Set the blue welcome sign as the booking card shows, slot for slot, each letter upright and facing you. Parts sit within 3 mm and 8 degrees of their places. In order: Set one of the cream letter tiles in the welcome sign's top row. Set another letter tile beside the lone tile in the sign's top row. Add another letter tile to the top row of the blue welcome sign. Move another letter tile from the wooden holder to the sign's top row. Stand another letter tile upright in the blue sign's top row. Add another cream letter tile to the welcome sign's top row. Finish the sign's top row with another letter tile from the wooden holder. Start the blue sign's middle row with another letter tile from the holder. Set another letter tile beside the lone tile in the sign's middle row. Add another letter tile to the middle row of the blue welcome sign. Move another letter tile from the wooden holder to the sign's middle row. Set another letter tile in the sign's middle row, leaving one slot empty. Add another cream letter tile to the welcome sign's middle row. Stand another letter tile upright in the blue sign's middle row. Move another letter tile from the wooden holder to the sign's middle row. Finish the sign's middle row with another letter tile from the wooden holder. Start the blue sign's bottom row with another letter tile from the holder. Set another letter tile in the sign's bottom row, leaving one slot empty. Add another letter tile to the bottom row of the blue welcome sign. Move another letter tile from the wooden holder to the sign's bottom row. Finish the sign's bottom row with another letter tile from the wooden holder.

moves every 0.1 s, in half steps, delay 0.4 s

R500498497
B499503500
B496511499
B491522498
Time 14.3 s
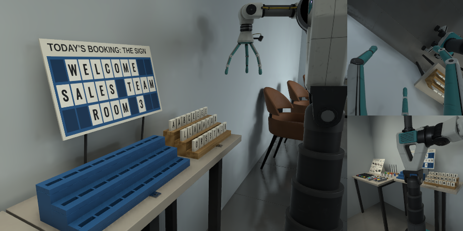C512 R592514591500600500460500408175t500404700i583548700m417548700e678444558

R500490487 B487534498
B484543497
R496490485 B481550496
B479555496
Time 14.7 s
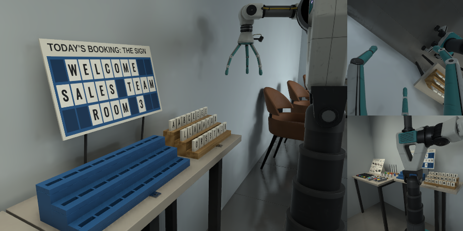C512 R593515588500600499460499409175t500404700i583548700m417548700e678444553

B478559496
B477560495
B477559495
B478556496
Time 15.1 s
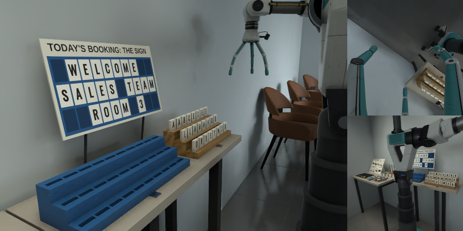C512 R593514563500600500459500409175t500404700i583548700m417548700e678444529

B480551496
B483544496
B486536497
B490526498
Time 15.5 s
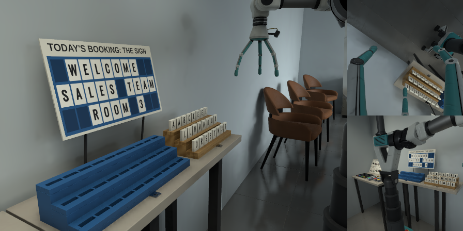C512 R593513535500600500458500409175t500404700i583548700m417548700e678444501

B494516499
hold
hold
hold
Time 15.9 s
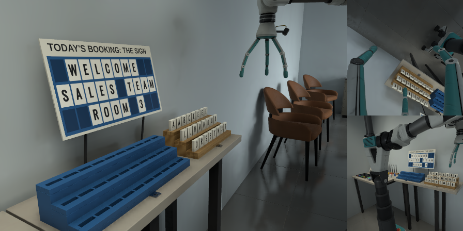C512 R593513517500600500457500410175t500404700i583548700m417548700e678444482

hold
hold
hold
hold
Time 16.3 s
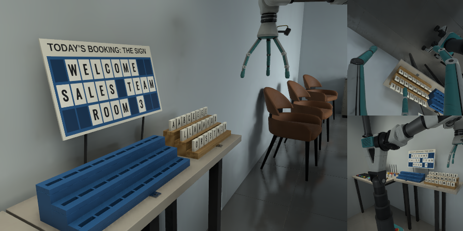C512 R594514517500600500457500410175t500404700i583548700m417548700e678444481

hold
hold
hold
R475506480500512500500
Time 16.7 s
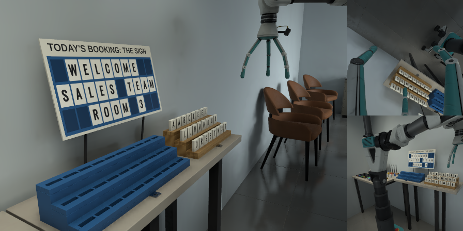C512 R593514517500600500457500410175t500404700i583548700m417548700e678444481

R447516461500522500500
R418528443500530500500
R403534436500534500500
R398538430500534500500
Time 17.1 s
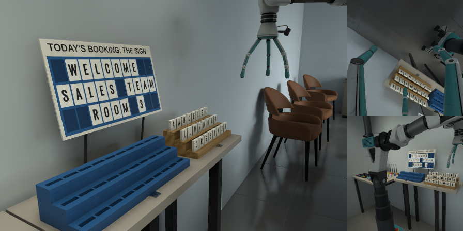C512 R592514516500600500455500411175t500404700i583548700m417548700e678444481

R396542429500534500500
R394544428502534501500
R396546429502534501500
R398548430501534503500
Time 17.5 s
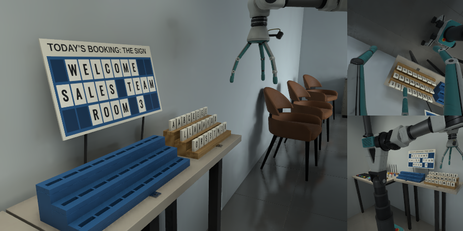C512 R579519508500600500441500419175t500404700i583548700m417548700e670449487

R404548432499534502500
R419544442499534502500
R437534454500532500500
R462520471502522501500
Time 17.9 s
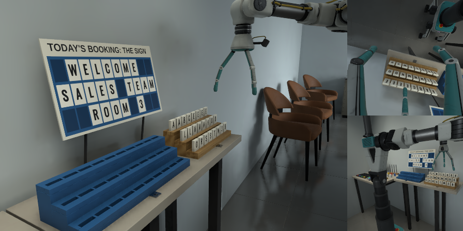C512 R559528494501600500424501435175t500404700i583548700m417548700e650464498

hold
hold
hold
hold
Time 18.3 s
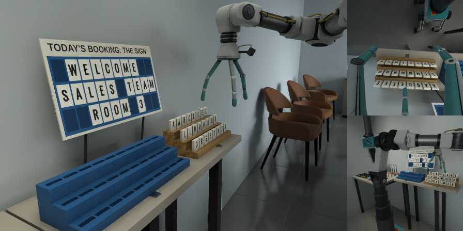C512 R547535486501600500413500450175t500404700i583548700m417548700e636474500

hold
hold
R502496494
R502494494
hold
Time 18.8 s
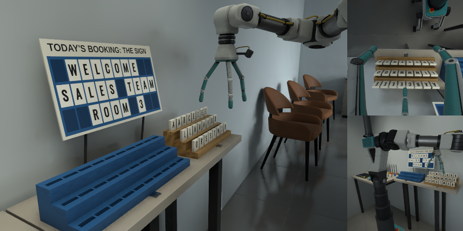C512 R546536486500600500413500451175t500404700i583548700m417548700e636474500

hold
hold
R494498501499506502500t500502500i498499500m502499500
R488498507498510503500t500508500i493496500m507496500
R482498512498518503500t500512500i490494500m510494500e502496501
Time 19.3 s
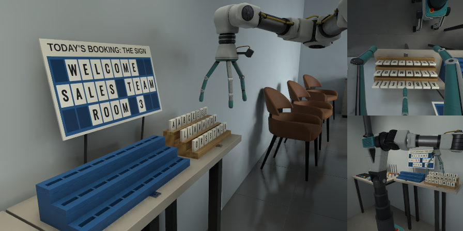C512 R546535485500600500413500451175t500404700i583548700m417548700e636474500

R479498517498524506500t500511500i490495500m510495500e497494501
R475498519497528508500t500511500i491495500m509495500
R475498519497530508500t500511500i491495500m509495500
R475498519497530508500t500511500i491494500m509494500
R475498519499530509500t500511500i491494500m509494500
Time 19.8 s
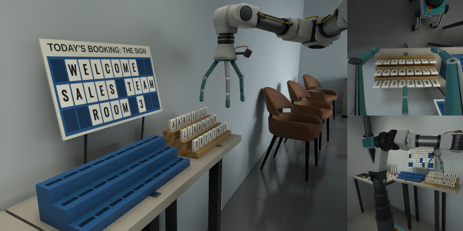C512 R544535487499600499410498457157t500415700i574543700m426543700e635474501

R475498519499532509500t500511500i491494500m509494500
R475496519499532509500t500511500i490495500m510495500
R474496516499532509500t500511500i490495500m510495500
R476498517502530508500t500511500i490495500m510495500
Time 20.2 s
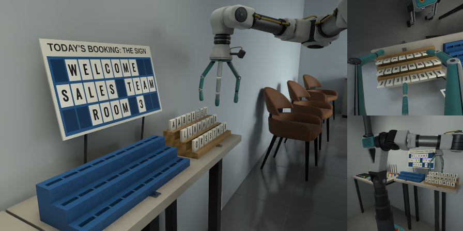C512 R539535491494600498404494474130t500429700i562536700m438536700e634474501

R476498517502530508500t500511500i490494500m510494500
R475498519502530508500t500512500i490494500m510494500
R475498519502532508500t500512500i490494500m510494500
R473498518502532508500t500512500i490494500m510494500
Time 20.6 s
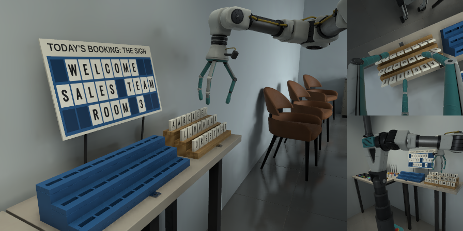C512 R535535494489599498401489491104t500442700i551530700m449530700e633475501

R474498516502530508500t500512500i489494500m511494500
R474498516502530508500t500513500i489494500m511494500
R476498517503530509500t500513500i489494500m511494500
R476500517503532509500t500506500i489493500m511493500
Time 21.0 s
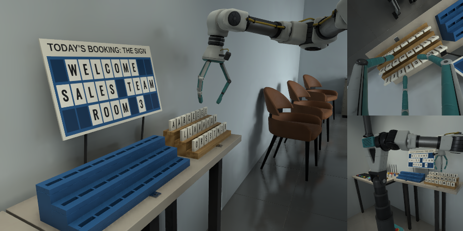C512 R530536498484599502402484512070t500460700i537521700m463521700e632477501

R474502516503532509500t500506500i495497500m505497500
R473504515504530508500i496497500m504497500
R475508515503528507500t500508498i492495497m508495497
R478512514504524505500t500501500i498499500m502499500
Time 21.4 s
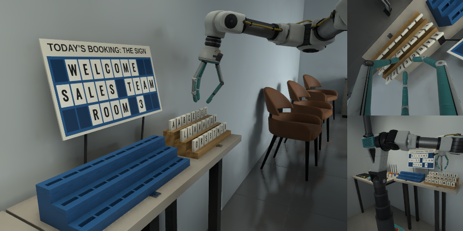C512 R525536502480598506407479529038t500477700i523514700m477514700e630478501

R482518512504518505500
R485520507502512504500t500497501
R492518504
R497514501
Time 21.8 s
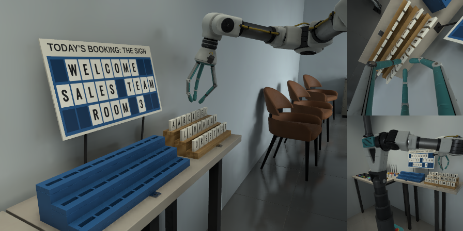C512 R520537506477597511414475545020t500484699i514508698m486508698e627481500

R498508499
hold
hold
hold
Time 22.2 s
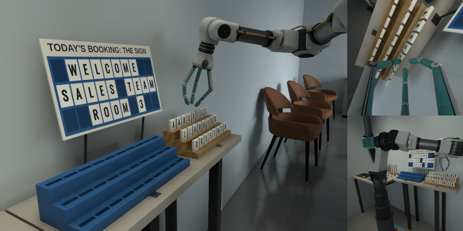C512 R517541508477596514418473551025t500481700i517510700m483510700e625483500

R502506497
R503518495
R503534495
R502544497
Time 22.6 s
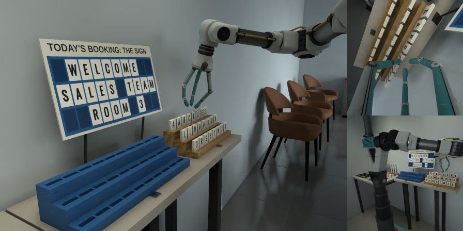C512 R517542508476596514418473551025t500481700i517510700m483510700e625483500

R501548498
R499544497
R501530496
hold
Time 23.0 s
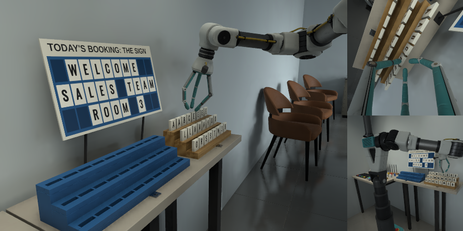C512 R517547508476596514418473551025t500481700i517510700m483510700e626484500

hold
R501498498
hold
hold
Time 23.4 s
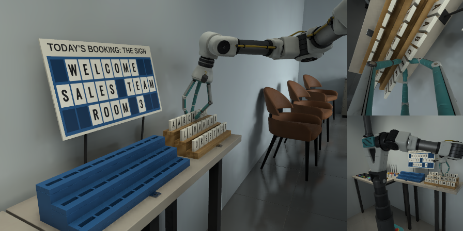C512 R517553508476596514418473551025t500481700i517510700m483510700e626486499

Rt500506500i495497500m505497500
hold
Rt500506500i495497500m505497500
Rt500501500i495497500m505497500
Ri495497499m505497499
Ri494496499m506496499
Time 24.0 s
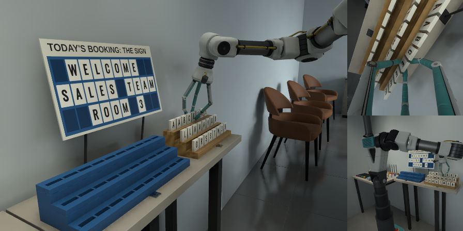C512 R517553508476596514418472551019t500484700i514508700m486508700e626486499

Ri495496499m505496499
Ri495497500m505497500
Ri495497500m505497500
Rt500510496i491494495m510494495
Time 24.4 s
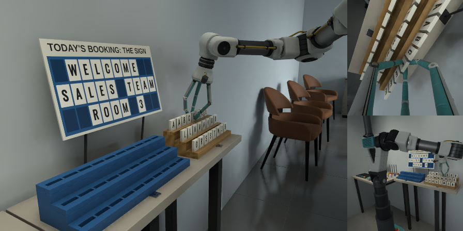C512 R517553508476596514418473551012t500485700i509506700m491506700e626486499

Rt500527489i471482483m529482483
Rt500541479i455473467m545473467
R499484497t500544477i451470463m549470463e501488503
R499464497
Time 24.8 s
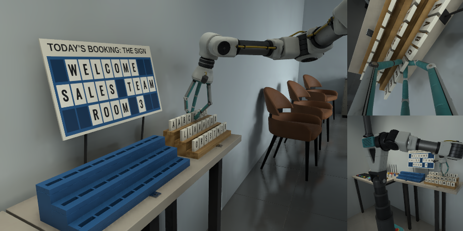C512 R517553508476596514418472551007t500484700i505504701m495504701e626486499

R499442497
R499430497
R502422497t500541479
R502418497
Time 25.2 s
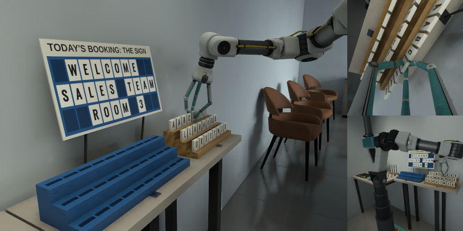C512 R518551508476596514418473551002t500489697i503505699m497505699e626485500

R498418492501500498500
R491418482
R477434463499500497500
R463460441
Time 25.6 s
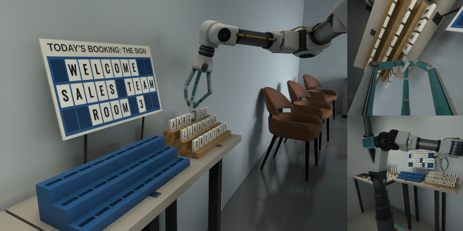C512 R517539508476596514418472551002t500489697i503505699m497505699e626482500

R450488417498500496500
R440506403498500496500
R436512395498500496500e411528485
R435514393e412526481
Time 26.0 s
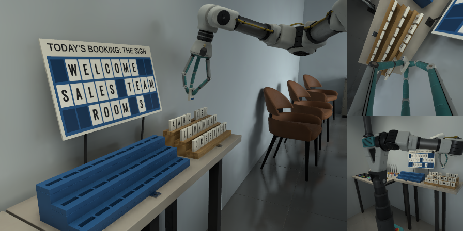C512 R514528503477596514418473551002t500489697i503505699m497505699e619481501

R435516390499500497500e409526477
R434516392498498496500
R434516392
R434516392497500498500e410510465
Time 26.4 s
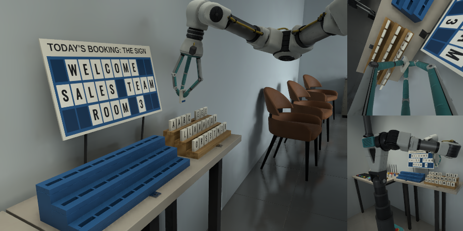C512 R504530486479597513418476551002t500489697i503505699m497505699e603486498

R434516392498500499500e413496467
R435514393498500499500e412494462
R435516393498500499500
R435514393497500498500
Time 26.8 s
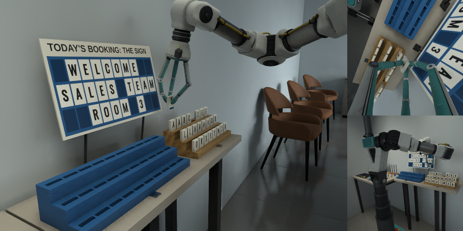C512 R492533467481598511417478551002t500489697i503505699m497505699e586490492

R438516397e417488451
R444516405e428480456
R456514423
R470516445
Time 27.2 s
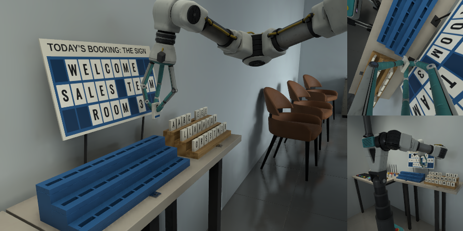C512 R481536449483598510417480551002t500489697i503505699m497505699e570490484

R482524466
R492536483
R498536492
hold
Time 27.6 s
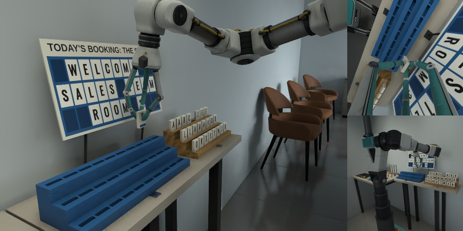C512 R473539436484598510416481551002t500489697i503505699m497505699e560488478

hold
R501500498
hold
hold
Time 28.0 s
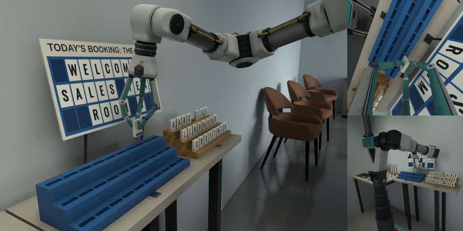C512 R471545433483598510416481551002t500489697i503505699m497505699e558491475

R504512501502500501500
R507524500
R507528500502502501500
R504522498
R501516496
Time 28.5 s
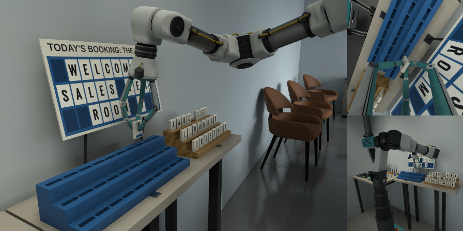C512 R471546433483598510416480551002t500489697i503505699m497505699e559491475

R501516496
R501518496
R501518498
R501512498
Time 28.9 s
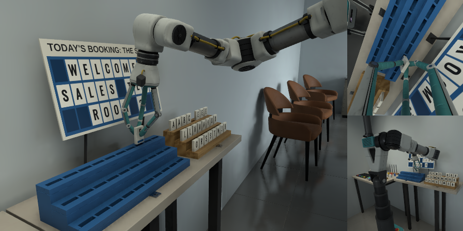C512 R472551434483598511417480552002t500489697i503505699m497505699e560494475

hold
hold
hold
R501498498502500501500t500537482i456472468m543472468
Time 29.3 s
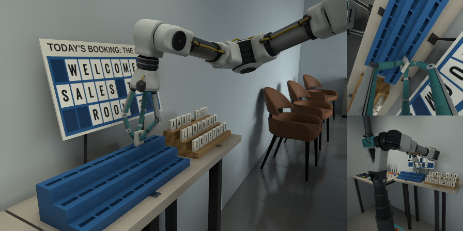C512 R472554433483598511417480552002t500489697i503505699m497505699e561495475

Rt500520492i477484485m523484485
R501498498503500502500t500499500i503499498m496499498
R502498497504500505500t500492502i513505501m486505501
R502498497503500507500t500492502
R503496495503500507500t500493502i511504502m489504502
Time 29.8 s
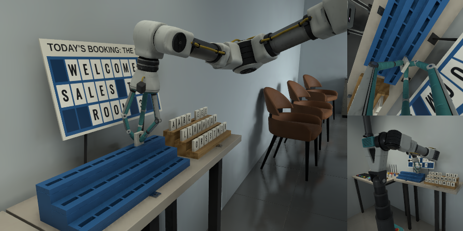C512 R472554433482598511417479552003t500488698i504505699m497505699e561496475

R502496497504500505500t500499500i503501500m497501500
hold
hold
hold
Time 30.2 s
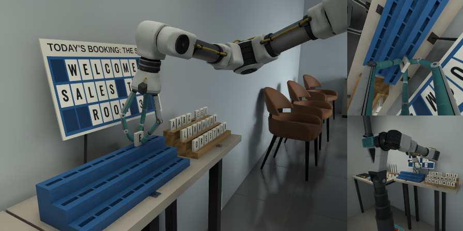C512 R472554434479597513418476551026t500479700i516510700m484510700e562496475

hold
R501486496
R501472496
R499454497e494474508
R503446499
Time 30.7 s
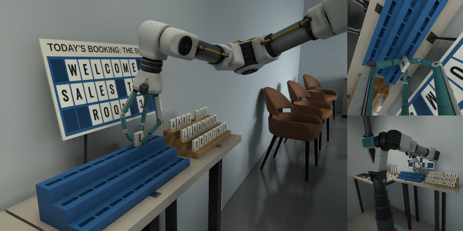C512 R472554434478597514418474551026t500480699i517510699m483510699e562496475

R510452507
R521466519
R538482540
R556492560
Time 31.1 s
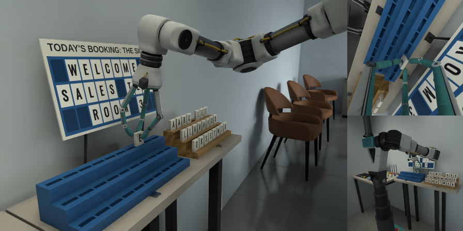C512 R472548434478597514418474551026t500480699i517510699m483510699e561493476

R572500579
R581504587
R586506590500498500500e613488561
R586506593
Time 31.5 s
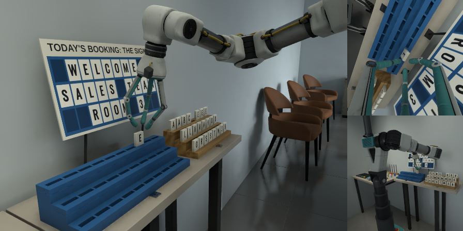C512 R477544440478597514418474551026t500480699i517510699m483510699e567491481

R586506593502500501500
R588506592
R585504592
R586506590
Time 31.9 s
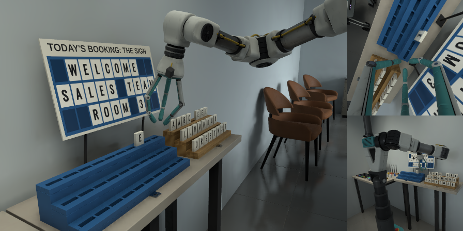C512 R489545454477596514418474551026t500480699i517510699m483510699e580491489

R578506585
R568510574
R552518555
R536528537
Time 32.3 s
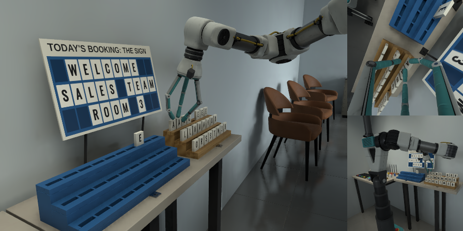C512 R506546473477596514418473551026t500480699i517510699m483510699e606486498

R519540518
R508550506e517506500
R503552499502498501500e508508498
R502548497
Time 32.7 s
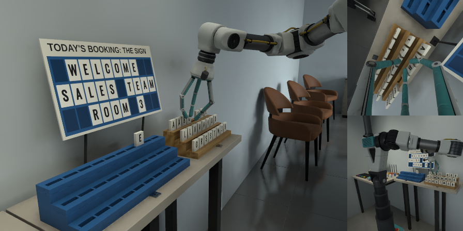C512 R515549483477596514418473551026t500480699i517510699m483510699e618483500

R502530497
R501514496500500500500
hold
hold
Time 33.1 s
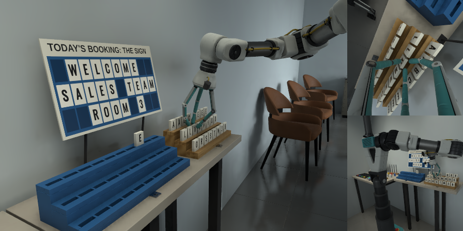C512 R517558485477596514418473550026t500480699i517510699m483510699e621484500

hold
hold
Rt500505500i496498500m504498500
hold
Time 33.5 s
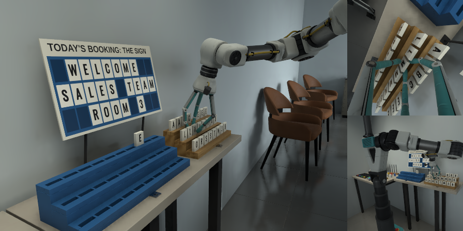C512 R517561485477596514418473550026t500480699i517510699m483510699e621485500

Rt500505500i496498500m504498500
Rt500505500i496498500m504498500
Rt500505500i496498500m504498500
Rt500499500i496497500m504497500
Ri496496500m504497500
Ri495496500m505496500
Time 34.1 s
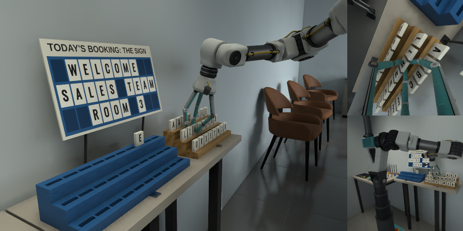C512 R517561485477596514418473550017t500485699i513508699m487508699e621485500

Ri495497500m505497500
Ri495496500m505496500
Rt500508498i491494496m509494496
Rt500525490i472483483m528483483
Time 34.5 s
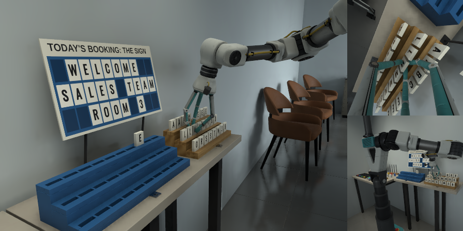C512 R517561485477596514418473550011t500484700i509506700m491506700e621485500

Rt500540481i455473468m545474468
Rt500544477i451471462m549471462
R501484498m548471463
R501464498t500541479
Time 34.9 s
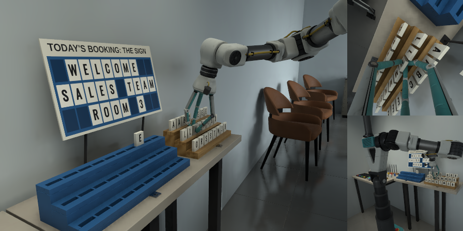C512 R517561485477596514418473550005t500484700i505503700m495503700e621485500

R499444497
R499430497
R499424497
R501422498
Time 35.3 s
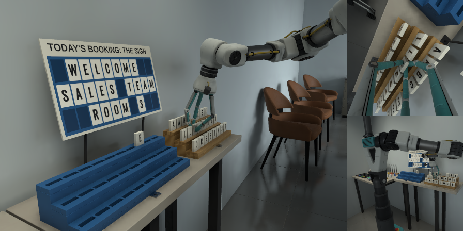C512 R517560485477596514418473550002t500488698i503504699m497504699e621485500

R497418493
R490416483
R473424465499500497500
R454446444
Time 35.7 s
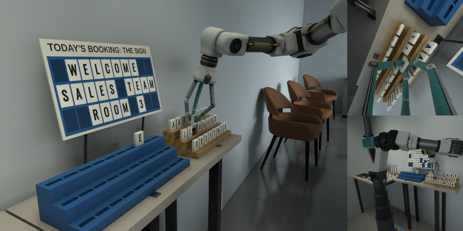C512 R517548485476596514418472550002t500488698i503504699m497504699e621481501

R437468425498500496500e405508490
R427482411e390510483
R421486402498500496500
R420486401
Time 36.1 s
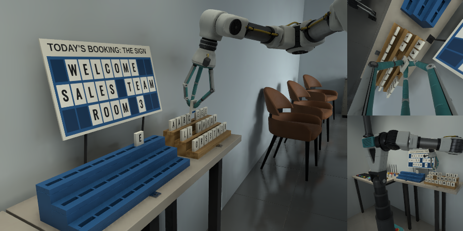C512 R514535481477596514418473550002t500488698i503504699m497504699e614479501

R418486400499500497500
R420486401499500497500
R418486400
R418488400497500498500e394494446
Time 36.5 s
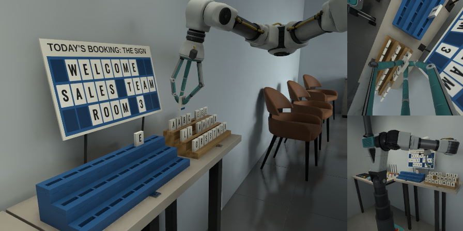C512 R502532467479597513417476551002t500488698i503504699m497504699e593482497

R418486400e400470448
R420486401498500499500e403464443
R424488406498500499500e409474438
R431494414e421484438
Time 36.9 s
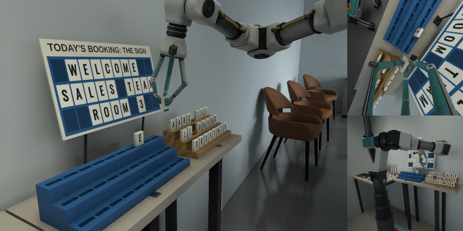C512 R489530452481597512417477551002t500488697i503504699m497504699e577483490

R444506430498500499500e440498446
R460520448
R477538470
R491556484
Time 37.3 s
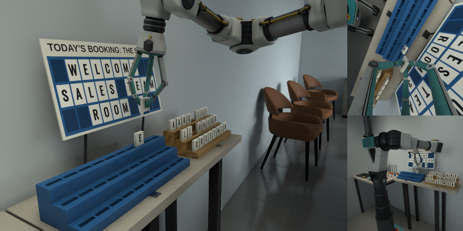C512 R475529435483598511416479551002t500488697i503504699m497504699e559478480

R499566494
R501570496
R501558498
R501534498
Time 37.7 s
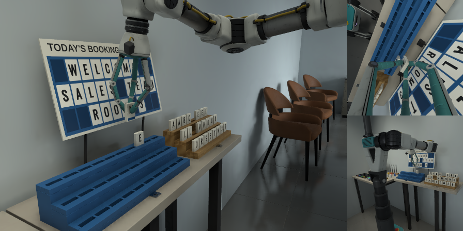C512 R467532425484598510416481551002t500488697i503504699m497504699e550479472

R501512498500500500500
hold
hold
R501512496
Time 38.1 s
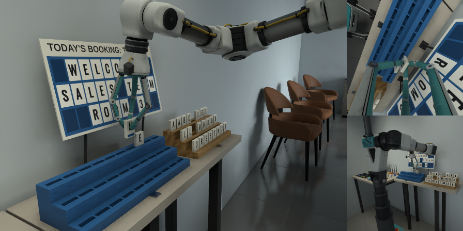C512 R466544425484598510416481551002t500488697i503504699m497504699e552485471

R501524496
R501528496
R499522497
R501518498
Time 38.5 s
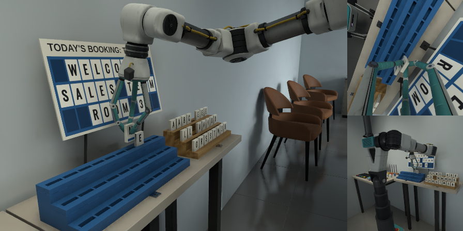C512 R466546425484598510416481551002t500488697i503504699m497504699e552486471

R502516497
R502516497
R499516497
R499512497
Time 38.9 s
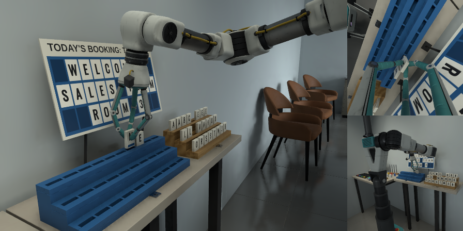C512 R466551425484598510416481551002t500488697i503504699m497504699e552489470

hold
hold
hold
Rt500537482i456473468m543473468
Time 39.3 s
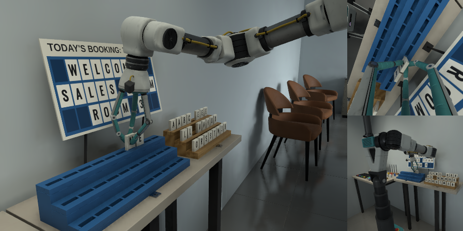C512 R466553425484598510416481551002t500488697i503504699m497504699e553490470

R501498498502500501500t500520492i477485485m523485485
R502498497502500504500t500501500i503500498m497500498
R502498497504500505500t500493502i513505501m487505501e507498507
R503498495504500508500t500493502e507500507
R504496498506500509500t500493502i512504502m488504502
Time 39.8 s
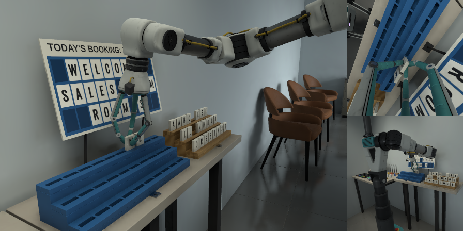C512 R466554425484598510416481551002t500488698i503504699m497504699e553490470

Rt500498500i504502500m496502500
R502496497
Rt500501500i499500500m501500500
Rt500501500
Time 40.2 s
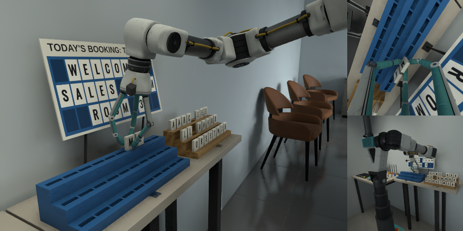C512 R466554425480597513417476551025t500480700i516509700m484509699e554490471

hold
hold
R501486498
R501472498
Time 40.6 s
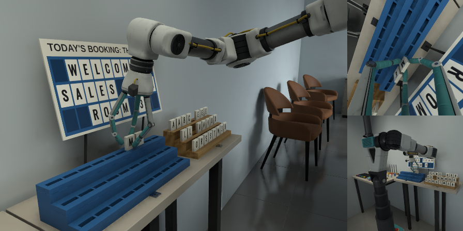C512 R466554425478597513417474550026t500480700i517510700m483510699e554491471

R501452498
R503444499
R509450504
R521468512
R542488527e537492538
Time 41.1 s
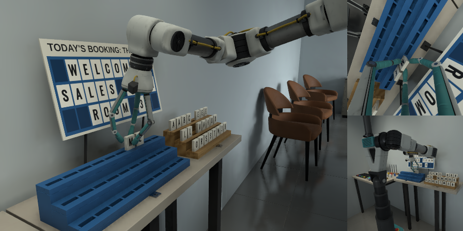C512 R466551425478597513417475550026t500481700i517510700m483510699e554490471

R563502543502500501500
R581512555
R589518561
R594520564
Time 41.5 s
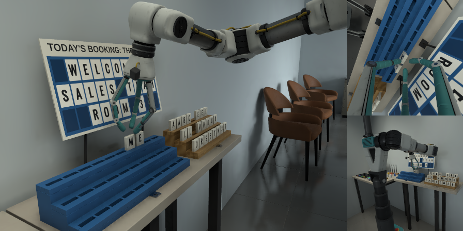C512 R469544427478597513418474550026t500481700i517510700m483510699e556486474

R596520566500500500500
R596520566e610498556
R596520566e613492551
R594520564e616490546
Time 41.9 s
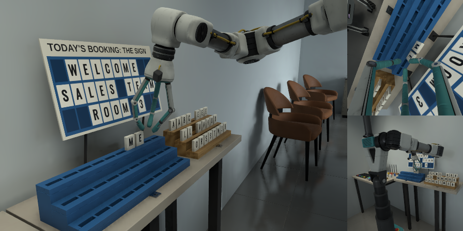C512 R484547438477596514418473550026t500481700i517510700m483510699e570488485

R594520564e619488538
R587522560502500501500e615488530
R576522552
R559528538
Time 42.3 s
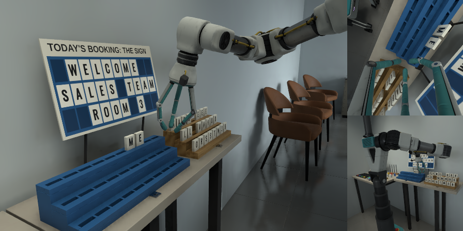C512 R498550448477596514418473550026t500481700i517510700m483510699e585488492

R538534526
R521546512
R508556503
R503556499
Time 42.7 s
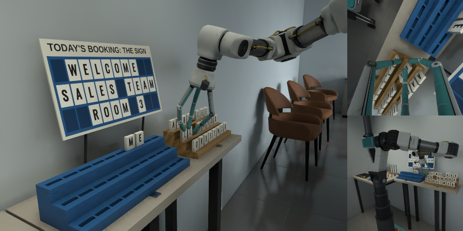C512 R514555460476596514418472550026t500481700i517510700m483510699e607486499

R501548498
R501530498
hold
R501502496500500500500
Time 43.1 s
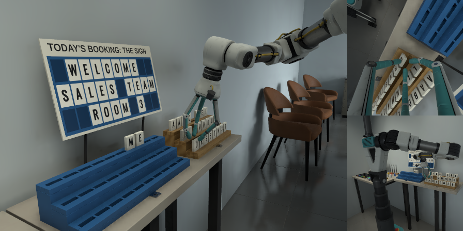C512 R516563462476596514418472550026t500481700i517510700m483510699e611488499

hold
hold
hold
Rt500505500i495497500m504497500
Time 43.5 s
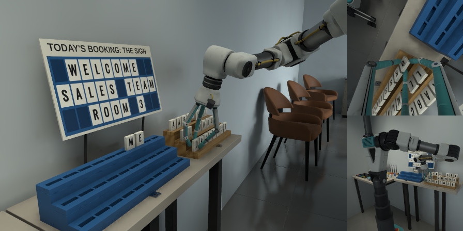C512 R516568462477596514418473550026t500481700i517510700m483510699e611491498

hold
Rt500505500i495497500m504497500
R501498498t500505500i495497500m504498500
Rt500501500i495497500m504498500
Ri495496500m505497500
Rt500499499i494496499m505497499
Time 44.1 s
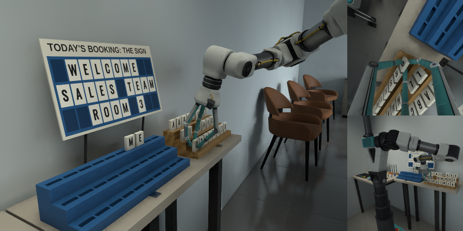C512 R516568461477596514418473550016t500485700i512507700m487507700e611491498

Ri494496499m505497499
Ri495496499m505497500
Rt500501500m504497500
Rm504497500
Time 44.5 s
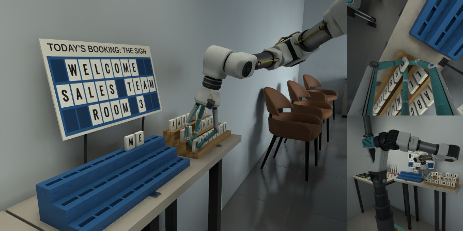C512 R516568462477596514418473550010t500484700i507505700m492506700e611490498

Rt500516494i479487489m519488490
Rt500532486i461477475m537478476
Rt500543477i448470460m550471461
R499490497m549471462
R499480497t500540480
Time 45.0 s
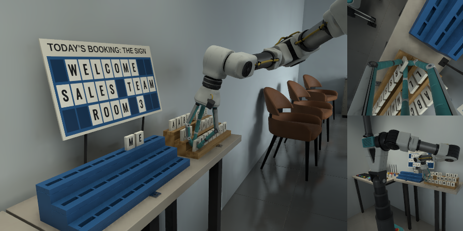C512 R516568462477596514418473550005t500484699i504503700m495503700e611490498

R499462497m548470463
R501442498i450469461
R497430493e496466509
R487430487
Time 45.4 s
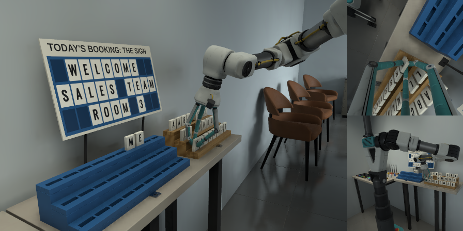C512 R516567462477596514418473550002t500488697i503504699m497504699e611490498

R470440472
R452450457499500497500
R433454442
R420454433498500496500
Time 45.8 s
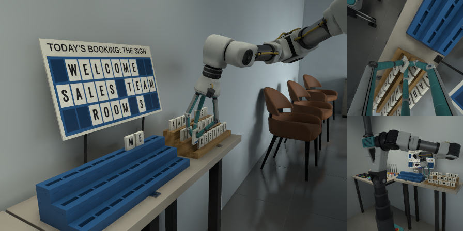C512 R516558461476596514418472550002t500488697i503504699m497504699e611487499

R413456426
R411454424498500496500
R411456424e388488455
R411454424499500497500e391484450
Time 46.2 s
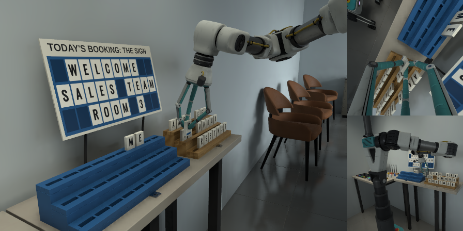C512 R505549453478597514418474550002t500488697i503504699m497504699e595486496

R411456424498500499500e396480446
R411454424498500499500
R411454424497500498500
R411454424
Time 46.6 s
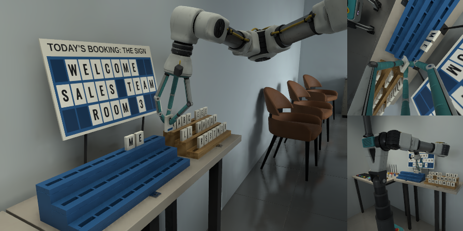C512 R490542440480597513417476551002t500488697i503504699m497504699e574485488

R417460426499500497500
R424466434499500497500
R440482446498500499500
R456504462498500499500
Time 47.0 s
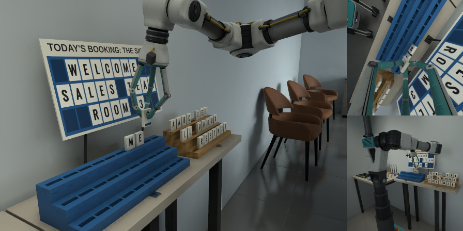C512 R476535429482598511417478551002t500488697i503504699m497504699e560482480

R475528476
R489548488e497520491
R499562494e506526499
R501568498
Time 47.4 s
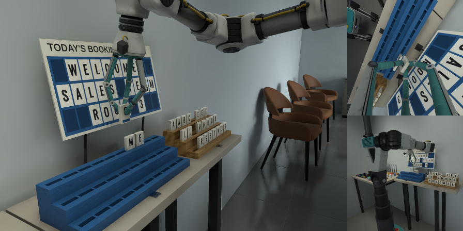C512 R463531417484598510416481551002t500488697i503504699m497504699e545478466

R501556498
R502534497
hold
hold
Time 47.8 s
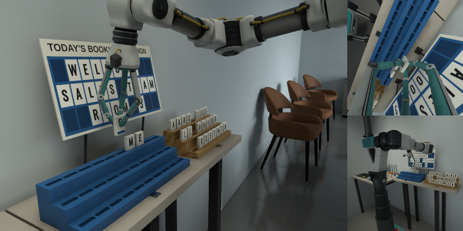C512 R461539416484598510416481551002t500488697i503504699m497504699e544481464

hold
hold
R499512497502500504500
R499524497503500507500
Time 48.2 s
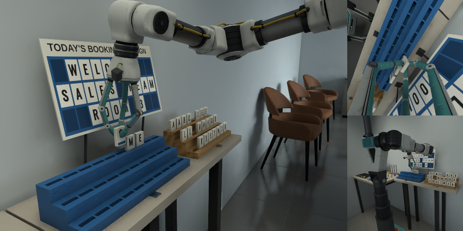C512 R461545416484598510416481551002t500488697i503504699m497504699e545485464

R502528497504500505500
R501522498
R501516498
R499516497
R501518498
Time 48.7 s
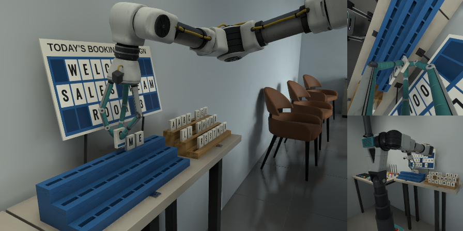C512 R461547416482598511417479551002t500488697i503504699m497504699e546486464

R501518498
R501514498
hold
hold
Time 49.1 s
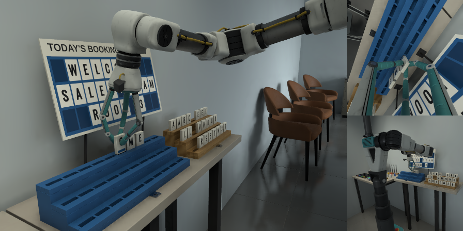C512 R461552416481597512417478551002t500488697i503504699m497504699e547488464

hold
hold
Rt500538481i451469462
Rt500528488i463476475m535477476
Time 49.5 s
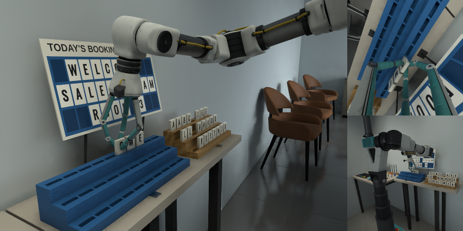C512 R461554416481597512417478551002t500488697i503504699m497504699e547489464

R501498496501500503500t500509498i490492493m509492493
R501498496502500504500t500494503i511504500m489504500
R502498497504500505500t500493502i514505500m487505500
Rt500493502i513505501m488505502
R502498497502500504500i507503501m494503501
Rt500499500i502501500
Rt500501500
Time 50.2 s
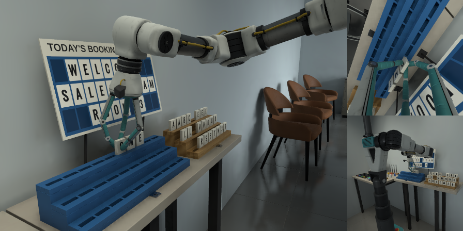C512 R461554416480597512417476551010t500484699i507506698m492506698e547490464

R499496497i499500500
Rt500501500m501500500
hold
hold
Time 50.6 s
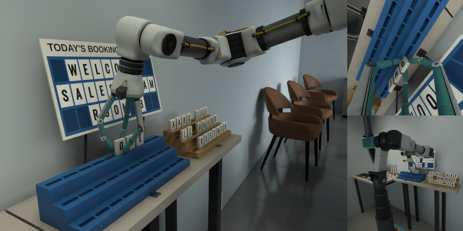C512 R461554416478597514418474550027t500480700i517510699m483510700e548490464

R501484498
R501466498
R501446498
R503438499e493466507
R509446508
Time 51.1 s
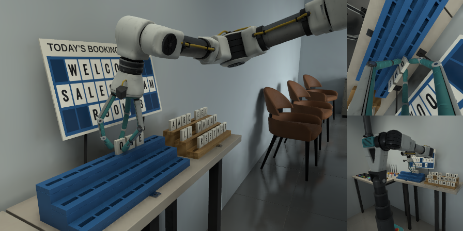C512 R461553416478597514418474550026t500481700i517510699m484510699e548490464

R519458522
R535476548
R548486574
R561494595
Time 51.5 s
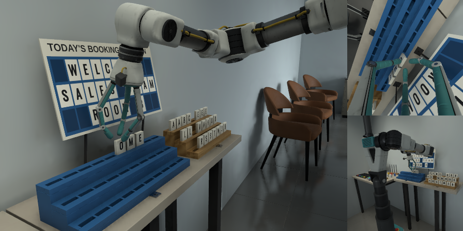C512 R461544417477596514418474550025t500481700i517510699m484510699e547485466

R569496608e591496579
R573498613e599492578
R574500614e604490574
R576500613e609490567
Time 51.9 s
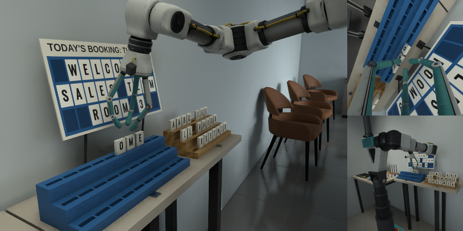C512 R468541428477596514418474550025t500481700i517510699m484510699e556484475

R576500613
R574498614502500501500
R574498614
R574498614
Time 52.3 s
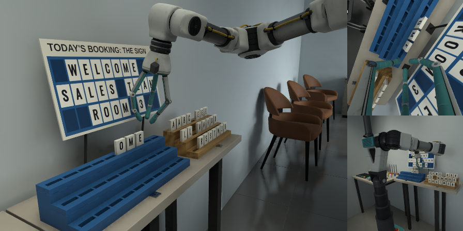C512 R479541446477596513418474550025t500481700i517510699m484510699e569483486

R573498613
R573498613e610474527
R574500611e609472521
R568500605e595476514
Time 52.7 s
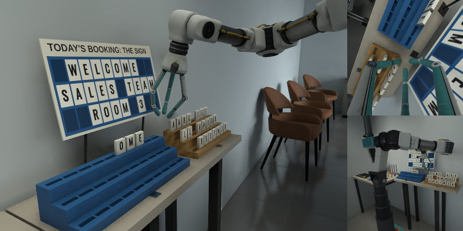C512 R493542469476596514418473550025t500481700i517510699m484510699e593481497

R561504591e584480509
R544512567
R530520545
R516532523
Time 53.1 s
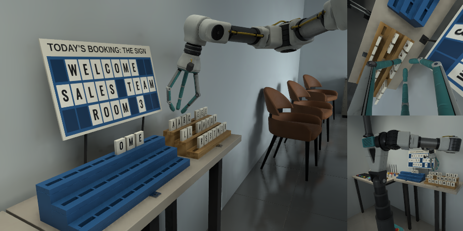C512 R506542489477596514418473550025t500481700i517510699m484510699e612477501

R507542507
R503544499
R501540496502500501500
R501524498
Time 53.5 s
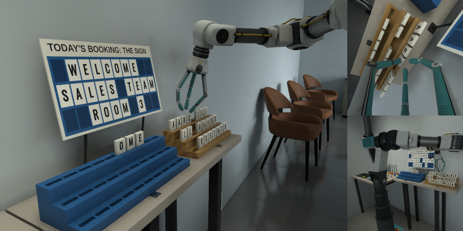C512 R512545499477596514418473550025t500481700i517510699m484510699e620475502

R499510497
hold
hold
hold
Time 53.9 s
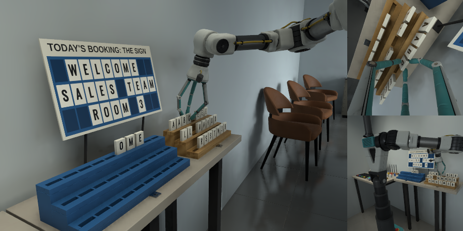C512 R512553499477596514418473550025t500481700i517510699m484510699e620478501

Rt500503500i498498500m502498500
Rt500506500i496497500m504497500
Rm504497500
Rt500506500i496498500m504498500
Rt500501500i496498500m504497500
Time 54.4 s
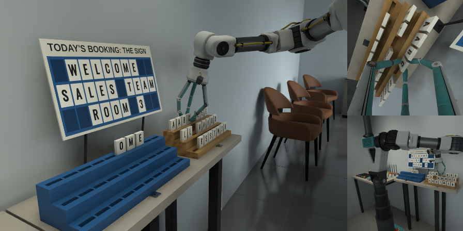C512 R512553499476596514418472550024t500481700i516510699m484510699e620478501

Ri495497500m505497500
Rm505497499
Ri495496499m505496499
Ri495496499m505496499
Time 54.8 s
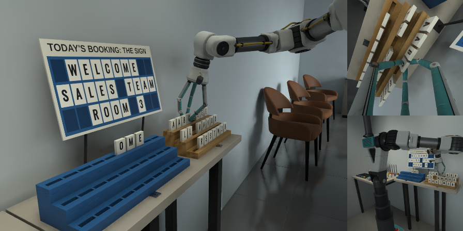C512 R512553499476596514418472550015t500486700i512507700m488507700e620478501

Ri495497500
Ri496497500m504497500
Rt500510497i491494496m509494496
Rt500527489i472482483m529482484
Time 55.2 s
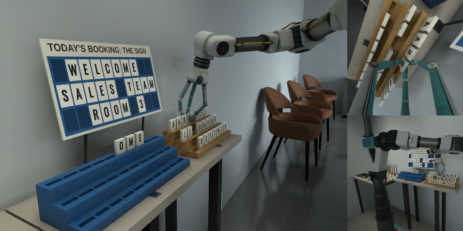C512 R512553499476596514418472550009t500484700i507505700m493505700e620478501

Rt500541480i455473468m545473468
R501494498t500545476i451470462m549470462
R501476498i452470463
R499454497t500542478m548470463
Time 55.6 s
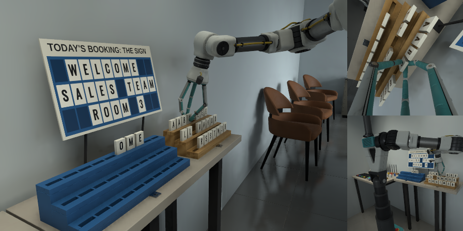C512 R512553499477596514418473550004t500486700i504504699m496504699e620478501

R499434497
R501426496t500541479
R501422496
R499420494
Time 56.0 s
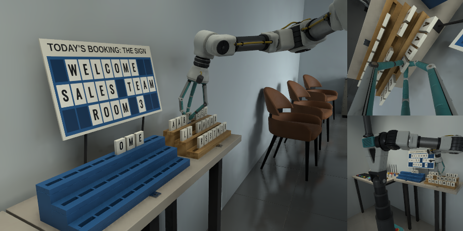C512 R512550499476596514418472550002t500489698i503505699m497505699e620477501

R493418485
R485420473e474478502
R470442445499500497500e456484501
R454464422
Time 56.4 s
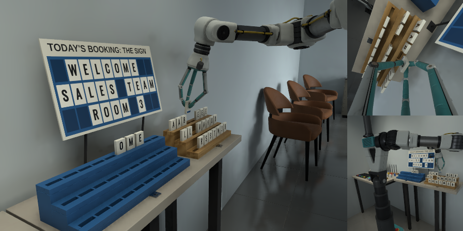C512 R512538499476596514418472550002t500489698i503505699m497505699e620474502

R440486400498500496500
R432494390
R429498384498500496500
R431498382
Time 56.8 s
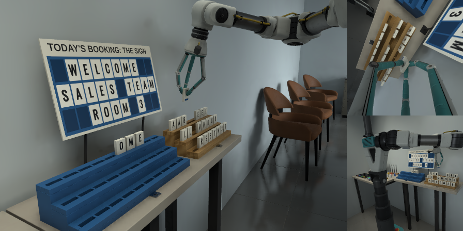C512 R508527492477596514418473550002t500489698i503505699m497505699e612471502

R429498384e392506467
R429500384498500499500
R429500381498500499500
R429500381497500498500
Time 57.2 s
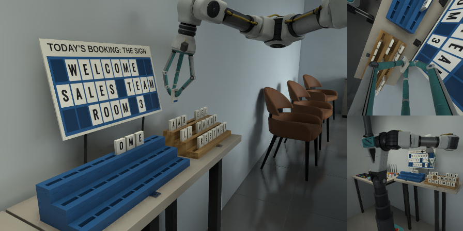C512 R496527473479597513417475551002t500489698i503505699m497505699e593474498

R429498381
R431498382498500499500
R431500382499500497500e402494430
R429500384e405494423
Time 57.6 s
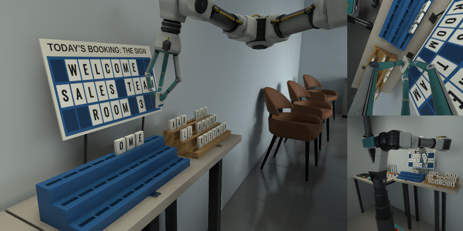C512 R483527453480597512417477551002t500489698i503505699m497505699e574475490

R428500383498500499500e410492419
R431500385498500499500
R435502393498500499500
R445506404498500499500
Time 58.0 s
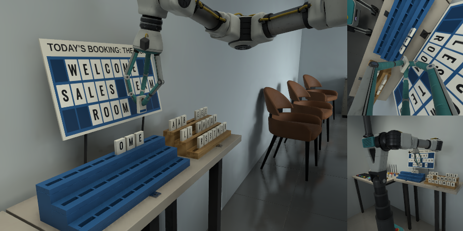C512 R472528435482598511417479551002t500489698i503505699m497505699e560475481

R459520428
R473534450
R488550475
R495560489
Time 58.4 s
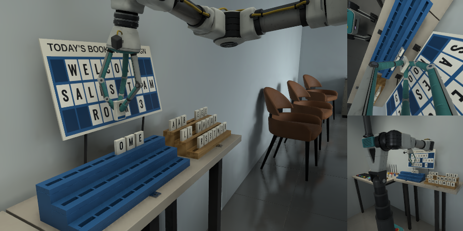C512 R460528416484598511416481551002t500489698i503505699m497505699e544474466

R499566497
R501564498
R502544497
R502522497
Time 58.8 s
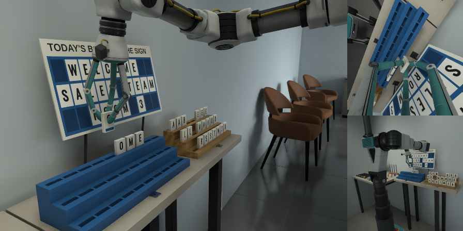C512 R456535408484598510416481552002t500489698i503505699m497505699e538476457

hold
hold
hold
R502512497501500503500
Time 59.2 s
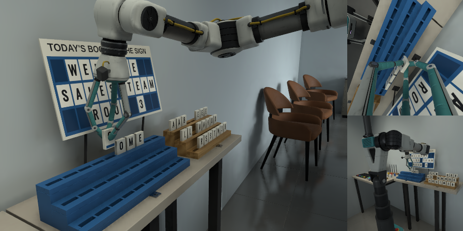C512 R456545408484598510416481552002t500489698i503505699m497505699e540483457

R503526495502500504500e503508502
R503530495
R502524497
R499518497
R501516498
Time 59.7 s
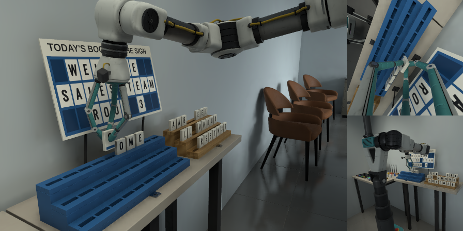C512 R456546408483598510417480551002t500489698i503505699m497505699e540484457

R499516497
R501516498
R501512498
hold
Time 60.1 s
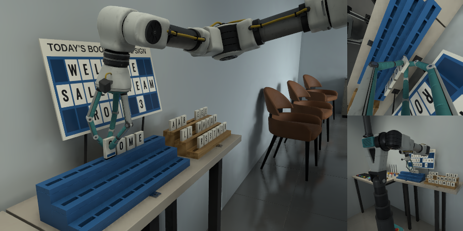C512 R456551407482598511417479551002t500489698i503505699m497505699e540485457

hold
hold
hold
hold
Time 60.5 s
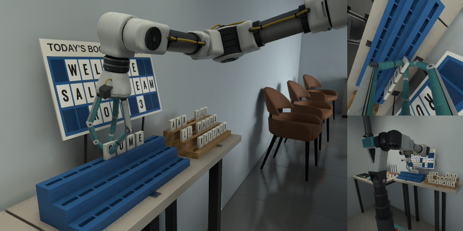C512 R456554408482598511417479551002t500489698i503505699m497505699e541486457

R501502498
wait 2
Rt500537482i457472468m543472468
R501500498502500501500t500520492i477484485m523484485
R502500497503500502500t500499500i503499498m497499498
R502500497504500505500t500492502i513505501m487505501
R502500497504500505500t500492502
R502498497504500505500t500493502i511504502m489504502
Rt500498500i504501500m496501500
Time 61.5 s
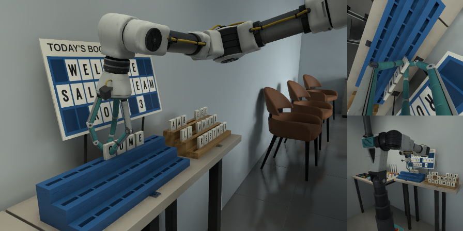C512 R456554408482598511417479551003t500488698i503505699m497505699e541486457

Rt500501500i501500500m499500500
R501498498501500503500
Rt500501500
hold
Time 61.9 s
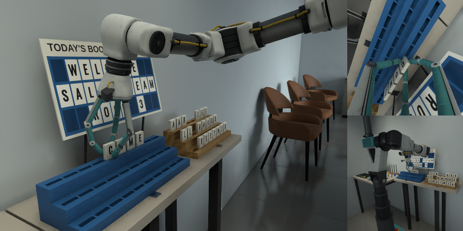C512 R456554408479597513417476551025t500479700i516510700m484510699e541487457

hold
R501484496
R501470496
R501452496
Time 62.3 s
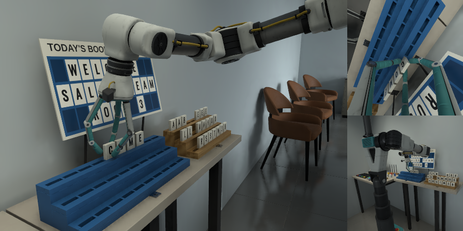C512 R456554408478597513418474551026t500480700i517510700m483510699e542487458

R503444499
R507450507
R518464520
R538482540e530490545
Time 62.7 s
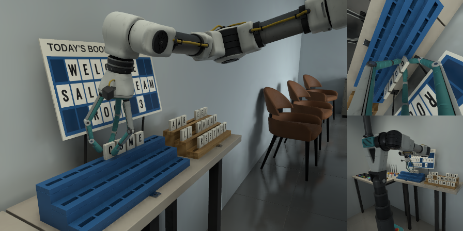C512 R456551408478597513418474551026t500480700i517510700m483510699e541486458

R555494562
R569502579
R578506588
R582508593
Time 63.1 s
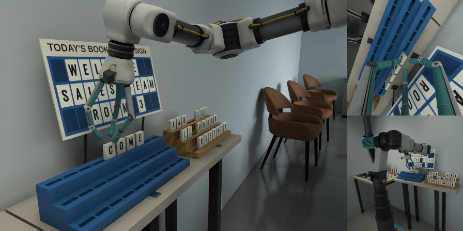C512 R457544409478597513418474551026t500480700i517510700m483510699e542483460

R584508594e594500579
R585510592503500499500e599496575
R585510592
R585510592
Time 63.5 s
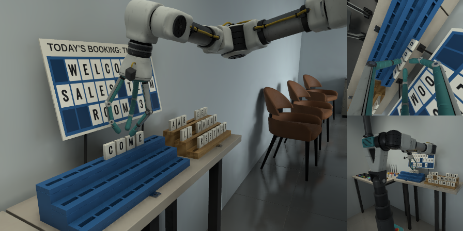C512 R467544422477596513418474551026t500480700i517510700m483510699e552483472

R582508593
R582508593500500500500
R582508593
R575508585e611482540
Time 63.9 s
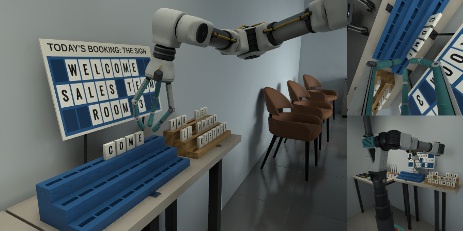C512 R482546439477596514418473550026t500480700i517510700m483510699e569484486

R567512575
R550518554
R534526535
R518536517
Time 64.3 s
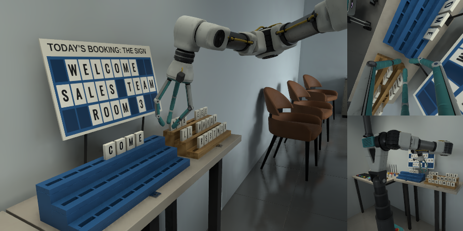C512 R498548457476596514418473550026t500480700i517510700m483510699e594482497

R508546506
R503548499
R501540498
R499526497
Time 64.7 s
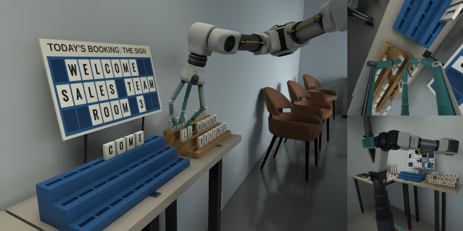C512 R506552467477596514418473550026t500480700i517510700m483510699e604482499

R499510497502500501500
R501502496
hold
hold
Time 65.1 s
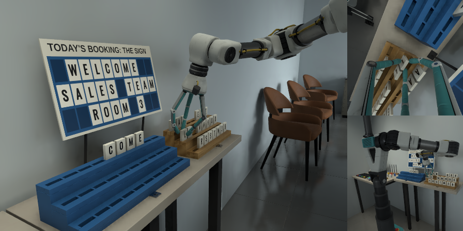C512 R506560468477596514418473550026t500480700i517510700m483510699e604485499

hold
hold
hold
R501496498
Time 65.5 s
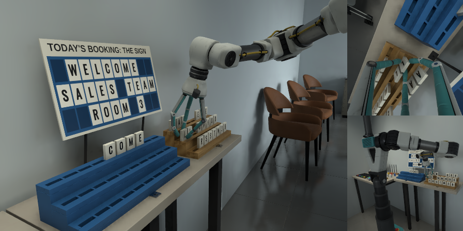C512 R506561468477596514418473550026t500480700i517510700m483510699e604485499

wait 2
Rt500506500i496498500m504498500
hold
Rt500506500i495497500m504498500
Rt500506500i496497500m504497500
Rt500501500i495497500m504497500
Ri495497500m505497500
Rt500500499i494496499m505496499
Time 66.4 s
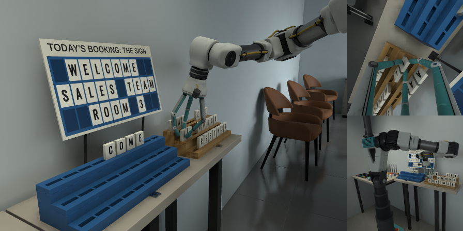C512 R506561468477596514418473550018t500486700i514508700m486508699e604485499

Ri494496499m505496499
Ri495496499m505496499
Ri495496500m505497500
Rm504497500
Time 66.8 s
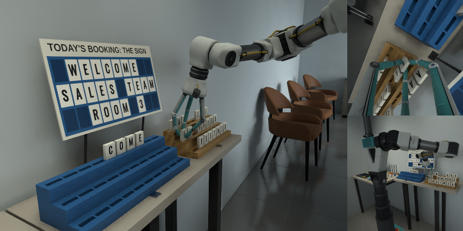C512 R506561468477596514418473550012t500485700i509506700m490506700e604485499

Rt500510496i490493495m509494495
Rt500527489i470482482m529482483
Rt500541480i454472466m545473467
R499490497t500544477i450470461m549470462
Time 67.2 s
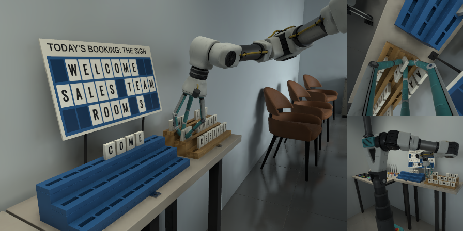C512 R506561468477596514418473550007t500484700i505504700m494504700e604485499

R499478497i451470462m549470463
R499458497
R499434497t500541479
R496424492e495466507
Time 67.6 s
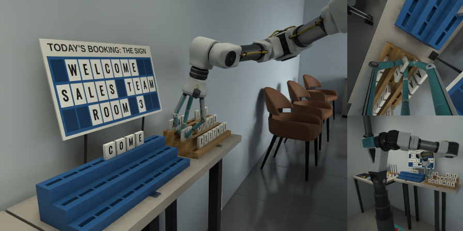C512 R507561468477596514418473550002t500487698i503504699m496504699e604485499

R490426483
R475440466
R456456443
R440466425499500497500
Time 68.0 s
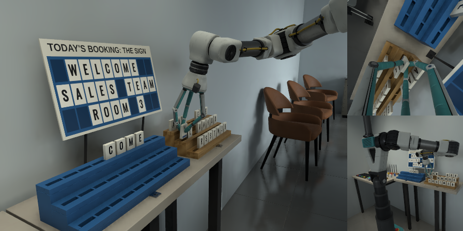C512 R506553468476596514418472550002t500489697i503504699m496505699e604482499

R429470410498500496500
R425472405e389498460
R423472401499500497500e389494453
R423472401499500497500e391492447
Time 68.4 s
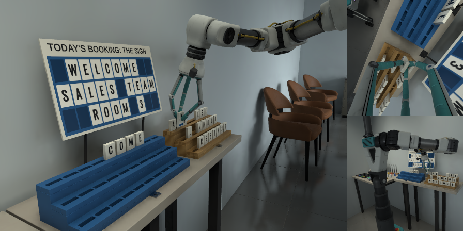C512 R501544461477596514418472550002t500489697i503504699m496505699e593480497

R421474400498500499500e395492440
R421474400497500498500
R421472402
R421472402498500499500
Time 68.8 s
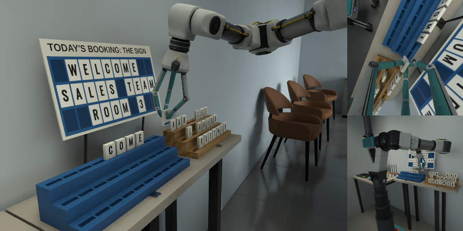C512 R490540447479597513418475551002t500489697i503504699m496505699e578479492

R423474401498500499500
R421474400498498499500
R421472400497498498500e419476410
R425474405
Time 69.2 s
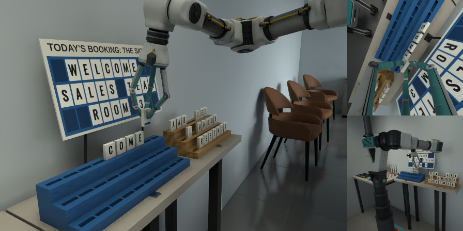C512 R474535428481597512417477551002t500489697i503504699m496505699e555477476

R433480413498500499500
R447494429498500499500
R462514450
R477534470
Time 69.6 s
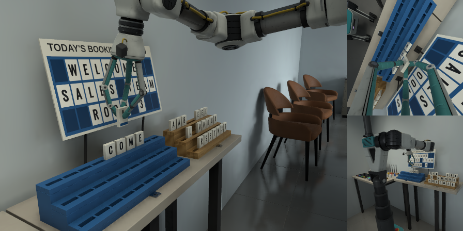C512 R462532414482598511416479551002t500489697i503504699m496505699e544475464

R490554486
R499564494
R502570497
R501556498e504526498
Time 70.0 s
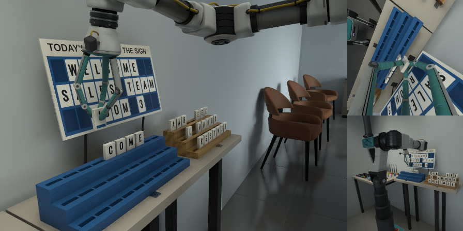C512 R451531400484598510416481551002t500489697i503504699m496505699e534474449

R502536497
hold
hold
hold
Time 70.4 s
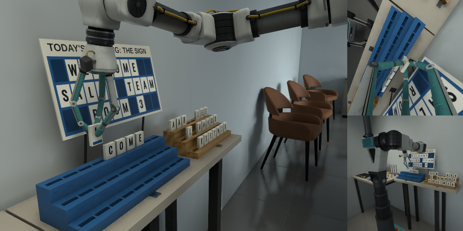C512 R450541399484598510416481551002t500489697i503504699m496505699e534478449

hold
R501512498
R501524498502500501500
R503528499
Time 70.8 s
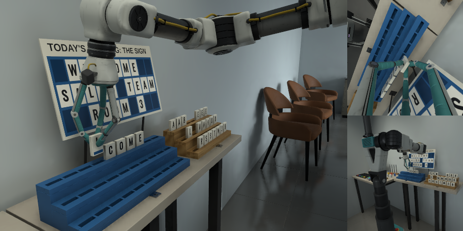C512 R451546399483598510416481551002t500489697i503504699m496505699e535480449

R501524498
R501516498
R501516498
R502516497
R499518497
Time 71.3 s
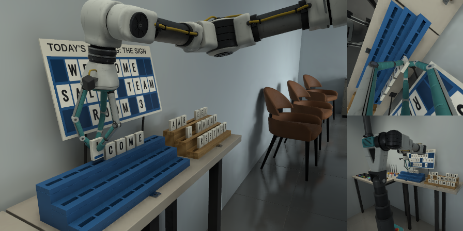C512 R451550399483598510416480551002t500489697i503504699m496505699e535483449

R499514497
hold
hold
Rt500540480i452469463m548470464
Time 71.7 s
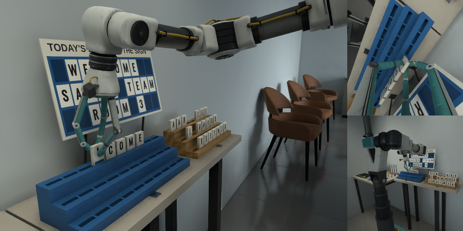C512 R451553399483598510416480551002t500489697i503504699m496505699e536484448

R501500498502500501500t500530487i464476475m535477476
R502498497502500504500t500509497i491492492m509492493
R502498497504500505500t500494502i511504500m489504501
R502498497505500506500t500492502i514505501m487505501
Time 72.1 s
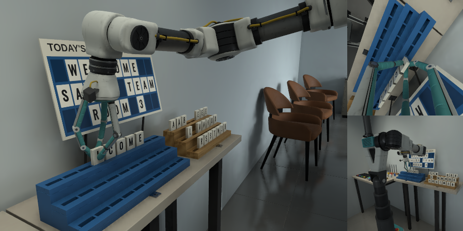C512 R451554399483598510416480551002t500489697i503505699m496505699e536485448

R502498497504500508500t500493502i514505502
hold
Rt500499500i502501500
Rt500501500i499500500
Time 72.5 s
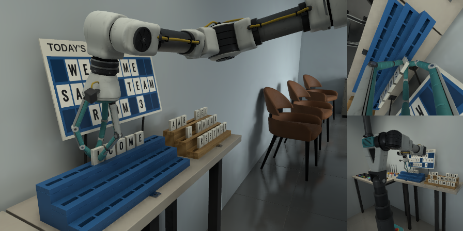C512 R451554399481597512417477550016t500483699i511507699m488507699e536485449

Ri499499500
hold
hold
R502482497
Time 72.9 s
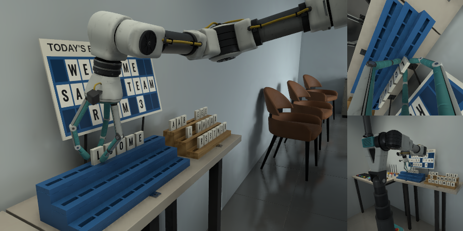C512 R451554399478597513417475550026t500481700i517510700m483510699e536486449

R502464497
R501444498e492466504
R503436499
R509442508
R517456521
R532474546
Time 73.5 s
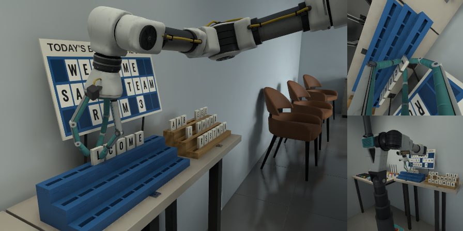C512 R451549399478597513417474550026t500481700i517510700m483510699e536483450

R545486569
R559494591
R566498601e568504588
R570498606503502499500e577500589
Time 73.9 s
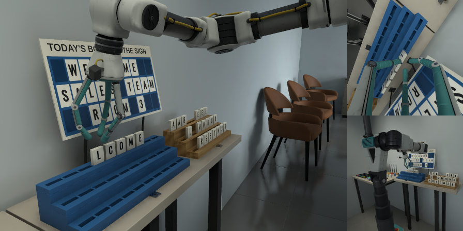C512 R452542402478597513417474550026t500481700i517510700m483510699e536479452

R570500606e584498587
R570500606e589498583
R569500608500500500500e594496579
R569498608
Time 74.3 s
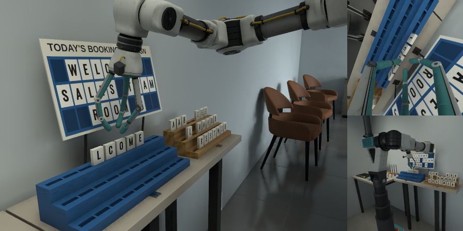C512 R463541420477597513418474550026t500481700i517510700m483510699e549480470

R569498608
R570498606
R570500606
R570498606e607488549
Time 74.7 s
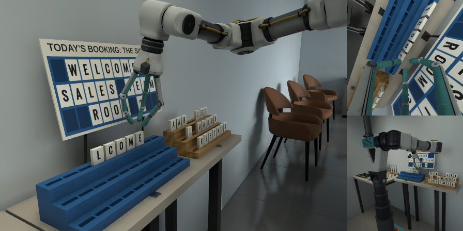C512 R475541439477596513418473550026t500481700i517510700m483510699e565479484

R570498606e606482544
R570498606503500499500
R570498606
R571498609
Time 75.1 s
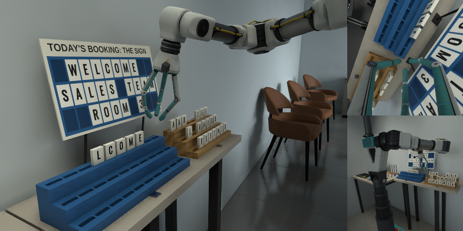C512 R487541459477596513418473550026t500481700i517510700m483510699e583478494

R569498608
R572498607
R570498606
R571498609e596476505
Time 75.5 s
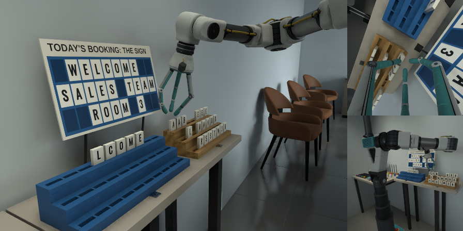C512 R499541478477596514418473550026t500481700i517510700m483510699e601476500

R569498605e591474502
R564500597
R556504585
R541512564
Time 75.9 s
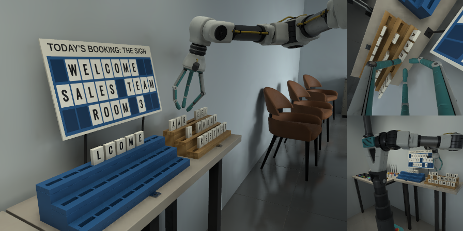C512 R510542495477596514418473550026t500481700i517510700m483510699e614474502

R528520544502500501500
R515532520
R508542506
R503544499
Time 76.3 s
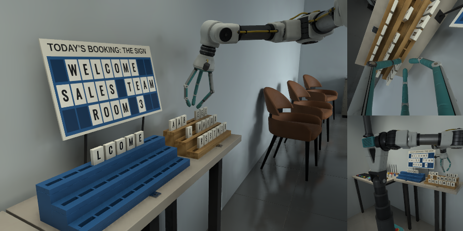C512 R520542512477596514418473550026t500481700i517510700m483510699e628470502

R499540497
R499524497
hold
hold
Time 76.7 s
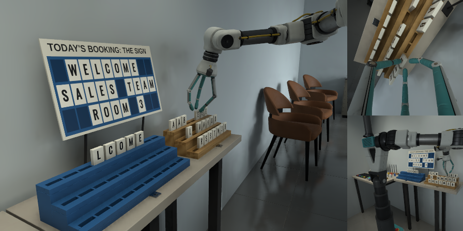C512 R523549516477596514418473550026t500481700i517510700m483510699e631470502

hold
Rt500504500i497499500m502499500
Rt500506500i495498500m504498500
Rt500506500i495498500m504498500
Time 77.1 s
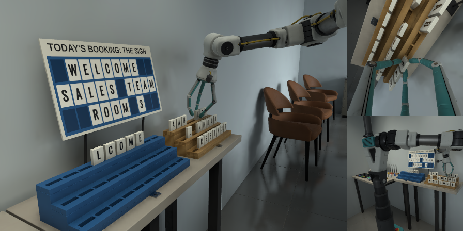C512 R523553516477596515418473550026t500481700i517510700m483510699e631472501

Rt500506500i495497500m504498500
Rt500501500i495497500m504497500
Ri495496499m504497500
Rt500500499i495496499m504497500
Ri495496499m504497500
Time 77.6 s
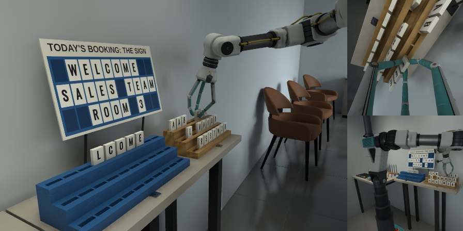C512 R523553516477596515418473550017t500486700i513508700m486508699e631472501

Rm505497500
Ri496496500m505496500
Ri496496500m505496500
Rt500510497i490493495m510493495
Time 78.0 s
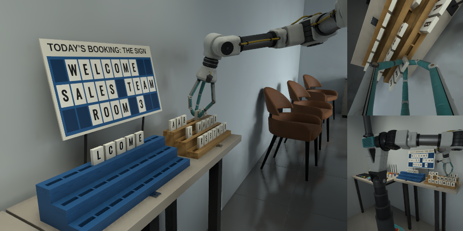C512 R523553516477596515418473550012t500485700i509506700m490507700e631472501

Rt500527489i471482482m530482482
Rt500541480i455473467m546473467
R501494498t500544477i451471463m549471462
R501484498
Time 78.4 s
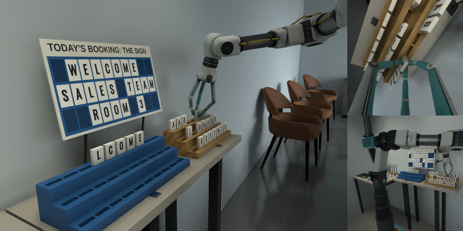C512 R523553516477596515418473550007t500484700i506504701m494504701e631472501

R499468497
R499442497
R499422494
R495420487
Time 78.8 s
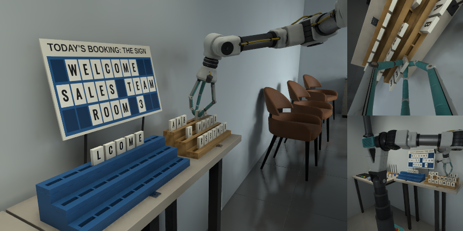C512 R523553516477596514418473550002t500488698i503504699m497504699e631472501

R486432471
R470454448
R454470425e453500504
R444482405e439504504
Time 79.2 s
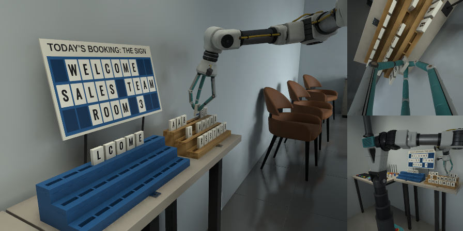C512 R523543516476596515418472550002t500488698i503505699m497504699e632470502

R436486395e426508502
R433490389498500499500e418510499
R433490389
R432490388497500498500
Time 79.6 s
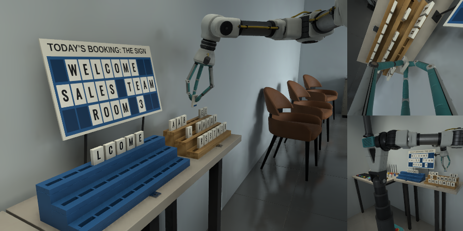C512 R518536509476596515418472550002t500488698i503505699m497504699e627469502

R432490388
R432488388499500497500
R433488389499500497500
R433488386e395504469
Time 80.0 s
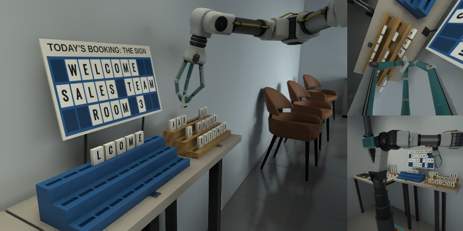C512 R506534489477596514418473550002t500489698i503505699m497504699e608471502

R433490386498500499500e398504464
R433490389498500499500e396498458
R433490389498500499500
R433490389498500499500
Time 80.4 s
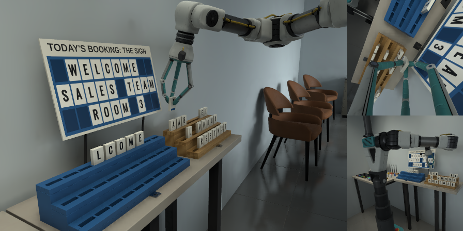C512 R495533472479597513417475550002t500489698i503505699m497504699e594473499

R432490388498500499500
R432490388498500499500
R432490388498500499500
R434490387498500499500e409494421
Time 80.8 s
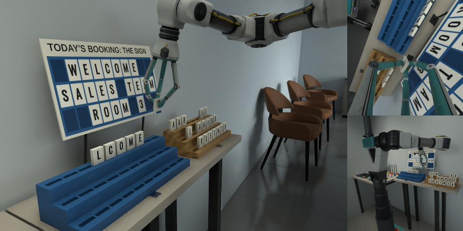C512 R482532450480597512417477551002t500489698i503505699m497504699e570473489

R434490387498500499500e412490416
R434490387498500499500e419486413
R433490389498500499500
R433488389
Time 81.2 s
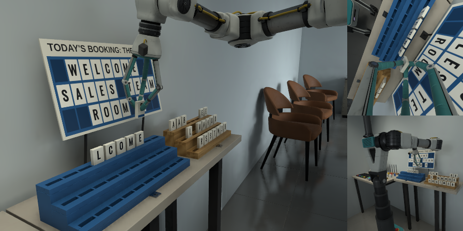C512 R471531433481598511417478551002t500489698i503505699m497504699e557473479

R435490390498500499500
R439494398
R446500409
R460514431
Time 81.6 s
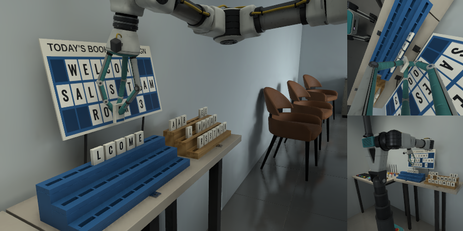C512 R458529412483598510417480552002t500489698i503505699m497504699e539471459

R474528453
R488548475e491518477
R495560489
R499568497
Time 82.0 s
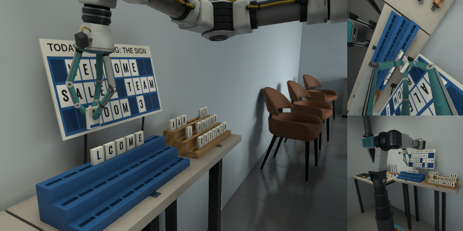C512 R448529395485598510416482552002t500489698i503505699m497504699e530470443

R501564498
R502546497
hold
hold
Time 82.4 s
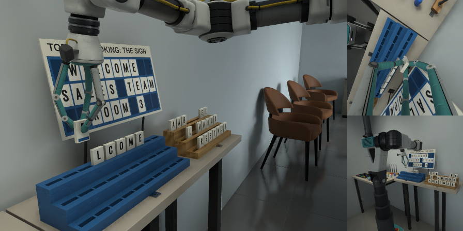C512 R445538391484598510416481552002t500489698i503505699m497504699e530474440

hold
hold
R504514498500498500500
R504528498
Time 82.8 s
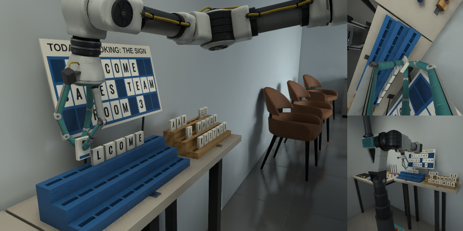C512 R445545391484598510417481552002t500489698i503505699m497504699e530477440

R504532498
R501524498
R501516498
R501516498
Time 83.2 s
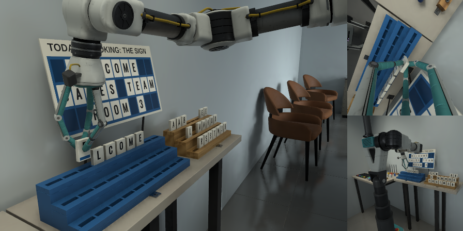C512 R445546391484598510416481551002t500489698i503505699m497504699e530478440

R501518498
R501518498
R499512497
hold
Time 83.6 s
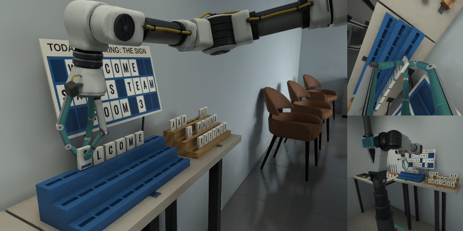C512 R446551391484598510416481551002t500489698i503505699m497504699e531481440

R501500498
hold
hold
Rt500521491i474483485m527483485
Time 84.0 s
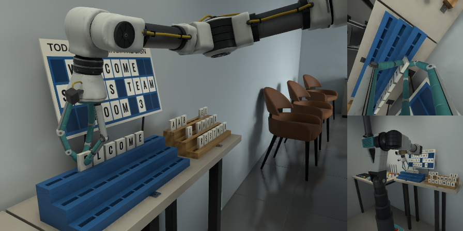C512 R445554391484598509416481551002t500489697i503505699m497505699e531482439

R501500498502500501500t500499500i500500501m500500501
R502500497503500502500m499500500
R505500496505500506500t500499500i501500500m499500500
R505498496506500509500t500499500i501500499m499500499
R505498496506500509500t500498500i502500499m499500499
Rt500492500i509504499m491504499
Rt500490501i511504500m489504500
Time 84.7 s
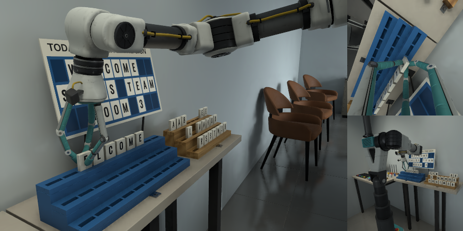C512 R445554391483598510416480551007t500486698i505506700m495506700e531482439

Rt500494501m492503500
Rt500500501i504500500
Rt500503501
Rt500504500
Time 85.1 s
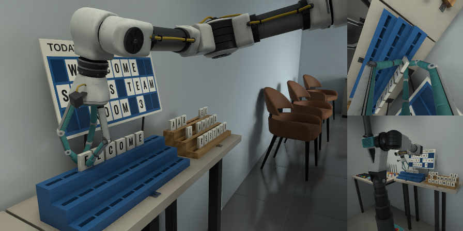C512 R446554391479597513417475550019t500480698i511508699m489508699e532483441

Rt500503500
hold
R499490497
R499476497e499480504
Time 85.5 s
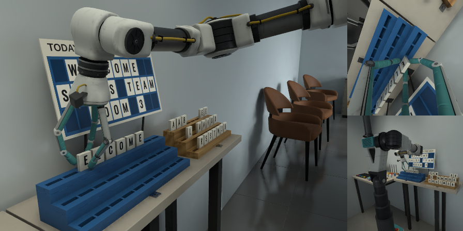C512 R446554391478597513417475550027t500478700i517509699m484510699e532483441

R501458498e497474505
R501444498e497468505
R506444502
R514454512
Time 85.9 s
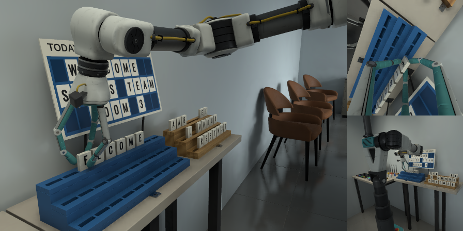C512 R446553391478597513417475550025t500481699i517509699m484510699e531482441

R530474530
R547490552
R564500573
R578506585e562510601
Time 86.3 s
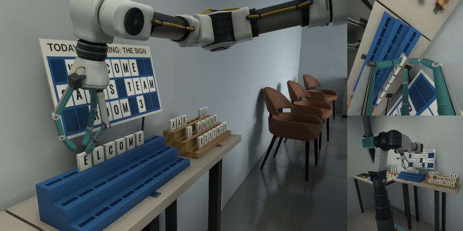C512 R446544392478597513417474550025t500481699i517509699m484510699e531477443

R585510592500500500500e571508605
R587510596
R587510596
R587510596
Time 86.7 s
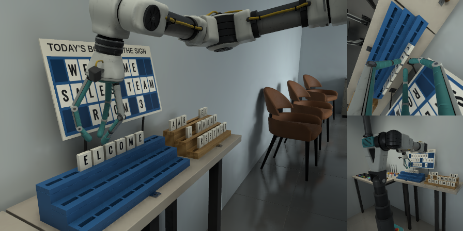C512 R454543401478597513417474550025t500481699i517509699m484510699e536478452

R585512595
R587512596e600500581
R587510596e605496577
R587510596503500499500e609494570
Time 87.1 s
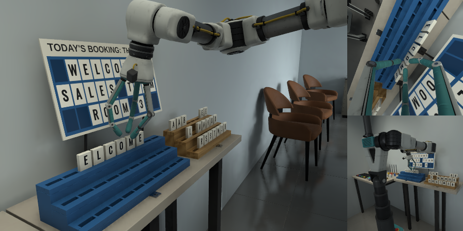C512 R469545418477597513417474550025t500481699i517509699m484510699e549480470

R586512593e614496564
R585512595e619494557
R587510596500502500500e623492550
R587510596e628490544
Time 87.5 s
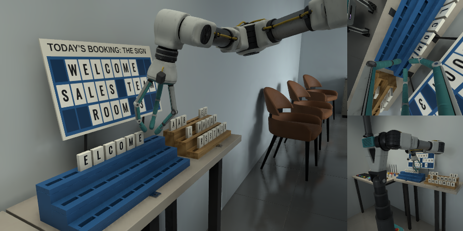C512 R484547436477597513417474550025t500481699i517509699m484510699e566481485

R587510596e628486537
R585510595e628482529
R585510595e628478522
R585510595e626476514
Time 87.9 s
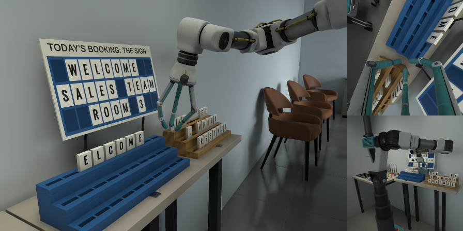C512 R498550453477596514418473550025t500481699i517509699m484510699e587480495

R587510596e626474507
R587510596502500501500e622470499
R587510596
R585510595
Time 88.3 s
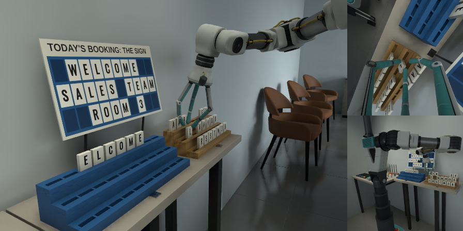C512 R515552472477596514418473550025t500481699i517509699m484510699e614476502

R583512591
R576512584
R561516566
R543522547
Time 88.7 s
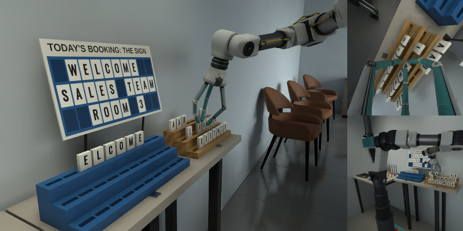C512 R530554489476596514418472550025t500481699i517509699m484510699e635471501

R527532528
R512542511
R506546502
R501544498
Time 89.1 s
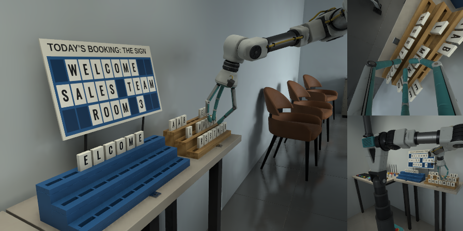C512 R541558502476596514418472550025t500481699i517509699m484510699e647467498

R499532497
R501518498
hold
hold
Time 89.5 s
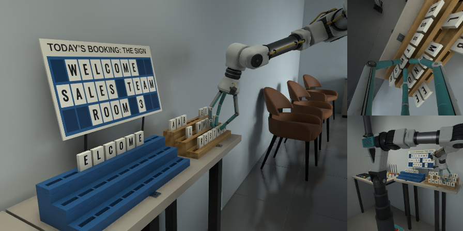C512 R542565504476596514418473550025t500481699i517509699m484510699e647468498

R501498496
hold
Rt500502500i498499500m502498500
Rt500504500i496498500m503497500
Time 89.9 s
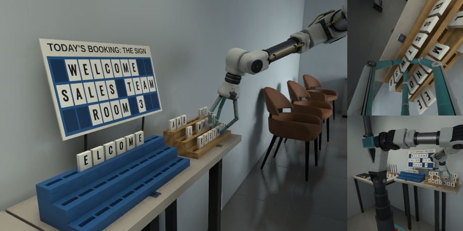C512 R543568504476596514418472550025t500481699i517509699m484510699e647469498

Rt500504500m503497500
Rt500504500i497498500m504498500
Rt500504500i497498500m504498500
Rt500500501i497498500m504498500
Rt500499500i496498500m504497500
Ri496498500m504497500
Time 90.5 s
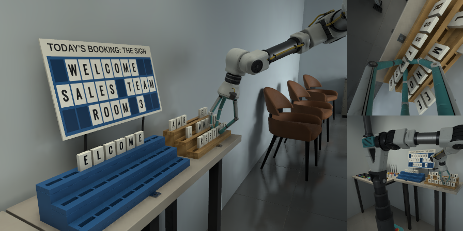C512 R542568504476596514418472550018t500484699i514508699m486508699e646469498

Ri496498500m504497500
Ri496497500m505497500
Ri496497500m505496500
Ri496497500
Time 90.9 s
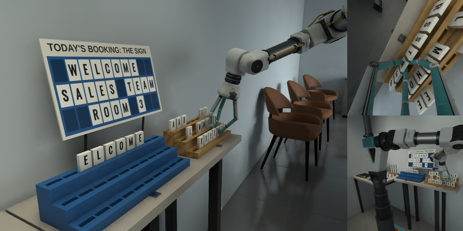C512 R542568504476596514418472550013t500484700i511506699m490506700e646469498

Rt500502499i498498499m502497498
Rt500518493i480488489m522487488
Rt500534485i461477475m540476474
Rt500544477i450470462m551469460
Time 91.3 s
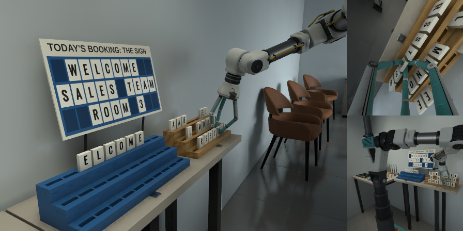C512 R542568504476596514418472550007t500483700i506504700m495504701e646469498

R501492498m550470461
R501476498t500541480
R499456497t500540480i452470464
R499436497
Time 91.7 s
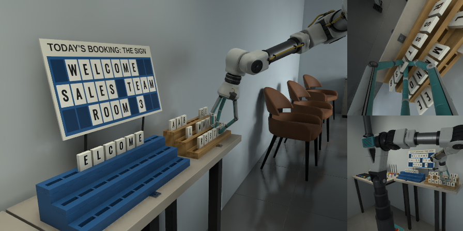C512 R542568504476596514418473550002t500487698i504504699m497503699e646469498

R499426497
R501422498
R501420496
R492416487
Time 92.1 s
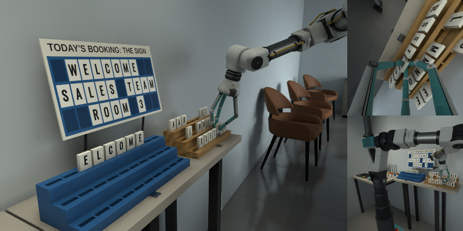C512 R542562504476596514418472550002t500488697i504504699m498504699e648468498

R481418475
R463434455
R446456434
R431476414e416516520
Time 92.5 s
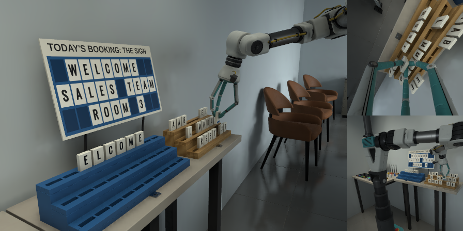C512 R542549504476596514418472550002t500488697i504504699m498504699e650465498

R422482405499500497500e399516520
R418484400
R416486399
R418488397498500499500
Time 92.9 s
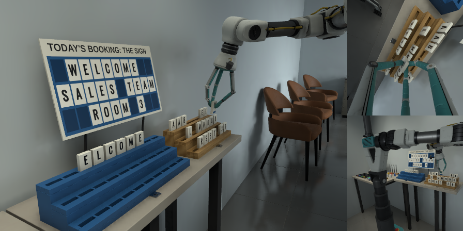C512 R534540494476596514418472550002t500488697i504504699m498504699e641467500

R418486397498500499500
R418486397498500499500
R418486397498500499500e374508482
R416486399498500499500
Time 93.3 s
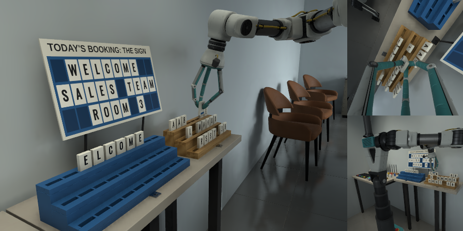C512 R521539479478596514418474550002t500488697i504504699m498504699e625469502

R416486399498500499500
R416486399498500499500
R418486397
R418486397498500499500e385500445
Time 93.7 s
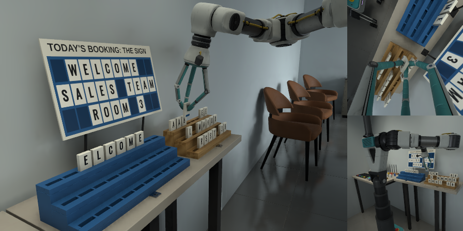C512 R507537462479597513417475551002t500488697i504504699m498504699e603472501

R419486399e390492441
R416486399498500499500
R416486399
R418486397498500499500
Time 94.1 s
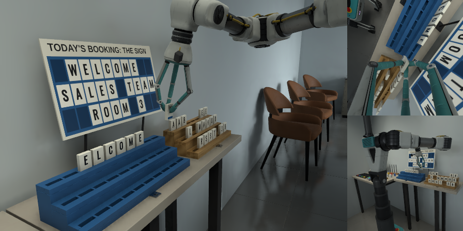C512 R491535442480597512417477551002t500488697i504504699m498504699e575473491

R419486399
R419486399498500499500
R416486399e416486406
R416486399498498499500
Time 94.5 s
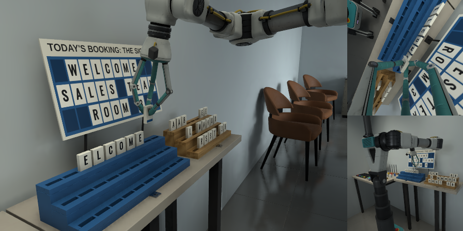C512 R476533425482598511417478551002t500488697i504504699m498504699e556472478

R418486397
R419486399
R420488401500500500500
R425492407
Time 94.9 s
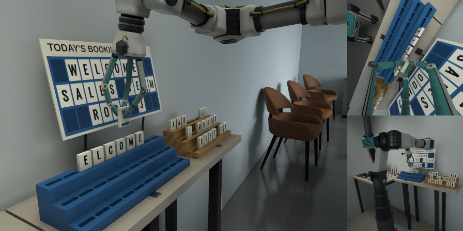C512 R463531410483598511417480552002t500488697i504504699m498504699e544471466

R436498417e459486394
R453512438
R468526459
R483546479
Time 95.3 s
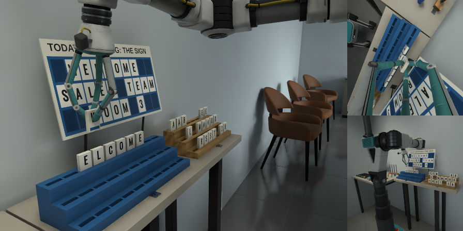C512 R449529393484598510416481551002t500488697i504504699m498504699e532468447

R494560491
R501568496
R503564499
R504546498
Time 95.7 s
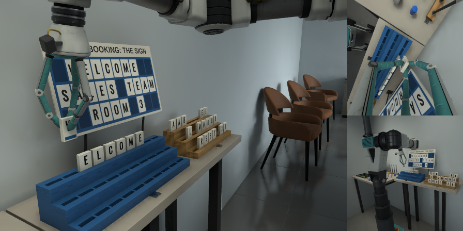C512 R440533382484598510416481551002t500488697i504504699m498504699e526468430

hold
hold
hold
R501498498
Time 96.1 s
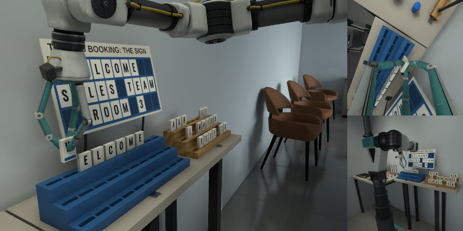C512 R440544382484598510416481551002t500488697i504504699m498504699e526475429

hold
R501506498
R499518497500504500500
R499526497
R499526497
R501520498
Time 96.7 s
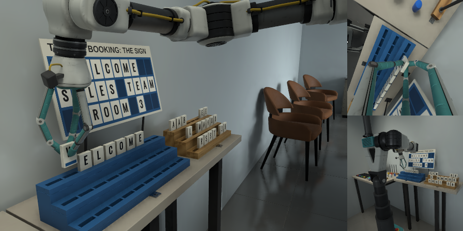C512 R440545382484598510416481551002t500488697i504504699m498504699e527475429

R502518497e499504497
R501516498
R501518498
R501516498
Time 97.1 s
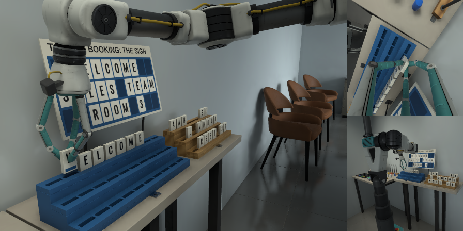C512 R440549382484598510417481553002t500488697i504504699m498504699e527477428

hold
hold
Rm549469462
hold
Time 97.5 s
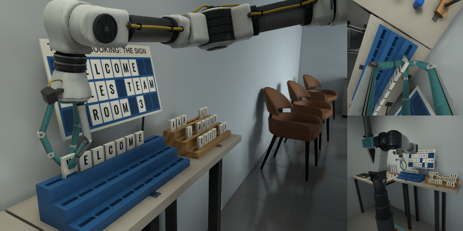C512 R440553382484598510417481553002t500488697i504504699m498504699e527479428

hold
Rt500521491i473483485m527483484
R501500498502500501500t500499500i500500501m500500501
R501500498502500504500i501500500m499500500
R502500497503500507500t500499500i501501500m499501500
R503498495504500508500t500499500i501500499m499500499
R503496495506500509500t500498499i501500499m499500499
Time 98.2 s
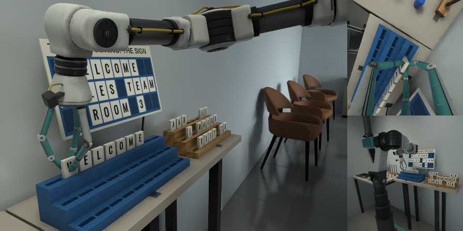C512 R440554382484598510417481553003t500488697i504505699m497505699e527479428

Rt500492501i508504500m492503500
Rt500490502i510504500m487505500
Rt500494502m490504500
Rt500500501m496501500
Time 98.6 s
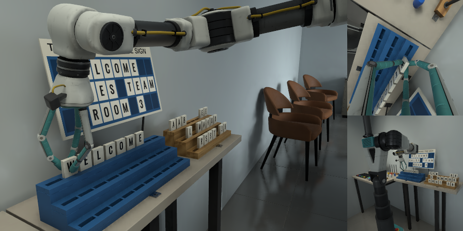C512 R440554382480597512418477552009t500485697i507506699m495506700e527479429

Rt500503500
Rt500504500
Rt500503500
hold
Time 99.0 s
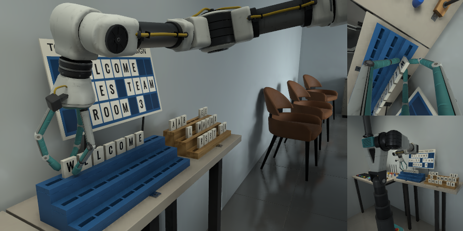C512 R440554382478597514419475552029t500476699i516510699m483510699e527480430

R501490498
R501476498
R501458498
R503442499
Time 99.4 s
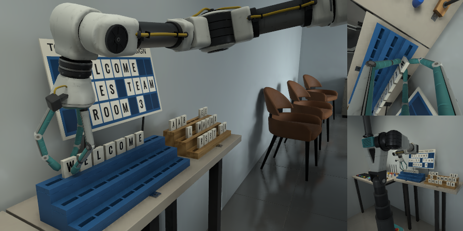C512 R440554382478597514418475552026t500480699i517510699m483510700e527480430

R508440503
R514452512
R527470531e511484544
R543486554e525494573
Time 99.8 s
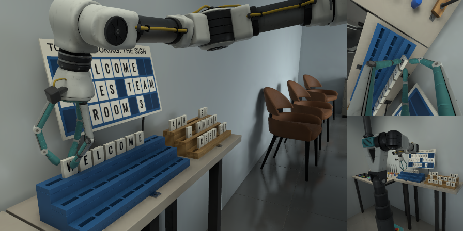C512 R440548382478597514419474552026t500480699i517510699m483510700e527477431

R561496578e538502596
R572502593e551508610
R577504599e561510612
R580506603500500500500e568510610
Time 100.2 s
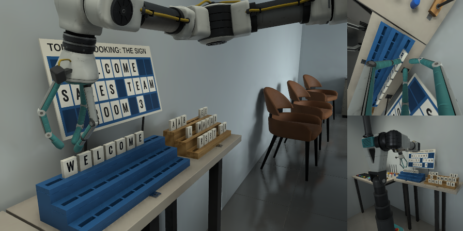C512 R443542386478597514419474552026t500480699i517510699m484510700e528474435

R580506603e572510603
R581508601e579506600
R579506600
R579506600
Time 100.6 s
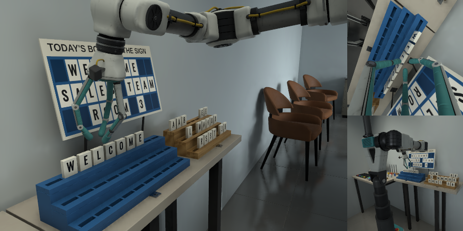C512 R454542402478597514419474552026t500480699i517510699m484510700e536475453

R579506600503500499500
R581506601
R581506601e604496574
R580506603501498498500e608492569
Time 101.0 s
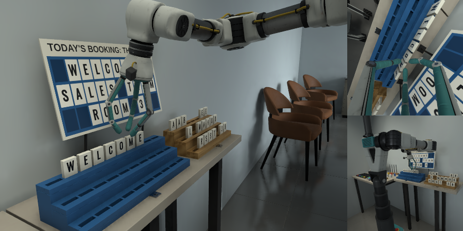C512 R470544423477596513419474552026t500480699i517510699m484510700e554477475

R578506602e614492564
R579506600e617494556
R579504600e617488549
R579506600
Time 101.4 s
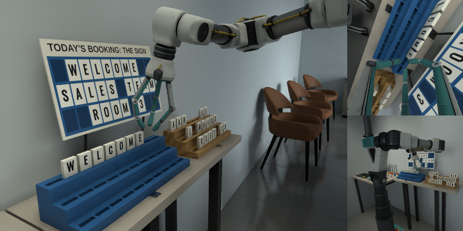C512 R482545439477596514419473552026t500480699i517510699m484510700e567477486

R581506601
R578506602500500500500
R580506603502500501500
R579506600
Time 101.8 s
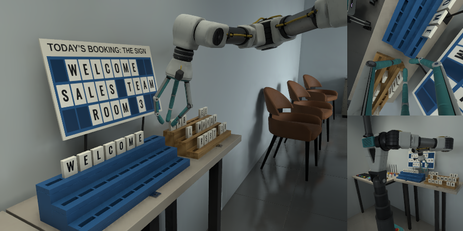C512 R497547459477596514418473551026t500480699i517510699m484510700e591475498

R577506596
R568506588
R555510572
R539520549
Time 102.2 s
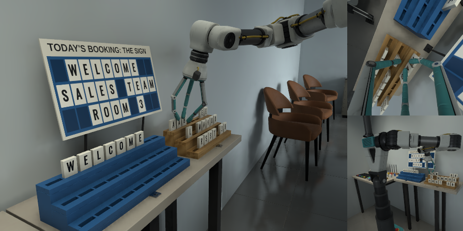C512 R511548478476596514418472551026t500480699i517510699m484510700e612473502

R524530529
R511540512e513502499
R505544503
R501542498
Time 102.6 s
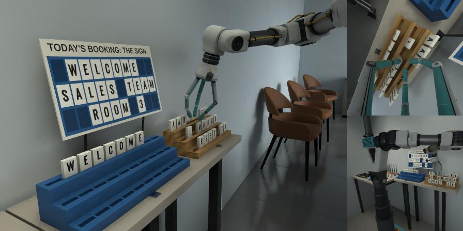C512 R521551491476596514418472550026t500480699i517510699m483510700e626471502

R502532497
R502518497
hold
hold
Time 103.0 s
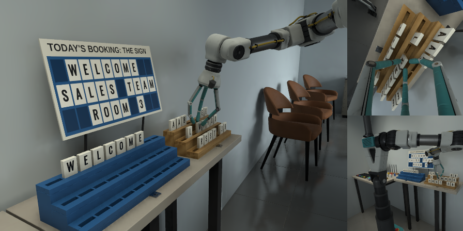C512 R522558493477596514418473550026t500480699i517510699m484510700e627472502

hold
Rt500502500i499499500m502498500
Rt500504500i497498500m504497500
Rt500504500m504497500
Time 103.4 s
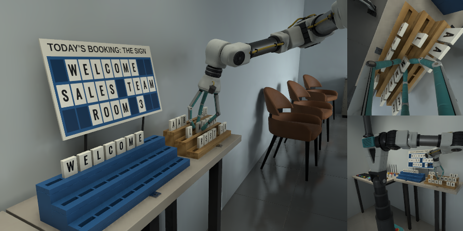C512 R522561493477596515418473551026t500480699i517510699m484510700e627473502

Rt500504500i497498500m505498500
Rt500504500i497498500m505498500
Rt500504501i497498501m505497500
Rt500499500i497498500m500499499
Ri496497500
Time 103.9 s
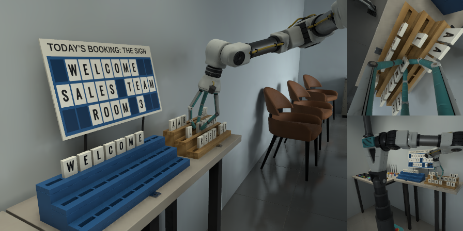C512 R522561493477596514418473551018t500484699i514508699m487507700e627473502

Ri495497499m499499499
Ri496497500
Ri496497500m499500501
Ri496497500
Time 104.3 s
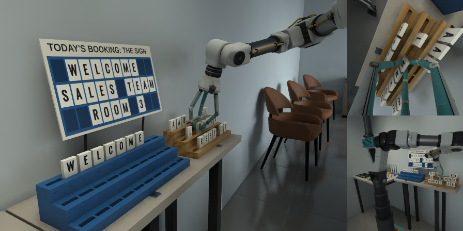C512 R522561493477596514418473551013t500485700i511507700m490506700e627473502

Ri495496500
Rt500516494i481488490m519489491
Rt500532486i463478476m538478478
Rt500543478i452470462m548472465
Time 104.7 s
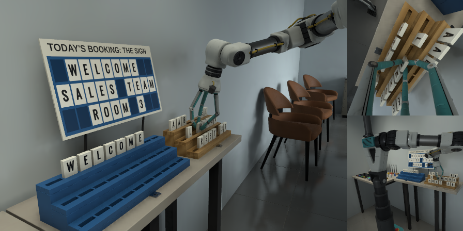C512 R522561493477596515418472551012t500484700i507505700m489506700e627473502

R499494497i454471463m546473467
R499482497
R498464499
R498436499
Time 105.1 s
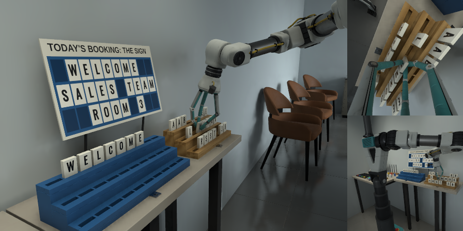C512 R522561493477596514418473551002t500487697i501504699m495504697e627473502

R499416497
R496416485
R486428471499500497500
R470454448498500496500
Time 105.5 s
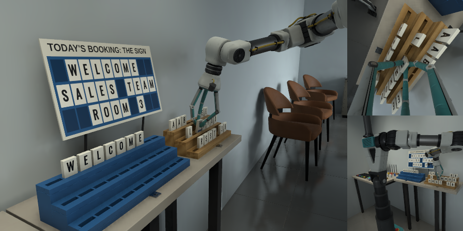C512 R522556493476596515418472551002t500488697i501504698m495504697e628472502

R453476427498500496500e428500502
R442490407496500495500e411506499
R436496395e395510494
R432500390496500495500e393514490
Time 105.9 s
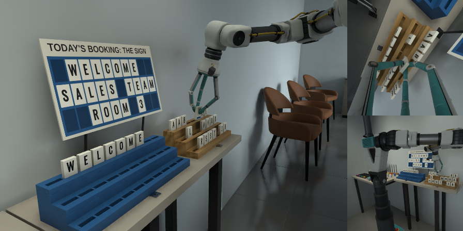C512 R521544491477596514418473551002t500488697i501504698m494504697e627469502

R432500388e386510482
R432498388498500496500e388512476
R433498389498500496500e388512469
R439500398498498496500e397512466
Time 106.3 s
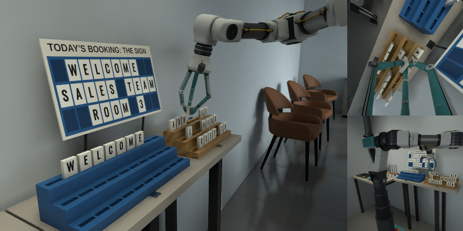C512 R509543473480597512417476551002t500488697i501504698m494504697e607471501

R445504411498498496500e412510466
R459510433
R474520453498500499500
R488540475
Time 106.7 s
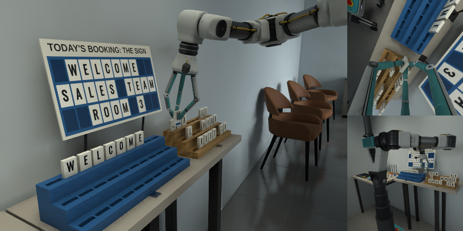C512 R499543456482598511417479551002t500488697i501504698m494504697e591472498

R496554488
R501544496
hold
hold
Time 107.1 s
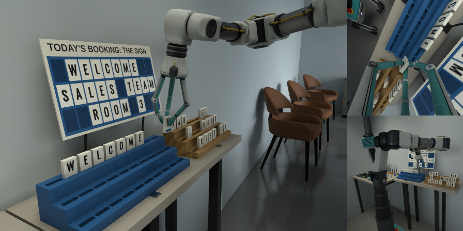C512 R492546445484598510416481551002t500488697i501504698m494504697e578474492

hold
hold
R499514497500492500500
R499528497498486499500
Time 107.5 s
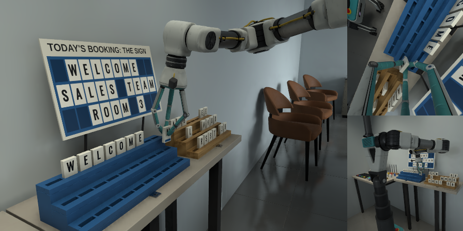C512 R492553444484598510416481551002t500488697i501504698m494504697e577478491

R501532498499486497500
R501524498
R502518497
R499514497
R499516497
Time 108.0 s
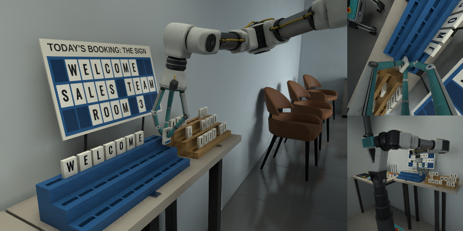C512 R492556444484598509414482547002t500488697i501504698m494504697e578480491

R499516497
R501512498
R501506498
hold
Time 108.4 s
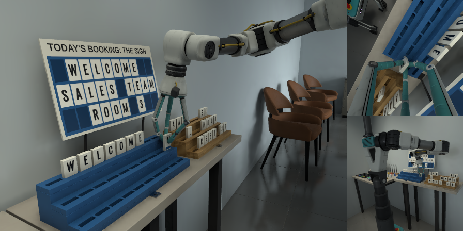C512 R492559444484598508412482545002t500488697i501504698m494504697e578481491

hold
Rt500521492i475483485m525485487
R501500498501500503500t500499500i500500501m500500501
R502500497502500504500i501500500m499500500
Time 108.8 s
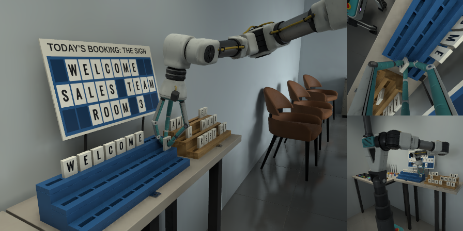C512 R492562444484598508412482545002t500488697i501504698m495504697e578482491

R503500495504500508500t500499500i501500500m499500500
R505500496506500509500t500499500i501500499m499500499
R505498496507500512500t500498499i501500499m499500499e513500506
Rt500494501i509503500m495502501
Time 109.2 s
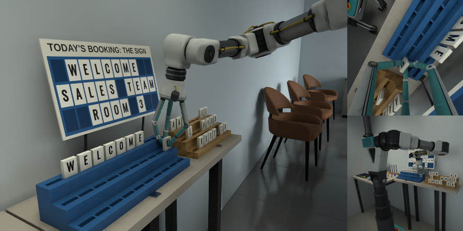C512 R492562444484598508413482545004t500487697i501505699m494505698e578483491

Rt500491502i515505500m493503501
R499496497502500501500t500494502i512503501m494503502
Rt500499501i505501500m496502501
Rt500503501
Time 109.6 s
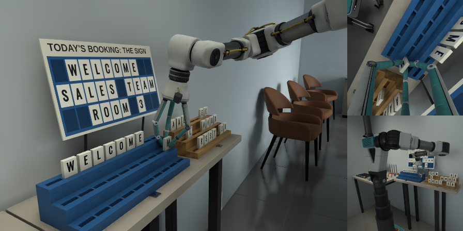C512 R492562444479597511414477544009t500485697i503507699m491506697e579483491

Rt500504500
hold
Rt500501500m498501501
R502490497
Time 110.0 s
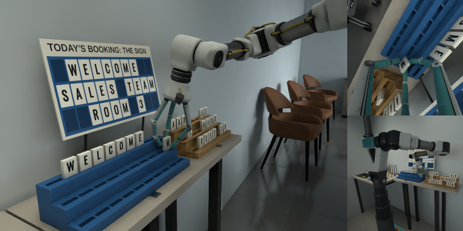C512 R492562444477597512414474544027t500477699i517510699m485509699e580483492

R502476497
R501456498m499501500
R501440498
R501436503500502500500m501500500
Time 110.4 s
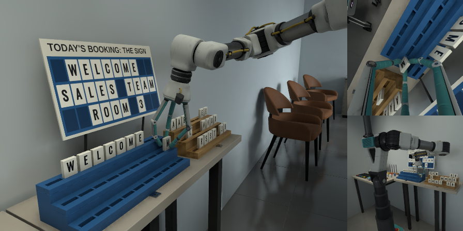C512 R492561444477597512414474544025t500481699i517510699m483509700e580483492

R504444512500504500500m501500500
R507458532
R511466558502504501500
R516472579501506503500e558476525
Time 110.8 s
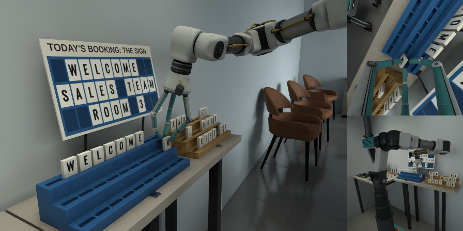C512 R492553445477597512414474544026t500481700i517510699m483510700e580479493

R518474595
R516476596501506503500
R515480591
R513490572500506500500
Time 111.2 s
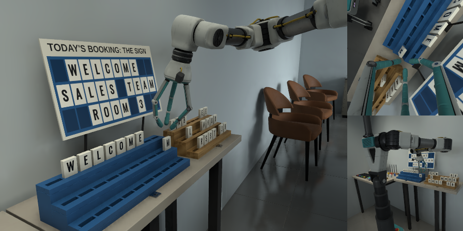C512 R493547453477596513416474546026t500481700i517510699m483510700e585476496

R511504551
R507520529
R504534512502502501500
R501540503
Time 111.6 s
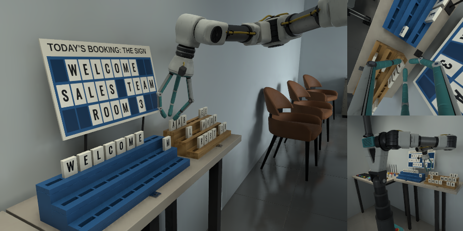C512 R496544468476596513417473549026t500481700i517510699m483510700e594473499

R501542498
R499532497
R502518497
hold
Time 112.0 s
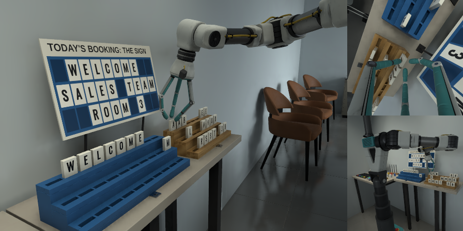C512 R497548474476596514418473550026t500481700i517510699m483510700e598474499

hold
hold
Rt500505500i497498501m505497500
hold
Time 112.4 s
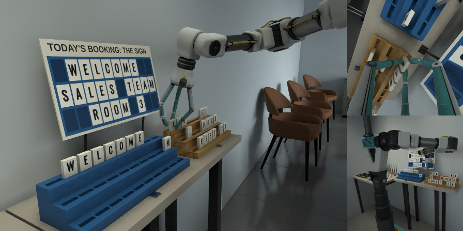C512 R497553474476596514418472550026t500481700i517510699m483510700e598477499

Rt500505500i496498500m505497500
Rt500505500i495497500m505497500
Rt500501500i495497500m505497500
Ri495497500m500499500
Ri495496499
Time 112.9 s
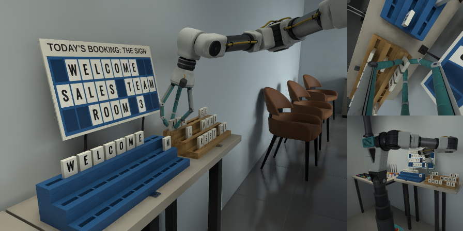C512 R497553474476596514418472550018t500485700i514508700m487507700e598477499

Ri495496499m499500499
Ri495496499
Ri495496499
Rt500503499i498498499m502499499
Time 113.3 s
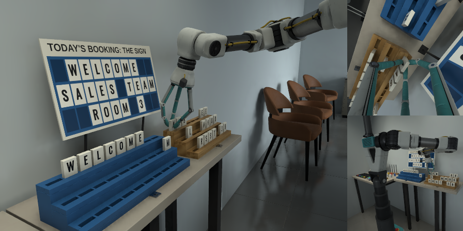C512 R497553474476596514418472550012t500485700i509506700m490506700e598477499

Rt500519493i480487489m521488490
Rt500534484i462476475m539477477
Rt500544477i452470463m548471466
R499490497m546472467
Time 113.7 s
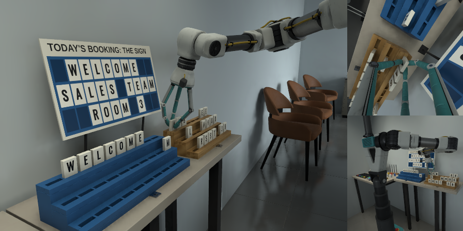C512 R497553474476596514418472550010t500484700i506505700m490506699e598477499

R499482497e499486502
R498466499
R498448499
R497440493500500500500
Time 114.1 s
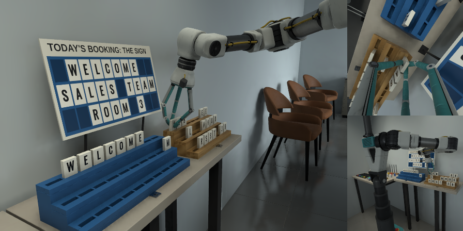C512 R497553474477596514418473550002t500489698i503505698m496505697e598477499

R498442482499500497500
R493454461498500496500
R484468438499500494500
R478478419497500493500
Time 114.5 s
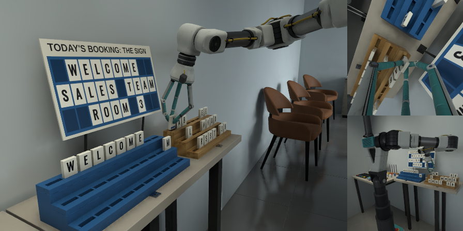C512 R496547474476596514418472550002t500489697i502505698m496506697e598473500

R474482404e434498479
R472484396496500495500e428494475
R473486391496500495500
R474488397496500495500
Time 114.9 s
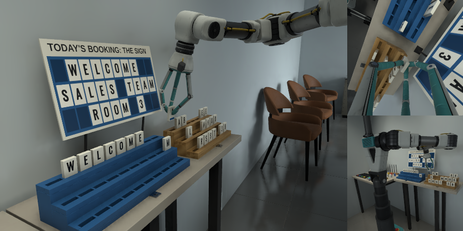C512 R495540467478597513418475551002t500489697i502505698m496506697e590471498

R475490405496500495500
R480502423
R487518445
R494548467
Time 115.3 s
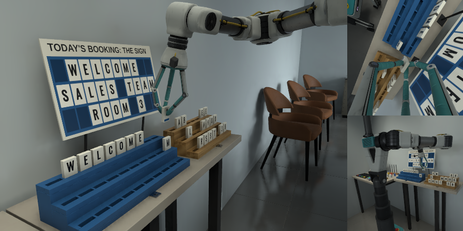C512 R490538449481598511417478551002t500489697i502505698m496506697e577471492

R497584483e497542491
R501590491e503540495
R502560497e504524498
Re504512501
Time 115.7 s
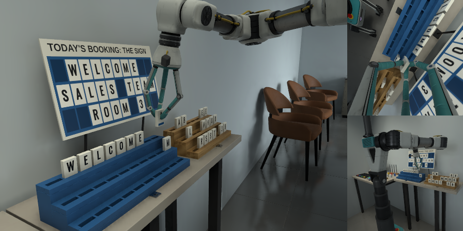C512 R487539438483598510417481552002t500489697i502505698m496506697e570472488

hold
hold
hold
R499514497
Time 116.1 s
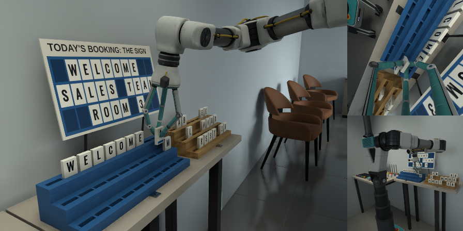C512 R487553436484598510416481552002t500489697i502505698m496506697e569478487

R499528497500498500500
R502532497
R501524498
R502518497
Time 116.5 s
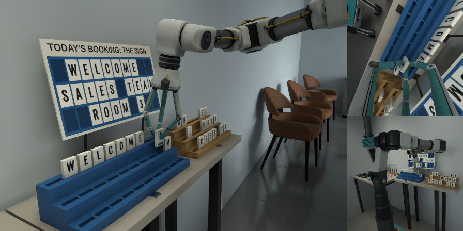C512 R487553436483598510417481551002t500489697i502505698m496506697e569479487

R502516497
R499518497
R499518497
R499512497
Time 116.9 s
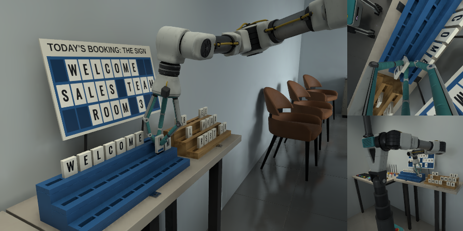C512 R487558436483598510416481551002t500489697i502505698m496506697e569481487

hold
hold
Rt500540480i454469465m544471468
R501500498502500501500t500529487i466476477m533478480
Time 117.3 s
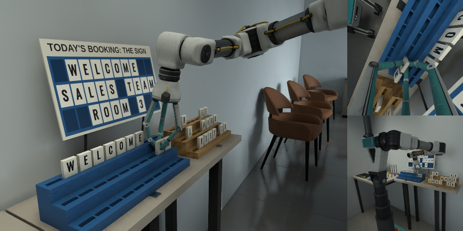C512 R487562436483598510416481551002t500489697i502505698m496506697e569483486

R501500498503500502500t500509497i492491494m508492495
R502500497504500505500t500494502i512503501m490503502
R503500495504500508500t500492502i514504501m488504502
R503500495506500509500t500492502i514504502m488503503
hold
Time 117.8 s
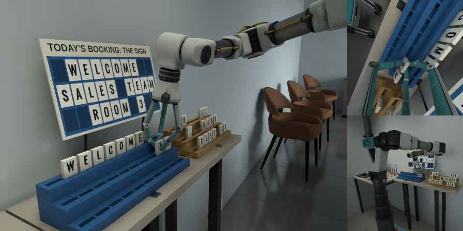C512 R487562436483598510416481551003t500489697i502505698m496506697e569483486

Rt500499500i502501500
Rt500501500i499500500
hold
hold
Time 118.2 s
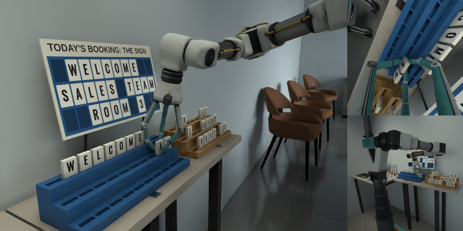C512 R487562436479597512417476550023t500481700i516509699m485509699e570484486

R501482498
R501464498
R501442498
R503432499e503464509
R506438509e511464515
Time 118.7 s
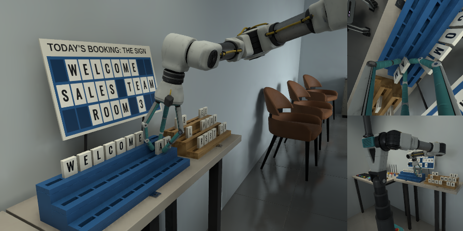C512 R487562436478597513417475550026t500480700i517510700m483509700e571484486

R515452525
R527468553
R539478580
R549484602502500501500
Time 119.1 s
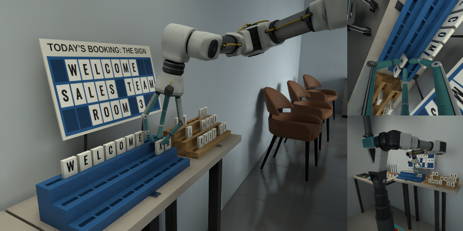C512 R487554436478597513417474550026t500480700i517510700m483509700e571480487

R557488614e612482545
R560488621e615478540
R560488624e619476535
R560488621500502500500e614480528
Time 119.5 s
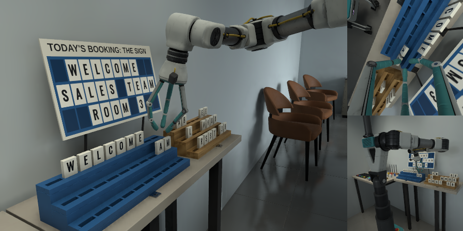C512 R490548444478597513417474550026t500480700i517510700m483509700e577476492

R560488621e612480521
R559488623
R559488623502500501500
R560488621
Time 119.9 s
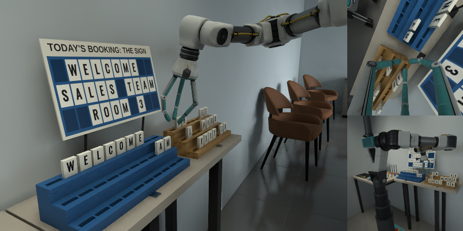C512 R501546468477596513417474550026t500480700i517510700m483509700e601472500

R562490622
R562488622
R559488623
R554490612
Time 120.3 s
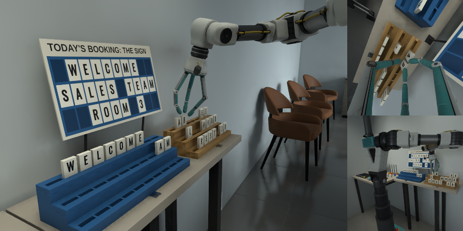C512 R511544490477596513418473550026t500480700i517510700m483509700e619469502

R547496598
R536506571
R526518547
R515532525
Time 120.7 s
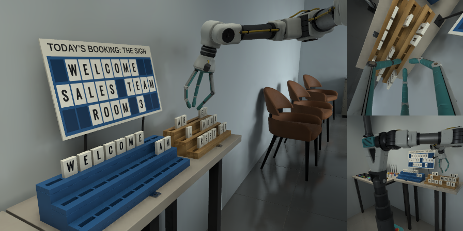C512 R520543509477596514418473550026t500480700i517510700m483509700e629467502

R506542509e503502499
R503544499
R499538497
R502524497
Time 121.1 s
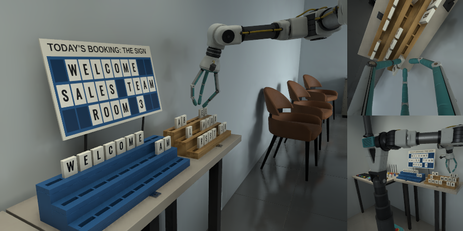C512 R528545524477596513418473550026t500480700i517510700m483509700e635467501

hold
R501502496
hold
R499498497
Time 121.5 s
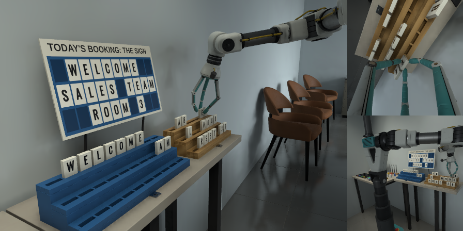C512 R528552525477596514418473550026t500480700i517510700m483509700e635467501

hold
Rt500506500i496497500m505497500
hold
Rt500506500i495497500m506497500
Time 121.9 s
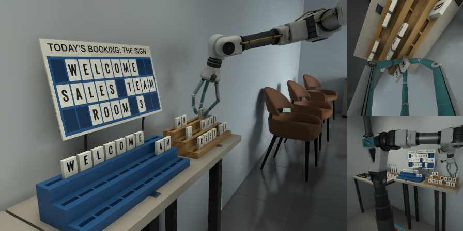C512 R528553525477596514418473550026t500480700i517510700m483509700e635468501

Rt500501500i495498500m506497500
Ri495497500
Ri495497499m506496499
Ri495496499m506496499
Rt500502499i495497499m506496499
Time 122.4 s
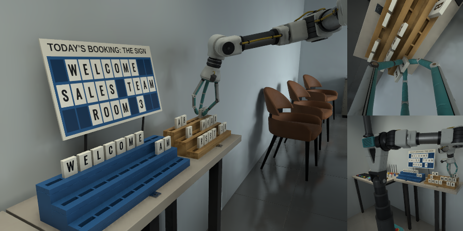C512 R528553525477596514418473550016t500486700i513507700m487507700e635468501

Ri496497500
Ri496497500
Rt500510497i491494496m511493495
Rt500527489i471483483m530481482
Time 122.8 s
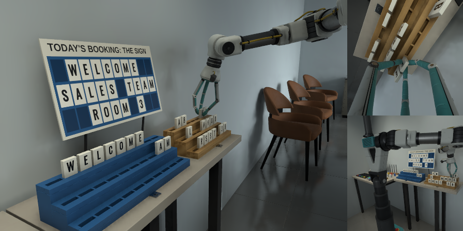C512 R528553525477596514418473550008t500484700i507505700m494504700e635468501

Rt500541479i455473467m547472466
Rt500544477i451471462m551470461
R499488497
R499476497i452470463
R501452498
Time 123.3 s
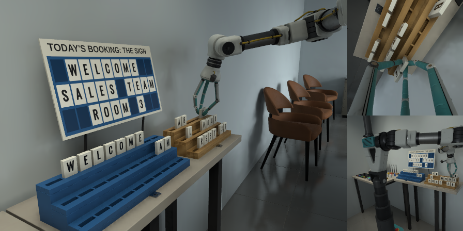C512 R528553525477596514418473550003t500486699i504503699m497503699e635468501

R501426498
R500416490
R493422478
R482440456
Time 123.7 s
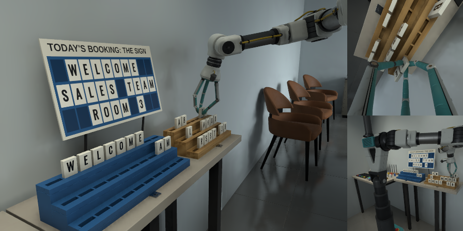C512 R528552525477596514418473550002t500488698i503504699m497504699e635468501

R467464429
R456482405
R448492389e442502506
R442494380499500497500
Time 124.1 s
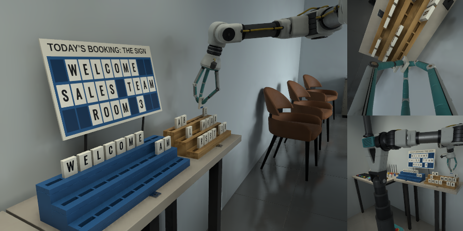C512 R527539523477596514418473550002t500488697i503504699m497504699e635465501

R440496376498500496500
R441496374
R442496373497500498500
R442496376497500498500e410504494
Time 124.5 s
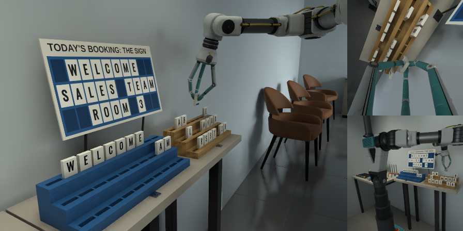C512 R521536510477596514418473550002t500488697i503504699m497504699e629466502

R441496374e401504488
R442496376498500496500e399502484
R441498374e397508478
R442498376e394506471
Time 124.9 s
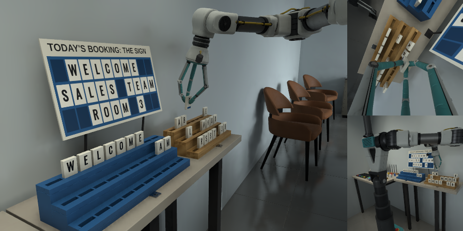C512 R511535489479597513417475551002t500488697i503504699m497504699e614467502

R441496374498500499500e391504464
R442496376497500498500
R441496374
R444498379497500498500
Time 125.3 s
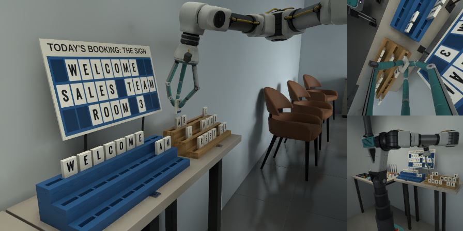C512 R500535467481597512417477551002t500488697i503504699m497504699e596467500

R449502390
R459512411498500499500
R473526438
R486542461e473520476
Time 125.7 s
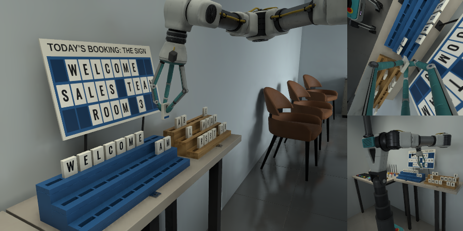C512 R489535443482598511417479551002t500488697i503504699m497504699e571469490

R494556481e491524489
R498566492
R502572497
R501558498
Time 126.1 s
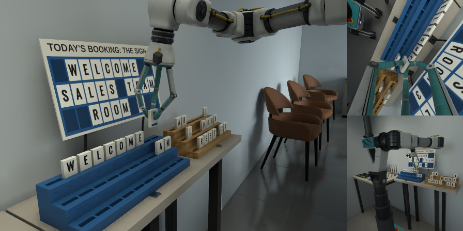C512 R482537429484598510416481551002t500488697i503504699m497504699e562470484

R501534498
hold
hold
hold
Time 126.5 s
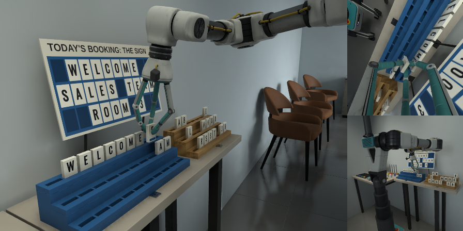C512 R481548427484598510416481551002t500488697i503505699m497504699e561475482

R501514498
R501528498
R503532499
R501524498
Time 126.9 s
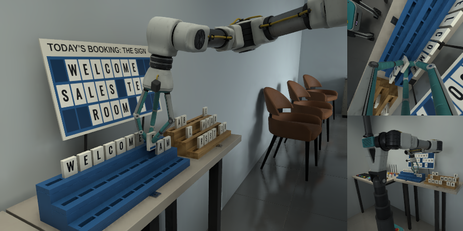C512 R481553427483598510416481551002t500488697i503505699m497504699e561478482

R502518497
R501516496
R499516497
R501518498
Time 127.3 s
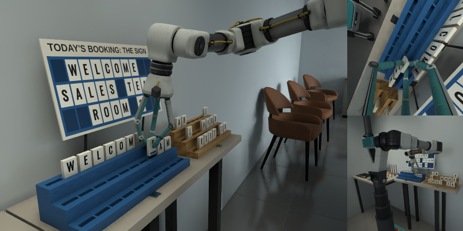C512 R481558428483598510416481551002t500488697i503505699m497504699e562481481

R501512498
hold
hold
Rt500540480i453470464m549469463
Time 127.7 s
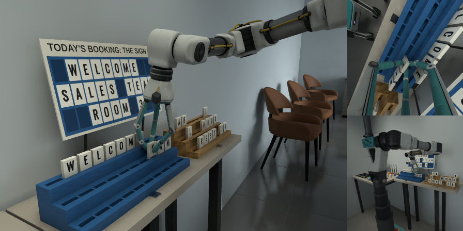C512 R481561428483598510416481551002t500489697i503505699m497504699e562482481

R501500498502500501500t500530487i465477476m536476475
R501500498503500502500t500509497i491492493m509492493
R502500497504500505500t500494502i511504500m489504500
R502500497507500507500t500492502i513505501m487505501
R502498497506500509500t500492502m487505502
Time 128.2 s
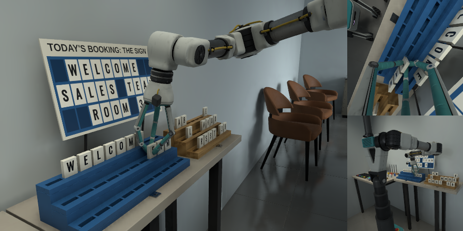C512 R481562427483598510416481551002t500489697i503505699m497505699e562483481

R503496495t500496501m493503501
R502496497502500504500t500500501m498501500
Rt500501500
Rt500501499m500499500
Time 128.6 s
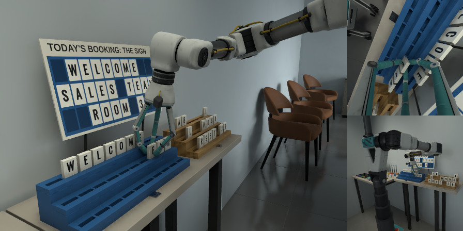C512 R481562428480597512417477551021t500481699i514509699m487508699e562483481

hold
hold
hold
R501482498e501484506
R501464498
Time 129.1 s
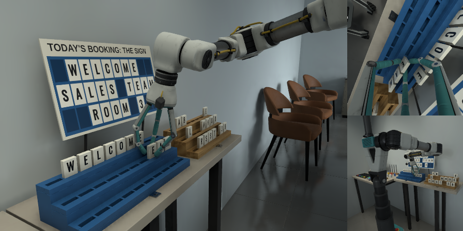C512 R481562428478597513418474550026t500480699i517510699m483510700e563484481

R499442497
R504432498
R508438506
R519458518
R535478541
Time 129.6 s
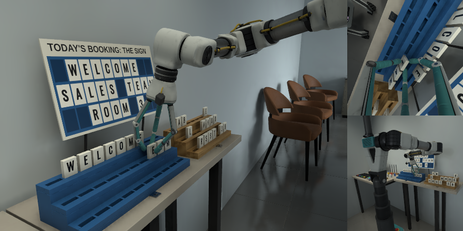C512 R481558428478597513418474550026t500480699i517510699m483509700e563482482

R553492561
R568502578e592492553
R577506586e605490555
R580508591e615490552
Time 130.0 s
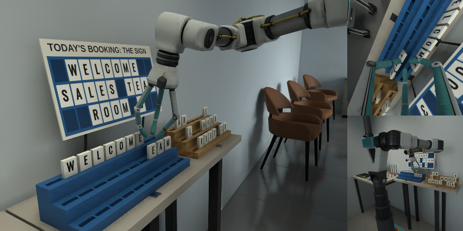C512 R484549431478597513418474550026t500480699i517510699m483509700e566477485

R580508591502500501500e621494547
R579508593e623488540
R580508591
R579508593
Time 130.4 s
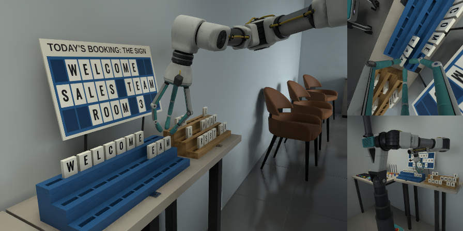C512 R496550446478597513418474551026t500480699i517510699m483509700e583475494

R579508593
R580508591
R582508593
R581508594
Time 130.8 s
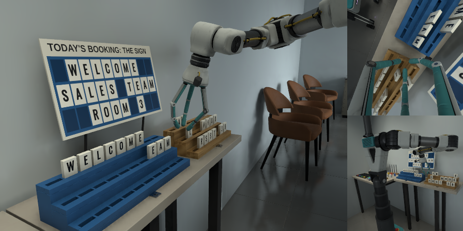C512 R510552462477596514418473550026t500480699i517510699m483509700e604474501

R580508591502500501500
R573510584
R564510573
R548518554
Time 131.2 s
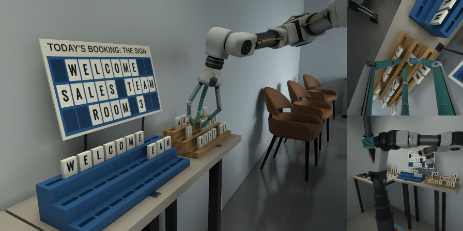C512 R522553477477596514418473550026t500480699i517510699m483509700e620472502

R531528536
R516540519
R508550506
R503550499
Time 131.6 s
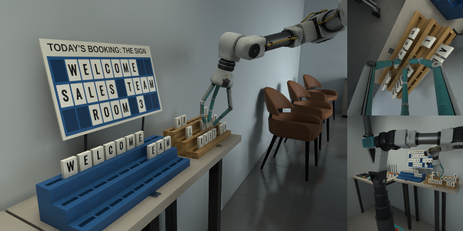C512 R534556492476596514418472550026t500480699i517510699m483509700e638469501

R502546497
R499528497
hold
hold
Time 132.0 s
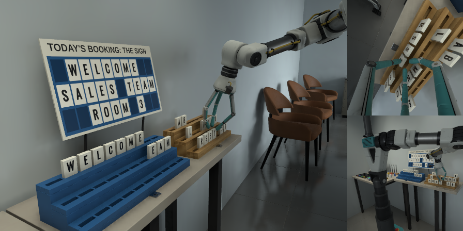C512 R537563496476596514418473550026t500480699i517510699m483509700e642469500

hold
Rt500502500i498499500m503499500
Rt500504500i496497500m505498500
Rt500504500m505498500
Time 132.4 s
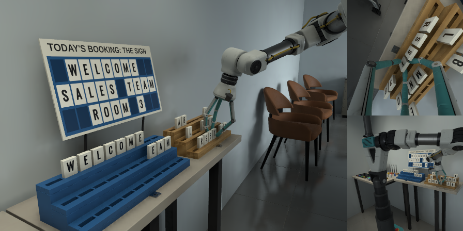C512 R537568496476596514418472550026t500480699i517510699m483509700e640471500

Rt500504500i496497500m505497500
Rt500504500i496498500m505497500
Rt500499500i496498500m505497500
Rt500499500i495497500m505497500
Ri495497500m505496499
Ri495497500m505496499
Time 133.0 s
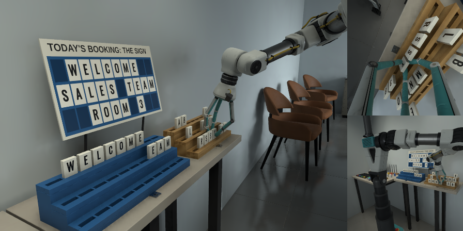C512 R537568496476596514418472550015t500485699i512507700m489507700e640471500

Ri495497500
Rt500509497i490494495m510494495
Rt500525490i471483483m529482483
Rt500540481i455474468m546473468
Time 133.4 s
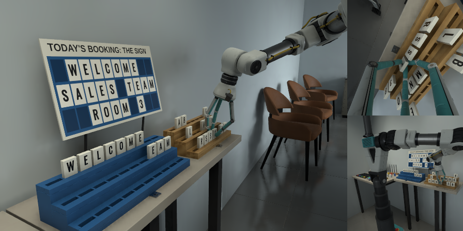C512 R537568496476596514418472550009t500483700i508505700m493504700e640471500

Rt500543478i451471463m550471462
R501494498m549471463
R501476498t500540480
R501456498
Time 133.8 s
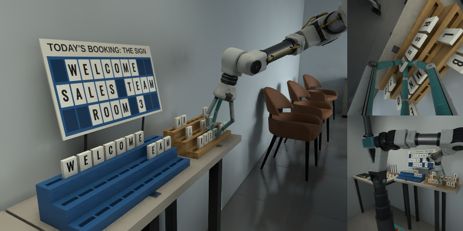C512 R537568496477596514418472550003t500486698i504503699m496503699e640471500

R499436497
R501426496
R501422496
R501420496
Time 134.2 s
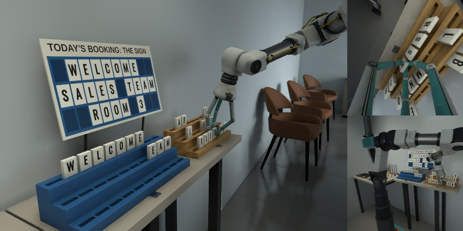C512 R537567496477596514418473550002t500488697i503504699m497504699e641471500

R492418487
R482418473e487480505
R460434448499500497500
R442456426
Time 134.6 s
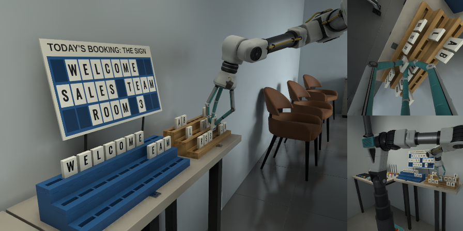C512 R537554496476596514418472550002t500488697i503504699m497504699e643467499

R428476407498500496500
R419484396498500496500
R415488391498500496500
R413488390e366506498
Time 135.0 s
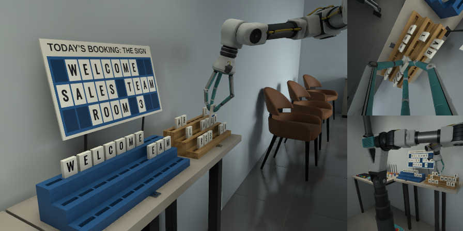C512 R534542492476596514418472550002t500488697i503504699m497504699e640465500

R413486390497500498500
R414486388
R414488388497500498500
R414488388
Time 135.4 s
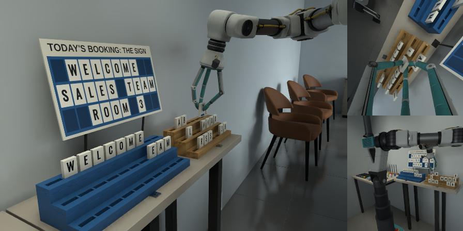C512 R521539475479597513417475550002t500488697i503504699m497504699e620467503

R413486390498500499500e372502453
R414486388498500499500e375496446
R416486389498500499500e379492439
R417490392499500497500
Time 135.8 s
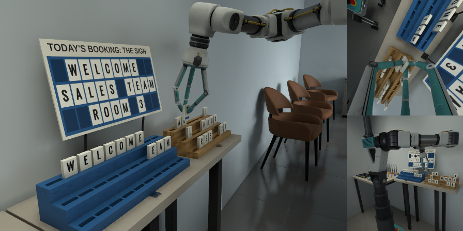C512 R504538454481597512417477551002t500488697i503504699m497504699e589468498

R422492398497500498500
R431498409
R450512432498500499500
R467530456
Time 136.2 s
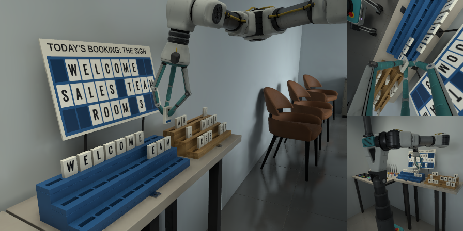C512 R489536435482598511417479551002t500488697i503504699m497504699e567467487

R483550476
R493564488
R501570496e504536498
R502570497e506532499
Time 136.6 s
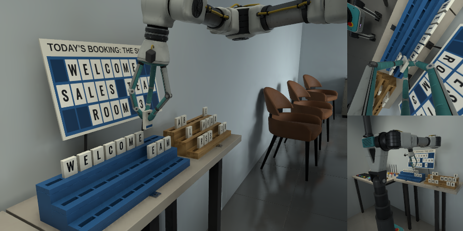C512 R478537421484598510416481552002t500488697i503504699m497504699e554469477

R501548498
hold
hold
hold
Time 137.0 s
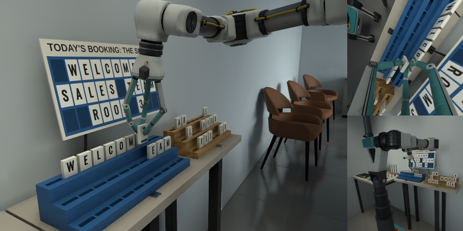C512 R476546419484598510416482552002t500488697i503504699m497504699e553474476

hold
R499514497
R498528499
R499532497
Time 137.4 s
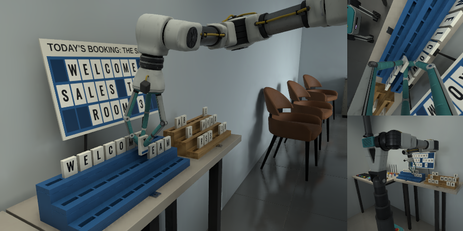C512 R476553419484598510416481551002t500488697i503504699m497504699e554476475

R499524497
R499518497
R499514497
R501516498
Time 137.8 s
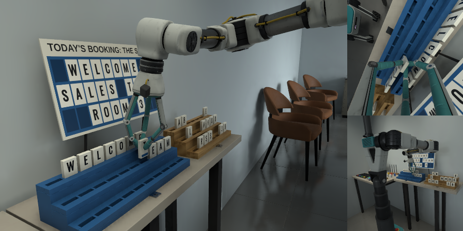C512 R476556419484598510416481552002t500488697i503504699m497504699e554478475

R501516498
R501512498
hold
R501502498502500501500
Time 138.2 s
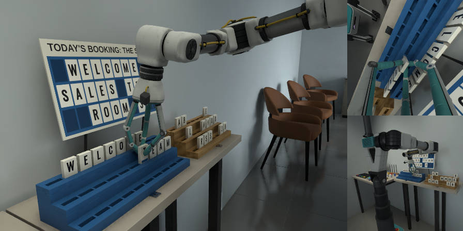C512 R476560419484598510416481551002t500488697i503504699m497504699e554480474

hold
hold
hold
Rt500536483i457473468m544473468
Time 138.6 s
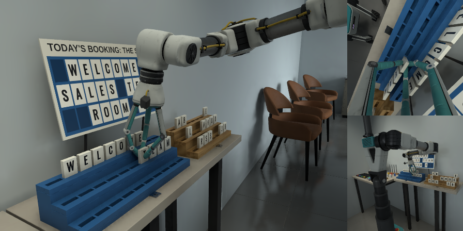C512 R476561419484598510416481551002t500488697i503504699m497504699e554481474

R501500498502500501500t500520492i477485485m523485485
R501500498502500504500t500500501i503500498m497500498
R502500497504500505500t500493502i513506501m487506501
R502498497504500508500t500493503m487505502
R503498495506500509500t500494502i511504502m488504502
Rt500498501i504501501m496501501
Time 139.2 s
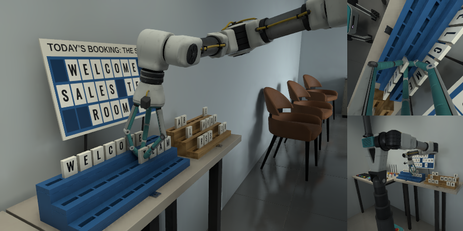C512 R476561419483598511416480551003t500487697i504504698m496504698e554481474

Rt500501499m499501500
Rm501500500
Ri499500500
hold
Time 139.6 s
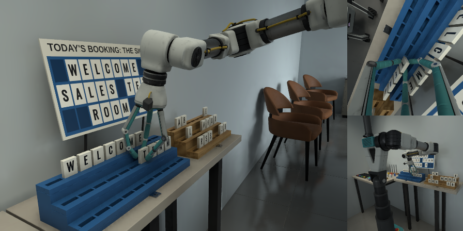C512 R476562419479597513417475551027t500479700i517510699m483510700e555482475

hold
R501482498
R501466498
R499444497
R501436498e499464509
R510444507
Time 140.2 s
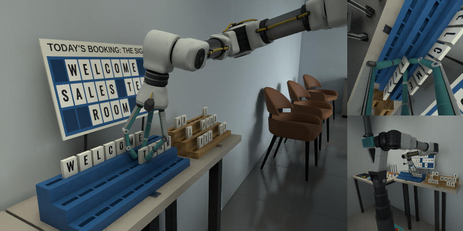C512 R476561419478597514418474551025t500481699i517510700m483510700e555482475

R518460520
R538480540
R556492560
R571502577
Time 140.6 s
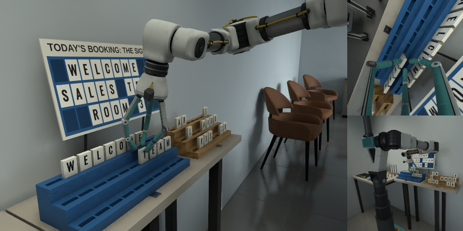C512 R476553419478597514418474550025t500481699i517510700m483510700e555477476

R579508586502500501500e602496567
R583510591e611496564
R585510592e617494559
R584510594e624496553
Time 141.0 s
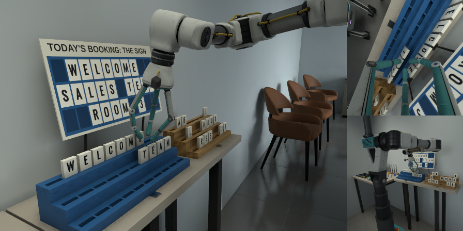C512 R481549425478597514418474551025t500481699i517510700m483510700e560476482

R584512594e624492546
R584512594e628492539
R582510593e628488532
R583508591502500501500e631486524
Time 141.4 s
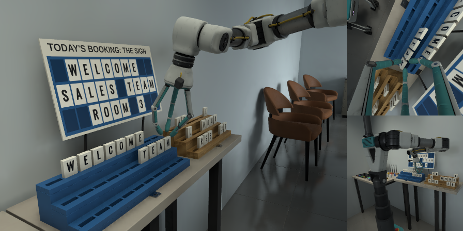C512 R497551443477596514418473550025t500481699i517510700m483510700e584475495

R581510590
R576510584
R568514574
R552520555
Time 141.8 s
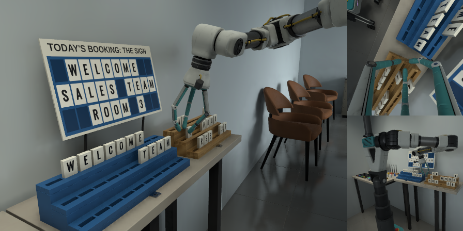C512 R511554460477596514418473550025t500481699i517510700m483510700e606473501

R534528535
R516538519
R508548506
R503548499
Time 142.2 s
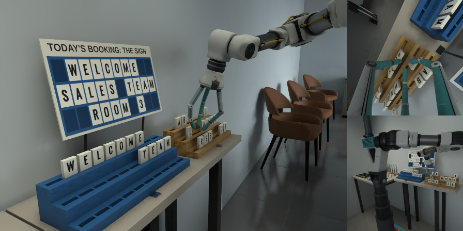C512 R524556475476596514418472550025t500481699i517510700m483510700e624471502

R502542497
R499526497
hold
R499502497
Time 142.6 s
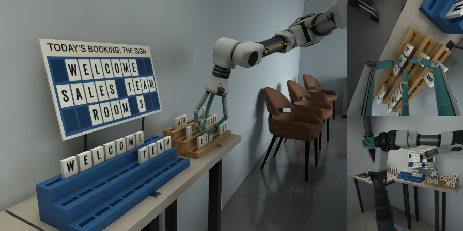C512 R527563479477596514418473550025t500481699i517510700m483510700e626474502

hold
hold
Rt500504501i495497500m505497500
hold
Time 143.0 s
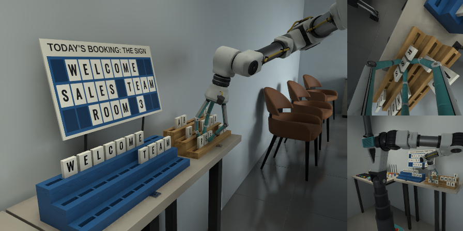C512 R527568479477596514418472550025t500481699i517510700m483510700e625475502

Rt500505500i495497500m505497500
Rt500506500i495497500m505497500
Rt500501500i495497500m505497500
Ri494496499m505497499
Ri494496499m506496499
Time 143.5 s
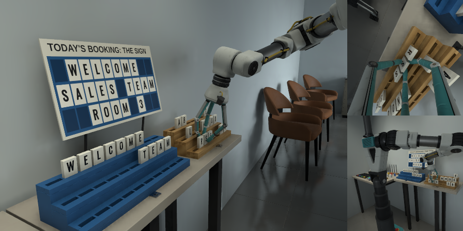C512 R527568479476596514418472550017t500484700i512507700m487507700e625475502

Ri494496499
Rt500502499m504497500
Rt500510497i491494496m509494496
Rt500527489i471482483m529483483
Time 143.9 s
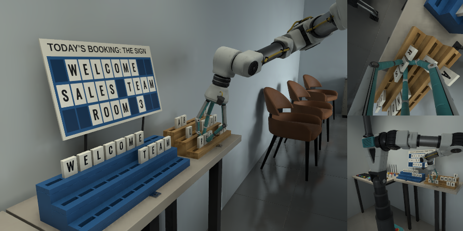C512 R527568479476596514418472550010t500484700i507505700m492505700e625475502

Rt500541480i454473468m545473468
R501486498t500545476i450470461m549470462
R499466497t500543478i451470462m548470463
R499444497
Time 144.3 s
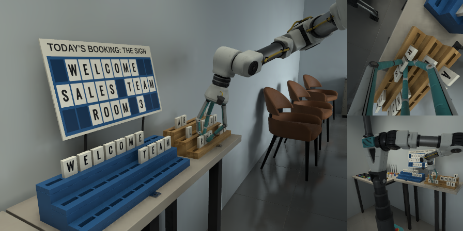C512 R527568479477596514418473550004t500486700i504503699m496504699e625475502

R499428497e513472502
R501422498e513468502
R502420497
R497420491
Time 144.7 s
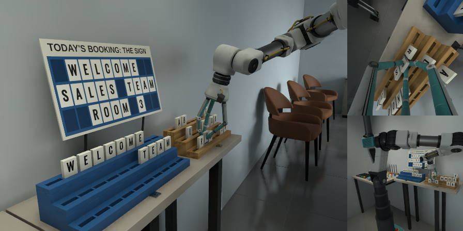C512 R527565479476596514418472550002t500489698i503505699m497505699e626474502

R488418479
R470428462499500497500
R453452438
R434476416498500496500e398498500
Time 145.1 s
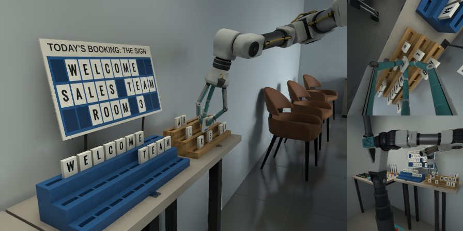C512 R527552479476596514418472550002t500489698i503505699m497505699e627470502

R423492401498500496500e376504493
R415498393498500496500e363504484
R414500388498500496500
R413498390
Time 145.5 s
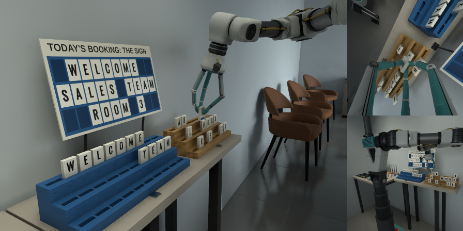C512 R519541470477596514418474550002t500489698i503505699m497505699e616467502

R414498388498500499500
R414500388498500499500
R414500388497500498500e378502441
R413500390
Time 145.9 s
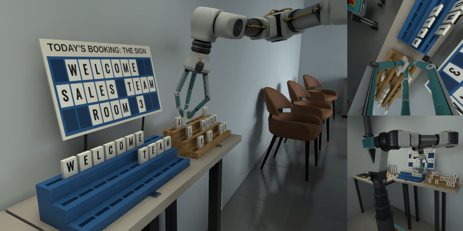C512 R505542451480597513417476551002t500489698i503505699m497505699e591468498

R413500390497500498500
R414500388
R414500388498500499500
R420500394498500499500e407504409
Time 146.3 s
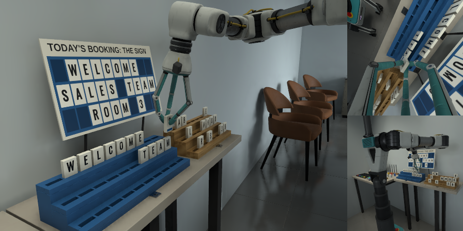C512 R492542435482598512417478551002t500489698i503505699m497505699e573470491

R426502403e421502414
R439506422e441502430
R459514443
R477530467
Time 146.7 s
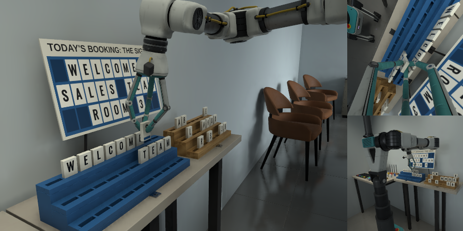C512 R475543413484598510416481551002t500489698i503505699m497505699e549471472

R490552483
R497554493
R501536496
hold
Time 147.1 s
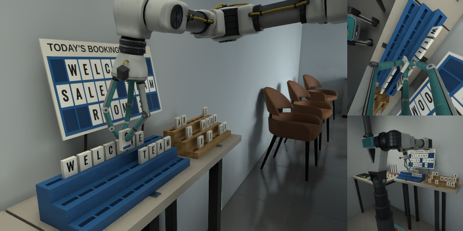C512 R467544403484598510416481552002t500489698i503505699m497505699e542471463

R502502497
hold
hold
hold
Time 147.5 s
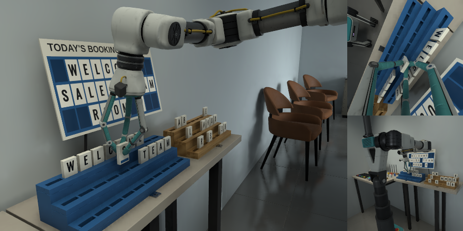C512 R465552402483598510417481552002t500489698i503505699m497505699e541476461

hold
R501512498
R501526498
R501532498
R499524497
R501518496
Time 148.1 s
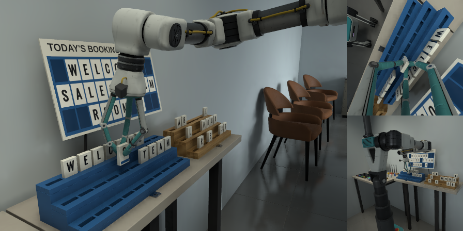C512 R466553402483598510417481552002t500489698i503505699m497505699e541476461

R502516497
R501518498
R500518500
R501512498
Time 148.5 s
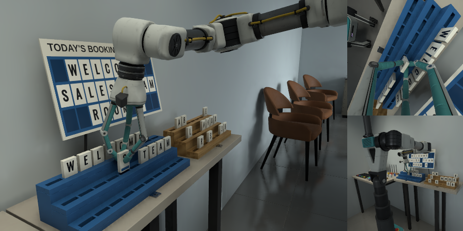C512 R466558402483598510417481552002t500489698i503505699m497505699e541479460

hold
hold
hold
hold
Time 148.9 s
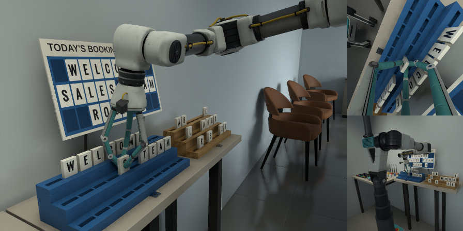C512 R466561402483598510417481552002t500489698i503505699m497505699e541481460

Rt500537482i456472467m543472468
R499500497502500501500t500520492i477484485m523484486
R501500498503500502500t500500499i503499498m497499498e498494499
R502500497504500505500t500493502i513505501m487505501
R502498497504500508500t500492502
R502498497506500509500t500493502i511504502m488504502
Rt500498500i504501500m496501500
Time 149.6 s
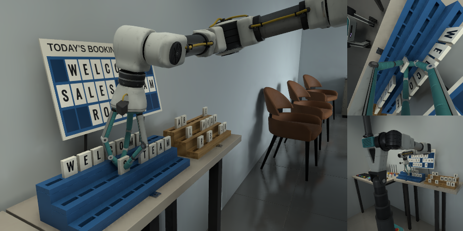C512 R466561402483598510417480552003t500488698i503505699m497505699e541481460

Rt500501500i501500500m499500500
Rm501500500
hold
hold
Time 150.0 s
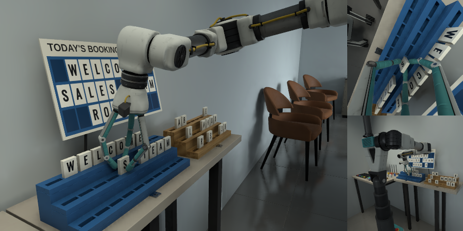C512 R466561402480597512417476551025t500480700i516509700m484510699e542480460

R502482497
R501464498
R501444498
R503436499
R507444507
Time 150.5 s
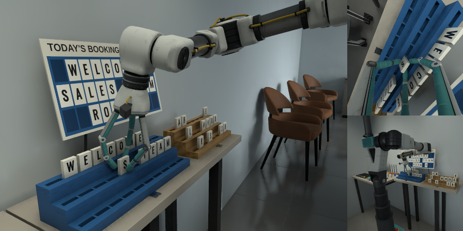C512 R466561402478597513418475551026t500481700i517509700m483510699e542480460

R514456522
R528472548e533480547
R540480573e549484563
R550488593e568486578
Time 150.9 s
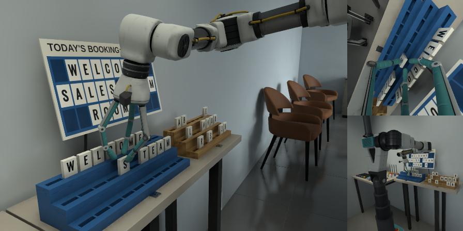C512 R466552402478597513418474551026t500481700i517509700m483510699e542476462

R557492604500500500500e580492581
R561492610e588492580
R561492612e595492577
R561492612e598490572
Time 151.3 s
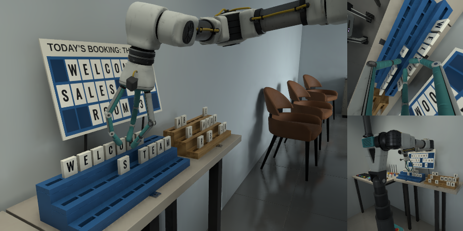C512 R470548411478597514418474551026t500481700i517509700m483510699e549473472

R561494612502500501500e603492566
R561492610e605490560
R561492610e606490554
R562492611e608490547
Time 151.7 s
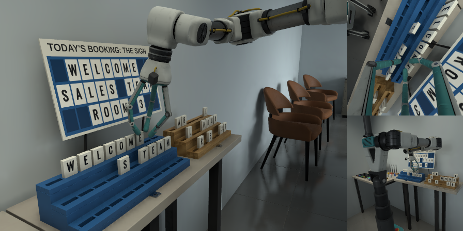C512 R481547431478597513418474551026t500481700i517509700m483510699e565471486

R561492612e608490540
R561490612e610488534
R560490611e607490527
R560492611e606490522
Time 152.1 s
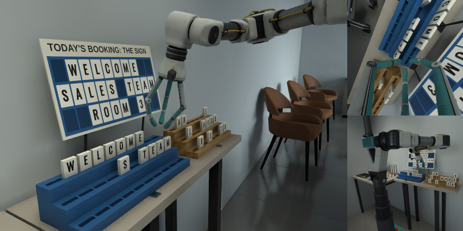C512 R490546448477596514418473550026t500481700i517509700m483510699e579470494

R561492612e601492516
R561492612e597490511
R561490612e595488507
R561490612502500501500
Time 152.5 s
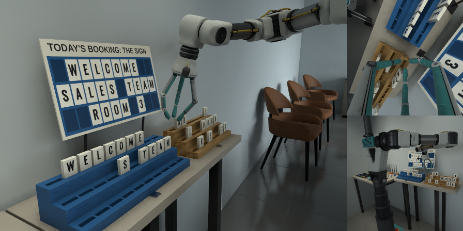C512 R500545468477596514418473550026t500481700i517509700m483510699e598468500

R561492612
R560492611
R561492612
R561492612
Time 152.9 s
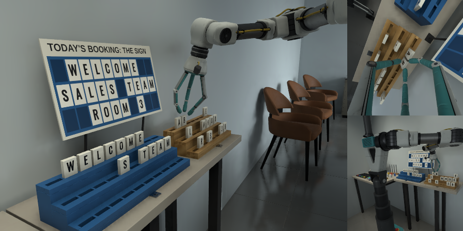C512 R510544488477596513418473550026t500481700i517509700m483510699e615466502

R561492610
R556494602
R549498587
R537506567
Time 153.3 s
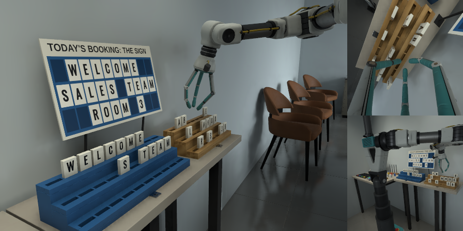C512 R522543511477596514418473550026t500481700i517509700m483510699e632465502

R525516544
R514530522
R505540506
R501544498
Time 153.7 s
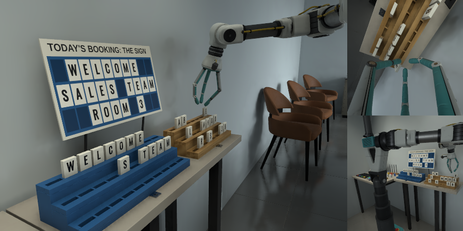C512 R531543529477596514418473550026t500481700i517509700m483510699e639464501

R499538497
R499524497
hold
R502502497
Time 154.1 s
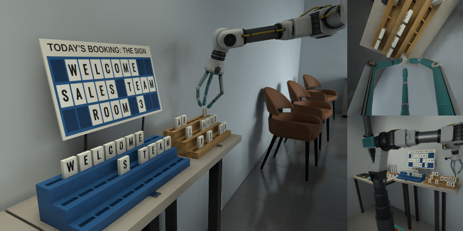C512 R533547533477596514418473550026t500481700i517509700m483510699e639465501

hold
hold
hold
Rt500506500i495497500m504497500
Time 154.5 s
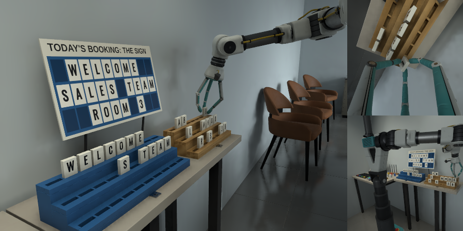C512 R533553533477596514418473550026t500481700i517509700m483510699e638466501

hold
Rt500506500i495497500m504497500
Rt500501500i495497500m504498500
Ri495497500m505498500
Ri494497500m505497500
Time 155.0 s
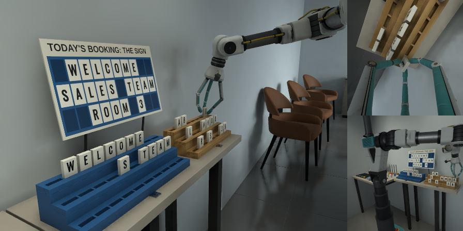C512 R533553533477596514418473550020t500484700i514508700m485508700e638466501

Ri494496499m505497499
Ri494496499m505496499
Ri495496499m505497499
Rm504497500
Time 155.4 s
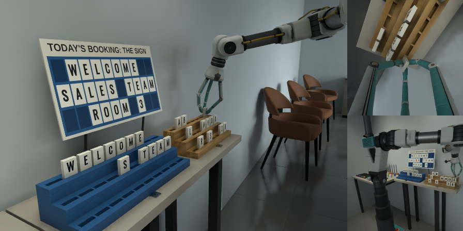C512 R533553533477596514418473550012t500485700i509506700m490506700e638466501

Ri498498499m501499500
Rt500519493i479487489m520488490
Rt500534484i460476474m538477475
Rt500545476i449469460m550470462
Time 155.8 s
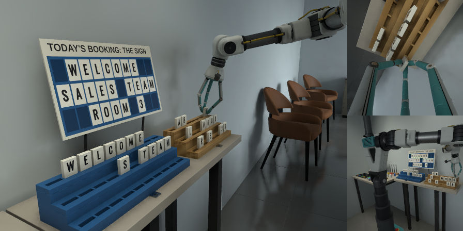C512 R533553533477596514418473550007t500484700i505504701m494504700e638466501

R499488497
R499474497
R499452497t500541479i450468461
R499426497
R498416489e507480500
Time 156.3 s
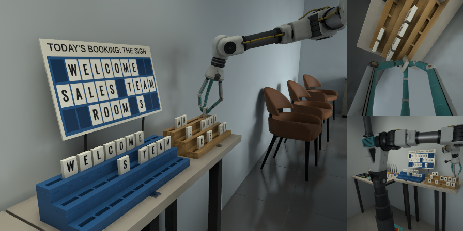C512 R533553533477596514418473550002t500488698i503504699m496504699e638466501

R493422478
R481440458
R465464430
R451482406
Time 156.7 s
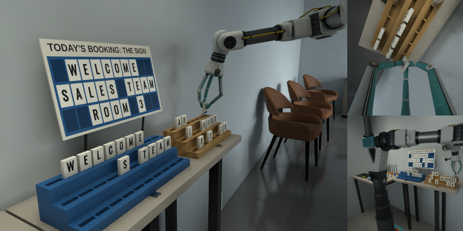C512 R533545533477596514418473550002t500489697i503505699m496505699e639464501

R442492387
R438496378
R438498375e437500507
R438498375498500499500e428498506
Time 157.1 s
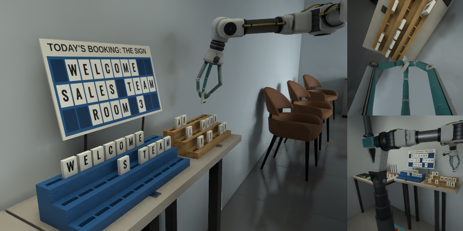C512 R530536527476596514418472550002t500489697i503505699m496505699e638463501

R435496375e417496504
R436498374498500496500
R435498375
R436496374
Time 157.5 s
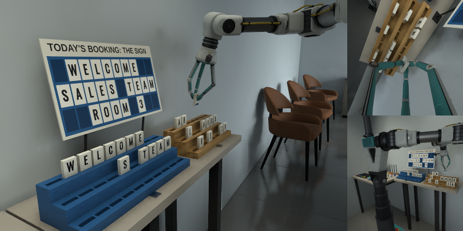C512 R519535505477596514418473550002t500489697i503505699m496505699e625463503

R438496375498500499500
R438498375497500498500e397502480
R437498377e394498474
R437498377e392500467
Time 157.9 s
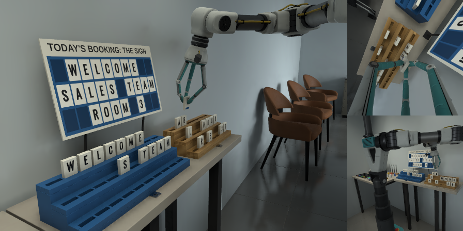C512 R509535486479597514418474551002t500489697i503505699m496505699e612463502

R436498374498500499500e387502459
R436498374e391500454
R437496377498500499500
R438496375498500499500
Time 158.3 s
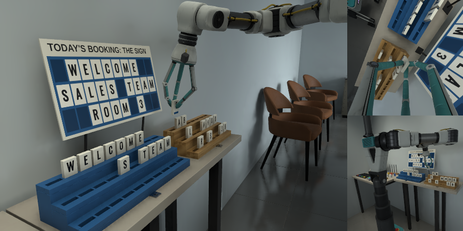C512 R496535462480597513417476551002t500489697i503505699m496505699e588463497

R438496375498500499500
R436498374498500499500
R437498377498500499500e405500420
R438498375498498499500
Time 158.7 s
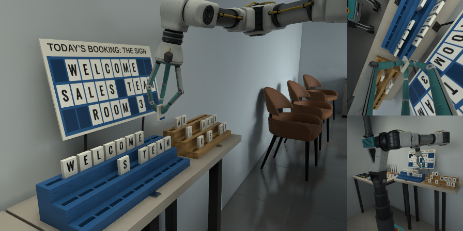C512 R485535441481597512417478551002t500489697i503505699m496505699e568463488

R438498375498498499500
R439500380498500499500
R444504391
R456512412e447508422
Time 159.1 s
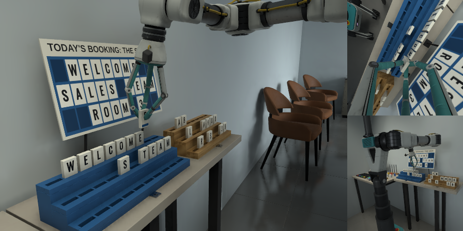C512 R475535422482598511417479552002t500489697i503505699m496505699e554464477

R471524436e464508443
R483540461e481518468
R492554483
R497564493
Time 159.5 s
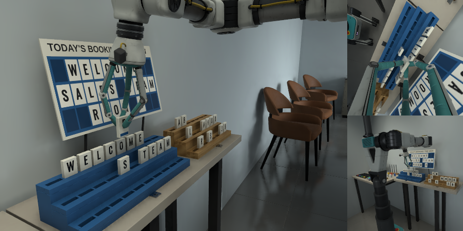C512 R465536402484598510416481552002t500489697i503505699m496505699e540465461

R501568498
R501556498
R502534497
hold
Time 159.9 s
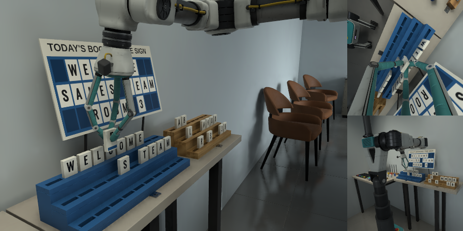C512 R460543393484598510417481552002t500489697i503505699m496505699e535469453

hold
hold
hold
R501514498
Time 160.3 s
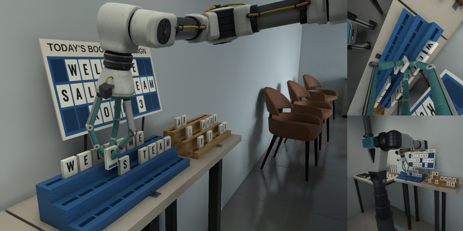C512 R460552393483598510417480552002t500489697i503505699m496505699e535473453

R501528498
R502532497
R499524497
R502516497
R501516498
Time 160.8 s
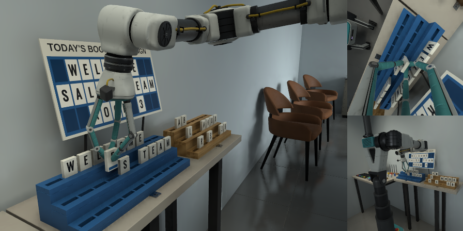C512 R460554393483598510417480552002t500489697i503505699m496505699e535475452

R501518498
R499518497
R499512497
hold
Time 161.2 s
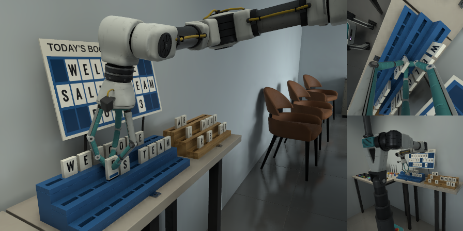C512 R460558393483598510417480552002t500489697i503505699m496505699e536477452

hold
Rt500540480i451468462m547470464
Rt500530487i463476475m535477476
R501500498503500502500t500509497i491491492m509492493
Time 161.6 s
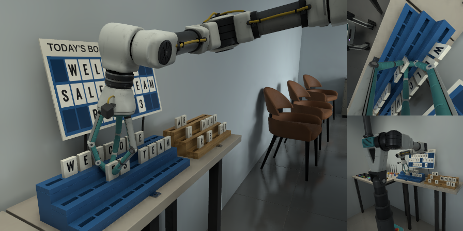C512 R460561393483598510417480552002t500489697i503505699m497505699e536479452

R502500497504500505500t500494501i511503499m489503500
R503500495506500509500t500492502i514505500m487504501
R502498497506500509500t500492502i514505502m488504502e502494504
Rt500496501
R502496497t500499500i501501500
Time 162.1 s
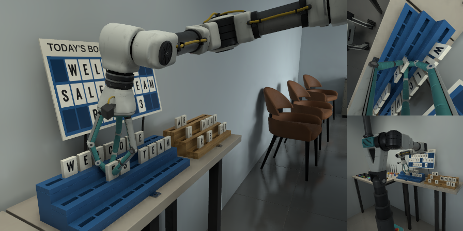C512 R460561393482598511417479551006t500486698i505506698m495506697e536479452

R502498497t500501500i499499500
hold
Rt500501500
hold
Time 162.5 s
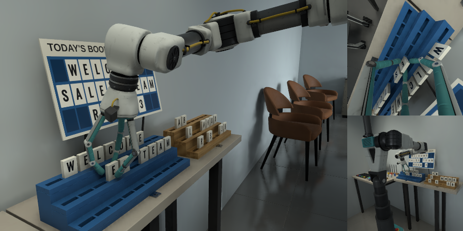C512 R460561393478597513418475551027t500479700i518510699m483510699e536478452

hold
R501482498
R501466498
R501446498
R503436499
R509442508
R517456524
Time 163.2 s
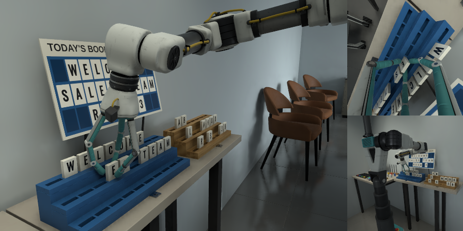C512 R461561393478597513418475551026t500480700i517509699m483510699e536478452

R534476550e530482552
R547486573502500501500e548484574
R561494595
R570498606
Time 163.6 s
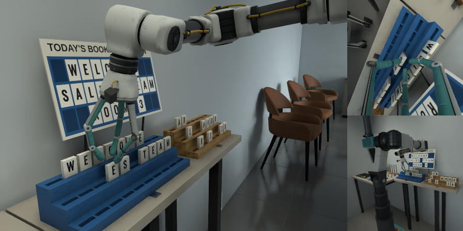C512 R461551394478597513418474551026t500480700i517509699m483510699e536473454

R574500611
R574500614e598494594
R574500614e604490588
R574498614
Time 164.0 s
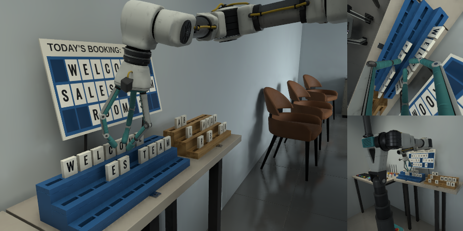C512 R468548405477596514418473550026t500480700i517509699m483510699e543470465

R576500613
R574500611502500501500
R573500613e622494559
R574500614e626488553
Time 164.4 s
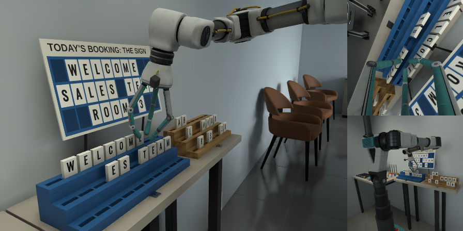C512 R482549428477596514418473550026t500480700i517509699m483510699e564469485

R574498614
R574500611
R567502604
R559504591
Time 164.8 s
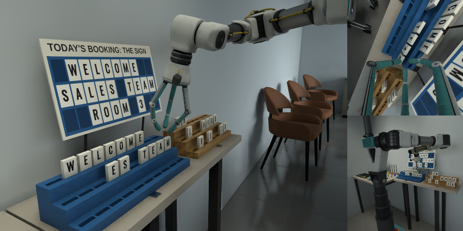C512 R493549446477596514418473550026t500480700i517509699m483510699e580469494

R544512567
R530520545
R516534523
R507542507e506512499
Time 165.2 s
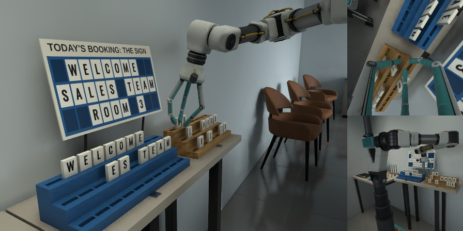C512 R507549468476596514418473550026t500480700i517509699m483510699e605468501

R503544499e498510499
R499538497
R501524498
hold
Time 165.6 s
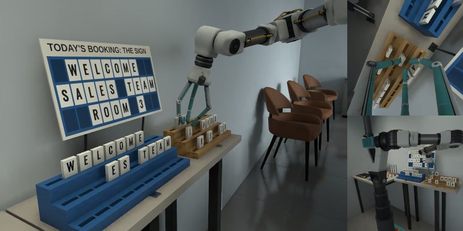C512 R512554476477596514418473550026t500480700i517509699m483510699e611469502

hold
hold
Rt500503500i498499500m502499500
Rt500505500i496498500m504498500
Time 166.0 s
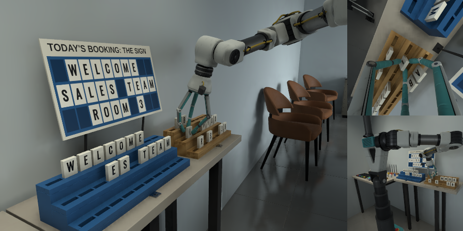C512 R512560476477596514418473550026t500480700i517509699m483510699e610471502

Rt500505500i496498500
Rt500505500i496498500m504498500
Rt500505500i496498500m504498500
Rt500500499i496497500m504497500
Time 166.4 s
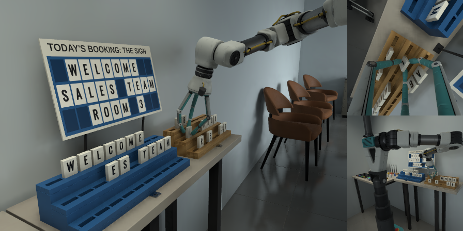C512 R512560476477596514418473550021t500483700i515508699m485509699e610471502

Ri496497500m504497500
Ri495496500m504497500
Rt500500501i495497500m504497500
Ri495496499m505497499
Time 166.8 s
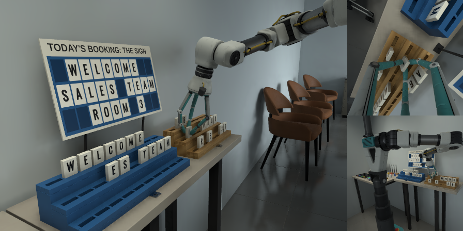C512 R512560476477596514418473550014t500486700i511507700m489507700e610471502

Ri495496499m505496500
Rt500504499i498498499m502498499
Rt500520492i479487489m520488489
Rt500535484i461477475m538477475
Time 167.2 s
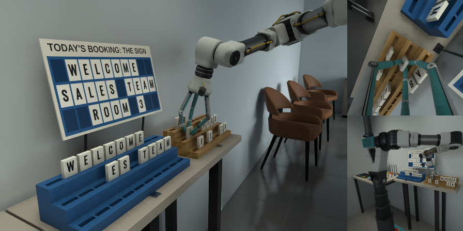C512 R512560476477596514418473550008t500483700i506504700m493505700e610471502

Rt500545476i449470461m549471462
R499486497t500543478i450470462m548471463
R499472497
R499448497
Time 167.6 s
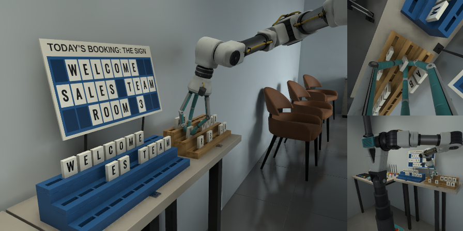C512 R512560476477596514418473550004t500486699i504503699m496504699e610471502

R498432496
R493430485
R486438471
R470454445
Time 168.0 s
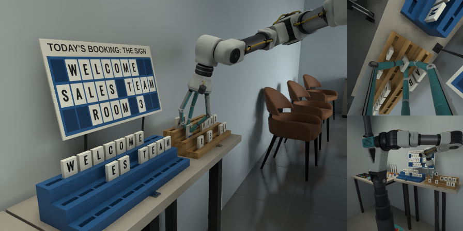C512 R512558476477596514418473550002t500488698i503505699m497505698e610470502

R454470422e425490490
R440480400499500497500e400492483
R432482390e389496475
R429484384498500496500e383498466
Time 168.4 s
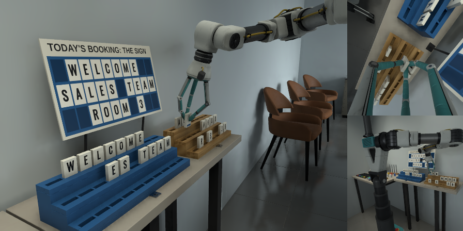C512 R509546472476596514418472550002t500489698i503505699m497505698e608466502

R431484382e381494457
R429484384498500496500
R429484384
R428482383497500498500
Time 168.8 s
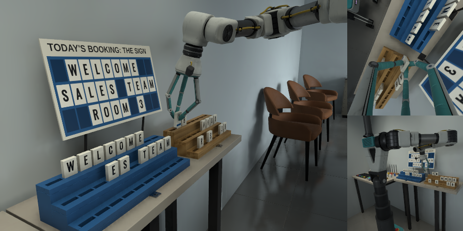C512 R498543455478597514418474550002t500489698i503505699m497505698e588465497

R431484382
R431484382497500498500e399494424
R431486382e402492416
R428484383498500499500e405492408
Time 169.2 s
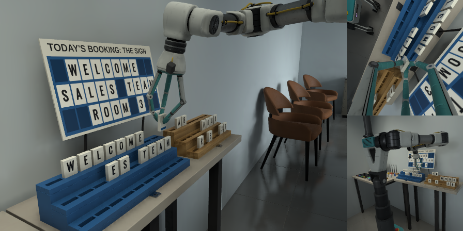C512 R486541435480597513417477551002t500489698i503505699m497505698e567464487

R429484381498500499500e411496403
R431484382497500498500e420496401
R431484385
R437488394
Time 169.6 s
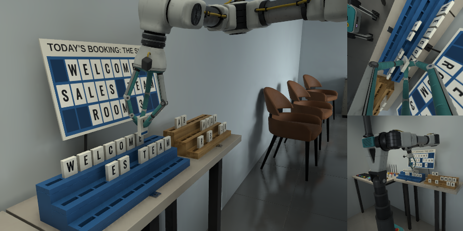C512 R475539417482598512417479551002t500489698i503505699m497505698e553463477

R444496405
R459510428
R472530452
R486570474e489536473
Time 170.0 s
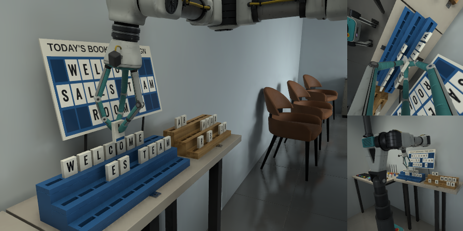C512 R461537395484598510416481552002t500489698i503505699m497505698e536462454

R496600488
R501582496
R502544497
R501510498
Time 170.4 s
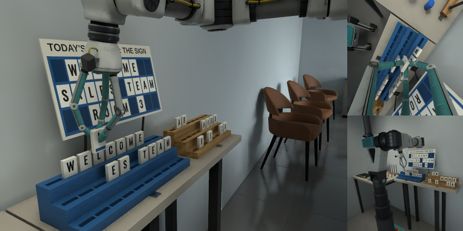C512 R455542385484598510417481552002t500489698i503505699m497505698e531466444

hold
hold
hold
R501514498
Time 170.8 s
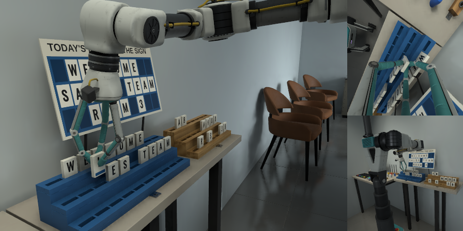C512 R455552385483598510417480552002t500489698i503505699m497505698e531471443

R501528498501500498500
R499534497
R499526497
R502518497
R501516498
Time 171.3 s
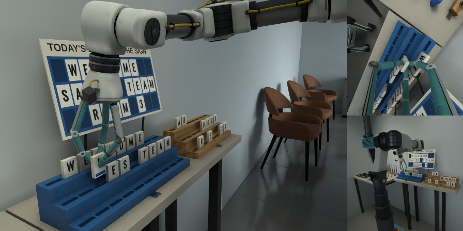C512 R455554385483598510417480552002t500489698i503505699m497505698e531473443

R501516498
R501518498
R501512498
R501506498
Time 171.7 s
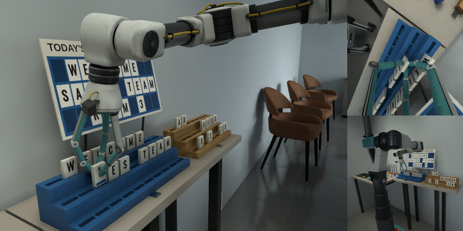C512 R455558385484598510416481551002t500489698i503505699m497505698e531475442

hold
hold
Rt500536482i456472467m543472468
R501502498502500501500t500520492i476484485m523484486
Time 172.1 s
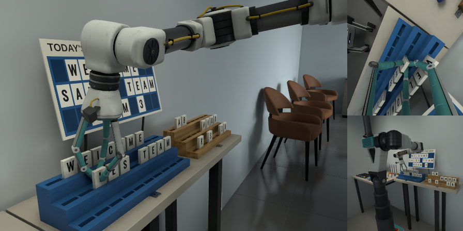C512 R455561385484598510416481551002t500489697i503505699m497505698e531476442

R502502497502500504500t500499500i503499498m496499498
R502502497503500507500t500493502i513505501m487505501
R502500497504500508500t500492502
R503498495506500509500t500493502i512504502m489504502
Rt500498501i504502501m496501501
Rt500501500i501500500m499500500
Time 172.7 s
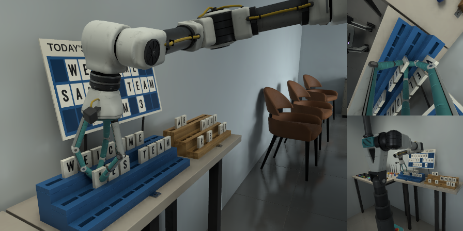C512 R455561385483598511417479551006t500486698i505506698m495506697e531477443

hold
hold
R501484498e499486502
R501466498
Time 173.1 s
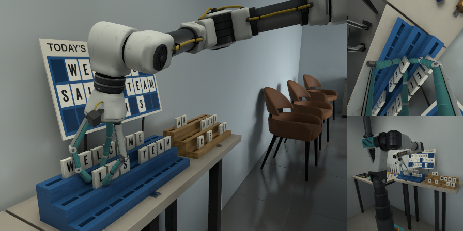C512 R455561385478597514418474551028t500479700i518510700m482510700e531477443

R501446498
R503434499
R506442509
R514454526
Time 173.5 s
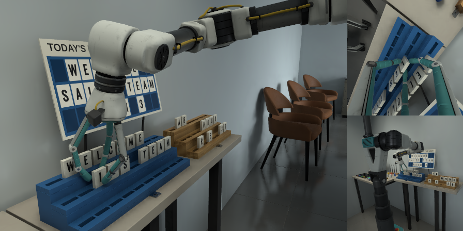C512 R455559385478597514418474551026t500480700i517510700m483510699e531475443

R527470553e524482553
R539480578e538482575
R550486600e553488592
R557488612e565490600
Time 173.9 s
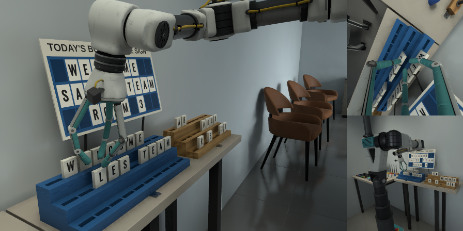C512 R456550387478597514418474551026t500480700i517510700m483510699e532470446

R559490618500500500500e575490603
R561490620e582490600
R561490620e588488594
R561490617
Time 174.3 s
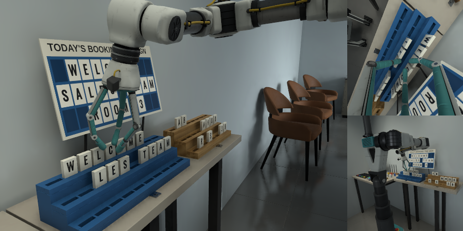C512 R462547400478597514418474551026t500480700i517510700m483510699e537468457

R559488618503500499500
R559490618
R561490620
R561490620e605488562
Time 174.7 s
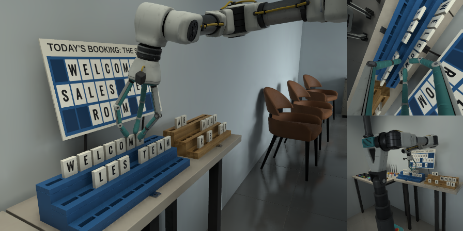C512 R473546421477596513418474551026t500480700i517510700m483510699e551466475

R561490620e611490557
R559488618e613488551
R559490618502500501500e611492543
R561492617
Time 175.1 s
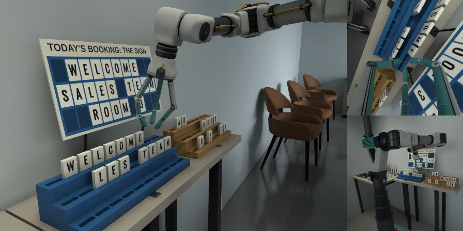C512 R483544443477596514418473550026t500480700i517510700m483510699e568465488

R555492608
R549496594
R536506571
R526518547
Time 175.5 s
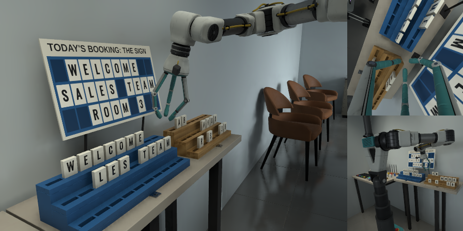C512 R494543467477596514418473550026t500480700i517510700m483510699e592463499

R513532523
R505542506
R502544501
R501538498e498514499
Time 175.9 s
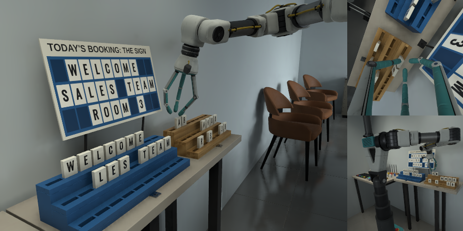C512 R501543480476596514418472550026t500480700i517510700m483510699e602463501

R501526496e500506500
hold
hold
hold
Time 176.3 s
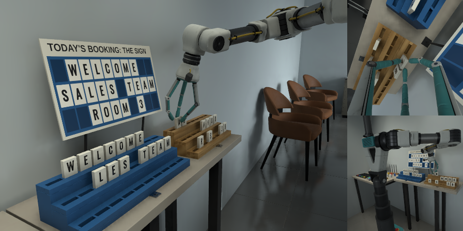C512 R502551482477596514418473550026t500480700i517510700m483510699e604467501

R501496498
hold
Rt500506500i495498500m504498500
hold
Rt500506500i495497500m504498500
Rt500506500i495497500m504498500
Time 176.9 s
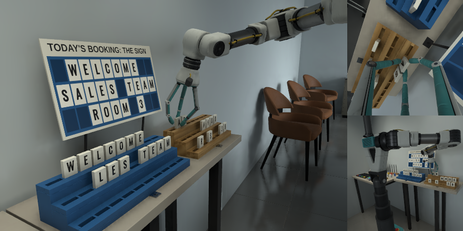C512 R502553482477596515418473550026t500480700i517510700m483510699e604467501

Rt500501500i495497500m504498500
Ri494496499m504497500
Rt500500499i494495499m504496500
Ri494496499m504497500
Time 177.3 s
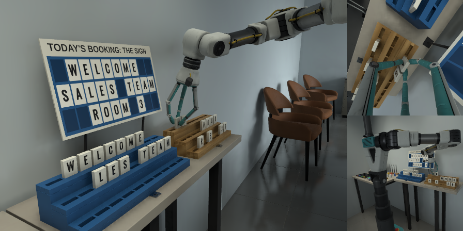C512 R502553482477596515418473550016t500486700i512508700m487508699e604467501

Ri495496499m505497499
Ri496496499m505496499
Rm505496499
Rt500509497i491493496m509494496
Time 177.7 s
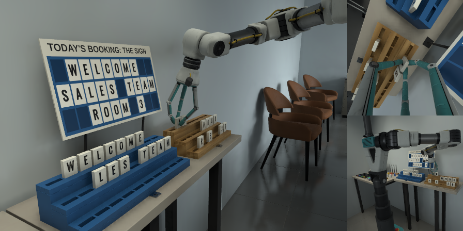C512 R502553482477596515418473550009t500484700i506505700m491505700e604467501

Rt500526489i471482483m528483484
Rt500540480i454473467m545474468
R499490497t500544477i450470461m549471463
R499476497
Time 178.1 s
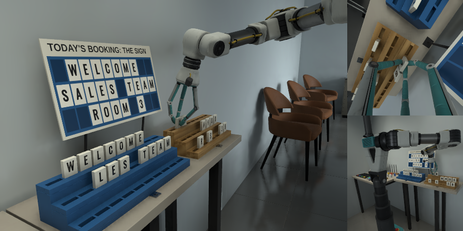C512 R502553482477596515418473550006t500484700i505504700m495504700e604467501

R499452497t500541479i451469462
R499426497
R498418492
R493422478
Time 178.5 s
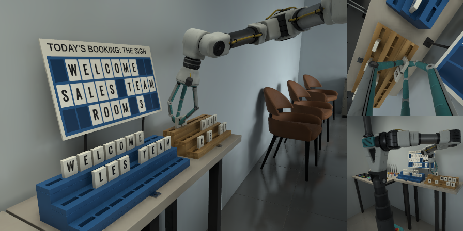C512 R502552482477596514418473550002t500488697i503504699m497505699e604466501

R483442457e472476495
R467464431e446484490
R454482408e426488483
R447492391499500497500e409496477
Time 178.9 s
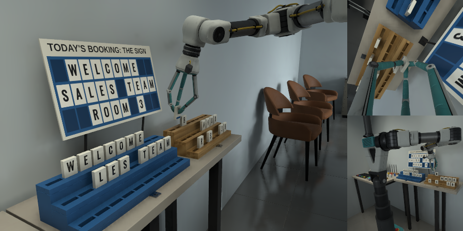C512 R501541482476596515418472550002t500489697i503505699m496505699e605463502

R443496381e402496469
R444498377498500496500e393502461
R441498377e397498456
R441498377497500498500e397498449
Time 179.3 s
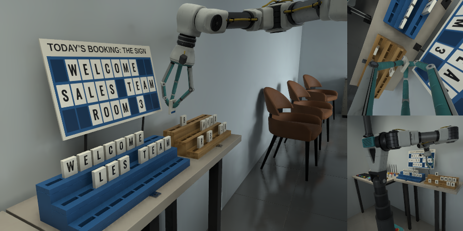C512 R494535468477596515418473550002t500489697i503505699m496505699e592459499

R441496377
R442496376497500498500
R442498376
R441498377498500499500e405502423
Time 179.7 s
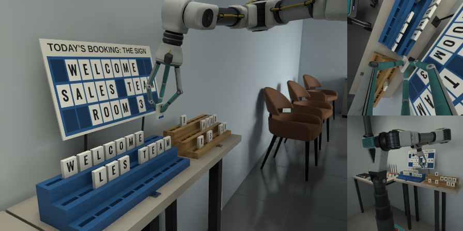C512 R484535447479597514417475551002t500489697i503505699m496505699e573459491

R441498377498500499500e412502420
R443496378498500499500e413500411
R443496378498500499500e421504410
R441496377498500499500e426502403
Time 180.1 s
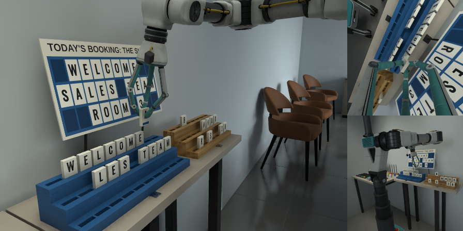C512 R474535425481597512417477551002t500489697i503505699m496505699e555459478

R441498377497500498500e429504395
R441498377e433502389
R444500384498498499500
R451502394498498499500
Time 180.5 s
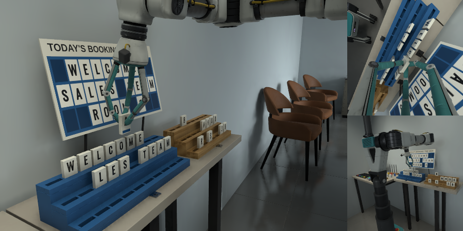C512 R464535404482598511417479551002t500489697i503505699m496505699e540459462

R460512414
R473526438
R484542463
R494554481
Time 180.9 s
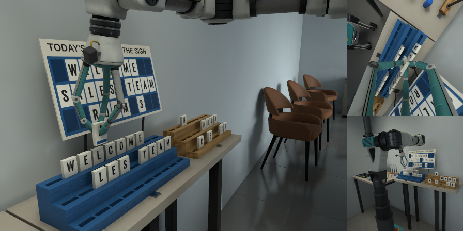C512 R455536387484598510416481551002t500489697i503505699m496505699e532459447

R498564492
R501570498e497536491
R501558498
R501534498
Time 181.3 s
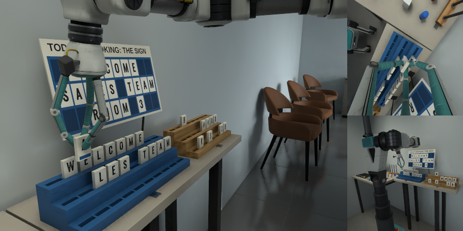C512 R450542376484598510416481551002t500489697i503505699m496505699e527464434

hold
hold
hold
hold
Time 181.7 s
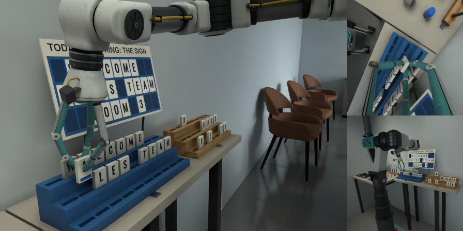C512 R450552376484598510416481551002t500489697i503505699m496505699e527469433

hold
R504512498
R506526499502500501500
R506532499
R503526499
R501518498
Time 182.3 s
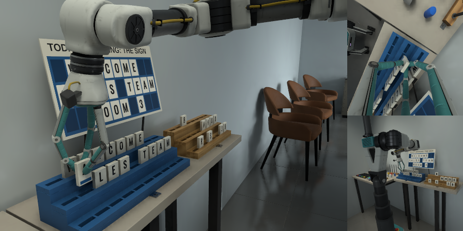C512 R450553376484598510416481551002t500489697i503505699m496505699e527470433

R501514498
R501516498
R501520498
R499514497
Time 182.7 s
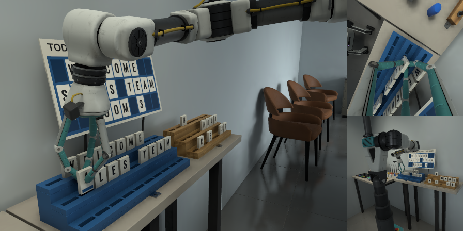C512 R450558376483598510416480551002t500489697i503505699m496505699e527473433

hold
hold
Rt500540480i452469463m547470464
R501500498502500501500t500530487i464476475m535477476
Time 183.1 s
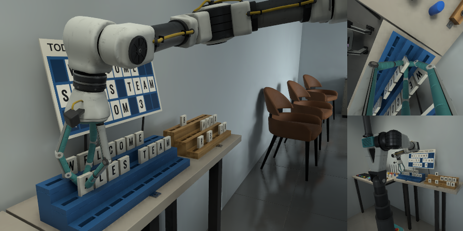C512 R450561376483598510416480551002t500489697i503505699m496505699e527475432

R502500497502500504500t500509497i491492493m509492493
R502500497504500505500t500494502i511503500m489503500
R504500498504500508500t500492502i514505501m487504501
R504498498504500508500t500492502i514504502m488504502
Rt500496501
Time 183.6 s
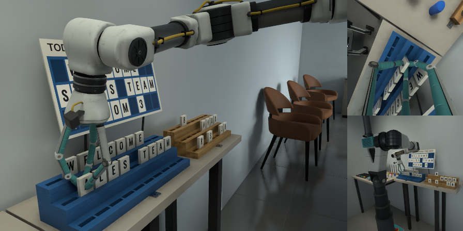C512 R450561376483598511416480551003t500488697i503505699m496505699e527475432

Rt500499500i501501500
Rt500501500
Ri499500500
Rt500501500
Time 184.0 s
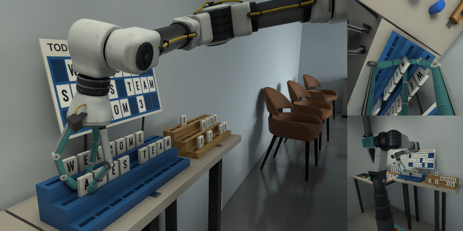C512 R450562376479597513417475550026t500480700i517509700m484509699e528475433

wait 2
R501484498
R501466498e498478503
R499446497e496466502
R501436498
R507444507
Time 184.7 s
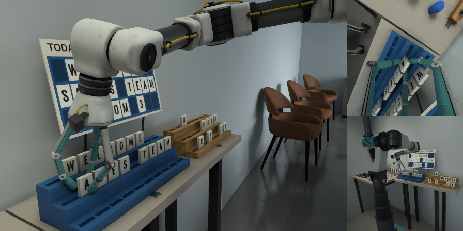C512 R450561376478597513417475550026t500480700i517510700m483510699e528474433

R520460521
R535478544
R552490565502502501500
R568500585e544494598
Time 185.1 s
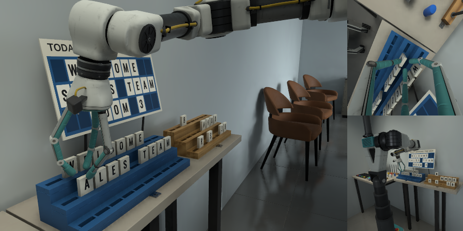C512 R450553376478597513417475550026t500480700i517510700m483510699e527470434

R577504596e556494609
R578506602e563494609
R580506603e568500602
R578508602e576498601
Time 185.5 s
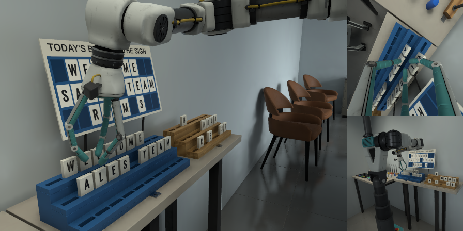C512 R458549387478597514418474551026t500480700i517510700m483510699e532467448

R579506600e579498593
R579506600e588498592
R579506600e592500585
R579506600e600498583
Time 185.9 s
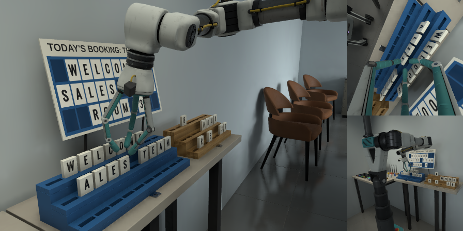C512 R471551405477596514418473551026t500480700i517510700m483510699e544466467

R579506600e605498577
R579506600e609500570
R581506601502500501500e617498566
R581508601e622498559
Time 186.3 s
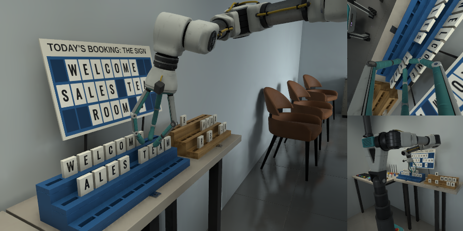C512 R485552423477596513418474551026t500480700i517510700m483510699e560466482

R580506603
R579506600
R579506600
R579506600
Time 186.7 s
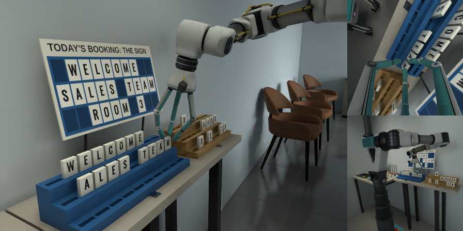C512 R498553442477596514418473551026t500480700i517510700m483510699e580465494

R578506602e630494519
R578506602
R577504599
R573508591
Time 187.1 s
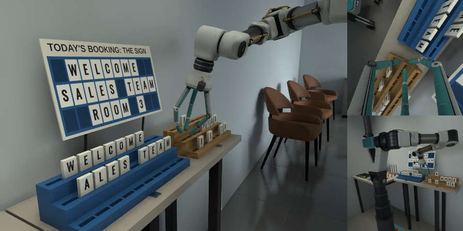C512 R510555458476596514418473551026t500480700i517510700m483510699e597466500

R564510580
R549516560
R532524541
R516534519
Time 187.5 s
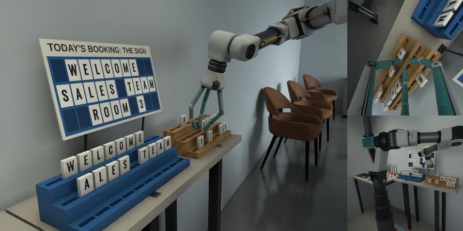C512 R525556478477596514418473551026t500480700i517510700m483510699e624465503

R508544506
R503544499
R501538498
R499524497
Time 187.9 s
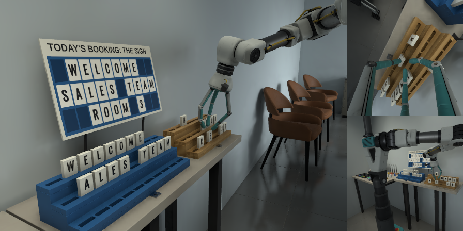C512 R532561487477596514418473551026t500480700i517510700m483510699e633466502

hold
hold
hold
Rt500503500i497498500m502499500
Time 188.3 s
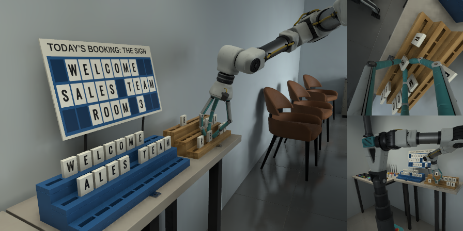C512 R532568487477596514418473551026t500480700i517510700m483510699e632468502

Rt500505500i496497500m504498500
Rt500505500i495497500
Rt500505500i495497500m504498500
Rt500506500i495497500m504498500
Rt500501500i499499500
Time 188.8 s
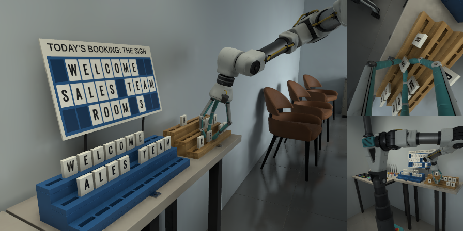C512 R532568487477596514418473551025t500481700i516509700m483509699e632468502

Rm504497500
Rm504497500
Rm504497500
Rt500501499m505496499
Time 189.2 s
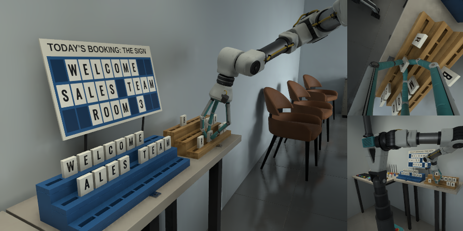C512 R532568487477596514418473551014t500487700i511507700m488508700e632468502

Rm505496499
Rm505496499
Rt500503499i497499499m502498499
Rt500518493i478487490m520487489
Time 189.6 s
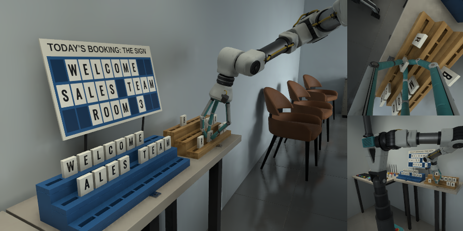C512 R532568487477596514418473551012t500485700i511507700m492506700e632468502

Rt500534484i460477476m538476475
Rt500544477i452471465m548470463
R501494498
R499484497t500541479i455471467
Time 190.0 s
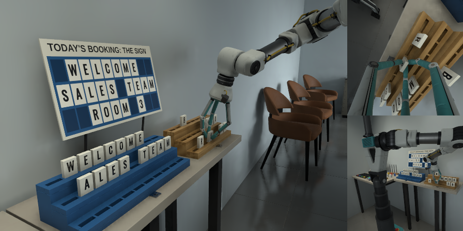C512 R532568487477596514418473551010t500485700i510506700m494505700e632468502

R499468497
R499442497e517476500
R498420496e516474499
R493418488
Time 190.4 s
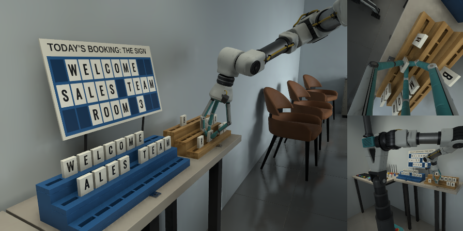C512 R532568487477596514418473551002t500489697i504505697m498505698e632468502

R485430475
R468450451
R449466429
R436478410
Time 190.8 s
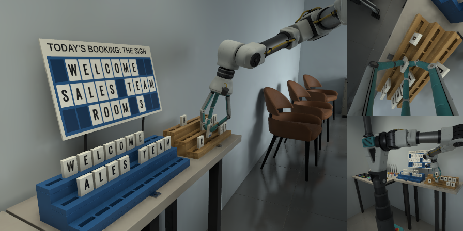C512 R532558487476596514418473551002t500489697i504505697m498505698e634465502

R428482400e385490501
R425484393
R424482392498500499500
R424484392
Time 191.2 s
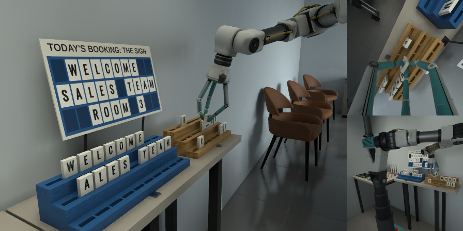C512 R526550478477596514418473551002t500489697i504505697m498505698e623463503

R425484393
R424484395499500497500e374490465
R425482393e377486457
R423482394498500499500e383488451
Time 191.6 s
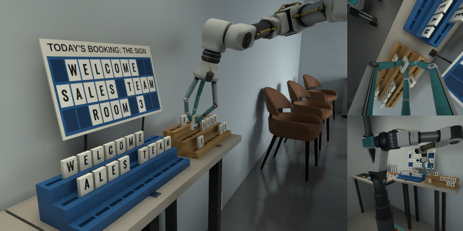C512 R514548463477596514418473551002t500489697i504505697m498505698e606462502

R424482392498500499500e387492442
R425484393497498498500e392496435
R424484392e398496433
R424486392e401498425
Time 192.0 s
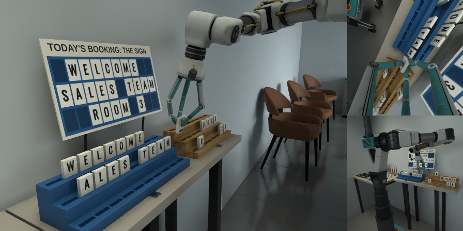C512 R501546445479597514418475551002t500489697i504505697m498505698e583461496

R425484393498500499500
R424482395
R425484393498500499500
R425484393498500499500e422498408
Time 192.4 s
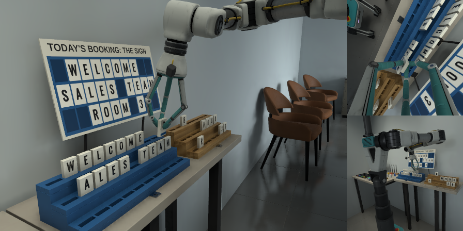C512 R486543424480597512417477551002t500489697i504505697m498505698e558459481

R424482392e425496400
R423482394498500499500e430496394
R424484392e436498388
R425484393498500499500
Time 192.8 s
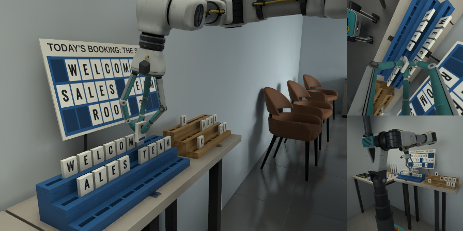C512 R474541408482598512417478551002t500489697i504505697m498505698e546459469

R427486394
R433488403
R440496415
R455510435499500502500
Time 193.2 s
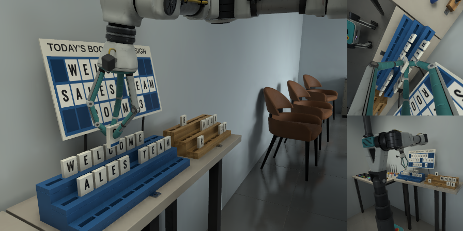C512 R459538388483598511417480551002t500489697i504505697m498505698e531458445

R470526455
R486546478e493522468
R494560491e497530483
R501568496
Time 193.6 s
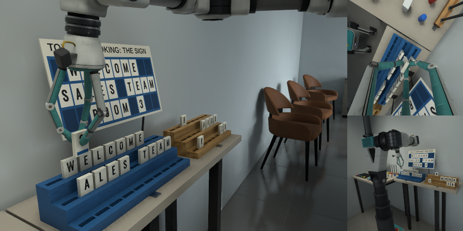C512 R448537371484598510416481551002t500489697i504505697m498505698e525460426

R501566498
R503546499
hold
hold
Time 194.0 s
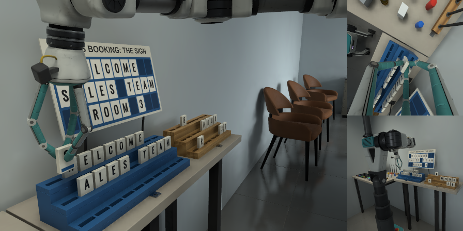C512 R445545367484598510416481552002t500489697i504505697m498505698e524465422

hold
hold
hold
hold
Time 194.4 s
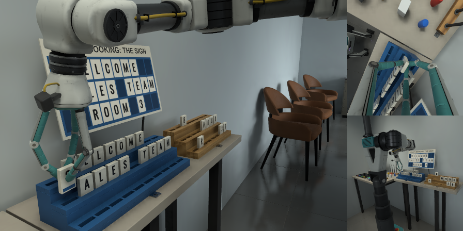C512 R445553367484598510416481552002t500489697i504505697m498505698e524468422

R503498499
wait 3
R503514499501502498500
R503528499499504497500
R502532497
R501524498
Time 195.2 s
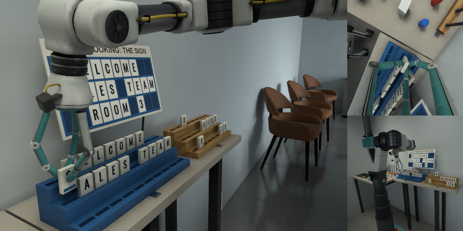C512 R445553368484598510416481552002t500489697i504505697m498505698e524468422

R502518497
R503516499
R501518498
R501518498
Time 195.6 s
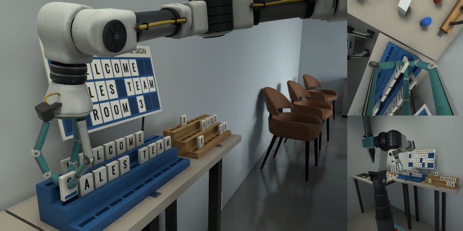C512 R445558368485598510417482553002t500489697i504505697m498505698e524471421

R501512498
hold
hold
R501502498502500501500t500531486i464477477m537476476
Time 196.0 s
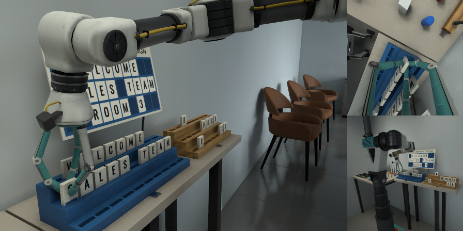C512 R445561368485598510417482553002t500489697i504505697m498505698e524473420

R501502498501500503500t500511496i487492494m513491494
R504502498502500504500t500499500i500500501m499500500
R504500498504500508500t500499500i501500500m499500500
R505500496506500509500t500499500i501500500m499500500e499492504
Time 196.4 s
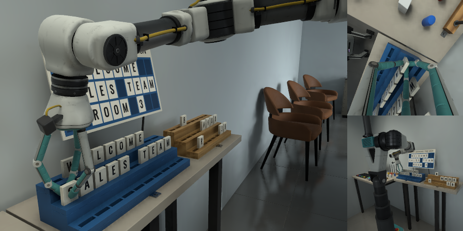C512 R445562368485598510417482553003t500489697i504505697m498505698e524474420

R505498496506500509500t500499500i501500499m499500499
R504498498504500508500t500495500i506502500m494502500
Rt500492501i508502501m488504500
Rt500492502i508502501m489503501
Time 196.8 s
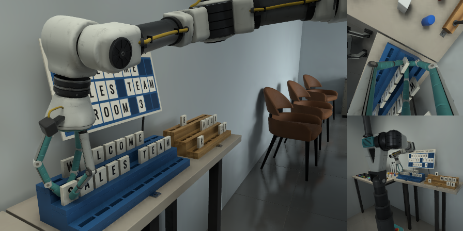C512 R445562367481598512418478553008t500486698i507507698m495507699e525473421

Rt500497502m494501501
Rt500502501
hold
hold
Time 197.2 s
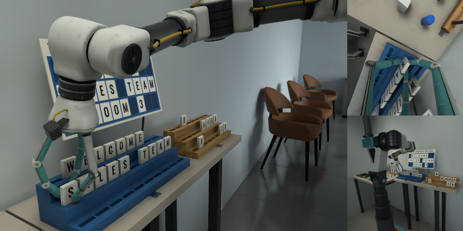C512 R445562367478597514419474552022t500480698i513509699m487510699e525472422

hold
R501484498
R501470498
R501452498
R502446501
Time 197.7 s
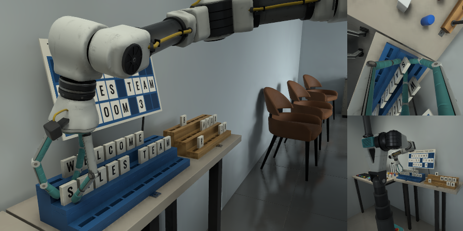C512 R445562367478597514419474552026t500480700i516510699m483510700e525472422

R509452508
R519464522
R536480547e515480563
R552490569e524482589
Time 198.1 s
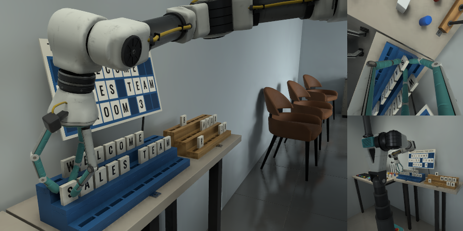C512 R445558368478597514419474552026t500480700i516510699m483510700e524470423

R566496591e533486607
R575500603e543492617
R581502609e552492618
R581502609
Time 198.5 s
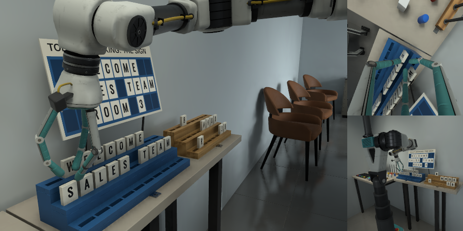C512 R449551373478597514419474552026t500480700i516510699m483510700e527465433

R582502607
R580502606501500498500
R580502606e579492600
R579502608e584490594
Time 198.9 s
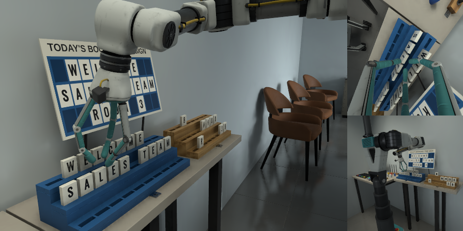C512 R461551391477596514419474552026t500480700i516510699m483510700e535464454

R579500608e594490593
R580502606e598492587
R580502606503498499500
R580502606
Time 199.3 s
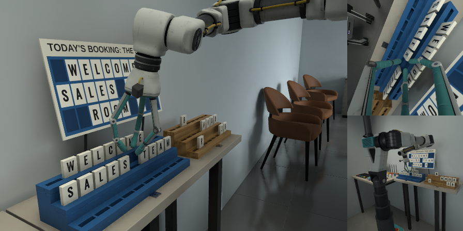C512 R473552407477596513419474552026t500480700i516510699m483510700e545463468

R579502608
R579502608e621498564
R579502608500500500500e629496557
R580502606e630494548
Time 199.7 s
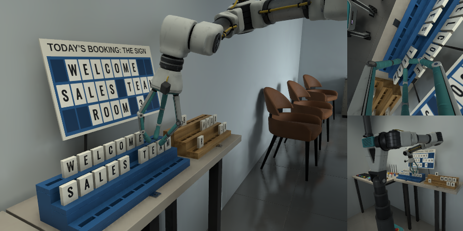C512 R487552427477596514419474552026t500480700i516510699m483510700e562462484

R580502606
R580502606
R579500608
R579500608
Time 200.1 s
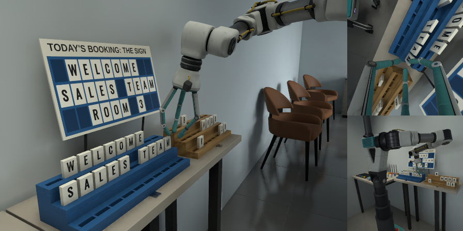C512 R502553449477596514418473551026t500480700i516510699m483510700e589461498

R578502605e632502506
R578502605503498499500e628502498
R577500606e625502491
R579502608e621502486
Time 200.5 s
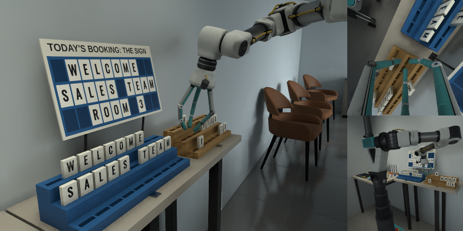C512 R516554468477596514418473551026t500480700i516510699m483510700e612462502

R579500608
R578502605
R573502596
R565506586
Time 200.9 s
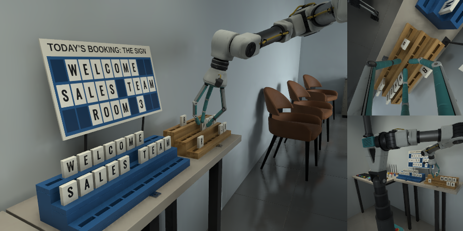C512 R527554484477596514418473550026t500480700i516510699m483510700e629462502

R549516563
R532526541
R517538521
R507548507
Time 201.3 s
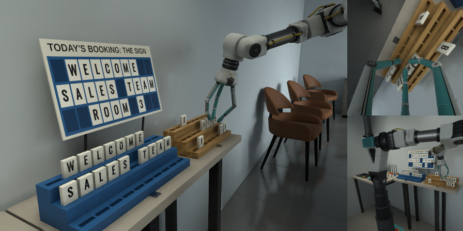C512 R541555503477596514418473550026t500480700i516510699m483510700e647463499

R503550499
R501544498
R499528497
hold
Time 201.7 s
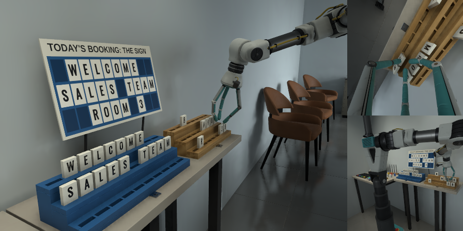C512 R547561513477596514418473550026t500480700i516510699m483510700e652465497

hold
hold
hold
hold
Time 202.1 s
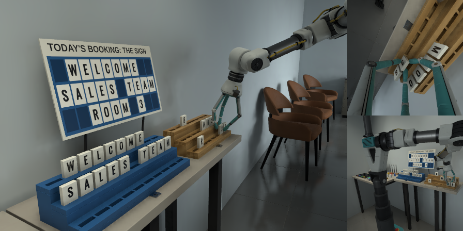C512 R548568513477596514418473550026t500480700i516510699m483510700e650465498

hold
R501496496
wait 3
Rt500503500i499499501m503498500
Rt500505500i497498501m505497500
Rt500505500i496498500m505497500
Rt500505500i495497500m505497500
Rt500506500i495497500m505497500
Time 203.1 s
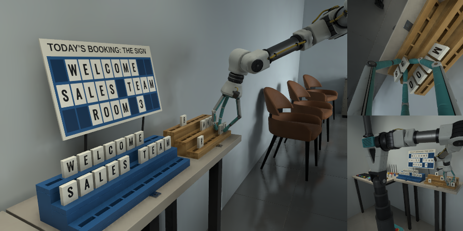C512 R547568513477596514418473550025t500480700i516510699m483510700e650465498

Rt500501500i495497500m505496500
Ri494496499m505496499
Rt500500499i494495499m506495499
Ri495496499m506495499
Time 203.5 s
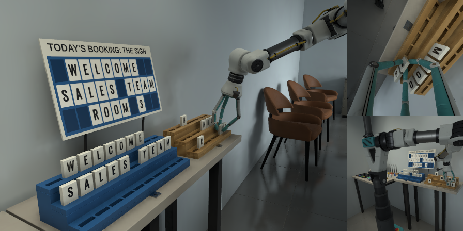C512 R547568513477596514418473550014t500486700i512507700m489507700e650465498

Ri495496499
Rt500519493i481488490m519488490
Rt500535484i463478476m537478475
R499496497t500546476i450470462m550470461
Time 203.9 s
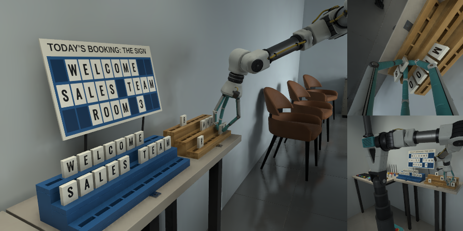C512 R547568513477596514418473550008t500484700i507505700m493505700e650465498

R499484497
R498468499t500543478i452470463
R499444497t500542479
R498424496
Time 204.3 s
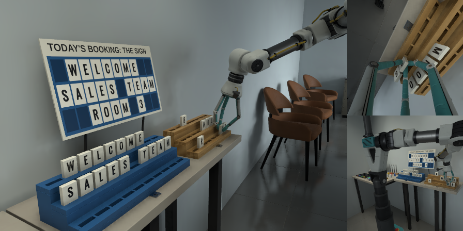C512 R548568513477596514418473550002t500487698i504504699m497504699e650465498

R496424485
R486434471
R470456445
R453472424
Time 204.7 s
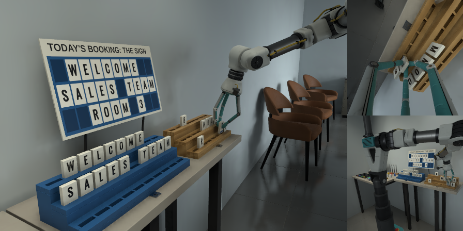C512 R547562513477596515418473550002t500488698i503504699m497504699e652465497

R440484403498500499500e434492522
R432490390498500496500e415486524
R429492384e402486523
R429492381498500496500e390486519
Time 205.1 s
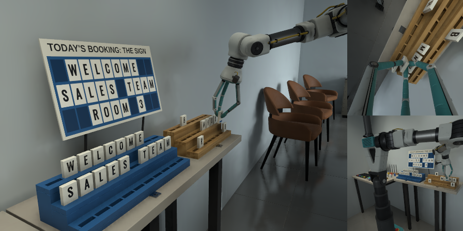C512 R545553509477596514418473550002t500488698i503504699m497504699e652464497

R431494382497500498500
R429492384497500498500
R429492384497500498500
R429492381497500498500e372488492
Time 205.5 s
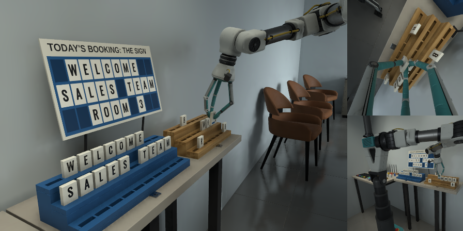C512 R534551491478597514417474550002t500488698i503504699m497504699e637462501

R429492381497500498500
R429492384497500498500
R429492384
R429492384497500498500e373494459
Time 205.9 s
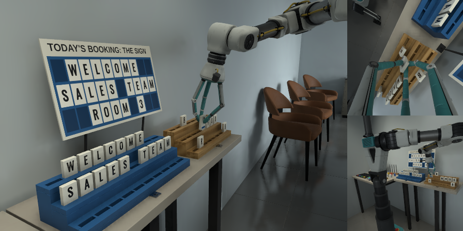C512 R522550471480597512417476551002t500488698i503504699m497504699e616460503

R429492381
R429492384497500498500
R437494391
R445500407e409502445
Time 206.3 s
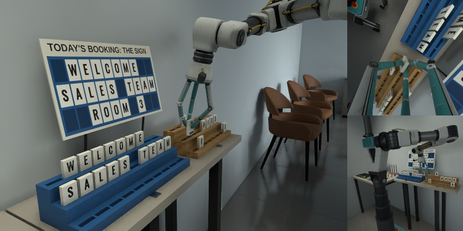C512 R508549449482598511417479551002t500488698i503504699m497504699e586458497

R459510428
R472522452
R486550474
R496568488
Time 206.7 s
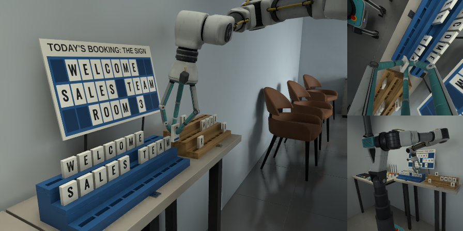C512 R496548429483598510417481552002t500488698i503504699m497504699e566458487

R501558496
R502530497
hold
hold
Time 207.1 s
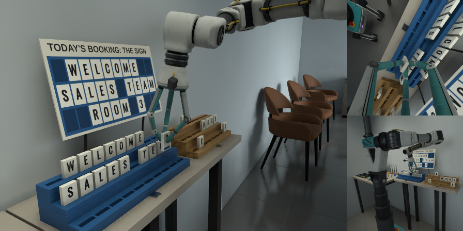C512 R491552422483598509417481552002t500488698i503504699m497504699e561460483

R501498498
R501498498501500498500
hold
R499498497
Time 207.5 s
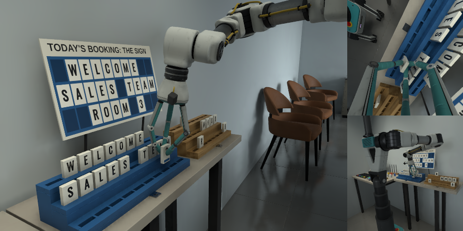C512 R491560421483598509417481552002t500488698i503504699m497504699e560465482

hold
R499506497
R499520497
R499528497
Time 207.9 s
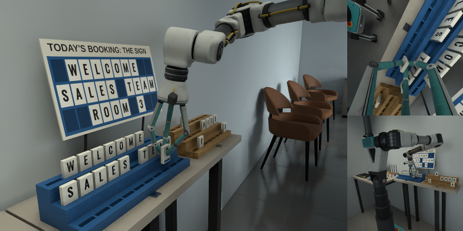C512 R491560421484598510416481552002t500488698i503504699m497504699e560465482

R499526497
R501520498
R501516498e502504501
R501518498
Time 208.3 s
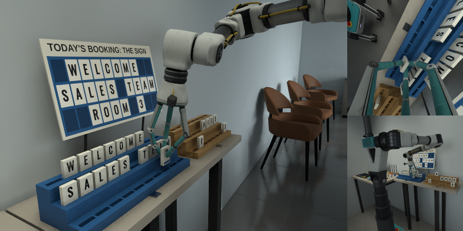C512 R491563421484598510416481552002t500488698i503504699m497504699e559467482

R501518498
R499516497
hold
hold
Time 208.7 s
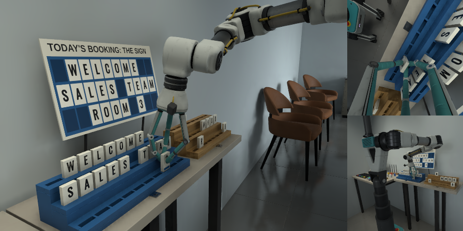C512 R491567421484598510416481552002t500488698i503504699m497504699e559468481

R501500498502500501500
hold
hold
Rt500541479i452470464m547470463
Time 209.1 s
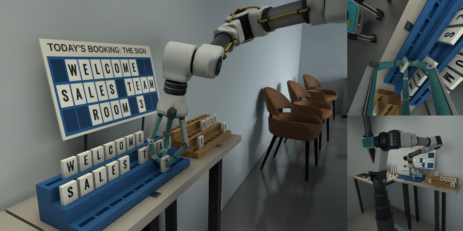C512 R491569421484598510416481552002t500488698i503504699m497504699e559470481

R501500498502500501500t500531486i465477476m535477475
R501498498502500504500t500510497i491492493m509492493
R502498497503500507500t500494501i511504500m489504500
R502498497506500509500t500492502i513505501m487505501
R502498497506500509500t500493502i513505502m486505502
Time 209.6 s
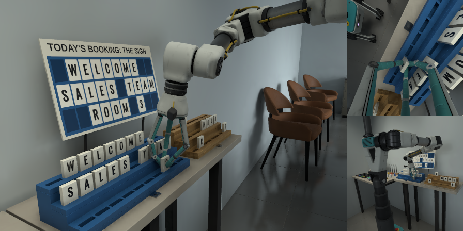C512 R491569421484598510416481551002t500488698i504504699m497504699e559470481

hold
R502496497502500504500t500500501i502501500m498501500
Rt500501500m501500500
Ri499500500
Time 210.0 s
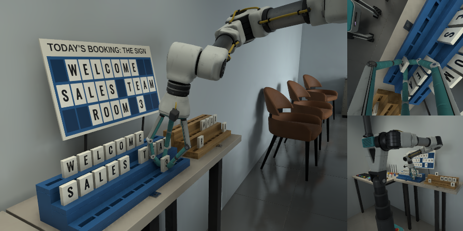C512 R491569421480597512417477551021t500481699i514508699m487508699e559470481

hold
hold
hold
hold
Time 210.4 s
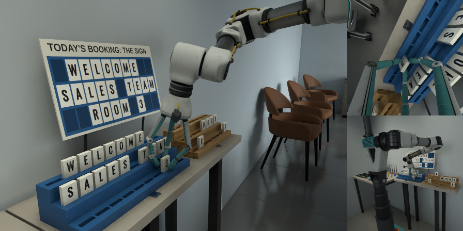C512 R491569421478597513418474551026t500480700i517510699m483510700e559471481

R501500498
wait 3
R502484497
R501466496
R499446497
R500436500e508458510
R507444507
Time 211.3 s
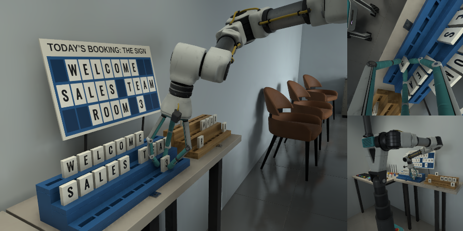C512 R491569421478597513418474551026t500480700i517510699m483510700e559471481

R512456521
R524470546
R535480573
R545486594e594484557
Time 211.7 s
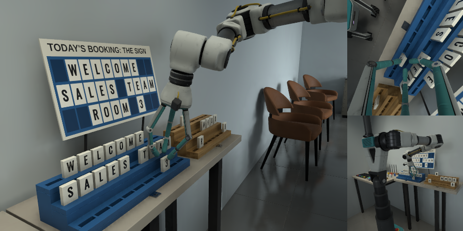C512 R491560422477596513418474551026t500480700i517510699m483510700e560467482

R550488604
R552488608502500501500
R553488609
R553488609e617492539
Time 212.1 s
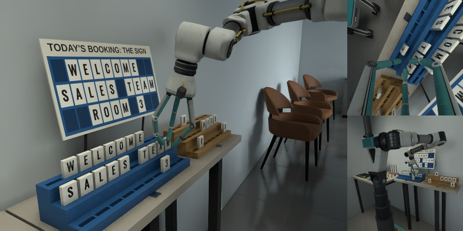C512 R496555433478597513418474551026t500480700i517510699m483510700e571462490

R552488611e618488533
R552488611
R553490609
R552488611
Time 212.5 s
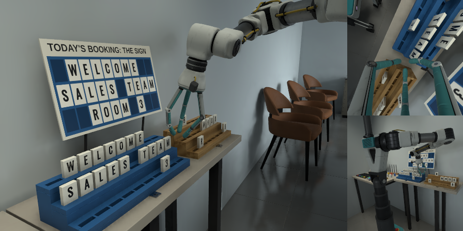C512 R504554450477596514418473551026t500480700i517510699m483510700e586461497

R552488611502500501500
R552488611
R552488608e593498498
R549490599
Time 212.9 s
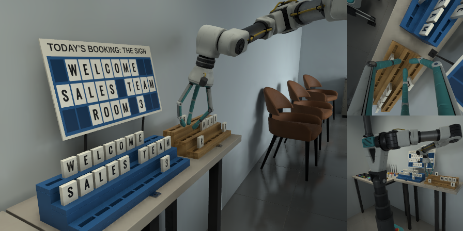C512 R514552472477596514418473550026t500480700i517510699m483510700e610460502

R542496587
R532506566
R521516544
R511530520
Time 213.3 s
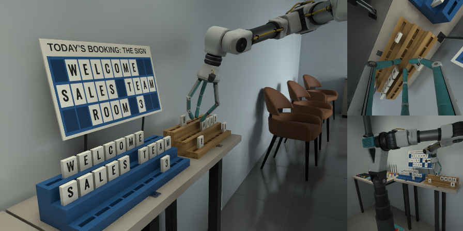C512 R522550490476596514418473550026t500480700i517510699m483510700e623460503

R504540508
R502544501
R501540498
R502524497
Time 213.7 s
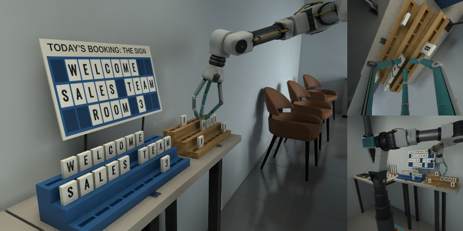C512 R527552501476596514418473550026t500480700i517510699m483510700e632461502

hold
hold
hold
hold
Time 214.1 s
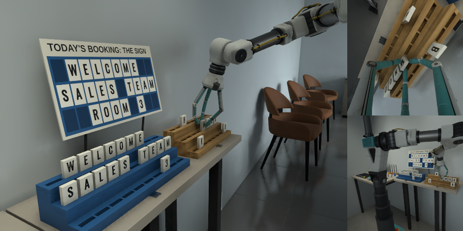C512 R527560502477596514418473550026t500480700i517510699m483510700e631463502

Rt500506500i496498500m505497500
hold
R499498497t500506500i496497500m505497500
Ri496497500m505497500
Rt500501499i496497500m505497500
Ri496497500m505496499
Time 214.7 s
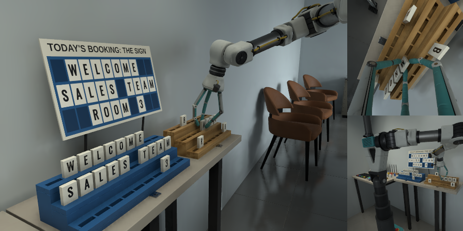C512 R527561502476596514418473550020t500484700i515509699m486508700e631463502

Ri495497499m506496499
Rt500501500i495497500
Ri495497500m505496500
Ri496497500
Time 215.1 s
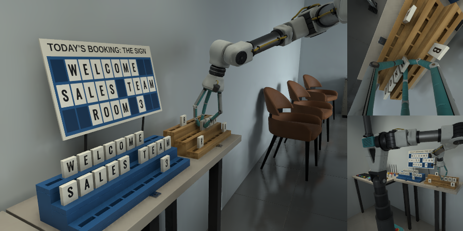C512 R527561502477596514418473550013t500486700i511507700m490507700e631463502

Rt500509497i491494496m509493496
Rt500526490i471482484m529482483
Rt500540480i455473468m545473467
Rt500544477i450470462m550470461
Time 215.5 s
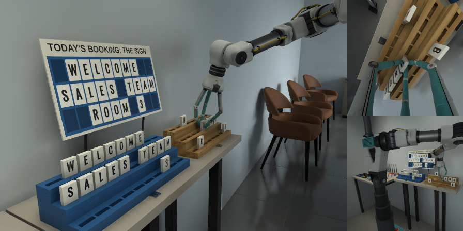C512 R527561502477596514418473550008t500484700i507505700m495505700e631463502

R501492498
R501482498
R501464498
R499446497
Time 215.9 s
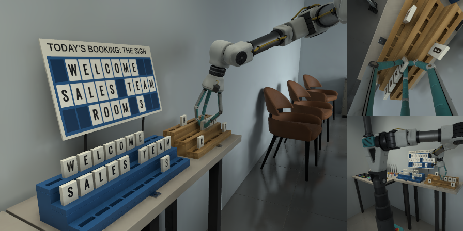C512 R527561502477596514418473550002t500487698i504504699m497504699e631463502

R497440491
R493444478
R482458456e481484504
R468476430
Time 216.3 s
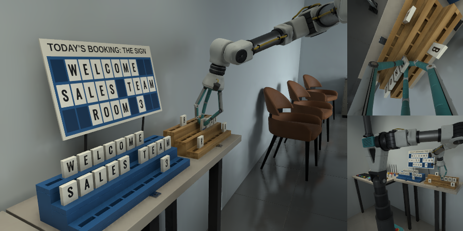C512 R527557502476596514418473550002t500488697i504504699m497504699e632462502

R455490406499500497500
R448496389
R443498378499500497500e400488501
R442500376498500496500
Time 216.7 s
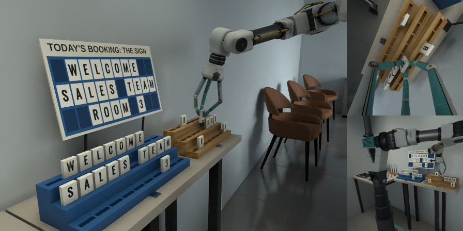C512 R525549497476596514418472550002t500488697i504504699m497504699e629460502

R441502374
R441500374497500498500
R442500376497500498500
R442500376e382496467
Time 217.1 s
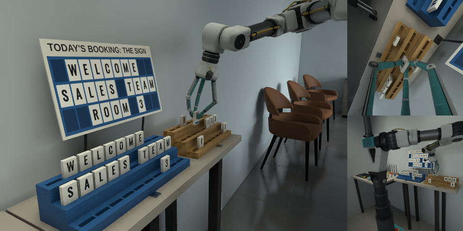C512 R517549482478596514418474551002t500488697i504504699m497504699e617459503

R442500376497498498500e380496459
R442502373e380500452
R443502374498500496500e385504445
R442500376e386504436
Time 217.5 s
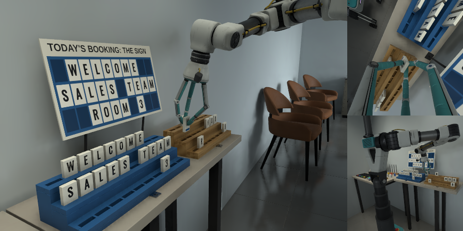C512 R507549460480597513417476551002t500488697i504504699m497504699e596458500

R442498376497500498500e391504430
R443502374e399510428
R445504382497500498500e409510428
R450502393498500499500
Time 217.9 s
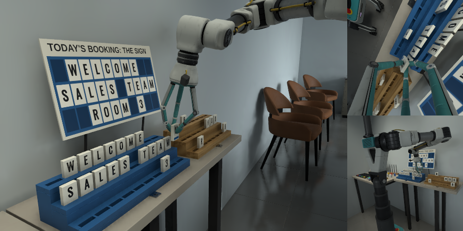C512 R497550439481598512417478551002t500488697i504504699m497504699e574457492

R459506411
R472514435
R484532460
R494552481
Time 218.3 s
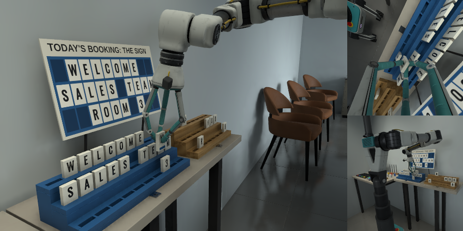C512 R486551415484598510416481551002t500488697i504504699m497504699e552458475

R500554493
R501534498
hold
hold
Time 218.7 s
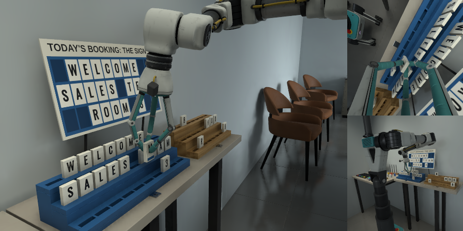C512 R481553405484598510416481551002t500488697i504504699m497504699e546461469

hold
R501514496502500501500e496506495
R501528496502500504500e496512495
R501530496
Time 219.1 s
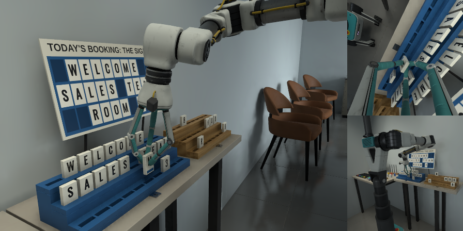C512 R481560404483598510416481551002t500488697i504504699m497504699e545465468

R499524497
R501518498502500501500
R501516498
R499516497
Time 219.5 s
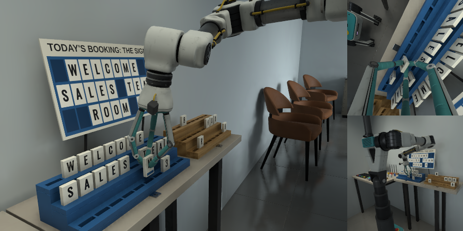C512 R481563404482598511417479551002t500488697i504504699m497504699e545467468

R499518497
hold
R501506498
hold
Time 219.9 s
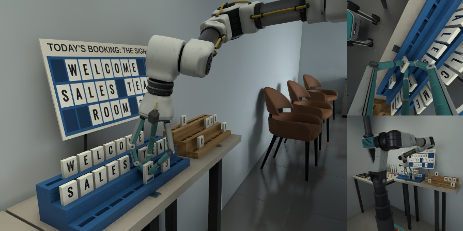C512 R481567404482598511417479551002t500488697i504504699m497504699e545469467

hold
Rt500537482i456472468m544472467
Rt500520492i477484485m523484485
R502500497502500501500t500499500i503499497m496499497
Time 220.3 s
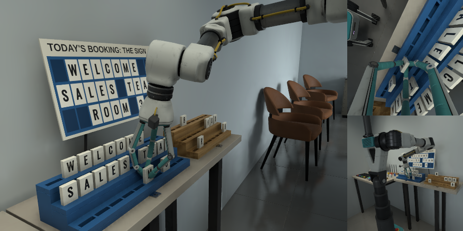C512 R481569404482598511417478551002t500489697i504505699m497504699e545470467

R502500497502500504500t500492502i513505500m486505500
R502500497504500505500t500492502
R502498497504500508500t500494502i511504503m489504503
Rt500499501i504502501m497502501
Rt500501500i501500500
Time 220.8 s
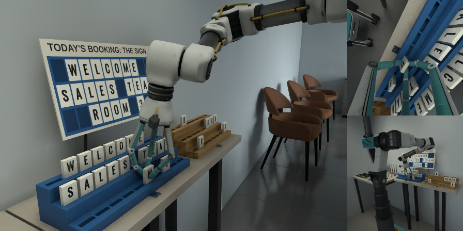C512 R481569404481597512417478551010t500485698i507506697m493506697e545470467

hold
Ri499500500
hold
hold
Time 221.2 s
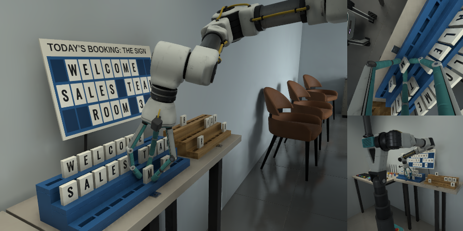C512 R481569404478597514418474550027t500480700i517510699m483510700e545470467

R501484498
R501466498
R501446498
R503438499e504460508
R506444509
R514456522
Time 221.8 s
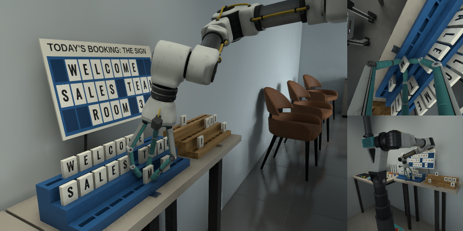C512 R481567404478597513418474550026t500480700i517510699m483510700e545469467

R528472551
R540482576
R550488597e580486574
R557490607e594484579
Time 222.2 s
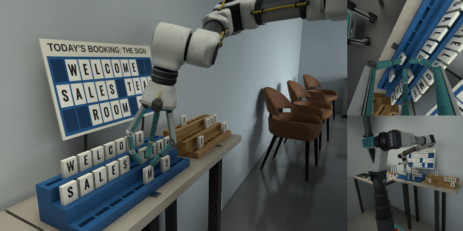C512 R481558405477596513418474550026t500480700i517510699m483510700e546464469

R560490611e600486573
R560490614e610490573
R561490617e616490565
R562492615e619494560
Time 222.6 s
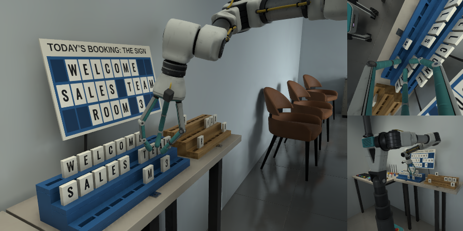C512 R489555421477596513418474550026t500480700i517510699m483510700e559461482

R560490614502500501500e620492551
R563494613
R560488614
R562490615
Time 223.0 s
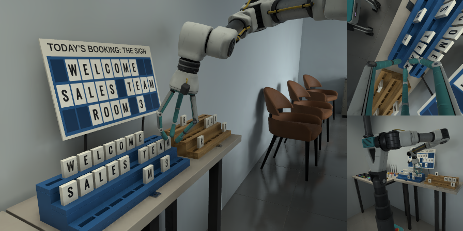C512 R499554442477596513418474550026t500480700i517510699m483510700e579459494

R560490614e622498520
R559490616e617500513
R559490616e616500507
R562492615503500499500e608506501
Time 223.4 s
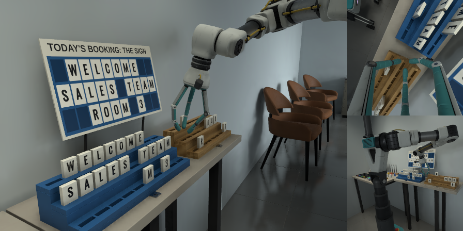C512 R510553462477596514418473550026t500480700i517510699m483510700e600459501

R562492615e602508497
R560490614e597506494
R562490615
R560490614
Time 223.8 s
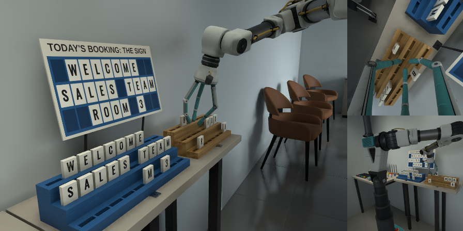C512 R520552483477596514418473550026t500480700i517510699m483510700e620459503

R554492605
R549496592
R537508567
R525518544
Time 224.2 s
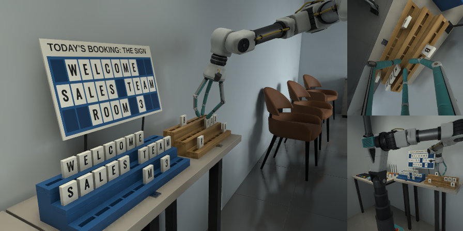C512 R530550504477596514418473550026t500480700i517510699m483510700e636460501

R513532523
R506540509
R502542501
R501538496
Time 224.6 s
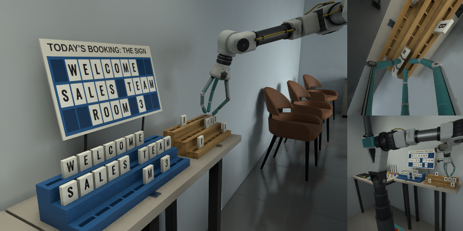C512 R537551517477596514418473550026t500480700i517510699m483510700e643461500

R501524496
hold
hold
hold
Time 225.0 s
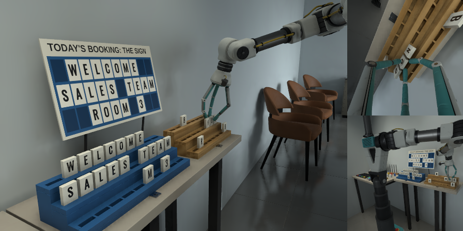C512 R538558519477596514418473550026t500480700i517510699m483510700e643462500

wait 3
R499496497
hold
hold
Rt500505500i496497500m504497500
hold
Rt500505500i496497500m504497500
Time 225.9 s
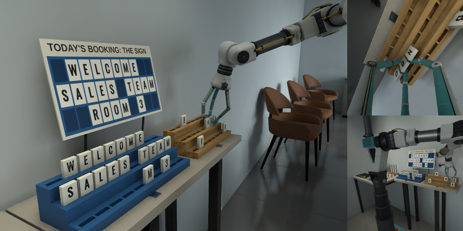C512 R538561519477596514418473550026t500480700i517510699m483510700e642463500

Rt500505500i496498500m505497500
Rt500501500i496498500m505497500
Ri495497500m505497500
Ri495496499m506496499
Ri495496499m506496499
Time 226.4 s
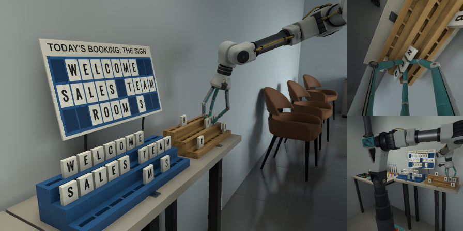C512 R538561519477596515418473550017t500485700i513507699m487508700e642463500

Ri495496499m505496499
Ri496497500m505496500
Ri496497500
Rt500518494i481489491m519488490
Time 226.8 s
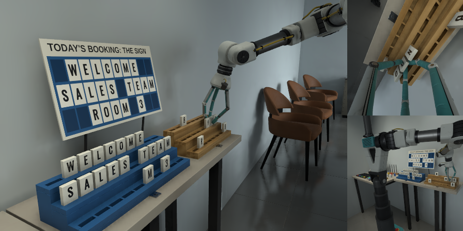C512 R538561519477596514418473550010t500484700i508505700m493505700e642463500

Rt500534485i463478476m538477475
Rt500546476i450470461m551470460
R499484497t500544477i451471462
R499464497m549470461
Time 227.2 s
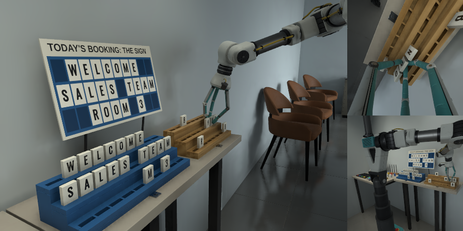C512 R538560519477596515418473550006t500484700i505504700m495504701e642463500

R499442497
R499430497
R501424496t500541479
R502420497
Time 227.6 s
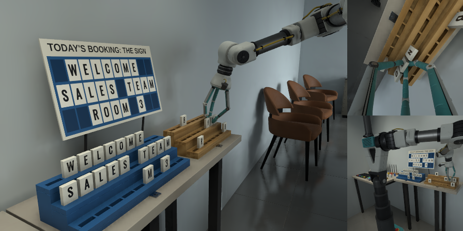C512 R538560519477596514418473550002t500488698i503504699m497504700e642463500

R500418490
R493416478
R481430458500500500500
R468456434
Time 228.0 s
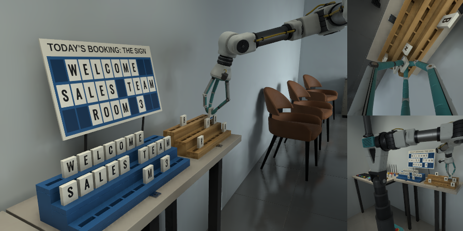C512 R537548519476596515418472550002t500488698i503504699m497504700e645462499

R456482409
R449498394499500497500
R443502386
R441504382497500498500
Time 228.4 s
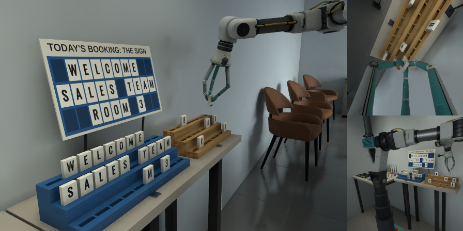C512 R535535515476596515418472550002t500488698i503504699m497504700e643460500

R442508380
R442508380497500498500
R442508380
R441506382498500499500
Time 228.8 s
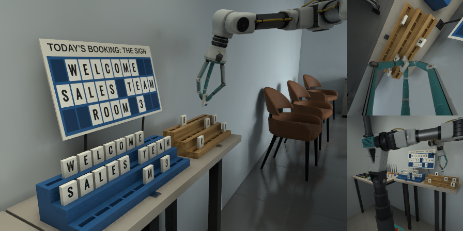C512 R527535497477596515418473550002t500488698i503504699m497504700e631458502

R441506382498500499500
R441506382498500499500
R441506382498500499500
R442506380497500498500
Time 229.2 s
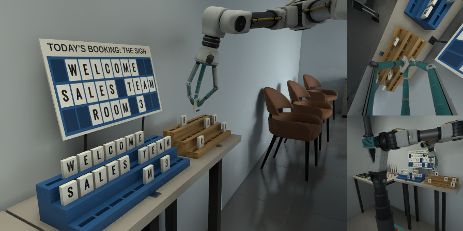C512 R516537477479597513417475551002t500488698i503504699m497504700e613457502

R442506380
R442506380
R442508380498500499500
R441506382
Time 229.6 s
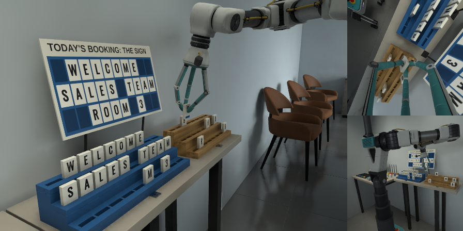C512 R507538459480597513417476551002t500488698i503504699m497504700e597458500

R441506382498500499500
R442506380497500498500
R443508381
R442506383498498499500
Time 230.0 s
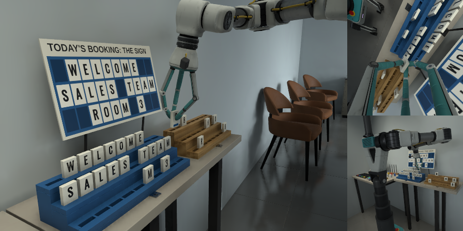C512 R496540436481598512417478551002t500488698i503504699m497504700e571460490

R444508387498498499500
R450510396
R460518414e438418421
R471530439
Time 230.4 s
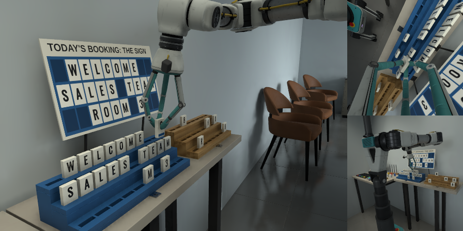C512 R485541416483598511417480552002t500488698i503504699m497504700e553462477

R482540466
R494558484
R498566496
R501568498
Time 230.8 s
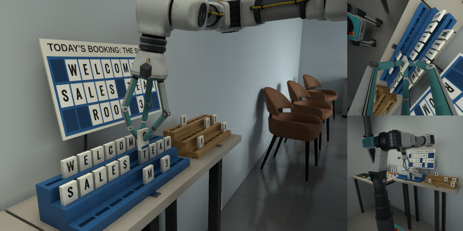C512 R477544398484598510416481551002t500488698i503504699m497504700e541454462

R502556497
R502532497
hold
hold
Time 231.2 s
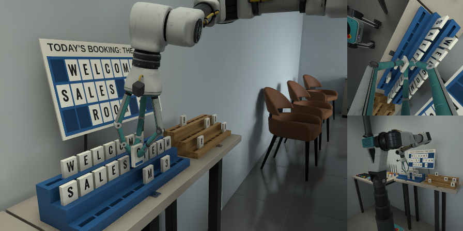C512 R475553396484598510416481551002t500488698i503504699m497504700e539457460

hold
hold
hold
R501514498502500501500
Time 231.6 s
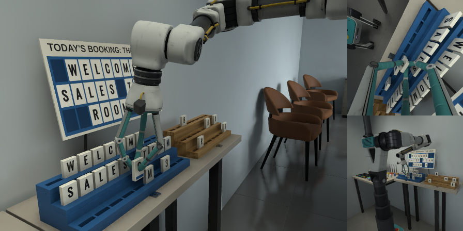C512 R475560396483598510416481551002t500488698i503504699m497504700e539462460

R503526499503500502500e498512496
R503532499e498514496
R501524498
R501518498
R501516498
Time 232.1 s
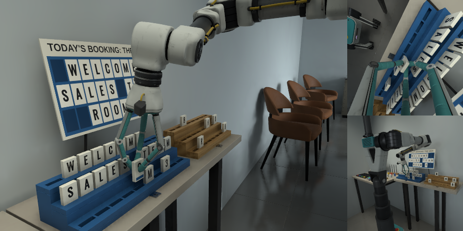C512 R475562396483598510416480551002t500488698i503504699m497504700e539463459

R501518498
R501518498
R501512498
hold
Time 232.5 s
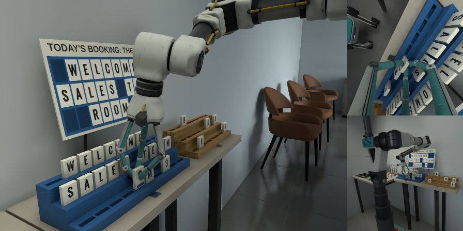C512 R475566396482598511416479551002t500488698i503504699m497504700e538465459

hold
R501502498502502501500i452470463m548469462
Rt500530487i465477476m536476475
R501500498502500504500t500509497i491492493m509492492
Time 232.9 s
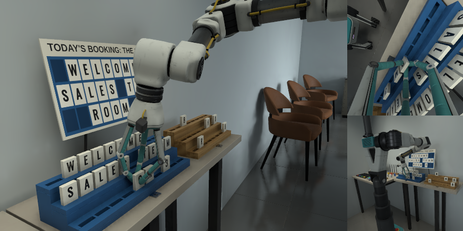C512 R475569396482598511416479551002t500489698i503505699m497504700e538467458

R501500498502500504500t500494501i511504500m489504499
R501500498504500505500t500492502i513505501m487505501
R501498498505500506500t500493502m487505502
hold
Rt500499500m498501500
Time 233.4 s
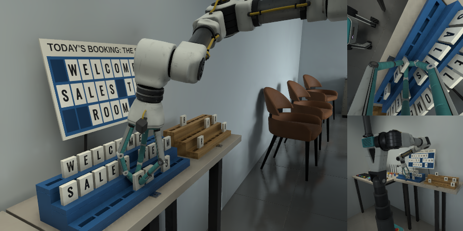C512 R475569396481598512417478551004t500487698i504505698m496505698e538467458

Rt500501500
hold
hold
R502482497
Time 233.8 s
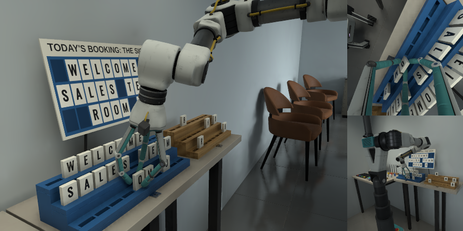C512 R475569396478597514418474551026t500479700i516510699m483510700e538467458

R502466497
R501446498e503464507
R502436501
R506440509
R514456522500500500500
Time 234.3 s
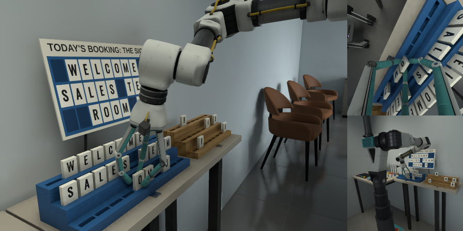C512 R475567396478597514418474550026t500480700i517510700m483510700e538466459

R528472548
R541482572e552480565
R550486593
R557490604
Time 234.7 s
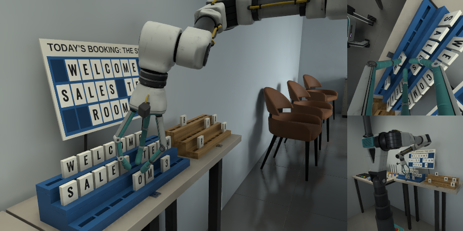C512 R476558397478597514418474550026t500480700i517510700m483510700e540460461

R561494610
R560492611e598490584
R562492611e603488576
R562492611e607492571
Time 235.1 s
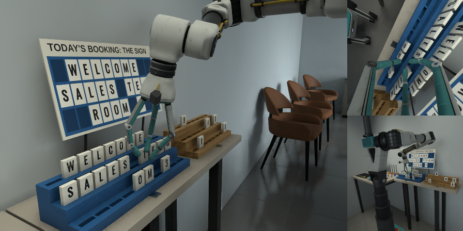C512 R483555410478596514418474550026t500480700i517510700m483510700e551457474

R560490611502500501500e611494564
R562494611e619498560
R560490611e622494552
R561492612e622498545
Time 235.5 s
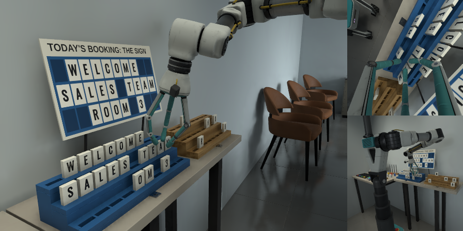C512 R492554428478597514418474550026t500480700i517510700m483510700e563456485

R561492610e621498539
R561492612
R561492610
R560490611
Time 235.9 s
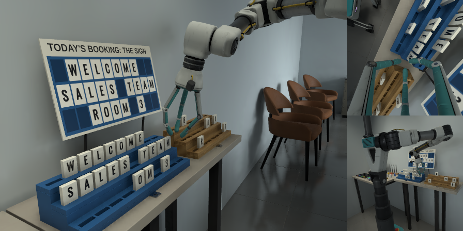C512 R503553450477596514418473550026t500480700i517510700m483510700e589454497

R562492611
R561492612e614510503
R561492612e606510498
R560490611502500501500e601512494
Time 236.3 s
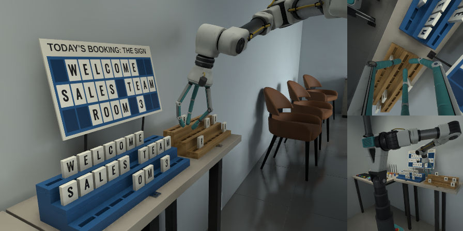C512 R512552468477596514418473550026t500480700i517510700m483510700e605455501

R560490611e596514491
R561490612
R562492611
R561492610
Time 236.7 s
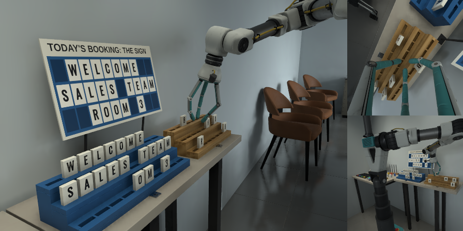C512 R523551488477596514418473550026t500480700i517510700m483510700e624457502

R555494601503502499500
R548498589
R537508567
R524518543
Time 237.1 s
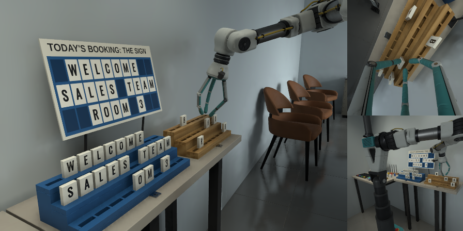C512 R534550510476596514418473550026t500480700i517510700m483510700e643460500

R514532522
R507542507
R502544501
R501540498
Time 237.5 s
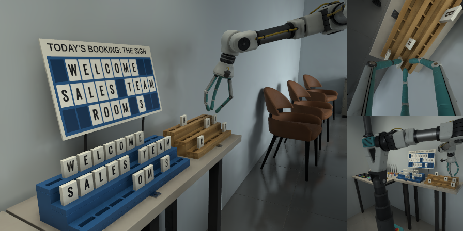C512 R541550524476596514418472550026t500480700i517510700m483510700e647462498

R499526497
hold
hold
hold
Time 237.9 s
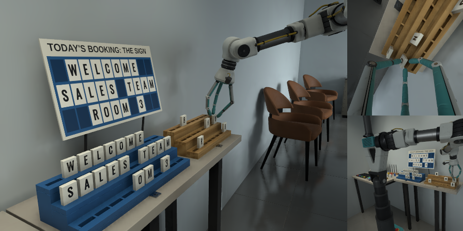C512 R543557527477596515418473550026t500480700i517510700m483510700e647462499

Rt500504500i497499500m502498500
Rt500506500i496497500m504497500
Rt500506500i496497500m504497500
Rt500506500i496497500m505498500
Rt500501500i495497500m505498500
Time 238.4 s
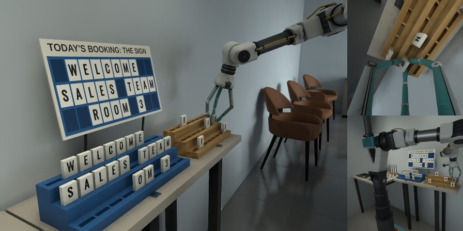C512 R543560527477596515418472550026t500481700i517510700m483510700e646463499

Ri495497500m505497500
Rt500500499i494496499m505496499
Ri494496499m505496499
Ri495496499m505496499
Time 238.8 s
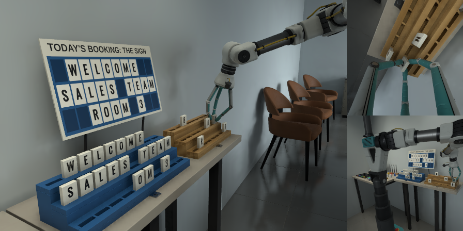C512 R543560527477596515418472550015t500487700i512508700m488508700e646463499

Ri495496500
Rm504497500
Rt500518494i481488490m518488491
Rt500534485i463478475m537478476
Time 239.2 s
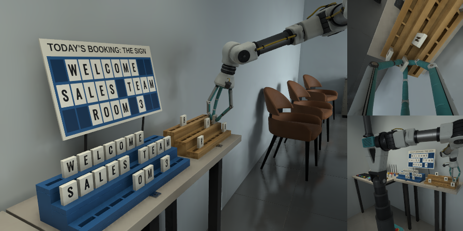C512 R543560527477596515418472550010t500484700i507505700m492505700e646463499

Rt500545476i450470460m550470461
R499494497i451471462m549471463
R499482497
R499464497t500541479
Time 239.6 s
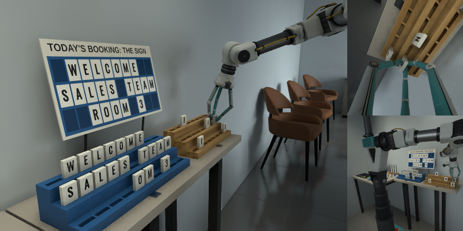C512 R543560527477596515418472550003t500486699i503503699m496503699e646463499

R501436496
R499416494
R496416485
R487428469
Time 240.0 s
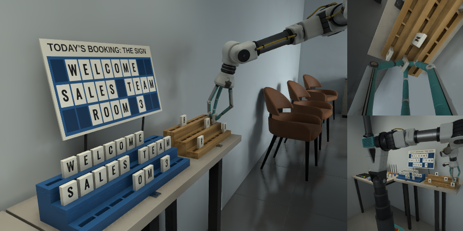C512 R543559527477596515418473550002t500488698i503504699m497504699e646463499

R474454443
R459474418
R446488395
R439494383498500499500
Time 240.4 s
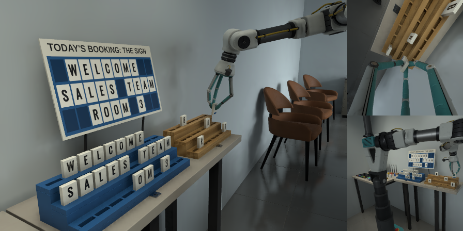C512 R542545525476596515418472550002t500488698i503504699m497504699e649462498

R437496377e430482517
R438498375497500498500e421480516
R438498375e409476508
R438498375
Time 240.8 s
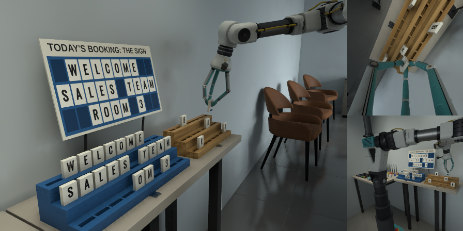C512 R534542510477596515418472550002t500488698i503504699m497504699e641460500

R435498375498498499500
R436498374497498498500
R436498374e383482490
R438498375497500498500e382482485
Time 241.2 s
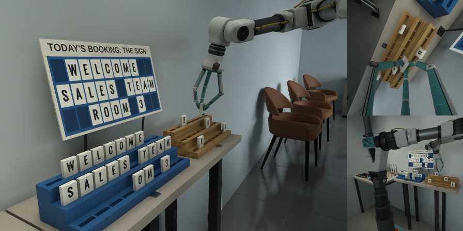C512 R523542488478597514418474551002t500488698i503504699m497504699e625456502

R438498375e377484474
R438498375498500499500
R438498375498500499500
R435496375497500498500
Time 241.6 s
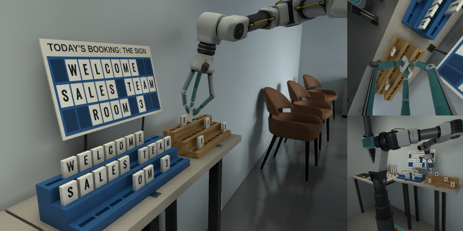C512 R512542467480597513417476551002t500488698i503504699m497504699e604453501

R436498374e379494446
R438498375e385494438
R436498374498498499500e386496429
R438500375e394504428
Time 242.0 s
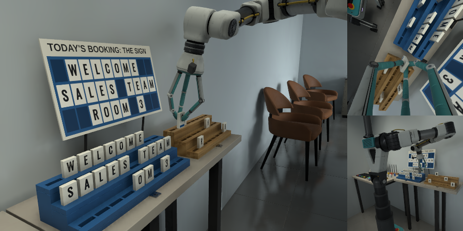C512 R500542446481597512417477551002t500488698i503504699m497504699e582451495

R437496377497500498500e401502422
R438498375e404506417
R438498375e409506411
R437500377e416512406
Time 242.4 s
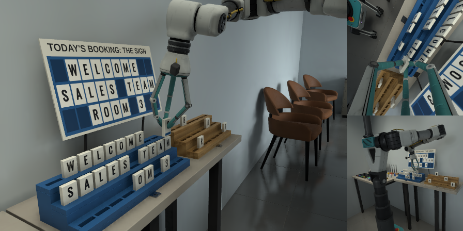C512 R491543427482598511417479551002t500488698i503504699m497504699e566450486

R443502386e427510409
R450506400
R464518425
R476536450
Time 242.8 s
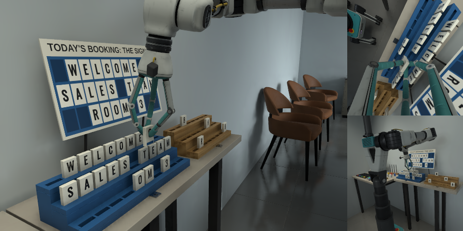C512 R478543403484598510416481551002t500488698i503504699m497504699e544451466

R488572472
R496598488
R501582496
R501544498
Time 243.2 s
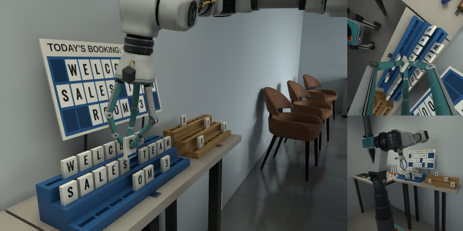C512 R471546388484598510416481551002t500488698i503504699m497504699e535454453

hold
R502500497500500500500
hold
hold
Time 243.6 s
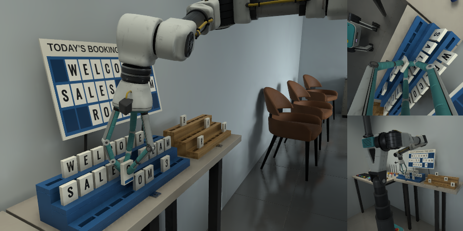C512 R470559387483598510416481551002t500488698i503504699m497504699e534462451

R499514497e499504497
R500528500e496512492
R500532500
R500526500
R501518498
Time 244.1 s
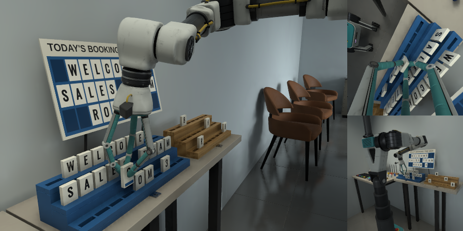C512 R470560387483598510416481551002t500488698i503504699m497504699e534463451

R501516496
R501518496
R501520498
R501514498
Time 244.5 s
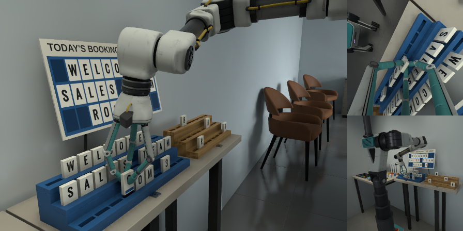C512 R470565387484598510416481551002t500488698i503504699m497504699e534465451

hold
hold
Ri452470463m547470464
R501502498502500501500t500530486i465477475m535477476
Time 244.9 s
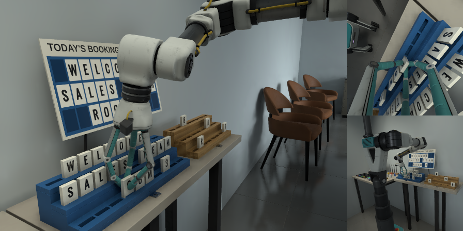C512 R470568387484598510416481551002t500488698i503504699m497504699e533467450

R501500498503500502500t500509497i491492493m509492493
R502500497504500505500t500494502i511504500m489504500
R502500497504500508500t500492502i513505501m487505501
R502498497506500509500t500493502i513505502m487504502
Ri507503501
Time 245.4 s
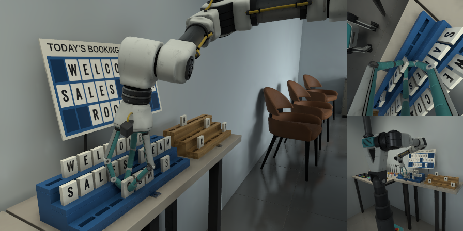C512 R470569387483598510417480551002t500488697i503505699m496505699e533467450

R502496497t500499500i502501500m499501500
R502498497t500501500
hold
hold
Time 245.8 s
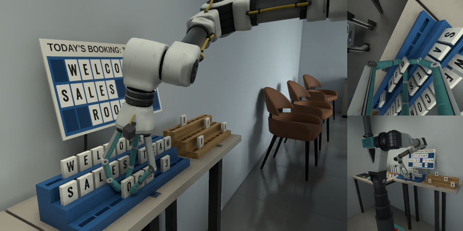C512 R470569387480597512417476551024t500480700i515509699m484509699e533467450

hold
hold
R501500498
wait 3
R501484498
R501466498
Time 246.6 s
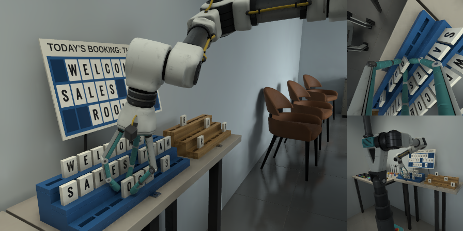C512 R470569387478597513418475551026t500481700i517510699m483510699e533467450

R501444498e503462507
R503434499
R509442508
R519458522
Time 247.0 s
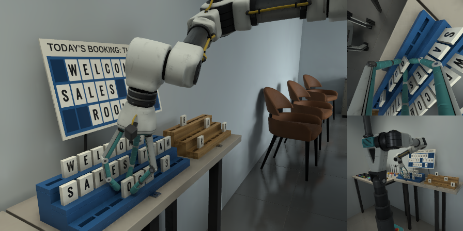C512 R470568387478597513418474551026t500481700i517510699m483510699e533467450

R532474549502500501500
R547486573
R561494595e563486589
R570498606e577488599
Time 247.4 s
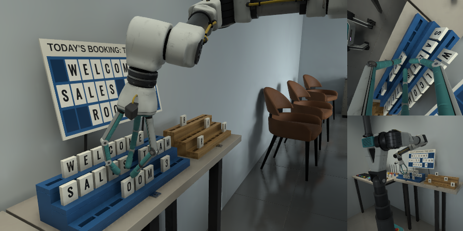C512 R471557389478597513418474551026t500481700i517510699m483510699e535460453

R574500611e586488598
R576502613e596494597
R574500614e604492593
R574500614e609494585
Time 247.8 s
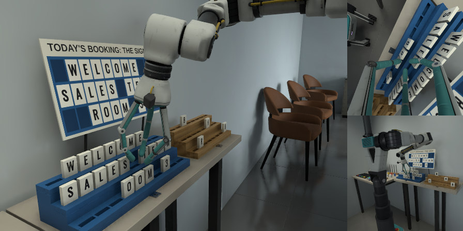C512 R480556404477596514418473550026t500481700i517510699m483510699e545457467

R574498614502500501500e617494580
R574498611e623496572
R576504613e627502565
R573498613e633500557
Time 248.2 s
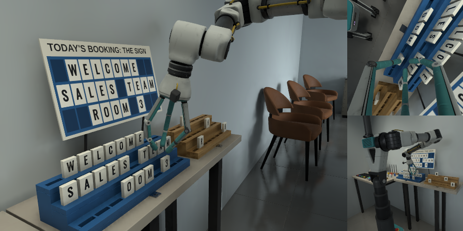C512 R493556425477596514418473550026t500481700i517510699m483510699e562456484

R576502613
R574500611
R568502602
R560504590e617524520
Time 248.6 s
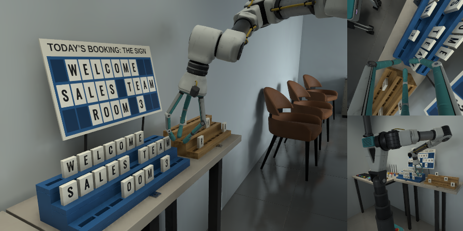C512 R506557445476596514418473550026t500481700i517510699m483510699e584456496

R544512567e587528511
R530522545e559524506
R516534523
R506542509
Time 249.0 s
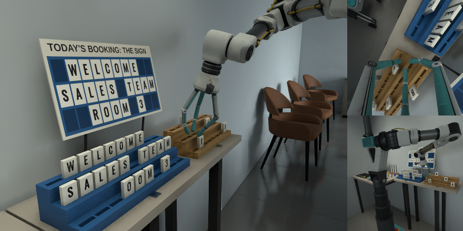C512 R518557464476596514418473550026t500481700i517510699m483510699e606458502

R503544499
R501538498
R502526497
hold
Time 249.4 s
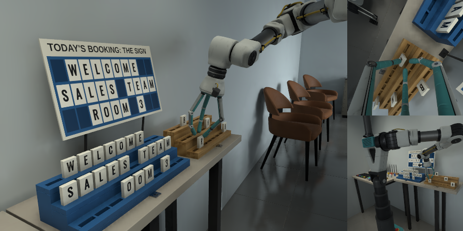C512 R521563470477596514418473550026t500481700i517510699m483510699e613462502

hold
hold
hold
Rt500506499i496497500m503498500
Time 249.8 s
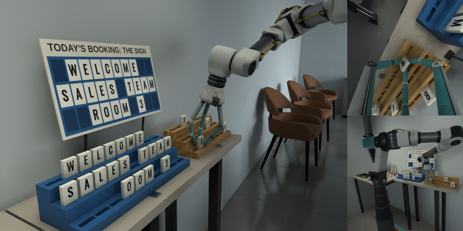C512 R522568470477596514418473550026t500481700i517510699m483510699e612464502

hold
Rt500505500i496498500m503498500
Rt500504500i496498500m503498500
Rt500499500i496498500m504498500
Ri496497500m504497500
Ri495497500m504497500
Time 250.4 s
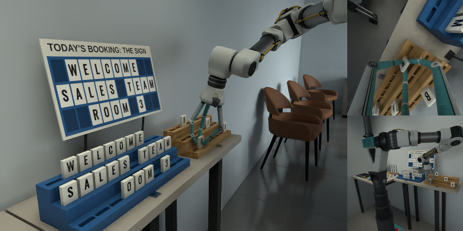C512 R522568470477596514418473550019t500485699i514508699m485509699e612464502

Ri495497500m504497500
Ri495497500m504497500
Ri495496499m504497500
Rm505497500
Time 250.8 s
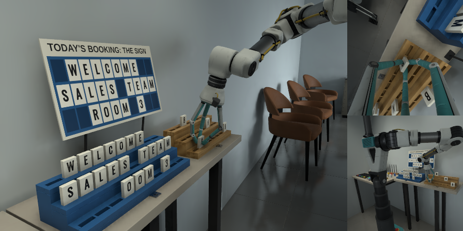C512 R522568470477596514418473550013t500484699i510506700m490506699e612464502

Rm505497499
Rt500516494i480487490m520488490
Rt500532486i461477475m537478476
Rt500543478i449469461m550470462
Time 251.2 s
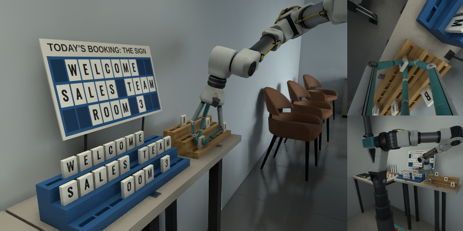C512 R521568470477596514418473550008t500484700i505504700m493504700e612464502

hold
R499492497i450470462m548471463
R499482497
R499466497
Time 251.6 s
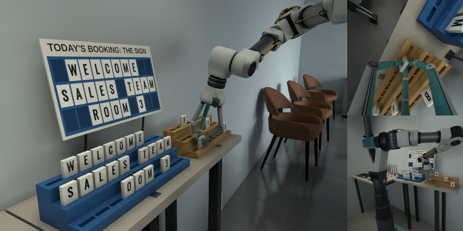C512 R522568470477596514418473550002t500487698i503503699m496503699e612464502

R501448498
R498442492e512476501
R491442482e496472499
R477454460
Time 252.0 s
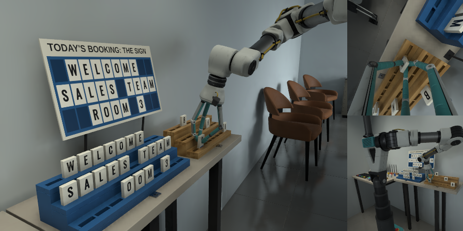C512 R521566470477596514418473550002t500488697i503504699m497504699e612464502

R460466434
R445474411
R437480394499500497500e380486476
R431480385e373484466
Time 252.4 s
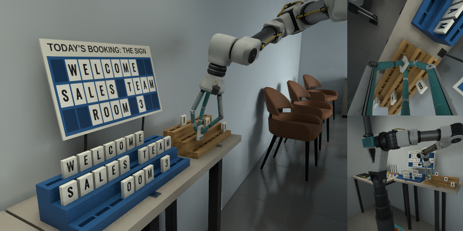C512 R521558468476596514418472550002t500488697i503504699m497504699e613460502

R429480384499500497500e371484458
R429480381497500498500e376488451
R431484382e381492443
R429480384497500498500e389492439
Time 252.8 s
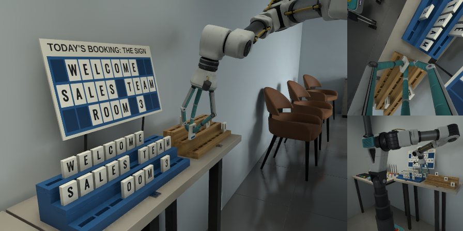C512 R510553451478596514418474550002t500488697i503504699m497504699e591457498

R429478384e392492431
R431482382497500498500e395496423
R428480383e400496417
R428478383498500499500e406494411
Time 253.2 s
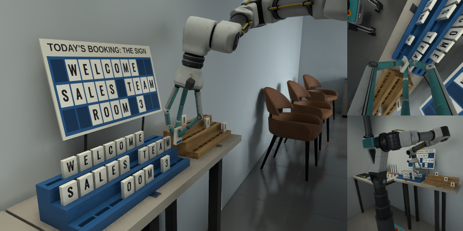C512 R497550431479597513417475551002t500488697i503504699m497504699e569454488

R431482382498500499500
R431480382497500498500
R429482384
R433484389497498498500e433504400
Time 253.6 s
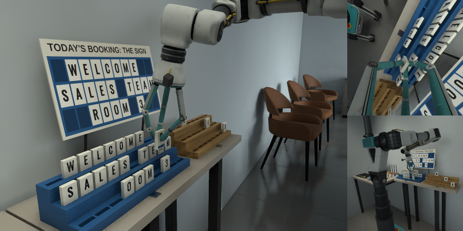C512 R485547411481597512417477551002t500488697i503504699m497504699e551453474

R439488398e442504404
R450500417498500499500e454510418
R466516440e469516440
R480536465
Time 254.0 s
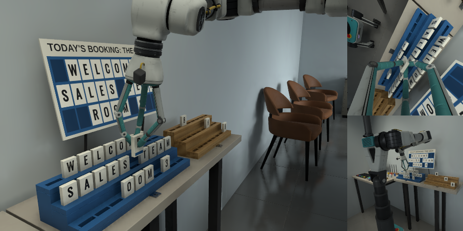C512 R474545393483598511417479551002t500488697i503504699m497504699e540454461

R492554483
R497566493
R499572497
R502558497
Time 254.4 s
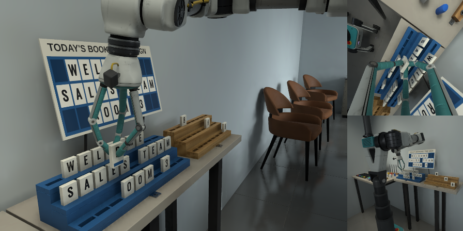C512 R465547379484598510416481551002t500488697i503504699m497504699e531456444

R501534498
R501512498
hold
hold
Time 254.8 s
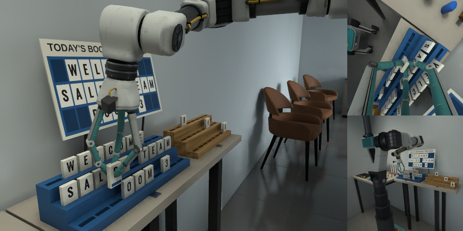C512 R465559379484598510416481551002t500488697i503504699m497504699e530463443

hold
R501512498
R501526498502498501500
R501530498
R501526496
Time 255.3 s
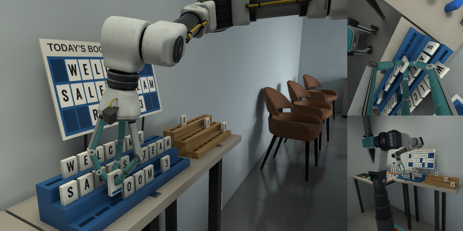C512 R465560379483598510416481551002t500488697i503504699m497504699e530464443

R501518496
R501516498
R501516498e499506497
R501518498e497506493
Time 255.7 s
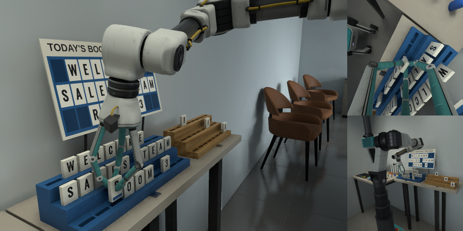C512 R465565379483598510416480551002t500488697i503504699m497504699e530467442

R501514498
hold
hold
Rt500538481i451469463m547470464
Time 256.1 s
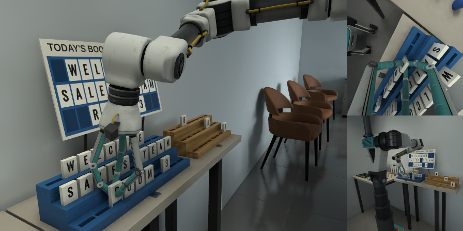C512 R465568379483598510416480551002t500488697i503504699m497504699e530469442

Rt500528488i464476475m535477476
R501500498503500502500t500509498i491492493m509492493
R502500497504500505500t500494502i511504500m489504500
R502500497504500508500t500492503i513505501m487505501
R502500497506500509500t500493503i514505502m487505502
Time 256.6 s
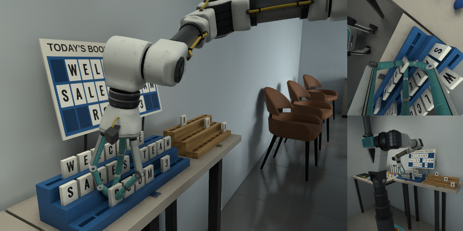C512 R465569379483598510416480551002t500488697i503504699m497504699e530469441

Rt500496501
Rt500500499i502501500m498501500
Rt500501499i499500500
Rm501500500
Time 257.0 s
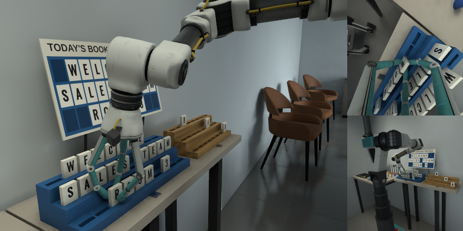C512 R465569379479597512417476550024t500480700i515509700m485509699e530469441

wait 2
R501480498
R501458498
R502424497
R507400497e504440512
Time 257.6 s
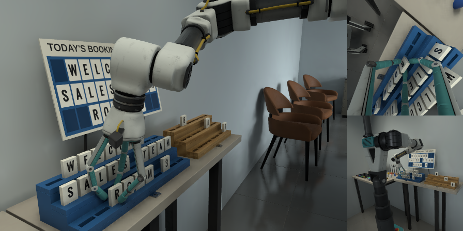C512 R465569379478597514417474550026t500480699i517510700m483509699e529469441

R521384495e508428517
R539382496e513424523
R566394492
R586406491
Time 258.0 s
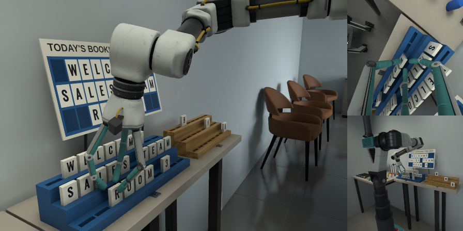C512 R465559379478597513417474550026t500480699i517510700m483510699e530463443

R599416490
R599424490
R587436490
R569452491
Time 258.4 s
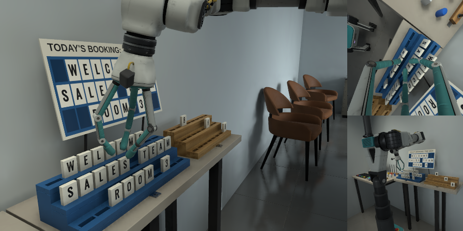C512 R474540378477596513417474550026t500480699i517510700m483510699e533450448

R541470494
R518486495
hold
R502498497
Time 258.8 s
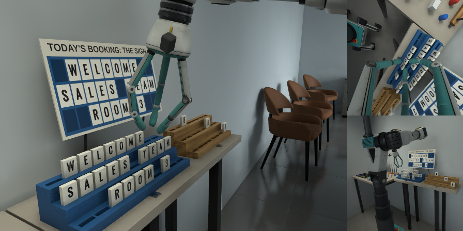C512 R490528377477596513417473550026t500480699i517510700m483510699e536443452

hold
hold
hold
hold
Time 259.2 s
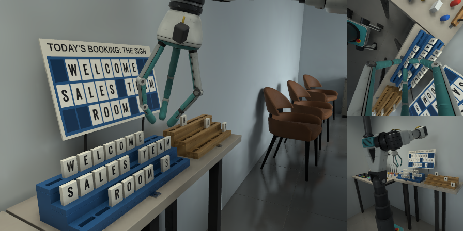C512 R492527377478597514417474550026t500480699i517510700m483510699e537442453

hold
hold
hold
hold
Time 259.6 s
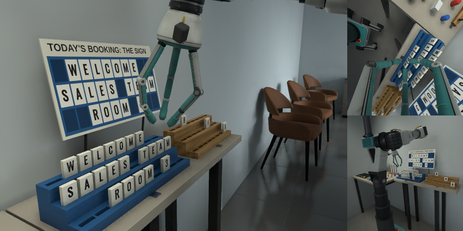C512 R492527377478597514417474550026t500480699i517510700m483510699e537442453

hold
hold
hold
hold
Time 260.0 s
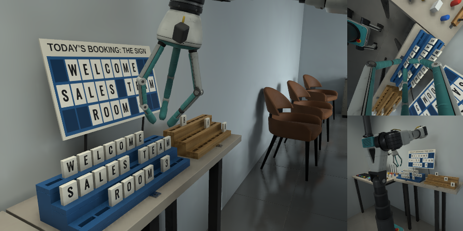C512 R492527377478597514417474550026t500480699i517510700m483510699e537442453

done
